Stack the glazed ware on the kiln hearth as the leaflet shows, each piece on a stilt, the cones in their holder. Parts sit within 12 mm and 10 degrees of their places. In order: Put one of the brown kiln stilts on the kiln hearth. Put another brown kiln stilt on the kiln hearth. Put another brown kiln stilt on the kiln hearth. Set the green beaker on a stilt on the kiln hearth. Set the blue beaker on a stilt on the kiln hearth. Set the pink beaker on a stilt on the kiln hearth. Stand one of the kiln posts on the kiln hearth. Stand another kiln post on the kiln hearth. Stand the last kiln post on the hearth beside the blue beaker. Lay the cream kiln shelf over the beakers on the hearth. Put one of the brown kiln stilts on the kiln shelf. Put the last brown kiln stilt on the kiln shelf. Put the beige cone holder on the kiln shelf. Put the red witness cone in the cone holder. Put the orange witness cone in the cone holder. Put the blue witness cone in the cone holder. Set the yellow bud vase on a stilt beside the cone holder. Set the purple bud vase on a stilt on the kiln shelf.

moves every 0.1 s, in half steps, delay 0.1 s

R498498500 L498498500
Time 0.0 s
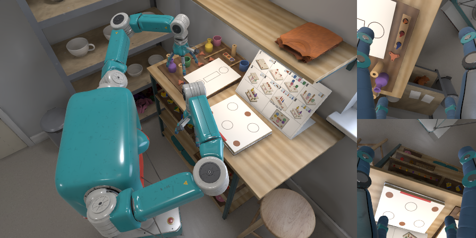C552 R498707399500600500485500599126t500427623i572500623m500572623r428500623e508664328 L486708500499600500514500401126t500573623i573500623m500427623r427500623e419665521

R498502500 L498502500
R498512500e502528502 L498512500e502518502
R500526498e505550503 L500524500e502536502
R500538498e507564505 L500538500e504548501
R500546500e507566505 L500546500e500548502
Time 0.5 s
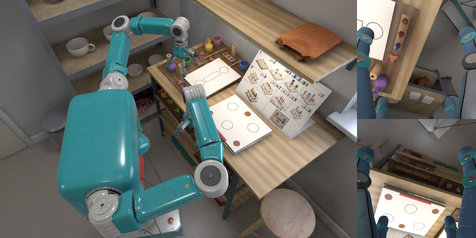C552 R498713398500600500485500599126t500427623i572500623m500572623r428500623e509673328 L487713500499600499514500401126t500573623i573500623m500427623r427500623e419671521

R498548500e507564505 L498550498e500546502
R498544500e505556503 L498544498e500542500
R498542500e505554503 L498542500e500542500
R498540500e505554503 L498540500e500542500
R498540500e505554503 L498540500e500540500
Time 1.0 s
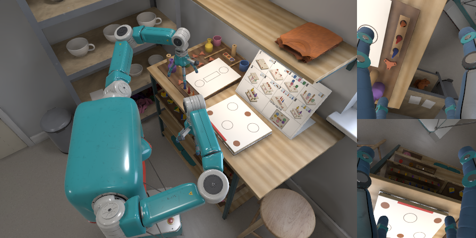C552 R498725399500600500485500599126t500427623i572500623m500572623r428500623e511689330 L486726500499600500514500401126t500573623i573500623m500427623r427500623e419683522

R498536498e505550503 L498536500e502538500
R498536498e505548503 L498534500e502536500
R498532500e505544503 L498534498e500532500
R498530500e505540503 L498530498e500530500
R498530500e505538503 L498530500e500528498
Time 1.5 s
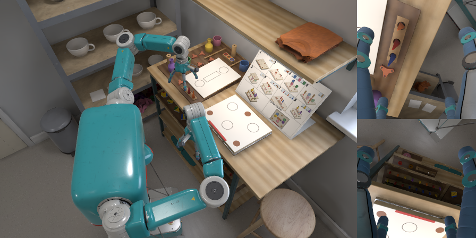C552 R498735399500600500485500599126t500427623i572500623m500572623r428500623e512701330 L486736500499600500514500401126t500573623i573500623m500427623r427500623e419692522

R498534500e507546503 L498534500e500532498
R500536500e507552505 L500536500e500534498
R498532500e507550505 L498532500e500534498
R498520498e505538505 L498520500e498526498
Re503520504 Le498510498
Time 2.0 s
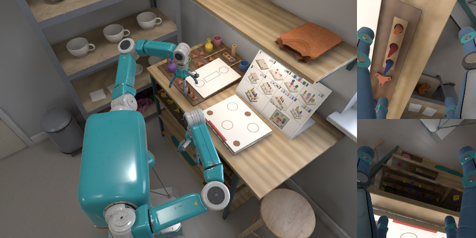C552 R498744399500600500485500599126t500427623i572500623m500572623r428500623e514713332 L486745500499600500514500401126t500573623i573500623m500427623r427500623e418701521

L498496498
R498498500
hold
hold
L489498522500498500500t500497500i496500500m500503500r504500500
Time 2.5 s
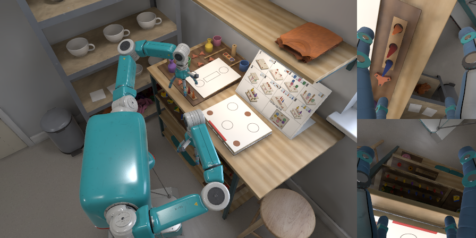C552 R498744399500600500485500599126t500427623i572500623m500572623r428500623e514714332 L486745500499600500514500401126t500573623i573500623m500427623r427500623e418700521

L479498548500496498500t500488500i488500500m500512500r512500500
L467500570500494498500t500488500i488500500m500512500r512500500
L462504581500492498500t500490500i489500500m500511500r511500500
L466514580500492500500t500493500i489500500m500511500r511500500
L471528571500494500500t500494500i489500500m500511500r511500500
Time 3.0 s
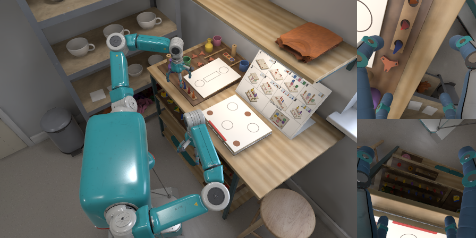C552 R498744399500600500485500599126t500427623i572500623m500572623r428500623e514714332 L479747517500600500520500402103t500559624i557500624m500442624r443500624e407684513

L480536552500496500500t500495500i489500500m500511500r511500500
L487534534t500495500i489500500m500511500r511500500
L495520517502498500500t500493500i489500500m500511500r511500500
L497506507t500492500i488500500m500512500r512500500
Lt500491500i488500500m500512500r512500500
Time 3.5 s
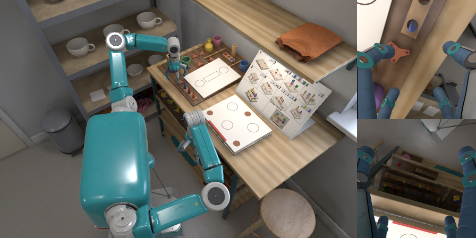C552 R498744399500600500485500599126t500427623i572500623m500572623r428500623e514714332 L476753526500600500523500403077t500549624i541500624m500459624r459500624e406683512

L498498498t500491500i488500500m500512500r512500500
Lt500491500i488500500m500512500r512500500
Lt500488500i494500500m500506500r506500500
Lt500487500i495500500m500506500r505500500
Lt500493499i497500499m500503499r503500499
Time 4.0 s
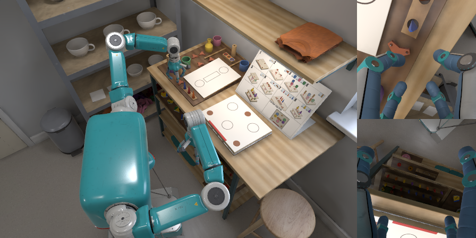C552 R498744399500600500485500599126t500427623i572500623m500572623r428500623e514714332 L476754526500600500523500403048t500533624i528500624m500472624r472500624e406683512

Lt500494498i487500496m500513496r513500496
Lt500497500i499500500m500501500r501500500
L502512500498498500500t500494499i493500498m500507498r507500498
L504532501t500500501i505500502m500495502r495500502
L505548505500496500500t500499500i504500501m500496501r496500501
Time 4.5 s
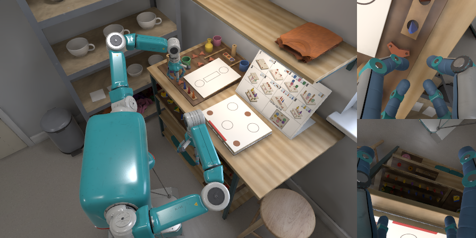C552 R498744399500600500485500599126t500427623i572500623m500572623r428500623e514714332 L476757526500600499523499403033t500526623i521500622m500479622r479500622e407685513

L505556505500494500500
L503554504
L502546502500496500500
L502532500
L500522500
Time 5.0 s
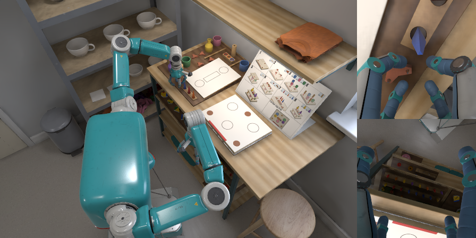C552 R498744399500600500485500599126t500427623i572500623m500572623r428500623e514714332 L477770527500600499527499404038t500526623i526500623m500474623r474500623e410691517

L498512500
hold
hold
L498500500
L496498501500502502500
hold
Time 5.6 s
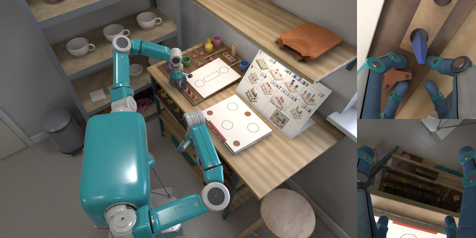C552 R498744399500600500485500599126t500427623i572500623m500572623r428500623e514714332 L477771527500600500527500404038t500526623i526500623m500475623r474500623e411691517

hold
L498498500
hold
Lt500496500i496500500m500504500r504500500
Li495500500m500505500r505500500
Lt500496500i495500500r505500500
Lt500496500i495500500m500505500r505500500
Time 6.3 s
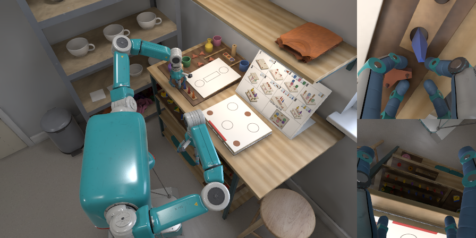C552 R498744399500600500485500599126t500427623i572500623m500572623r428500623e514714332 L477771527499600500526500404031t500522623i524500623m500478623r478500623e411691517

Lt500496500i494500500m500505500r505500500
Lt500496500i494500500m500505500r505500500
Lt500496501i494500500m500505500r505500500
Lt500496500i493500499m500505500r506500500
Lt500495500i493500499m500505500r506500500
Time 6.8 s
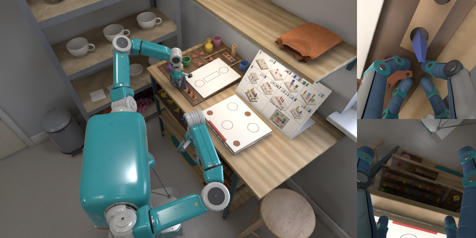C552 R498744399500600500485500599126t500427623i572500623m500572623r428500623e514714332 L477771527500600500526500404019t500516623i519500624m500484624r485500624e411691517

Lt500494500i498500499m500506500r506500500
Lt500495500m500507499r506500499
Lt500495500m500508499r506500500
Lt500495500m500508499r506500500
Lt500495500m500508499r505500500
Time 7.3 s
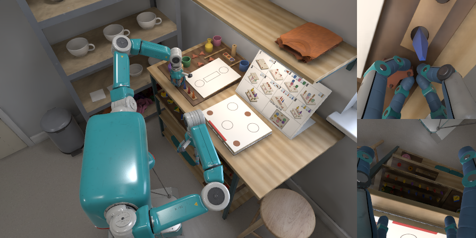C552 R498744399500600500485500599126t500427623i572500623m500572623r428500623e514714332 L477771527499600500526501404008t500509623i520500624m500487625r492500624e411691517

Lt500494500m500509498r505500499
Lt500498498i494500497m500508496r505500497
Lt500496497i491500497m500510495r507500496
Lm500509495
hold
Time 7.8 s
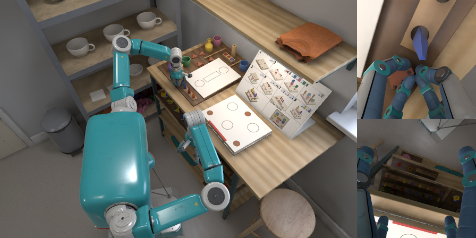C552 R498744399500600500485500599126t500427623i572500623m500572623r428500623e514714332 L477771527499600500526501404004t500507623i520500624m500490624r494500624e411691517

hold
Lt500497498
hold
L500494498
L498480498t500497498r505500497
L498458498
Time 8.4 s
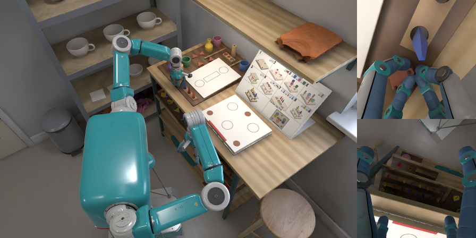C552 R498744399500600500485500599126t500427623i572500623m500572623r428500623e514714332 L477771527499600500526500404004t500507623i520500624m500490624r494500624e410691517

L497434494500496498500
L502422488500492498500t500498498
L508424474500490500500
L522436458500488500500
L537454439500488500500
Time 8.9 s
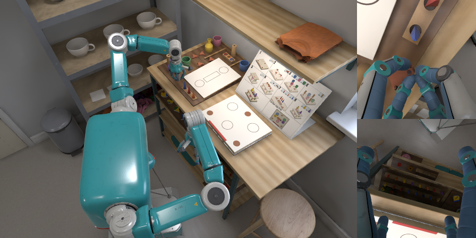C552 R498744399500600500485500599126t500427623i572500623m500572623r428500623e514714332 L478754523500600500532500405004t500508622i520500624m500490624r494500623e408686514

L551472423500486500500r504500497
L558488418500484500500
L562496415500484500500
L565498413500486500500e610602515
Re500498500 L567500409500486500500e611558495
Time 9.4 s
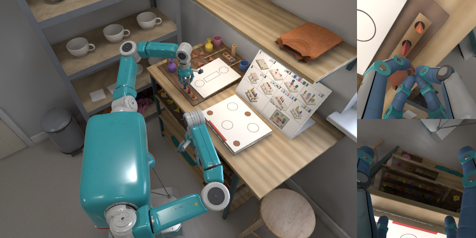C552 R498744399500600500485500599126t500427623i572500623m500572623r428500623e514714332 L493749502500600500544500410004t500508622i520500625m500491624r494500623e429712523

R498498498e500496500 L565502409500486500500e602522482
Re500502500 L563504411500486500500t500498499r504500498e595502473
L563502411500486498500e590490468
L563502411500486498500e589496462
L563502411500486500500e590494453
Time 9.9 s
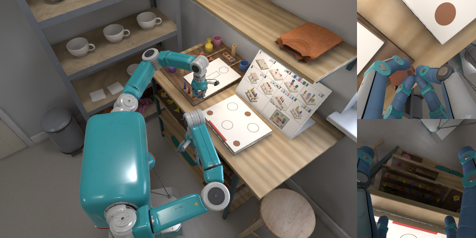C552 R498744399500600500485500599126t500427623i572500623m500572623r428500623e514714332 L511751478500600500555500417004t500508622i520500625m500491624r494500623e455714515

L563504413500486500500e585496448
L563500411500488498500e584500440
L561502411500488498500e575494438
L562504415500486500500e570488432
L558502420500486500500e562492431
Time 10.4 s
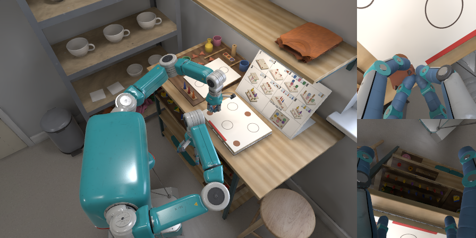C552 R498744399500600500485500599126t500427623i572500623m500572623r428500623e514714332 L528752455499600500565500424004t500508622i520500625m500491624r494500623e477712498

L549502427498490498500e554502435
L541500441498492498500t500499498e540500445
L530502457500494500500
L520498471500494500500t500499499
L508498485
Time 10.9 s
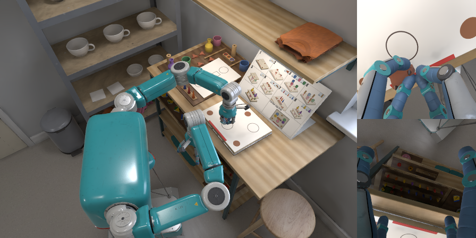C552 R498744399500600500485500599126t500427623i572500623m500572623r428500623e514714332 L540754439499600499571500430004t500509621i520500625m500491624r494500623e487712484

L501498496500500498500
Lt500498499
hold
hold
L498496500
L496494501
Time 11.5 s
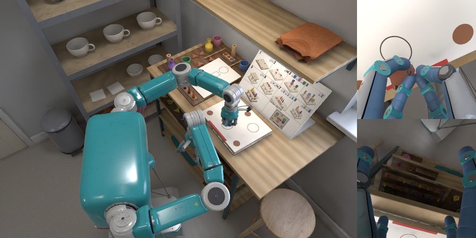C552 R498744399500600500485500599126t500427623i572500623m500572623r428500623e514714332 L541754438500600499572500431004t500509622i520500625m500491624r494500623e487712484

hold
hold
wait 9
L503514504
L505532507
L507542509502500502500
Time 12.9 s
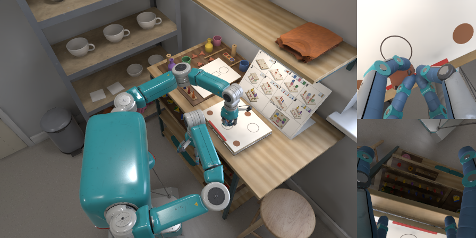C552 R498744399500600500485500599126t500427623i572500623m500572623r428500623e514714332 L541756439499600499572500431004t500509622i520500625m500491624r494500623e487713485

L505542505
L502536502
L500528502
L498520500500498500500
L498512500
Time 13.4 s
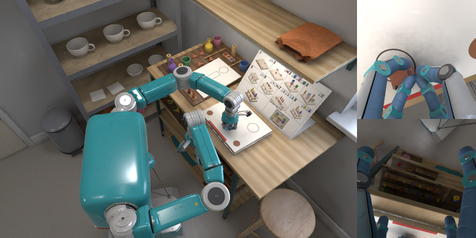C552 R498744399500600500485500599126t500427623i572500623m500572623r428500623e514714332 L542766440499600500572501431004t500509622i520500625m500491624r494500623e487718485

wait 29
Lt500498499
hold
hold
hold
hold
hold
hold
hold
hold
hold
hold
hold
hold
hold
hold
hold
hold
L498500498
L498494498500502500500
L498488498500508500500
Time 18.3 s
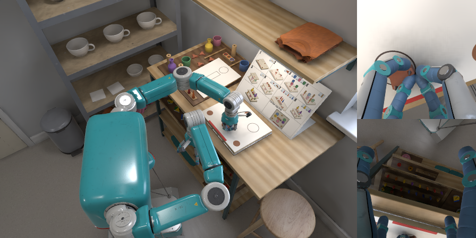C552 R498744399500600500485500599126t500427623i572500623m500572623r428500623e514714332 L542766440499600500572501431004t500508622i520500624m500491624r494500623e487718485

L496484501500516500500
L494486503500524500500
L492492503500532500500
L492496503500536500500
L492496503500534502500
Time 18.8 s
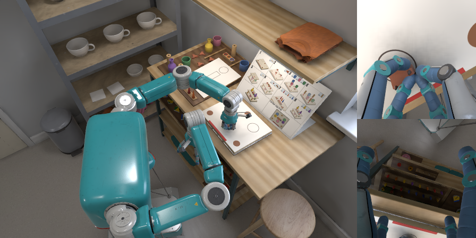C552 R498744399500600500485500599126t500427623i572500623m500572623r428500623e514714332 L541764440499600501554501416004t500508622i520500625m500491624r494500623e487717486

L492496503500528502500
L494496501500520500500
hold
L498498500500504500500
hold
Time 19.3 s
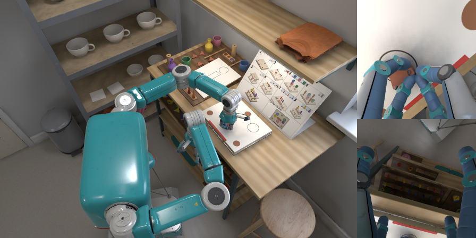C552 R498744399500600500485500599126t500427623i572500623m500572623r428500623e514714332 L540764441499600501540501408004t500508622i520500625m500491624r494500623e486717486

hold
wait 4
L498502500502502500500
L496508501504504499500
L496510501
L498506500
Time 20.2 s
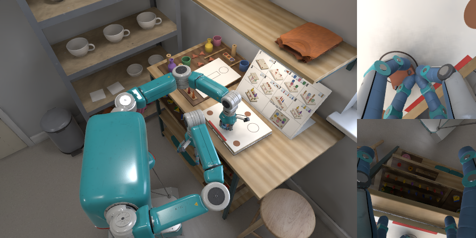C552 R498744399500600500485500599126t500427623i572500623m500572623r428500623e514714332 L540766441499600502538503408004t500508622i520500625m500491624r494500623e486717486

hold
hold
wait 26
R500496498
R512486488500504500500e503480483 Lt500501500i493500497m500504497r501500499
R527474478500510500500e505460469 Lt500509501i499500498m500495499r491500501
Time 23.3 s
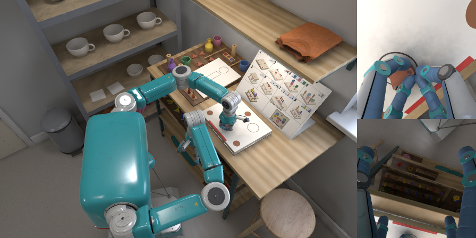C552 R498744398500600500485500599126t500427623i572500623m500572623r428500623e514712330 L540766441499600502538503408004t500508622i520500624m500491624r494500623e486718486

R539462467500514500500e505446455 Lt500517501i504500499m500486499r481500501
R546456460500516500500e501440445 Lt500517501i506500499m500485499r480500501
R548456458500518500500e496432446 Li506500499m500486499
R543460463500516500500e491436455 L498494498t500504500i504500500m500492500
R536466470500512500500 L498482500m500497500r496500500
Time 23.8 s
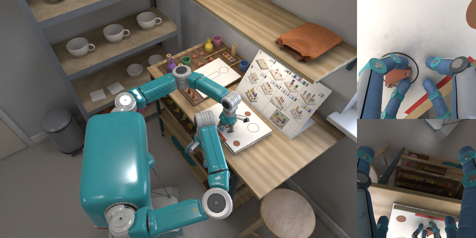C552 R510735389500600500499500600126t500427623i572500623m500572623r428500623e514696318 L540767441499600502538503408037t500526623i525500623m500475623r476500623e486718486

R527472476500510498500 L498470500
R514484486 L498456500498500498500r500500499
R505492495500502500500 L498448500r501500500
L498448500498500498500t500499500
L498458498498500498500
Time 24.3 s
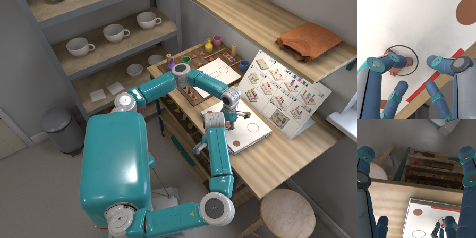C552 R515730385500600500505500600126t500427623i572500623m500572623r428500623e513694315 L540757441500600501538501408039t500527623i526500623m500474623r474500623e486713486

L498474498
R496498501
hold
L498498500
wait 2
R498496500
L498498500
hold
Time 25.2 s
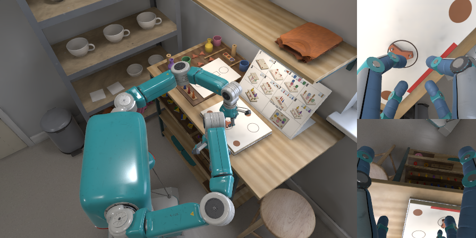C552 R515730385500600500505500600126t500427623i572500623m500572623r428500623e513694315 L540753441500600500538500408038t500526623i526500623m500474623r474500623e486711486

R496496499
hold
hold
Lt500506500i506500500m500494500r494500500
hold
Li505500500
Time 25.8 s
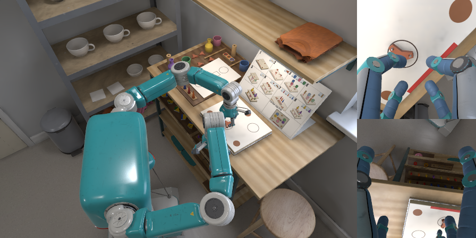C552 R514730385500600500505500600126t500427623i572500623m500572623r428500623e513694315 L540753441500600500538500408043t500528623i528500623m500472623r472500623e486711486

Li502500500
hold
hold
B499500500
B490500500
R498496500 B475500500
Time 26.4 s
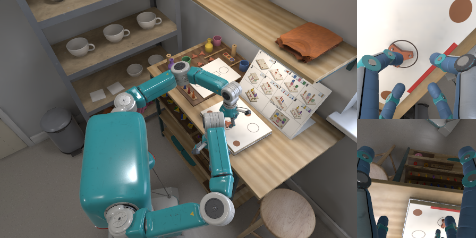C552 R514730385500600500505500600126t500427623i572500623m500572623r428500623e512694314 L540753441500600500538500408050t500532623i532500623m500468623r468500623e484711486

B462500501
B456500501
B459500501
B471500501
B487500503
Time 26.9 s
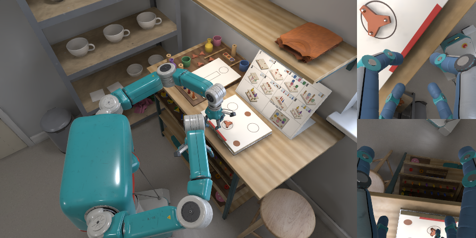C552 R494730382500600500505500600126t500427623i572500623m500572623r428500623e492694312 L520753438501600500538500408050t500532623i532500623m500468623r468500623e465711483

B496500511
B499500527
R494496501 B500501543
L492494503 B500502555
B500504563
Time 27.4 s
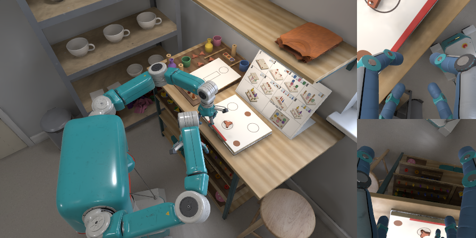C552 R491730390500600500496500600126t500427623i572500623m500572623r428500623e498694322 L512753448501600500546500411050t500532623i532500623m500468623r468500623e451711489

R500500502 B501506566
B501508561
B501511550
B500513537
B499516521
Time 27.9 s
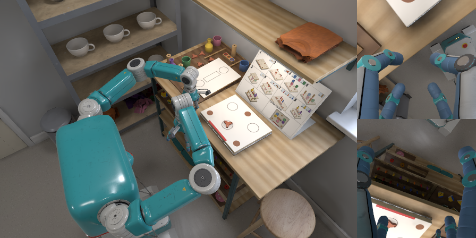C552 R486730410500600500474500596126t500427623i572500623m500572623r428500623e508694344 L493753471500600500565500424050t500532623i532500623m500468623r468500623e426711497

B500517507
R497494494 L499494496 B509518502
B523518498
B537517487
L506504501 B547516481
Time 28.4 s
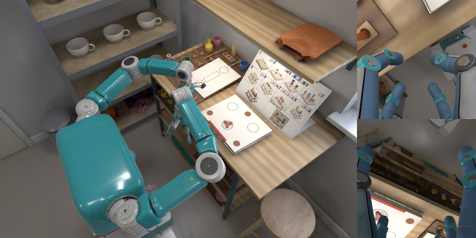C552 R490729418500600500468500595126t500427623i572500623m500572623r428500623e518694354 L494752480501600500569500428050t500532623i532500623m500468623r468500623e429711503

B554515479
B557514478
B555513478
B550512478
B541512477
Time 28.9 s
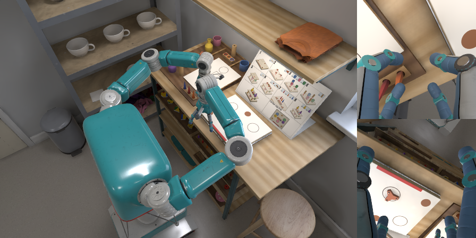C552 R517730433499600500468500595126t500427623i572500623m500572623r428500623e543694369 L519753495500600500570500429050t500532623i532500623m500468623r468500623e454711518

L495494497 B528512476
B513512476
R495496497
hold
hold
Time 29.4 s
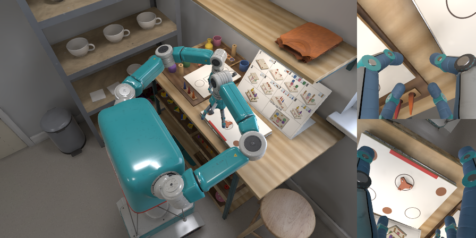C552 R526730434500600500472500596126t500427623i572500623m500572623r428500623e549694368 L532753496500600500567500426050t500532623i532500623m500468623r468500623e465711521

hold
hold
L498496498
hold
hold
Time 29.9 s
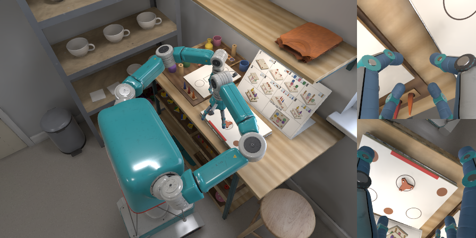C552 R526730435500600500472500596126t500427623i572500623m500572623r428500623e548694368 L532753496500600500567500426050t500532623i532500623m500468623r468500623e465711521

B500500499
B500500493
B500500480
R497496496 B499500464
L499496496 B499499450
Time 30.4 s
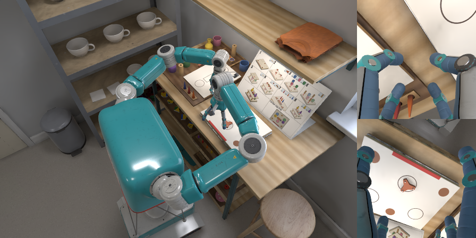C552 R528730432500600500475500597126t500427623i572500623m500572623r428500623e547694362 L535753493500600500564500423050t500532623i532500623m500468623r468500623e472711520

L502498498 B500497441
B501495434
R502500498 L502498498 B501493430
R500498498 B501490432
B501487439
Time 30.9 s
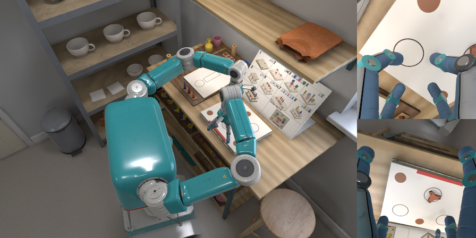C552 R534730411500600500499500600126t500427623i572500623m500572623r428500623e536694339 L556753469500600500544500410050t500532623i532500623m500468623r468500623e502711509

B501484449
B501482459
B501480470
B502479484
L496498503
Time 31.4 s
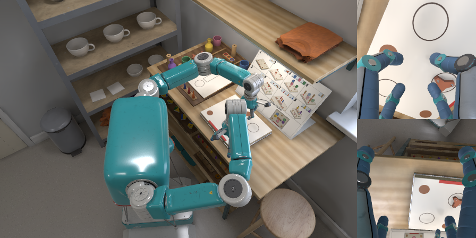C552 R535730398500600500514500599126t500427623i572500623m500572623r428500623e527694328 L566753452500600500530500405050t500532623i532500623m500468623r468500623e516711501

hold
hold
hold
hold
L488498524500502500500t500496500i495500500m500504500r506500500 B500500500
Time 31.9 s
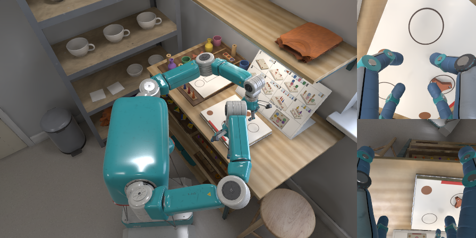C552 R535730397500600500515500599126t500427623i572500623m500572623r428500623e527694328 L566753451500600500529500404050t500532623i532500623m500468623r468500623e517711501

L476498550500506500500
L463496575500510500500t500496500i495500500
L460496591500510500500t500497501m500504501
L457500600500510500500t500497499i495500498m500505499r506500498
L451498603500510500500t500498500i499500500m500502500r501500500
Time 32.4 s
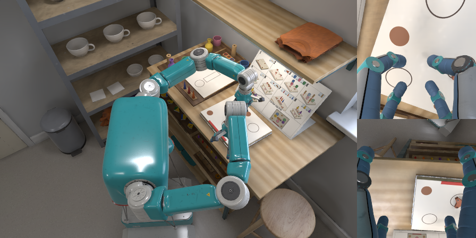C552 R535730397500600500515500599126t500427623i572500623m500572623r428500623e527694327 L558753468500600500522500403041t500527623i526500623m500472623r474500623e505712518

R496496501 L451498603500512500500m500501500
L453500603500512502500
L454500604500512502500
L453498603500512500500r499500500
L453498603500512500500
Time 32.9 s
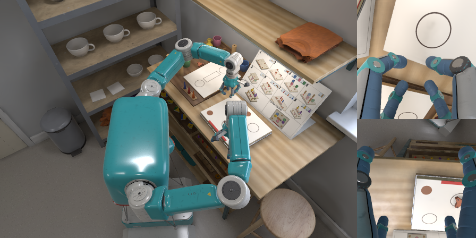C552 R535730397500600500515500599126t500427623i572500623m500572623r428500623e527694328 L546754496500600500512500401038t500525623i526500623m500474623r475500623e483709535

L455500600500512502500
R500498498 L455500600500510500500
L455498602500510500500
L453498603500512500500
L453498603500512500500
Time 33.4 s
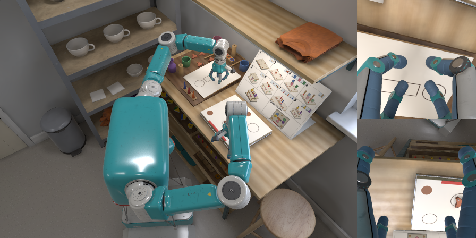C552 R535730397500600500515500599126t500427623i572500623m500572623r428500623e527694327 L534754523500600500502500400038t500525623i526500623m500474623r474500623e462704542

L453500601500512500500
L453500603500512500500
L453500603500512502500
L453498601500512502500
L455498600500512500500
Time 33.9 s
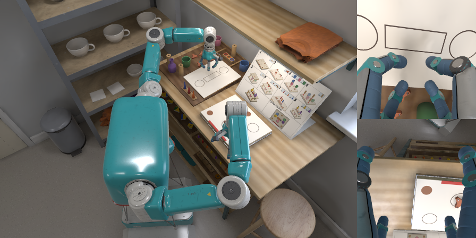C552 R535730397500600500515500599126t500427623i572500623m500572623r428500623e527694327 L522754551500600500491500400038t500525623i526500623m500474623r474500623e449698542

L455500600500512500500
L456500594500512500500
L462500583500510500500
L470498565500508500500
L478500550502506500500
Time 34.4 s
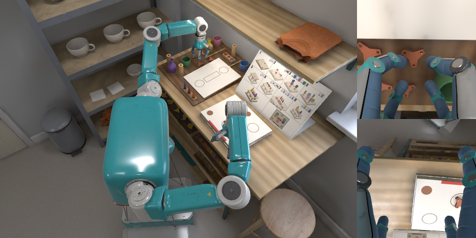C552 R535730397500600500515500599126t500427623i572500623m500572623r428500623e527694327 L511754575500600499481500402038t500525623i526500623m500474623r474500623e447697542

L486498527
hold
L498496500500500500500
L500498500
hold
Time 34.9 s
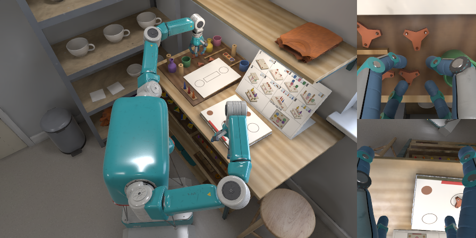C552 R535730397500600500515500599126t500427623i572500623m500572623r428500623e527694328 L508754581500600500479500402038t500525623i526500623m500474623r474500623e447697542

hold
hold
L498516498500496500500
L498534498500492500500
L495548497500490500500
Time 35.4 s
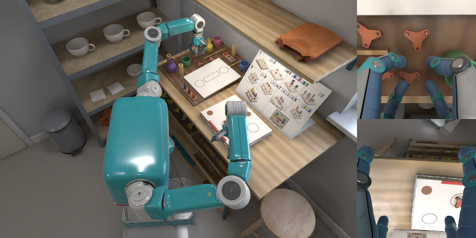C552 R535730397500600500515500599126t500427623i572500623m500572623r428500623e527694328 L508757580500600500481500402038t500525623i526500623m500474623r474500623e448698542

L497552496500490500500
L498548498
L498540500
L498528500
L500518500
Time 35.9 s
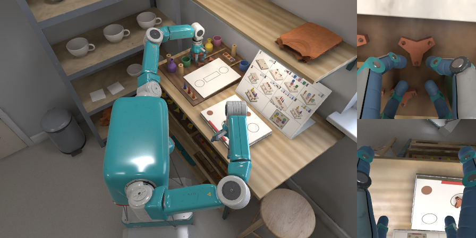C552 R535730397500600500515500599126t500427623i572500623m500572623r428500623e527694328 L508769580500600500486500401038t500525623i526500623m500474623r474500623e448700542

L500508500
hold
hold
hold
Lt500496500i496500500m500504500r504500500
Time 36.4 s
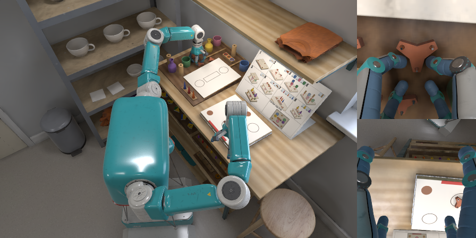C552 R535730397500600500515500599126t500427623i572500623m500572623r428500623e527694328 L508771580500600500486500401038t500525623i526500623m500474623r474500623e449700543

Lt500495500i495500500m500505500r505500500
Li495500500
Lt500495500i495500500m500505500r505500500
Lt500495500i495500500m500505500r506500500
Lt500495500i495500500m500505500
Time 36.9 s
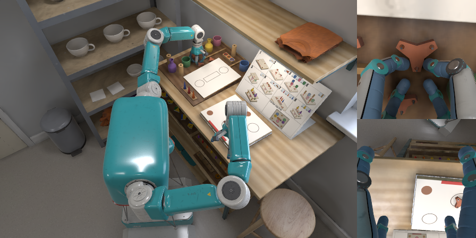C552 R535730397500600500515500599126t500427623i572500623m500572623r428500623e527694328 L508771580500600500486500401026t500519623i520500623m500480623r478500624e449700543

Lt500495500i495500500m500505500r506500500
Lt500501500i500500499m500505500r506500500
Lt500501500m500505500r507500500
Li500500499m500505500r507500499
Lm500505500r508500499
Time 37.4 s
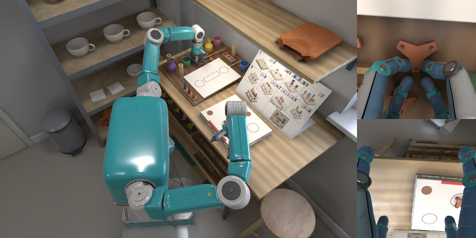C552 R535730397500600500515500599126t500427623i572500623m500572623r428500623e527694328 L508771580500600500486500401018t500518624i519500623m500486623r484500624e449700543

Li500500501m500506500r507500499
Lm500506499r506500499
Lm500506500r506500500
Lm500506500r506500500
Lr506500500
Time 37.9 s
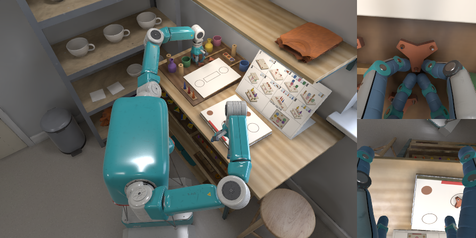C552 R535730397500600500515500599126t500427623i572500623m500572623r428500623e527694328 L508771580500600500486500401011t500518624i519500624m500493624r492500624e449700543

Lt500495498i492500497m500507496r507500496
Lt500489496i484500493m500514491r514500491
Lt500486494i480500490m500518487r519500487
Li483500491r518500488
hold
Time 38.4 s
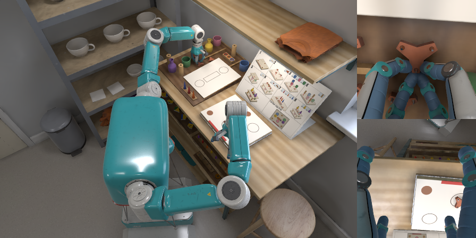C552 R535730397500600500515500599126t500427623i572500623m500572623r428500623e527694328 L508771580500600500486500401005t500514623i516500623m500496623r494500624e449700543

Li483500491
hold
L498496500
L498484500
L500468498t500491496i486500493m500513492r515500491
L506456487500498500500t500493496i488500494m500511493r512500492
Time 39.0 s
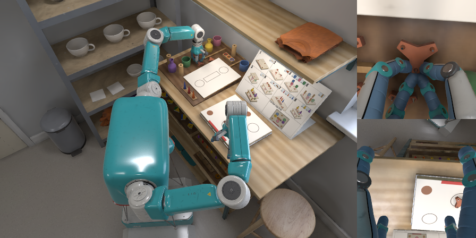C552 R535730397500600500515500599126t500427623i572500623m500572623r428500623e527694328 L508768580500600500486500401005t500514623i516500623m500496623r494500623e448700542

L516454471500496500500t500495497i490500496m500509495r510500494
L528460447500492500500t500496498i492500497m500507496r508500495
L535468426500488500500
L539478411500488500500
L537486403500488500500
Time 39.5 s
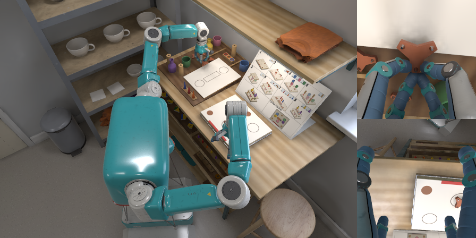C552 R535730397500600500515500599126t500427623i572500623m500572623r428500623e527694328 L516760564500600500494500400006t500515623i516500623m500495623r493500623e448698542

L537492401500486500500
L535494399500486500500
L535492399500486498500
L535492399500486498500e535512501
L535492399500486500500e544514499
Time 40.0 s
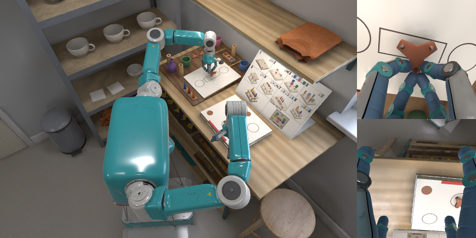C552 R535730397500600500515500599126t500427623i572500623m500572623r428500623e527694328 L526759537500600500506500400006t500515623i516500623m500495623r493500623e454701542

L537490399500486500500
L535492401498486500500
L535492401498486500500
L537492399500486500500
L537492399500486498500
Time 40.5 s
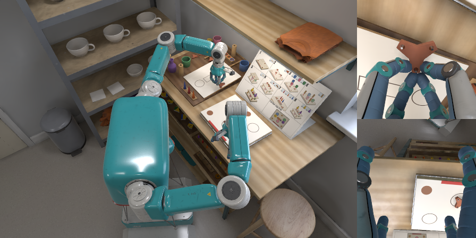C552 R535730397500600500515500599126t500427623i572500623m500572623r428500623e527694328 L536757510500600500519500402006t500515623i516500623m500495623r493500623e471707540

L535492401500486498500
L532494406500488500500
L529494416500488500500
L525494429500490500500
L518494445500492498500
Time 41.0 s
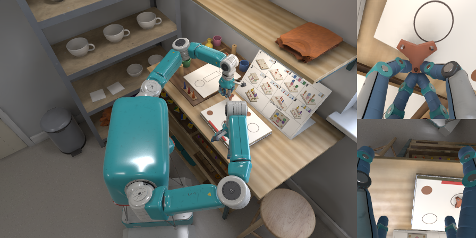C552 R535730397500600500515500599126t500427623i572500623m500572623r428500623e527694328 L545756487500600500530500404006t500515623i516500623m500495623r493500623e490711532

L512496460
L507496479
L501496494500498500500
hold
hold
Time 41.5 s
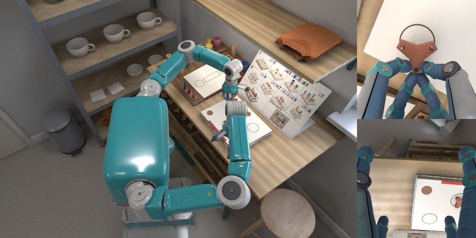C552 R535730397500600500515500599126t500427623i572500623m500572623r428500623e527694328 L547756482500600500532500405006t500515623i516500623m500495623r493500623e494712529

L498518500497502496500
L496538501495502493500e487510510
L496542501497502492500
L498534498
L498526500
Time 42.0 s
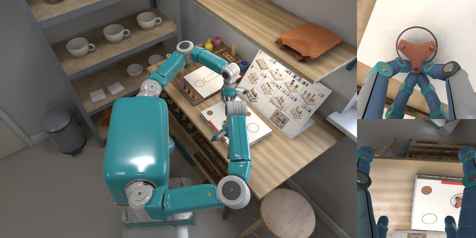C552 R535730397500600500515500599126t500427623i572500623m500572623r428500623e527694328 L547764481504600498531497405006t500515623i516500623m500495623r493500623e492715531

L498516500
L498506500
Lt500494497i490500495m500509495r510500495
Lt500493497i489500495m500510494r511500494
Lt500492496i487500494m500512493r513500493
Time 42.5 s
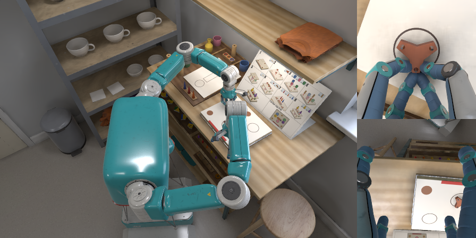C552 R535730397500600500515500599126t500427623i572500623m500572623r428500623e527694328 L547766482504600498531497405006t500515623i516500623m500495623r493500623e491716531

L498498500t500491496i486500493m500513492r514500492
hold
Lr514500492
hold
L500498500
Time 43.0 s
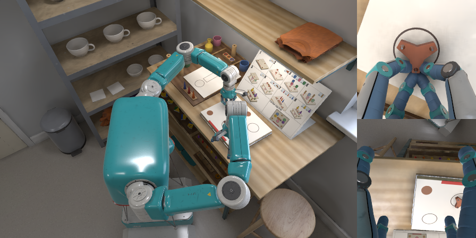C552 R535730397500600500515500599126t500427623i572500623m500572623r428500623e527694328 L546766481504600498531497405005t500514623i516500623m500496623r493500623e491716531

Lt500495497i490500495m500507495r509500495
L500500500t500503499i500500498m500493499r495500499
Lt500510500i508500500m500481500r483500500
Lt500510500i510500500m500479500r481500500
Lt500510500i510500500m500483501r482500501
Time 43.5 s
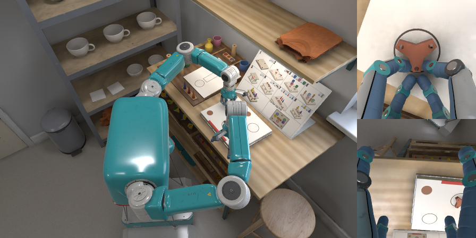C552 R535730397500600500515500599126t500427623i572500623m500572623r428500623e527694328 L547767482504600498531497405025t500522623i521500623m500484622r484500622e492716531

Lt500505500i505500500m500488501r485500501
Lt500501500m500492501r489500501
Lm500493502r491500502
hold
hold
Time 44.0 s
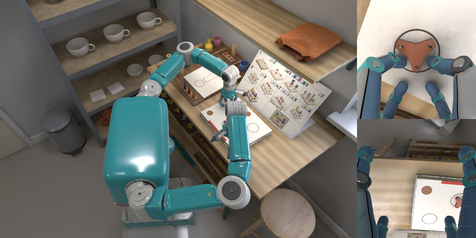C552 R535730397500600500515500599126t500427623i572500623m500572623r428500623e527694328 L547766481504600498531497405039t500526623i526500623m500473623r473500622e492716531

hold
L496498501r496500502
L496486501
L496470501m500498501r497500502
L495458507m500502500r502500500
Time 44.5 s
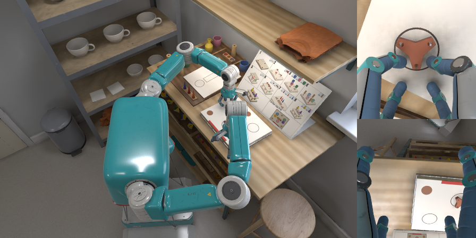C552 R535730397500600500515500599126t500427623i572500623m500572623r428500623e527694328 L547764482504600498531497405042t500526623i526500623m500470624r469500624e492715531

L491458520500496500500m500504499r505500499
L482468541500492500500
L473480563498488500500
L467486584498484500500m500501500
L460490595500482502500
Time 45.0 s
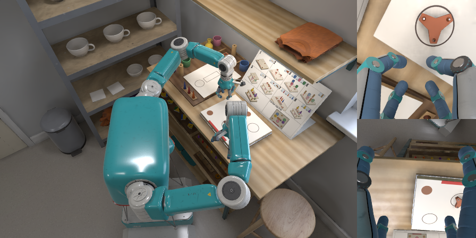C552 R535730397500600500515500599126t500427623i572500623m500572623r428500623e527694328 L542757495504600498539496408039t500526623i526500623m500474623r474500623e480710537

L459494600500482502500
L459496602500482502500
L459498602498482502500
L459498602498480502500
L459498602500480502500
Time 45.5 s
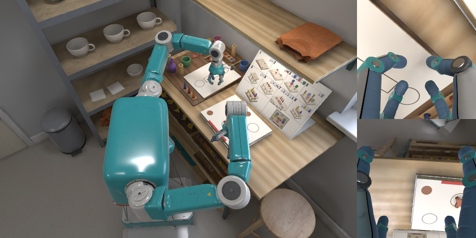C552 R535730397500600500515500599126t500427623i572500623m500572623r428500623e527694328 L531756522503600498554497416038t500526623i526500623m500474623r474500623e460703542

L459498602500482502500
L461496601500482502500
L461496601500480500500
L459498602500480500500
L459498600500482502500
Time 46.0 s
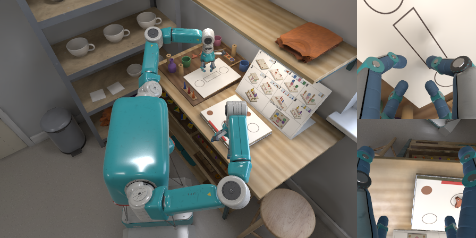C552 R535730397500600500515500599126t500427623i572500623m500572623r428500623e527694328 L520756549502600499569497427038t500526623i526500623m500474623r474500623e448697541

L461496599500482502500
L459498602500480502500
L459496602500480502500
L461498599500482502500
L464498591500484500500
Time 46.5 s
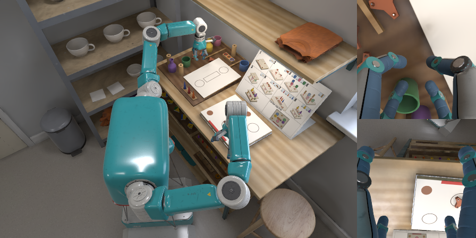C552 R535730397500600500515500599126t500427623i572500623m500572623r428500623e527694328 L510755577501600499580499440038t500526623i526500623m500474623r474500623e447697541

L466498582500484502500
L472498567502486502500
L480498554502490502500
L487498532502494500500
hold
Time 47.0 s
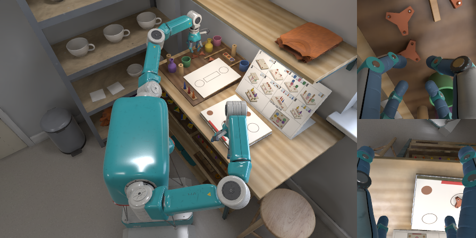C552 R535730397500600500515500599126t500427623i572500623m500572623r428500623e527694328 L504755593500600499586500449038t500526623i526500623m500474623r474500623e452702543

hold
hold
L500504502500486500500t500503500i503500500m500497500r497500500
L503512504500470500500t500506500i506500500m500494500r495500500
L505516503498464502500r495500500
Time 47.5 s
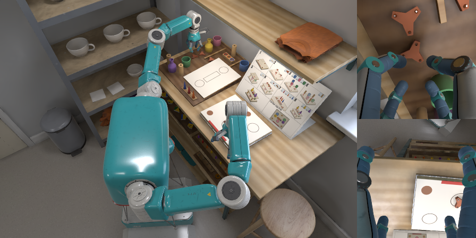C552 R535730397500600500515500599126t500427623i572500623m500572623r428500623e527694328 L504757594500600500591500459043t500529623i528500623m500472623r472500623e452702543

L505516503500464502500
L505514503500464500500
L503514504500464500500
L503516504500466500500
L505520503500470500500
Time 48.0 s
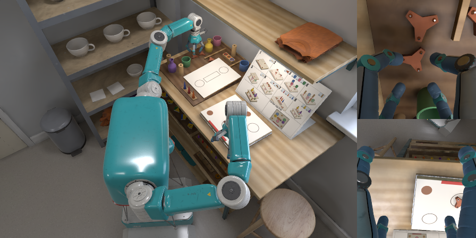C552 R535730397500600500515500599126t500427623i572500623m500572623r428500623e527694328 L505762595500600500600500491050t500532623i532500623m500468623r469500623e455705543

L502530502500480500500
L500538502e506504499
L500536500
L500524500
L498514498
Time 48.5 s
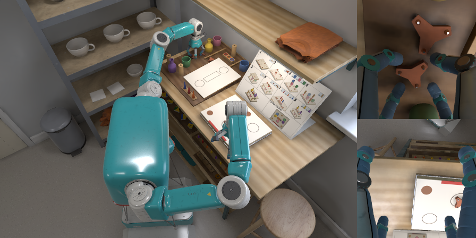C552 R535730397500600500515500599126t500427623i572500623m500572623r428500623e527694328 L505770595500600500600500500050t500532623i532500623m500468623r469500623e456707543

hold
hold
hold
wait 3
L500496500
hold
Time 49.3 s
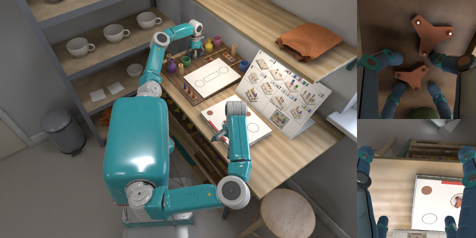C552 R535730397500600500515500599126t500427623i572500623m500572623r428500623e527694328 L505771595500600500600500499050t500532623i532500623m500468623r469500623e456707543

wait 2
Lt500496500i496500500m500505500r505500500
hold
Lt500496500m500505500r505500500
Lt500496500i496500500m500505500r505500500
Lt500496500i496500500m500505500r505500500
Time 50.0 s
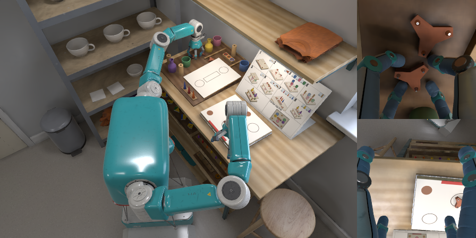C552 R535730397500600500515500599126t500427623i572500623m500572623r428500623e527694328 L505771595500600500600500499040t500527623i528500623m500473623r474500623e456707543

Lt500496500m500505500r505500500
Lt500496501i496500501m500505500r505500500
Lt500496501i496500501m500505500r505500500
Lt500501500i496500500m500500499r506500500
Li494500500r506500500
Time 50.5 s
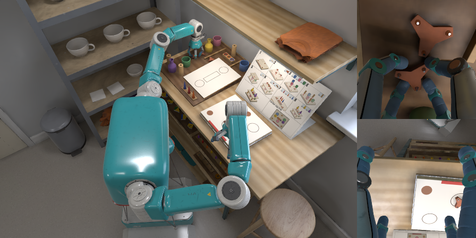C552 R535730397500600500515500599126t500427623i572500623m500572623r428500623e527694328 L505771595500600500600500499033t500524624i523500623m500477624r481500623e456707543

Li494500500m500500499r506500500
Li495500500r506500500
Li494500500m500500501r501500500
Li494500499r500500499
Lt500497499i495500498m500504499r506500497
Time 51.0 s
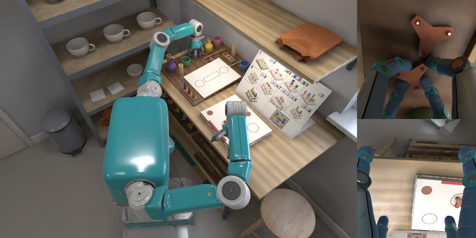C552 R535730397500600500515500599126t500427623i572500623m500572623r428500623e527694328 L505771595500600500600500499035t500525623i517500624m500476624r484500624e456707543

Lt500492497i490500494m500511495r513500493
Lt500488495i485500491m500517492r519500490
Li484500491m500517492r518500490
Li486500492r517500491
hold
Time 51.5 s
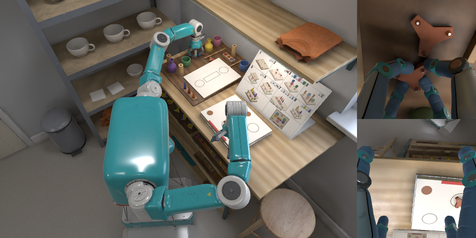C552 R535730397500600500515500599126t500427623i572500623m500572623r428500623e527694328 L505771595500600500600500499030t500521622i514500622m500478623r487500622e456707543

Li486500493
hold
hold
L498482500
L499466496
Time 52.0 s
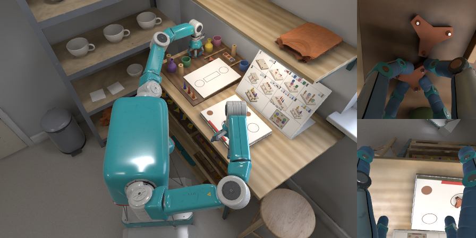C552 R535730397500600500515500599126t500427623i572500623m500572623r428500623e527694328 L505770595500600500600500499030t500521622i514500622m500478623r487500623e456707543

L506460485502498500500
L517464469502496500500
L530472445500494500500
L541478425500492500500
L545482412500492500500
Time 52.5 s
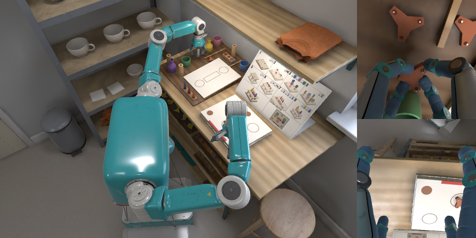C552 R535730397500600500515500599126t500427623i572500623m500572623r428500623e527694328 L512762584500600500600500504030t500521622i514500622m500478623r487500623e453702543

L546484406500490500500
L545488402500490500500
L545490400500490500500
L545492400500490500500i487499493m501517492r516499491
L543492400500490498500
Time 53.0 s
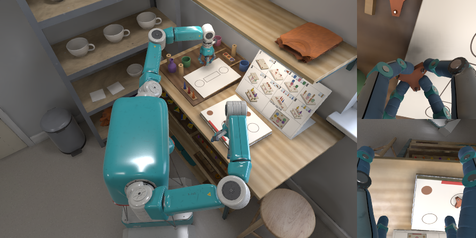C552 R535730397500600500515500599126t500427623i572500623m500572623r428500623e527694328 L525760557500600501599500512030t500521622i514500622m500478623r487500623e454701542

L543492400500490498500i487499493m501517492r516499491
L543492400500488500500i487499493m501516493r516499491
L543494400498488500500i487499493m501516493r516499491
L543494400498490500500i487498493m501516492r516499491
L543492400500490500500i487498493m501517492r516498491
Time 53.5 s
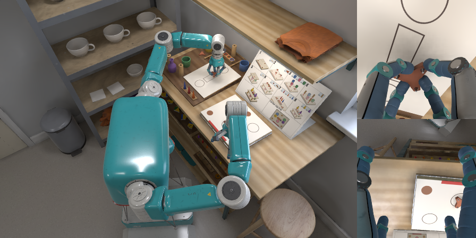C552 R535730397500600500515500599126t500427623i572500623m500572623r428500623e527694328 L537759531500600500598500522030t500521622i514500622m500478623r487500623e466706541

L543492402500490500500i487498493m501517492r516498491e562516484
L543494400500490498500i487498493m501516493r516498491e569512477
L543494400500490498500i487498493m501516493r516498491
L543494400500490500500i487498493m501516493r516498491
L543492402500490500500i487498493m501516492r516498491
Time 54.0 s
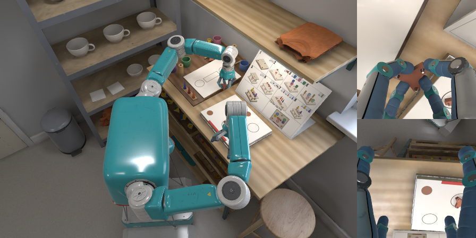C552 R535730397500600500515500599126t500427623i572500623m500572623r428500623e527694328 L549758504500600500595500531030t500521622i514500622m500478623r487500623e484710535

L543492400500490500500i487498493m501516492r516498491
L543492400500490498500i487498493m501516493r516498491
L543494400500490498500i487498493m501516493r516498491
L541494400500490500500i487498493m501516493r516498491
L543494398500490500500i487498494m501516493r516498491
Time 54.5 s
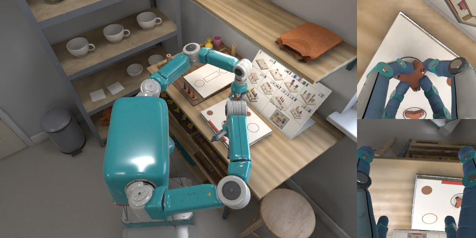C552 R535730397500600500515500599126t500427623i572500623m500572623r428500623e527694328 L561757477500600500592500540030t500521622i514500622m500478622r487500623e504713520

L543494400500490498500i487498494m501516493r516498491
L541492402500490498500i487498494m501516493r516498491
L538492405500490498500i487498493m501517493r516498491
L533494414500490500500i487498493m502517493r516498491
L529494429500492500500i487498493m502517493r516498491
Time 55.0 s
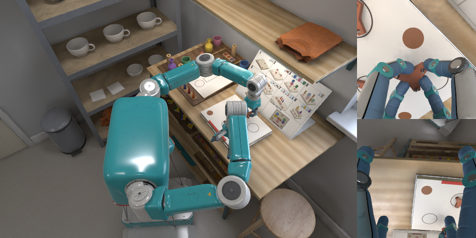C552 R535730397500600500515500599126t500427623i572500623m500572623r428500623e527694328 L572757451500600500588500548030t500521622i514500622m500478623r487500623e518713498

L524494446i487497493m502517492r516498491
L516496461500496498500i487497493m502517492r516497491
L507498479i487497493m502517492r516497491
Li487497493m502517492r516497491
Li487497493m502517493r516497491
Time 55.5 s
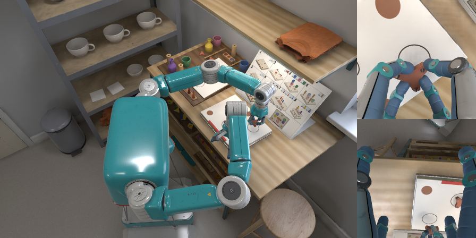C552 R535730397500600500515500599126t500427623i572500623m500572623r428500623e527694328 L576756443500600501586499551030t500521622i514500622m500478623r487500623e522712488

L498496500i487497493m502517493r516497491
L500500500498500500500i487497493m502517493r516497491
L500516500496502501500i487497493m502517492r516497491
L502532502492502503500i487497493m502517492r516497491
L502538502494502503500t500492497i487497493m502517492r516497491
L500532500496502501500i487497493m502517492r516497491
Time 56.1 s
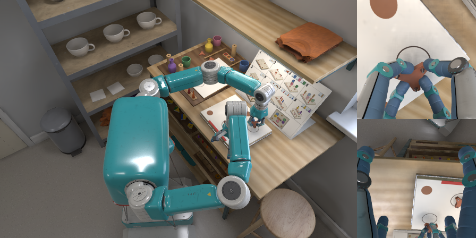C552 R535730397500600500515500599126t500427623i572500623m500572623r428500623e527694328 L577761443499600497586503550030t500521622i514500622m500478623r487500623e522716489

L498524498i487497493m502517492r516497491
L498514500i487497493m502516492r516497491
Li487497493m502516492r516497491
Li487497493m502516493r516497491
Li487497493m502516493r516497491
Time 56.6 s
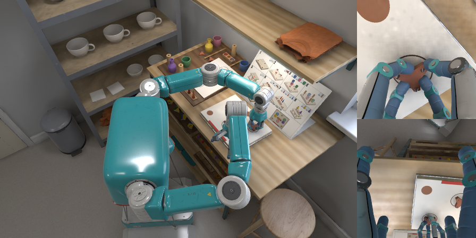C552 R535730397500600500515500599126t500427623i572500623m500572623r428500623e527694328 L577766443499600496587503549030t500522622i514500622m500478622r487500623e522718490

Li487497493m502516493r516497491
Lt500494498i490498495m501513495r512498494
Lt500498499i497499498m501504498r504499498
Lt500501500i501500500m500499500r499500500
Lt500502500i502500500m500498500r498500500
Lt500503500i503500500m500497500r497500500
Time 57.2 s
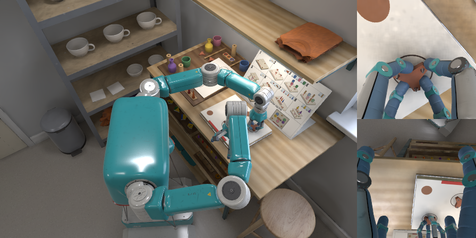C552 R535730397500600500515500599126t500427623i572500623m500572623r428500623e527694328 L577766443499600496587503549034t500523622i516500623m500476623r485500623e522718490

Lt500504500i504500500m500497500r496500500
Lt500509500i514500500m500490500r483500500
Lt500506500i514500500m500493500
Lt500504501m500496500
Li506500501r494500500
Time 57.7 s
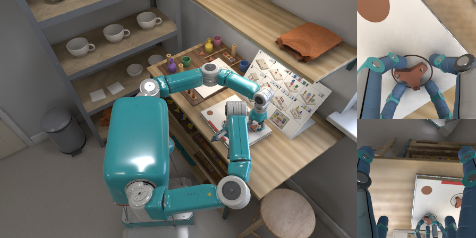C552 R535730397500600500515500599126t500427623i572500623m500572623r428500623e527694328 L577766443499600496587503549050t500531622i529500623m500468623r470500623e522718490

hold
hold
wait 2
L498494500
L498480500
L498466500
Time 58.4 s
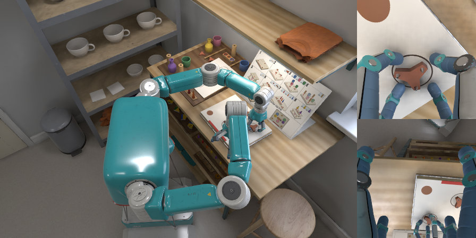C552 R535730397500600500515500599126t500427623i572500623m500572623r428500623e527694328 L577765443499600496587503549050t500531623i532500624m500468623r468500623e522717490

L492456499500504500500
L482452501500512500500
L466460505502522500500
L455470507502530500500
L449480508502532498500
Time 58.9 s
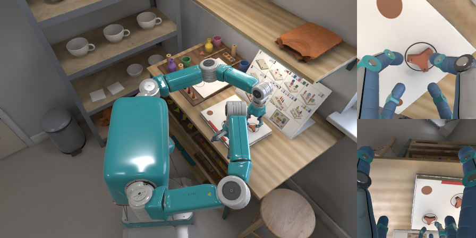C552 R535730397500600500515500599126t500427623i572500623m500572623r428500623e527694328 L571755443499600497593502536050t500531623i532500624m500468623r468500623e520713494

L446486506502534498500
L446488506502534500500
L446488506502534500500
L448488506502534500500
L448488506502534500500
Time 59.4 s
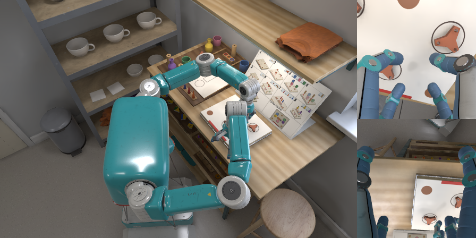C552 R535730397500600500515500599126t500427623i572500623m500572623r428500623e527694327 L557752445500600498600500505050t500531623i532500624m500468623r468500623e516712503

L446488506502534500500
L447488508502534500500
L451490508502532500500
L456492505502528500500
L474494502502516502500
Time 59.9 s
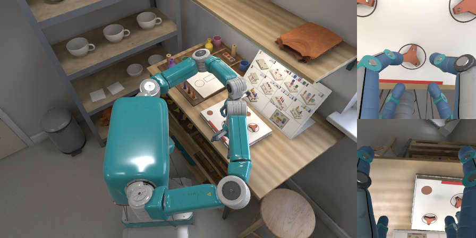C552 R535730397500600500515500599126t500427623i572500623m500572623r428500623e527694328 L544750447500600500597500476050t500531623i532500624m500468623r468500623e512711509

L490496500500506502500
hold
hold
L498522500
L500548498500500498500
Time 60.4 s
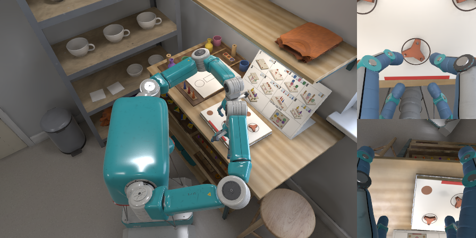C552 R535730397500600500515500599126t500427623i572500623m500572623r428500623e527694328 L543752447499600500596501473050t500531623i532500624m500468623r468500623e512712510

L500560498
L498558498
L498546498
L500532498
L498516498
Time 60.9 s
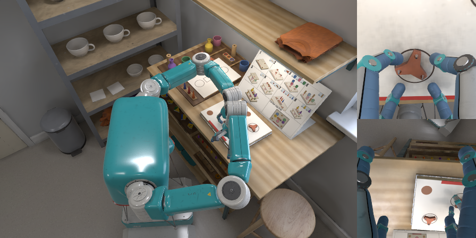C552 R535730397500600500515500599126t500427623i572500623m500572623r428500623e527694328 L543766446500600500596500473050t500531623i532500624m500468623r468500623e512719510

hold
L498498500
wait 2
L498496502
Li500500499
hold
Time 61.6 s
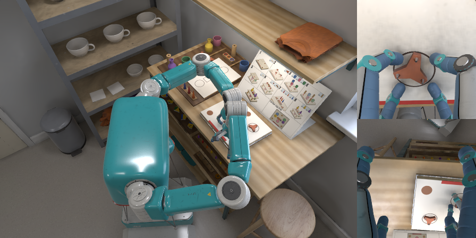C552 R535730397500600500515500599126t500427623i572500623m500572623r428500623e527694328 L543766447500600500596500473050t500531623i531500623m500468623r468500623e512719511

hold
L498496500t500495500i496500500m500504500r505500500
hold
Lt500495500m500504500r505500500
Lt500495500i496500500m500504500r505500500
Lt500495500i496500500m500504500r505500500
Lt500495500i496500500m500504500r505500500
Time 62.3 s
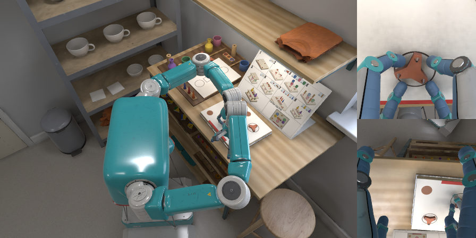C552 R535730397500600500515500599126t500427623i572500623m500572623r428500623e527694328 L543766447500600500596500473038t500525623i527500623m500473623r474500623e512719511

Lt500495500i496500500m500504500r505500500
Lt500495500i496500500m500504500r505500500
Lt500495500i501500500m500504500r501500500
Lt500495500i501500500m500504501
Lt500495500m500504500r500500499
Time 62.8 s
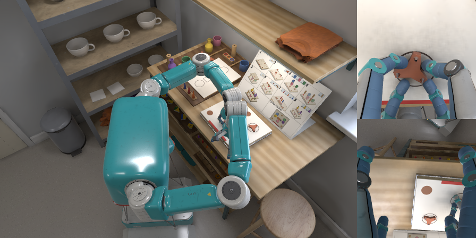C552 R535730397500600500515500599126t500427623i572500623m500572623r428500623e527694328 L543766447500600500596500473025t500517623i525500623m500478623r478500624e512719511

Lt500495500m500505500
Lt500495500m500506500
Lt500500499m500505500
Lm500505500
Lt500496498i496500499m500504498r503500499
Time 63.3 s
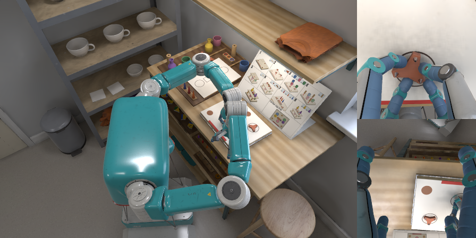C552 R535730397500600500515500599126t500427623i572500623m500572623r428500623e527694328 L543766447500600500596500473015t500513624i526500623m500484624r478500623e512719511

Lt500490496i489500496m500509495r510500496
Lt500489495i487500495m500510494r512500495
Lt500490496
Lt500491496r509500496
hold
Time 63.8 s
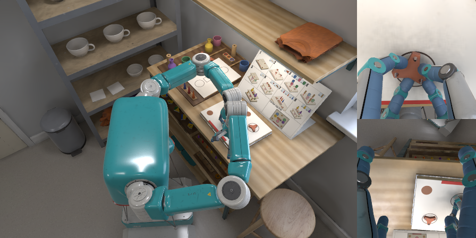C552 R535730397500600500515500599126t500427623i572500623m500572623r428500623e527694328 L543766447500600500596500473012t500511623i524500623m500486623r480500622e512719511

Li488501496
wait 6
Li488501495r509501496
Li488501495r509501496
Li488501495r509501496
Li488501495r509501496
Li488501496r509501497
L498496500i488502496r509501497
L498492500i488502495r509501496
L498486500i488502495r509501496
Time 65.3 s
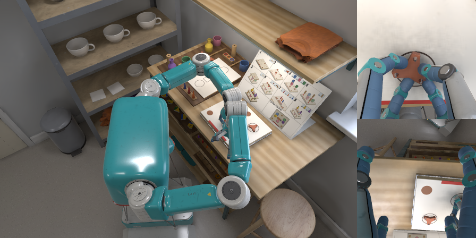C552 R535730397500600500515500599126t500427623i572500623m500572623r428500623e527694328 L543766447500600500596500473012t500511623i524500623m500486623r480500622e512719511

L498482498500490500500i488502495r509501496
L499484496500480500500i488502495r509501496
L501490494500474500500i488502495r509501496
L501496496500474500500i488502495r509502496e502492498
L499498496500474500500i488502495r509502496
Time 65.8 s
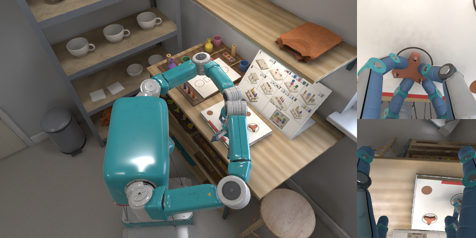C552 R535730397500600500515500599126t500427623i572500623m500572623r428500623e527694328 L543763446500600500599500489012t500511623i524500623m500486623r480500622e512717510

L499498496500476500500i488502495r509502496
L499498496500484500500i488502495r509502496
Li488502495r509502496
Li488502495r509502496
Li488502495r509502496
L498498500i488502495r509502496
L496506499500498500500i488502495r509502496
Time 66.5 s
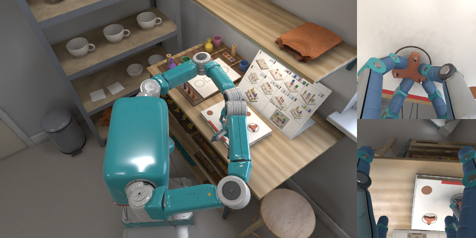C552 R535730397500600500515500599126t500427623i572500623m500572623r428500623e527694328 L543763445500600500600500501012t500511623i524500623m500486623r480500622e513717509

L495512497502496500500i488502495r509502496
L495512497i488502496m501509496r509502497
L498508498i488502496r509502497
Li488502495r509502496
Li488503495r510502496
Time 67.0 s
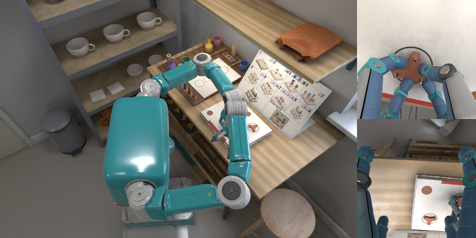C552 R535730397500600500515500599126t500427623i572500623m500572623r428500623e527694328 L543766445500600501600500503012t500511623i524500623m500485623r480500622e513718509

Lt500490495i486503494m501511494r511502495
Lt500491495i487503495m501510495r510502496
Lt500493496i489502496m500508496r508502496
Lt500498499i496501499m500503499r503501499
Lt500501500i501500500m500499500r499500500
Lt500502500i502500500m500498500r498500500
Lt500503500i503500500m500497500r497500500
Lt500504500i504500500m500496500r496500500
Lt500518500i512500500m500486500r488500501
Lt500526499i519500500m500475500r480500501
Lt500533498i524500500m500466499r472500501
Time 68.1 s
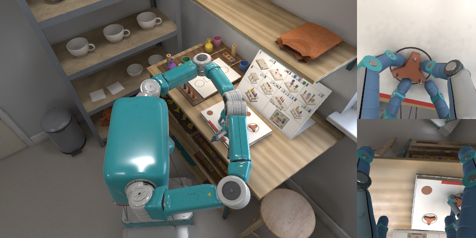C552 R535730397500600500515500599126t500427623i572500623m500572623r428500623e527694328 L543766445500600501600500503041t500528623i536500623m500474623r470500623e513718509

Lt500523498i517500500m500476499r471500499
Lt500509500i507500500m500484499r474500498
Lt500500501i499500499m500498500r479500497
Li495500500m500503501r487500498
Lt500498501r501500501
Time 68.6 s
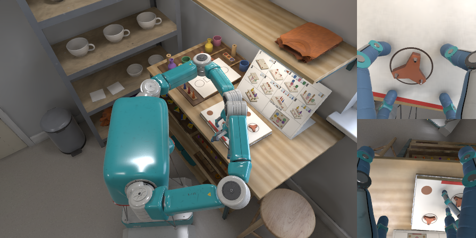C552 R535730397500600500515500599126t500427623i572500623m500572623r428500623e527694328 L543766445499600501600501503083t500547623i549500623m500450622r438500621e513718509

Lm500505501r511500502
Lm500505501r516500502
Lr513500501
Lm500505500r510500500
Lr507500500
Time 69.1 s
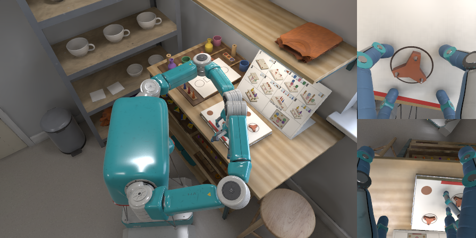C552 R535730397500600500515500599126t500427623i572500623m500572623r428500623e527694328 L543766445499600501600501503079t500546623i546500623m500453623r452500623e513718509

Lm500504500r506500500
hold
Lm500503500
hold
Lm500502500
L498494500
L498480500m500501500r501500501
L498464502m500499500r499500501
L496458511m500498500r498500500
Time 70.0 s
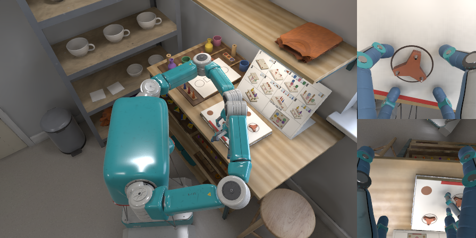C552 R535730397500600500515500599126t500427623i572500623m500572623r428500623e527694328 L543764445500600501600500503075t500546623i546500623m500457623r457500623e513716509

L490460524
L483468545500498500500m500498500
L474476569r499500500
L467482588
L465486599500498500500
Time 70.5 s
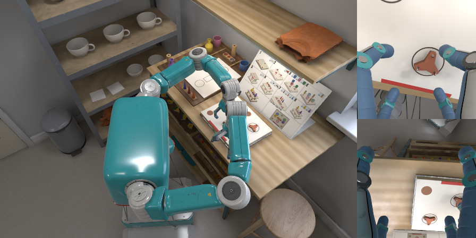C552 R535730397500600500515500599126t500427623i572500623m500572623r428500623e527694328 L539756456500600501600500504078t500546623i546500623m500455623r455500623e503712520

L463488601
L463490601500498502500
L464490603500498502500
L464490603500498500500
L463490601500498500500
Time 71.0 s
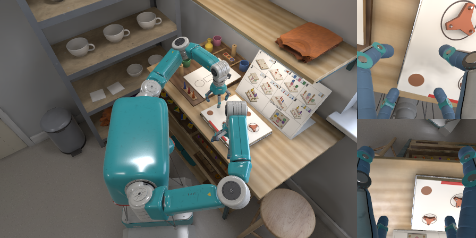C552 R535730397500600500515500599126t500427623i572500623m500572623r428500623e527694328 L529753484499600501600500506078t500546623i546500623m500454623r455500623e479707537

L463490601500498500500
L463490601500496502500
L463490601
L464490603500498500500
L464490603500498500500
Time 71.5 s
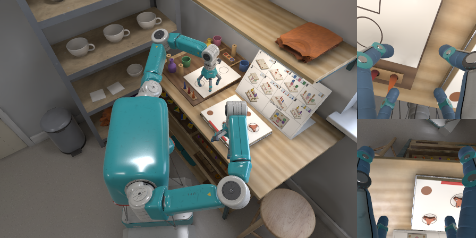C552 R535730397500600500515500599126t500427623i572500623m500572623r428500623e527694328 L520751511499600501600501508078t500546623i546500623m500454623r455500623e453698542

L463490601
L465490601500498500500
L465490601500498500500
L463490601498498502500e462486492
L461492601500498502500e470490493
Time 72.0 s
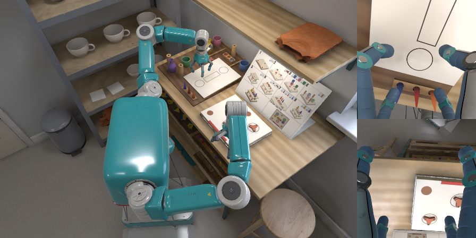C552 R535730397500600500515500599126t500427623i572500623m500572623r428500623e527694328 L510749539499600500599501510078t500546623i546500623m500454623r455500623e438691539

L459496600500498500500e474492492
L452502595500496500500e476492492
R498496500 L448506591
L446512579500498500500
L450516567500498498500
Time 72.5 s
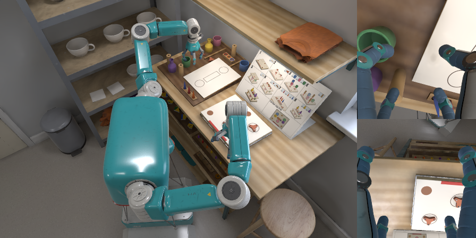C552 R535730397500600500515500599126t500427623i572500623m500572623r428500623e527694328 L498750564499600500599501513078t500546623i546500623m500454623r455500623e432688536

L458514553
L467510538502498500500
L481506521
hold
hold
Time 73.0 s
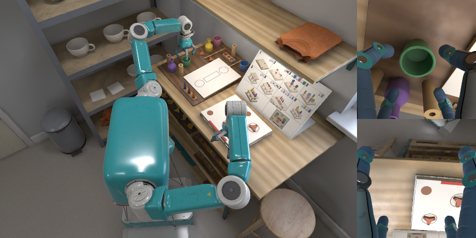C552 R535730397500600500515500599126t500427623i572500623m500572623r428500623e527694328 L489753575500600500599500515078t500546623i546500623m500454623r455500623e430688536

hold
hold
hold
L500498498
hold
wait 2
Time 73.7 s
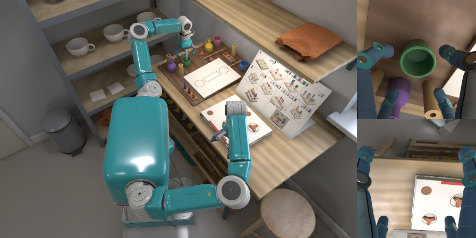C552 R535730397500600500515500599126t500427623i572500623m500572623r428500623e527694328 L490753575499600500599500515078t500546623i546500623m500454623r455500623e430688536

L502516498498500498500
L502536498
L502546498
L500542498
L500534498
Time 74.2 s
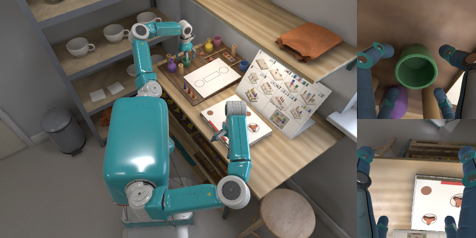C552 R535730397500600500515500599126t500427623i572500623m500572623r428500623e527694328 L490762574500600499599500515078t500546623i546500623m500454623r455500623e432689537

L500522500
L498510500
hold
hold
hold
Lt500496500i496500500m500504500r504500500
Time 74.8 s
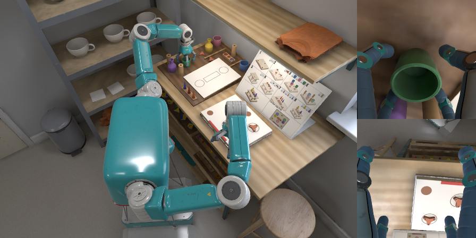C552 R535730397500600500515500599126t500427623i572500623m500572623r428500623e527694328 L490765574500600499599500515078t500546623i546500623m500454623r455500623e433689537

Lt500495500i495500500m500505500r505500500
Lt500495500m500505500
L500498500t500495500i495500500m500505500r505500500
Lt500495500i495500500m500505500r505500500
Lt500495500i495500500m500505500r505500500
Lt500495500i495500500m500505500r505500500
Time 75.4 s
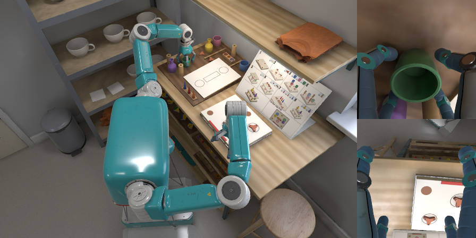C552 R535730397500600500515500599126t500427623i572500623m500572623r428500623e527694328 L490765574500600499599500515063t500538623i539500623m500461623r462500623e433689537

Lt500495500i495500500m500505500r505500500
Lt500495500i494500500m500505500r505500500
Lt500495500i494500500m500505500r506500500
Lt500495500i494500500m500505500r506500500
Lt500497499i496500499m500504499r504500499
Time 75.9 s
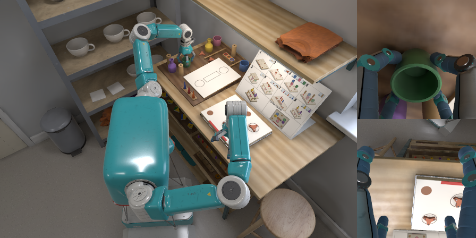C552 R535730397500600500515500599126t500427623i572500623m500572623r428500623e527694328 L490765574500600499599500515050t500531623i533500624m500467623r468500624e433689537

Lt500493498i489500497m500511497r511500497
Lt500489496i483500494m500517494r517500494
Lt500488496i482500494m500518494r518500494
Lr517500494
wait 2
L498480500
L502464498
L512456488
L526460474
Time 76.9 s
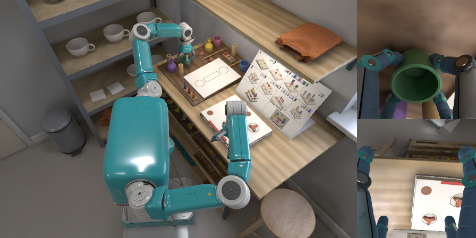C552 R535730397500600500515500599126t500427623i572500623m500572623r428500623e527694328 L491761574500600499599500515049t500530623i532500623m500468623r469500623e432689537

L547466452500498500500
L562470433
L567474423500498500500
L566478415500498500500
L563482409500498500500
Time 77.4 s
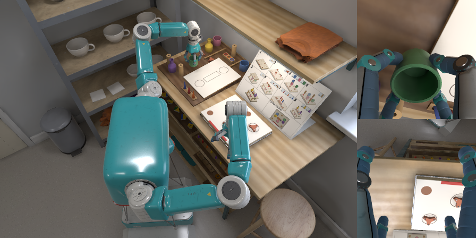C552 R535730397500600500515500599126t500427623i572500623m500572623r428500623e527694328 L505753558500600499599500516049t500530623i532500623m500468623r469500623e438691538

L558484406500496500500
L556484404
L556484404500498500500
L556486404500498500500
L553486402500496498500e571526503
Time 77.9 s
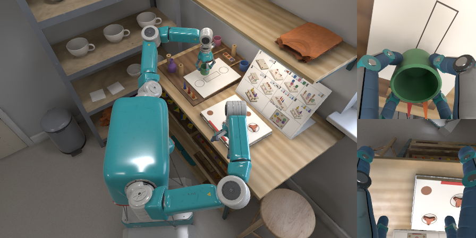C552 R535730397500600500515500599126t500427623i572500623m500572623r428500623e527694328 L521750533499600500598501518049t500530623i532500623m500468623r469500623e452698542

L553486402
L553484402500498500500
L553488402500496500500
L554488404
L553486402
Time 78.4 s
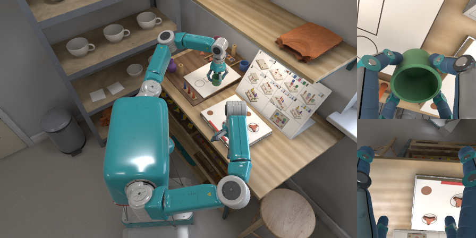C552 R535730397500600500515500599126t500427623i572500623m500572623r428500623e527694328 L537748507500600500598500521049t500530623i532500623m500468623r469500623e475705538

L553486402500498500500
L551488401500496500500
L551488401
L549488401500498498500
L549488401500498498500e572492430
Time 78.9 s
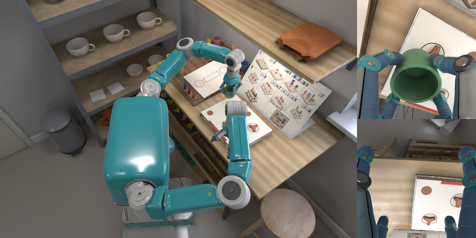C552 R535730397500600500515500599126t500427623i572500623m500572623r428500623e527694328 L551745481500600500597500523049t500530623i532500623m500468623r469500623e500708523

L549488399e563478425
L549488401500496498500e558478420
L548488403
L548488405500498500500
L541490415500498500500
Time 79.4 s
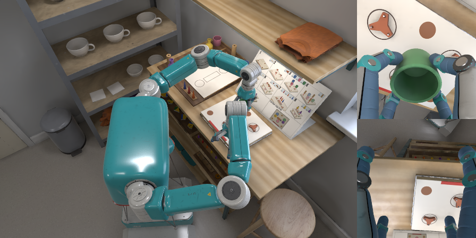C552 R535730397500600500515500599126t500427623i572500623m500572623r428500623e527694328 L565743454500600500597500526049t500530623i532500623m500468623r469500623e516704500

L533492428
L526492445
L518494461500498498500
L509496478
hold
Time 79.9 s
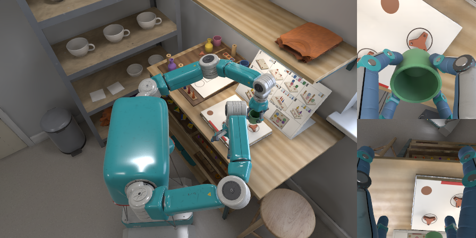C552 R535730397500600500515500599126t500427623i572500623m500572623r428500623e527694328 L573742439500600500596500527049t500530623i532500623m500468623r469500623e521703486

hold
hold
L498496500
hold
L498494500
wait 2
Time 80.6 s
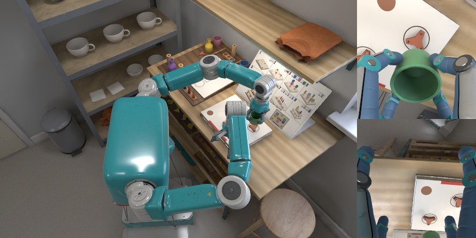C552 R535730397500600500515500599126t500427623i572500623m500572623r428500623e527694328 L573742438501600500596499527049t500530623i532500623m500468623r469500623e521703486

hold
L503516508
L508536513
L510548515498500502500
L508546511
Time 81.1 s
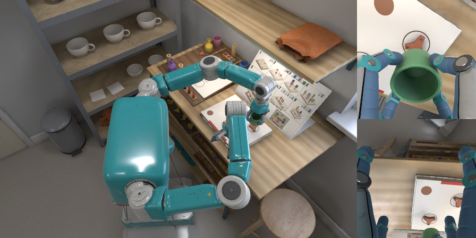C552 R535730397500600500515500599126t500427623i572500623m500572623r428500623e527694328 L575749440500600499596500527049t500530623i532500623m500468623r469500623e521706487

L503542506
L500532502
L500522502
L498512500
L498504500
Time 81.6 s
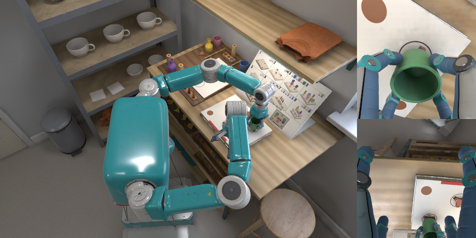C552 R535730397500600500515500599126t500427623i572500623m500572623r428500623e527694328 L576757441500600499596501527049t500530623i532500623m500468623r469500623e522711488

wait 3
Lt500494498i491500498m500509498r509500498
Lt500501500i499500500m500501500r501500500
Lt500502500i501500500m500499500r499500500
Lt500503500i503500500m500497500r497500500
Lt500503500i504500500m500496500r496500500
Lt500508500i508500500m500492500r492500500
Lt500512500i511500500m500489500r488500500
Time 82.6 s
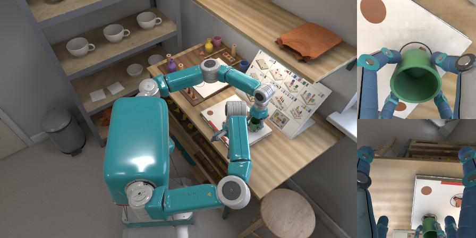C552 R535730397500600500515500599126t500427623i572500623m500572623r428500623e527694328 L576758441500600499596501527058t500535623i537500624m500463623r464500623e522711488

Lr490500500
hold
hold
hold
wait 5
L498488500
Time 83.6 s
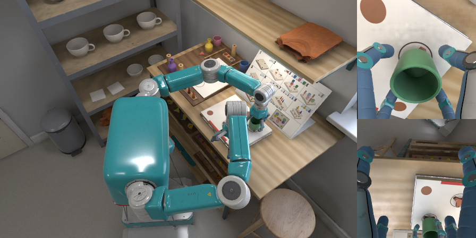C552 R535730397500600500515500599126t500427623i572500623m500572623r428500623e527694328 L576758441500600499596501527077t500545623i546500624m500454623r454500623e522711488

L498476500
L494466503
L491460507500498500500
L487458518500496498500
L482458529502494500500
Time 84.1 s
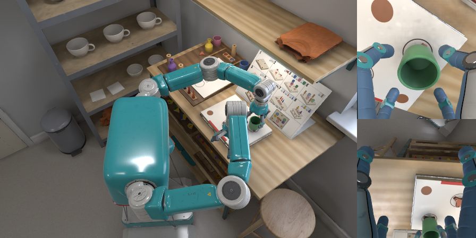C552 R535730397500600500515500599126t500427623i572500623m500572623r428500623e527694328 L574750443500600499596500529077t500545623i546500624m500454623r454500623e521707490

L479464536502492500500
L481470531502492500500
L485480523
L492488511
hold
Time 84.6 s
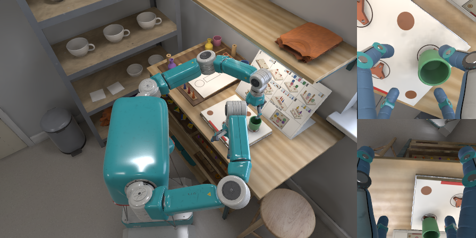C552 R535730397500600500515500599126t500427623i572500623m500572623r428500623e527694328 L571744450500600500594500533077t500545623i546500624m500454623r454500623e518704496

hold
hold
B500500498
B498500494
B496500486
B494500477
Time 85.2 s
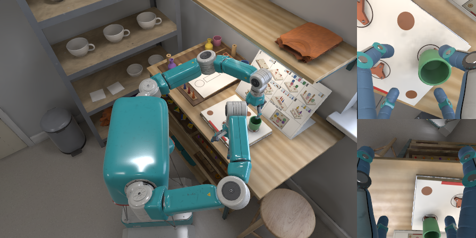C552 R535730396500600500516500599126t500427623i572500623m500572623r428500623e525694326 L571744448500600500595500532077t500545623i546500624m500454623r454500623e518704495

L497496496 B491499469
R498498498 B489498462
B488497455
L500496500 B486496447
R500498498 B483495439
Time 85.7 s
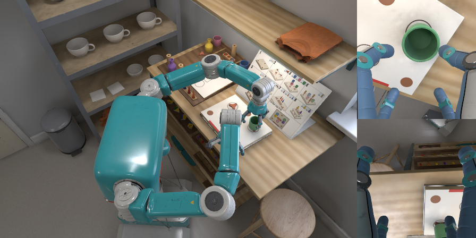C552 R528730385500600500528500596126t500427623i572500623m500572623r428500623e510694317 L570744433500600500598500520077t500545623i546500624m500454623r454500623e524704486

L498496498 B482494428
B481493416
B480491407
R502498498 L502500498 B478490400
B477488395
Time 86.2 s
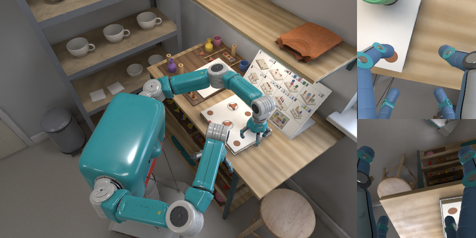C552 R513730368500600500548500587126t500427623i572500623m500572623r428500623e481694306 L565744405500600500600500498077t500545623i546500624m500454623r454500623e531704467

B477485394
L500498500 B476483392
R500498500500502500500 B475481389
B475478389
B475475390
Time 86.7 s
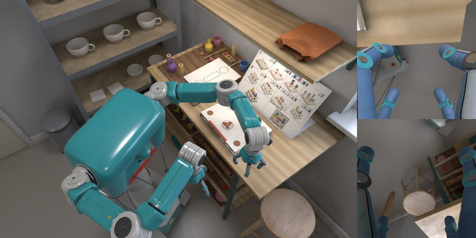C552 R490730350500600500573500569126t500427623i572500623m500572623r428500623e441694299 L550743370500600500595500469077t500545623i546500624m500454623r454500623e537704438

B475473389
B474470391
B475467394
L500498500 B475465396
B476462399
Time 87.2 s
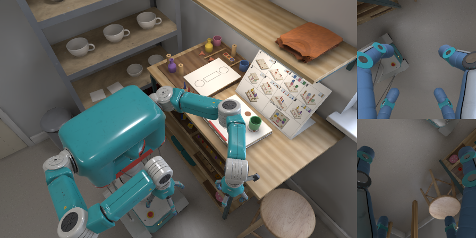C552 R464730338500600500590500544126t500427623i572500623m500572623r428500623e403694304 L528743340500600500582500442077t500545623i546500624m500454623r454500623e535704409

B477460403
B478457408
B479454413
B481452419
L500498502 B484450425
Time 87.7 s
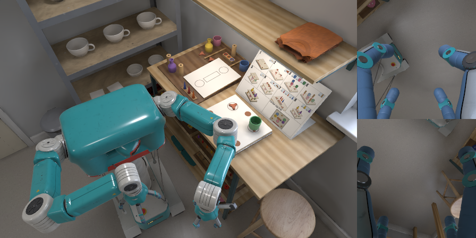C552 R442730335500600500597500523126t500427623i572500623m500572623r428500623e374694316 L504743322500600500566500425077t500545623i546500624m500454623r454500623e527704388

B488448431
B491446438
B495445444
R500498502500498500500 L501496504 B499444451
B502442464
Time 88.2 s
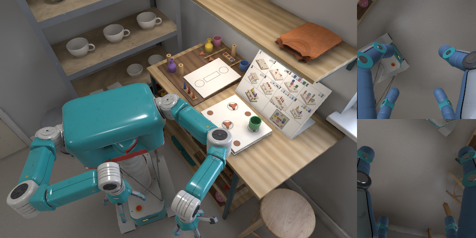C552 R427730336500600500600500508126t500427623i572500623m500572623r428500623e357694327 L487743313500600500554500416077t500545623i546500624m500454623r454500623e520704375

R500500498 L502500498
L504498501
R503496506
L503494508
hold
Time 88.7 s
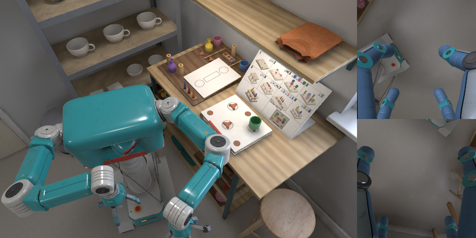C552 R429730335500600500600500509126t500427623i572500623m500572623r428500623e359694326 L489743313500600500555500416077t500545623i546500624m500454623r454500623e520704376

L494498499
R496498499
hold
hold
hold
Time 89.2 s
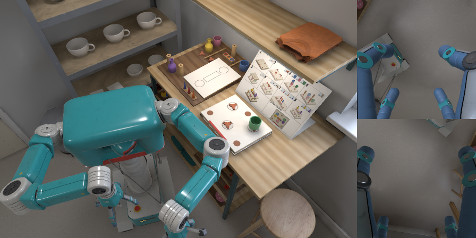C552 R425730334500600501600500505126t500427623i572500623m500572623r428500623e355694328 L484744310500600500552500414077t500545623i546500624m500454623r454500623e519704371

B500500497
B498502491
B495501504
B493499533
B488501532
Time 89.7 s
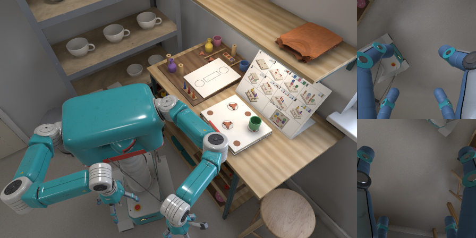C552 R428730338500600501600500510126t500427623i572500623m500572623r428500623e358694329 L488744316500600500555500417077t500545623i546500624m500454623r454500623e520704379

L494496503 B483502538
L495494505 B479503548
R505498503 L505498505 B474504559
R502498502 B471505571
B468506583
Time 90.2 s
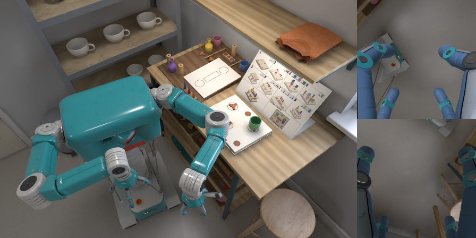C552 R436730353500600501597500525126t500427623i572500623m500572623r428500623e369694334 L499744341500600500567500426077t500545623i546500624m500454623r454500623e521704408

R501496504 L500496502 B466507595
L503496504 B465508604
B465510607
L500498500 B464512608
B464514606
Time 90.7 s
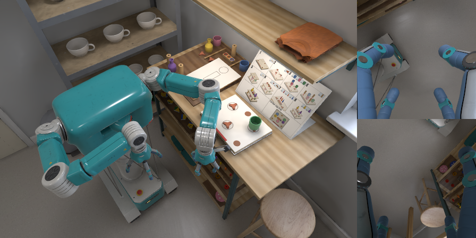C552 R448730381500600500587500550126t500427623i572500623m500572623r428500623e388694344 L511743387500600500585500447077t500545623i546500624m500454623r454500623e514704457

R500498500 B465517603
B468519599
B471522594
B474524589
B479526582
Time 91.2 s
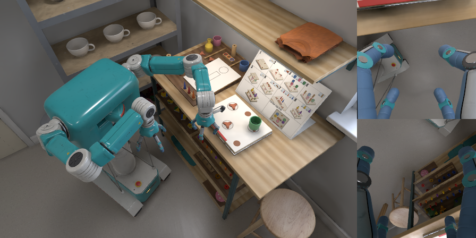C552 R451730408500600500571500570126t500427623i572500623m500572623r428500623e403694357 L511743430500600500595500470077t500545623i546500624m500454623r454500623e497704498

B484528573
B488529565
L500498498 B491531555
B496532545
R496496499
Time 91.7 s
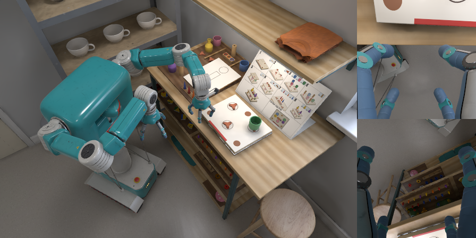C552 R453730422500600500560500580126t500427623i572500623m500572623r428500623e413694365 L509743451500600500599500484077t500545623i546500624m500454623r454500623e485704517

L505498503
L501502494
hold
hold
R498498502
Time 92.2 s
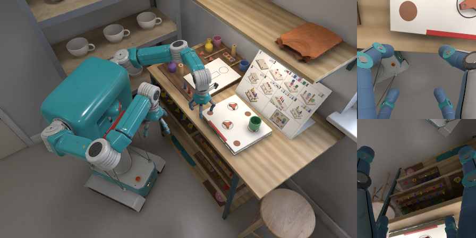C552 R454730424500600500559500581126t500427623i572500623m500572623r428500623e415694365 L510744454500600500599500486077t500545623i546500624m500454623r454500623e484704520

hold
hold
hold
B502500500
B511500498
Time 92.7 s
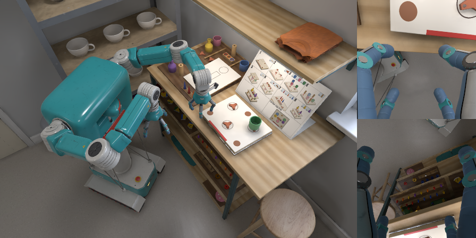C552 R454730423500600500559500581126t500427623i572500623m500572623r428500623e415694365 L510744454500600500599500486077t500545623i546500624m500454623r454500623e484704519

B526500496
B541499490
B552498477
B556497477
L496494503 B555496480
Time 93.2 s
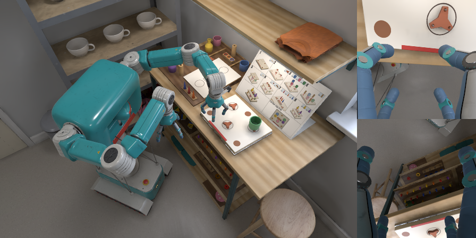C552 R474730414500600500560500580126t500427623i572500623m500572623r428500623e434694356 L530744444500600500599500485077t500545623i546500624m500454623r454500623e505704510

B550495486
B539495493
B525494500
hold
hold
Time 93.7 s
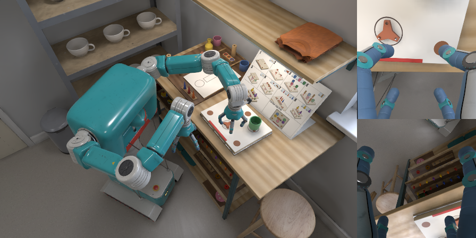C552 R488730403500600501562500578126t500427623i572500623m500572623r428500623e446694347 L545744431500600500598500481077t500545623i546500624m500454623r454500623e522704498

hold
hold
hold
hold
hold
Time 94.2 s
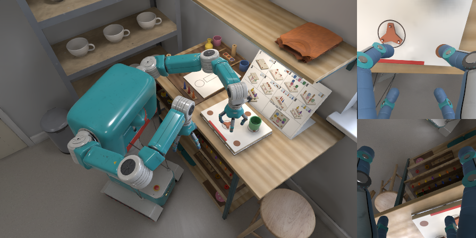C552 R488730404500600500562500579126t500427623i572500623m500572623r428500623e447694347 L545744432500600500598500482077t500545623i546500624m500454623r454500623e522704499

hold
hold
hold
L500498526500504500500 B500500500
L502500554500510500500
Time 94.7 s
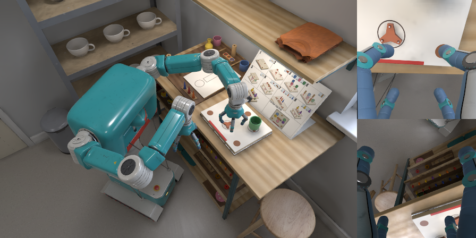C552 R488730404500600500562500579126t500427623i572500623m500572623r428500623e447694347 L545744434500600500598500481077t500545623i546500624m500454623r454500623e522704500

L509502582500516498500
L507502598500520498500
L507500606500520500500
L511504608500522500500
L511504608500522500500
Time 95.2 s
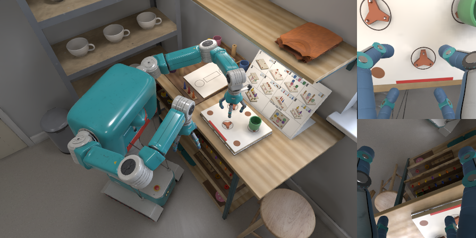C552 R488730404500600500562500579126t500427623i572500623m500572623r428500623e447694347 L548745460501600500593499464077t500545623i546500624m500454623r454500623e521705525

L509504610500522500500
L507502610500522498500
L507504610500522498500
L507504610500520498500
L505504611499520496500
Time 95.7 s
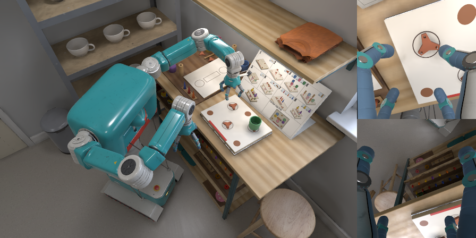C552 R488730404500600500562500579126t500427623i572500623m500572623r428500623e447694347 L550747489503600499584497447077t500545623i546500624m500454623r454500623e510705550

L505502611499522496500
L505502611501522496500
L509502610501520496500
L513502609499522496500
L519500608500522498500
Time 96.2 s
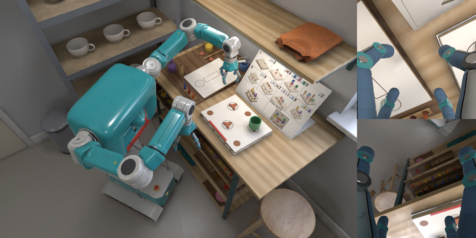C552 R488730404500600500562500579126t500427623i572500623m500572623r428500623e447694347 L553748518507600497572493431077t500545623i546500624m500454623r454500623e494701566

L525498607502522498500
L535500604502524500500
L544502600502526500500
L557506592502526502500
L566508583503524504500
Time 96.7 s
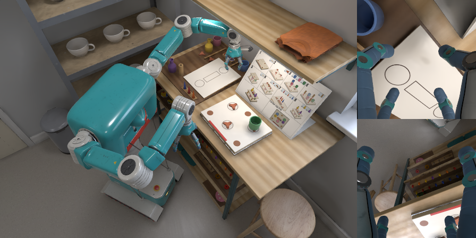C552 R488730404500600500562500579126t500427623i572500623m500572623r428500623e447694347 L563748546506600497555494417077t500545623i546500624m500454623r454500623e491701569

L569512568505522505500e560528458
L567514554505520507500
L557510540505518505500
L541510528503514504500
L523504517
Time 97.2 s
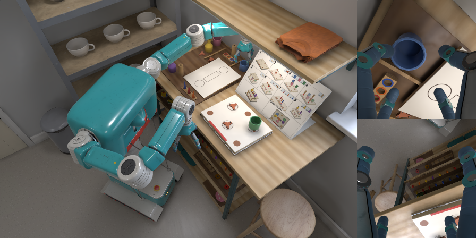C552 R488730404500600500562500579126t500427623i572500623m500572623r428500623e447694347 L579753560500600499540499409077t500545623i546500624m500454623r454500623e507708555

hold
L500496502502500500500
L498496500
L498500500
L500518500
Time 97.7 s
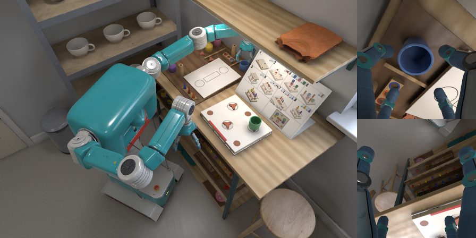C552 R488730404500600500562500579126t500427623i572500623m500572623r428500623e447694347 L580753560500600500540500408077t500545623i546500624m500454623r454500623e509709553

L504536501
L504546499
L502544500
L498534500
L498522500
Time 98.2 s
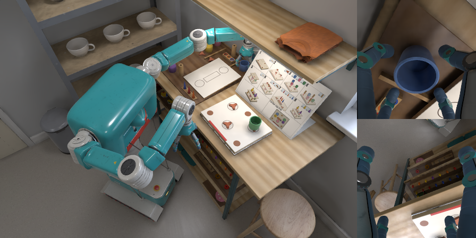C552 R488730404500600500562500579126t500427623i572500623m500572623r428500623e447694347 L581764560500600500540500408077t500545623i546500624m500454623r454500623e509713554

L498510500
hold
hold
hold
Lt500495500i495500500m500505500r505500500
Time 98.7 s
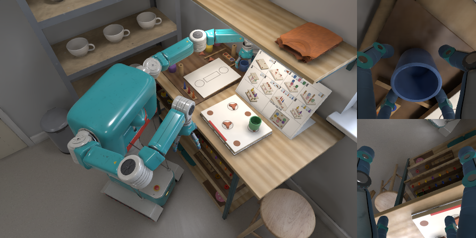C552 R488730404500600500562500579126t500427623i572500623m500572623r428500623e447694347 L581766560500600500540500408077t500545623i546500624m500454623r454500623e509714554

hold
L500496500t500495500m500505500
Lt500495500i495500500m500505500r505500500
Lt500495500i495500500m500505500r505500500
Lt500495500i495500500m500505500r505500500
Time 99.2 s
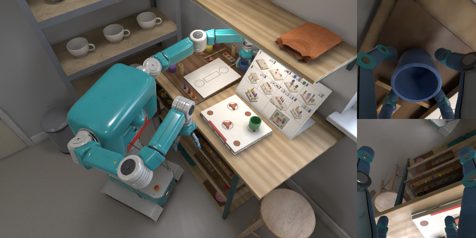C552 R488730404500600500562500579126t500427623i572500623m500572623r428500623e447694347 L581766560500600500540500408063t500538623i539500624m500461623r461500623e509714554

Lt500495500i495500500m500505500r505500500
Lt500495500i494500500m500505500r505500500
Lt500495500i494500500m500505500r506500500
Lt500495500i494500500m500506500r506500500
Lt500497500i499500500m500502500r501500500
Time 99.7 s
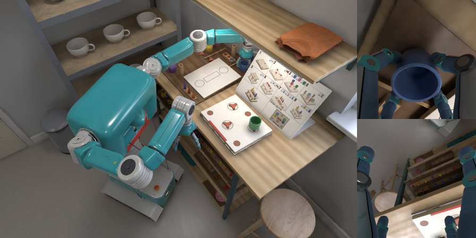C552 R488730404500600500562500579126t500427623i572500623m500572623r428500623e447694347 L581766560500600500540500408051t500531623i533500624m500467624r466500624e509714554

Lt500496499i492500498m500507498r507500498
Lt500491497i485500495m500514496r514500496
Lt500488495i481500493m500518493r519500493
Lm500518494r518500494
Lm500517494
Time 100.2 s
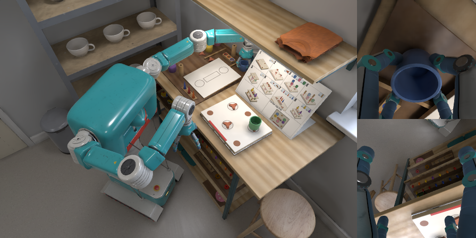C552 R488730404500600500562500579126t500427623i572500623m500572623r428500623e447694347 L581766560500600500540500408048t500530623i532500623m500468623r468500623e509714554

hold
hold
L498480502
L496464501
L483456495
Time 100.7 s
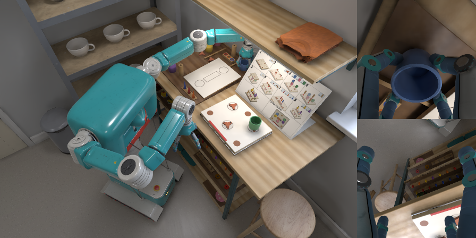C552 R488730404500600500562500579126t500427623i572500623m500572623r428500623e447694347 L581762560500600500540500408048t500530623i532500623m500468623r468500623e509712554

L469454485497500496500
L447456474497502494500
L431460462497502492500
L423466449497502492500
L421472437495504495500
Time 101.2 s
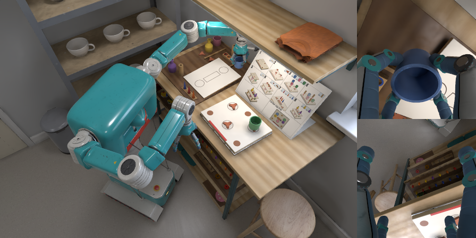C552 R488730404500600500562500579126t500427623i572500623m500572623r428500623e447694347 L567752552505600498539496408048t500530623i532500623m500468623r468500623e494703567

L431478424497504496500
L444482412500504498500
L462484403500504500500
L476486399501504504500
L485488395503506504500
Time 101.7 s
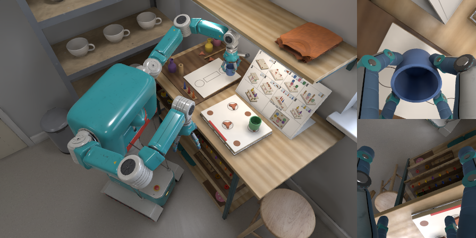C552 R488730404500600500562500579126t500427623i572500623m500572623r428500623e447694347 L554748528506600497535495407048t500530623i532500623m500468623r468500623e491700569

L489488394503506504500e556520459
L489486394503504504500e557514451
L488482397503504504500
L488482399501504504500
L489482403501504504500
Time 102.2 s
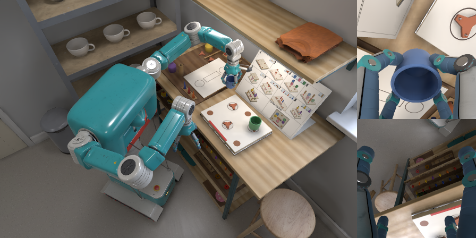C552 R488730404500600500562500579126t500427623i572500623m500572623r428500623e447694347 L552745499502600499531499405048t500530623i532500623m500468623r468500623e506704555

L490482412500504502500
L490484425500504502500
L493486442
L495490458500502502500
L497494478
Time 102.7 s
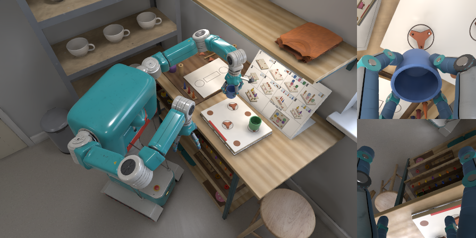C552 R488730404500600500562500579126t500427623i572500623m500572623r428500623e447694347 L550743481500600500528500404048t500530623i532500623m500468623r468500623e515706541

hold
hold
hold
L498496500
L502504498
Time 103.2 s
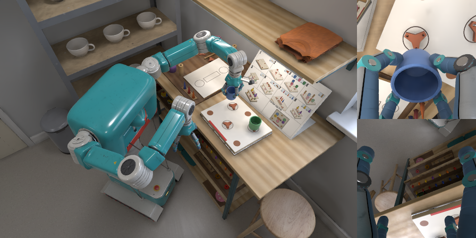C552 R488730404500600500562500579126t500427623i572500623m500572623r428500623e447694347 L550742480500600500528500404048t500530623i532500623m500468623r468500623e516706541

L509520494500496500500
L517538491502494500500
L519546491502492500500
L515544494500494500500
L508536497500496498500
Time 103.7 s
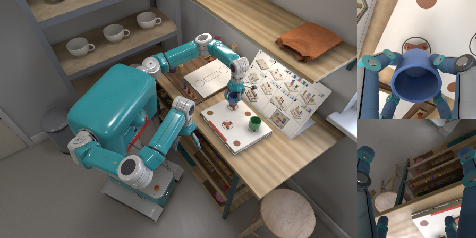C552 R488730404500600500562500579126t500427623i572500623m500572623r428500623e447694347 L554752478499600501533501406048t500530623i532500623m500468623r468500623e517710538

L500528500
L498518500
L498508500
L498502500
hold
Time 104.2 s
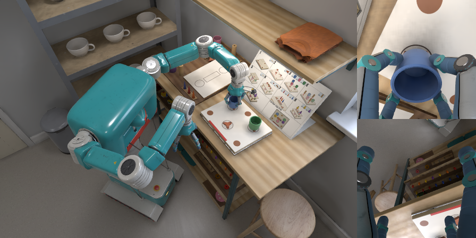C552 R488730404500600500562500579126t500427623i572500623m500572623r428500623e447694347 L554757478500600501534501406048t500530622i532500623m500468623r468500623e518712539

hold
L498496500
hold
hold
hold
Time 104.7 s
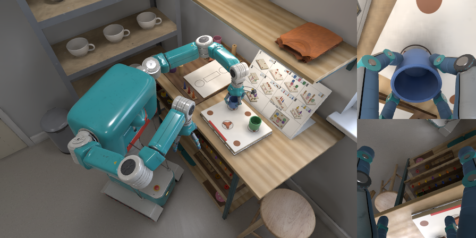C552 R488730404500600500562500579126t500427623i572500623m500572623r428500623e447694347 L554757478500600501534501406048t500530622i532500623m500468623r468500623e518712538

L498498502t500493498i489500497m500511497r512500497
L498500502t500498500i497500500m500503500r503500500
Lt500501500i501500500m500499500r499500500
Lt500502500i502500500m500498500r498500500
Lt500503500i503500500m500497500r497500500
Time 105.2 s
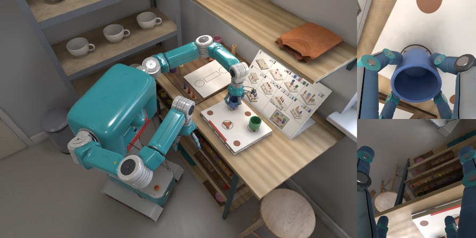C552 R488730404500600500562500579126t500427623i572500623m500572623r428500623e447694347 L554757478500600501534501406052t500532623i534500623m500466623r466500623e517712539

Lt500505500i505500500m500495500r495500500
Lt500512500i512500500m500488500r488500500
Lt500511500r490500500
hold
Li503500500m500497500
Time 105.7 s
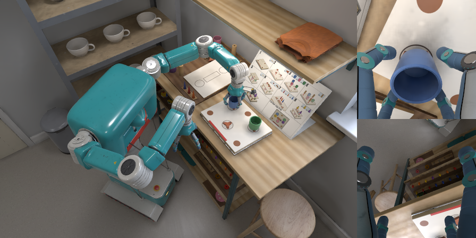C552 R488730404500600500562500579126t500427623i572500623m500572623r428500623e447694347 L554758478500600501534501406075t500544623i545500623m500455623r456500623e517712539

Lt500502500
hold
hold
hold
hold
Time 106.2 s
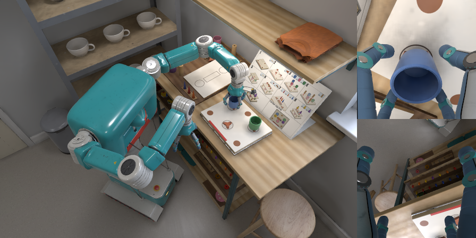C552 R488730404500600500562500579126t500427623i572500623m500572623r428500623e447694347 L554757478500600501534501406078t500546623i546500623m500455623r455500623e517712539

hold
L498490500
L498476500
L499462504
L498454514
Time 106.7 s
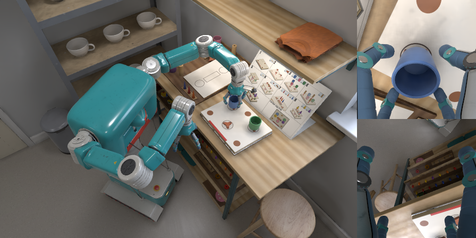C552 R488730404500600500562500579126t500427623i572500623m500572623r428500623e447694347 L554753478500600501534501406078t500546623i546500623m500455623r455500623e517711538

L497452531500502500500
L497460557502504498500
L496470580503506495500
L495484598504506497500
L496496606506508497500
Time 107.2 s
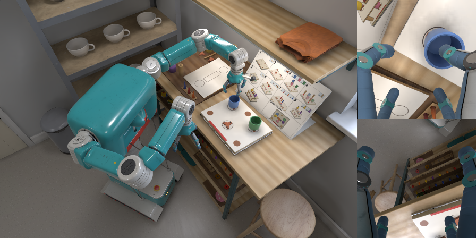C552 R488730404500600500562500579126t500427623i572500623m500572623r428500623e447694347 L554745495502600503530502405078t500546623i546500623m500455623r455500623e511706550

L499506608506508497500
L498512606506508499500
L498516606506508501500
L500516603506508501500
L502512605506506501500
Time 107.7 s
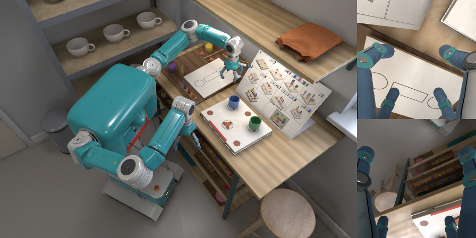C552 R488730404500600500562500579126t500427623i572500623m500572623r428500623e447694347 L554748523504600508523507403078t500546623i546500623m500455623r455500623e497702565

L505508607508506501500
L507504606508506501500
L507500606507506503500
L507496606507506503500
L505494607507508503500
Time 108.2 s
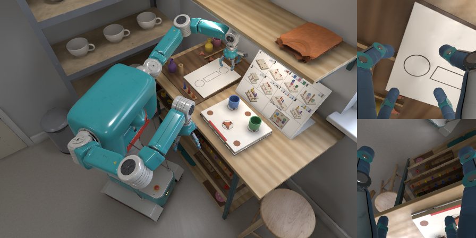C552 R488730404500600500562500579126t500427623i572500623m500572623r428500623e447694347 L556750552502599514517513402078t500546623i546500623m500455623r455500623e487699571

L505492607507508503500
L504490605507508505500
L500492605507508505500
L498492606505508505500
L496492606505508503500
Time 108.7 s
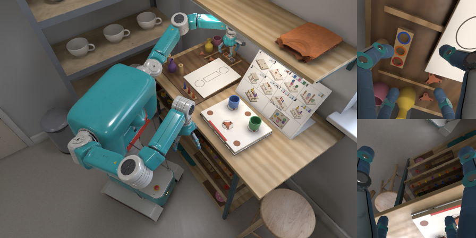C552 R488730404500600500562500579126t500427623i572500623m500572623r428500623e447694347 L556748581499598519509519402078t500546623i546500623m500455623r455500623e484698572

L492494604503508504500
L486496605502508502500
L480498604502506500500
L473500601499504496500
L467504596496502490500
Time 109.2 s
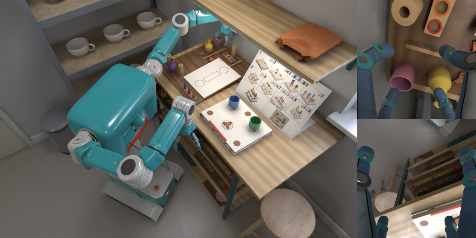C552 R488730404500600500562500579126t500427623i572500623m500572623r428500623e447694347 L552747609500598521503521402078t500546623i546500623m500455623r455500623e484699573

L461508585496498486500
L459512571494494485500
L466518554494492485500
L476518538496492486500
L487508518497496492500
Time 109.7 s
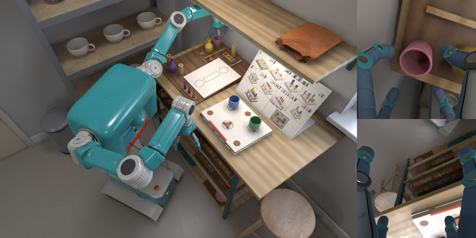C552 R488730404500600500562500579126t500427623i572500623m500572623r428500623e447694347 L543751626512598517510515402078t500546623i546500623m500455623r455500623e478696575

hold
hold
L500498500
hold
L500504502
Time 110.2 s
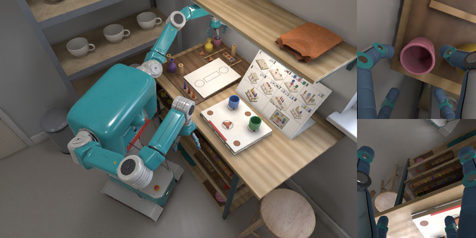C552 R488730404500600500562500579126t500427623i572500623m500572623r428500623e447694347 L543751627513598516511514402078t500546623i546500623m500455623r455500623e478696575

L505522503
L509540503
L508548501
L502544502
L500534500
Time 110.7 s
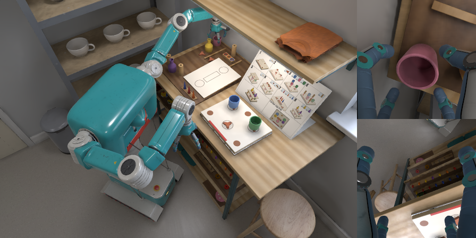C552 R488730404500600500562500579126t500427623i572500623m500572623r428500623e447694347 L545761627513598516511514402078t500546623i546500623m500455623r455500623e481699575

L498522500
L498508500
L498500500
hold
hold
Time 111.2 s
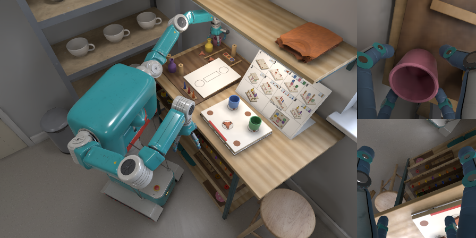C552 R488730404500600500562500579126t500427623i572500623m500572623r428500623e447694347 L544764627513598516511514402078t500546623i546500623m500455623r455500623e481700575

Lt500495500i495500500m500505500r505500500
hold
Lt500495500m500505500r505500500
Lt500495500i495500500m500505500r505500500
Lt500495500i495500500m500505500r505500500
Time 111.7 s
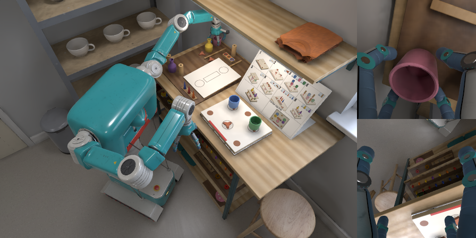C552 R488730404500600500562500579126t500427623i572500623m500572623r428500623e447694347 L544764627513598516511515402067t500540623i541500624m500460623r460500623e481700575

Lt500495500i495500500m500505500r505500500
Lt500495500i494500500m500505500r505500500
Lt500495500i494500500m500505500r505500500
Lt500495500i494500500m500506500r505500500
Lt500495500i494500500m500506500r505500500
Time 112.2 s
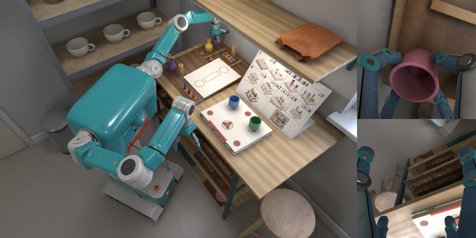C552 R488730404500600500562500579126t500427623i572500623m500572623r428500623e447694347 L544764627513598516511515402053t500533623i533500624m500466624r467500623e481700575

L500498500t500501500i499500500m500501500r502500500
Lt500496499i493500498m500507498r507500498
Lt500491497i486500495m500514495r513500495
Lt500487496i481500493m500519494r518500494
hold
hold
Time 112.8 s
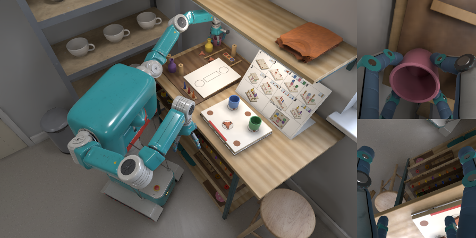C552 R488730404500600500562500579126t500427623i572500623m500572623r428500623e447694347 L545764627513598516511514402050t500531623i531500623m500468623r468500623e481700575

L498480500
L500462498
L506444487503504504500
L515438469504506510500
L525440443505506517500
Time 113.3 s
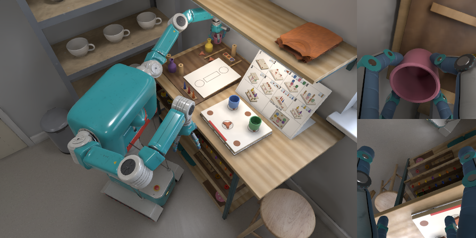C552 R488730404500600500562500579126t500427623i572500623m500572623r428500623e447694347 L546756625511598517509516402050t500531623i531500623m500468623r469500623e481698575

L530446418505506519500
L523460403506502515500
L514476397506500511500
L506492394503498506500
L501502392502498502500
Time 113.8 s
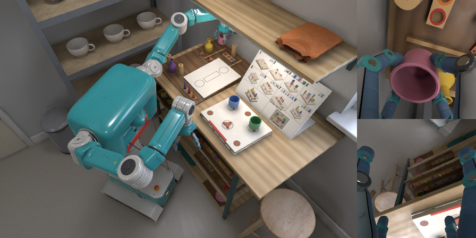C552 R488730404500600500562500579126t500427623i572500623m500572623r428500623e447694347 L552747601498598521504521402050t500531623i531500623m500468623r469500623e482697573

L493506392502496500500
L491508390500494498500
L489508390499494496500
L487504393499494494500
L487498391499496494500
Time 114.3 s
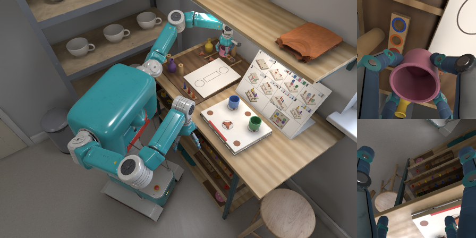C552 R488730404500600500562500579126t500427623i572500623m500572623r428500623e447694347 L550750572499598522508522403050t500531623i531500623m500468623r469500623e480694574

L487494391497496494500
L487488393497496492500
L487484393497496492500
L487478393497498492500
L487476393497498494500
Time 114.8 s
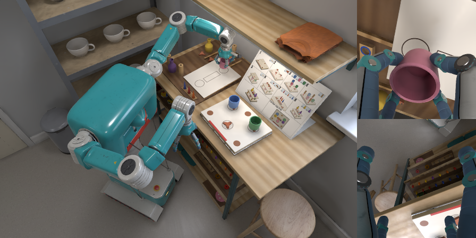C552 R488730404500600500562500579126t500427623i572500623m500572623r428500623e447694347 L547748542504598520512520403050t500531623i531500623m500468623r469500623e486698571

L487476393497498494500e552524472
L487474393499498494500
L487474393499498494500
L487476393497496496500
L487478393497496496500e561508436
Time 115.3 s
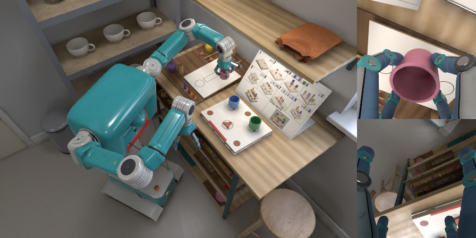C552 R488730404500600500562500579126t500427623i572500623m500572623r428500623e447694347 L544742513509598519515517403050t500531623i531500623m500468623r469500623e502705560

L487480393e553484427
L487484391500496498500e546472422
L487488391498496498500i483501494r517501494e540468419
L489492390498496498500e533464416
L489496392500496498500i483501495m500517495r517501495e526460411
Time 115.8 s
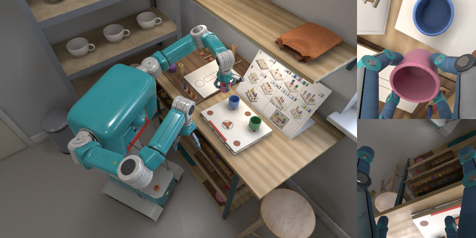C552 R488730404500600500562500579126t500427623i572500623m500572623r428500623e447694347 L542739484510598518519516403050t500531623i531500623m500468623r469500623e514698539

L489502392500496498500e522466407
L490508396e518478408
L492510408498498498500i483501494r517501494e515492417
L492510424498498498500i483501494r517501494e511500429
L495508440498498498500i483501494r517501494
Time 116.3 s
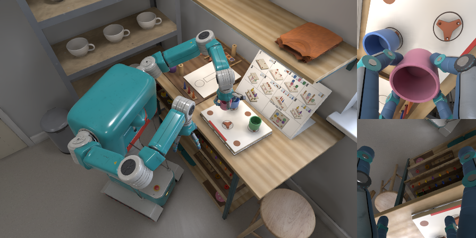C552 R488730404500600500562500579126t500427623i572500623m500572623r428500623e447694347 L540741457510598518522516404050t500531623i531500623m500468623r469500623e519693516

L495506458i483501494r517501494
L497502478i483501494r517501494
Li483501494r517501494
Li483501494r517501494
Li483501495r517501495
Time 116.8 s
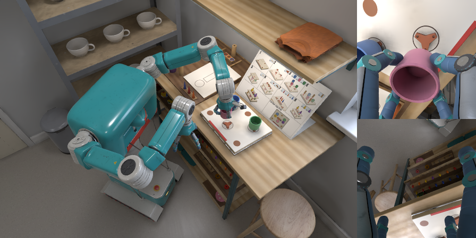C552 R488730404500600500562500579126t500427623i572500623m500572623r428500623e447694347 L539743449511598518523515404050t500531623i531500623m500468623r469500623e520694510

L500500500i483502495r517501495
L508514497498500500500i483502495r517502495
L513530492496500501500i483502494r517502494
L517542491496500501500i483502494r517502494
L515544492494502501500i483502494r517502494
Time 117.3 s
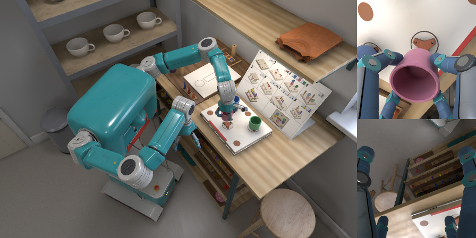C552 R488730404500600500562500579126t500427623i572500623m500572623r428500623e447694347 L542749448510598516523513403050t500531623i531500623m500468623r469500623e521697509

L508538497i483502494r517502494
L502530500i483502495r517502494
L498520500i483502495r517502494
L498512500i483502495r517502494
L498504500i483502495r517502495
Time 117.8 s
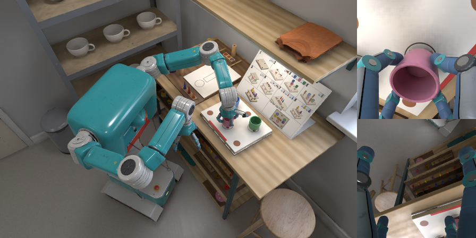C552 R488730404500600500562500579126t500427623i572500623m500572623r428500623e447694347 L543757447510599514522511403050t500531623i531500623m500468623r469500623e522701510

L498500500i483502495r517502495
Li483502495r516502495
Li483502495r516502495
L498496500i483502495r516502495
Lt500488496i483502495r516502495
Li483502495r517502495
Li483502495r517502495
Lt500490497i485502496m500514496r514502496
L500498502t500496499i494501499m500506499r506501499
L500500502t500501500i501500500m500499500r499500500
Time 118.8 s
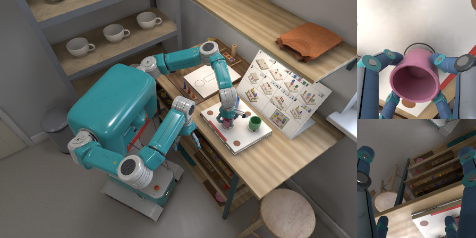C552 R488730404500600500562500579126t500427623i572500623m500572623r428500623e447694347 L543757447510599514522511403050t500531623i532500623m500468623r469500623e522701510

Lt500502500i502500500m500498500r498500500
Lt500503500i503500500m500497500r497500500
Lt500504500i504500500m500496500r496500500
Lt500509500i509500500m500492500r491500500
hold
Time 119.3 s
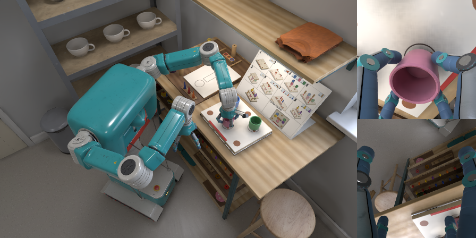C552 R488730404500600500562500579126t500427623i572500623m500572623r428500623e447694347 L543758447510599514522511403058t500536623i536500623m500464623r465500623e522701510

L498496500
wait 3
L498496500
hold
L498494500
L498482500
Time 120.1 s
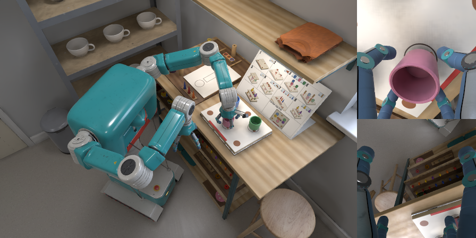C552 R488730404500600500562500579126t500427623i572500623m500572623r428500623e447694347 L543758447510599514522511403071t500543623i543500623m500458623r458500623e522701510

L498464502
L500454512
L502452526498502502500
L504456554498504502500
L509462580498506500500
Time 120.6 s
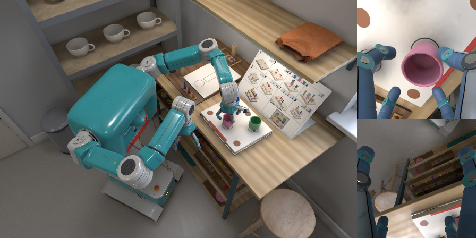C552 R488730404500600500562500579126t500427623i572500623m500572623r428500623e447694347 L544748451509599513521511403071t500543623i543500623m500458623r458500623e520697515

L512472599500508500500
L513480607500508500500
L513488611500508502500
L514494613500508502500
L516500613502508500500
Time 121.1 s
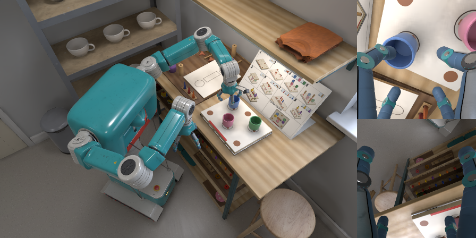C552 R488730404500600500562500579126t500427623i572500623m500572623r428500623e447694347 L547743478510599511514510401071t500543623i543500623m500458623r458500623e513696540

L515502611502508500500
L515506611502508500500e451498573
L515508611502508500500
L517510611502508502500
L519512610502508502500
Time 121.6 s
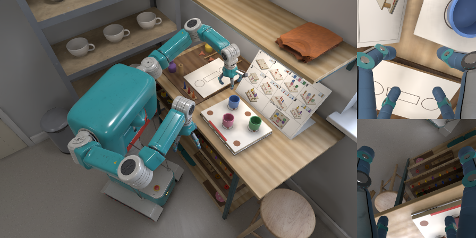C552 R488730404500600500562500579126t500427623i572500623m500572623r428500623e447694347 L551745508511599512506511401071t500543623i543500623m500458623r458500623e500697559

L519512610502508500500
L519510608502508500500
L519508608504508499500
L519506610506508499500
L519504610506508499500
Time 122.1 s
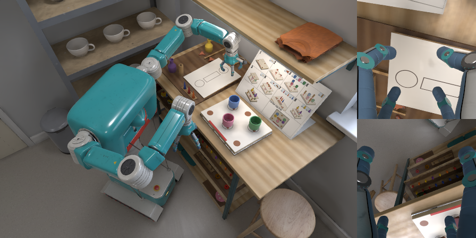C552 R488730404500600500562500579126t500427623i572500623m500572623r428500623e447694347 L557748537512598514499514401071t500543623i543500623m500458623r458500623e489697569

L519500610506508501500
L519498610506510501500
L519496608506510501500
L519492610502508500500
L519490608498508500500
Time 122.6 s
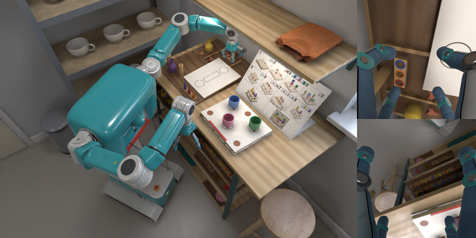C552 R488730404500600500562500579126t500427623i572500623m500572623r428500623e447694347 L562748567513598518491519402071t500543623i543500623m500458623r458500623e485697572

L518490602496508503500
L519492592492508503500
L514496577490506502500
L511498559488504502500
L506498536
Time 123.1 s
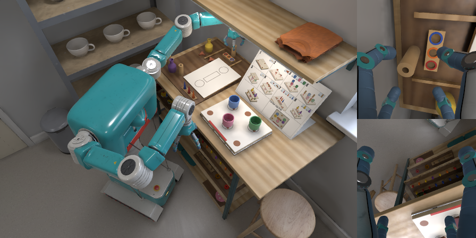C552 R488730404500600500562500579126t500427623i572500623m500572623r428500623e447694347 L567747591512599510485512402071t500543623i543500623m500458623r458500623e492701568

L502498514498502500500
hold
hold
L505520503t500498500i497500500m500503500r503500500
L507542505t500489500i489500500m500510500r511500500
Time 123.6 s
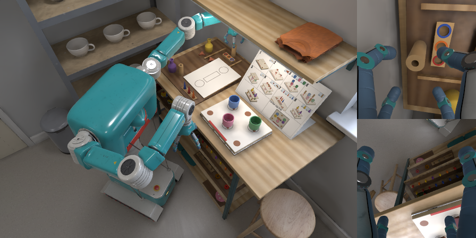C552 R488730404500600500562500579126t500427623i572500623m500572623r428500623e447694347 L568747594511599508483510402071t500543623i543500623m500458623r458500623e494702567

L505554503t500497500i495500499m500505499r505500499
L502552502t500498500i497500500m500502500r502500500
L500540500t500498500i498500500m500502500r502500500
L498526500t500494499i492500499m500507499r508500499
L498512500t500497500i497500500m500503500r503500500
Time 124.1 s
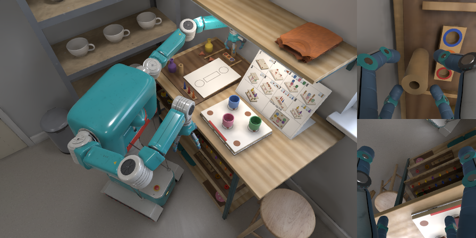C552 R488730404500600500562500579126t500427623i572500623m500572623r428500623e447694347 L569760595511599508483510402059t500536623i536500623m500464623r464500623e494705568

Lt500498500i496500500m500503500r503500500
Lt500494499i491500498m500509498r508500498
Lt500499500i498500500m500502500r502500500
Lt500498500i498500500m500502500r502500500
Lt500497501i497500501m500502501r502500501
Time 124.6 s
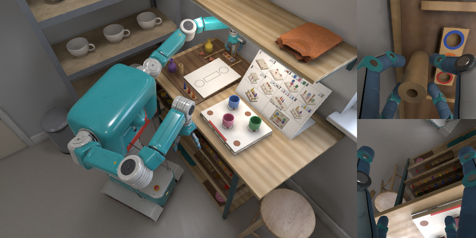C552 R488730404500600500562500579126t500427623i572500623m500572623r428500623e447694347 L569761595511599508483510402046t500531623i528500623m500471622r471500622e494705568

Lm500503501r503500501
Lt500496500i496500500m500504500r504500500
Lt500495500i495500500m500504500r504500500
Lt500495500i495500500m500505500r505500500
Lt500495500i495500500
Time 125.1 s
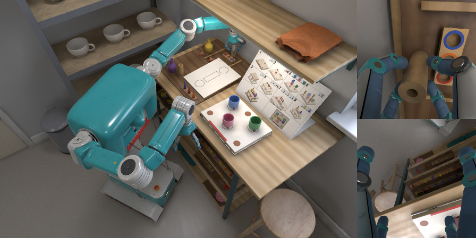C552 R488730404500600500562500579126t500427623i572500623m500572623r428500623e447694347 L569761595511599508483510402035t500524623i523500623m500476623r476500623e494705568

Lt500495500i495500500m500504500r505500500
Lt500495500i495500500m500505500r505500500
Lt500495500i495500500m500505500r505500500
Lt500499499i498500499m500501499r502500499
Lt500495497i491500495m500508496r508500496
Lt500491495i485500492m500514493r514500493
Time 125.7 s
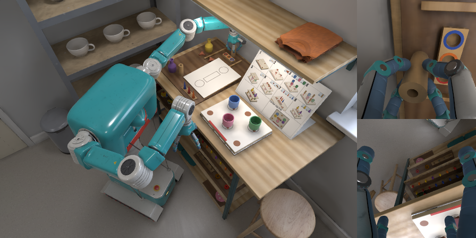C552 R488730404500600500562500579126t500427623i572500623m500572623r428500623e447694347 L569761595511599508483510402027t500520623i519500624m500479623r479500624e494705568

Lt500489495i483500491m500516492r517500492
hold
Lm500515493
hold
hold
L498480500
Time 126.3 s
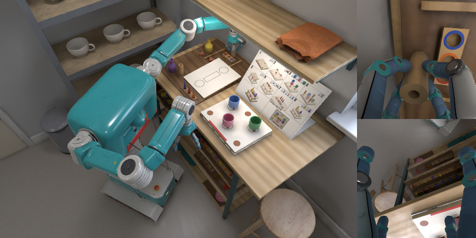C552 R488730404500600500562500579126t500427623i572500623m500572623r428500623e447694347 L569761595511599508483510402024t500519622i518500623m500481622r480500623e494705568

L497464496
L495458483
L494460464
L490466439502500498500
L486472413502502498500
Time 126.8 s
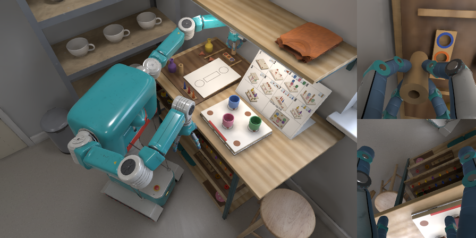C552 R488730404500600500562500579126t500427623i572500623m500572623r428500623e447694347 L568753589511599508484510402024t500519622i518500623m500481622r480500623e491701569

L482478400502502498500
L481484394502502498500
L479492394503502495500
L481494392503502495500
L481492392501502496500
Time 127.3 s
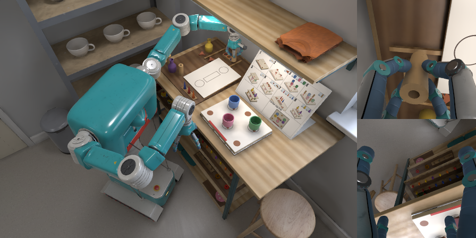C552 R488730404500600500562500579126t500427623i572500623m500572623r428500623e447694347 L564750562515598511482513403024t500519622i518500622m500481622r480500623e486698572

L481492392501502496500
L483488393501502496500
L483484393502502498500
L485478393502502498500
L489472394e545498463
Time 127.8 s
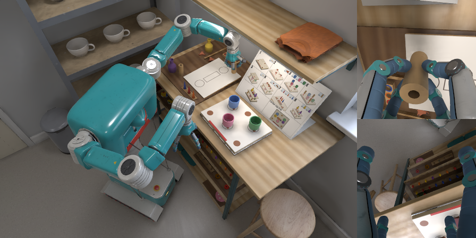C552 R488730404500600500562500579126t500427623i572500623m500572623r428500623e447694347 L560748532518598512481516403024t500519622i518500622m500481622r480500623e493699567

L491466394500504500500
L492462396
L494464396498502502500
L496464397
L496466395498502502500
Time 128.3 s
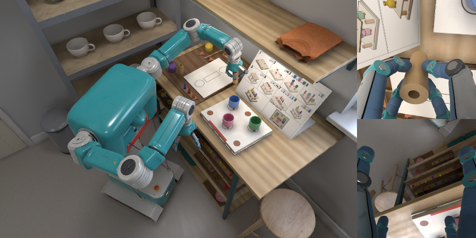C552 R488730404500600500562500579126t500427623i572500623m500572623r428500623e447694347 L558740504518598512478515404024t500519622i518500622m500481622r480500623e507698552

L498468395
L499474393498504500500
L499480393498504500500
L499486391498502502500
L499494391498502502500
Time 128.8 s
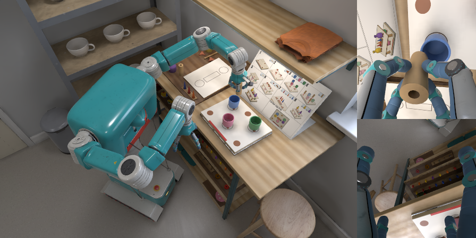C552 R488730404500600500562500579126t500427623i572500623m500572623r428500623e447694347 L559734475516598510476514404024t500519622i518500622m500481622r480500623e518698529

L499502391498502502500
L495508393496502503500
L491512394
L489516392498504500500
L483520395498504500500i485500493r517500491
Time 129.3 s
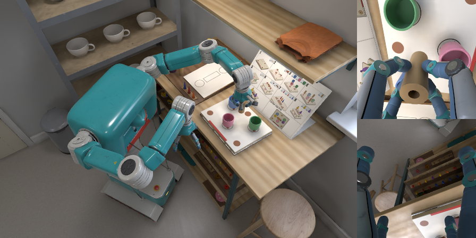C552 R488730404500600500562500579126t500427623i572500623m500572623r428500623e447694347 L558736446514599508474511404024t500519622i518500622m500481622r480500623e521699502

L480522402498502502500
L478522414
L481520428498502500500
L483516446498502500500
L486510462
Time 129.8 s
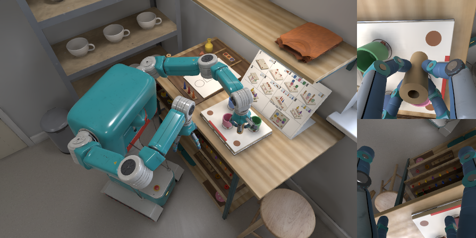C552 R488730404500600500562500579126t500427623i572500623m500572623r428500623e447694347 L554743422512599507472510405024t500519622i518500623m500481622r480500622e518702482

L493504479
hold
hold
hold
L496512501500502502500
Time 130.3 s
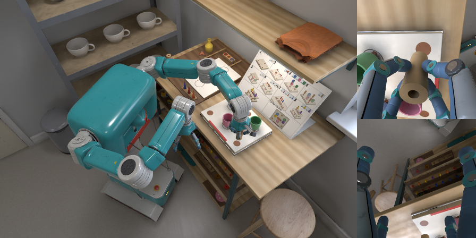C552 R488730404500600500562500579126t500427623i572500623m500572623r428500623e447694347 L553745418512599506472510405024t500519622i518500623m500481622r480500622e517702480

L496530503
L496540503499502504500
L498538502
L498532500498500502500
L498524502
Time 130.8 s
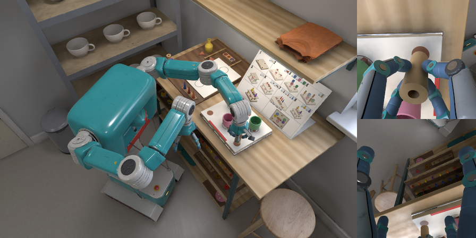C552 R488730404500600500562500579126t500427623i572500623m500572623r428500623e447694347 L552754419510599506470508405024t500519622i518500623m500481622r480500622e518708481

L498516500
L498508502
L498502500
hold
L498498500
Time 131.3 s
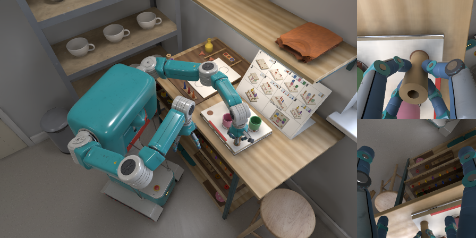C552 R488730404500600500562500579126t500427623i572500623m500572623r428500623e447694347 L552757419509599505470508405024t500518622i518500623m500481622r481500622e519709482

hold
Lt500492497i488500495m500511496r513500495
Lt500497499i496500499m500504499r504500499
Lt500501500i501500500m500499500r499500500
Lt500502500i502500500m500498500r498500500
Lt500503500i503500500m500497500r497500500
Lt500504500i504500500m500496500r496500500
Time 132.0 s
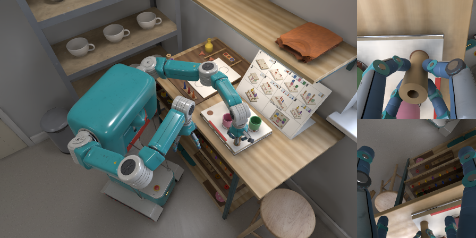C552 R488730404500600500562500579126t500427623i572500623m500572623r428500623e447694347 L552757419509599505470508405028t500520623i520500623m500478623r478500623e519709482

Lt500507500i508500500m500493500r493500500
Lt500506500m500495500r495500500
Lm500496500r496500500
Lt500502500
hold
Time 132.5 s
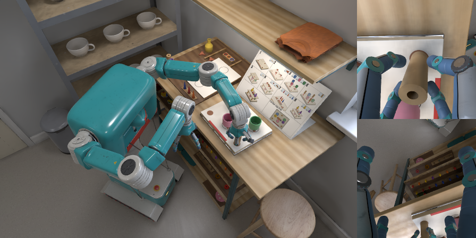C552 R488730404500600500562500579126t500427623i572500623m500572623r428500623e447694347 L552757419509599505470508405043t500528623i528500623m500472623r471500623e519709482

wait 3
L498492502
L498480502
L496464501
L492450499
L483442497498504500500
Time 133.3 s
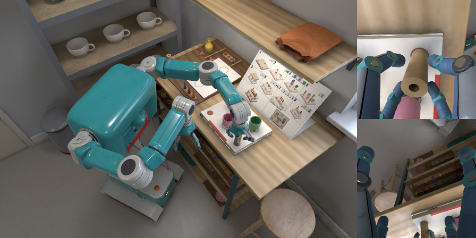C552 R488730404500600500562500579126t500427623i572500623m500572623r428500623e447694347 L552753419509599505470508405043t500528623i528500623m500471623r471500623e518706481

L462440490499508504500
L441442483499512506500
L424448480497514507500
L418450479497516507500e489464498
L422456478497516509500e485458494
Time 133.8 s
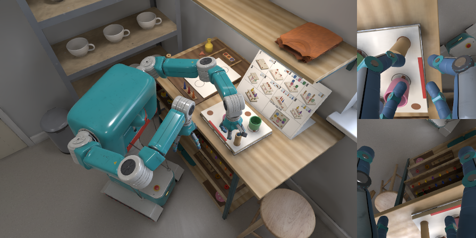C552 R488730404500600500562500579126t500427623i572500623m500572623r428500623e447694347 L538738414505600502461504408043t500528623i528500623m500471623r471500623e516698481

L430464479497514507500
L443472485497512507500
L458478490499510504500
L475486494
hold
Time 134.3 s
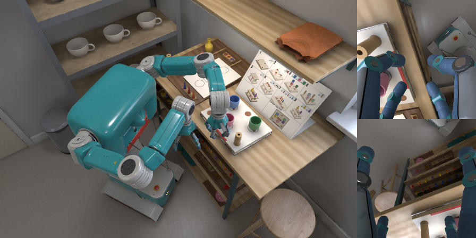C552 R488730404500600500562500579126t500427623i572500623m500572623r428500623e447694347 L523731410500600500451500413043t500528623i528500623m500471623r471500623e514693479

hold
hold
hold
B499500500
B490500500
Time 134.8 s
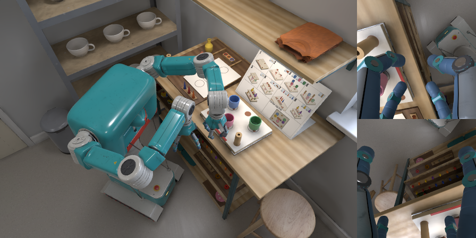C552 R488730404500600500562500579126t500427623i572500623m500572623r428500623e447694347 L523730410500600500451500413043t500528623i528500623m500471623r471500623e513693479

B477500500
B469500500
B471500500
B483500500
B495500503
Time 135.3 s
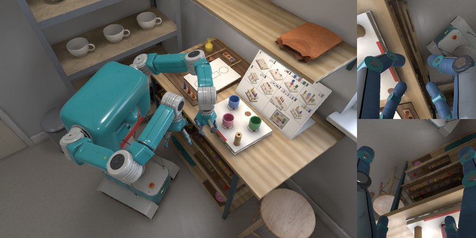C552 R477730410500600500562500579126t500427623i572500623m500572623r428500623e436694353 L511730415501600500451500413043t500528623i528500623m500471623r471500623e503693484

B499500509
B499500517
B500501525
L496496503 B500501533
R502500502 L502500502 B500502540
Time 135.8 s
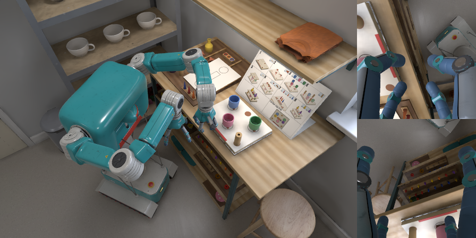C552 R479730414500600500557500582126t500427623i572500623m500572623r428500623e442694356 L513730421501600500456500410043t500528623i528500623m500471623r471500623e500693491

B501504546
R498496502 B501505551
B500507554
L500498502 B500509560
B500511567
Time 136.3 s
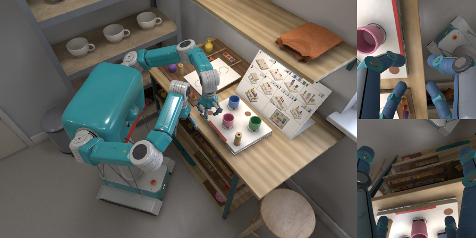C552 R486730429500600500541500591126t500427623i572500623m500572623r428500623e461694366 L517730443500600500473500404043t500528623i528500623m500471623r471500623e491693510

B501514570
R500498502 B501517573
B501519572
L500498500 B500522573
B500525575
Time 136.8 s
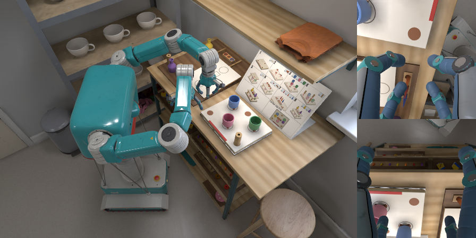C552 R490730454500600500514500599126t500427623i572500623m500572623r428500623e485694387 L517730477500600500501500400043t500528623i528500623m500471623r471500623e473693534

B500528577
B500531575
B500535570
B500539566
B500542559
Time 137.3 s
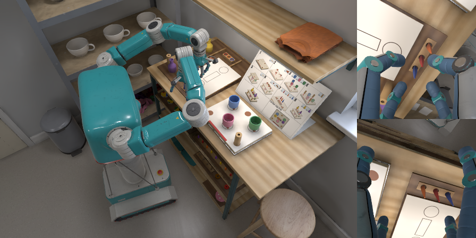C552 R488730484500600500481500598126t500427623i572500623m500572623r428500623e506694419 L506730514500600500534500406043t500528623i528500623m500471623r471500623e446693554

B499545555
R500498500 B498549551
B498552547
B498555543
B498557538
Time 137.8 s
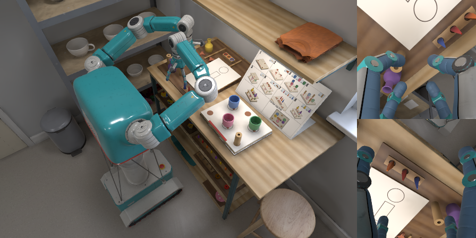C552 R480730508500600500455500589126t500427623i572500623m500572623r428500623e515694449 L489730541500600500558500419043t500528623i528500623m500471623r471500623e421693563

B499560535
L499496494500500500500 B499561544
L494494499 B501562552
B503563550
B506565533
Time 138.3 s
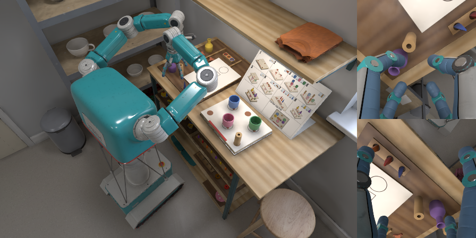C552 R471730518500600500441499581126t500427623i572500623m500572623r428500623e515694467 L475730553500600501571500429043t500528623i528500623m500471623r471500623e403693564

B508567501
L507496491 B507568490
R497494494 B506569486
B502568495
R500498498 B495568513
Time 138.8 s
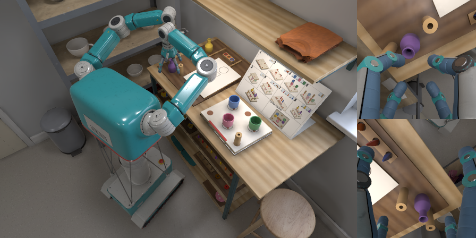C552 R470730523500600500438500578126t500427623i572500623m500572623r428500623e515694467 L472730558500600500574500432043t500528623i528500623m500471623r471500623e405693565

L499496496 B487565551
R490496500 L490494502 B483564575
R494498503 L494498503 B481564586
L500500500 B479565594
B478566598
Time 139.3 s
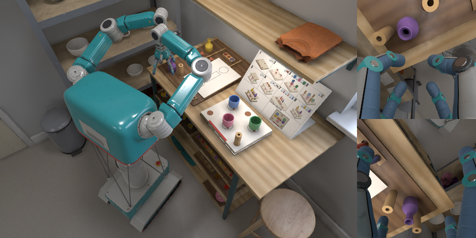C552 R456730522500600500429500571126t500427623i572500623m500572623r428500623e506694477 L455730557500600500581500441043t500528623i528500623m500471623r471500623e381693555

B478568598
B480570593
B482572586
B486574576
B491576563
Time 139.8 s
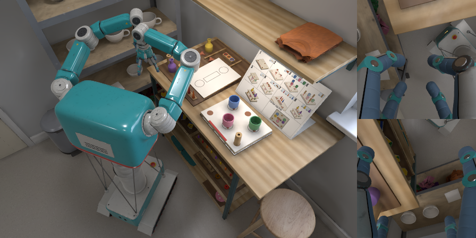C552 R433730524500600500415500552126t500427623i572500623m500572623r428500623e494694491 L424730558500600500592500462043t500528623i528500623m500471623r471500623e354693540

B496578548
hold
R496498501 L496498503
R506498501 L508500499
L509494493
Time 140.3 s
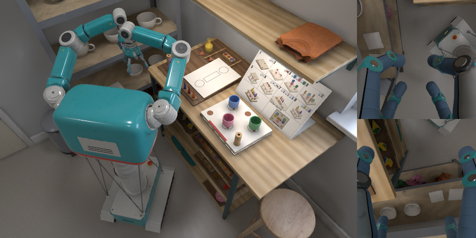C552 R422730530500600499408500540126t500427623i572500623m500572623r428500623e488694503 L407731562500600500597500475043t500528623i528500623m500471623r471500623e344693536

hold
hold
hold
L496498501
hold
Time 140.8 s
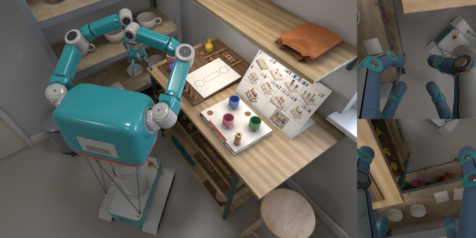C552 R422730528500600500409500541126t500427623i572500623m500572623r428500623e487694503 L408730560500600500597500474043t500528623i528500623m500471623r471500623e343693534

hold
R525500502500494500500t500508500i492500500m500492500r508500500e519490491 L501492494 B498500500
R546504511502486500500t500512500i488500500m500488500r512500500e540490482 L497492494
R551516530500476500500t500511500i489500500m500489500r511500500e537506488 L469496511500492498500
R582518542500476500500t500509499i490500499m500490499r510500499 L488504502500496500500
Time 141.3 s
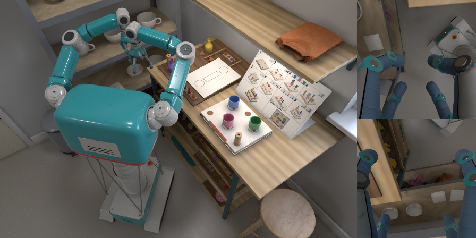C552 R426731532500600500406500533113t500437624i563500624m500563624r437500624e492694501 L405730561500600500597500476043t500528623i528500623m500471623r471500623e340693535

R616518528500478500500t500506500i490500500m500489500r510500500 L519494491500502502500
R614516527502478500500t500505500i489500500m500489500r511500500 L517494493500504500500
R606520532500476500500t500505500i488500500m500488500r512500500 L506498499
R607522534500476498500t500506500i489500500m500489500r511500500 L506498499
R605520534502476498500t500508500i489500500m500489500r511500500
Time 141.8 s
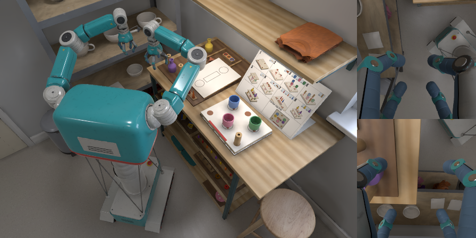C552 R455737541499600500401499512088t500446623i548500623m500548623r452500623e509701495 L407730561500600500597500475043t500528623i528500623m500471623r471500623e342693534

R598520533502474500500t500508500i488500500m500488500r512500500e539514476
R590524532500476500500t500509500i488500500m500489500r512500500
R578526530500478498500t500508500i495500500m500495500r505500500
R559522527500482498500t500511500i495500500m500495500r505500500
R544520519500486500500t500506500i498500499m500498499r502500499
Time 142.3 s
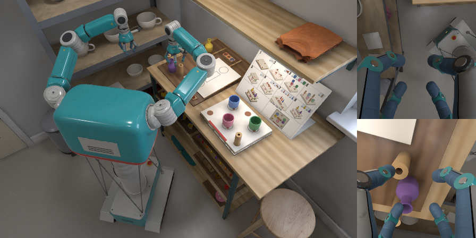C552 R478744550500600500400500490063t500458623i534500624m500535624r466500624e516706490 L407730561500600500597500475043t500528623i528500623m500471623r471500623e342693534

R524512510t500507498i486500496m500486496r514500496
Rt500503500i499500500m500499500r501500500
Rt500506499i493500499m500493499r507500499
Rt500514497i485500495m500485495r515500495
R498496498t500501500i501500500m500501500r499500500
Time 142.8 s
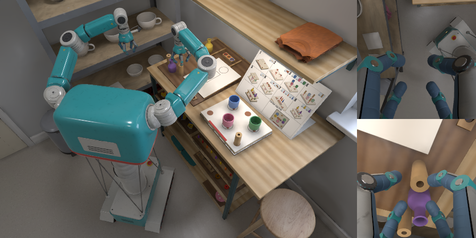C552 R483747552499600500401499486045t500468623i527500622m500527622r473500622e517707490 L407730561500600500597500475043t500528623i528500623m500471623r471500623e342693534

Rt500498501i508500502m500508502r492500502
R496496501t500494502
hold
R498496500
Ri501500500m500501500r499500500
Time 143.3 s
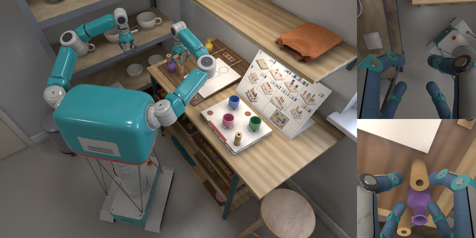C552 R482746553499600500401499486049t500469623i531500623m500531623r469500623e517707490 L407730561500600500597500475043t500528623i528500623m500471623r471500623e342693534

hold
hold
R499518492500498500500
R498538488500498498500
R498550490
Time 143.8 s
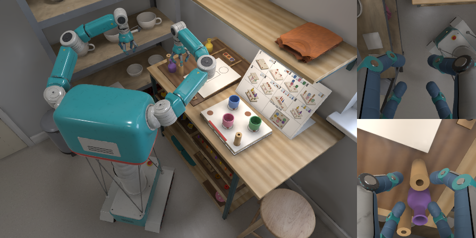C552 R482749552500600500401500485050t500468623i532500623m500532623r468500623e518709490 L407730561500600500597500475043t500528623i528500623m500471623r471500623e343693534

R499548496
R500538498
R500524498
R500510498 L498496498
R500502498
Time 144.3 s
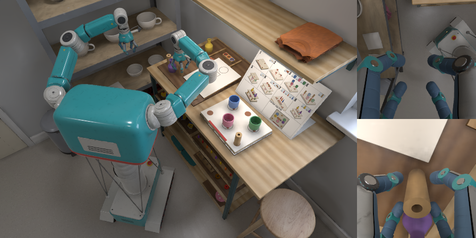C552 R482760551500600500401500485050t500468623i532500623m500532623r468500623e519713490 L407730561500600500597500475043t500528623i528500623m500471623r471500623e342693534

hold
L500498498
hold
hold
hold
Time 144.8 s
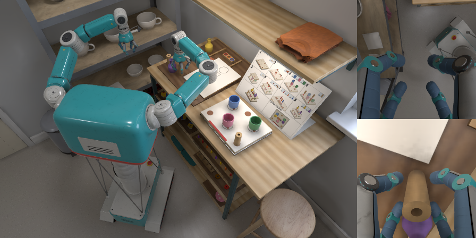C552 R482760551500600500401500485050t500468623i532500623m500532623r468500623e519714490 L407730561500600500597500475043t500528623i528500623m500471623r471500623e342693534

hold
hold
Rt500505500i495500500m500495500r505500500
hold
Rt500505500i495500500m500495500r505500500
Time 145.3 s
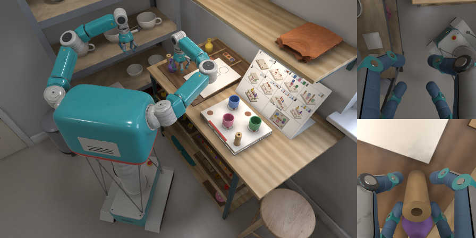C552 R482760551500600500401500485046t500471623i530500623m500530623r470500623e519714490 L407730561500600500597500475043t500528623i528500623m500471623r471500623e342693534

Rt500505500i495500500m500495500r505500500
Rt500505500i495500500m500495500r505500500
Rt500505500i495500500m500495500r505500500
Rt500505500i495500500m500495500r505500500
Rt500505500i495500500m500495500r505500500
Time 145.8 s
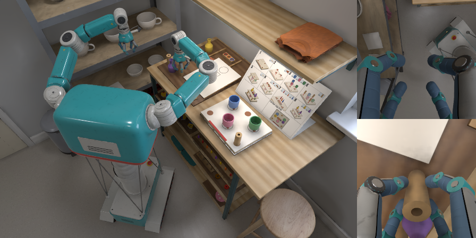C552 R482760551500600500401500485031t500478623i523500623m500523623r477500623e519714490 L407730561500600500597500475043t500528623i528500623m500471623r471500623e342693534

Rt500505500i495500500m500495500r505500500
Rt500500499i494500500m500499500r506500500
Rt500504498i494500497m500493497r506500497
Rt500509496i488500494m500487494r512500494
Rt500513495i483500491m500482491r517500491
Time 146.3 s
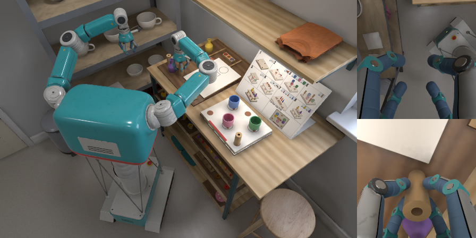C552 R482760551500600500401500485027t500481623i520500624m500521624r480500624e519714490 L407730561500600500597500475043t500528623i528500623m500471623r471500623e342693534

hold
R500496498t500511495
hold
hold
R500480498
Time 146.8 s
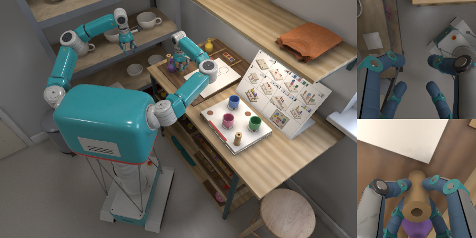C552 R482760551500600500401500485025t500482623i519500623m500520623r481500623e519714490 L407730561500600500597500475043t500528623i528500623m500471623r471500623e342693534

R501464496
R510456484502502500500
R520456471500504500500e522474474
R533456450500506500500
R544460430500510500500
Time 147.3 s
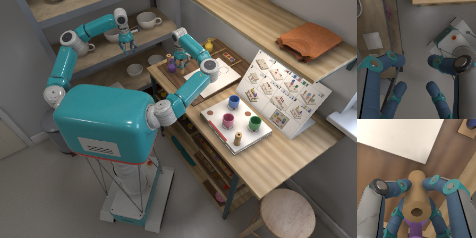C552 R485751547500600500401500487025t500482623i519500623m500520623r481500623e523708484 L407730561500600500597500475043t500528623i528500623m500471623r471500623e342693534

R554468417500512500500
R555470412500512500500
R555472410500512500500
R554476408500512500500
R552478407500514500500
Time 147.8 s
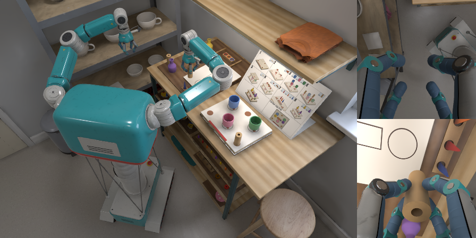C552 R499744525501600501400501498025t500482623i519500623m500520623r481500623e537704461 L407730561500600500597500475043t500528623i528500623m500471623r471500623e342693534

R548482405500514500500
R546486404500512500500
R543490402498512500500
R541494400498512500500
R537500399500512500500
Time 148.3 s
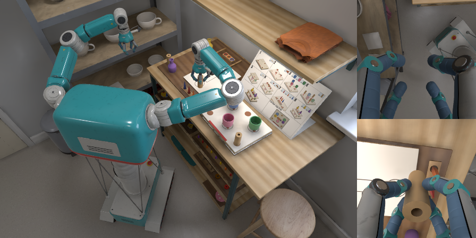C552 R512741499501600500401501510024t500482623i519500623m500520623r481500623e542697431 L407730561500600500597500475043t500528623i528500623m500471623r471500623e342693534

R535502399500512500500
R533504404498512500500e467474384
R529504414498510500500e464484400
R523504428500508500500
R519502442500508500500
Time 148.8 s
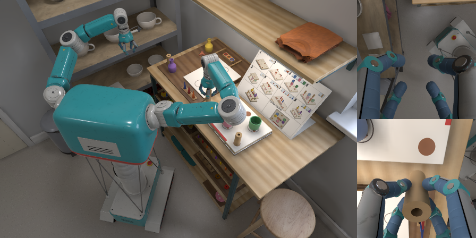C552 R520743475500600500402500520024t500482623i519500623m500520623r481500623e533691402 L407730561500600500597500475043t500528623i528500623m500471623r471500623e342693534

R514500457
R507498479498502500500
R503498493
hold
R500496498
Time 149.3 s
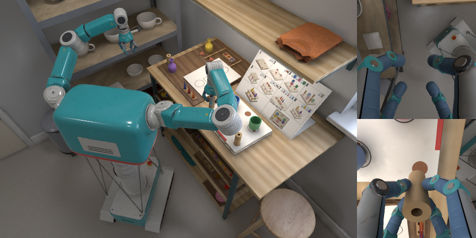C552 R523744468500600500403500524024t500482623i519500623m500520623r481500623e530690396 L407730561500600500597500475043t500528623i528500623m500471623r471500623e342693534

R498500498
R493518497
R491536495500502498500
R491542495
R495540497
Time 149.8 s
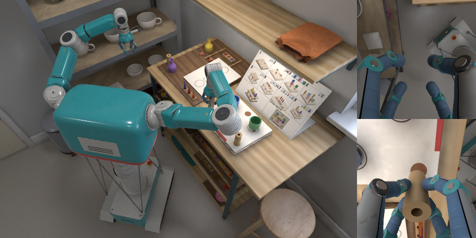C552 R522749467501600499403501524024t500482623i519500623m500520623r481500623e529690396 L407730561500600500597500475043t500528623i528500623m500471623r471500623e342693534

R498528498
R500516498
R500506498
hold
hold
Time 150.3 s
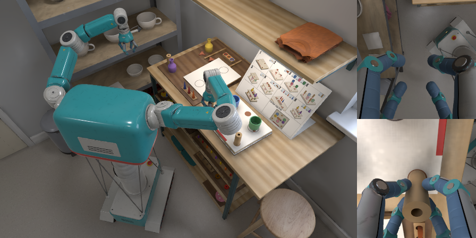C552 R521755467501600499403501524024t500482623i519500623m500520623r481500623e530690397 L407730561500600500597500475043t500528623i528500623m500471623r471500623e342693534

Rt500506498i492500497m500492497r508500497
Rt500499500i499500500m500499500r501500500
Rt500498500i501500500m500501500r499500500
Rt500497500i503500500m500503500r497500500
Rt500497500i504500500m500504500r496500500
Rt500492500i508500500m500508500r492500500
Rt500490500i510500500m500509500r490500500
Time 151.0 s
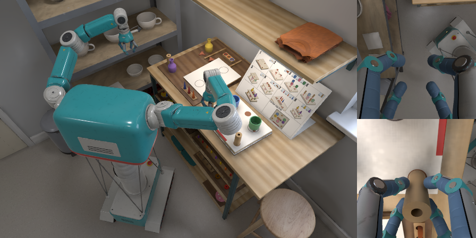C552 R521755467501600499403501524034t500477623i524500623m500525623r476500624e530690397 L407730561500600500597500475043t500528623i528500623m500471623r471500623e342693534

hold
hold
hold
hold
hold
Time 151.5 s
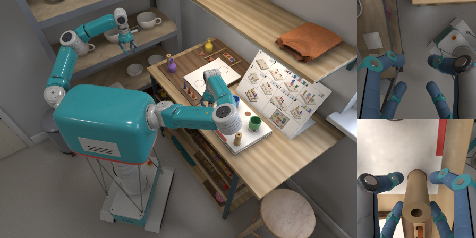C552 R521755467501600499403501524049t500469623i532500623m500532623r468500623e530690397 L407730561500600500597500475043t500528623i528500623m500471623r471500623e342693534

hold
hold
hold
hold
R500488498
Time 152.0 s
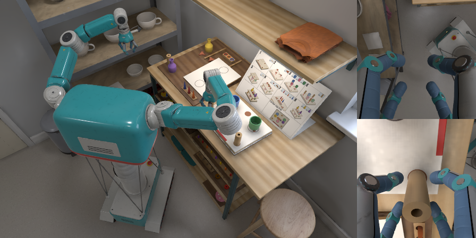C552 R521755467501600499403501524050t500469623i532500623m500532623r468500623e530690397 L407730561500600500597500475043t500528623i528500623m500471623r471500623e342693534

R500472498
R496456503
R495448507
R487450520502502500500
R474456543502504498500
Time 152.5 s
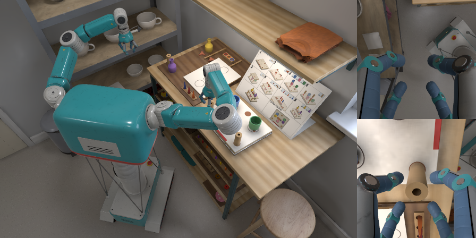C552 R520745469501600500403501525050t500469623i532500623m500532623r468500623e530690398 L407730561500600500597500475043t500528623i528500623m500471623r471500623e342693534

R462466565502504498500
R452478580502506498500
R449486589502506498500
R448492591502506498500
R448496591504506497500e515526631
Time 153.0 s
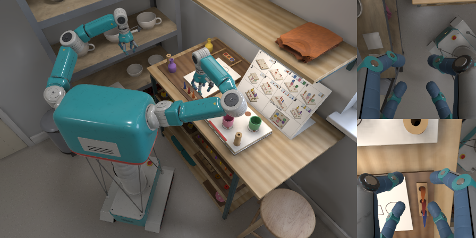C552 R508739490504600501405504530050t500469623i532500623m500532623r468500623e541696427 L407730561500600500597500475043t500528623i528500623m500471623r471500623e342693534

R448498591504506497500
R448498591504504497500
R450500591502504498500
R449500589504506497500
R447498589504506497500
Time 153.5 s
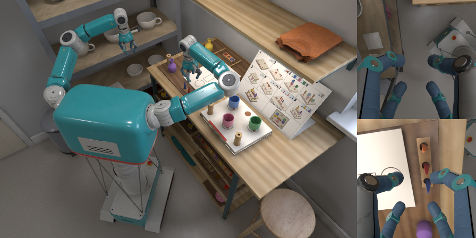C552 R495740515506600503406505535050t500469623i532500623m500532623r468500623e537702460 L407730561500600500597500475043t500528623i528500623m500471623r471500623e342693534

R447496589504506497500
R450496591e447500587
R449494589504504497500
R449494587504506497500e435490575
R447494589504506497500e430484568
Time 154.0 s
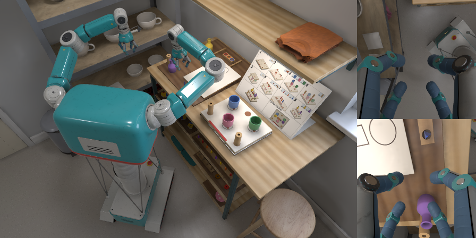C552 R481739540508600504408506539050t500469623i532500623m500532623r468500623e522702484 L407730561500600500597500475043t500528623i528500623m500471623r471500623e342693534

R450496591504506497500e421482565
R449498589504504497500e418492559
R451502587504504497500
R455506584506506497500
R461512575
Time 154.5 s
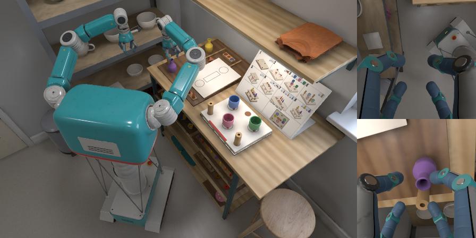C552 R468740564511599506410507544050t500469623i532500623m500532623r468500623e499700500 L407730561500600500597500475043t500528623i528500623m500471623r471500623e342693534

R469516562504504499500
R477516546504504497500
R484510529
R494502513
R500498502
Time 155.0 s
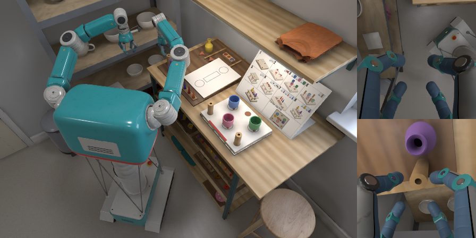C552 R462743576512599507412508546050t500469623i532500623m500532623r468500623e484703506 L407730561500600500597500475043t500528623i528500623m500471623r471500623e342693534

hold
hold
R500522500
R500548502500500502500
R500562500
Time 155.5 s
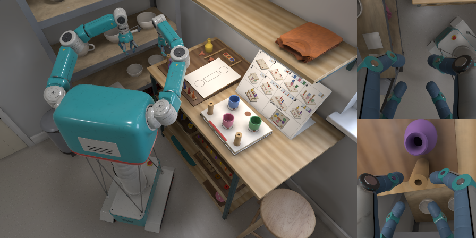C552 R462749576512599508412507546050t500469623i532500623m500532623r468500623e485706506 L407730561500600500597500475043t500528623i528500623m500471623r471500623e342693534

R500558500
R500546498
R498530498
R500514498
hold
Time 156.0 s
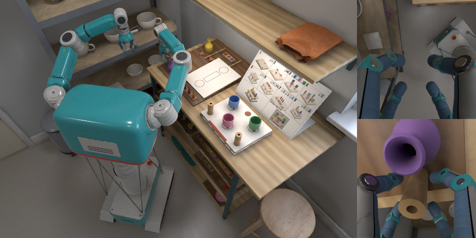C552 R462760576511599508411507546050t500469623i532500623m500532623r468500623e487712507 L407730561500600500597500475043t500528623i528500623m500471623r471500623e342693534

hold
hold
Rt500506500i494500500m500495500r506500500
hold
Rt500506500i494500500m500495500r506500500
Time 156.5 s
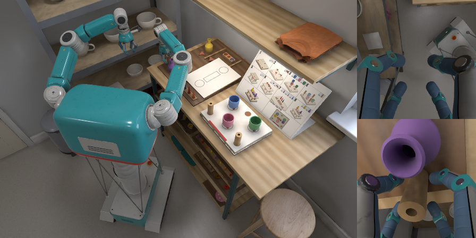C552 R462760576511599508411507546043t500473623i528500624m500529623r471500624e487712507 L407730561500600500597500475043t500528623i528500623m500471623r471500623e342693534

Rt500506500i494500500m500495500r506500500
Rt500506500i494500500m500495500r506500500
Rt500506500i494500500m500495500r506500500
Rt500506500i494500500m500494500r506500500
Rt500506500i494500500m500495500r506500500
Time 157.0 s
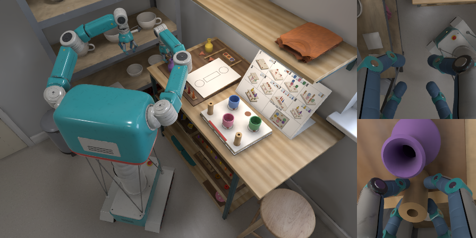C552 R462760576511599508412507546028t500481624i521500624m500522623r479500624e487712507 L407730561500600500597500475043t500528623i528500623m500471623r471500623e342693534

Rt500501500i499500500m500494500r501500500
Rt500505497i493500496m500493497r507500496
Rt500509495i487500493m500487494r514500493
Rt500513493i482500491m500483491r519500491
Rr517500492
hold
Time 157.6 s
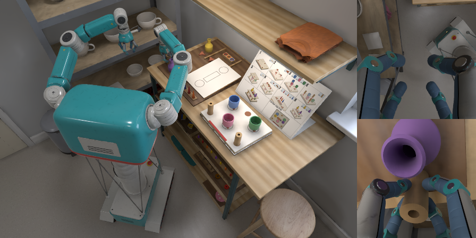C552 R462760576511599508412507546024t500482623i519500623m500520623r481500623e487712507 L407730561500600500597500475043t500528623i528500623m500471623r471500623e342693534

hold
R498480498
R502462500
R512440500500506500500
R528426500500512502500e497458494 Le500498500
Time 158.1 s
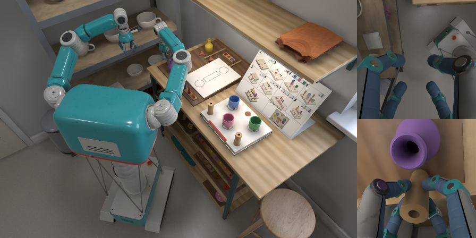C552 R463753576511599507412507547024t500482623i519500623m500520623r481500623e487709507 L407730561500600500597500475043t500528623i528500623m500471623r471500623e342693534

R545426493502518502500
R562434480502522502500
R574452458500524502500
R580464441500524500500
R580476429500522500500
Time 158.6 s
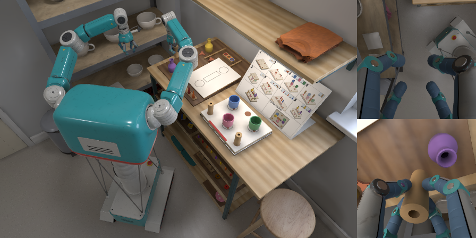C552 R480739569512599506423505564024t500482623i519500623m500520623r481500623e500701500 L407730561500600500597500475043t500528623i528500623m500471623r471500623e342693534

R577484423500520500500
R574492419498520500500e587492434
R572494418498520502500
R570494418498520502500
R570494418498520500500
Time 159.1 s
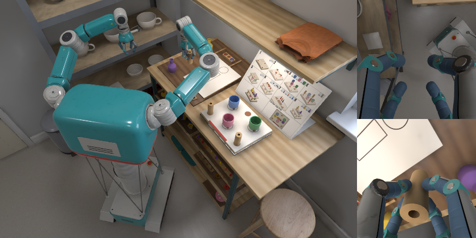C552 R500737548512599503436505577024t500482623i519500623m500520623r481500623e524700481 L407730561500600500597500475043t500528623i528500623m500471623r471500623e342693534

R572492418498520500500
R572490416500520500500
R572490416500522500500
R570488416498522500500
R570486418498522500500
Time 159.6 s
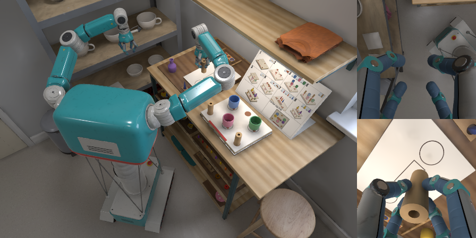C552 R520736526512599501453505588024t500482623i519500623m500520623r481500623e537699459 L407730561500600500597500475043t500528623i528500623m500471623r471500623e342693534

R572484418498522500500
R572482418500522500500
R572482418500520500500
R572484418498520498500
R572484418498520498500
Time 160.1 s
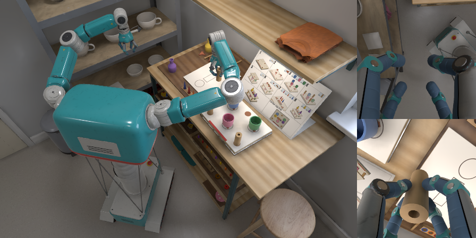C552 R539733504512599497471506595024t500482623i519500623m500520623r481500623e541697436 L407730561500600500597500475043t500528623i528500623m500471623r471500623e342693534

R570484418500520498500
R572486416500520498500
R572494416500522498500
R570504416500522498500
R566514417500522498500e484498438
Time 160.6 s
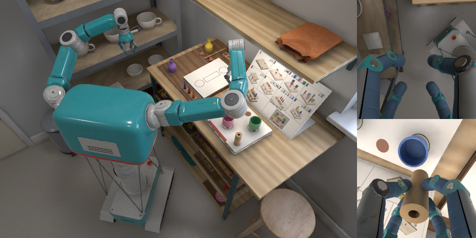C552 R558731482512599495490506599024t500482623i519500623m500520623r481500623e539694415 L407730561500600500597500475043t500528623i528500623m500471623r471500623e342693534

R558524420500522498500e485502444
R548534432500520500500i484499493m500483491r517499492
R536538444500516500500
R524534458500512498500
R516526471500508498500
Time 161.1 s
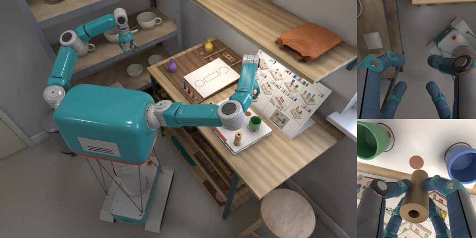C552 R570741465512599493507506600024t500482623i519500623m500520623r481500623e535694403 L407730561500600500597500475043t500528623i528500623m500471623r471500623e342693534

R508514485500506500500
hold
hold
hold
R500512500
R500528500500500502500
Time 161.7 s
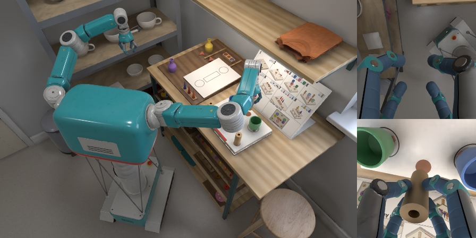C552 R571743464511599493509506599024t500482623i519500623m500520623r481500623e534694402 L407730561500600500597500475043t500528623i528500623m500471623r471500623e342693534

R500538500
R500536500502500502500t500511495i484499492r516499492
R500530500502500502500
R500524498
R498516498
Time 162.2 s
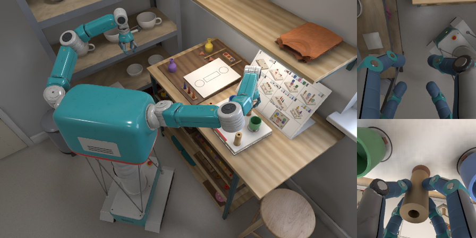C552 R571753464510599493509506599024t500482623i519500623m500520623r481500623e535694403 L407730561500600500597500475043t500528623i528500623m500471623r471500623e342693534

R498508498
R500502500i484499492r516499492
Ri484499492r516499492
Ri484499492r516499492
Ri484499492r516499492
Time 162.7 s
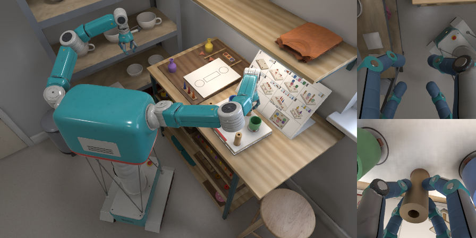C552 R571755464509599493509506599024t500482623i519500623m500520623r481500623e535694403 L407730561500600500597500475043t500528623i528500623m500471623r471500623e342693534

Rt500509496i488499495m500487494r512499495 L501498496500502500500
Rt500503499i496500499m500495499r504500499 L516508483500506500500
Rt500499500i501500500m500501500r499500500 L532520469500510500500
Rt500498500i502500500m500502500r498500500 L548530456500514502500
Rt500497499i503500499m500503499r497500499 L556536447500518502500
R500496498t500496500i504500500m500504500r496500500 L558538444500518500500
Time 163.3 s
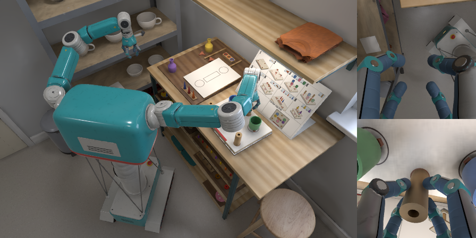C552 R571755464509599493509506599029t500480623i521500623m500522623r479500624e535694403 L415735554499600500594501467043t500528623i528500623m500471623r471500623e349695534

R500492498t500492500i508500500m500508500r492500500 L553536449500518500500
R498478498t500493500m500505500r494500500 L542528459500514500500
R498464498 L531520467500510500500
R494452503500498500500i502500500m500501500 L517510481
R487450508500496502500
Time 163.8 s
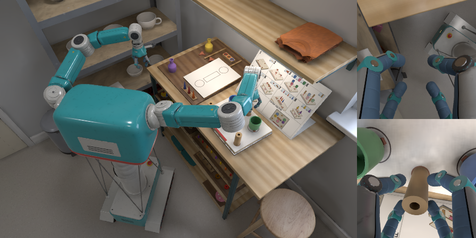C552 R571750464509599493509506599043t500472623i528500623m500528623r472500623e534694403 L426743542499600500589501455043t500528623i528500623m500471623r471500623e357699533

R469458523500488502500
R450466540501482504500
R430476556501476506500
R419486563501472506500
R413490566501468506500
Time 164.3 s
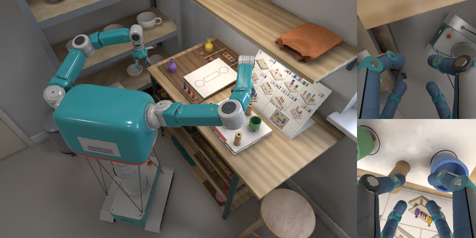C552 R558741474507600495493505600043t500472623i529500623m500528623r472500623e537694408 L427744542499600500589500455043t500528623i528500623m500471623r471500623e357699533

R413492566501468506500
R413492566501470506500
R413492564501470506500
R413492564503468506500
R415492564503470506500
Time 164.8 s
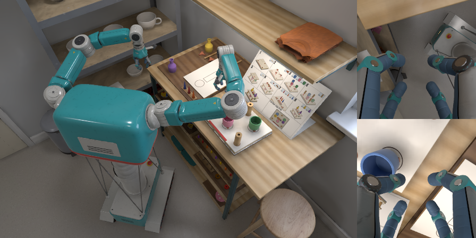C552 R535739492504600497465504594043t500472623i529500623m500528623r472500623e541696424 L427744542499600500589500455043t500528623i528500623m500471623r471500623e357699533

R422494559503472506500
R429494552503476504500e500502565
R442494542503480504500e496496553
R456494531503484504500
R478496516
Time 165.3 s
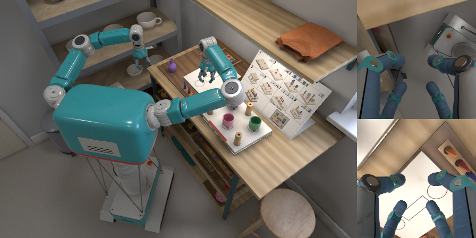C552 R516738506500600499444501583043t500472623i529500623m500528623r472500623e541696440 L427744543500600500589500455043t500528623i528500623m500471623r471500623e357699533

R493498505500498500500
hold
hold
hold
hold
hold
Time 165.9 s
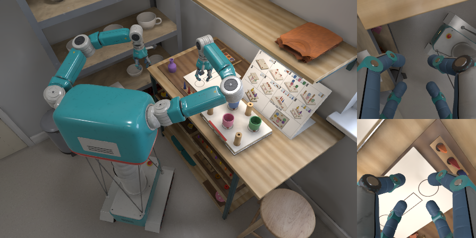C552 R515738507500600500443500582043t500472623i529500623m500528623r472500623e541696441 L427744542499600500589500455043t500528623i528500623m500471623r471500623e357699533

R502498498
hold
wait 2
R496498499 L496498499 B501498498
B503498490
B506498479
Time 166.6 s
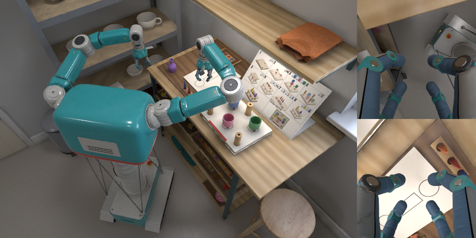C552 R515739507500600500443500582043t500472623i529500623m500528623r472500623e541696440 L427744543499600500589500455043t500528623i528500623m500471623r471500623e357699534

R501496496 L502496498502502500500 B510497468
B513496461
L502498502 B515495456
R500498500 B517493451
R502498498 L502498498 B519491446
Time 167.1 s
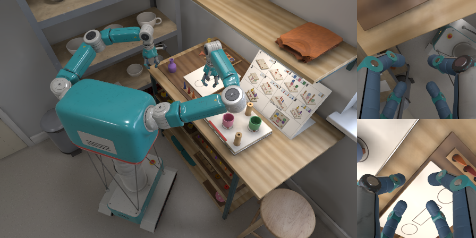C552 R526738492500600500458500591043t500472623i529500623m500528623r472500623e540696419 L446744542500600501579501439043t500528623i528500623m500471623r471500623e379699547

B521488446
B522486445
B522484443
B522482443
B521479446
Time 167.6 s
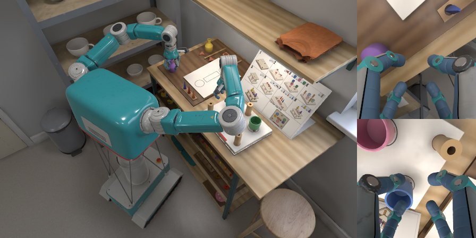C552 R540738465500600500486500599043t500472623i529500623m500528623r472500623e533696392 L477744536500600501559501419043t500528623i528500623m500471623r471500623e414699560

R500498500 B520477449
B518474454
B516472461
B513470469
B510468478
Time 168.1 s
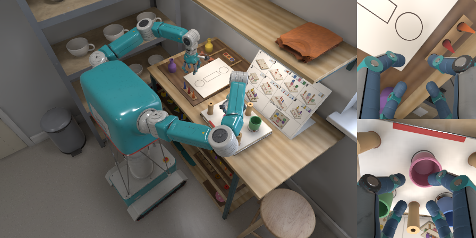C552 R546738441500600500511500599043t500472623i529500623m500528623r472500623e522696372 L503744525500600501537501407043t500528623i528500623m500471623r471500623e446699564

B507466488
R498496500 B503465500
R498496500 B500463511
hold
hold
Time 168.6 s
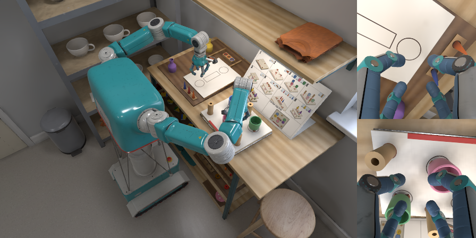C552 R549738438500600500515500599043t500472623i529500623m500528623r472500623e522696372 L509744524500600501533501406043t500528623i528500623m500471623r471500623e451699566

hold
hold
hold
hold
L498496500
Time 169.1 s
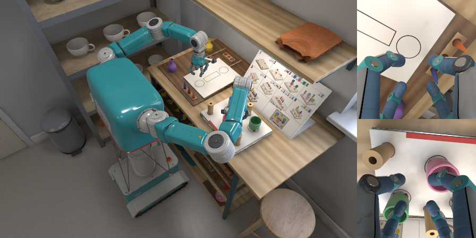C552 R548738436500600500516500599043t500472623i529500623m500528623r472500623e520696370 L509744522500600501532501405043t500528623i528500623m500471623r471500623e452699565

hold
hold
B500500500
B506500500
B518500499
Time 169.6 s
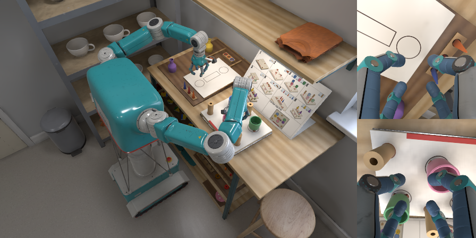C552 R548738436500600500516500599043t500472623i529500623m500528623r472500623e521696371 L509744523500600501532501405043t500528623i528500623m500471623r471500623e453699565

B528500499
B529500509
B518500509
hold
hold
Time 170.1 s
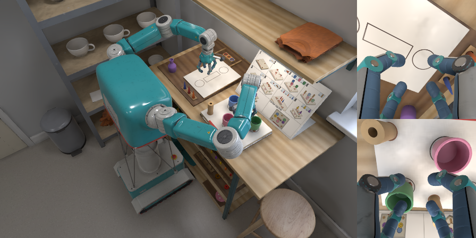C552 R558739442499600499517501599043t500472623i529500623m500528623r472500623e530696376 L520744529500600501532501405043t500528623i528500623m500471623r471500623e462699571

hold
hold
hold
hold
R491498522502500500500t500495500i505500500m500505500r495500500 L496502513497486496500t500506500i506500500m500494500r494500500 B500500500
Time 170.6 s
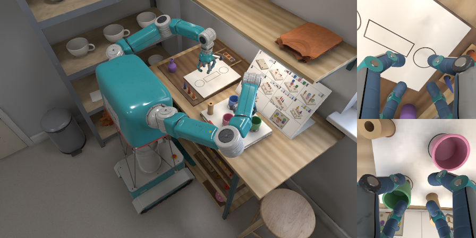C552 R558738441500600500517500599043t500472623i529500623m500528623r472500623e530696376 L519744528500600501532501405043t500528623i528500623m500471623r471500623e463699571

R487498549504500501500t500486500i513500500m500514500r486500500 L494508529493472495500t500514500i514500500m500486500r486500500
R479498574507500503500t500479500i521500500m500521500r479500500 L494510537491466493500t500522500i522500500m500478500r479500500
R475498585509502503500t500475500i526500500m500526500r474500500 L493508533491464493500t500525500i526500500m500474500r474500500
R474500593509502503500t500477500i527500500m500527500r473500500 L493506533493464495500t500523500i526500500m500474500r474500500
R473500599511502502500t500486500i519500499 L493508535491466495500t500515500
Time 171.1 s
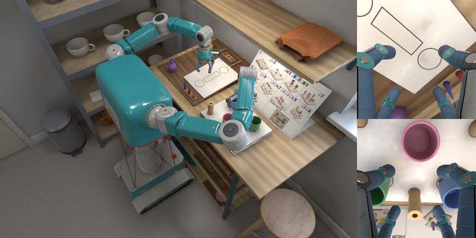C552 R553739458498600505517496598090t500448624i551500624m500551624r449500624e538697388 L518746536505600495555493417091t500553623i552500624m500448624r449500624e457701581

R471500602511500504500t500490500e530500572 L493510533491466495500t500509500
R471500600511500504500 L493508533491466495500
R471502600509502503500 L493508533489466498500
R473506599509502503500 L493508533489466498500
R475514599511500504500 L495508533489466498500
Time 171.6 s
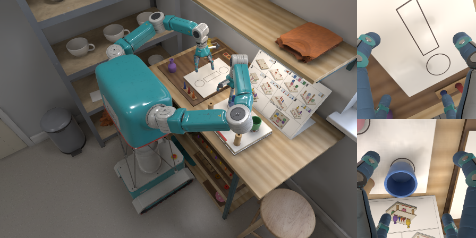C552 R546740485495599513519489598118t500434624i565500623m500566624r434500624e545699409 L517749545511599489578485440117t500566623i565500624m500435623r435500623e450704590

R476522595513500504500 L495508533489468498500
R478532593513502504500e507518572 L493508533489466498500
R480540590511502504500e504522566 L493508533488466498500
R482538580511500502500e502524562 L493508533488466498500
R487536569509500503500 L495506531488470500500
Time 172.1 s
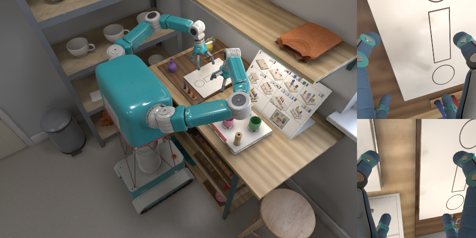C552 R540748511490597522520480596118t500434624i565500623m500566624r434500623e547704428 L516752554517597483593479469117t500566623i565500624m500435623r435500623e443707597

R488528554509502503500 L495504519492482501500
R490520542
R495510521
R497502507502500500500
hold
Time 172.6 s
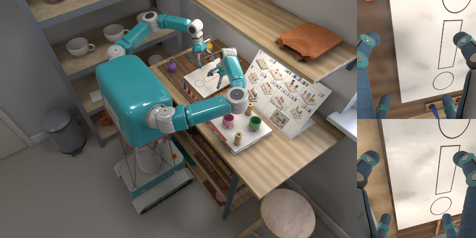C552 R538754522489596527521476595118t500434624i565500623m500566624r434500623e546708436 L515753558518596481596478481117t500566623i565500624m500435623r435500623e441708599

hold
hold
hold
R495514497498498500500 L501520494500498498500
R491534495498498498500 L504544487497498496500
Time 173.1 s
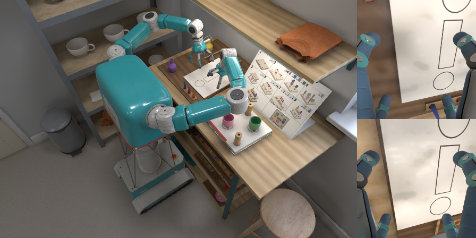C552 R538754522489596527521475595118t500434624i565500623m500566624r434500623e546709436 L515754557519596481596478481117t500566623i565500624m500435623r435500623e441709599

R491544497498500498500 L504558489
R496542499498500498500 L505554493498500498500
R494528503 L505540491
R493516509 L506524489
R493504507 L505508491
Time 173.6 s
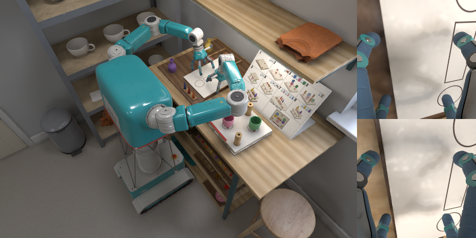C552 R537765522490596525520477595118t500434624i565500623m500566624r434500623e547713437 L517767555520596479595476482117t500566623i565500624m500435623r435500623e443716599

hold
R498496500
Rr501500500
hold
R495498505 L501496494
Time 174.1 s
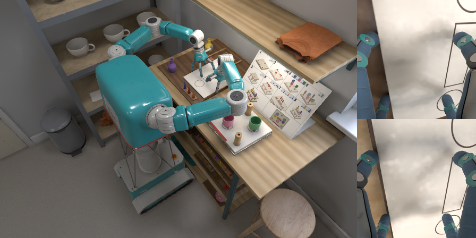C552 R536765523490596525521477595119t500434623i565500623m500566624r434500623e547713438 L517768554520596480595476482118t500566623i566500623m500434623r435500623e443716598

R493498509r501500500 L504496489
R492498511t500502499r502500500 L506496487
R490498512 L506496487i498500500
R488496512t500504500r504500501 L506494485m500504501
R488496512t500505501 L508494485
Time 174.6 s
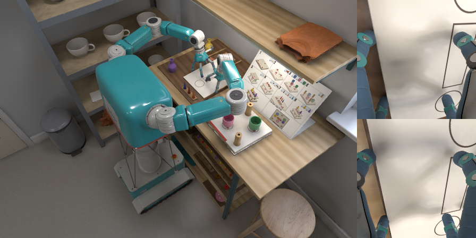C552 R536766524490597524521478595121t500431622i565500623m500566624r431500622e546713439 L518768553519596480596477482122t500566623i568500622m500431622r435500623e445716597

R488496514t500506502r506500502 L507494483i495500501m500506502
Rt500507502r507500502 Lm500508503
R486496514t500508503r508500503 L507494481i494500502m500509503
Rt500509503r509500503 Li493500502m500510503
Rt500510503 Li492500503m500511503
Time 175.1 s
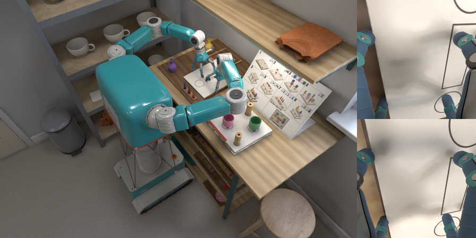C552 R536766525491597523521479595122t500430622i565500623m500566624r430500622e546713440 L518768553519596481596478482123t500566623i570500622m500429622r435500623e445716597

Rt500511503r510500503 Li491500503m500512503
Rt500512503r511500503 Li490500503m500513503
Rt500512503r512500503 Lm500514503
R486494514t500513503 L507492479i489500503m500514503
R486488514505498505500t500513503r513500504 L507486479i488500503m500515503
R484482515t500514503r513500504 L507478479494500499500
R484474515503500508500t500515503r514500504 L507470479i487500503m500516504
R484466515503500508500r515500503 L507466479494502499500i487500503m500517504
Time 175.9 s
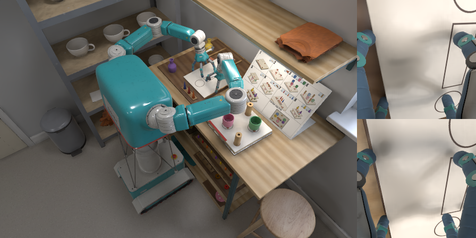C552 R536765524490597522521480596121t500431622i565500623m500566624r431500623e546713440 L518767553517597481596479483122t500566623i569500622m500430622r435500623e445715597

R484464517503498508500t500516503 L507464479494502501500i486500503m500518504
R484466515r515500503 L507466479494502501500m500519504
R482474515505500505500t500517503r515500503 Li485500503
R482482515505500503500r516500503 Lm500520504
Li484500503
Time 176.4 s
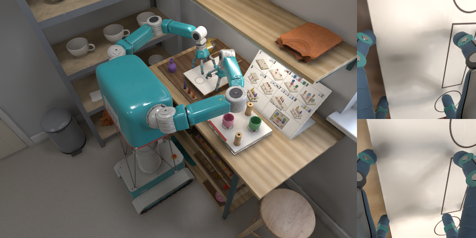C552 R536760524486597521522482596120t500432623i565500623m500566624r432500623e546712441 L518762554514597479597482483121t500566623i568500622m500431622r435500623e446713596

Rt500518502r517500502 Lm500521504
Li483500503
R482484515t500518502r517500502 L506486477m500522504
R482480517t500519503r518500503 L506480477i482500503
R482472517 L507474479495502495500m500523504
R481468519506504501500 L510468484495506495500i481500503
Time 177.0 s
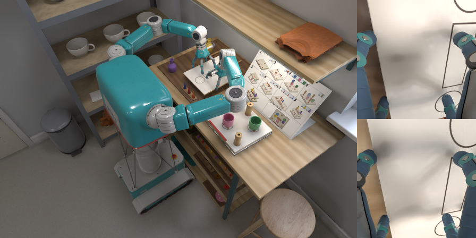C552 R537759524486597521521483596120t500432623i565500623m500566624r432500622e546711441 L518761554514597479597482482120t500566623i568500622m500432622r435500623e446713596

R477466522506510501500t500520503r519500503 L513466490497512494500m500524503
R475470524506514501500 L513470492497514494500i481500503
R476476526506514501500 L513476494497516496500i480500503m500525503
R476480526508514501500t500520502r520500503 L515480496497516496500
R476482526508516501500t500521502 L517482493497518494500m500525503
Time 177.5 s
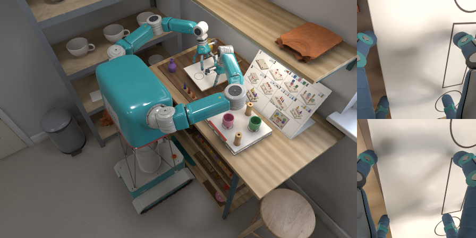C552 R535756527489597523532482593119t500433623i565500623m500566624r433500622e545709442 L520757558512597478594482471120t500566623i567500623m500432622r435500623e447712595

R476484526506516501500 L515484492497518494500i480500503m500526503
R474486528506516501500r521500503 L515486492495516497500
R476486528508516501500 L515488492495516497500i479500503
R476486528508516501500 L515488490497518496500m500527503
R476484528508516501500r522500503e493486517 L514488488497518496500m500528503
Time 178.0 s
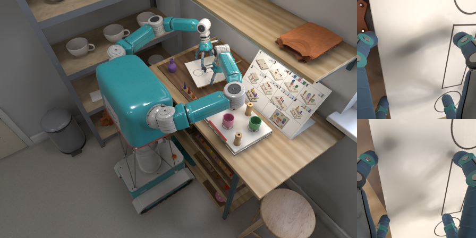C552 R532756529493597525545481587118t500434623i565500623m500566624r432500622e544708444 L523757563509597477589482458120t500566623i567500623m500432622r435500623e449712593

R478484530508514499500r522500504 L512488488495516497500
R478486530508514499500t500520503r523500504 L512488486495516497500i479500503m500529503
R476488530508516501500 L512490486495518497500
R478486528508516501500r524500504 L514490486497518496500m500530503
R478484528508516499500t500521502 L512488484497518496500
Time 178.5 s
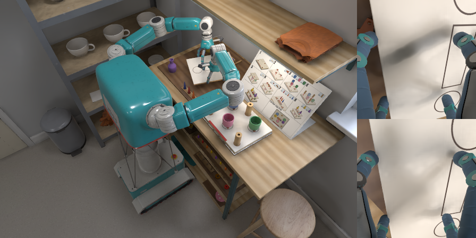C552 R530756532497596526557480580118t500434623i565500623m500566624r432500623e543706447 L526757567507597477582482446120t500566623i566500623m500432622r435500623e451712590

R478484528508516499500r525500503 L511488482496516499500m500531503
R480486527508514499500 L511490482496516499500
R482486527508514499500t500520502r526500503 L511492478496518499500m500532503
R480486525508516499500 L508490476495518497500
R479486523508516499500r527500503 L508490474495518497500m500533503
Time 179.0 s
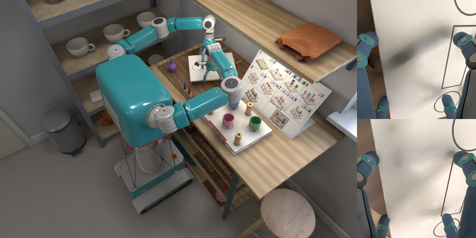C552 R527756535501596527568480571117t500435623i565500623m500566624r432500623e542705450 L528757570503597477573482435120t500566623i565500623m500432622r435500623e454712587

R479486523508516499500 L508492472496516499500
R481486521510514498500t500519502r528500503 L508494472496516501500m500534503
R481486519510514498500 L507494470496518499500m500535503
R480486517508516499500 L507494467496518499500
R480488515508516499500t500518502r529500502 L505494465496516499500m500536503
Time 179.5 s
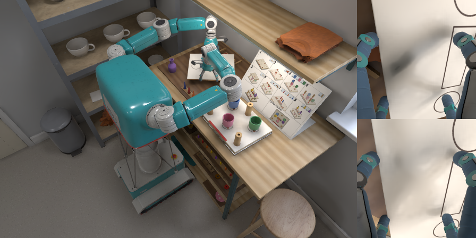C552 R523757535505596527577479560117t500435624i565500623m500566624r432500623e541704451 L530757571500597478563482424120t500566623i565500623m500431622r435500623e458712583

R480490515508514499500 L502494463496516501500
R482490513508514499500r530500502 L502496461498516500500i482500503m500537503
R483488511508514499500t500517502r531500502e493484507 L502496459498516500500m500538503
R483488511510514496500e493488509 L502496459496516501500m500538502
R483488511510514496500r532500502e494494511 L502496459496516501500i483500502m500539502
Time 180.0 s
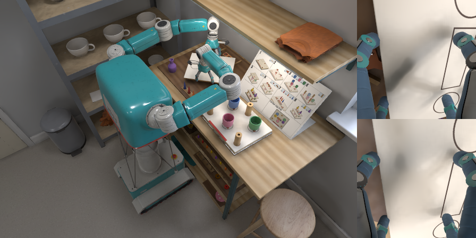C552 R518759534509596528585478548116t500436624i565500623m500566624r431500622e540702452 L531758568497598479552484416121t500566623i564500624m500431622r435500623e460712579

R483490509508514497500e494494511 L499498458496516501500
R483492509508516497500t500515501r533500502e493490509 L499500456496516501500i484500502m500540502
R485490508508514497500r534500502 L499500458496516501500m500541501
R485490508508514497500 L497500456498516500500i485500502
R487490508508514497500t500514501r535500502 L497498458498514500500i486500502
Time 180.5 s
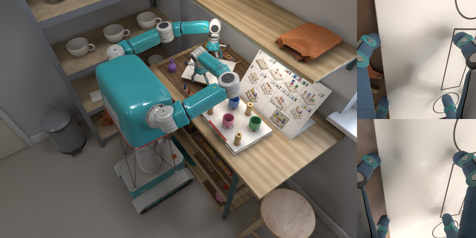C552 R514761532513595528591478535115t500437624i565500623m500566624r431500622e539701454 L531759564494598481539485409121t500565623i563500624m500431622r435500623e462712576

Rt500513502 L496496464496510501500m500542501
R502486514506502497500t500512502r536500502 Li487500501
R504484515r537500502 Li488500501
Rt500511502 Lm500542501
R504484514t500511501r538500501 L496494472i489500502m500543501
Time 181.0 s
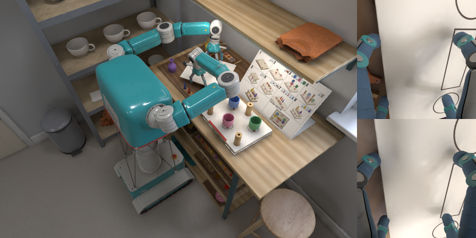C552 R512761532514595527592478531115t500437624i565500623m500566624r431500622e539701454 L531760563493598482535485408120t500566623i563500624m500431622r435500623e463712575

R508488513506496497500t500510501 L496500474494496501500
R510494513506492497500r539500501 L496506474494494503500i490500502
R512496512504492497500t500509501 L496508476494494503500
R510498511504492497500r540500501 L496508474494494501500i491500501m500544501
R508498513504492497500t500509501 L496510474494494501500
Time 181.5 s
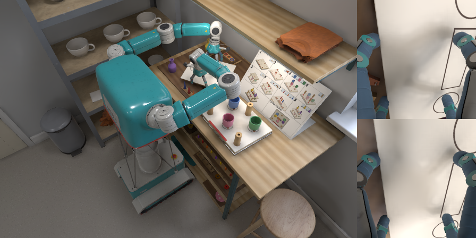C552 R514763531512595527591478534116t500436623i565500623m500566624r432500622e540703453 L531763563493598481538485409120t500566623i564500624m500432623r435500623e463714576

R506500513t500508501r540500501 L496510474496494501500i491500501
R504500515r541500501 L498508474
R502498516 L498506474i492500502
R501492516t500508502r541500501 L496502474
R501486516506496497500r542500501
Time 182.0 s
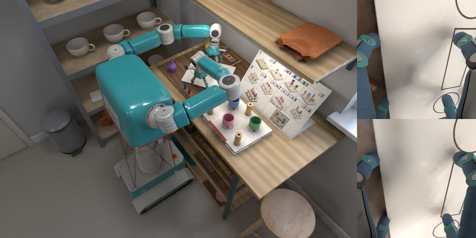C552 R514767531512596527591479536116t500436623i565500623m500566624r432500622e540705453 L531766563494598481540485410120t500566623i564500624m500432623r435500623e462716576

Rt500507502 Li493500501
hold
Rr543500501 Li493500501
R502490514t500506501 L498496474i494500501
R500492514 L498498474
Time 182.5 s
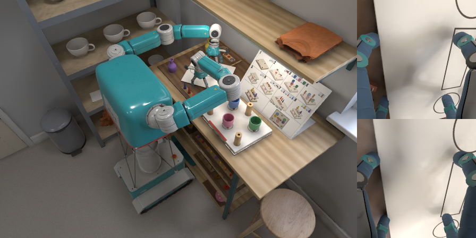C552 R514767531511596527591479536116t500436624i565500623m500566624r433500623e540705453 L531766563494598481540485410120t500565623i564500624m500432623r435500623e462716577

hold
R501492516t500505501r543500500
Li495500501
hold
Rt500500501i504500500m500504499r540500503 Lt500505500i500500502m500541504r495500500
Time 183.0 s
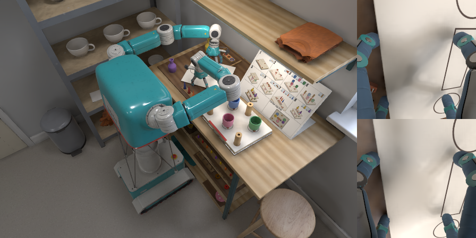C552 R514767531511596527591479536117t500436624i565500623m500566624r433500623e540705453 L531767563494598481540485410120t500565623i564500623m500432623r435500623e462716577

R500492512t500497501i507500500m500507499r536500506 L498494476t500507500i504500502m500537507r492500500
R498492511t500496501r534500507 L501494478i505500501m500535507
R495494507t500494500m500504500r532500507 L501496484i505500500m500535507r497500500
R494496503t500494499r531500506 L502498489i503500499m500535506
R493498497r530500505 L503498495i502500499
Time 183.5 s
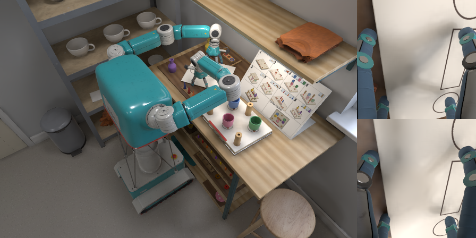C552 R514766530512595528591478536126t500431625i573500623m500573623r433500626e541705452 L531766563493598481540485410126t500573623i571500624m500431625r427500623e463716576

R491500493r528500504 L506498499m500532505
R488500486t500498499r525500504 L509498507i501500499m500529504
R485496480r522500503 L512494512m500525503
R486480478r516500502 L510476513m500517501
R489462483r506500500 L506456509m500507500
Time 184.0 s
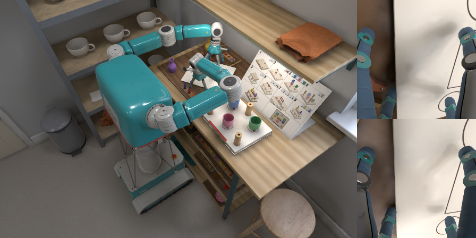C552 R512765526513595529590477537126t500428623i573500623m500573623r452500630e541704450 L534764567493598479541484410106t500572623i572500623m500453630r427500623e465715571

R494448489t500499500r493500499 L501444506498500500500m500497499
R494448491r478500495 L501446506m500478496
R497466494r476500494 L500466502m500474495
R498486498r481500494 L498486500m500478495
Lm500487496
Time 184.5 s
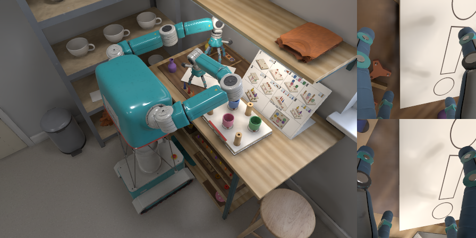C552 R511756525513595529590477537126t500427623i573500623m500573623r432500625e541699447 L534755568493597478541483410126t500572623i572500623m500433626r427500623e468709564

hold
R502494498e499492496 L497496494
R507478493497504505500r499500500 L496496476504504497500
R512462484491510509500 L493494453507510495500
R514452463485512510500 L488490427511514492500
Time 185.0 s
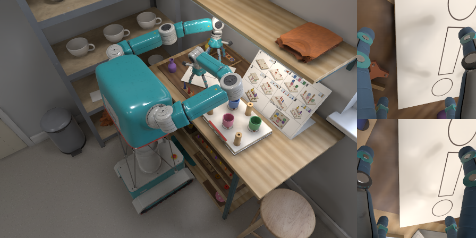C552 R512752523510596526592481535126t500427623i573500623m500573623r427500623e541696446 L534754563494598481537485408126t500573623i572500623m500427624r427500623e465709570

R518448445481512511500 L488488409513518492500
R518448432480512511500 L486488401515520494500
R515454427480512511500 L486490399515520494500
R511460431481510509500 L485490407513518494500
R509466440483508507500 L487490417511516494500
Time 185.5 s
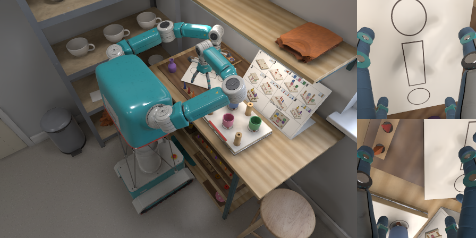C552 R517740506503600508596495527126t500427623i573500623m500573623r427500623e542691434 L531752539498600495520495402126t500573623i572500623m500427624r427500623e465706568

R508472450486506504500 L489490433510514496500
R506480461490506504500 L492494449508512497500
R503488479494504503500 L496496472
R499494494 L498496490
hold
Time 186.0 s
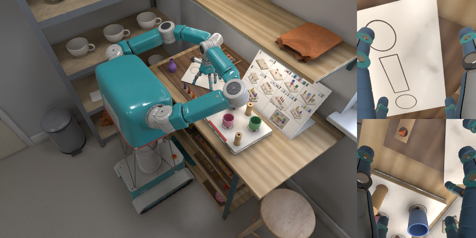C552 R518736497500600501597500523126t500427623i573500623m500573623r427500623e542689429 L530751528501600500512500401126t500573623i572500623m500427623r427500623e467704563

hold
B499500501
B496500509
B489500524
L496496501 B481500542
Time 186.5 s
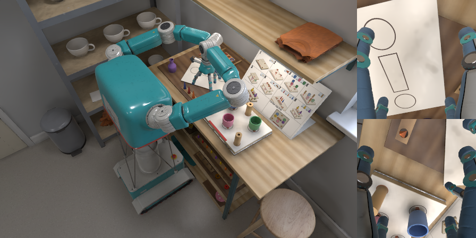C552 R516736499500600501597500525126t500427623i573500623m500573623r427500623e541689431 L527751529500600500515500401126t500573623i572500623m500427624r427500623e463704563

R494496499 B475500555
L496496501 B471502566
R500498502 B469503574
L498498500 B469504581
B472505582
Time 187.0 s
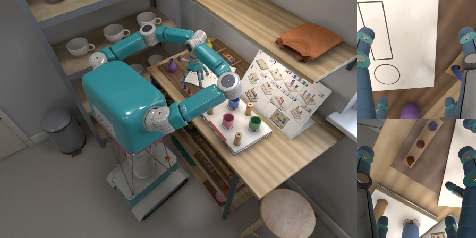C552 R499736504500600501591500542126t500427623i573500623m500573623r427500623e536689442 L504751536501600500532500405126t500573623i572500623m500427623r427500623e436704558

B477507576
B485509562
B493511544
hold
L504500499
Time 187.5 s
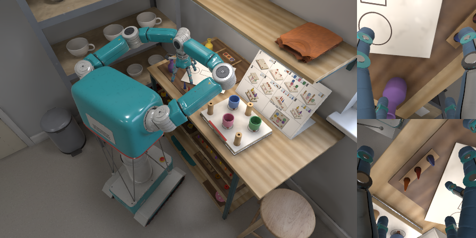C552 R487736511500600500584500555126t500427623i573500623m500573623r427500623e533689455 L488751543501600500546500411126t500573623i572500623m500427623r427500623e417704555

R501496494 L503496493
hold
R500498498
hold
L498498498
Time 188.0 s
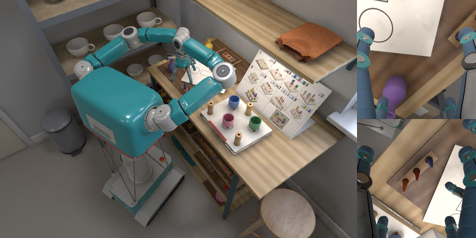C552 R487736511500600500583500555126t500427623i573500623m500573623r427500623e533689455 L487751543500600500546500411126t500573623i572500623m500427623r427500623e416704554

hold
hold
R523504506503486504500t500503500i497500500m500497500r503500500 L507496503499486496500t500498500i497500500m500503500r503500500 B500500500
R547510513505472505500t500511500i489500500m500489500r511500500 L511494506497472492500t500489500i489500500m500511500r511500500
R559514513507466507500t500512500i488500500m500488500r512500500 L513492506496466490500t500488500i488500500m500511500r512500500
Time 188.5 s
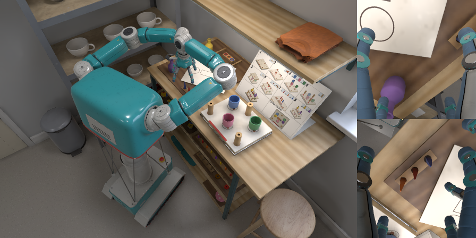C552 R491737512497600502577501564124t500431624i568500623m500569623r431500624e535692453 L488751543503600499555498417124t500569624i568500624m500431624r431500624e415704554

R564516518507464507500t500510500i489500500m500489500r511500500 L516496510494466491500t500490499i489500499m500510499r510500499
R566518518507464507500t500507500i489500500m500489500r511500500 L516496512495466493500t500493499i489500499m500510499r510500499
R565516514509464505500t500506500i490500500m500490500r510500500 L513492508494466491500t500494500i496500500m500510500r510500500
R563514514511464504500t500505500i496500500m500496500r504500500 L511494506494466491500t500495500i495500500m500504500r505500500
R566516518511464504500t500506500i496500500m500496500r504500500 L510498511495466493500t500494500i496500500m500504500r504500500
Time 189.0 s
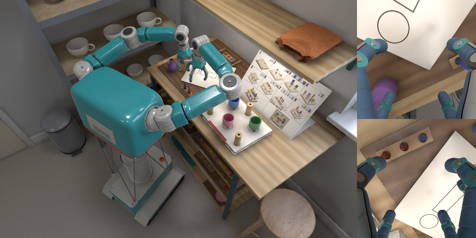C552 R508742517489599508552499585095t500445624i553500623m500553623r447500624e541700447 L492750547511599497578489438095t500555623i555500623m500447623r447500623e415705556

R566516518511462504500t500497500i496500500m500496500r504500500 L510498511493466493500t500503500i494500500m500504500r504500500
R563516516511462504500t500501500i488500499m500488499r511500499 L508498511493466491500t500499501i488500500m500512500r512500500
R561516517511464504500t500503500i499500500m500499500r501500500 L506498511491466491500t500497500i499500500m500501500r501500500
R562516519513464504500i497500500m500496500r504500500 L504498512491466493500t500494500i495500500m500505500r505500500
R564516518513462504500t500503499i505500500m500505500r495500500 L504500514491466493500t500497500i504500500m500496500r495500500
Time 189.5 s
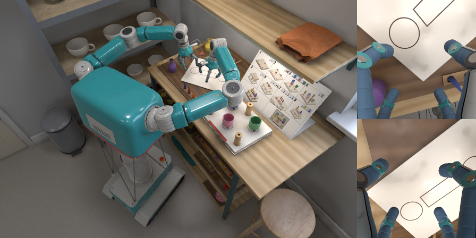C552 R526747523481597513521491597085t500448624i547500623m500547623r453500623e543707445 L495750550519598494592480467085t500551623i547500623m500453623r453500623e414706558

R563516516514462502500 L502502514491466491500t500499500
R562516519514464502500 L500502514489466492500i504500500
R562516519514464502500 L500502514489466494500
R562516519514464502500e493514519 L502506514489468494500
R561516517516464501500 L500506514489468494500
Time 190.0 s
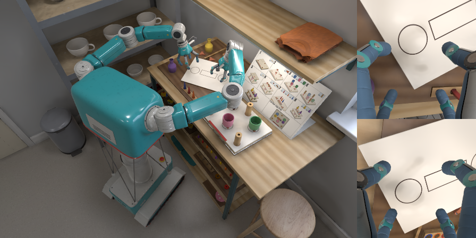C552 R543752528473595518489478597088t500449623i550500623m500550623r449500623e542713449 L496752554528596492596472499087t500550623i550500623m500450624r449500623e410708562

R557512515516468499500 L499506516487468494500
R547510513514474500500 L499506516487468494500
R528506508508484499500 L498506514487468492500
L496506515487470494500
L497504509491482497500
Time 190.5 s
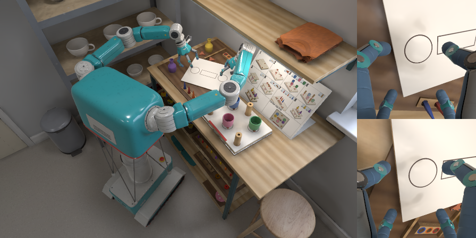C552 R553755532469593521471469590088t500449623i550500623m500550623r449500623e540716455 L496755558536593489590469531087t500550623i550500623m500450624r449500623e406711566

hold
hold
hold
hold
hold
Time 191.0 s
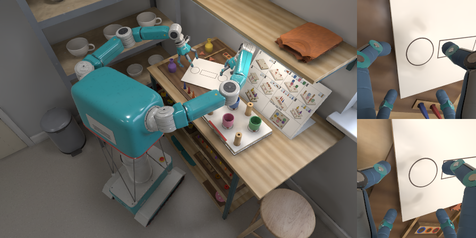C552 R553755532469593522471469591088t500449623i550500623m500550623r449500623e540715455 L496755559536593489589469534087t500550623i550500623m500450624r449500623e405711566

R498496498
hold
R498496498
hold
hold
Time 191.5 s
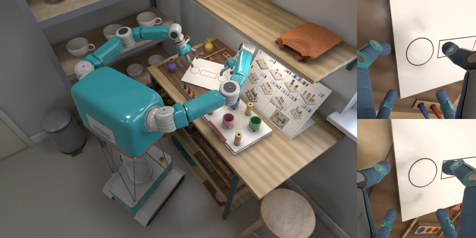C552 R553755532469593522471469591088t500449623i550500623m500550623r449500623e540715454 L496755559536593489589469533087t500550623i550500623m500450624r449500623e405711566

R494514501 L502518502500500498500
R490534504502500500500 L507540503
R492544503 L509554503500500498500
R496540503 L508548501
R492528503 L508536497
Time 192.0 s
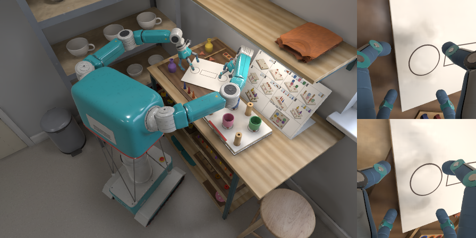C552 R552763533469592522471469590088t500449623i550500623m500550623r449500623e541720454 L498765559537592489589468534087t500550623i550500623m500450624r449500623e406717566

R487514506 L509518494
L508506497
hold
hold
R498498500
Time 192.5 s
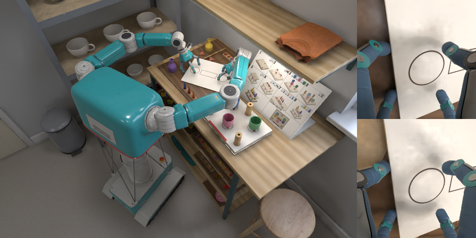C552 R550765533469593522471469590088t500449623i550500623m500550623r449500623e541721454 L499768559537592489589468533088t500550623i551500623m500449623r449500623e408719565

R492498501r501500500 L503496495
R488498504 L509496493
R485498506t500501501 L513496492
R483498507 L513496490m500502500
R483498509t500503501 L512496488
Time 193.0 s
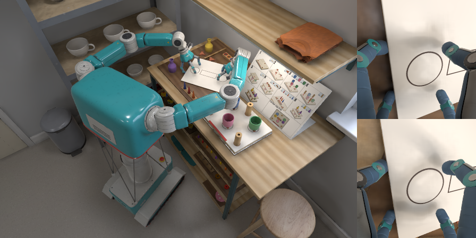C552 R549765534470593522471469591090t500446623i550500623m500550623r447500623e541721454 L500768559536593490589469534091t500550623i553500623m500446623r449500623e409718564

R481498509r504500500 L514496488i497500501m500505500
R479498509t500505500r505500501 L514496488m500506500
R479498509t500506500 L514496486i496500501m500507500
R480498511r507500501 L514496486i495500501m500508501
R478498512t500507500 L516494485m500509501
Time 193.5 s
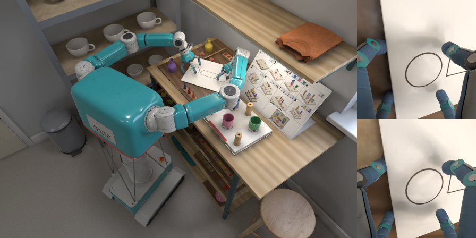C552 R549765534471593521471470591091t500446623i550500623m500550623r446500623e541721454 L501768559535593490589470534092t500550623i554500623m500445622r449500623e410718563

Rt500508500r508500501 Li494500501m500510501
Rr509500501 L514494484i493500501m500511501
Rt500509500 Lm500512501
Rt500510501r510500501 Li492500501m500513501
Li491500501m500514501
R478490512501496506500t500511501r511500501 L514488484495500495500
R478482512499496508500r512500501 L514480484493500497500i491500501m500515501
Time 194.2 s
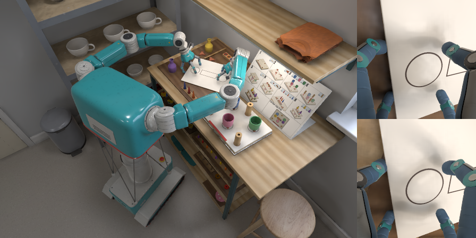C552 R549765534471594521471471591090t500447623i550500623m500550623r446500623e540721454 L501768559535593490589470534091t500550623i553500623m500445622r449500623e410718563

R478476514499498508500t500512500 L516470483491502497500i490500501m500516501
R476468512499498508500r513500501 L514462484491502497500m500517501
R476464512497496509500 L513462482491502497500m500517501
R476466512497496509500t500513499r514500500 L513466482491502497500i489500501m500518501
R476474512 L515472481i489500500m500519500
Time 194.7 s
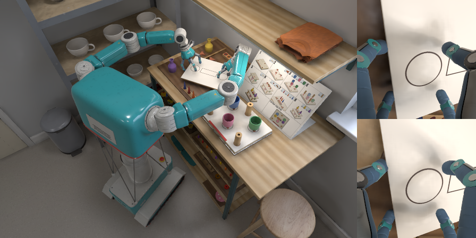C552 R550761534468593516472475593090t500447623i550500623m500550623r446500623e538718459 L501763559532594485590475535091t500550623i553500624m500446623r449500623e412716561

Rt500514499r515500499 L513480482i488500500
Lm500520500
Rr516500499 Li487500499m500520499
Rt500514499 Lm500521499
R476482512t500515499r516500499 L513480480i487500499
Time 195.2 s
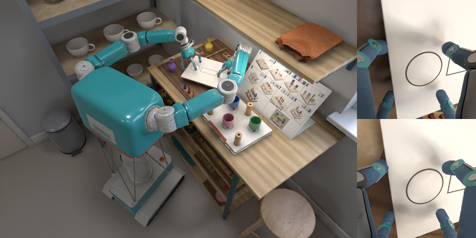C552 R550760534468593515472475593089t500448623i550500623m500550623r447500623e538718459 L501762559532594485590475535091t500550623i553500623m500446623r449500623e412715561

R474474512r517500499 L513472480m500522499
R473464510 L513464478i486500499m500522498
R473460506t500515499r517500499 L512458476m500523498
R470454501503498506500t500516499r518500499 L509452470
R467452495503500508500 L507448467497502496500m500523498
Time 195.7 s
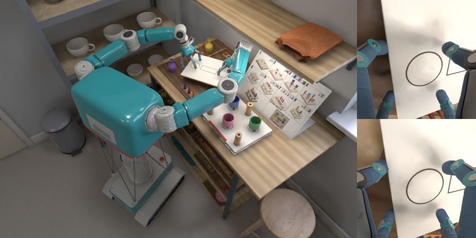C552 R549754532468593515472475593089t500448623i550500623m500550623r447500623e539715458 L500756558531594485590475535090t500550623i552500623m500447623r449500623e412712561

R462450488505500507500 L504446459i485500500m500524498
R458452480505500507500t500517499r518500499 L500446451497502496500
R453456473r519500499 L493452444499502496500
R448460468505500507500 L488458439m500525498
R443466462507500505500t500518499e519488440 L484464436499502494500i484500499m500525497
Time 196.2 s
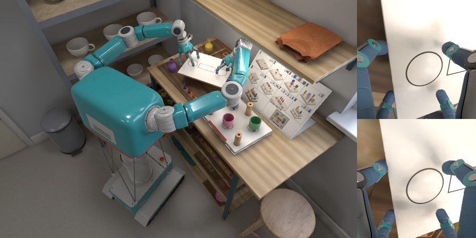C552 R544746524466593516475474593090t500447623i550500623m500550623r448500623e543713447 L496746550529594485591477533090t500550623i552500623m500447623r449500623e410706562

R441468459r520500499 L481468432499502494500m500526497
R439468459 L479472430499502492500i483500499
R441464463507498503500t500519498 L481468432m500526497
R444466466 L482470438498500490500
R449464472505496503500r521500499 L487470443496498490500m500527497
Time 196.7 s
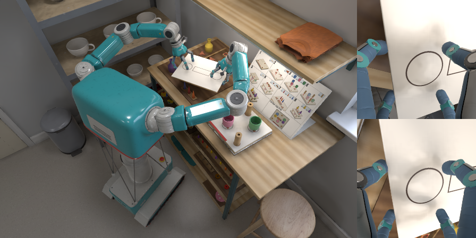C552 R536740511468593518475473593089t500448623i550500623m500550623r448500623e546710432 L488741537530594486592476532089t500550623i553500623m500447623r449500623e404703566

R454466479503496504500t500520498 L492470449i482500500
R457466484503496504500 L497470454495498493500i482500500
R462470490 L500474460i481500499m500528496
R465474495503498504500t500521498r522500499 L505478465496498490500
R470482501 L510482474i480500499
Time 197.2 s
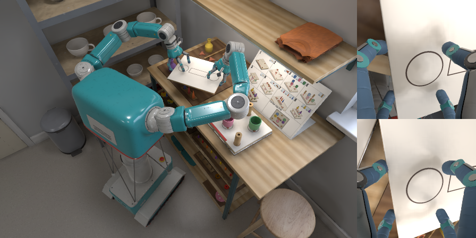C552 R532735504469594516473475593089t500448623i550500623m500550623r448500623e546707427 L483738530531594486591475534089t500550623i553500623m500447623r449500623e402700566

R473486506 L513484480
Rt500522498r522500499 Li480500499m500529496
Li479500499
B500500499
Rr523500498 Lm500530496 B500500493
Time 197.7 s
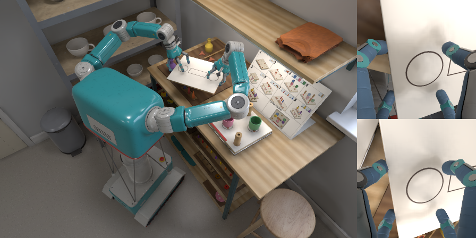C552 R531735504469594516473475593089t500448623i550500623m500550623r448500623e546707426 L483737530531594486591475534089t500550623i553500623m500448623r449500623e402700566

Rt500523498 Li478500498 B501500481
B501500466
R477490508 B501499453
R477490508t500524498 Li478500498m500531496 B501497444
Rr524500498 L515488481i477500498 B502495436
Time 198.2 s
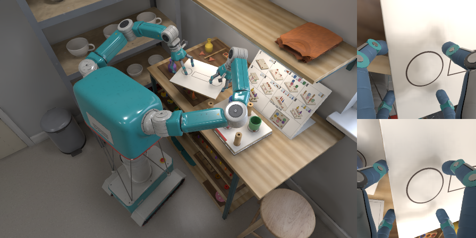C552 R536735488472594520485475596089t500448623i550500623m500550623r448500623e540707409 L491737520529594482594475522089t500550623i552500623m500448623r449500623e416700567

B502493431
L515488479 B503490430
R478490516 Li477500498m500532496 B503487432
Rt500524497 B502484436
Li476500498 B501481443
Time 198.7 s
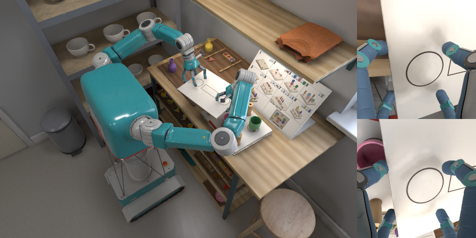C552 R541735454478594527512475596089t500448623i550500623m500550623r449500623e523707378 L506737497523594474597475495089t500550623i552500623m500448623r449500623e447700563

Rt500525497r524500497 L507488481493500495500 B501478447
Lm500533496 B500476454
B500473466
R482488527 Li476500498 B501472472
Rt500525497 L502486475i475500498m500533495 B501471483
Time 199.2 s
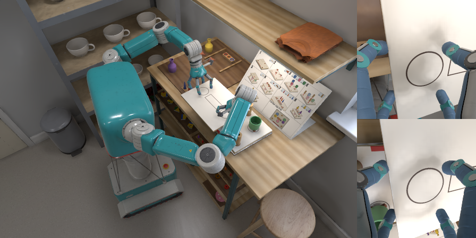C552 R539735436482594530526475593089t500448623i550500623m500550623r449500623e510707363 L511737484518594471595475481089t500550623i552500623m500448623r449500623e462700558

Rr524500497 Lm500533495
Lm500533495
R481490523 L503486477
Rt500526496 Lm500534495
hold
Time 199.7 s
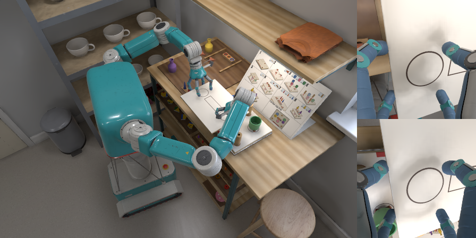C552 R538735435482594530527475593089t500448623i550500623m500550623r449500623e508707362 L511737483518594471595475480089t500550623i552500623m500448623r449500623e462700557

hold
Li474500498
Rr524500497
R486490525 Li474500497m500534494
B500500500
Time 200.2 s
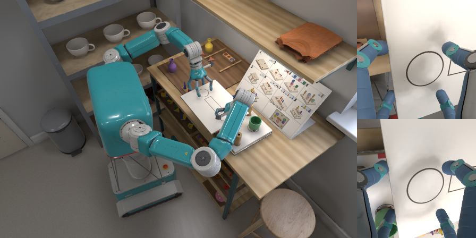C552 R538735434482594530527475593088t500449623i550500623m500550623r449500623e508707362 L511737483518594471595475480088t500550623i552500623m500448623r449500623e463700557

Lm500535494
R484486517 L501484469
R498488529507496503500r524500497 L515486481493498495500i474500497
R507490533507496503500t500526496 L526488486
R507484521 L527482476
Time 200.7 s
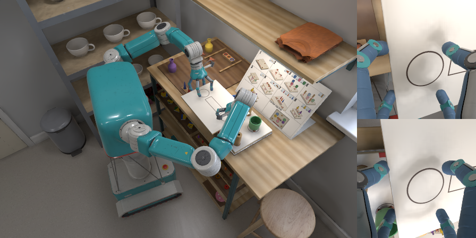C552 R540735435482594530526476593088t500449623i550500623m500550623r449500623e509707363 L513737483518594471595475480088t500550623i551500623m500449623r449500623e462700556

R514484512 L533480466
R524486510507500503500 L545482467
R534488511 L556484467493502495500i473500497
R540488512506500501500 L559484466
R541490514t500525497 L559488466493500495500i474500496
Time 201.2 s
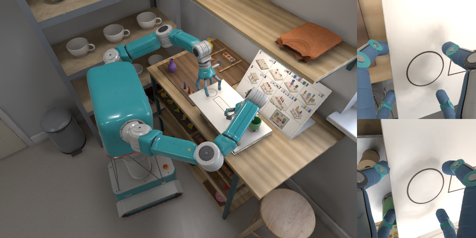C552 R551733432482594530527475593087t500450623i550500623m500550623r449500623e512707369 L524736481518594470595475480088t500550623i551500623m500449623r449500623e466700547

R539492516 L558492467
R533496515 L551496466
R525498516r525500497 L543496467
R517500518 L533496468
R511498520 L528496471
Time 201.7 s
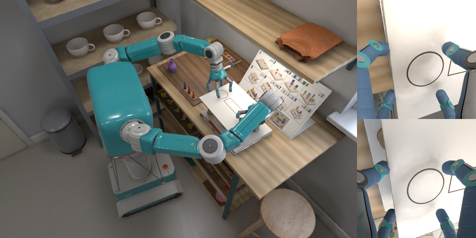C552 R563735430482594530527475593087t500450623i550500623m500550623r449500623e515708376 L537737479518594470595475480088t500550623i550500623m500449623r449500623e468702534

R503496522 L520496473
hold
Rt500524497
Rt500524498 Lm500535494
Li475500497m500535493
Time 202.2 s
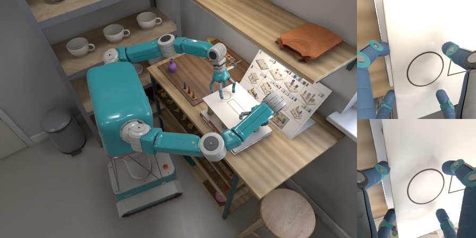C552 R566736430482594530527475593087t500450623i550500623m500550623r449500623e515708378 L539738478519594470595475480088t500550623i550500623m500449623r449500623e468702531

Rt500523498
R486492527 L502492473
R490500524 L504500473493500497500i476500497
R492508524 L504508471m500536493
R492512524507498503500t500523497 L504512471
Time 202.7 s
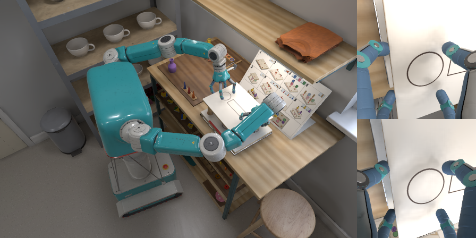C552 R566738429482594530527475593088t500449624i550500623m500550623r449500623e516709378 L540740478518594470595475480088t500550623i550500623m500449623r449500623e469703530

R488510524 L502510473
R486508525 L502508473
R486506525t500523497 L502506473
R488502526 L500504474
R486502527t500522497 L500500476
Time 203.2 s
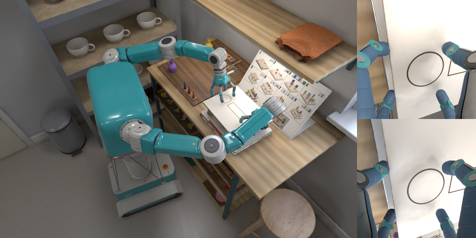C552 R567742429482594530528475593087t500450624i550500623m500550623r449500623e516711377 L540745478518594470595475480088t500550623i550500623m500449623r449500623e469706531

R488502526507496503500 Li477500498
R488502526
hold
Rt500521497
Rt500513499i508500500m500508500r517500500 L503498477t500509500i486500501m500527498r492500500
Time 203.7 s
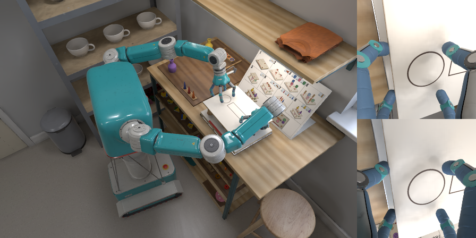C552 R567743429482594530527476593087t500450623i550500623m500550623r449500623e516711378 L540745478518594470595475480087t500550623i550500623m500450623r449500623e469706530

R490500524t500509500i510500500m500509500r514500501 L501498480i488500502m500525499r491500500
R491500520t500506501i508500500r513500502 L499498482i490500502m500524500
R494502515t500505502r512500502 L498500486i490500501m500522500
R495504509t500503502r511500502 L496500490i492500501m500521500
R499504504t500501502r509500502 L495500497496498499500i494500501m500518501
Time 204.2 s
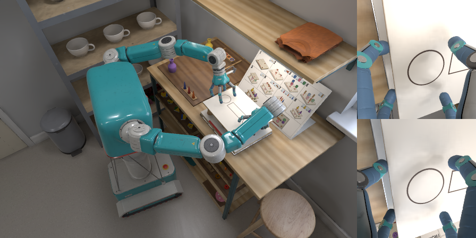C552 R567742429482593531527474593098t500448624i559500623m500559623r448500624e516712378 L539744478519593469594474479094t500559624i550500625m500451624r441500623e469706533

R503504495t500499501r508500501 L493500505i496500501m500515501
R508504487t500497500r505500501 L490498514i500500501m500510501
R509492480t500495499r502500500 L489488518i507500499m500505500
R509468480t500494498r495500499 L489468518i511500498m500498500
R504448485r489500498 L488450514i510500498m500484499
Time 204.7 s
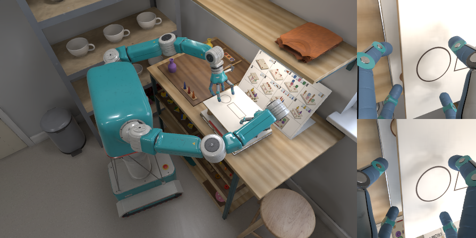C552 R569740426480592533526473593103t500443624i559500623m500559623r452500625e516711379 L537742481519593468594474481085t500559623i552500625m500461625r441500623e468705539

R501442492t500497499r489500498 L491444507i507500498m500481498
R501456494 L497454505i504500499m500484498
R500478498r495500499 L498476500m500490498
hold
hold
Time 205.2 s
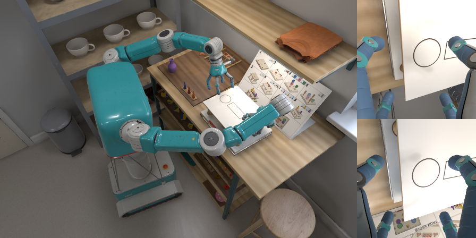C552 R570732425480592533526473593105t500440623i559500623m500559623r441500623e516706382 L536734482520593468594473481104t500559624i559500623m500441623r441500623e467700539

hold
R491476507493498495500e493480497 L492502526501490504500t500490500i492500500m500508500r508500500
R485456519484496488500 L488506553501482508500t500487500i488500500m500512500r511500500
R478440528477494483500 L482510578500474510500i488500500m500512500r511500500
R476440530475494484500e491450522 L479518588500468514500i488500500m500512500r511500500
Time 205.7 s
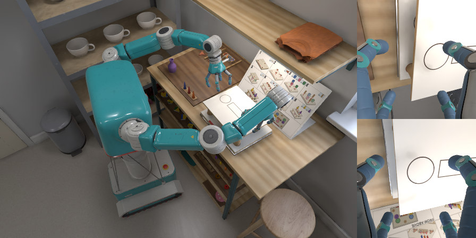C552 R567725428486596523522481596105t500440623i559500623m500559623r440500623e515700384 L533736492519594471597478492084t500548624i550500623m500450623r450500623e466700548

R479432532475492482500e484434525 L480514594502464516500t500497500i488500500m500512500r511500500
R474432528475492484500e482434529 L477512597502464514500t500497500i488500500m500512500r512500500
R475442524477494485500e484444529 L475512597502464514500t500495500i488500500m500512500r512500500
R485458519482496489500e486458527 L479514596502466514500t500492500i488500500m500512500r512500500
R492476511 L481514596502466514500t500488500i489500500m500511500r512500500
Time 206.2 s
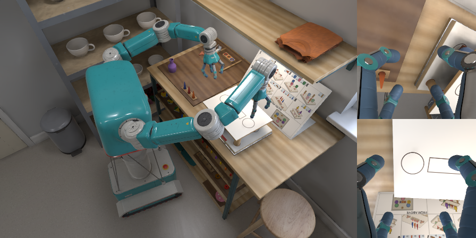C552 R562711434499600501515499599105t500440623i559500623m500559623r440500623e511685391 L528740518514596477597492524061t500542624i533500623m500467623r465500624e459701565

L479514596504464512500t500488500i495500500m500505500r506500500
R498496498500500500500 L478514595504464512500t500488500i496500500m500504500r505500500
L478514595504464512500t500496499i493500498m500507498r507500498
L479514596504462512500t500496500i498500500m500502500r502500500
L477514597506464511500t500496499i495500499m500505499r505500499
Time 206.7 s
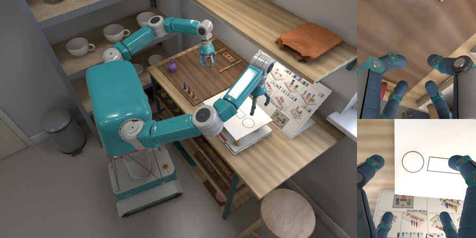C552 R562710435500600500515500599105t500440623i559500623m500559623r440500623e511684392 L522745544509598484584501555039t500528623i524500623m500476622r475500623e451703578

L479514596506464509500t500492498i491500497m500508497r509500497
L479514596505464507500t500499500i501500500m500499500r499500500
L478514595506464509500i504500501
L478514595506462509500
L478514595507462507500m500497501
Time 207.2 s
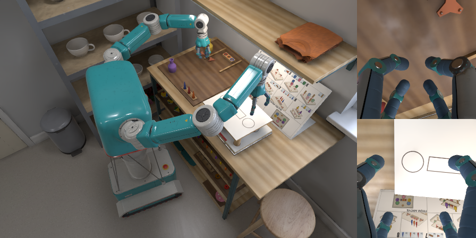C552 R562710435500600500515500599105t500440623i559500623m500559623r440500623e511684392 L516750571505600492560504580036t500525623i524500623m500476622r476500623e443704586

L478514595507464507500
L480512590507466505500
L481512584507468505500
L483510570507474503500
L486506553505480503500
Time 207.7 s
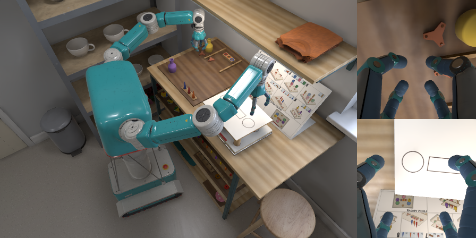C552 R562710435500600500515500599105t500440623i559500623m500559623r440500623e511684392 L511754594501600499533501594037t500526623i525500623m500475623r475500623e439705590

L493502530502488502500
hold
hold
hold
hold
L500514498
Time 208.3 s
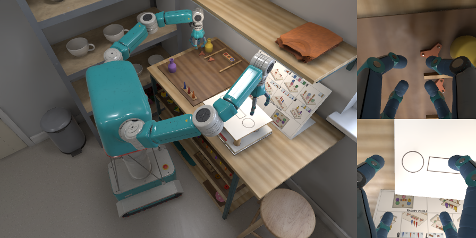C552 R562710435500600500515500599105t500440623i559500623m500559623r440500623e511684392 L510755598500600500528500596037t500526623i526500623m500475623r475500623e439706591

L502534498500502500500
L502550500500504500500
L502554500
L500548500500502500500
L500540500
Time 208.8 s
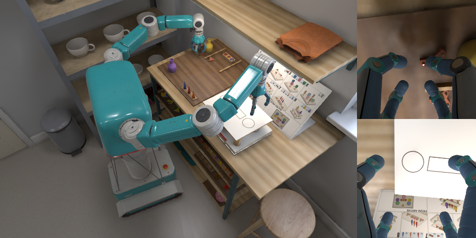C552 R562710435500600500515500599105t500440623i559500623m500559623r440500623e511684392 L511767598500600500530500595037t500526623i526500623m500475623r475500623e439712591

L500528500
L500520498
L500508498
hold
hold
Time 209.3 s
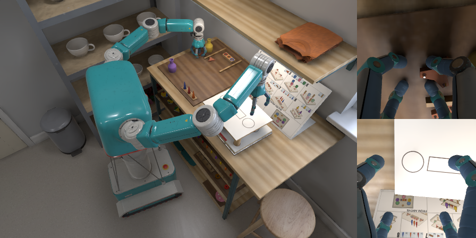C552 R562710435500600500515500599105t500440623i559500623m500559623r440500623e511684392 L511772598500600500531500595037t500526623i526500623m500475623r475500623e439714591

Lt500495500i495500500m500504500r504500500
hold
Lt500495500m500504500r504500500
Lt500495500i495500500m500505500r504500500
Lt500495500i495500500r504500500
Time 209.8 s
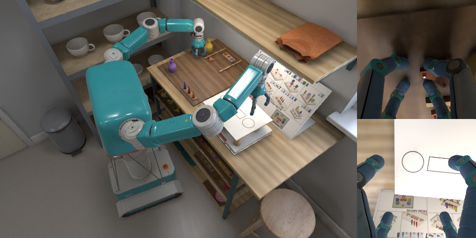C552 R562710435500600500515500599105t500440623i559500623m500559623r440500623e511684392 L511772598500600500531500595027t500520623i521500623m500479623r479500623e439714591

Lt500495500i495500500m500505500r504500500
Lt500495500i495500500m500505500r505500500
Lt500495500i495500500m500505500r499500500
Lt500494500i495500500m500505500r499500500
Lt500493499i494500500m500505500
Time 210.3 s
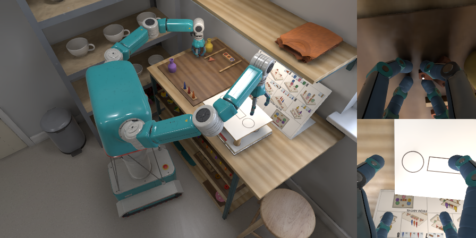C552 R562710435500600500515500599105t500440623i559500623m500559623r440500623e511684392 L511772598500600500531500595015t500514624i515500623m500486623r479500624e439714591

Lt500493499i494500500m500505500
Lt500492499i494500500m500505500
Lt500493499i494500499m500505500
Lt500493499i494500499m500506500
Li494500500m500506500
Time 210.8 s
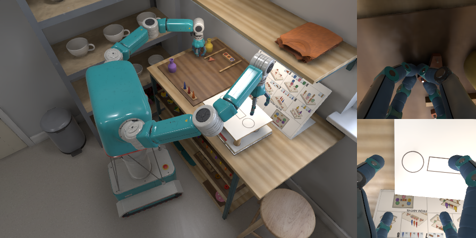C552 R562710435500600500515500599105t500440623i559500623m500559623r440500623e511684392 L511772598500600500531500595003t500508625i508500624m500492624r477500624e439714591

Lt500495497i496500498m500504498r506500498
Lt500491495i490500494m500509494r512500495
Lt500487492i484500489m500515489r519500492
Lt500486492i482500488m500516489r520500491
Lt500487492i483500489
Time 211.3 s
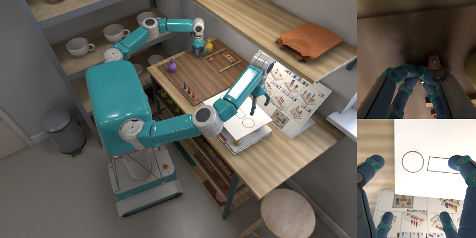C552 R562710435500600500515500599105t500440623i559500623m500559623r440500623e511684392 L511772598500600500531500595000t500506624i506500623m500494622r479500624e439714591

hold
hold
L492498499
L486498500
L480496499
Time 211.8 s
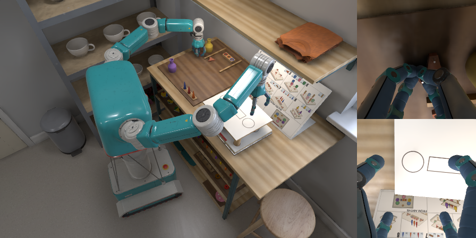C552 R562710435500600500515500599105t500440623i559500623m500559623r440500623e511684392 L510772598500600500531500595000t500506623i506500623m500494622r479500624e438714592

L476496500
L476496500
L478496499
L484496499
L488496500
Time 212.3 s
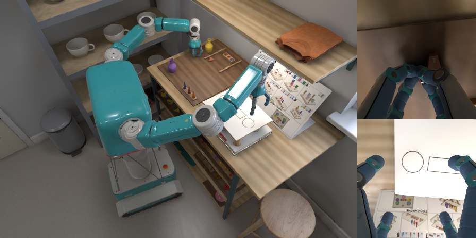C552 R562710435500600500515500599105t500440623i559500623m500559623r440500623e511684392 L504772597500600500531500595000t500506623i506500623m500494622r479500624e433713596

hold
hold
hold
L498498498t500491494i487500491m500511492r516500492
Lt500505498i502500497m500497498r506500496
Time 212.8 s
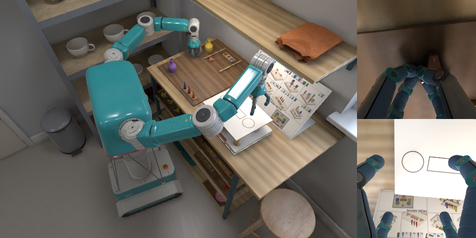C552 R562710435500600500515500599105t500440623i559500623m500559623r440500623e511684392 L504772597500600500531500595000t500506623i506500623m500494622r479500623e432713596

L497498496t500521501i519500500m500480501r494500499
L497498494t500522500i525500500m500474501r490500500
L497498494t500520500m500478502r488500501
L497498494t500515499i513500501r493500501
L495496495t500506499
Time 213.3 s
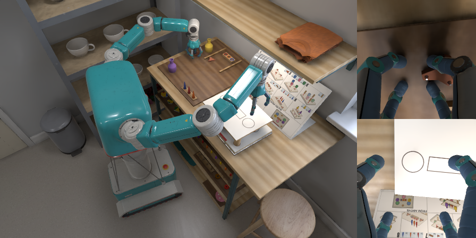C552 R562710435500600500515500599105t500440623i559500623m500559623r440500623e511684392 L503772596500600500531500595046t500531623i530500623m500472623r469500623e432713596

L495496493t500501500m500496500
L497498494i501500500
L499496496m500499500
L497488496
L498476498
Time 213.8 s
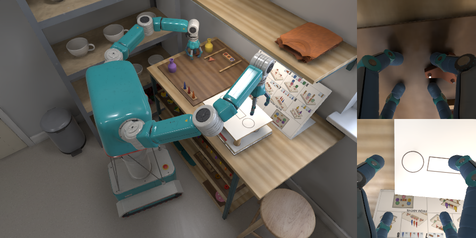C552 R562710435500600500515500599105t500440623i559500623m500559623r440500623e511684392 L503772595500600500531500595051t500532623i532500623m500468623r468500623e431712596

L500464502
L507458507500502500500
L514460512500510500500
L517464516500518500500
L515474516502518500500
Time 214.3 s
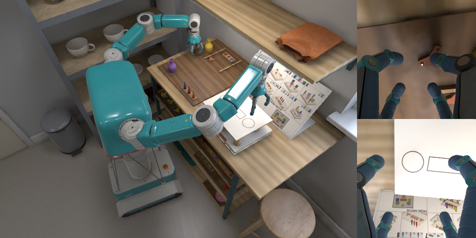C552 R562710435500600500515500599105t500440623i559500623m500559623r440500623e511684392 L506763598500600500537500593050t500532623i532500623m500468623r468500623e434709594

L512484512502516500500
L507492507
hold
hold
hold
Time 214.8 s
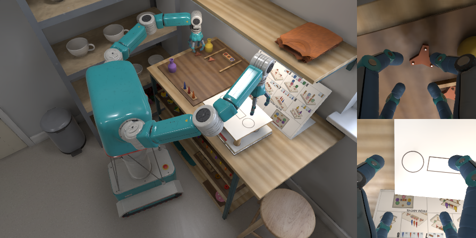C552 R562710435500600500515500599105t500440623i559500623m500559623r440500623e511684392 L508761599500600500544500590050t500532623i532500623m500468623r468500623e436709593

L500502500500514498500
L502508500500530500500
L504512499500536500500
L504512497500536500500
L502510500500534500500
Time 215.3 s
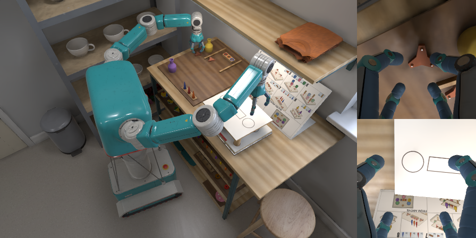C552 R562710435500600500515500599105t500440623i559500623m500559623r440500623e511684392 L509764599500600500564500577050t500532623i532500623m500468623r468500623e437710593

L500512500500532500500
L500524500500522500500
L500532500500510500500
L500532500
L500524498
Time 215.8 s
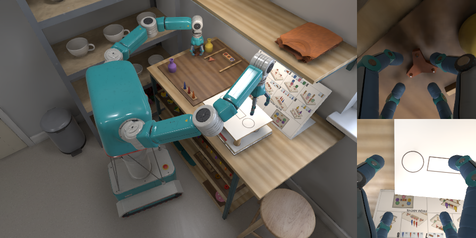C552 R562710435500600500515500599105t500440623i559500623m500559623r440500623e511684392 L509771600500600500576500566050t500532623i532500623m500468623r468500623e437714593

L498512498
hold
hold
L500498500
hold
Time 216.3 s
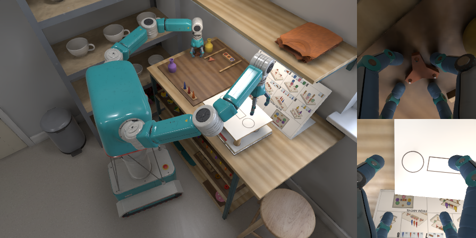C552 R562710435500600500515500599105t500440623i559500623m500559623r440500623e511684392 L509772599500600500575500566050t500532623i532500623m500468623r468500623e437715593

hold
Lt500496500i495500500m500505500r505500500
L498496500
Lt500496500i495500500m500505500r505500500
Lt500496500i495500500m500505500r505500500
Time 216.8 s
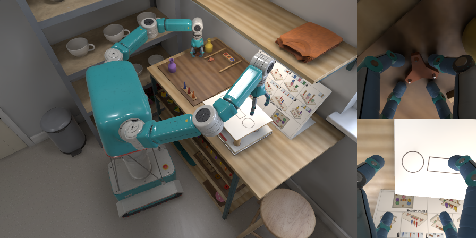C552 R562710435500600500515500599105t500440623i559500623m500559623r440500623e511684392 L509772600500600500575500566043t500528623i527500623m500472623r472500623e437715593

Lt500496500i495500500m500505500r505500500
L500496500500502500500t500496500i495500500m500505500r505500500
Lt500496500i495500500m500505500r505500500
Lt500496500i495500500m500505500r505500500
Lt500501500i495500500m500501500r505500500
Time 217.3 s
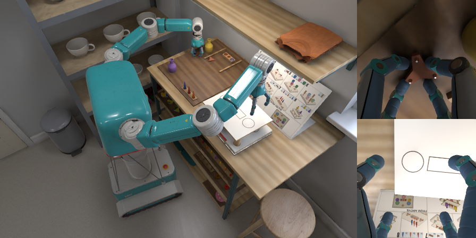C552 R562710435500600500515500599105t500440623i559500623m500559623r440500623e511684392 L509772600500600500576500565033t500524623i521500623m500477624r479500623e438715593

Lt500501500i495500500r506500500
Li494500500m500500499r506500500
Li494500500r506500500
Li494500500r506500500
Lr501500500
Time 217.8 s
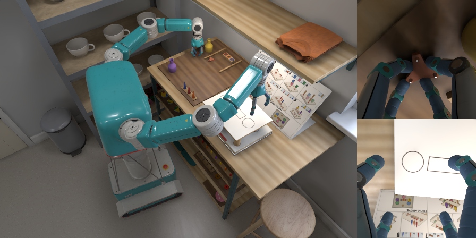C552 R562710435500600500515500599105t500440623i559500623m500559623r440500623e511684392 L509772600500600500576500565034t500525623i515500624m500477623r485500624e438715593

Lt500495498i493500496m500507498r507500496
Lt500490496i487500492m500513495r513500492
Lt500487495i483500490m500517493r518500490
L498498498i484500491
Li485500491r516500491
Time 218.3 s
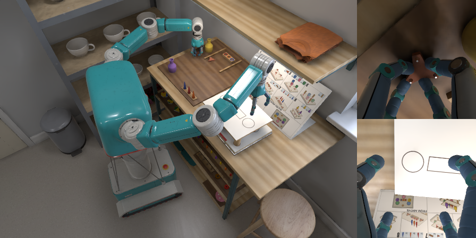C552 R562710435500600500515500599105t500440623i559500623m500559623r440500623e511684392 L509772600500600500576500565030t500523623i513500623m500479622r487500623e438715593

hold
hold
L498480500
L497462496
L494444485500502498500
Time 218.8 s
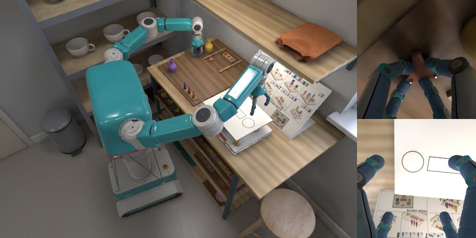C552 R562710435500600500515500599105t500440623i559500623m500559623r440500623e511684392 L509769599500600500576500565030t500523623i512500623m500480622r487500623e437713593

L489436467500506500500
L483432446500510500500
L481434430500514500500e486462502
L479436420500516500500e491460497
L479440416500516500500
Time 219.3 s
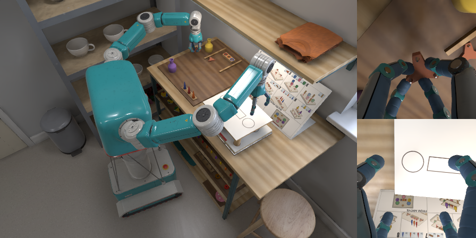C552 R562709435500600500515500599105t500440623i559500623m500559623r440500623e511684392 L506752585501600500582499557030t500523623i512500623m500480622r487500623e434703593

L477446417500518502500
L479440416500518500500
L477442417500516500500
L479444418500516500500
L482450424500516500500
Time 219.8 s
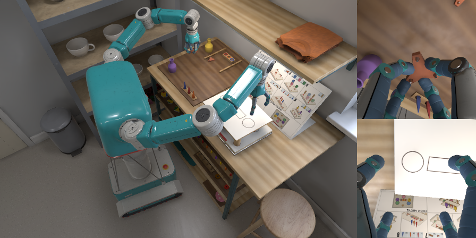C552 R562710435500600500515500599105t500440623i559500623m500559623r440500623e511685392 L500738562500600500590500544030t500523623i512500623m500480622r487500623e435696590

L482456434500514500500
L484464448500510500500i485501492r515501491
L488472461500508500500i485501492r515501492
L494482477i485501492r515501492
Li485501492r515501492
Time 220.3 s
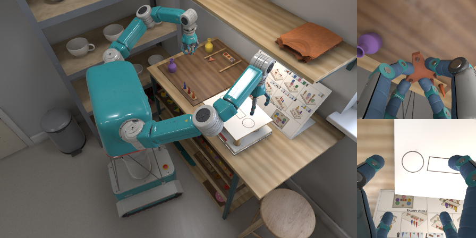C552 R562710435500600500515500599105t500440623i559500623m500559623r440500623e511685392 L497730550501600500594499535030t500523623i513500623m500480622r487500623e437692586

Li485501492r515501492
L498498500i485501492r515501492
Li485501492r515501492
Li485501492r515501492 B497500493
Li485502492r515502492 B493500482
R495494495 L495496497500500500500i485502492r515502492 B488500467
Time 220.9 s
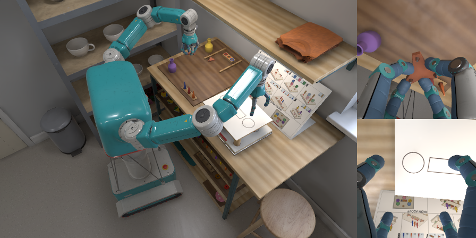C552 R560710432500600500517500599105t500440623i559500623m500559623r440500623e508685389 L498730548500600500594500534030t500523623i513500623m500480622r487500623e439692586

Li485502492r515502492 B483500454
L500496498i485502492r515502492 B479499443
R498498498 Li485502492r515502492 B475497432
R498498498 L500498498i485502492m499515493r515502492 B473496421
R495496497 Li485502492m499515493r515502492 B471495407
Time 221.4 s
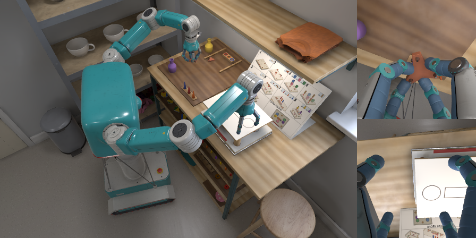C552 R541710405500600500533500595105t500440623i559500623m500559623r440500623e484685372 L499730530500600500598500518030t500523623i513500623m500480622r487500623e447692576

L499496496i485502492m499515493r515502492 B470494400
R500500498 Li485502492m499515493r515502492 B471492398
L500498500i485502492m499515493r515502492 B474489402
Li485502492m499515493r515502492 B477487407
Li485502492m499515493r515502492 B480485415
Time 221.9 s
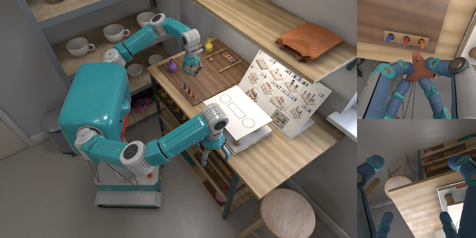C552 R508710369500600500556500583105t500440623i559500623m500559623r440500623e444685352 L499730501500600500600500492030t500523623i513500623m500480622r487500623e461692559

Lt500488495i485502492m499515493r515502492 B483483425
L500498502i486502492m499515493r515502492 B487481437
Li486502492m499515493r515502492 B493479449
R502498500 Li485502492m499515493r515502492
L502500500i485502492m499515493r515502492
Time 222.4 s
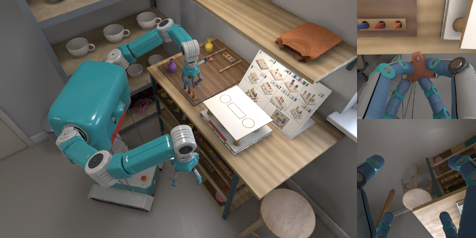C552 R486710351500600500568500573105t500440623i559500623m500559623r440500623e420685345 L499729482500600500597500476030t500523623i513500623m500480622r487500623e472692546

R503498506 L501498506i486503492m499515493r515503492
Li486503492m499515493r515503492
R496494501 Li486503492m499515493r515503492
Li486503492m499515493r515503492
L498498502i486503492m499515493r515503492
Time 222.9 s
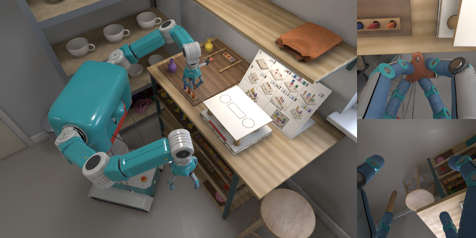C552 R488710351500600500568500573105t500440623i559500623m500559623r440500623e421685345 L500730483500600500597500476030t500523623i513500623m500480622r487500623e471692547

Li486503492m499515493r515503492
Li486503492m499515493r515503492
Li486503492m499515493r515503492
Li486503492m499515493r515503492 B501500498
Li486503492m499515493r515503492 B510500488
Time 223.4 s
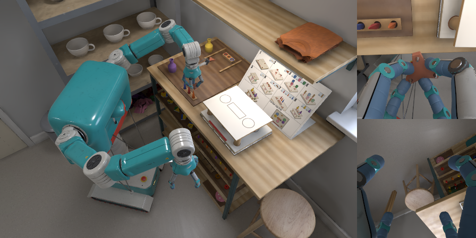C552 R488710352500600500568500573105t500440623i559500623m500559623r440500623e422685345 L500730483500600500597500476030t500523623i513500623m500480622r487500623e471692547

Li486503492m499515493r515503492 B523499471
R501500492 L503500493i486503492m499515493r515503492 B536499457
Li486503492m499515493r515503492 B544499460
L503498504i486503492m499515493r515503492 B546498456
Li486503492m499515493r515503492 B542496462
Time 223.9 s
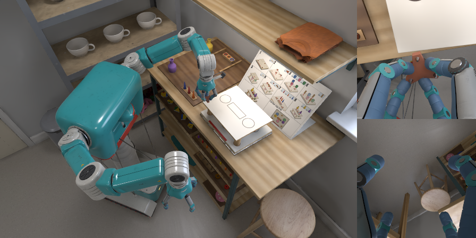C552 R483709327500600500581500559105t500440623i559500623m500559623r440500623e416685332 L520730453500600499591500458030t500523623i513500623m500480622r487500623e504692521

Li486503492m499515493r515503492 B533495480
R499496506 L497496507i486503492m499514493r515503492 B518493501
Li486503492m499514493r515503492
L493492509i486503492m499514493r515503492
R496494501 Li486503492m499514494r515503492
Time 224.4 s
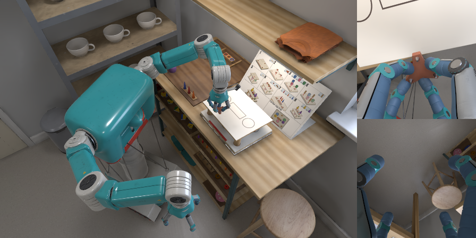C552 R486709319500600500583500555105t500440623i559500623m500559623r440500623e420685328 L528729444500600499589500454030t500523623i513500623m500480622r487500623e515692513

Li486503492m499514494r515503492
Li486503492m499514494r515503492
Li486503492m499514494r515503492
Li486503492m499514494r515503492
Li486503492m499514494r515503492
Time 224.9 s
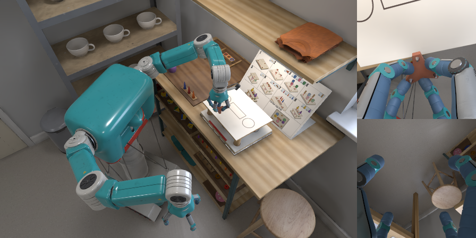C552 R486710319500600500583500555105t500440623i559500623m500559623r440500623e420685328 L528729444500600500589500454030t500523623i513500623m500480622r487500623e516692513

Li486503492m499514494r515503492
Li486503492m499514494r515503492 B500500500
L508498499i486503492m499514494r515503492
L523500494i486503492m499514494r515503492
L541502490500502500500i486503492m499514494r515503492
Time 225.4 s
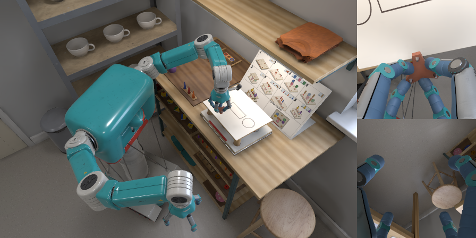C552 R487710318500600500583500555105t500440623i559500623m500559623r440500623e420685328 L531730443500600500589500454030t500523623i513500623m500480622r487500623e516692511

L560502484500504500500i486503492m499514494r515503492
L582508479i486503492m499514494r515503492
L591508475500504500500i486504492m499514494r515504492
L588506478i486504492m499514494r515504492
L576504480500504500500i486504492m499514494r515504492
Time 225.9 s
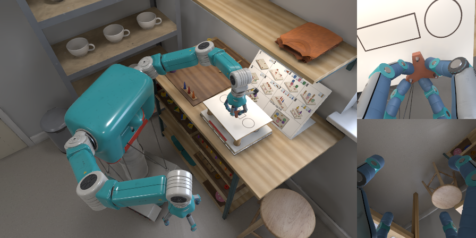C552 R486710319500600500583500555105t500440623i559500623m500559623r440500623e420685328 L552732438499600500587501452030t500523623i513500623m500480622r487500623e516695498

L560504484t500487494i486504492m499514494r515504492
L546502487i486504492m499514494r515504492
L529498493t500488494i486504492m499514494r515504492
Lt500488495i486504493m499514494r515504492
Li486504493m499514494r515504492
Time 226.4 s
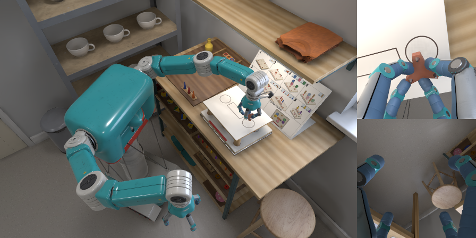C552 R486710319500600500583500555105t500440623i559500623m500559623r440500623e420685328 L563733435499600500587501450030t500523622i513500623m500479622r487500623e514696485

Li486504492m499514494r515504492
L498498500i486504492m499514494r515504492
L500512500i486504492m499514494r515504492
L502532500496500503500i486504492m499514494r515504492
L502542500i486504492m499514494r515504492
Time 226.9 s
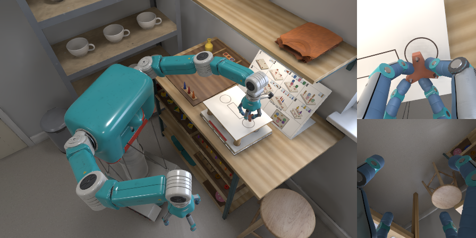C552 R486710319500600500583500555105t500440623i559500623m500559623r440500623e420685328 L563737435499600499587501450030t500523623i513500623m500479622r487500623e515698486

L500540500496500503500i486504492m499514494r515504492
L498530500i486504493m499514494r515504492
L498520500i486504493m499514494r515504492
L500510500i486504492m499513494r515504492
Li486504492m499513494r515504492
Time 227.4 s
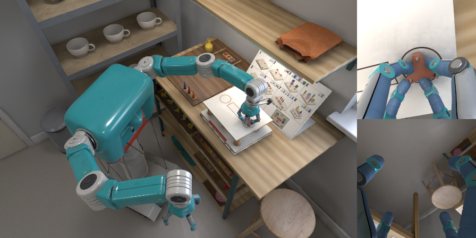C552 R486710319500600500583500555105t500440623i559500623m500559623r440500623e420685328 L563745435498600498587501450030t500523623i513500623m500479622r487500623e516702489

Li486504492m499513494r515504492
Li487504493m499513494r515504492
Lt500489495i487503493m499513494r514503492
Lt500494498i494502497m499506498r507502497
L498498500t500501500i500500501m500500501r499500500
Lt500502500i502500500m500498500r498500500
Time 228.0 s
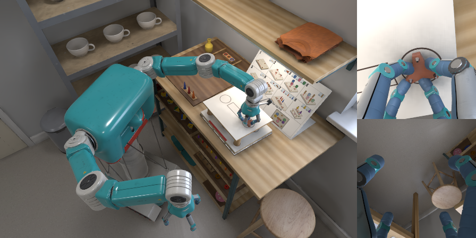C552 R486710319500600500583500555105t500440623i559500623m500559623r440500623e420685328 L563745435498600498587501450031t500524623i513500623m500479623r486500623e516702489

Lt500503500i503500500m500497500r497500500
Lt500503500i504500500m500496500r497500500
Lt500509500i515500500m500491500r486500500
Lt500514500i524500500m500490500r481500500
Lt500514500i525500499m500491500r484500500
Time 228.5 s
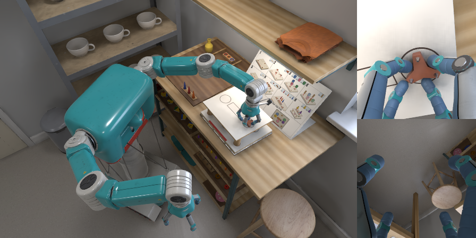C552 R486710319500600500583500555105t500440623i559500623m500559623r440500623e420685328 L563745435498600498587501450048t500533623i523500622m500471623r475500623e516702488

Lt500511500i521500499r491500500
Lt500501500i515500499
Lt500494501i509500500m500498501
Lt500492500i503500501m500498501
Lt500495500i498500502m500499501
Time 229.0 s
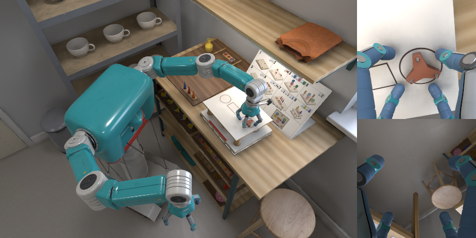C552 R486710319500600500583500555105t500440623i559500623m500559623r440500623e420685328 L563745435498600498587501450058t500537623i544500622m500466623r467500623e516702488

Lt500499500i493500502m500501500
L498486502t500496499i492500500m500507498r507500498
L498472500t500491498i485500498m500514496r514500496
L495460507t500487496i483500496m500517494r517500494
L492460515t500502501i497500501m500494502r494500502
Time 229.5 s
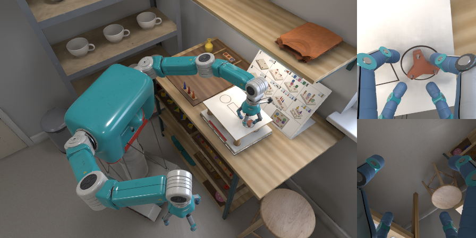C552 R486710319500600500583500555105t500440623i559500623m500559623r440500623e420685328 L563740435498600498587501450037t500528621i531500621m500477620r477500620e516700488

L490470538500498500500m500489503r489500503
L485484559500496500500
L481494582500496498500
L475498597500496498500
L472500604500494500500
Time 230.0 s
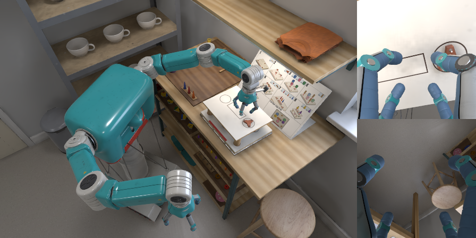C552 R486710319500600500583500555105t500440623i559500623m500559623r440500623e420685328 L559737452499600498588500453053t500534623i533500623m500467623r467500623e518698510

L472502606502494500500
L472504606502494500500
L472504606500494500500
L472508606500494498500
L474510603502496498500
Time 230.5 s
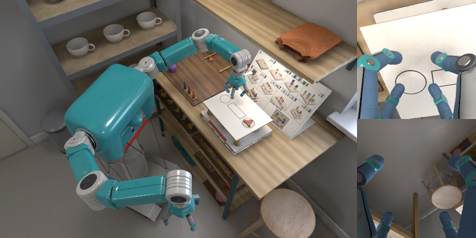C552 R486710319500600500583500555105t500440623i559500623m500559623r440500623e420685328 L552739480500600498591499458054t500534623i533500623m500467623r467500623e511699539

L474514603502496500500
L476516603502494500500
L476518605502494500500
L478520605500494500500
L478522603500494500500
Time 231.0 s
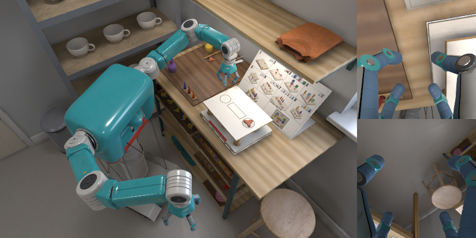C552 R486710319500600500583500555105t500440623i559500623m500559623r440500623e420685328 L545744508501600499593499463054t500534623i533500623m500467623r467500623e496699561

L480522602500494500500
L480520604500494500500
L482518606
L484516606500496502500
L486514605500494502500
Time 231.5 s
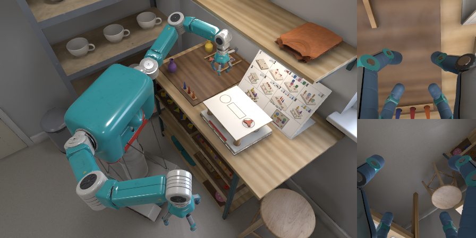C552 R486710319500600500583500555105t500440623i559500623m500559623r440500623e420685328 L540749536501600499594499467054t500534623i533500623m500467623r467500623e478696574

L487514607500494502500
L487514607500494500500e454498519
L486512605500494500500
L488510603500494500500
L487512599500494502500
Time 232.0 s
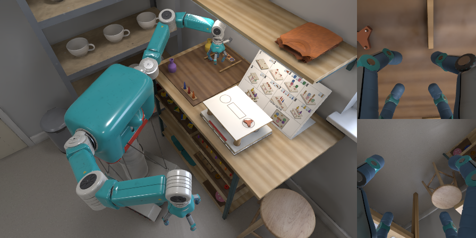C552 R486710319500600500583500555105t500440623i559500623m500559623r440500623e420685328 L537753565501600499596499473054t500534623i533500623m500467623r467500623e466694578

L488510589
L490508577500496500500
L493506560
L496504537502498500500
L496500515
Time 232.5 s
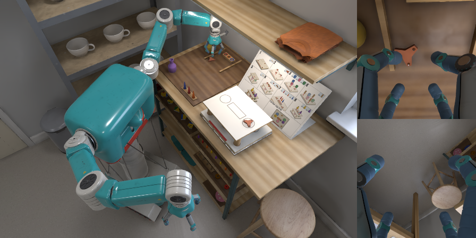C552 R486710319500600500583500555105t500440623i559500623m500559623r440500623e420685328 L535756583500600500597500476054t500534623i533500623m500467623r467500623e463694579

hold
hold
hold
hold
hold
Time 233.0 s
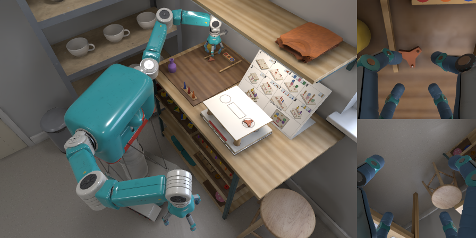C552 R486710319500600500583500555105t500440623i559500623m500559623r440500623e420685328 L534756583500600500597500476054t500534623i533500623m500467623r467500623e463693579

L500498500
hold
hold
L500502500
L500522500
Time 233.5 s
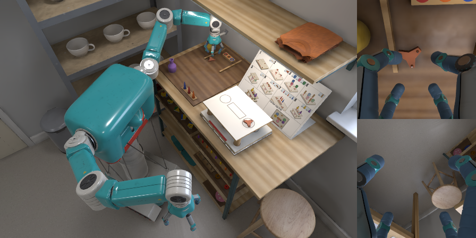C552 R486710319500600500583500555105t500440623i559500623m500559623r440500623e420685328 L535756583500600500597500476054t500534623i533500623m500467623r467500623e463694579

L498544500500498500500
L498556498
L500556498498498500500
L500544500
L500528502
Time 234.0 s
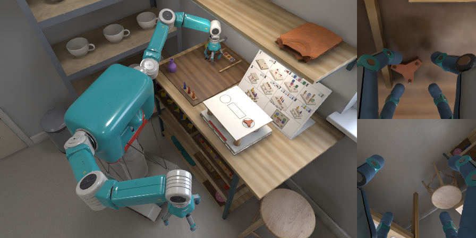C552 R486710319500600500583500555105t500440623i559500623m500559623r440500623e420685328 L535769583500600499597500477054t500534623i533500623m500467623r467500623e466695578

L498512500
hold
L498500500
hold
Lt500495500i496500500m500504500r504500500
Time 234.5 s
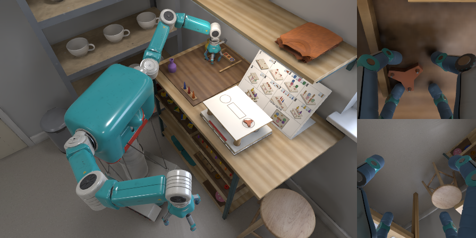C552 R486710319500600500583500555105t500440623i559500623m500559623r440500623e420685328 L534771583500600500597500477054t500534623i534500623m500467623r467500623e466695578

Li495500500
Lt500494500m500505500r505500500
L496498501500502500500t500494500i495500500m500505500r505500500
L496500503500504500500t500495500i494500500m500504500r504500500
L495500505500504500500t500495500i495500500m500505500r505500500
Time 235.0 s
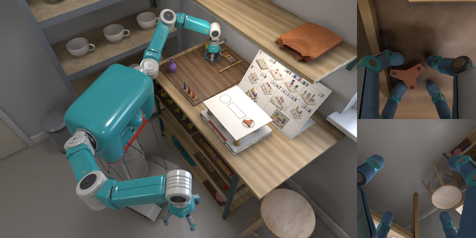C552 R486710319500600500583500555105t500440623i559500623m500559623r440500623e420685328 L534771583500600500597500476039t500525623i530500623m500472623r473500623e466695578

L495498505498504500500t500495500i495500500m500504500r504500500
L495498505498504500500t500495500i495500500m500505500r504500500
L497500505500504500500t500499500i495500500m500500501r505500500
L496500503i495500500m500499500
Li495500500r505500500
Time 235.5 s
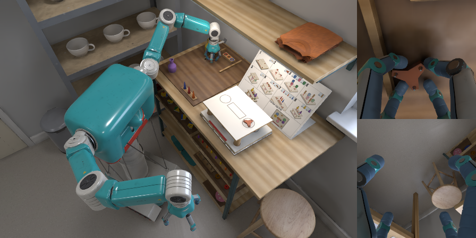C552 R486710319500600500583500555105t500440623i559500623m500559623r440500623e420685328 L533771584500600500596500473034t500523624i523500623m500475623r479500623e465694579

Li495500500m500499500r505500500
Li494500500r505500500
Li494500500r505500500
Li494500500r505500500
Li493500499r505500500
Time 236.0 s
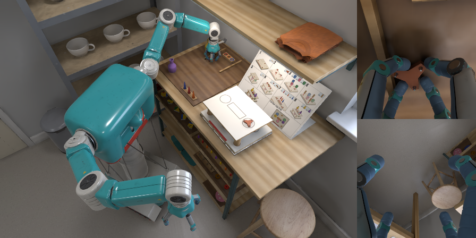C552 R486710319500600500583500555105t500440623i559500623m500559623r440500623e420685328 L533771584500600500596500473035t500523624i520500624m500474623r485500623e465694579

Li492500499r505500500
Li492500499r505500500
Lt500498499i496500498m500502499r502500499
Lt500493497i490500495m500508497r507500496
Lt500489496i484500492m500514495r513500492
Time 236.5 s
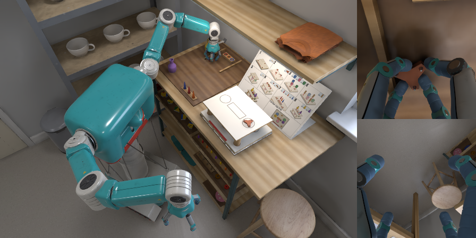C552 R486710319500600500583500555105t500440623i559500623m500559623r440500623e420685328 L533771584500600500596500473033t500522623i517500624m500475623r489500623e465694579

Lt500487495i481500490m500517493r517500490
Lr516500491
Lt500489495i483500491
L500498500
hold
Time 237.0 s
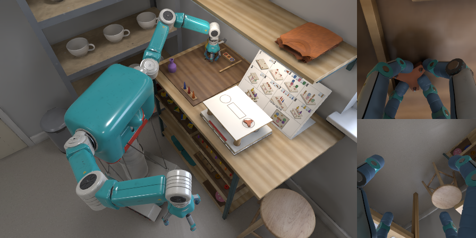C552 R486710319500600500583500555105t500440623i559500623m500559623r440500623e420685328 L533771584500600500596500473031t500520623i515500623m500476622r490500623e465694579

hold
L498484500
L500468498
L500458488500498500500e488502504
L502456471500494500500
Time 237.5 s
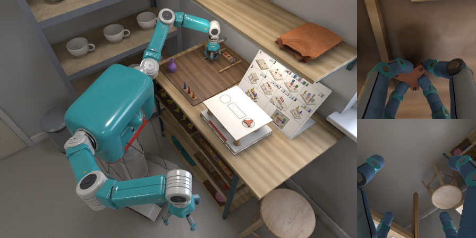C552 R486710319500600500583500555105t500440623i559500623m500559623r440500623e420685328 L534766583500600500596500473031t500520623i515500623m500476622r490500623e464694579

L503458445500488500500
L504462424500484500500
L506464410500482500500
L507468402500480500500
L506470400500478500500
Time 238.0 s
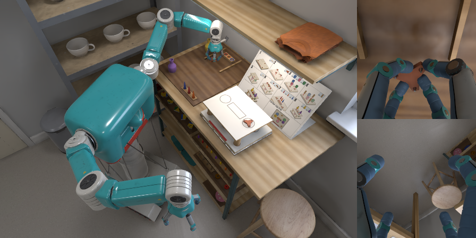C552 R486709319500600500583500555105t500440623i559500623m500559623r440500623e420685328 L535757562500600500599500487031t500520623i515500623m500476622r490500623e466694578

L507470402500478500500
L508470399498478500500
L508470399498478500500
L506470400500478500500
L507470402500480500500
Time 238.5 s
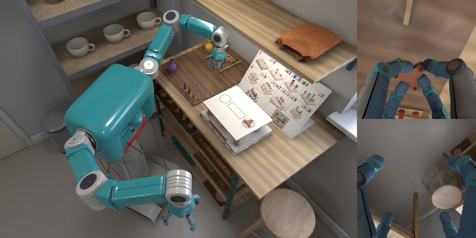C552 R486710319500600500583500555105t500440623i559500623m500559623r440500623e420685328 L538750535500600500600500507031t500520623i515500623m500476622r490500623e477696574

L507470402500480500500
L506470400500478500500
L506470400500478500500e564504454
L509470401498478500500
L508468399498478500500
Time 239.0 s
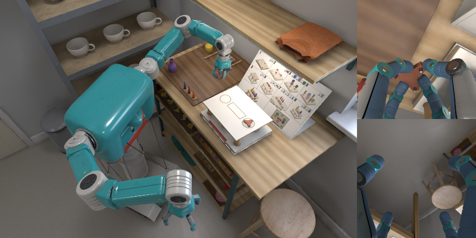C552 R486710319500600500583500555105t500440623i559500623m500559623r440500623e420685328 L540742508500600500596500526031t500520623i515500623m500476622r490500623e494697563

L506470400500478500500
L505470404500480500500
L505470406500480498500
L505474418498482498500
L503478431498486500500
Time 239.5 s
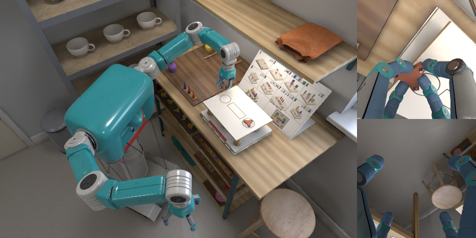C552 R486710319500600500583500555105t500440623i559500623m500559623r440500623e420685328 L543736483500600499590500544031t500520623i515500623m500476622r490500623e508697544

L502484447500490500500
L502488461500492500500
L501492480
hold
L498496502i484500492m499516493
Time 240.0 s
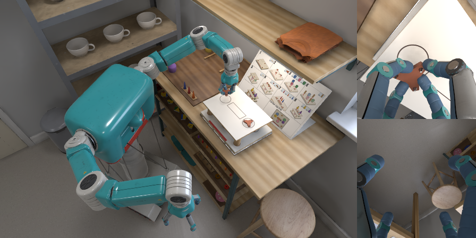C552 R486710319500600500583500555105t500440623i559500623m500559623r440500623e420685328 L543733474499600499587501549031t500520623i515500623m500476622r490500623e512696536

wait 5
L498498502
hold
hold
Lm499516494r515500491
L498508500m499516494
L496526499m499516494
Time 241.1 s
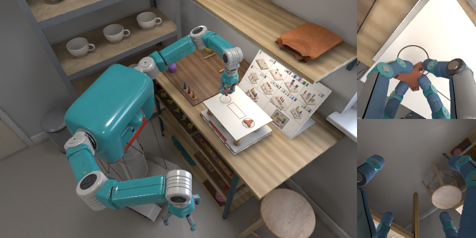C552 R486710319500600500583500555105t500440623i559500623m500559623r440500623e420685328 L543733474499600499587501549030t500520623i515500623m500476622r490500623e512697537

L496540499m499516493
L498540500500500498500m499516493
L498532500m499516493
L498520500m499516493
L498510500m499516493
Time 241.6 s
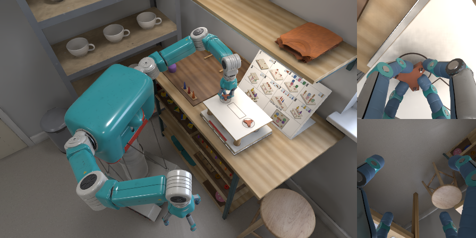C552 R486710319500600500583500555105t500440623i559500623m500559623r440500623e420685328 L543743474500600499587500549030t500520623i515500623m500476622r490500623e512700538

Lm499516493
Lm498516493
Lm498516493
Lm498516493
Lt500494498i492500497m499508498r508500496
Lt500499500i499500500m500501500r501500500
Lt500502500i501500500m500499500r498500500
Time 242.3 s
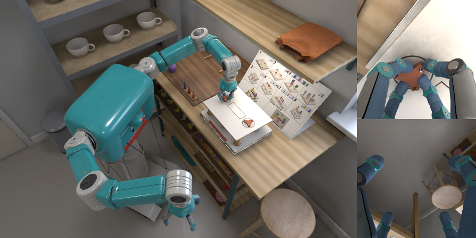C552 R486710319500600500583500555105t500440623i559500623m500559623r440500623e420685328 L543744474500600499587500549032t500521623i516500624m500475623r489500623e512700538

Lt500503500i503500500m500498500r497500500
Lt500504499i504500499m500497499r497500499
Lt500507500i512500500m500492500r488500500
Lt500515500i519500500m500484500r476500500
Lt500520500i523500500m500479500r472500500
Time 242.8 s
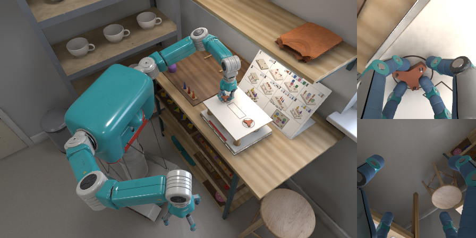C552 R486710319500600500583500555105t500440623i559500623m500559623r440500623e420685328 L543744474500600499587500549048t500530623i526500624m500468623r478500623e512700538

Lt500514500m500485500r478500500
Li512500499m500494500
Lm500501500
Li502500500
hold
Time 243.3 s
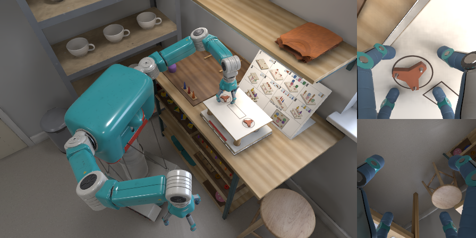C552 R486710319500600500583500555105t500440623i559500623m500559623r440500623e420685328 L543744474500600499587500549074t500543623i544500623m500456623r457500623e512700538

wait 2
L498496502
L498486502
L498470500
L499462504
L498462514500498500500
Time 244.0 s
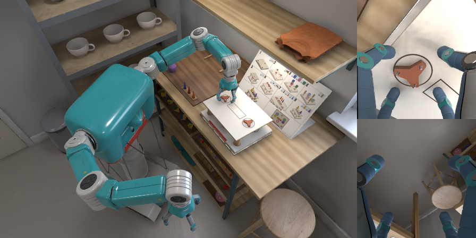C552 R486710319500600500583500555105t500440623i559500623m500559623r440500623e420685328 L543741474500600499587500549074t500543623i544500623m500456623r457500623e512699538

L499472535500492500500
L499486557500488498500
L500502577500484498500
L500514593502480498500
L502522603502478498500
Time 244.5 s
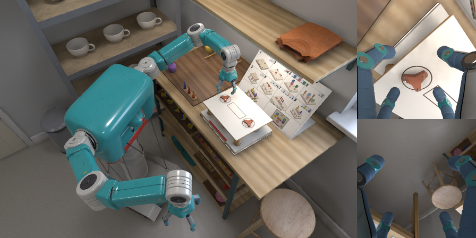C552 R486710319500600500583500555105t500440623i559500623m500559623r440500623e420685328 L543737488501600499582499557074t500543623i544500623m500456623r457500623e505698550

L502526605500478498500
L504528605500478498500
L508528602500478498500
L512526601500478500500
L517524605500478500500
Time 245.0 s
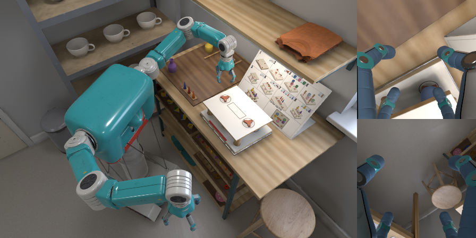C552 R486710319500600500583500555105t500440623i559500623m500559623r440500623e420685328 L545745515503600500568498573074t500543623i544500623m500456623r457500623e490698566

L518520604500478500500
L520518602500478502500
L522516602500478502500
L524514603500478502500
L522510604498478502500
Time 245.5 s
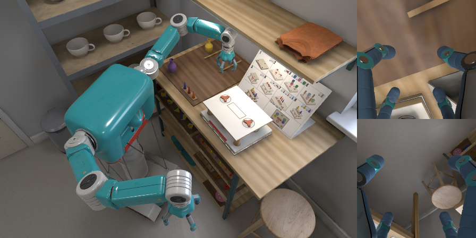C552 R486710319500600500583500555105t500440623i559500623m500559623r440500623e420685328 L550750543502600501552498585074t500543623i544500623m500456623r457500623e483698571

L522508604498478500500
L524506603500478500500
L524506601500478502500
L522506598500480502500
L520506588500482500500
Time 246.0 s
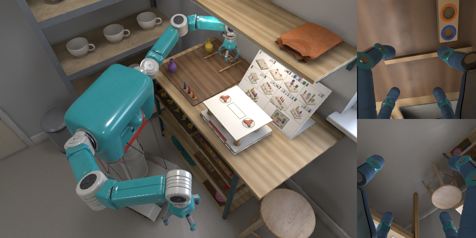C552 R486710319500600500583500555105t500440623i559500623m500559623r440500623e420685328 L557753571500600500533500594074t500543623i544500623m500456623r457500623e485700571

L516504574500484500500e528510483
L513504559500486500500
L510500539500492500500
hold
hold
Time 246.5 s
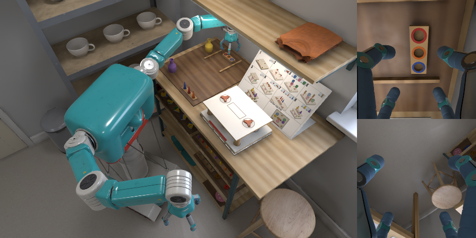C552 R486710319500600500583500555105t500440623i559500623m500559623r440500623e420685328 L561754587499600500522501597074t500543623i544500623m500456623r457500623e492703567

L498496500
hold
L500510502
L500534502500498498500
L500554502
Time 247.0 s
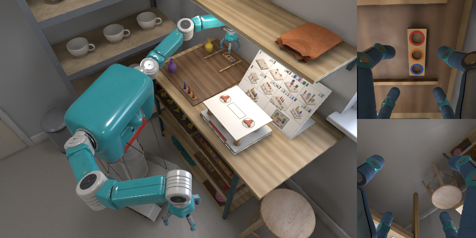C552 R486710319500600500583500555105t500440623i559500623m500559623r440500623e420685328 L561756587500600500522500597074t500543623i544500623m500456623r457500623e491704567

L498560502
L500552500
L500538500
L498522500
hold
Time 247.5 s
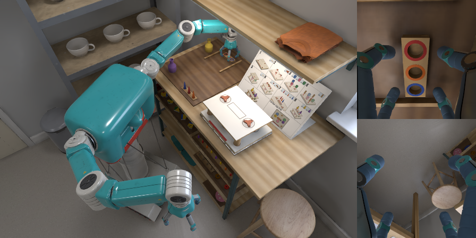C552 R486710319500600500583500555105t500440623i559500623m500559623r440500623e420685328 L561770588500600500522500598074t500543623i544500623m500456623r457500623e492707568

L498498502
hold
hold
Lt500495500i495500500m500505500r505500500
hold
Lt500495500i495500500m500505500r505500500
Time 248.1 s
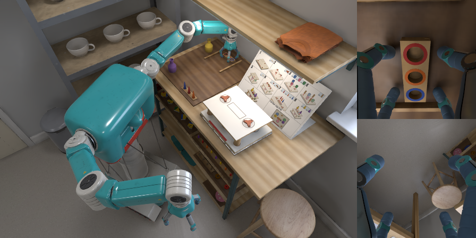C552 R486710319500600500583500555105t500440623i559500623m500559623r440500623e420685328 L561770588500600500522500598070t500541623i542500623m500458623r458500623e492707568

Lt500495500i495500500m500505500r505500500
Lt500495500i495500500m500505500r505500500
Lt500495500i495500500m500505500r505500500
Lt500494500i494500500m500505500r505500500
Lt500494500i494500500m500505500r505500500
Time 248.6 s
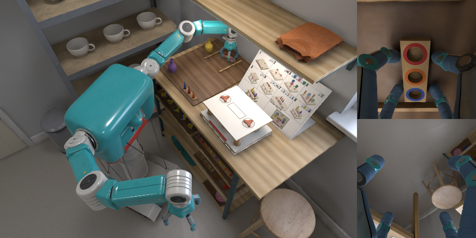C552 R486710319500600500583500555105t500440623i559500623m500559623r440500623e420685328 L561770588500600500522500598054t500533623i534500623m500466623r466500623e492707568

Lt500494500i494500500m500505500r505500500
Lt500494500i494500500m500505500r505500500
Lt500499500i499500500m500505500r505500500
Lt500498499i497500499m500502500r501500500
Lt500493498i490500497m500508498r507500498
Lt500488496i484500494m500514495r513500495
Lt500486495i481500493m500518493r517500493
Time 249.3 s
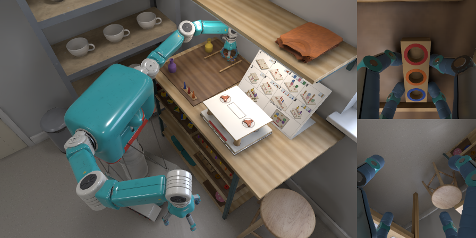C552 R486710319500600500583500555105t500440623i559500623m500559623r440500623e420685328 L561770588500600500522500598044t500528624i530500623m500470623r471500623e492707568

Lr516500494
Lm500516494
hold
hold
L498482500
L498466498
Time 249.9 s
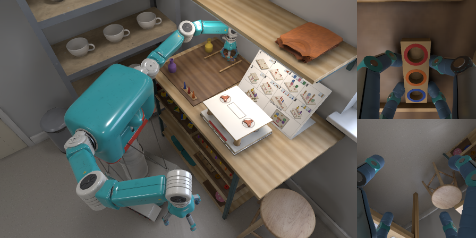C552 R486710319500600500583500555105t500440623i559500623m500559623r440500623e420685328 L561770588500600500522500598043t500527623i529500623m500471623r472500622e492707568

L496458485
L491458467502500500500
L485462444502500498500
L482468422
L479472408502502498500
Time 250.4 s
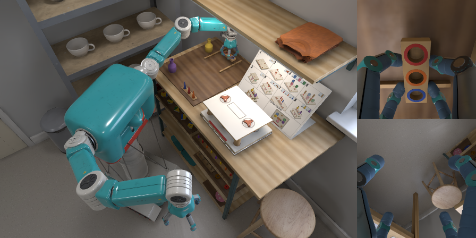C552 R486710319500600500583500555105t500440623i559500623m500559623r440500623e420685328 L558760576502600501522499598043t500527623i529500623m500471623r472500622e486701571

L476476400502502498500
L474476399
L474476399499500496500
L476476400
L478474400501502496500
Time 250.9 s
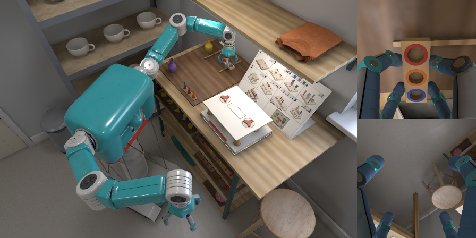C552 R486710319500600500583500555105t500440623i559500623m500559623r440500623e420685328 L552755549504600502522497597043t500527623i529500623m500471623r472500622e482698572

L478470400
L480466402500500498500
L482464402500500498500
L484462401500502498500e536498472
L487462403e541496465
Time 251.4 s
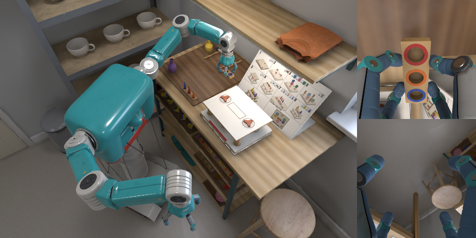C552 R486710319500600500583500555105t500440623i559500623m500559623r440500623e420685328 L548747522506600502524496597043t500527623i529500623m500471623r472500622e490698567

L491460402e548496456
L495464402498500500500
L500466399
L504468398498502502500
L508472397499502504500
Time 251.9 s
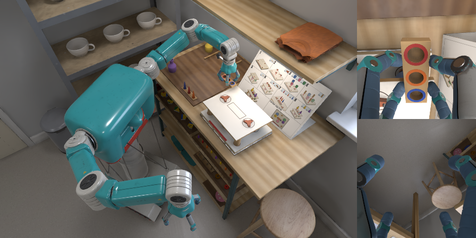C552 R486710319500600500583500555105t500440623i559500623m500559623r440500623e420685328 L548738495506600501524497597043t500527623i529500623m500471623r472500622e504698552

L510476397499502504500i482501494m501516495r515501495
L512478399499502504500i482501494m501516495r515501495
L513480401i483501494m501516495r515501495
L511482403498500502500i483501494m501516494r515501495
L509484414498500502500i483501494m501516494r515501495
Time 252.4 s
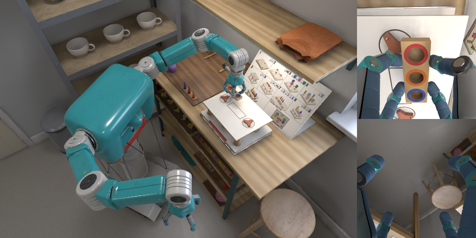C552 R486710319500600500583500555105t500440623i559500623m500559623r440500623e420685328 L551733467502600500525499597043t500527623i529500623m500471623r472500622e515697527

L507488428i483501494m501516494r515501495
L505490444500500502500i483502494m501516494r515502495
L502492459i483502494m501516494r515502495
L501494480i483502494m501516494r515502495
L499496496i483502494m501516494r515502495
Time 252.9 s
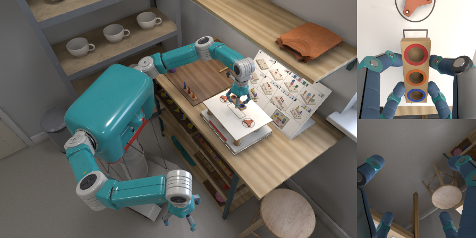C552 R486710319500600500583500555105t500440623i559500623m500559623r440500623e420685328 L553732454500600501525500597043t500527623i529500623m500471623r472500623e517696513

Li483502494m501516494r515502495
Li483502494m502516494r515502495
L498500500i483502494m502516494r515502495
L498514500500502498500i483502494m502516494r515502495
L498528502i483502494m502516494r515502495
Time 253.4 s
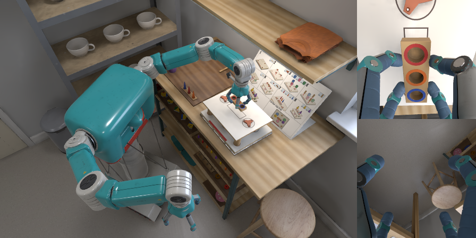C552 R486710319500600500583500555105t500440623i559500623m500559623r440500623e420685328 L553733454501600500526500597043t500527623i529500623m500471623r472500623e517697513

L498536502498502500500i483502494m502516494r515502495
L498536502i483502494m502516495r515502495
L498532502i483502494m502516495r515502495
L498524500i483502494m502516494r515502495
L498516500i483502494m502516494r515502495
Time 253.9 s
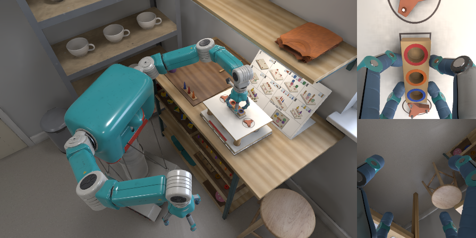C552 R486710319500600500583500555105t500440623i559500623m500559623r440500623e420685328 L553743454500600499527500596043t500527623i529500623m500471623r472500623e518701516

L500508500i483502494m502516494r515502495
L498502500i483502494m502516494r515502495
L498500500i483502494m502515494r515502495
Li483502494m502515495r515502495
Lt500487495i483502494m502515495r515502495
Lt500490496i487502496m501512496r511502496
Lt500497499i495501499m500504499r504501499
Lt500501500i501500500m500499500r499500500
Lt500502500i502500500m500498500r498500500
Lt500503500i503500500m500497500r497500500
Lt500504500i504500500m500496500r496500500
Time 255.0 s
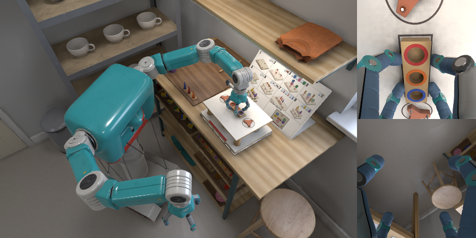C552 R486710319500600500583500555105t500440623i559500623m500559623r440500623e420685328 L553744454500600499527501596048t500530623i532500623m500469623r470500623e518702516

Lt500511500i510500500m500489500r489500500
Lm500491500
Lt500506500i505500500m500495500r494500500
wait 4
L498494502
L498492500
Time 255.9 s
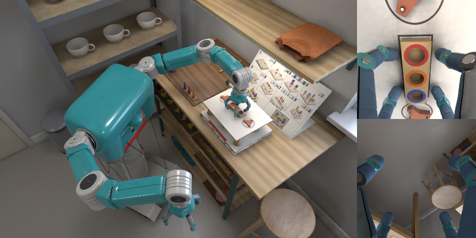C552 R486710319500600500583500555105t500440623i559500623m500559623r440500623e420685328 L553744454500600499527500596066t500540623i540500623m500460623r460500623e518702516

L498482500
L496470503
L493462509
L489462518
L479468534500502500500
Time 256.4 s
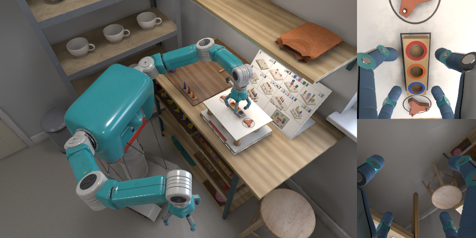C552 R486710319500600500583500555105t500440623i559500623m500559623r440500623e420685328 L552738455501600499527500596066t500540623i540500623m500460623r460500623e517699517

L469470549e486478551
L465472558500502500500e483482559
L464474556500502500500
L469482547
L477486536502502502500
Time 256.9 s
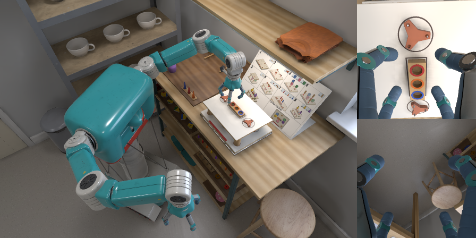C552 R486709319500600500583500555105t500440623i559500623m500559623r440500623e420685328 L544731468501600499528501596066t500540623i540500623m500460623r460500623e513695532

L487490522
hold
hold
L498498500
hold
B500500494
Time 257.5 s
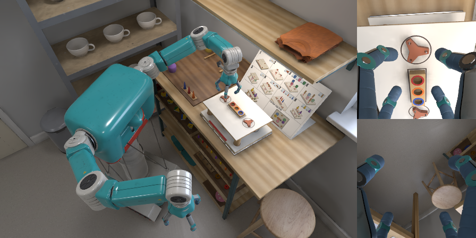C552 R486710319500600500583500555105t500440623i559500623m500559623r440500623e420685328 L542730471500600500529500596066t500540623i540500623m500460623r460500623e512695534

B500500483
B499500469
R494496499 L497496496 B499499457
B499498448
B498496440
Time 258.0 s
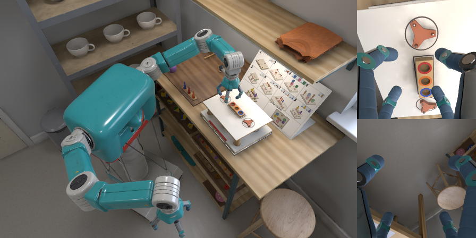C552 R472709312500600500588500547105t500440623i559500623m500559623r440500623e405685327 L543730458500600500538500592066t500540623i540500623m500460623r460500623e521695521

R500500498 B498494432
L498498500 B499492426
R498498498 B499489424
B498486426
B497484429
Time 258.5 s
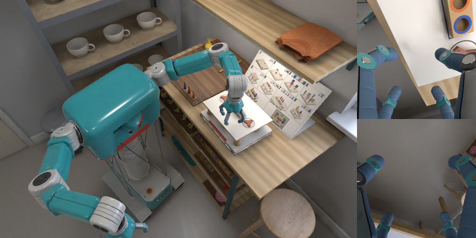C552 R433710299500600500598500522105t500440623i559500623m500559623r440500623e372685332 L541730421500600500562500579066t500540623i540500623m500460623r460500623e537695486

B496480433
B496477437
B496475442
B496472451
L500496502 B497470459
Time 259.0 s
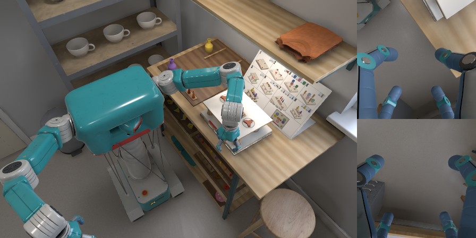C552 R399710296500600500600500499105t500440623i559500623m500559623r440500623e348685342 L532730391500600500578500563066t500540623i540500623m500460623r460500623e543695457

B498469466
B499467481
R504498501 L503498504498500500500
hold
L499496504
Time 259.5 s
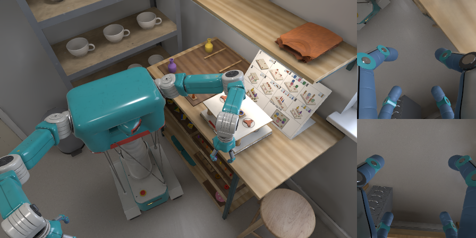C552 R389710298500600500600500492105t500440623i559500623m500559623r440500623e343685346 L528730383500600500582500557066t500540623i540500623m500460623r460500623e543695451

hold
hold
hold
hold
hold
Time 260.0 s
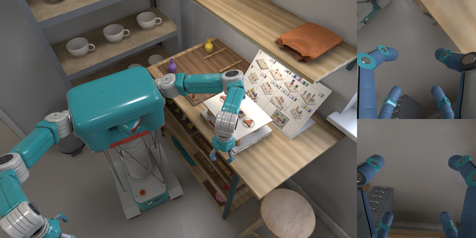C552 R388710299500600500600500491105t500440623i559500623m500559623r440500623e342685347 L527730383500600500583500556066t500540623i540500623m500460623r460500623e543695451

hold
hold
B503500500
B512500500
B528500502
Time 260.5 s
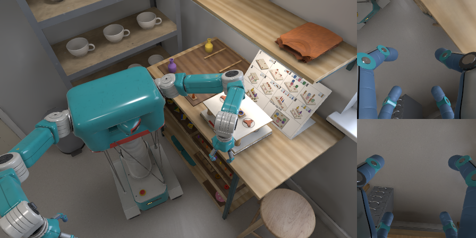C552 R387710299500600500600500491105t500440623i559500623m500559623r440500623e341685347 L527730382500600500583500556066t500540623i540500623m500460623r460500623e543695448

B543500509
B553502518
B559503516
B562504511
B561504506
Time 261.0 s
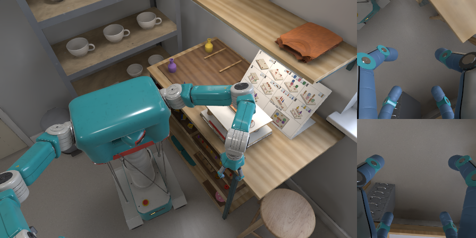C552 R397709276500600500600500491105t500440623i559500623m500559623r440500623e353685320 L537730359500600500583500556066t500540623i540500623m500460623r460500623e554695425

B557504502
B549504498
B539504495
B526504492
hold
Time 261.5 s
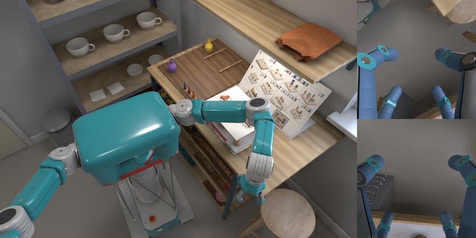C552 R412710251500600500600500494105t500440623i559500623m500559623r440500623e365685298 L549730339500600500581500558066t500540623i540500623m500460623r460500623e563695406

hold
hold
hold
hold
hold
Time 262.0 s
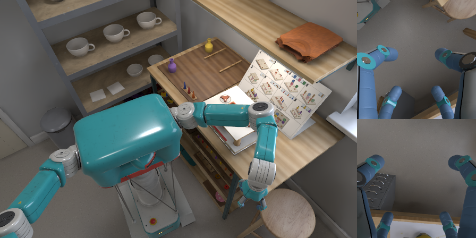C552 R410710250500600500600500492105t500440623i559500623m500559623r440500623e363685299 L549730335500600500582500557066t500540623i540500623m500460623r460500623e564695403

hold
hold
hold
hold
B500500500
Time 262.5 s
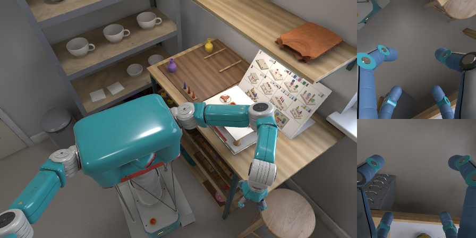C552 R409710251500600500600500492105t500440623i559500623m500559623r440500623e363685299 L548730335500600500582500557066t500540623i540500623m500460623r460500623e564695403

B500500504
B499500511
B499500522
B499501531
R502496502 L501498504 B498502538
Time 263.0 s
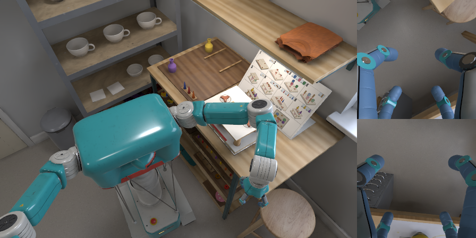C552 R417709250500600500600500497105t500440623i559500623m500559623r440500623e368685296 L551730342500600500579500561066t500540623i540500623m500460623r460500623e563695410

R502498500 B497503545
B497504553
L501496504 B497506559
R502498500 B497508564
B497510570
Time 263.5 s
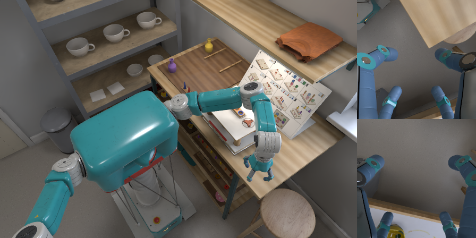C552 R446709251500600500599500516105t500440623i559500623m500559623r440500623e390685287 L560730368500600500566500575066t500540623i540500623m500460623r460500623e559695437

R502498502 B497513574
B497515578
L500498502 B497518581
B497521584
R500498502 B498524587
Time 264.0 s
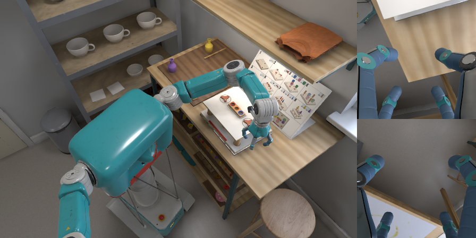C552 R485710263500600500591500542105t500440623i559500623m500559623r440500623e421685282 L563730406500600500543500590066t500540623i540500623m500460623r460500623e543695472

L500498500 B499526590
R502498502 L502498502 B501529590
B502532583
B502535571
B501539559
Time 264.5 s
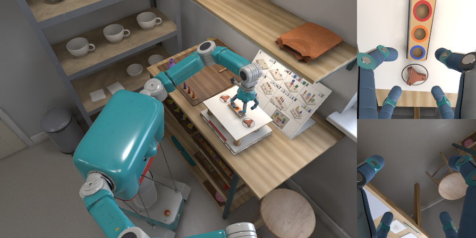C552 R528709290500600500572500569105t500440623i559500623m500559623r440500623e462685286 L556730450500600500512500599066t500540623i540500623m500460623r460500623e515695506

B501541560
B500543562
L503500504 B500546554
B500548546
B500550540
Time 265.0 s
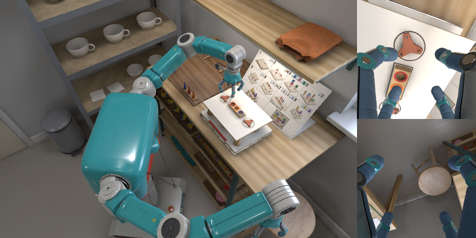C552 R553709315500600500554500584105t500440623i559500623m500559623r440500623e490685297 L543730478501600500488500599066t500540623i540500623m500460623r460500623e490695523

R500498502 B500552528
B500554520
L497494496 B500555514
R496496501 B499557505
hold
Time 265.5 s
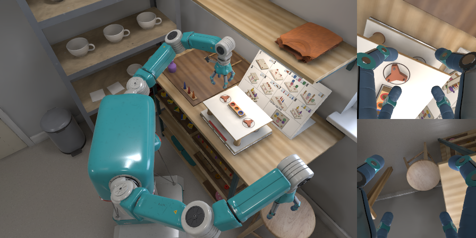C552 R562710327500600500546500589105t500440623i559500623m500559623r440500623e500685303 L538730488500600500479500598066t500540623i540500623m500460623r460500623e481695528

R495496493
hold
hold
R498498500
hold
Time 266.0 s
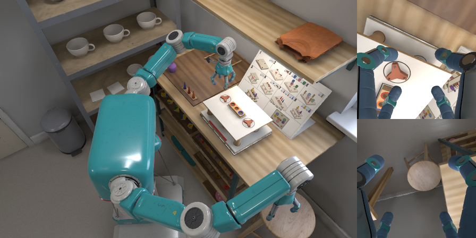C552 R562710327500600500546500589105t500440623i559500623m500559623r440500623e500685303 L537730488500600500479500598066t500540623i540500623m500460623r460500623e480695528

hold
hold
hold
hold
L478506512500506500500t500496500i497500500m500503500r503500500 B500500500
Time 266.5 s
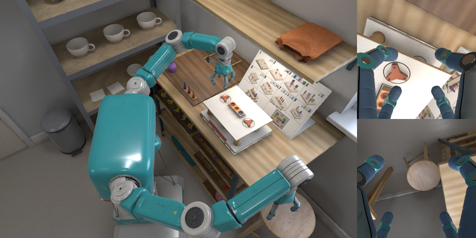C552 R562710327500600500546500589105t500440623i559500623m500559623r440500623e500685302 L537730488500600500479500598066t500540623i540500623m500460623r460500623e481695528

L457516523500512500500t500488500i488500500m500511500r511500500
R497494505 L437526538500516500500t500488500i488500500m500512500r512500500
R506500509500498500500 L423536549500518500500t500488500i488500500m500512500r512500500
L411536551500520500500t500494500i495500500m500505500r505500500
R493494497500500500500 L412536546500524500500t500496500i495500500m500505500r505500500
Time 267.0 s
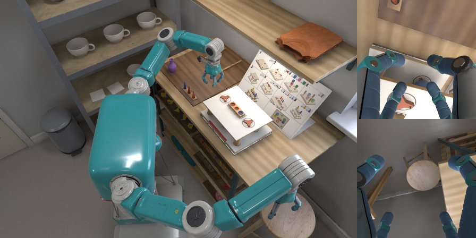C552 R563709328500600500545500589105t500440623i559500623m500559623r440500623e501685303 L520738498501600500494500600039t500525623i527500623m500473623r473500623e463697540

R497498496 L418540545500526500500t500497499i496500499m500503499r503500499
L420540545500524502500t500493498i491500497m500509498r509500498
R496498499 L424534542500520502500t500498499i498500499m500502499r502500499
R495496497 L433530537500518502500t500496498i494500498m500506498r506500498
L446526529500516500500t500503501i503500501m500498501r498500501
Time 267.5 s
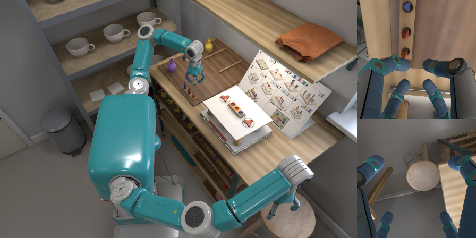C552 R562710327500600500545500589105t500440623i559500623m500559623r440500623e501685303 L500748509500600500514500599028t500520622i521500622m500478622r479500622e438696546

L459518523500512500500
L476508514i504500502m500497502r497500502
Li502500501
hold
Lt500501500
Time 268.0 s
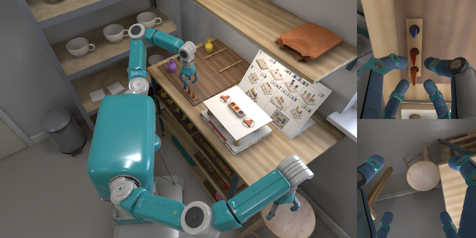C552 R562710327500600500545500589105t500440623i559500623m500559623r440500623e500685303 L494751512500600500520500598033t500523623i524500623m500476623r476500623e430695545

L498500498
L499520496500502500500
L499544496
L499554496
L500554498
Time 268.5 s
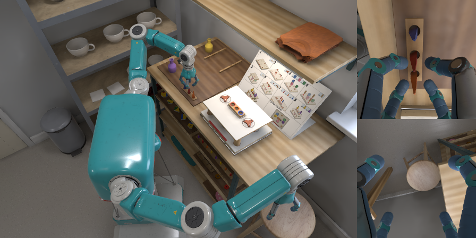C552 R562710327500600500545500589105t500440623i559500623m500559623r440500623e500685303 L494759511500600500521500598034t500524623i524500623m500476623r476500623e431695546

L500542498
L498528500
L498514500
hold
hold
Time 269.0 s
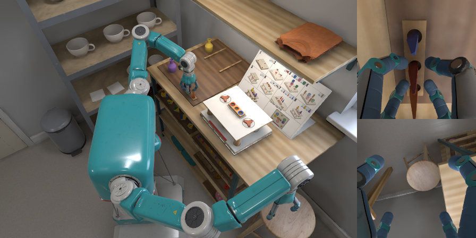C552 R562710327500600500545500589105t500440623i559500623m500559623r440500623e500685303 L494766511500600500520500598034t500524623i524500623m500476623r476500623e433697546

hold
hold
Lt500496500i496500500m500504500r504500500
Lt500495500i495500500m500505500r505500500
Lm500505500r505500500
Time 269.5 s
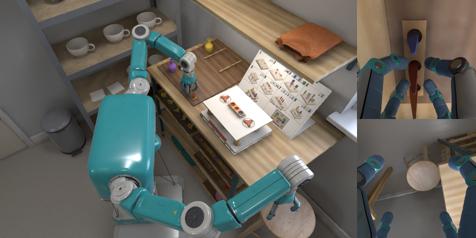C552 R562710327500600500545500589105t500440623i559500623m500559623r440500623e500685303 L494766511500600500520500598029t500521623i522500623m500479623r479500623e433697546

Lt500495500i495500500m500505500r505500500
Lt500495500i495500500m500505500r505500500
Lt500495500i495500500m500506500r505500500
Lt500495500i495500500m500506500r506500500
Lt500495500i495500500m500506500r506500500
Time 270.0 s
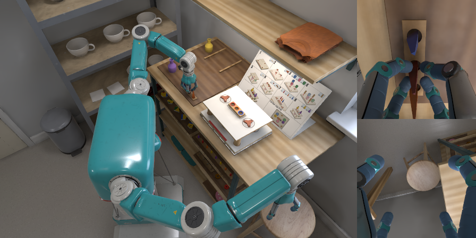C552 R562710327500600500545500589105t500440623i559500623m500559623r440500623e500685303 L494766511500600500520500598015t500514623i515500623m500486624r485500624e433697546

Lt500495500i495500500m500506500r506500500
Lt500495500i495500500m500506500r506500500
Lt500495500i494500500m500506499r506500499
Lt500499499i498500499m500504498r503500498
Lt500496497i493500495m500509494r508500495
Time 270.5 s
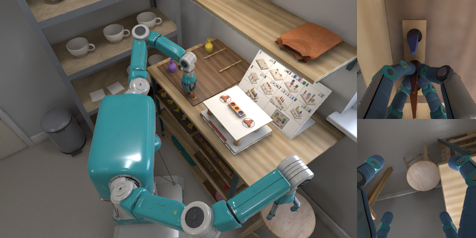C552 R562710327500600500545500589105t500440623i559500623m500559623r440500623e500685303 L494766511500600500520500598006t500509624i511500624m500490625r491500624e433696546

Lt500493495i488500492m500514491r512500492
Lt500491495i486500492m500515491r514500492
Lt500495497i490500495m500511494r509500495
Lr508500496
hold
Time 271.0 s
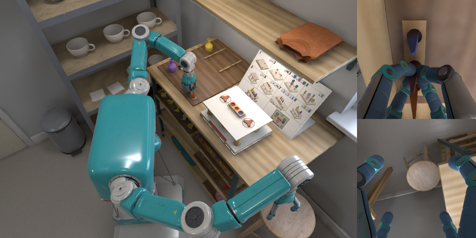C552 R562710327500600500545500589105t500440623i559500623m500559623r440500623e500685303 L494766511500600500520500598004t500508622i510500623m500491623r492500623e433697546

hold
L498482500
L500462500
L508440499
L518426497
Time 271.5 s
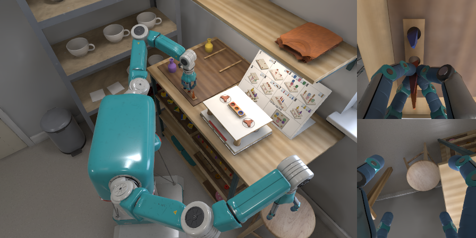C552 R562710327500600500545500589105t500440623i559500623m500559623r440500623e500685303 L495759511500600500521500598004t500508622i510500623m500491623r492500623e432696546

L536424486500500502500
L552428470
L565438451e595506489
L572448440500502500500
L572456432
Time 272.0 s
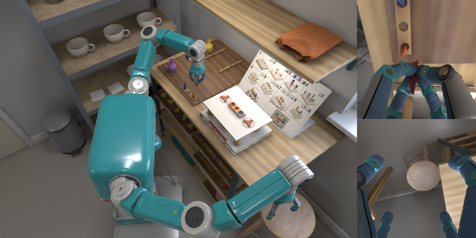C552 R562710327500600500545500589105t500440623i559500623m500559623r440500623e500685303 L510742502499600500521500598004t500508622i510500623m500491623r492500623e452697543

L572462428
L569466424500500500500
L569468422
L569468424498500502500
L569468424
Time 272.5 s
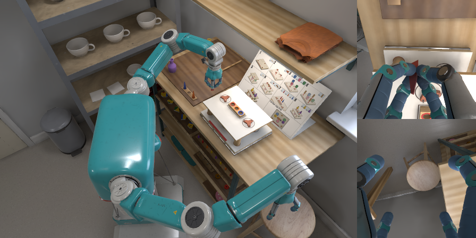C552 R562710327500600500545500589105t500440623i559500623m500559623r440500623e500685303 L529734482498600500522501598004t500508622i510500623m500491623r492500623e479697529

L567470425e571476422
L563472427e555466423
L557476436
L548486448m501511495
L537500462498502500500m501511494r508499496
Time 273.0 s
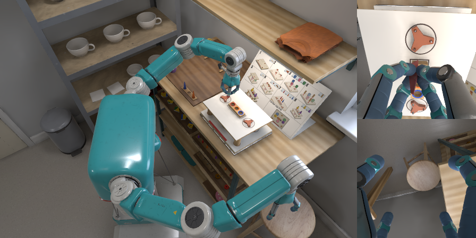C552 R562710327500600500545500589105t500440623i559500623m500559623r440500623e500685303 L546728464497600499521501598004t500508622i510500623m500491623r492500623e494692510

L522512474i489499494m501511494r508499496
L510524486i489499494m501511494r508499496
L501530496i489499494m501511494r508499496
L500520500i489499494m501511494r508499496
L498506502i489499494m501511494r508499496
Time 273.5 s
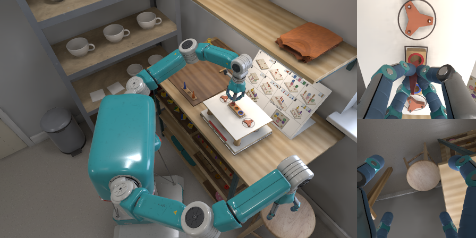C552 R562710327500600500545500589105t500440623i559500623m500559623r440500623e500685303 L550734461497600499522502597004t500508622i510500623m500491624r492500623e497695507

Li489499494m502511494r508499496
Li489499494m502511494r508499496
Li489499494m502512494r508499496
L498498500498502500500i489499494m502512494r508499496
L496502501498506498500i489499494m502512494r508499496
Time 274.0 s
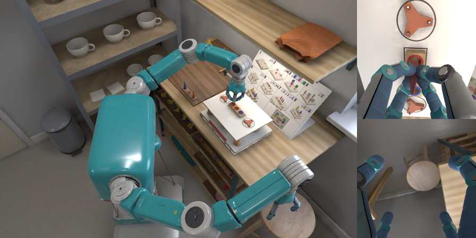C552 R562710327500600500545500589105t500440623i559500623m500559623r440500623e500685303 L550734461497600498523503597004t500508622i510500623m500491624r492500623e497695507

L498504500t500496498i489499494m502512494r508499496
L498506500i489499494m502512493r508499496
L498508498i489499494m502512493r508499496
L498508500i489499494m502512493r508499496
L498506500i489499494m502511494r508499496
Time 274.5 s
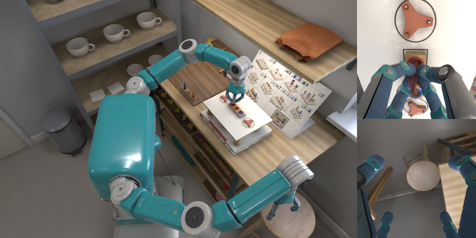C552 R562710327500600500545500589105t500440623i559500623m500559623r440500623e500685303 L549737461498600498525503597004t500509622i510500623m500491623r492500623e497696508

L498504500i489499494m502511494r508499496
L498502500i489499494m502512494r508499496
Li489499494m502512494r508499496
Li489499494m502512494r508499496
Li489499494m502512493r508499496
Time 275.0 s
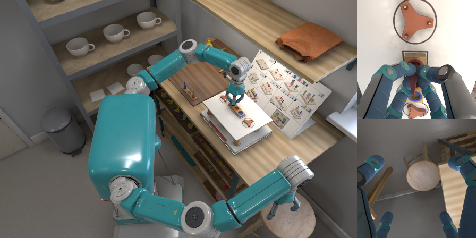C552 R562710327500600500545500589105t500440623i559500623m500559623r440500623e500685303 L549738461497600498525503597004t500509622i510500623m500491624r492500623e497697508

Lt500497498i492499495m501509495r506499497
Lt500499499i497500498m500503498r502500499
Lt500501500i501500500m500499500r499500500
Lt500502500i502500500m500498500r498500500
Lt500503500i503500500m500497500r497500500
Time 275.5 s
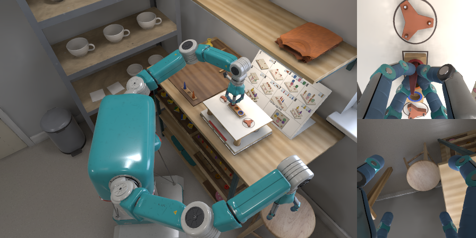C552 R562710327500600500545500589105t500440623i559500623m500559623r440500623e500685303 L549738461498600498525503597007t500510622i512500623m500489624r490500623e497697508

Lt500505500i504500500m500496500r495500500
Lt500512500i512500500m500487499r487500500
Li510500500r488500500
Lt500508501m500491500
Lr495500500
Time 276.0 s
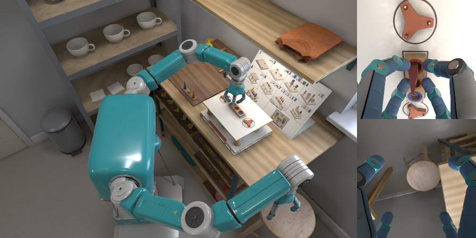C552 R562710327500600500545500589105t500440623i559500623m500559623r440500623e500685303 L549738461498600498525503597031t500522623i522500623m500477623r479500623e497697508

hold
L498496500t500501500
hold
L498494500
hold
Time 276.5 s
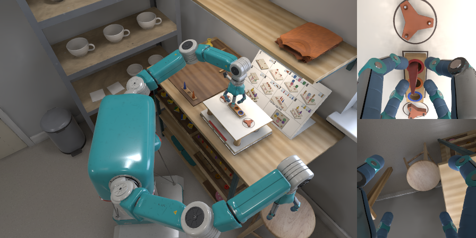C552 R562710327500600500545500589105t500440623i559500623m500559623r440500623e500685303 L549738461497600498525503597034t500524623i523500623m500476623r476500623e497696508

hold
L498494500
L498480500
L498464500
L494448503500504500500
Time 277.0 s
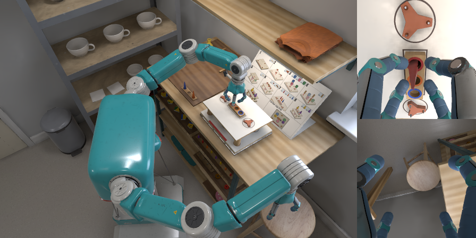C552 R562710327500600500545500589105t500440623i559500623m500559623r440500623e500685303 L550734461498600497525503597034t500524623i523500623m500476623r476500623e497695508

L489444510500510500500
L478450526500520498500e478468516
L467466538500530498500e467472534
L462484542500534498500
L460498541500536498500
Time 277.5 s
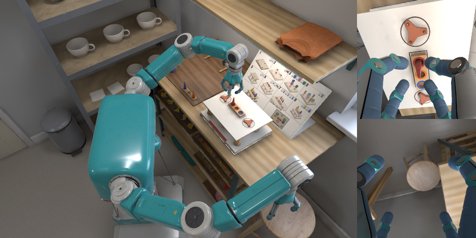C552 R562709327500600500545500589105t500440623i559500623m500559623r440500623e500685303 L544724468499600497544503590034t500524623i523500623m500476623r476500623e491689513

L460510539500538500500
L457514537500538500500
L457520535502536500500
L457522533502536498500
L457526533500536500500
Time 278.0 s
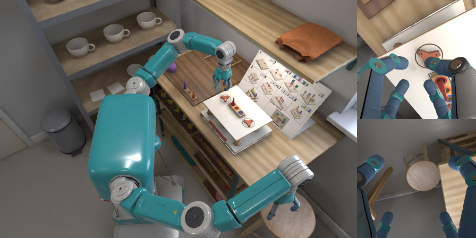C552 R562710327500600500545500589105t500440623i559500623m500559623r440500623e500685303 L533729477499600498572502569034t500524623i523500623m500476623r476500623e482692525

L455528533500536500500
L456528531500538500500
L456528531500538500500
L456528531502536500500
L456528531502536500500
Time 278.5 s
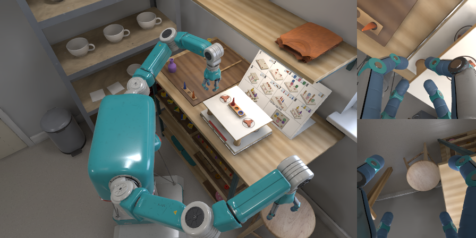C552 R562710327500600500545500589105t500440623i559500623m500559623r440500623e500685303 L521737486499600499591501541034t500524623i523500623m500476623r476500623e470696535

L456526531500536500500
L457526533500536500500
L457526533500538500500
L456526531500538500500
L456528531500536500500
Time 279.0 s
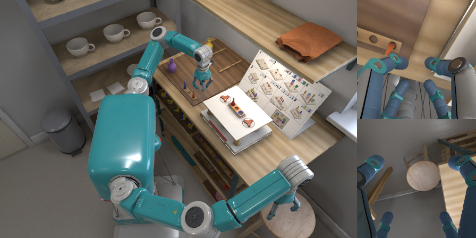C552 R562710327500600500545500589105t500440623i559500623m500559623r440500623e500685303 L509745495499600499600501507034t500524623i523500623m500476623r476500623e456698542

L457526533502536500500
L458524531502534500500
L464522526500530500500
L478512514500518500500
hold
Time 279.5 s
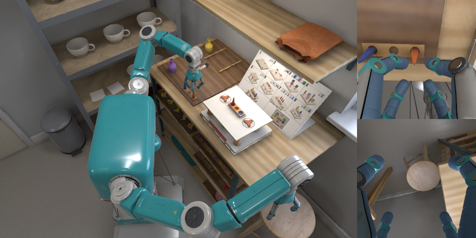C552 R562709327500600500545500589105t500440623i559500623m500559623r440500623e500685303 L500751502500600500598500480034t500524623i523500623m500476623r476500623e443697545

hold
L500498500
hold
hold
L498520500500502500500
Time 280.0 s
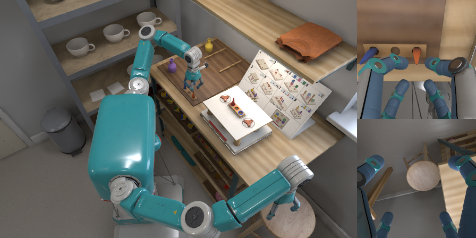C552 R562710327500600500545500589105t500440623i559500623m500559623r440500623e500685303 L500751501500600500598500480034t500524623i523500623m500476623r476500623e443697545

L498544500
L500556500500502498500
L500554500
L498542500
L498528500
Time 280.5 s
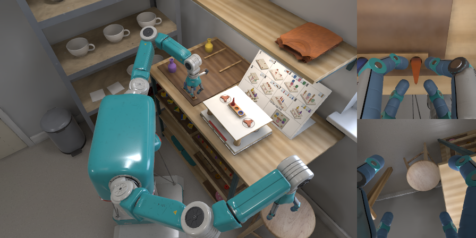C552 R562710327500600500545500589105t500440623i559500623m500559623r440500623e500685303 L500764502500600500598500479034t500524623i523500623m500476623r476500623e444700546

L498514498
hold
hold
hold
L500496500t500495500i496500500m500506500r505500500
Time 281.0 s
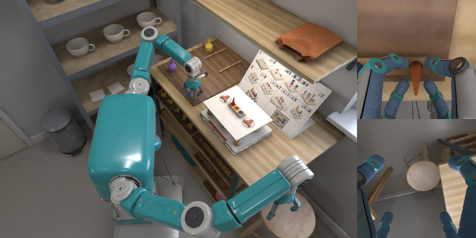C552 R562710327500600500545500589105t500440623i559500623m500559623r440500623e500685303 L500766501500600500598500479034t500524623i523500623m500476623r476500623e445700546

hold
Lt500495500i496500500m500506500r505500500
Lt500495500i495500500m500506499r505500500
Lt500495500m500506499r505500500
Lt500495500i495500500m500506500r505500500
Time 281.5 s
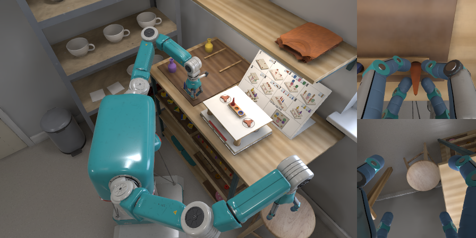C552 R562710327500600500545500589105t500440623i559500623m500559623r440500623e500685303 L500766501500600500598500479018t500516623i518500623m500484623r483500623e445700546

Lt500495500i495500500m500505500r505500500
Lt500495500i495500500m500505500r505500500
Lt500495500i495500500m500505500r505500500
Lt500495500i495500500m500505500r506500500
Lt500500499i495500500m500500499r506500500
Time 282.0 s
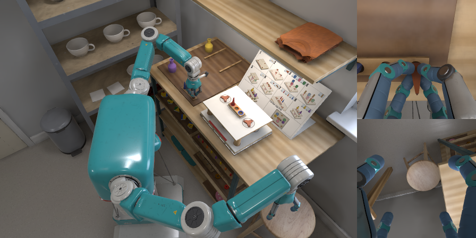C552 R562710327500600500545500589105t500440623i559500623m500559623r440500623e500685303 L500766501500600500598500479007t500510624i511500623m500489624r489500624e445700546

Li495500500m500500499r501500499
Lt500496498i497500498m500506497r505500497
Lt500492497i492500495m500512495r509500495
Lt500491497i491500494m500513494r512500494
hold
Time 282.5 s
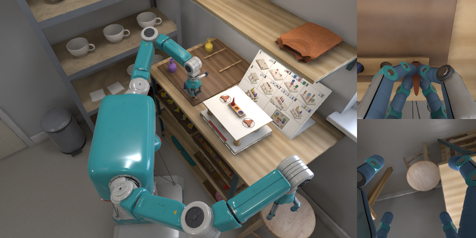C552 R562710327500600500545500589105t500440623i559500623m500559623r440500623e500685303 L500766501500600500598500479005t500508623i509500623m500490624r491500624e445700546

Lm500512494
Lm500513494
Lt500493496m500513493r512500493
hold
hold
L498482500t500492495i491500495m500514492r513500493
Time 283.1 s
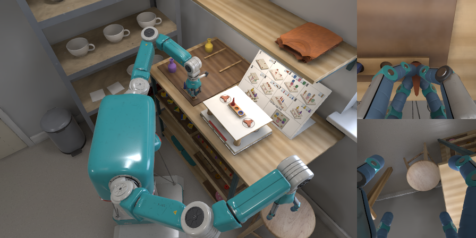C552 R562710327500600500545500589105t500440623i559500623m500559623r440500623e500685303 L500766501500600500598500479004t500508623i509500623m500490624r491500623e445700546

L500464498
L508444489
L518432475m500515492
L534426456
L546426442t500491495r514499492e579494477
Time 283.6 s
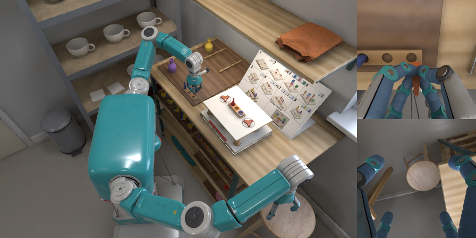C552 R562710327500600500545500589105t500440623i559500623m500559623r440500623e500685303 L503754498500600500598500479004t500508623i509500623m500490624r491500623e451699544

L553430435498502502500i491499495m500516491r514499492
L554436431i491499495r514499492
L555442427i491499495r514499492
L557444424498500498500i490499495r515499492
L557448422t500490495i490499495m500517490r515499491
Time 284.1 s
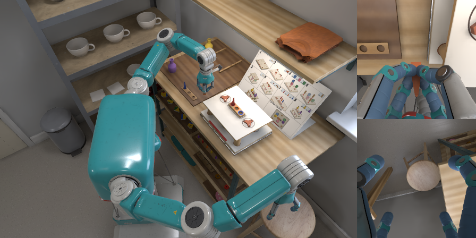C552 R562710327500600500545500589105t500440623i559500623m500559623r440500623e500685303 L518737480499600499597501478004t500508623i508500623m500490624r491500623e475697532

L557452422498502500500
L561456424
L565460427e560478420
L571466434498502498500i491499495r514499492e546466420
L572474444e540472421
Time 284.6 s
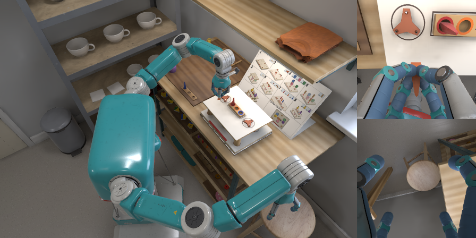C552 R562710327500600500545500589105t500440623i559500623m500559623r440500623e500685303 L536726460498600497597501477004t500508623i508500623m500490624r491500623e493691512

L569488463i491499495r515499491e534490434
L564506482t500490494i491499495r515499491
L548522498i491499495r515499492
L532534507i491499495r514499492
L515538508i492498496r514499492
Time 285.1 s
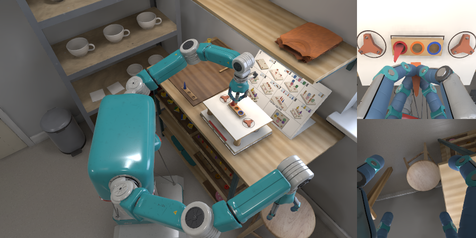C552 R562710327500600500545500589105t500440623i559500623m500559623r440500623e500685303 L552728453499600497597500476004t500507623i508500623m500490624r491500623e500692500

L505536503i492498495r515498491
L498520500i492498495r515498491
Li492498495r515498491
Li492498495m499518489r515498491
Li492498496r514498492
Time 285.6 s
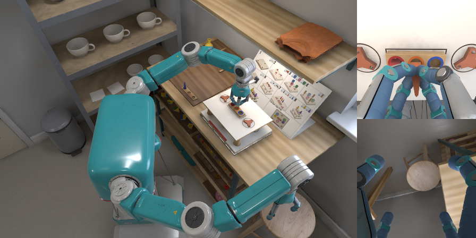C552 R562710327500600500545500589105t500440623i559500623m500559623r440500623e500685303 L554734454499600497597500476004t500507623i508500622m500490624r491500623e500695501

L498498500500502500500i492498496r514498492
L498500498500504502500i492498496r514498492
L498502498500504502500i491498495r515498491
L498504498i491498495r515498491
L498504498i491498496r514498492
L498506500i492498496r514498492
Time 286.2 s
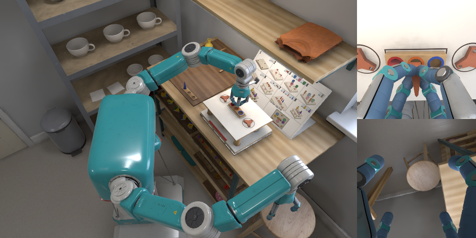C552 R562710327500600500545500589105t500440623i559500623m500559623r440500623e500685303 L554735454498600497597501474004t500507623i508500623m500490624r491500623e501695501

L498508500i492498496r514498492
L498506500i492498495r514498491
L498504500i492498495r515497491
Li492498496m499518489r514497492
Li492498496m499518489r514497492
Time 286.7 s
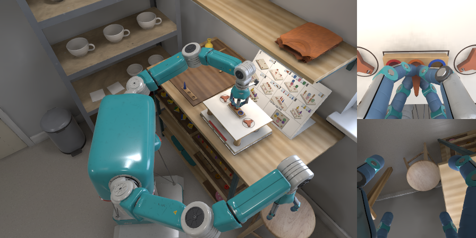C552 R562710327500600500545500589105t500440623i559500623m500559623r440500623e500685303 L553738454498600497597501474004t500507623i508500623m500490624r491500623e501696501

Li492498496m499518489r514497492
Li492498496m499518489r514497492
Lt500492496i494499497m500514492r511498494
Lt500497499i498500499m500505498r504499498
Lt500501500i501500500m500499500r499500500
Lt500502500i502500500m500498500r498500500
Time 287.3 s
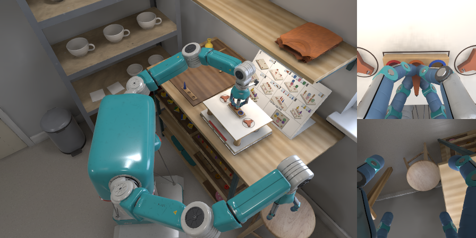C552 R562710327500600500545500589105t500440623i559500623m500559623r440500623e500685303 L554738454498600497597501474005t500508623i509500623m500490624r490500624e501696502

Lt500503500i503500500m500497500r497500500
Lt500504500i505500500m500496500r496500500
Lt500512499i512500500m500489499r489500499
Li510500500m500491499r491500499
Lt500508500
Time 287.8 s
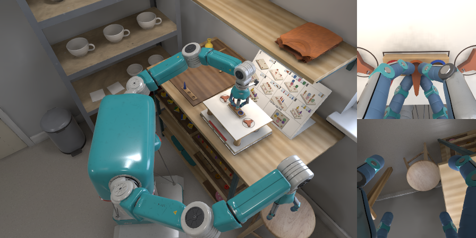C552 R562710327500600500545500589105t500440623i559500623m500559623r440500623e500685303 L554738454498600497597501474020t500516623i516500623m500483624r483500623e501696502

Lm500497500r497500500
hold
hold
hold
L500496500
hold
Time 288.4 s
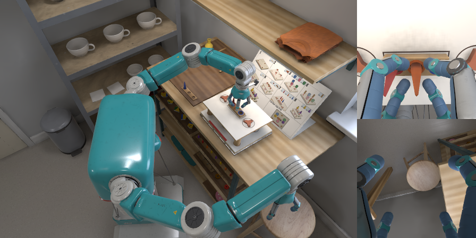C552 R562710327500600500545500589105t500440623i559500623m500559623r440500623e500685303 L554738454498600497597501474030t500522623i521500623m500478623r479500623e501696501

L498494498
L498492498
L498478498
L496462501
L491446506
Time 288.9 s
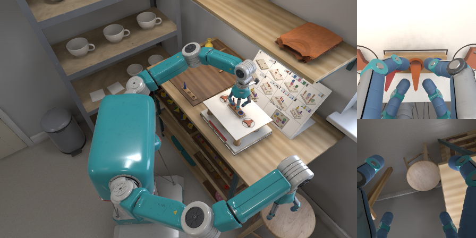C552 R562710327500600500545500589105t500440623i559500623m500559623r440500623e500685303 L554734454498600497597501474030t500522623i521500623m500478623r479500623e500695500

L484440517
L467446536
L450462556502500500500e454468558
L435482573502498498500e441474578
L425500579e435492587
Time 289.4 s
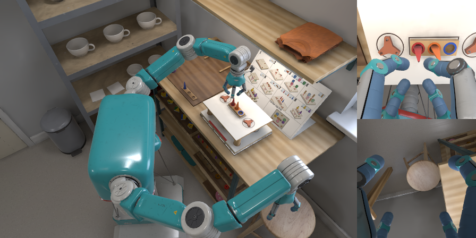C552 R562710327500600500545500589105t500440623i559500623m500559623r440500623e500685303 L544723465499600497597500474030t500522623i521500623m500478623r479500623e491687511

L424516581500498500500
L423526579502498500500
L423534575
L425538575502498502500
L427540574
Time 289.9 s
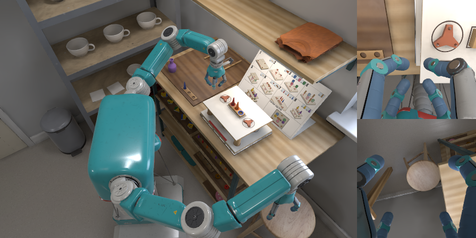C552 R562710327500600500545500589105t500440623i559500623m500559623r440500623e500685303 L523731486500600499597500476030t500522623i521500623m500478623r479500623e471691533

L426542572500498502500
L424542573500498500500
L426540572
L427540574502498500500
L426540572
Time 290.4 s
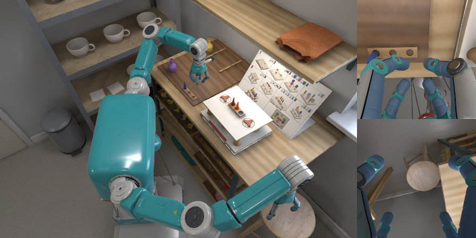C552 R562710327500600500545500589105t500440623i559500623m500559623r440500623e500685303 L504742505500600499598500478030t500522623i521500623m500478623r479500623e444695545

L432536567
L439532560500498502500
L451524548
L463518536
L479510520
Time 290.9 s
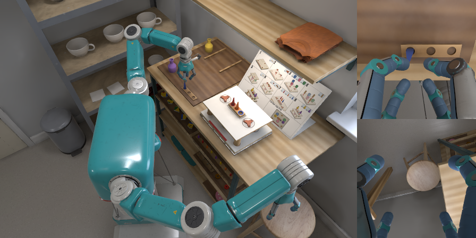C552 R562710327500600500545500589105t500440623i559500623m500559623r440500623e500685303 L489750520499600500598501479030t500522623i521500623m500478623r479500623e422695545

hold
hold
hold
hold
L500520500502500498500t500502500i502500500m500498500r497500500
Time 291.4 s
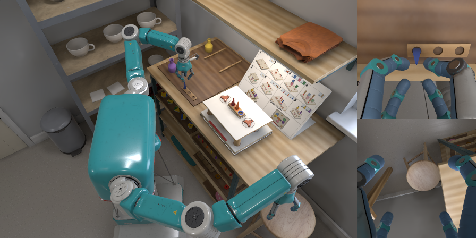C552 R562710327500600500545500589105t500440623i559500623m500559623r440500623e500685303 L488751520499600500598501479030t500522623i521500623m500478623r479500623e421695545

L500544500
L500554500500500498500
L500552500
L500542500
L498528500
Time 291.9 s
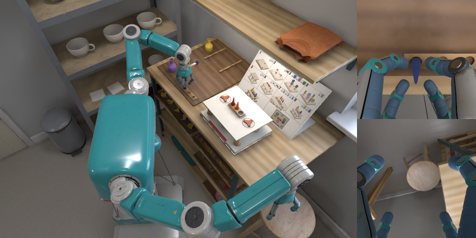C552 R562710327500600500545500589105t500440623i559500623m500559623r440500623e500685303 L488764520500600500598500479034t500524623i523500623m500476623r476500623e422695545

L498512500
L498502500
hold
hold
Lt500495500i495500500m500505500r504500500
hold
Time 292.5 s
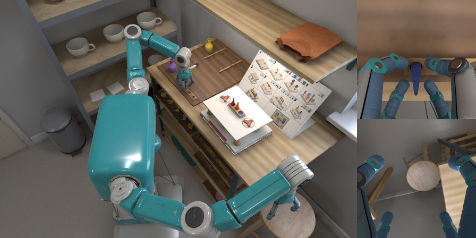C552 R562710327500600500545500589105t500440623i559500623m500559623r440500623e500685303 L488766520501600500598499479032t500523623i523500623m500477623r476500623e422695545

Lt500495500m500505500r504500500
Lt500495500i495500500m500505500r504500500
L500498500t500495500i495500500m500505500r504500500
Lt500495500i495500500m500505500r504500500
Lt500495500i495500500m500506500r505500500
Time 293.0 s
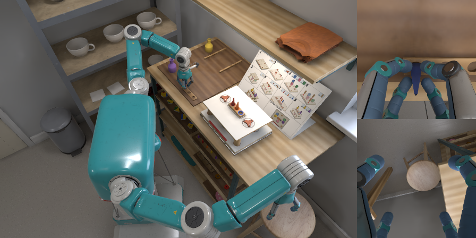C552 R562710327500600500545500589105t500440623i559500623m500559623r440500623e500685303 L488766520501600500598499479017t500515623i516500623m500484623r482500623e422695545

Lt500495500i495500500m500506500r505500500
Lt500495500i495500500m500506500r505500500
Lt500495500i495500500m500506500r505500500
Lt500495500i494500500m500506500r505500500
Lt500499500i494500500m500502499r501500500
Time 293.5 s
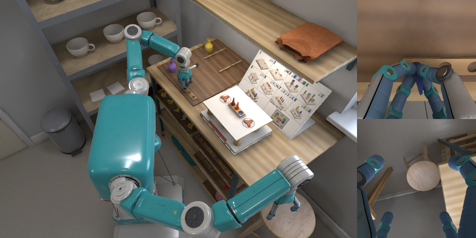C552 R562710327500600500545500589105t500440623i559500623m500559623r440500623e500685303 L488766520501600500598499479004t500508624i510500624m500491625r488500624e422695545

Lt500497498i495500497m500506496r505500497
Lt500493495i491500493m500511493r510500494
Lt500490494i487500491m500516491r515500492
Lm500514492
Lm500514492
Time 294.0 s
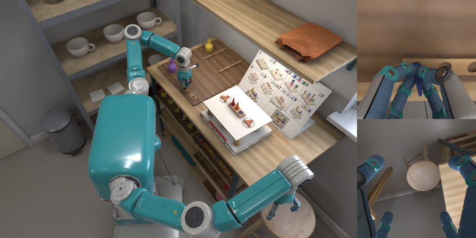C552 R562710327500600500545500589105t500440623i559500623m500559623r440500623e500685303 L488766520501600500598499479001t500507623i508500623m500492623r489500623e422695545

hold
Lt500495497i491500495m500510495r510500495
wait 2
L498480498
L499462496
L510450484
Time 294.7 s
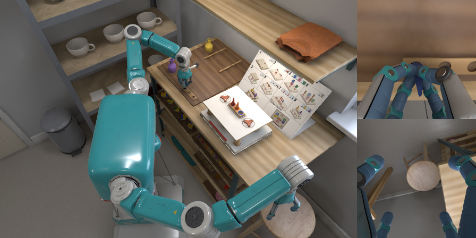C552 R562710327500600500545500589105t500440623i559500623m500559623r440500623e500685303 L488763520500600500598500479002t500507623i508500623m500492623r489500623e422695545

L521448468
L538446447
L550446431
L557448422500502500500
L560450418e609496487
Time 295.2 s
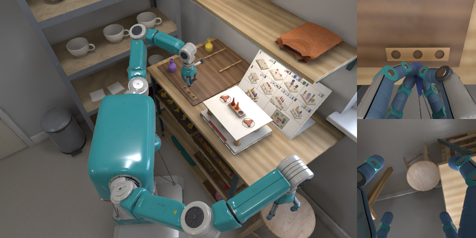C552 R562710327500600500545500589105t500440623i559500623m500559623r440500623e500685303 L498750508500600500598500479002t500507623i508500623m500492623r489500623e439696545

L560454416
L560454416
L560458416500502500500
L560458416
L559458414
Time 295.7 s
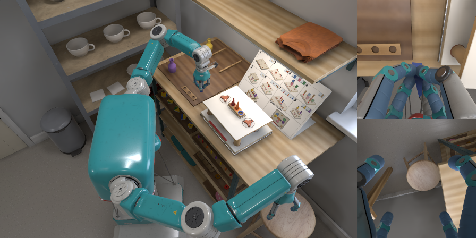C552 R562710327500600500545500589105t500440623i559500623m500559623r440500623e500685303 L515739485500600500597500477002t500507623i508500623m500492623r489500623e468693536

L559460414
L560462416500502498500
L562462415
L564462415498502500500
L564466417e559480410
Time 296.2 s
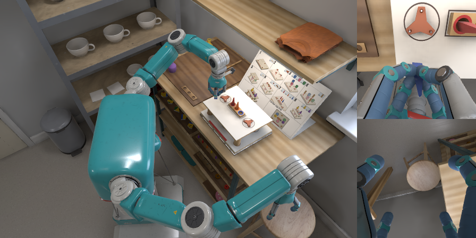C552 R562710327500600500545500589105t500440623i559500623m500559623r440500623e500685303 L532729463500600500597500476002t500507623i508500623m500492623r489500623e490689515

L567472423
L570476432500502498500t500494497i490500495m499512494r512500494
L570490455t500493497i489500494m499513493r513500493
L565502478502502498500t500492496i488500493m499514492r514500492
L552518496t500494496i489500494m499512493r512500493
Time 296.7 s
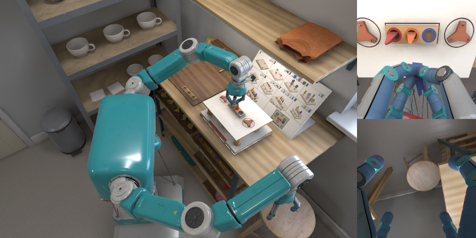C552 R562710327500600500545500589105t500440623i559500623m500559623r440500623e500685303 L551725446499600500597500475002t500507623i508500623m500492623r489500623e501688493

L537530504t500495497i491500495m499511494r511500494
L519538507m499510494
L505536505m499510494
L498522500m499510494
Lm499510494
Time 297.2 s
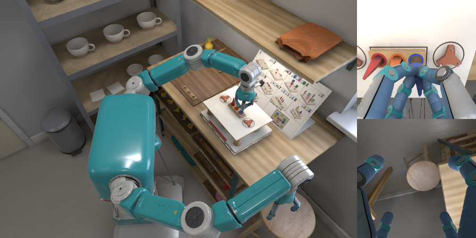C552 R562710327500600500545500589105t500440623i559500623m500559623r440500623e500685303 L558733447500600500597500474002t500507623i508500623m500492623r489500623e503693492

Lm499510494
L498496500m499510494
Lm498510495
L498498502498496498500m498510495
L496498503496490499500m498510495
L497500505496488499500i492500495m498510494
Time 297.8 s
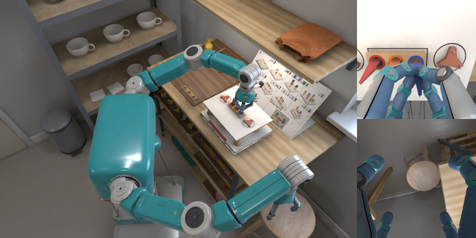C552 R562710327500600500545500589105t500440623i559500623m500559623r440500623e500685303 L558734447501600499597499477002t500507623i508500623m500492623r489500623e503693493

L497500505496490499500m498510494
L496498503496490499500m498510494
L496498503496490499500m498510495
L498498500498494498500m498510495
L498498500m498510495
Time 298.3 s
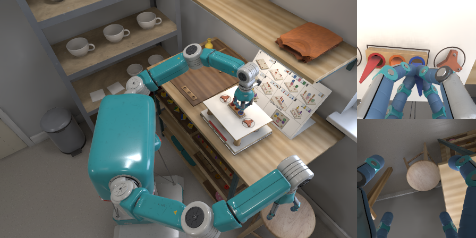C552 R562710327500600500545500589105t500440623i559500623m500559623r440500623e500685303 L557734448502600496599497486002t500507623i509500623m500492623r489500623e502693495

Lm498510495
Lm498510495
Li492500496m498510495
L498498500498500500500m498510495
L498500500m498510495
L498502500m498510495
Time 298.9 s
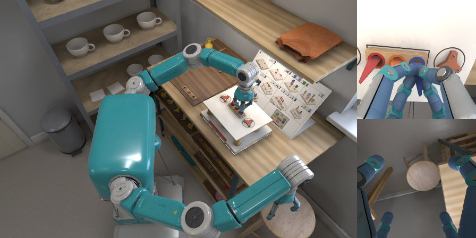C552 R562710327500600500545500589105t500440623i559500623m500559623r440500623e500685303 L557735447502600495599497486002t500507623i509500623m500492623r489500623e502693496

L498504500m498510495
L498506500m498510495
L498508500m498510495
L500506500m498510495
L500504500m498510495
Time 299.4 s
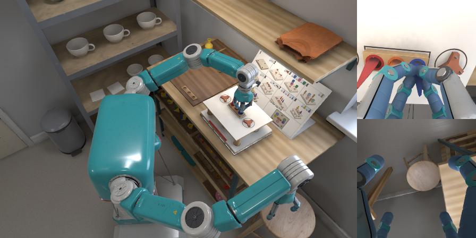C552 R562710327500600500545500589105t500440623i559500623m500559623r440500623e500685303 L557737448502600495599497486002t500507623i509500623m500492623r489500623e502695496

Lm498510495
Lm498510495
Lm498510495
Lm498510495
Lt500496498i494500497m499508496r509500495
Lt500499500i498500499m500503499r503500499
Lt500501500i501500500m500499500r499500500
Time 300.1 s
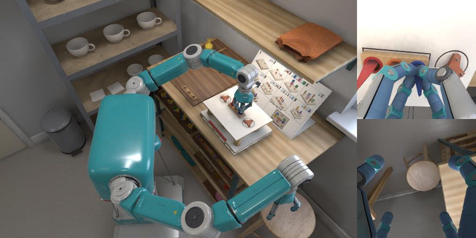C552 R562710327500600500545500589105t500440623i559500623m500559623r440500623e500685303 L557738448502600495599497486002t500507623i509500623m500492624r488500623e502695496

Lt500502500i502500500m500498500r498500500
Lt500503500i503500500m500497500r497500500
Lt500504500i505500500m500496500r496500500
Lt500512500i512500500m500487500r488500500
Lt500520500i519500500m500480499r481500500
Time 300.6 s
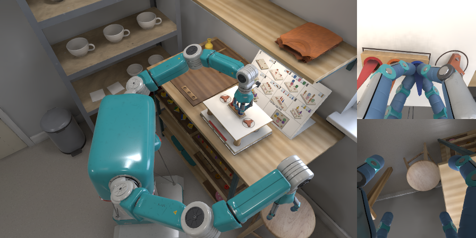C552 R562710327500600500545500589105t500440623i559500623m500559623r440500623e500685303 L557738448502600495599497486010t500512623i513500623m500488624r484500623e502695496

Lt500524500i525500500m500474499r475500500
Lt500524500i524500501m500476500r477500500
Li517500500m500483500r486500500
hold
hold
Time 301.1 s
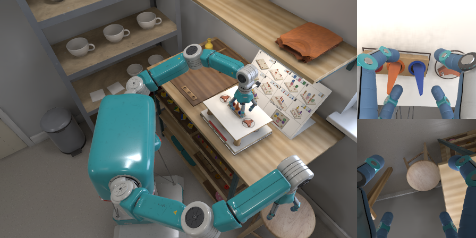C552 R562710327500600500545500589105t500440623i559500623m500559623r440500623e500685303 L557738448502600495599497486070t500542623i541500624m500459623r457500624e502695496

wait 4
L498496500
hold
hold
L498492500
L498478500
L496462501500498500500
L495450505
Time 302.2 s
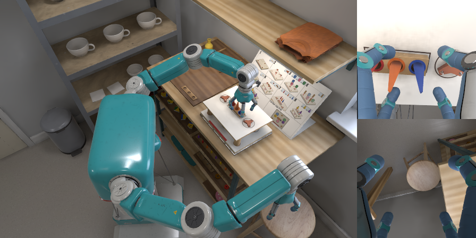C552 R562710327500600500545500589105t500440623i559500623m500559623r440500623e500685303 L557735448502600495599497487074t500544623i544500623m500456623r456500624e502693496

L492446515502496500500
L488446540502490498500
L482454568503484495500
L476464589503480493500
L473476597503476491500
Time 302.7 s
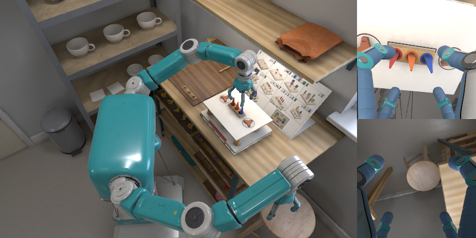C552 R562710327500600500545500589105t500440623i559500623m500559623r440500623e500685303 L555722458505600497600495495074t500544623i544500623m500456623r456500624e496687504

L472490604503474491500
L472500604503474491500
L470508604503474491500
L470514604502474489500
L472520604502474489500e433508563
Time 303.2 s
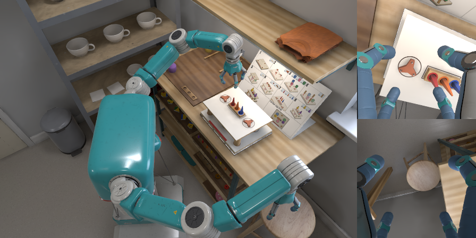C552 R562710327500600500545500589105t500440623i559500623m500559623r440500623e500685303 L547722486513599502597487519074t500544623i544500623m500456623r456500624e481689525

L471520602502474489500
L471518602500476490500
L472518604500476490500
L472516604500474490500
L471516602498474490500
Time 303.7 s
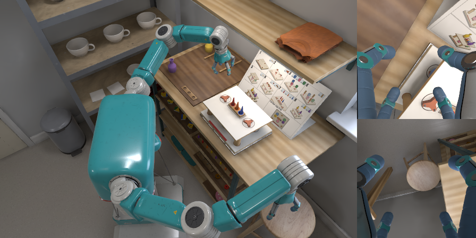C552 R562709327500600500545500589105t500440623i559500623m500559623r440500623e500685303 L540728514522597507588477541074t500544623i544500623m500456623r456500624e462692538

L472514604498474488500
L470514604498474488500
L470512604498476488500
L472512604498476488500
L471514602498474488500
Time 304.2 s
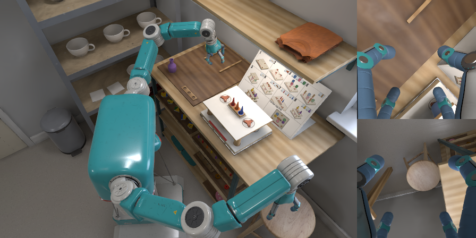C552 R562710327500600500545500589105t500440623i559500623m500559623r440500623e500685303 L533732542530595512573469561074t500544623i544500623m500456623r456500624e445695544

L471516602496474488500
L472516604496476486500
L472516604496476486500
L471518602496476486500
L471518602496476486500
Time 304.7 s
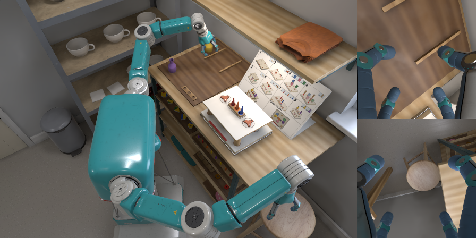C552 R562710327500600500545500589105t500440623i559500623m500559623r440500623e500685303 L526737570537591516553464577074t500544623i544500623m500456623r456500624e435697546

L471516602496478486500
L473516601494478487500
L476514593494478487500
L478512580496482488500
L482510566496486490500
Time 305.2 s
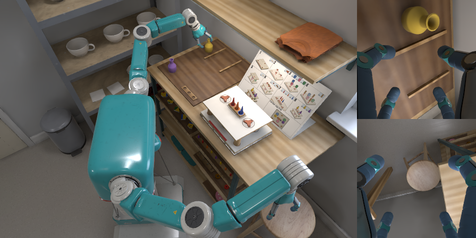C552 R562710327500600500545500589105t500440623i559500623m500559623r440500623e500685303 L519741596544587521532463587074t500544623i544500623m500456623r456500624e435698546

L485506549497488492500
L492502528
hold
hold
hold
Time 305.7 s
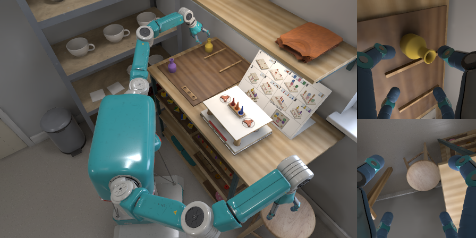C552 R562710327500600500545500589105t500440623i559500623m500559623r440500623e500685303 L517743605546586522524463590074t500544623i544500623m500456623r456500624e437699547

hold
L509520505
L518546509
L528566514498500500500
L533572515
L533568515
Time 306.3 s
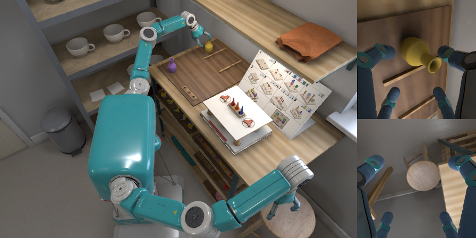C552 R562710327500600500545500589105t500440623i559500623m500559623r440500623e500685303 L521754608546586522524464590074t500544623i544500623m500456623r456500624e445704547

L528556514
L522538511
L515524506
L507510503
hold
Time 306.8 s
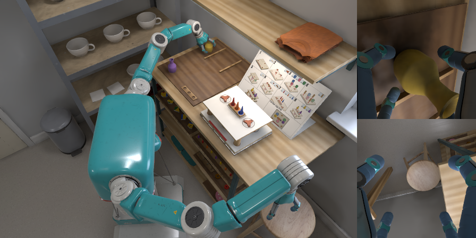C552 R562710327500600500545500589105t500440623i559500623m500559623r440500623e500685303 L527766610546586522524464590074t500544623i544500623m500456623r456500624e454711546

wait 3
Lt500495500i495500500m500505500r505500500
hold
Lt500495500i495500500m500505500
Lt500495500i495500500m500505500r505500500
Lt500495500i495500500m500505500r505500500
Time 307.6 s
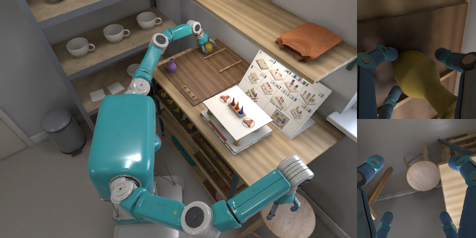C552 R562710327500600500545500589105t500440623i559500623m500559623r440500623e500685303 L527766611546586522524464590065t500539623i539500623m500461623r461500624e454711546

Lt500494500i495500500m500505500r506500500
Lt500494500i495500500m500505500r506500500
Lt500494500i495500500m500505500r506500500
Lt500499500i495500500m500505500r501500500
Li495500500m500501500
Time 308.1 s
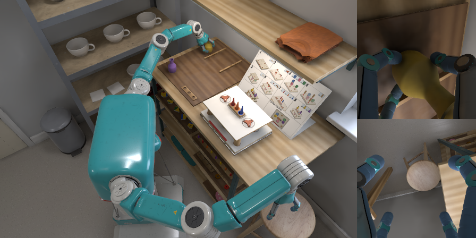C552 R562710327500600500545500589105t500440623i559500623m500559623r440500623e500685303 L527766611546586522524464590052t500533624i532500623m500467624r466500624e454711546

Lt500498499i499500500m500502499r502500499
Lt500492498i494500498m500508498r510500497
Lt500488497i488500496m500515496r517500495
Lt500486496i483500494m500519494r520500494
Lr519500494
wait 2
L498482500
L498466498
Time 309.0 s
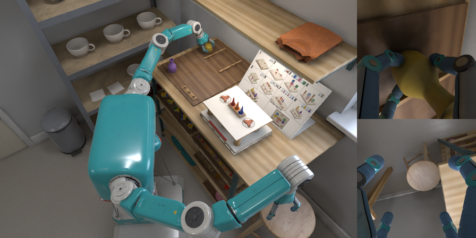C552 R562710327500600500545500589105t500440623i559500623m500559623r440500623e500685303 L527765611546586522525464590049t500531623i530500623m500468623r469500623e454710546

L499456484500504500500
L500454464500508500500
L501458439500512502500
L501460417498516502500
L503464402499518504500
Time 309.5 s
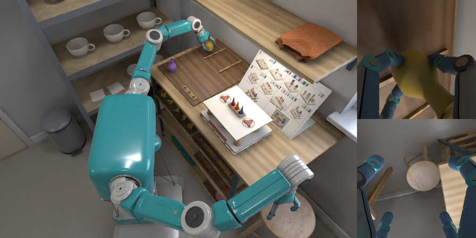C552 R562710327500600500545500589105t500440623i559500623m500559623r440500623e500685303 L528755598547587518532465588049t500531623i530500623m500468623r469500623e445703547

L504464398499520504500
L506466396498520502500
L506468396498520502500
L506468396500520502500
L506468394500522502500
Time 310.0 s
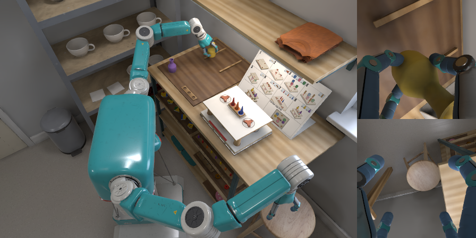C552 R562710327500600500545500589105t500440623i559500623m500559623r440500623e500685303 L530747570547588509549466580049t500531623i530500623m500468623r469500623e436698546

L504470396498522500500
L506470396498520500500
L506468396498520500500
L506468396500520500500
L504468396500520500500
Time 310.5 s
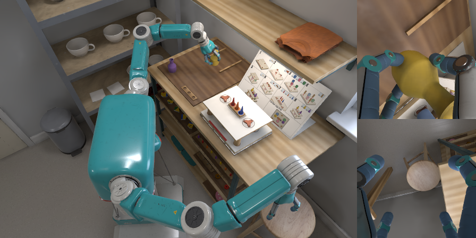C552 R562710327500600500545500589105t500440623i559500623m500559623r440500623e500685303 L533740542547588499563467570049t500531623i530500623m500468623r469500623e436697546

L506468394500520500500
L506468396498520500500
L506468396498520498500e530494495
L504468396500520498500e535490492
L506466394500522498500
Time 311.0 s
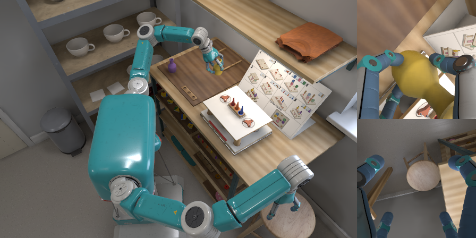C552 R562710327500600500545500589105t500440623i559500623m500559623r440500623e500685303 L535732513547588490575467557049t500531623i530500623m500468623r469500623e443695545

L506470396500522498500
L506470396499520496500
L504470396499518496500
L504470400499518496500
L504472412499518496500e551486476
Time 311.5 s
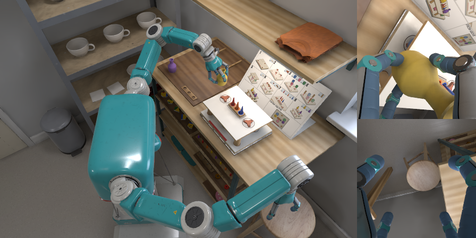C552 R562710327500600500545500589105t500440623i559500623m500559623r440500623e500685303 L537725485546587481583465543049t500531623i530500623m500468623r469500623e458693540

L502476425499516496500e541486477
L501480441498510498500
L501486457500508498500
L501490480
hold
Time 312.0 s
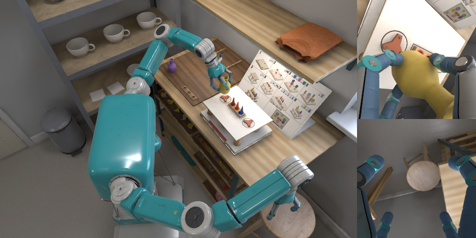C552 R562710327500600500545500589105t500440623i559500623m500559623r440500623e500685303 L538721471546586477586463534049t500531623i530500623m500468623r469500623e467691536

L498496500
hold
L498500500
L503514506
L508530511498502502500
L510542513
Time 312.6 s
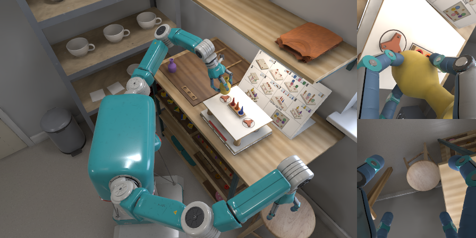C552 R562710327500600500545500589105t500440623i559500623m500559623r440500623e500685303 L538723472546586476587464534049t500531623i530500623m500468623r469500623e466692536

L510544511
L505538505500500500500
L500530502
L498522500
L498512500
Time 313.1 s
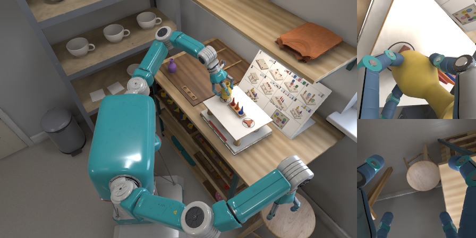C552 R562710327500600500545500589105t500440623i559500623m500559623r440500623e500685303 L540734473544586475587465534049t500531623i530500623m500468623r469500623e466696537

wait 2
L498500500t500490497i487500496m500514496r513500497
Lt500497499i496500499m500505499r505500499
Lt500501500i501500500m500499500r499500500
Lt500502500i502500500m500498500r498500500
L498498500t500503500i503500500m500497500r497500500
Lt500504500i504500500m500496500r496500500
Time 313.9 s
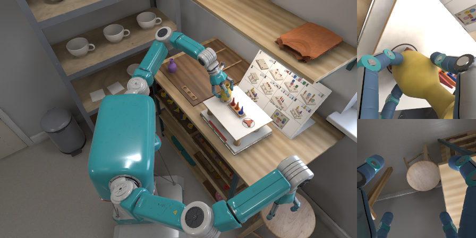C552 R562710327500600500545500589105t500440623i559500623m500559623r440500623e500685303 L540735474544586475587465534054t500533624i532500623m500466623r466500623e466696538

Lt500511500i511500500m500489500r488500500
Lm500491500r491500500
hold
Li504500500
hold
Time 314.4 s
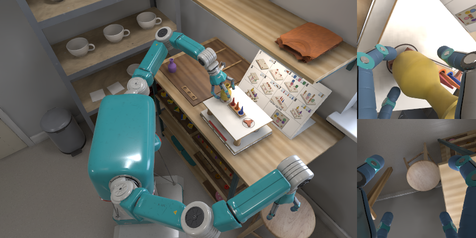C552 R562710327500600500545500589105t500440623i559500623m500559623r440500623e500685303 L540735474544586475587465534074t500544624i543500623m500457623r456500623e466696538

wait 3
L496494501
L490482504
L481468509
L472452513
L466442517500502502500
L460452527501502504500
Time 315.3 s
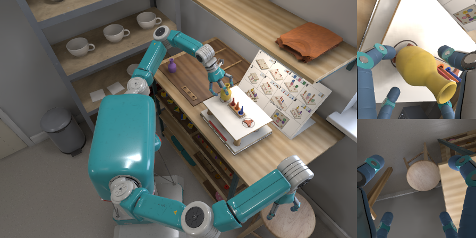C552 R562710327500600500545500589105t500440623i559500623m500559623r440500623e500685303 L536728476544586475587465534074t500544624i543500623m500457623r456500623e462694539

L455468537503502506500
L444486553507502507500
L436500569508504511500
L436510579508504513500
L436516581510504513500
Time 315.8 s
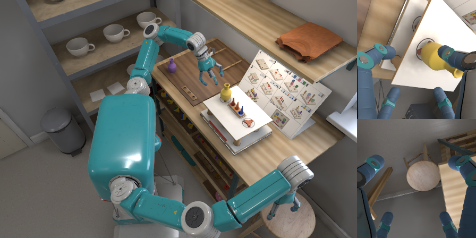C552 R562710327500600500545500589105t500440623i559500623m500559623r440500623e500685303 L522724489538590478590470530074t500544624i543500623m500457623r456500623e445693544

L438520583510504513500
L438520585510504515500
L438520583508504515500
L438520583508504513500e431508499
L438520583508504513500
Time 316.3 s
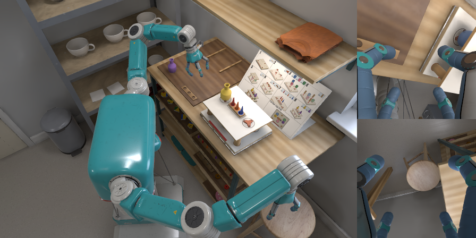C552 R562710327500600500545500589105t500440623i559500623m500559623r440500623e500685303 L505729512525596485595479524074t500544624i543500623m500457623r456500623e424695545

L438518583508504513500
L438518583510504513500
L438518583510504513500
L438520583508504513500
L438520583508504513500
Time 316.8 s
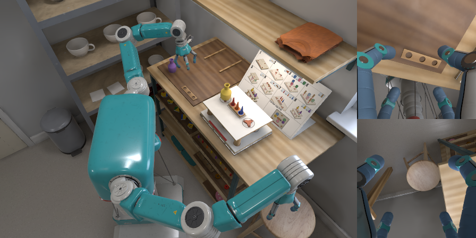C552 R562710327500600500545500589105t500440623i559500623m500559623r440500623e500685303 L488735534514599492597488519074t500544624i543500623m500457623r456500623e409696542

L440520582508504513500e466506489
L440520580508504513500
L447520573508502511500
L451518564506502509500
L462516553505502507500
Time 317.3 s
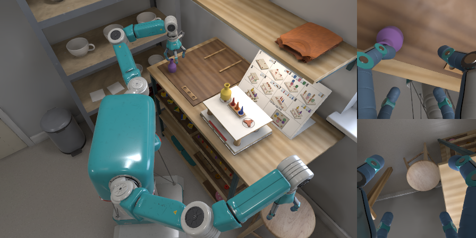C552 R562709327500600500545500589105t500440623i559500623m500559623r440500623e500685303 L473741555503600498599497516074t500544624i543500623m500457623r456500623e401696539

L470512541505502505500
L483506521503502504500
hold
L500498500
hold
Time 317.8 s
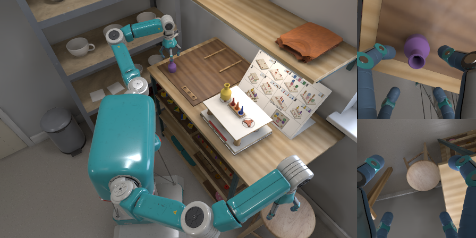C552 R562710327500600500545500589105t500440623i559500623m500559623r440500623e500685303 L468743562499600500599501514074t500544624i543500623m500457623r456500623e400696538

L498500500
L500520502
L500542502e500506502
L502560502e501510504
L502568502500498498500
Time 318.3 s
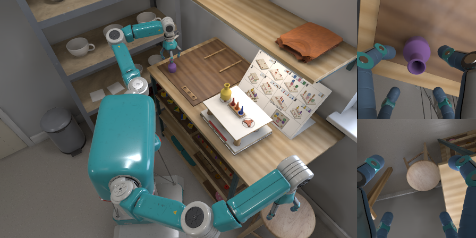C552 R562710327500600500545500589105t500440623i559500623m500559623r440500623e500685303 L468750563499600500599501514074t500544624i543500623m500457623r456500623e400697539

L500564500
L498552500
L498538500
L500526500
L500512500
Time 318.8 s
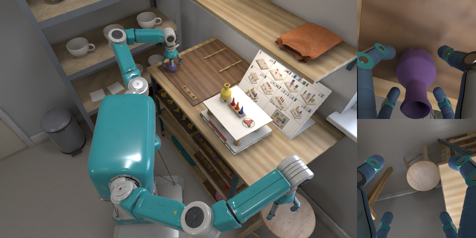C552 R562710327500600500545500589105t500440623i559500623m500559623r440500623e500685303 L468765563500600500599500515074t500544624i543500623m500457623r456500623e402697539

hold
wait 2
Lt500495500i495500500m500505500r505500500
hold
Lt500495500i495500500m500505500r505500500
Lt500494500i495500500m500505500r505500500
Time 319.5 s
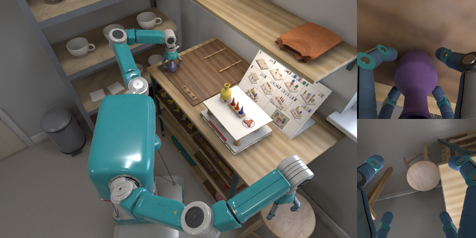C552 R562710327500600500545500589105t500440623i559500623m500559623r440500623e500685303 L468766563500600500599500515066t500540624i539500623m500461623r460500623e402697540

Lt500494500i495500500m500505500r505500500
Lt500494500i495500500m500505500r506500500
Lt500494500i495500500m500505500r506500500
Lt500494500i495500500m500505500r506500500
Lt500494500i495500500m500506500r506500500
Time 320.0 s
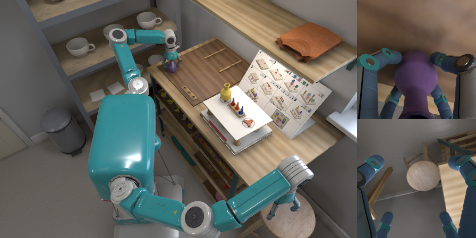C552 R562710327500600500545500589105t500440623i559500623m500559623r440500623e500685303 L468766563500600500599500515051t500531624i533500623m500467623r468500624e402697540

Lt500499500i495500500m500501500r506500500
Li495500500r501500499
Lt500496498i497500499m500505498r504500498
Lt500490497i491500497m500512497r511500497
Lt500486495i486500494m500518494r518500494
Lt500486495i483500494m500520493r519500493
Lt500486495i484500494r519500493
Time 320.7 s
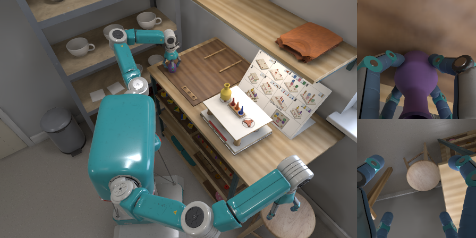C552 R562710327500600500545500589105t500440623i559500623m500559623r440500623e500685303 L468766563500600500599500515047t500529623i529500623m500468623r470500623e402697540

Lm500519494
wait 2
L498480498
L499464496
L505456483e496504499
L515456465500502500500
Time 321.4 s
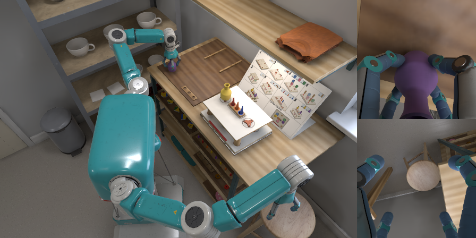C552 R562710327500600500545500589105t500440623i559500623m500559623r440500623e500685303 L468761562500600500599500515047t500529623i528500623m500468623r470500623e401697539

L529456441
L538458423500502500500
L543462412500504500500
L544464408
L546462406500502500500e549502519
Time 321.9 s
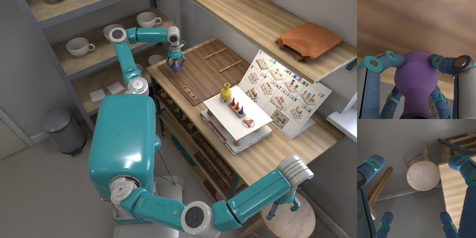C552 R562709327500600500545500589105t500440623i559500623m500559623r440500623e501685303 L478751544500600500599500512047t500529623i528500623m500468623r470500623e407696541

L548462405500502500500e562504521
L548464405500504498500
L546466406
L546464404500504500500m499519494
L546464404m499519494
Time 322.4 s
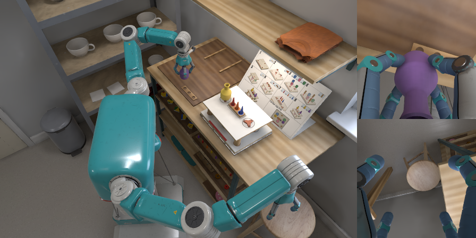C552 R562710327500600500545500589105t500440623i559500623m500559623r440500623e500685303 L491742518500600500599500510047t500529623i528500623m500468623r470500623e427695545

L546464404500502498500m499519494
L544464406500502498500m498519494
L544464404500504498500m498519494e606484477
L546464404m498519494e606478465
L548464405500504498500m498519494
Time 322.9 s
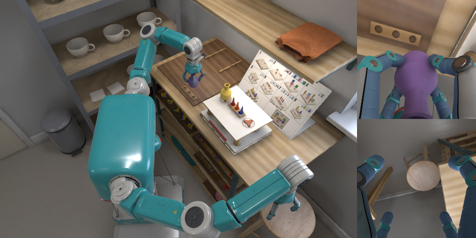C552 R562709327500600500545500589105t500440623i559500623m500559623r440500623e500685303 L503733493501600501600499507047t500529623i528500623m500468623r470500623e455692541

L548466407m498519494
L550466409m498519494
L554466408500502500500m498519494
L557466412500504500500m498519494
L561468413m498519494
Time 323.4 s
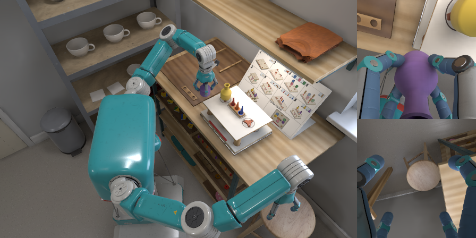C552 R562710327500600500545500589105t500440623i559500623m500559623r440500623e500685303 L518725468501600501600499504047t500529623i528500623m500468623r470500623e481687523

L566470417m498519494
L568472420498502500500m498519494
L573476424m498519494
L578480427500502500500m498519494e543486402
L580488431m498519494e532480396
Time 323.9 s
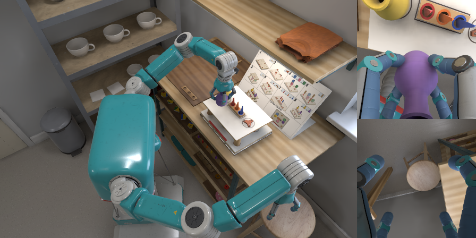C552 R562710327500600500545500589105t500440623i559500623m500559623r440500623e500685303 L537719446500600500600500503047t500529623i528500623m500468623r470500623e497684498

L581492437500502498500m497519494e528488394
L577498449m497519494
L569502461m497519494
L553506473500500500500m497519494
L538506482m497519494
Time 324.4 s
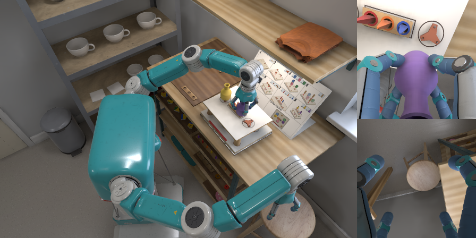C552 R562710327500600500545500589105t500440623i559500623m500559623r440500623e500685303 L558719432500600500600500501047t500529623i528500623m500468623r470500623e503685472

L519502493m497519494
Lm497519494
Lm497519494
L498496500m497519494
Lm497519494
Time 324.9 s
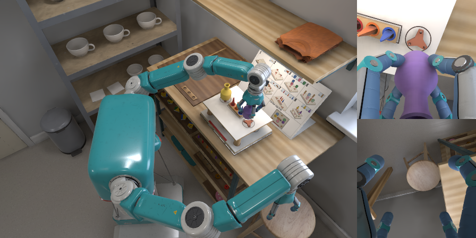C552 R562710327500600500545500589105t500440623i559500623m500559623r440500623e500685303 L562720431500600500600500501047t500529623i528500623m500468623r470500623e503686468

L500500500m497519494
L505514503498500500500m497519494
L511532508i485500495m497519494
L516544512498500500500m497519494
L516546510m497519494
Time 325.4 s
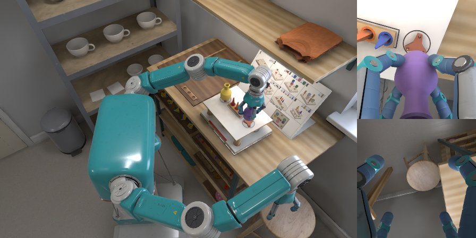C552 R562710327500600500545500589105t500440623i559500623m500559623r440500623e500685303 L564727432499600499600501501047t500529623i528500623m500468623r470500623e505689470

L509542507498498500500m497519494
L502534502m497519494
L498522500m497519494
L498512500m497519494
L498504500m497519494
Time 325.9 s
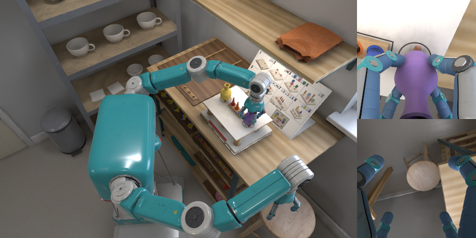C552 R562710327500600500545500589105t500440623i559500623m500559623r440500623e500685303 L565736433499600498600501502047t500529623i528500623m500468623r470500623e506694473

Lm497519494
Lm497519494
Lm497519494
Lt500490497i489500496m497514496r515500495
Lt500497499i496500499m499505499r505500499
Lt500501500i501500500m500499500r499500500
Lt500502500i502500500m500498500r498500500
Lt500503500i503500500m500497500r497500500
Lt500504500i504500500m500496500r496500500
Lt500509500i508500500m500492500r492500500
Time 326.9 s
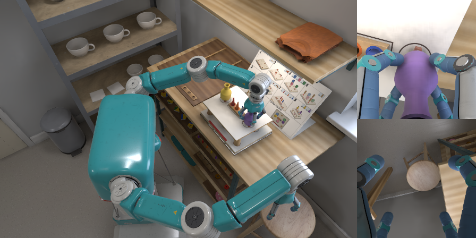C552 R562710327500600500545500589105t500440623i559500623m500559623r440500623e500685303 L565736433499600498600501502054t500533623i532500623m500465623r466500623e506694473

Lt500507500i508500500m500495500r494500500
Lm500497500
hold
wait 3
L498494500
L498492500
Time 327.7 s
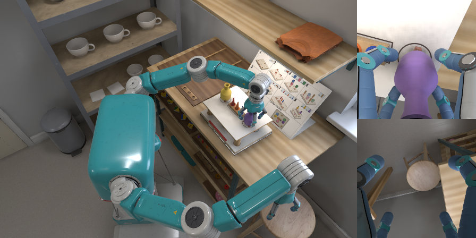C552 R562710327500600500545500589105t500440623i559500623m500559623r440500623e500685303 L565736433499600498600501502066t500539623i539500623m500460623r461500623e506694473

L498478500
L496460499
L496434499
L492418501
L478418503500502498500
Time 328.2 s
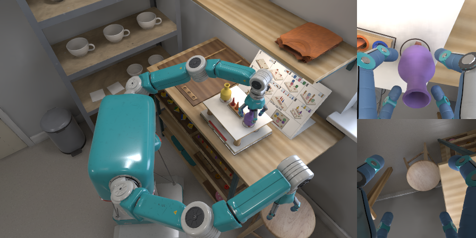C552 R562710327500600500545500589105t500440623i559500623m500559623r440500623e500685303 L565726433499600498600501502066t500539623i539500623m500460623r461500623e504688468

L461426508502504498500
L437440514502504500500
L415452513502504500500e470456582
L401462516500506500500e461452589
L393466517500506500500
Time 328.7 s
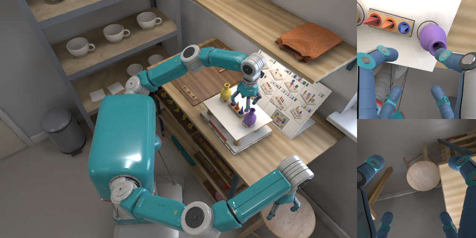C552 R562710327500600500545500589105t500440623i559500623m500559623r440500623e500685303 L550710436500600499600500499066t500539623i539500623m500460623r461500623e497677483

L389470515500506500500
L391474513502506500500
L391474513502506500500
L391474513500506502500
L399474514500504502500
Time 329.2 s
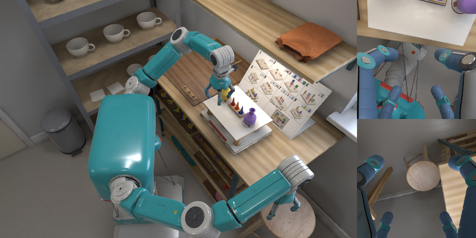C552 R562710327500600500545500589105t500440623i559500623m500559623r440500623e500685303 L521702439501600500600499493066t500539623i539500623m500460623r461500623e486670500

L411478512500504502500
L427482510500504500500e467482523
L442486507500504500500
L466490505
L488494502
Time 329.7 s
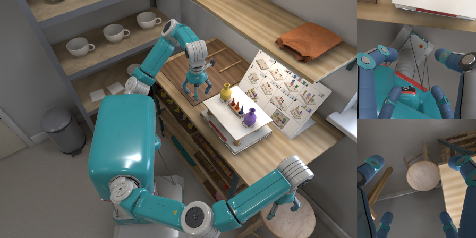C552 R562710327500600500545500589105t500440623i559500623m500559623r440500623e500685303 L502698442501600500599499490066t500539623i539500623m500460623r461500623e479666507

hold
hold
hold
hold
hold
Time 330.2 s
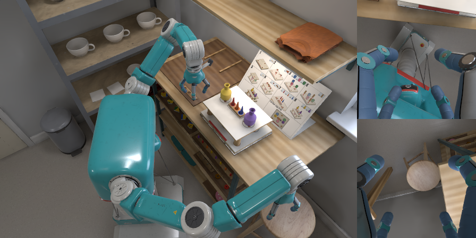C552 R562710327500600500545500589105t500440623i559500623m500559623r440500623e500685303 L501698442500600500599500490066t500539623i539500623m500460623r461500623e479666506

hold
hold
hold
hold
hold
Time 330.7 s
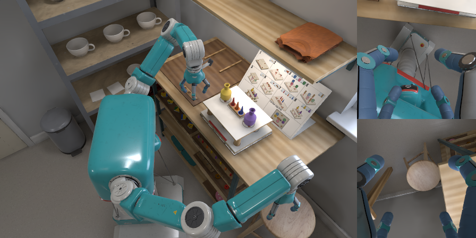C552 R562710327500600500545500589105t500440623i559500623m500559623r440500623e500685303 L501698442500600500599500490066t500539623i539500623m500460623r461500623e479666506

done
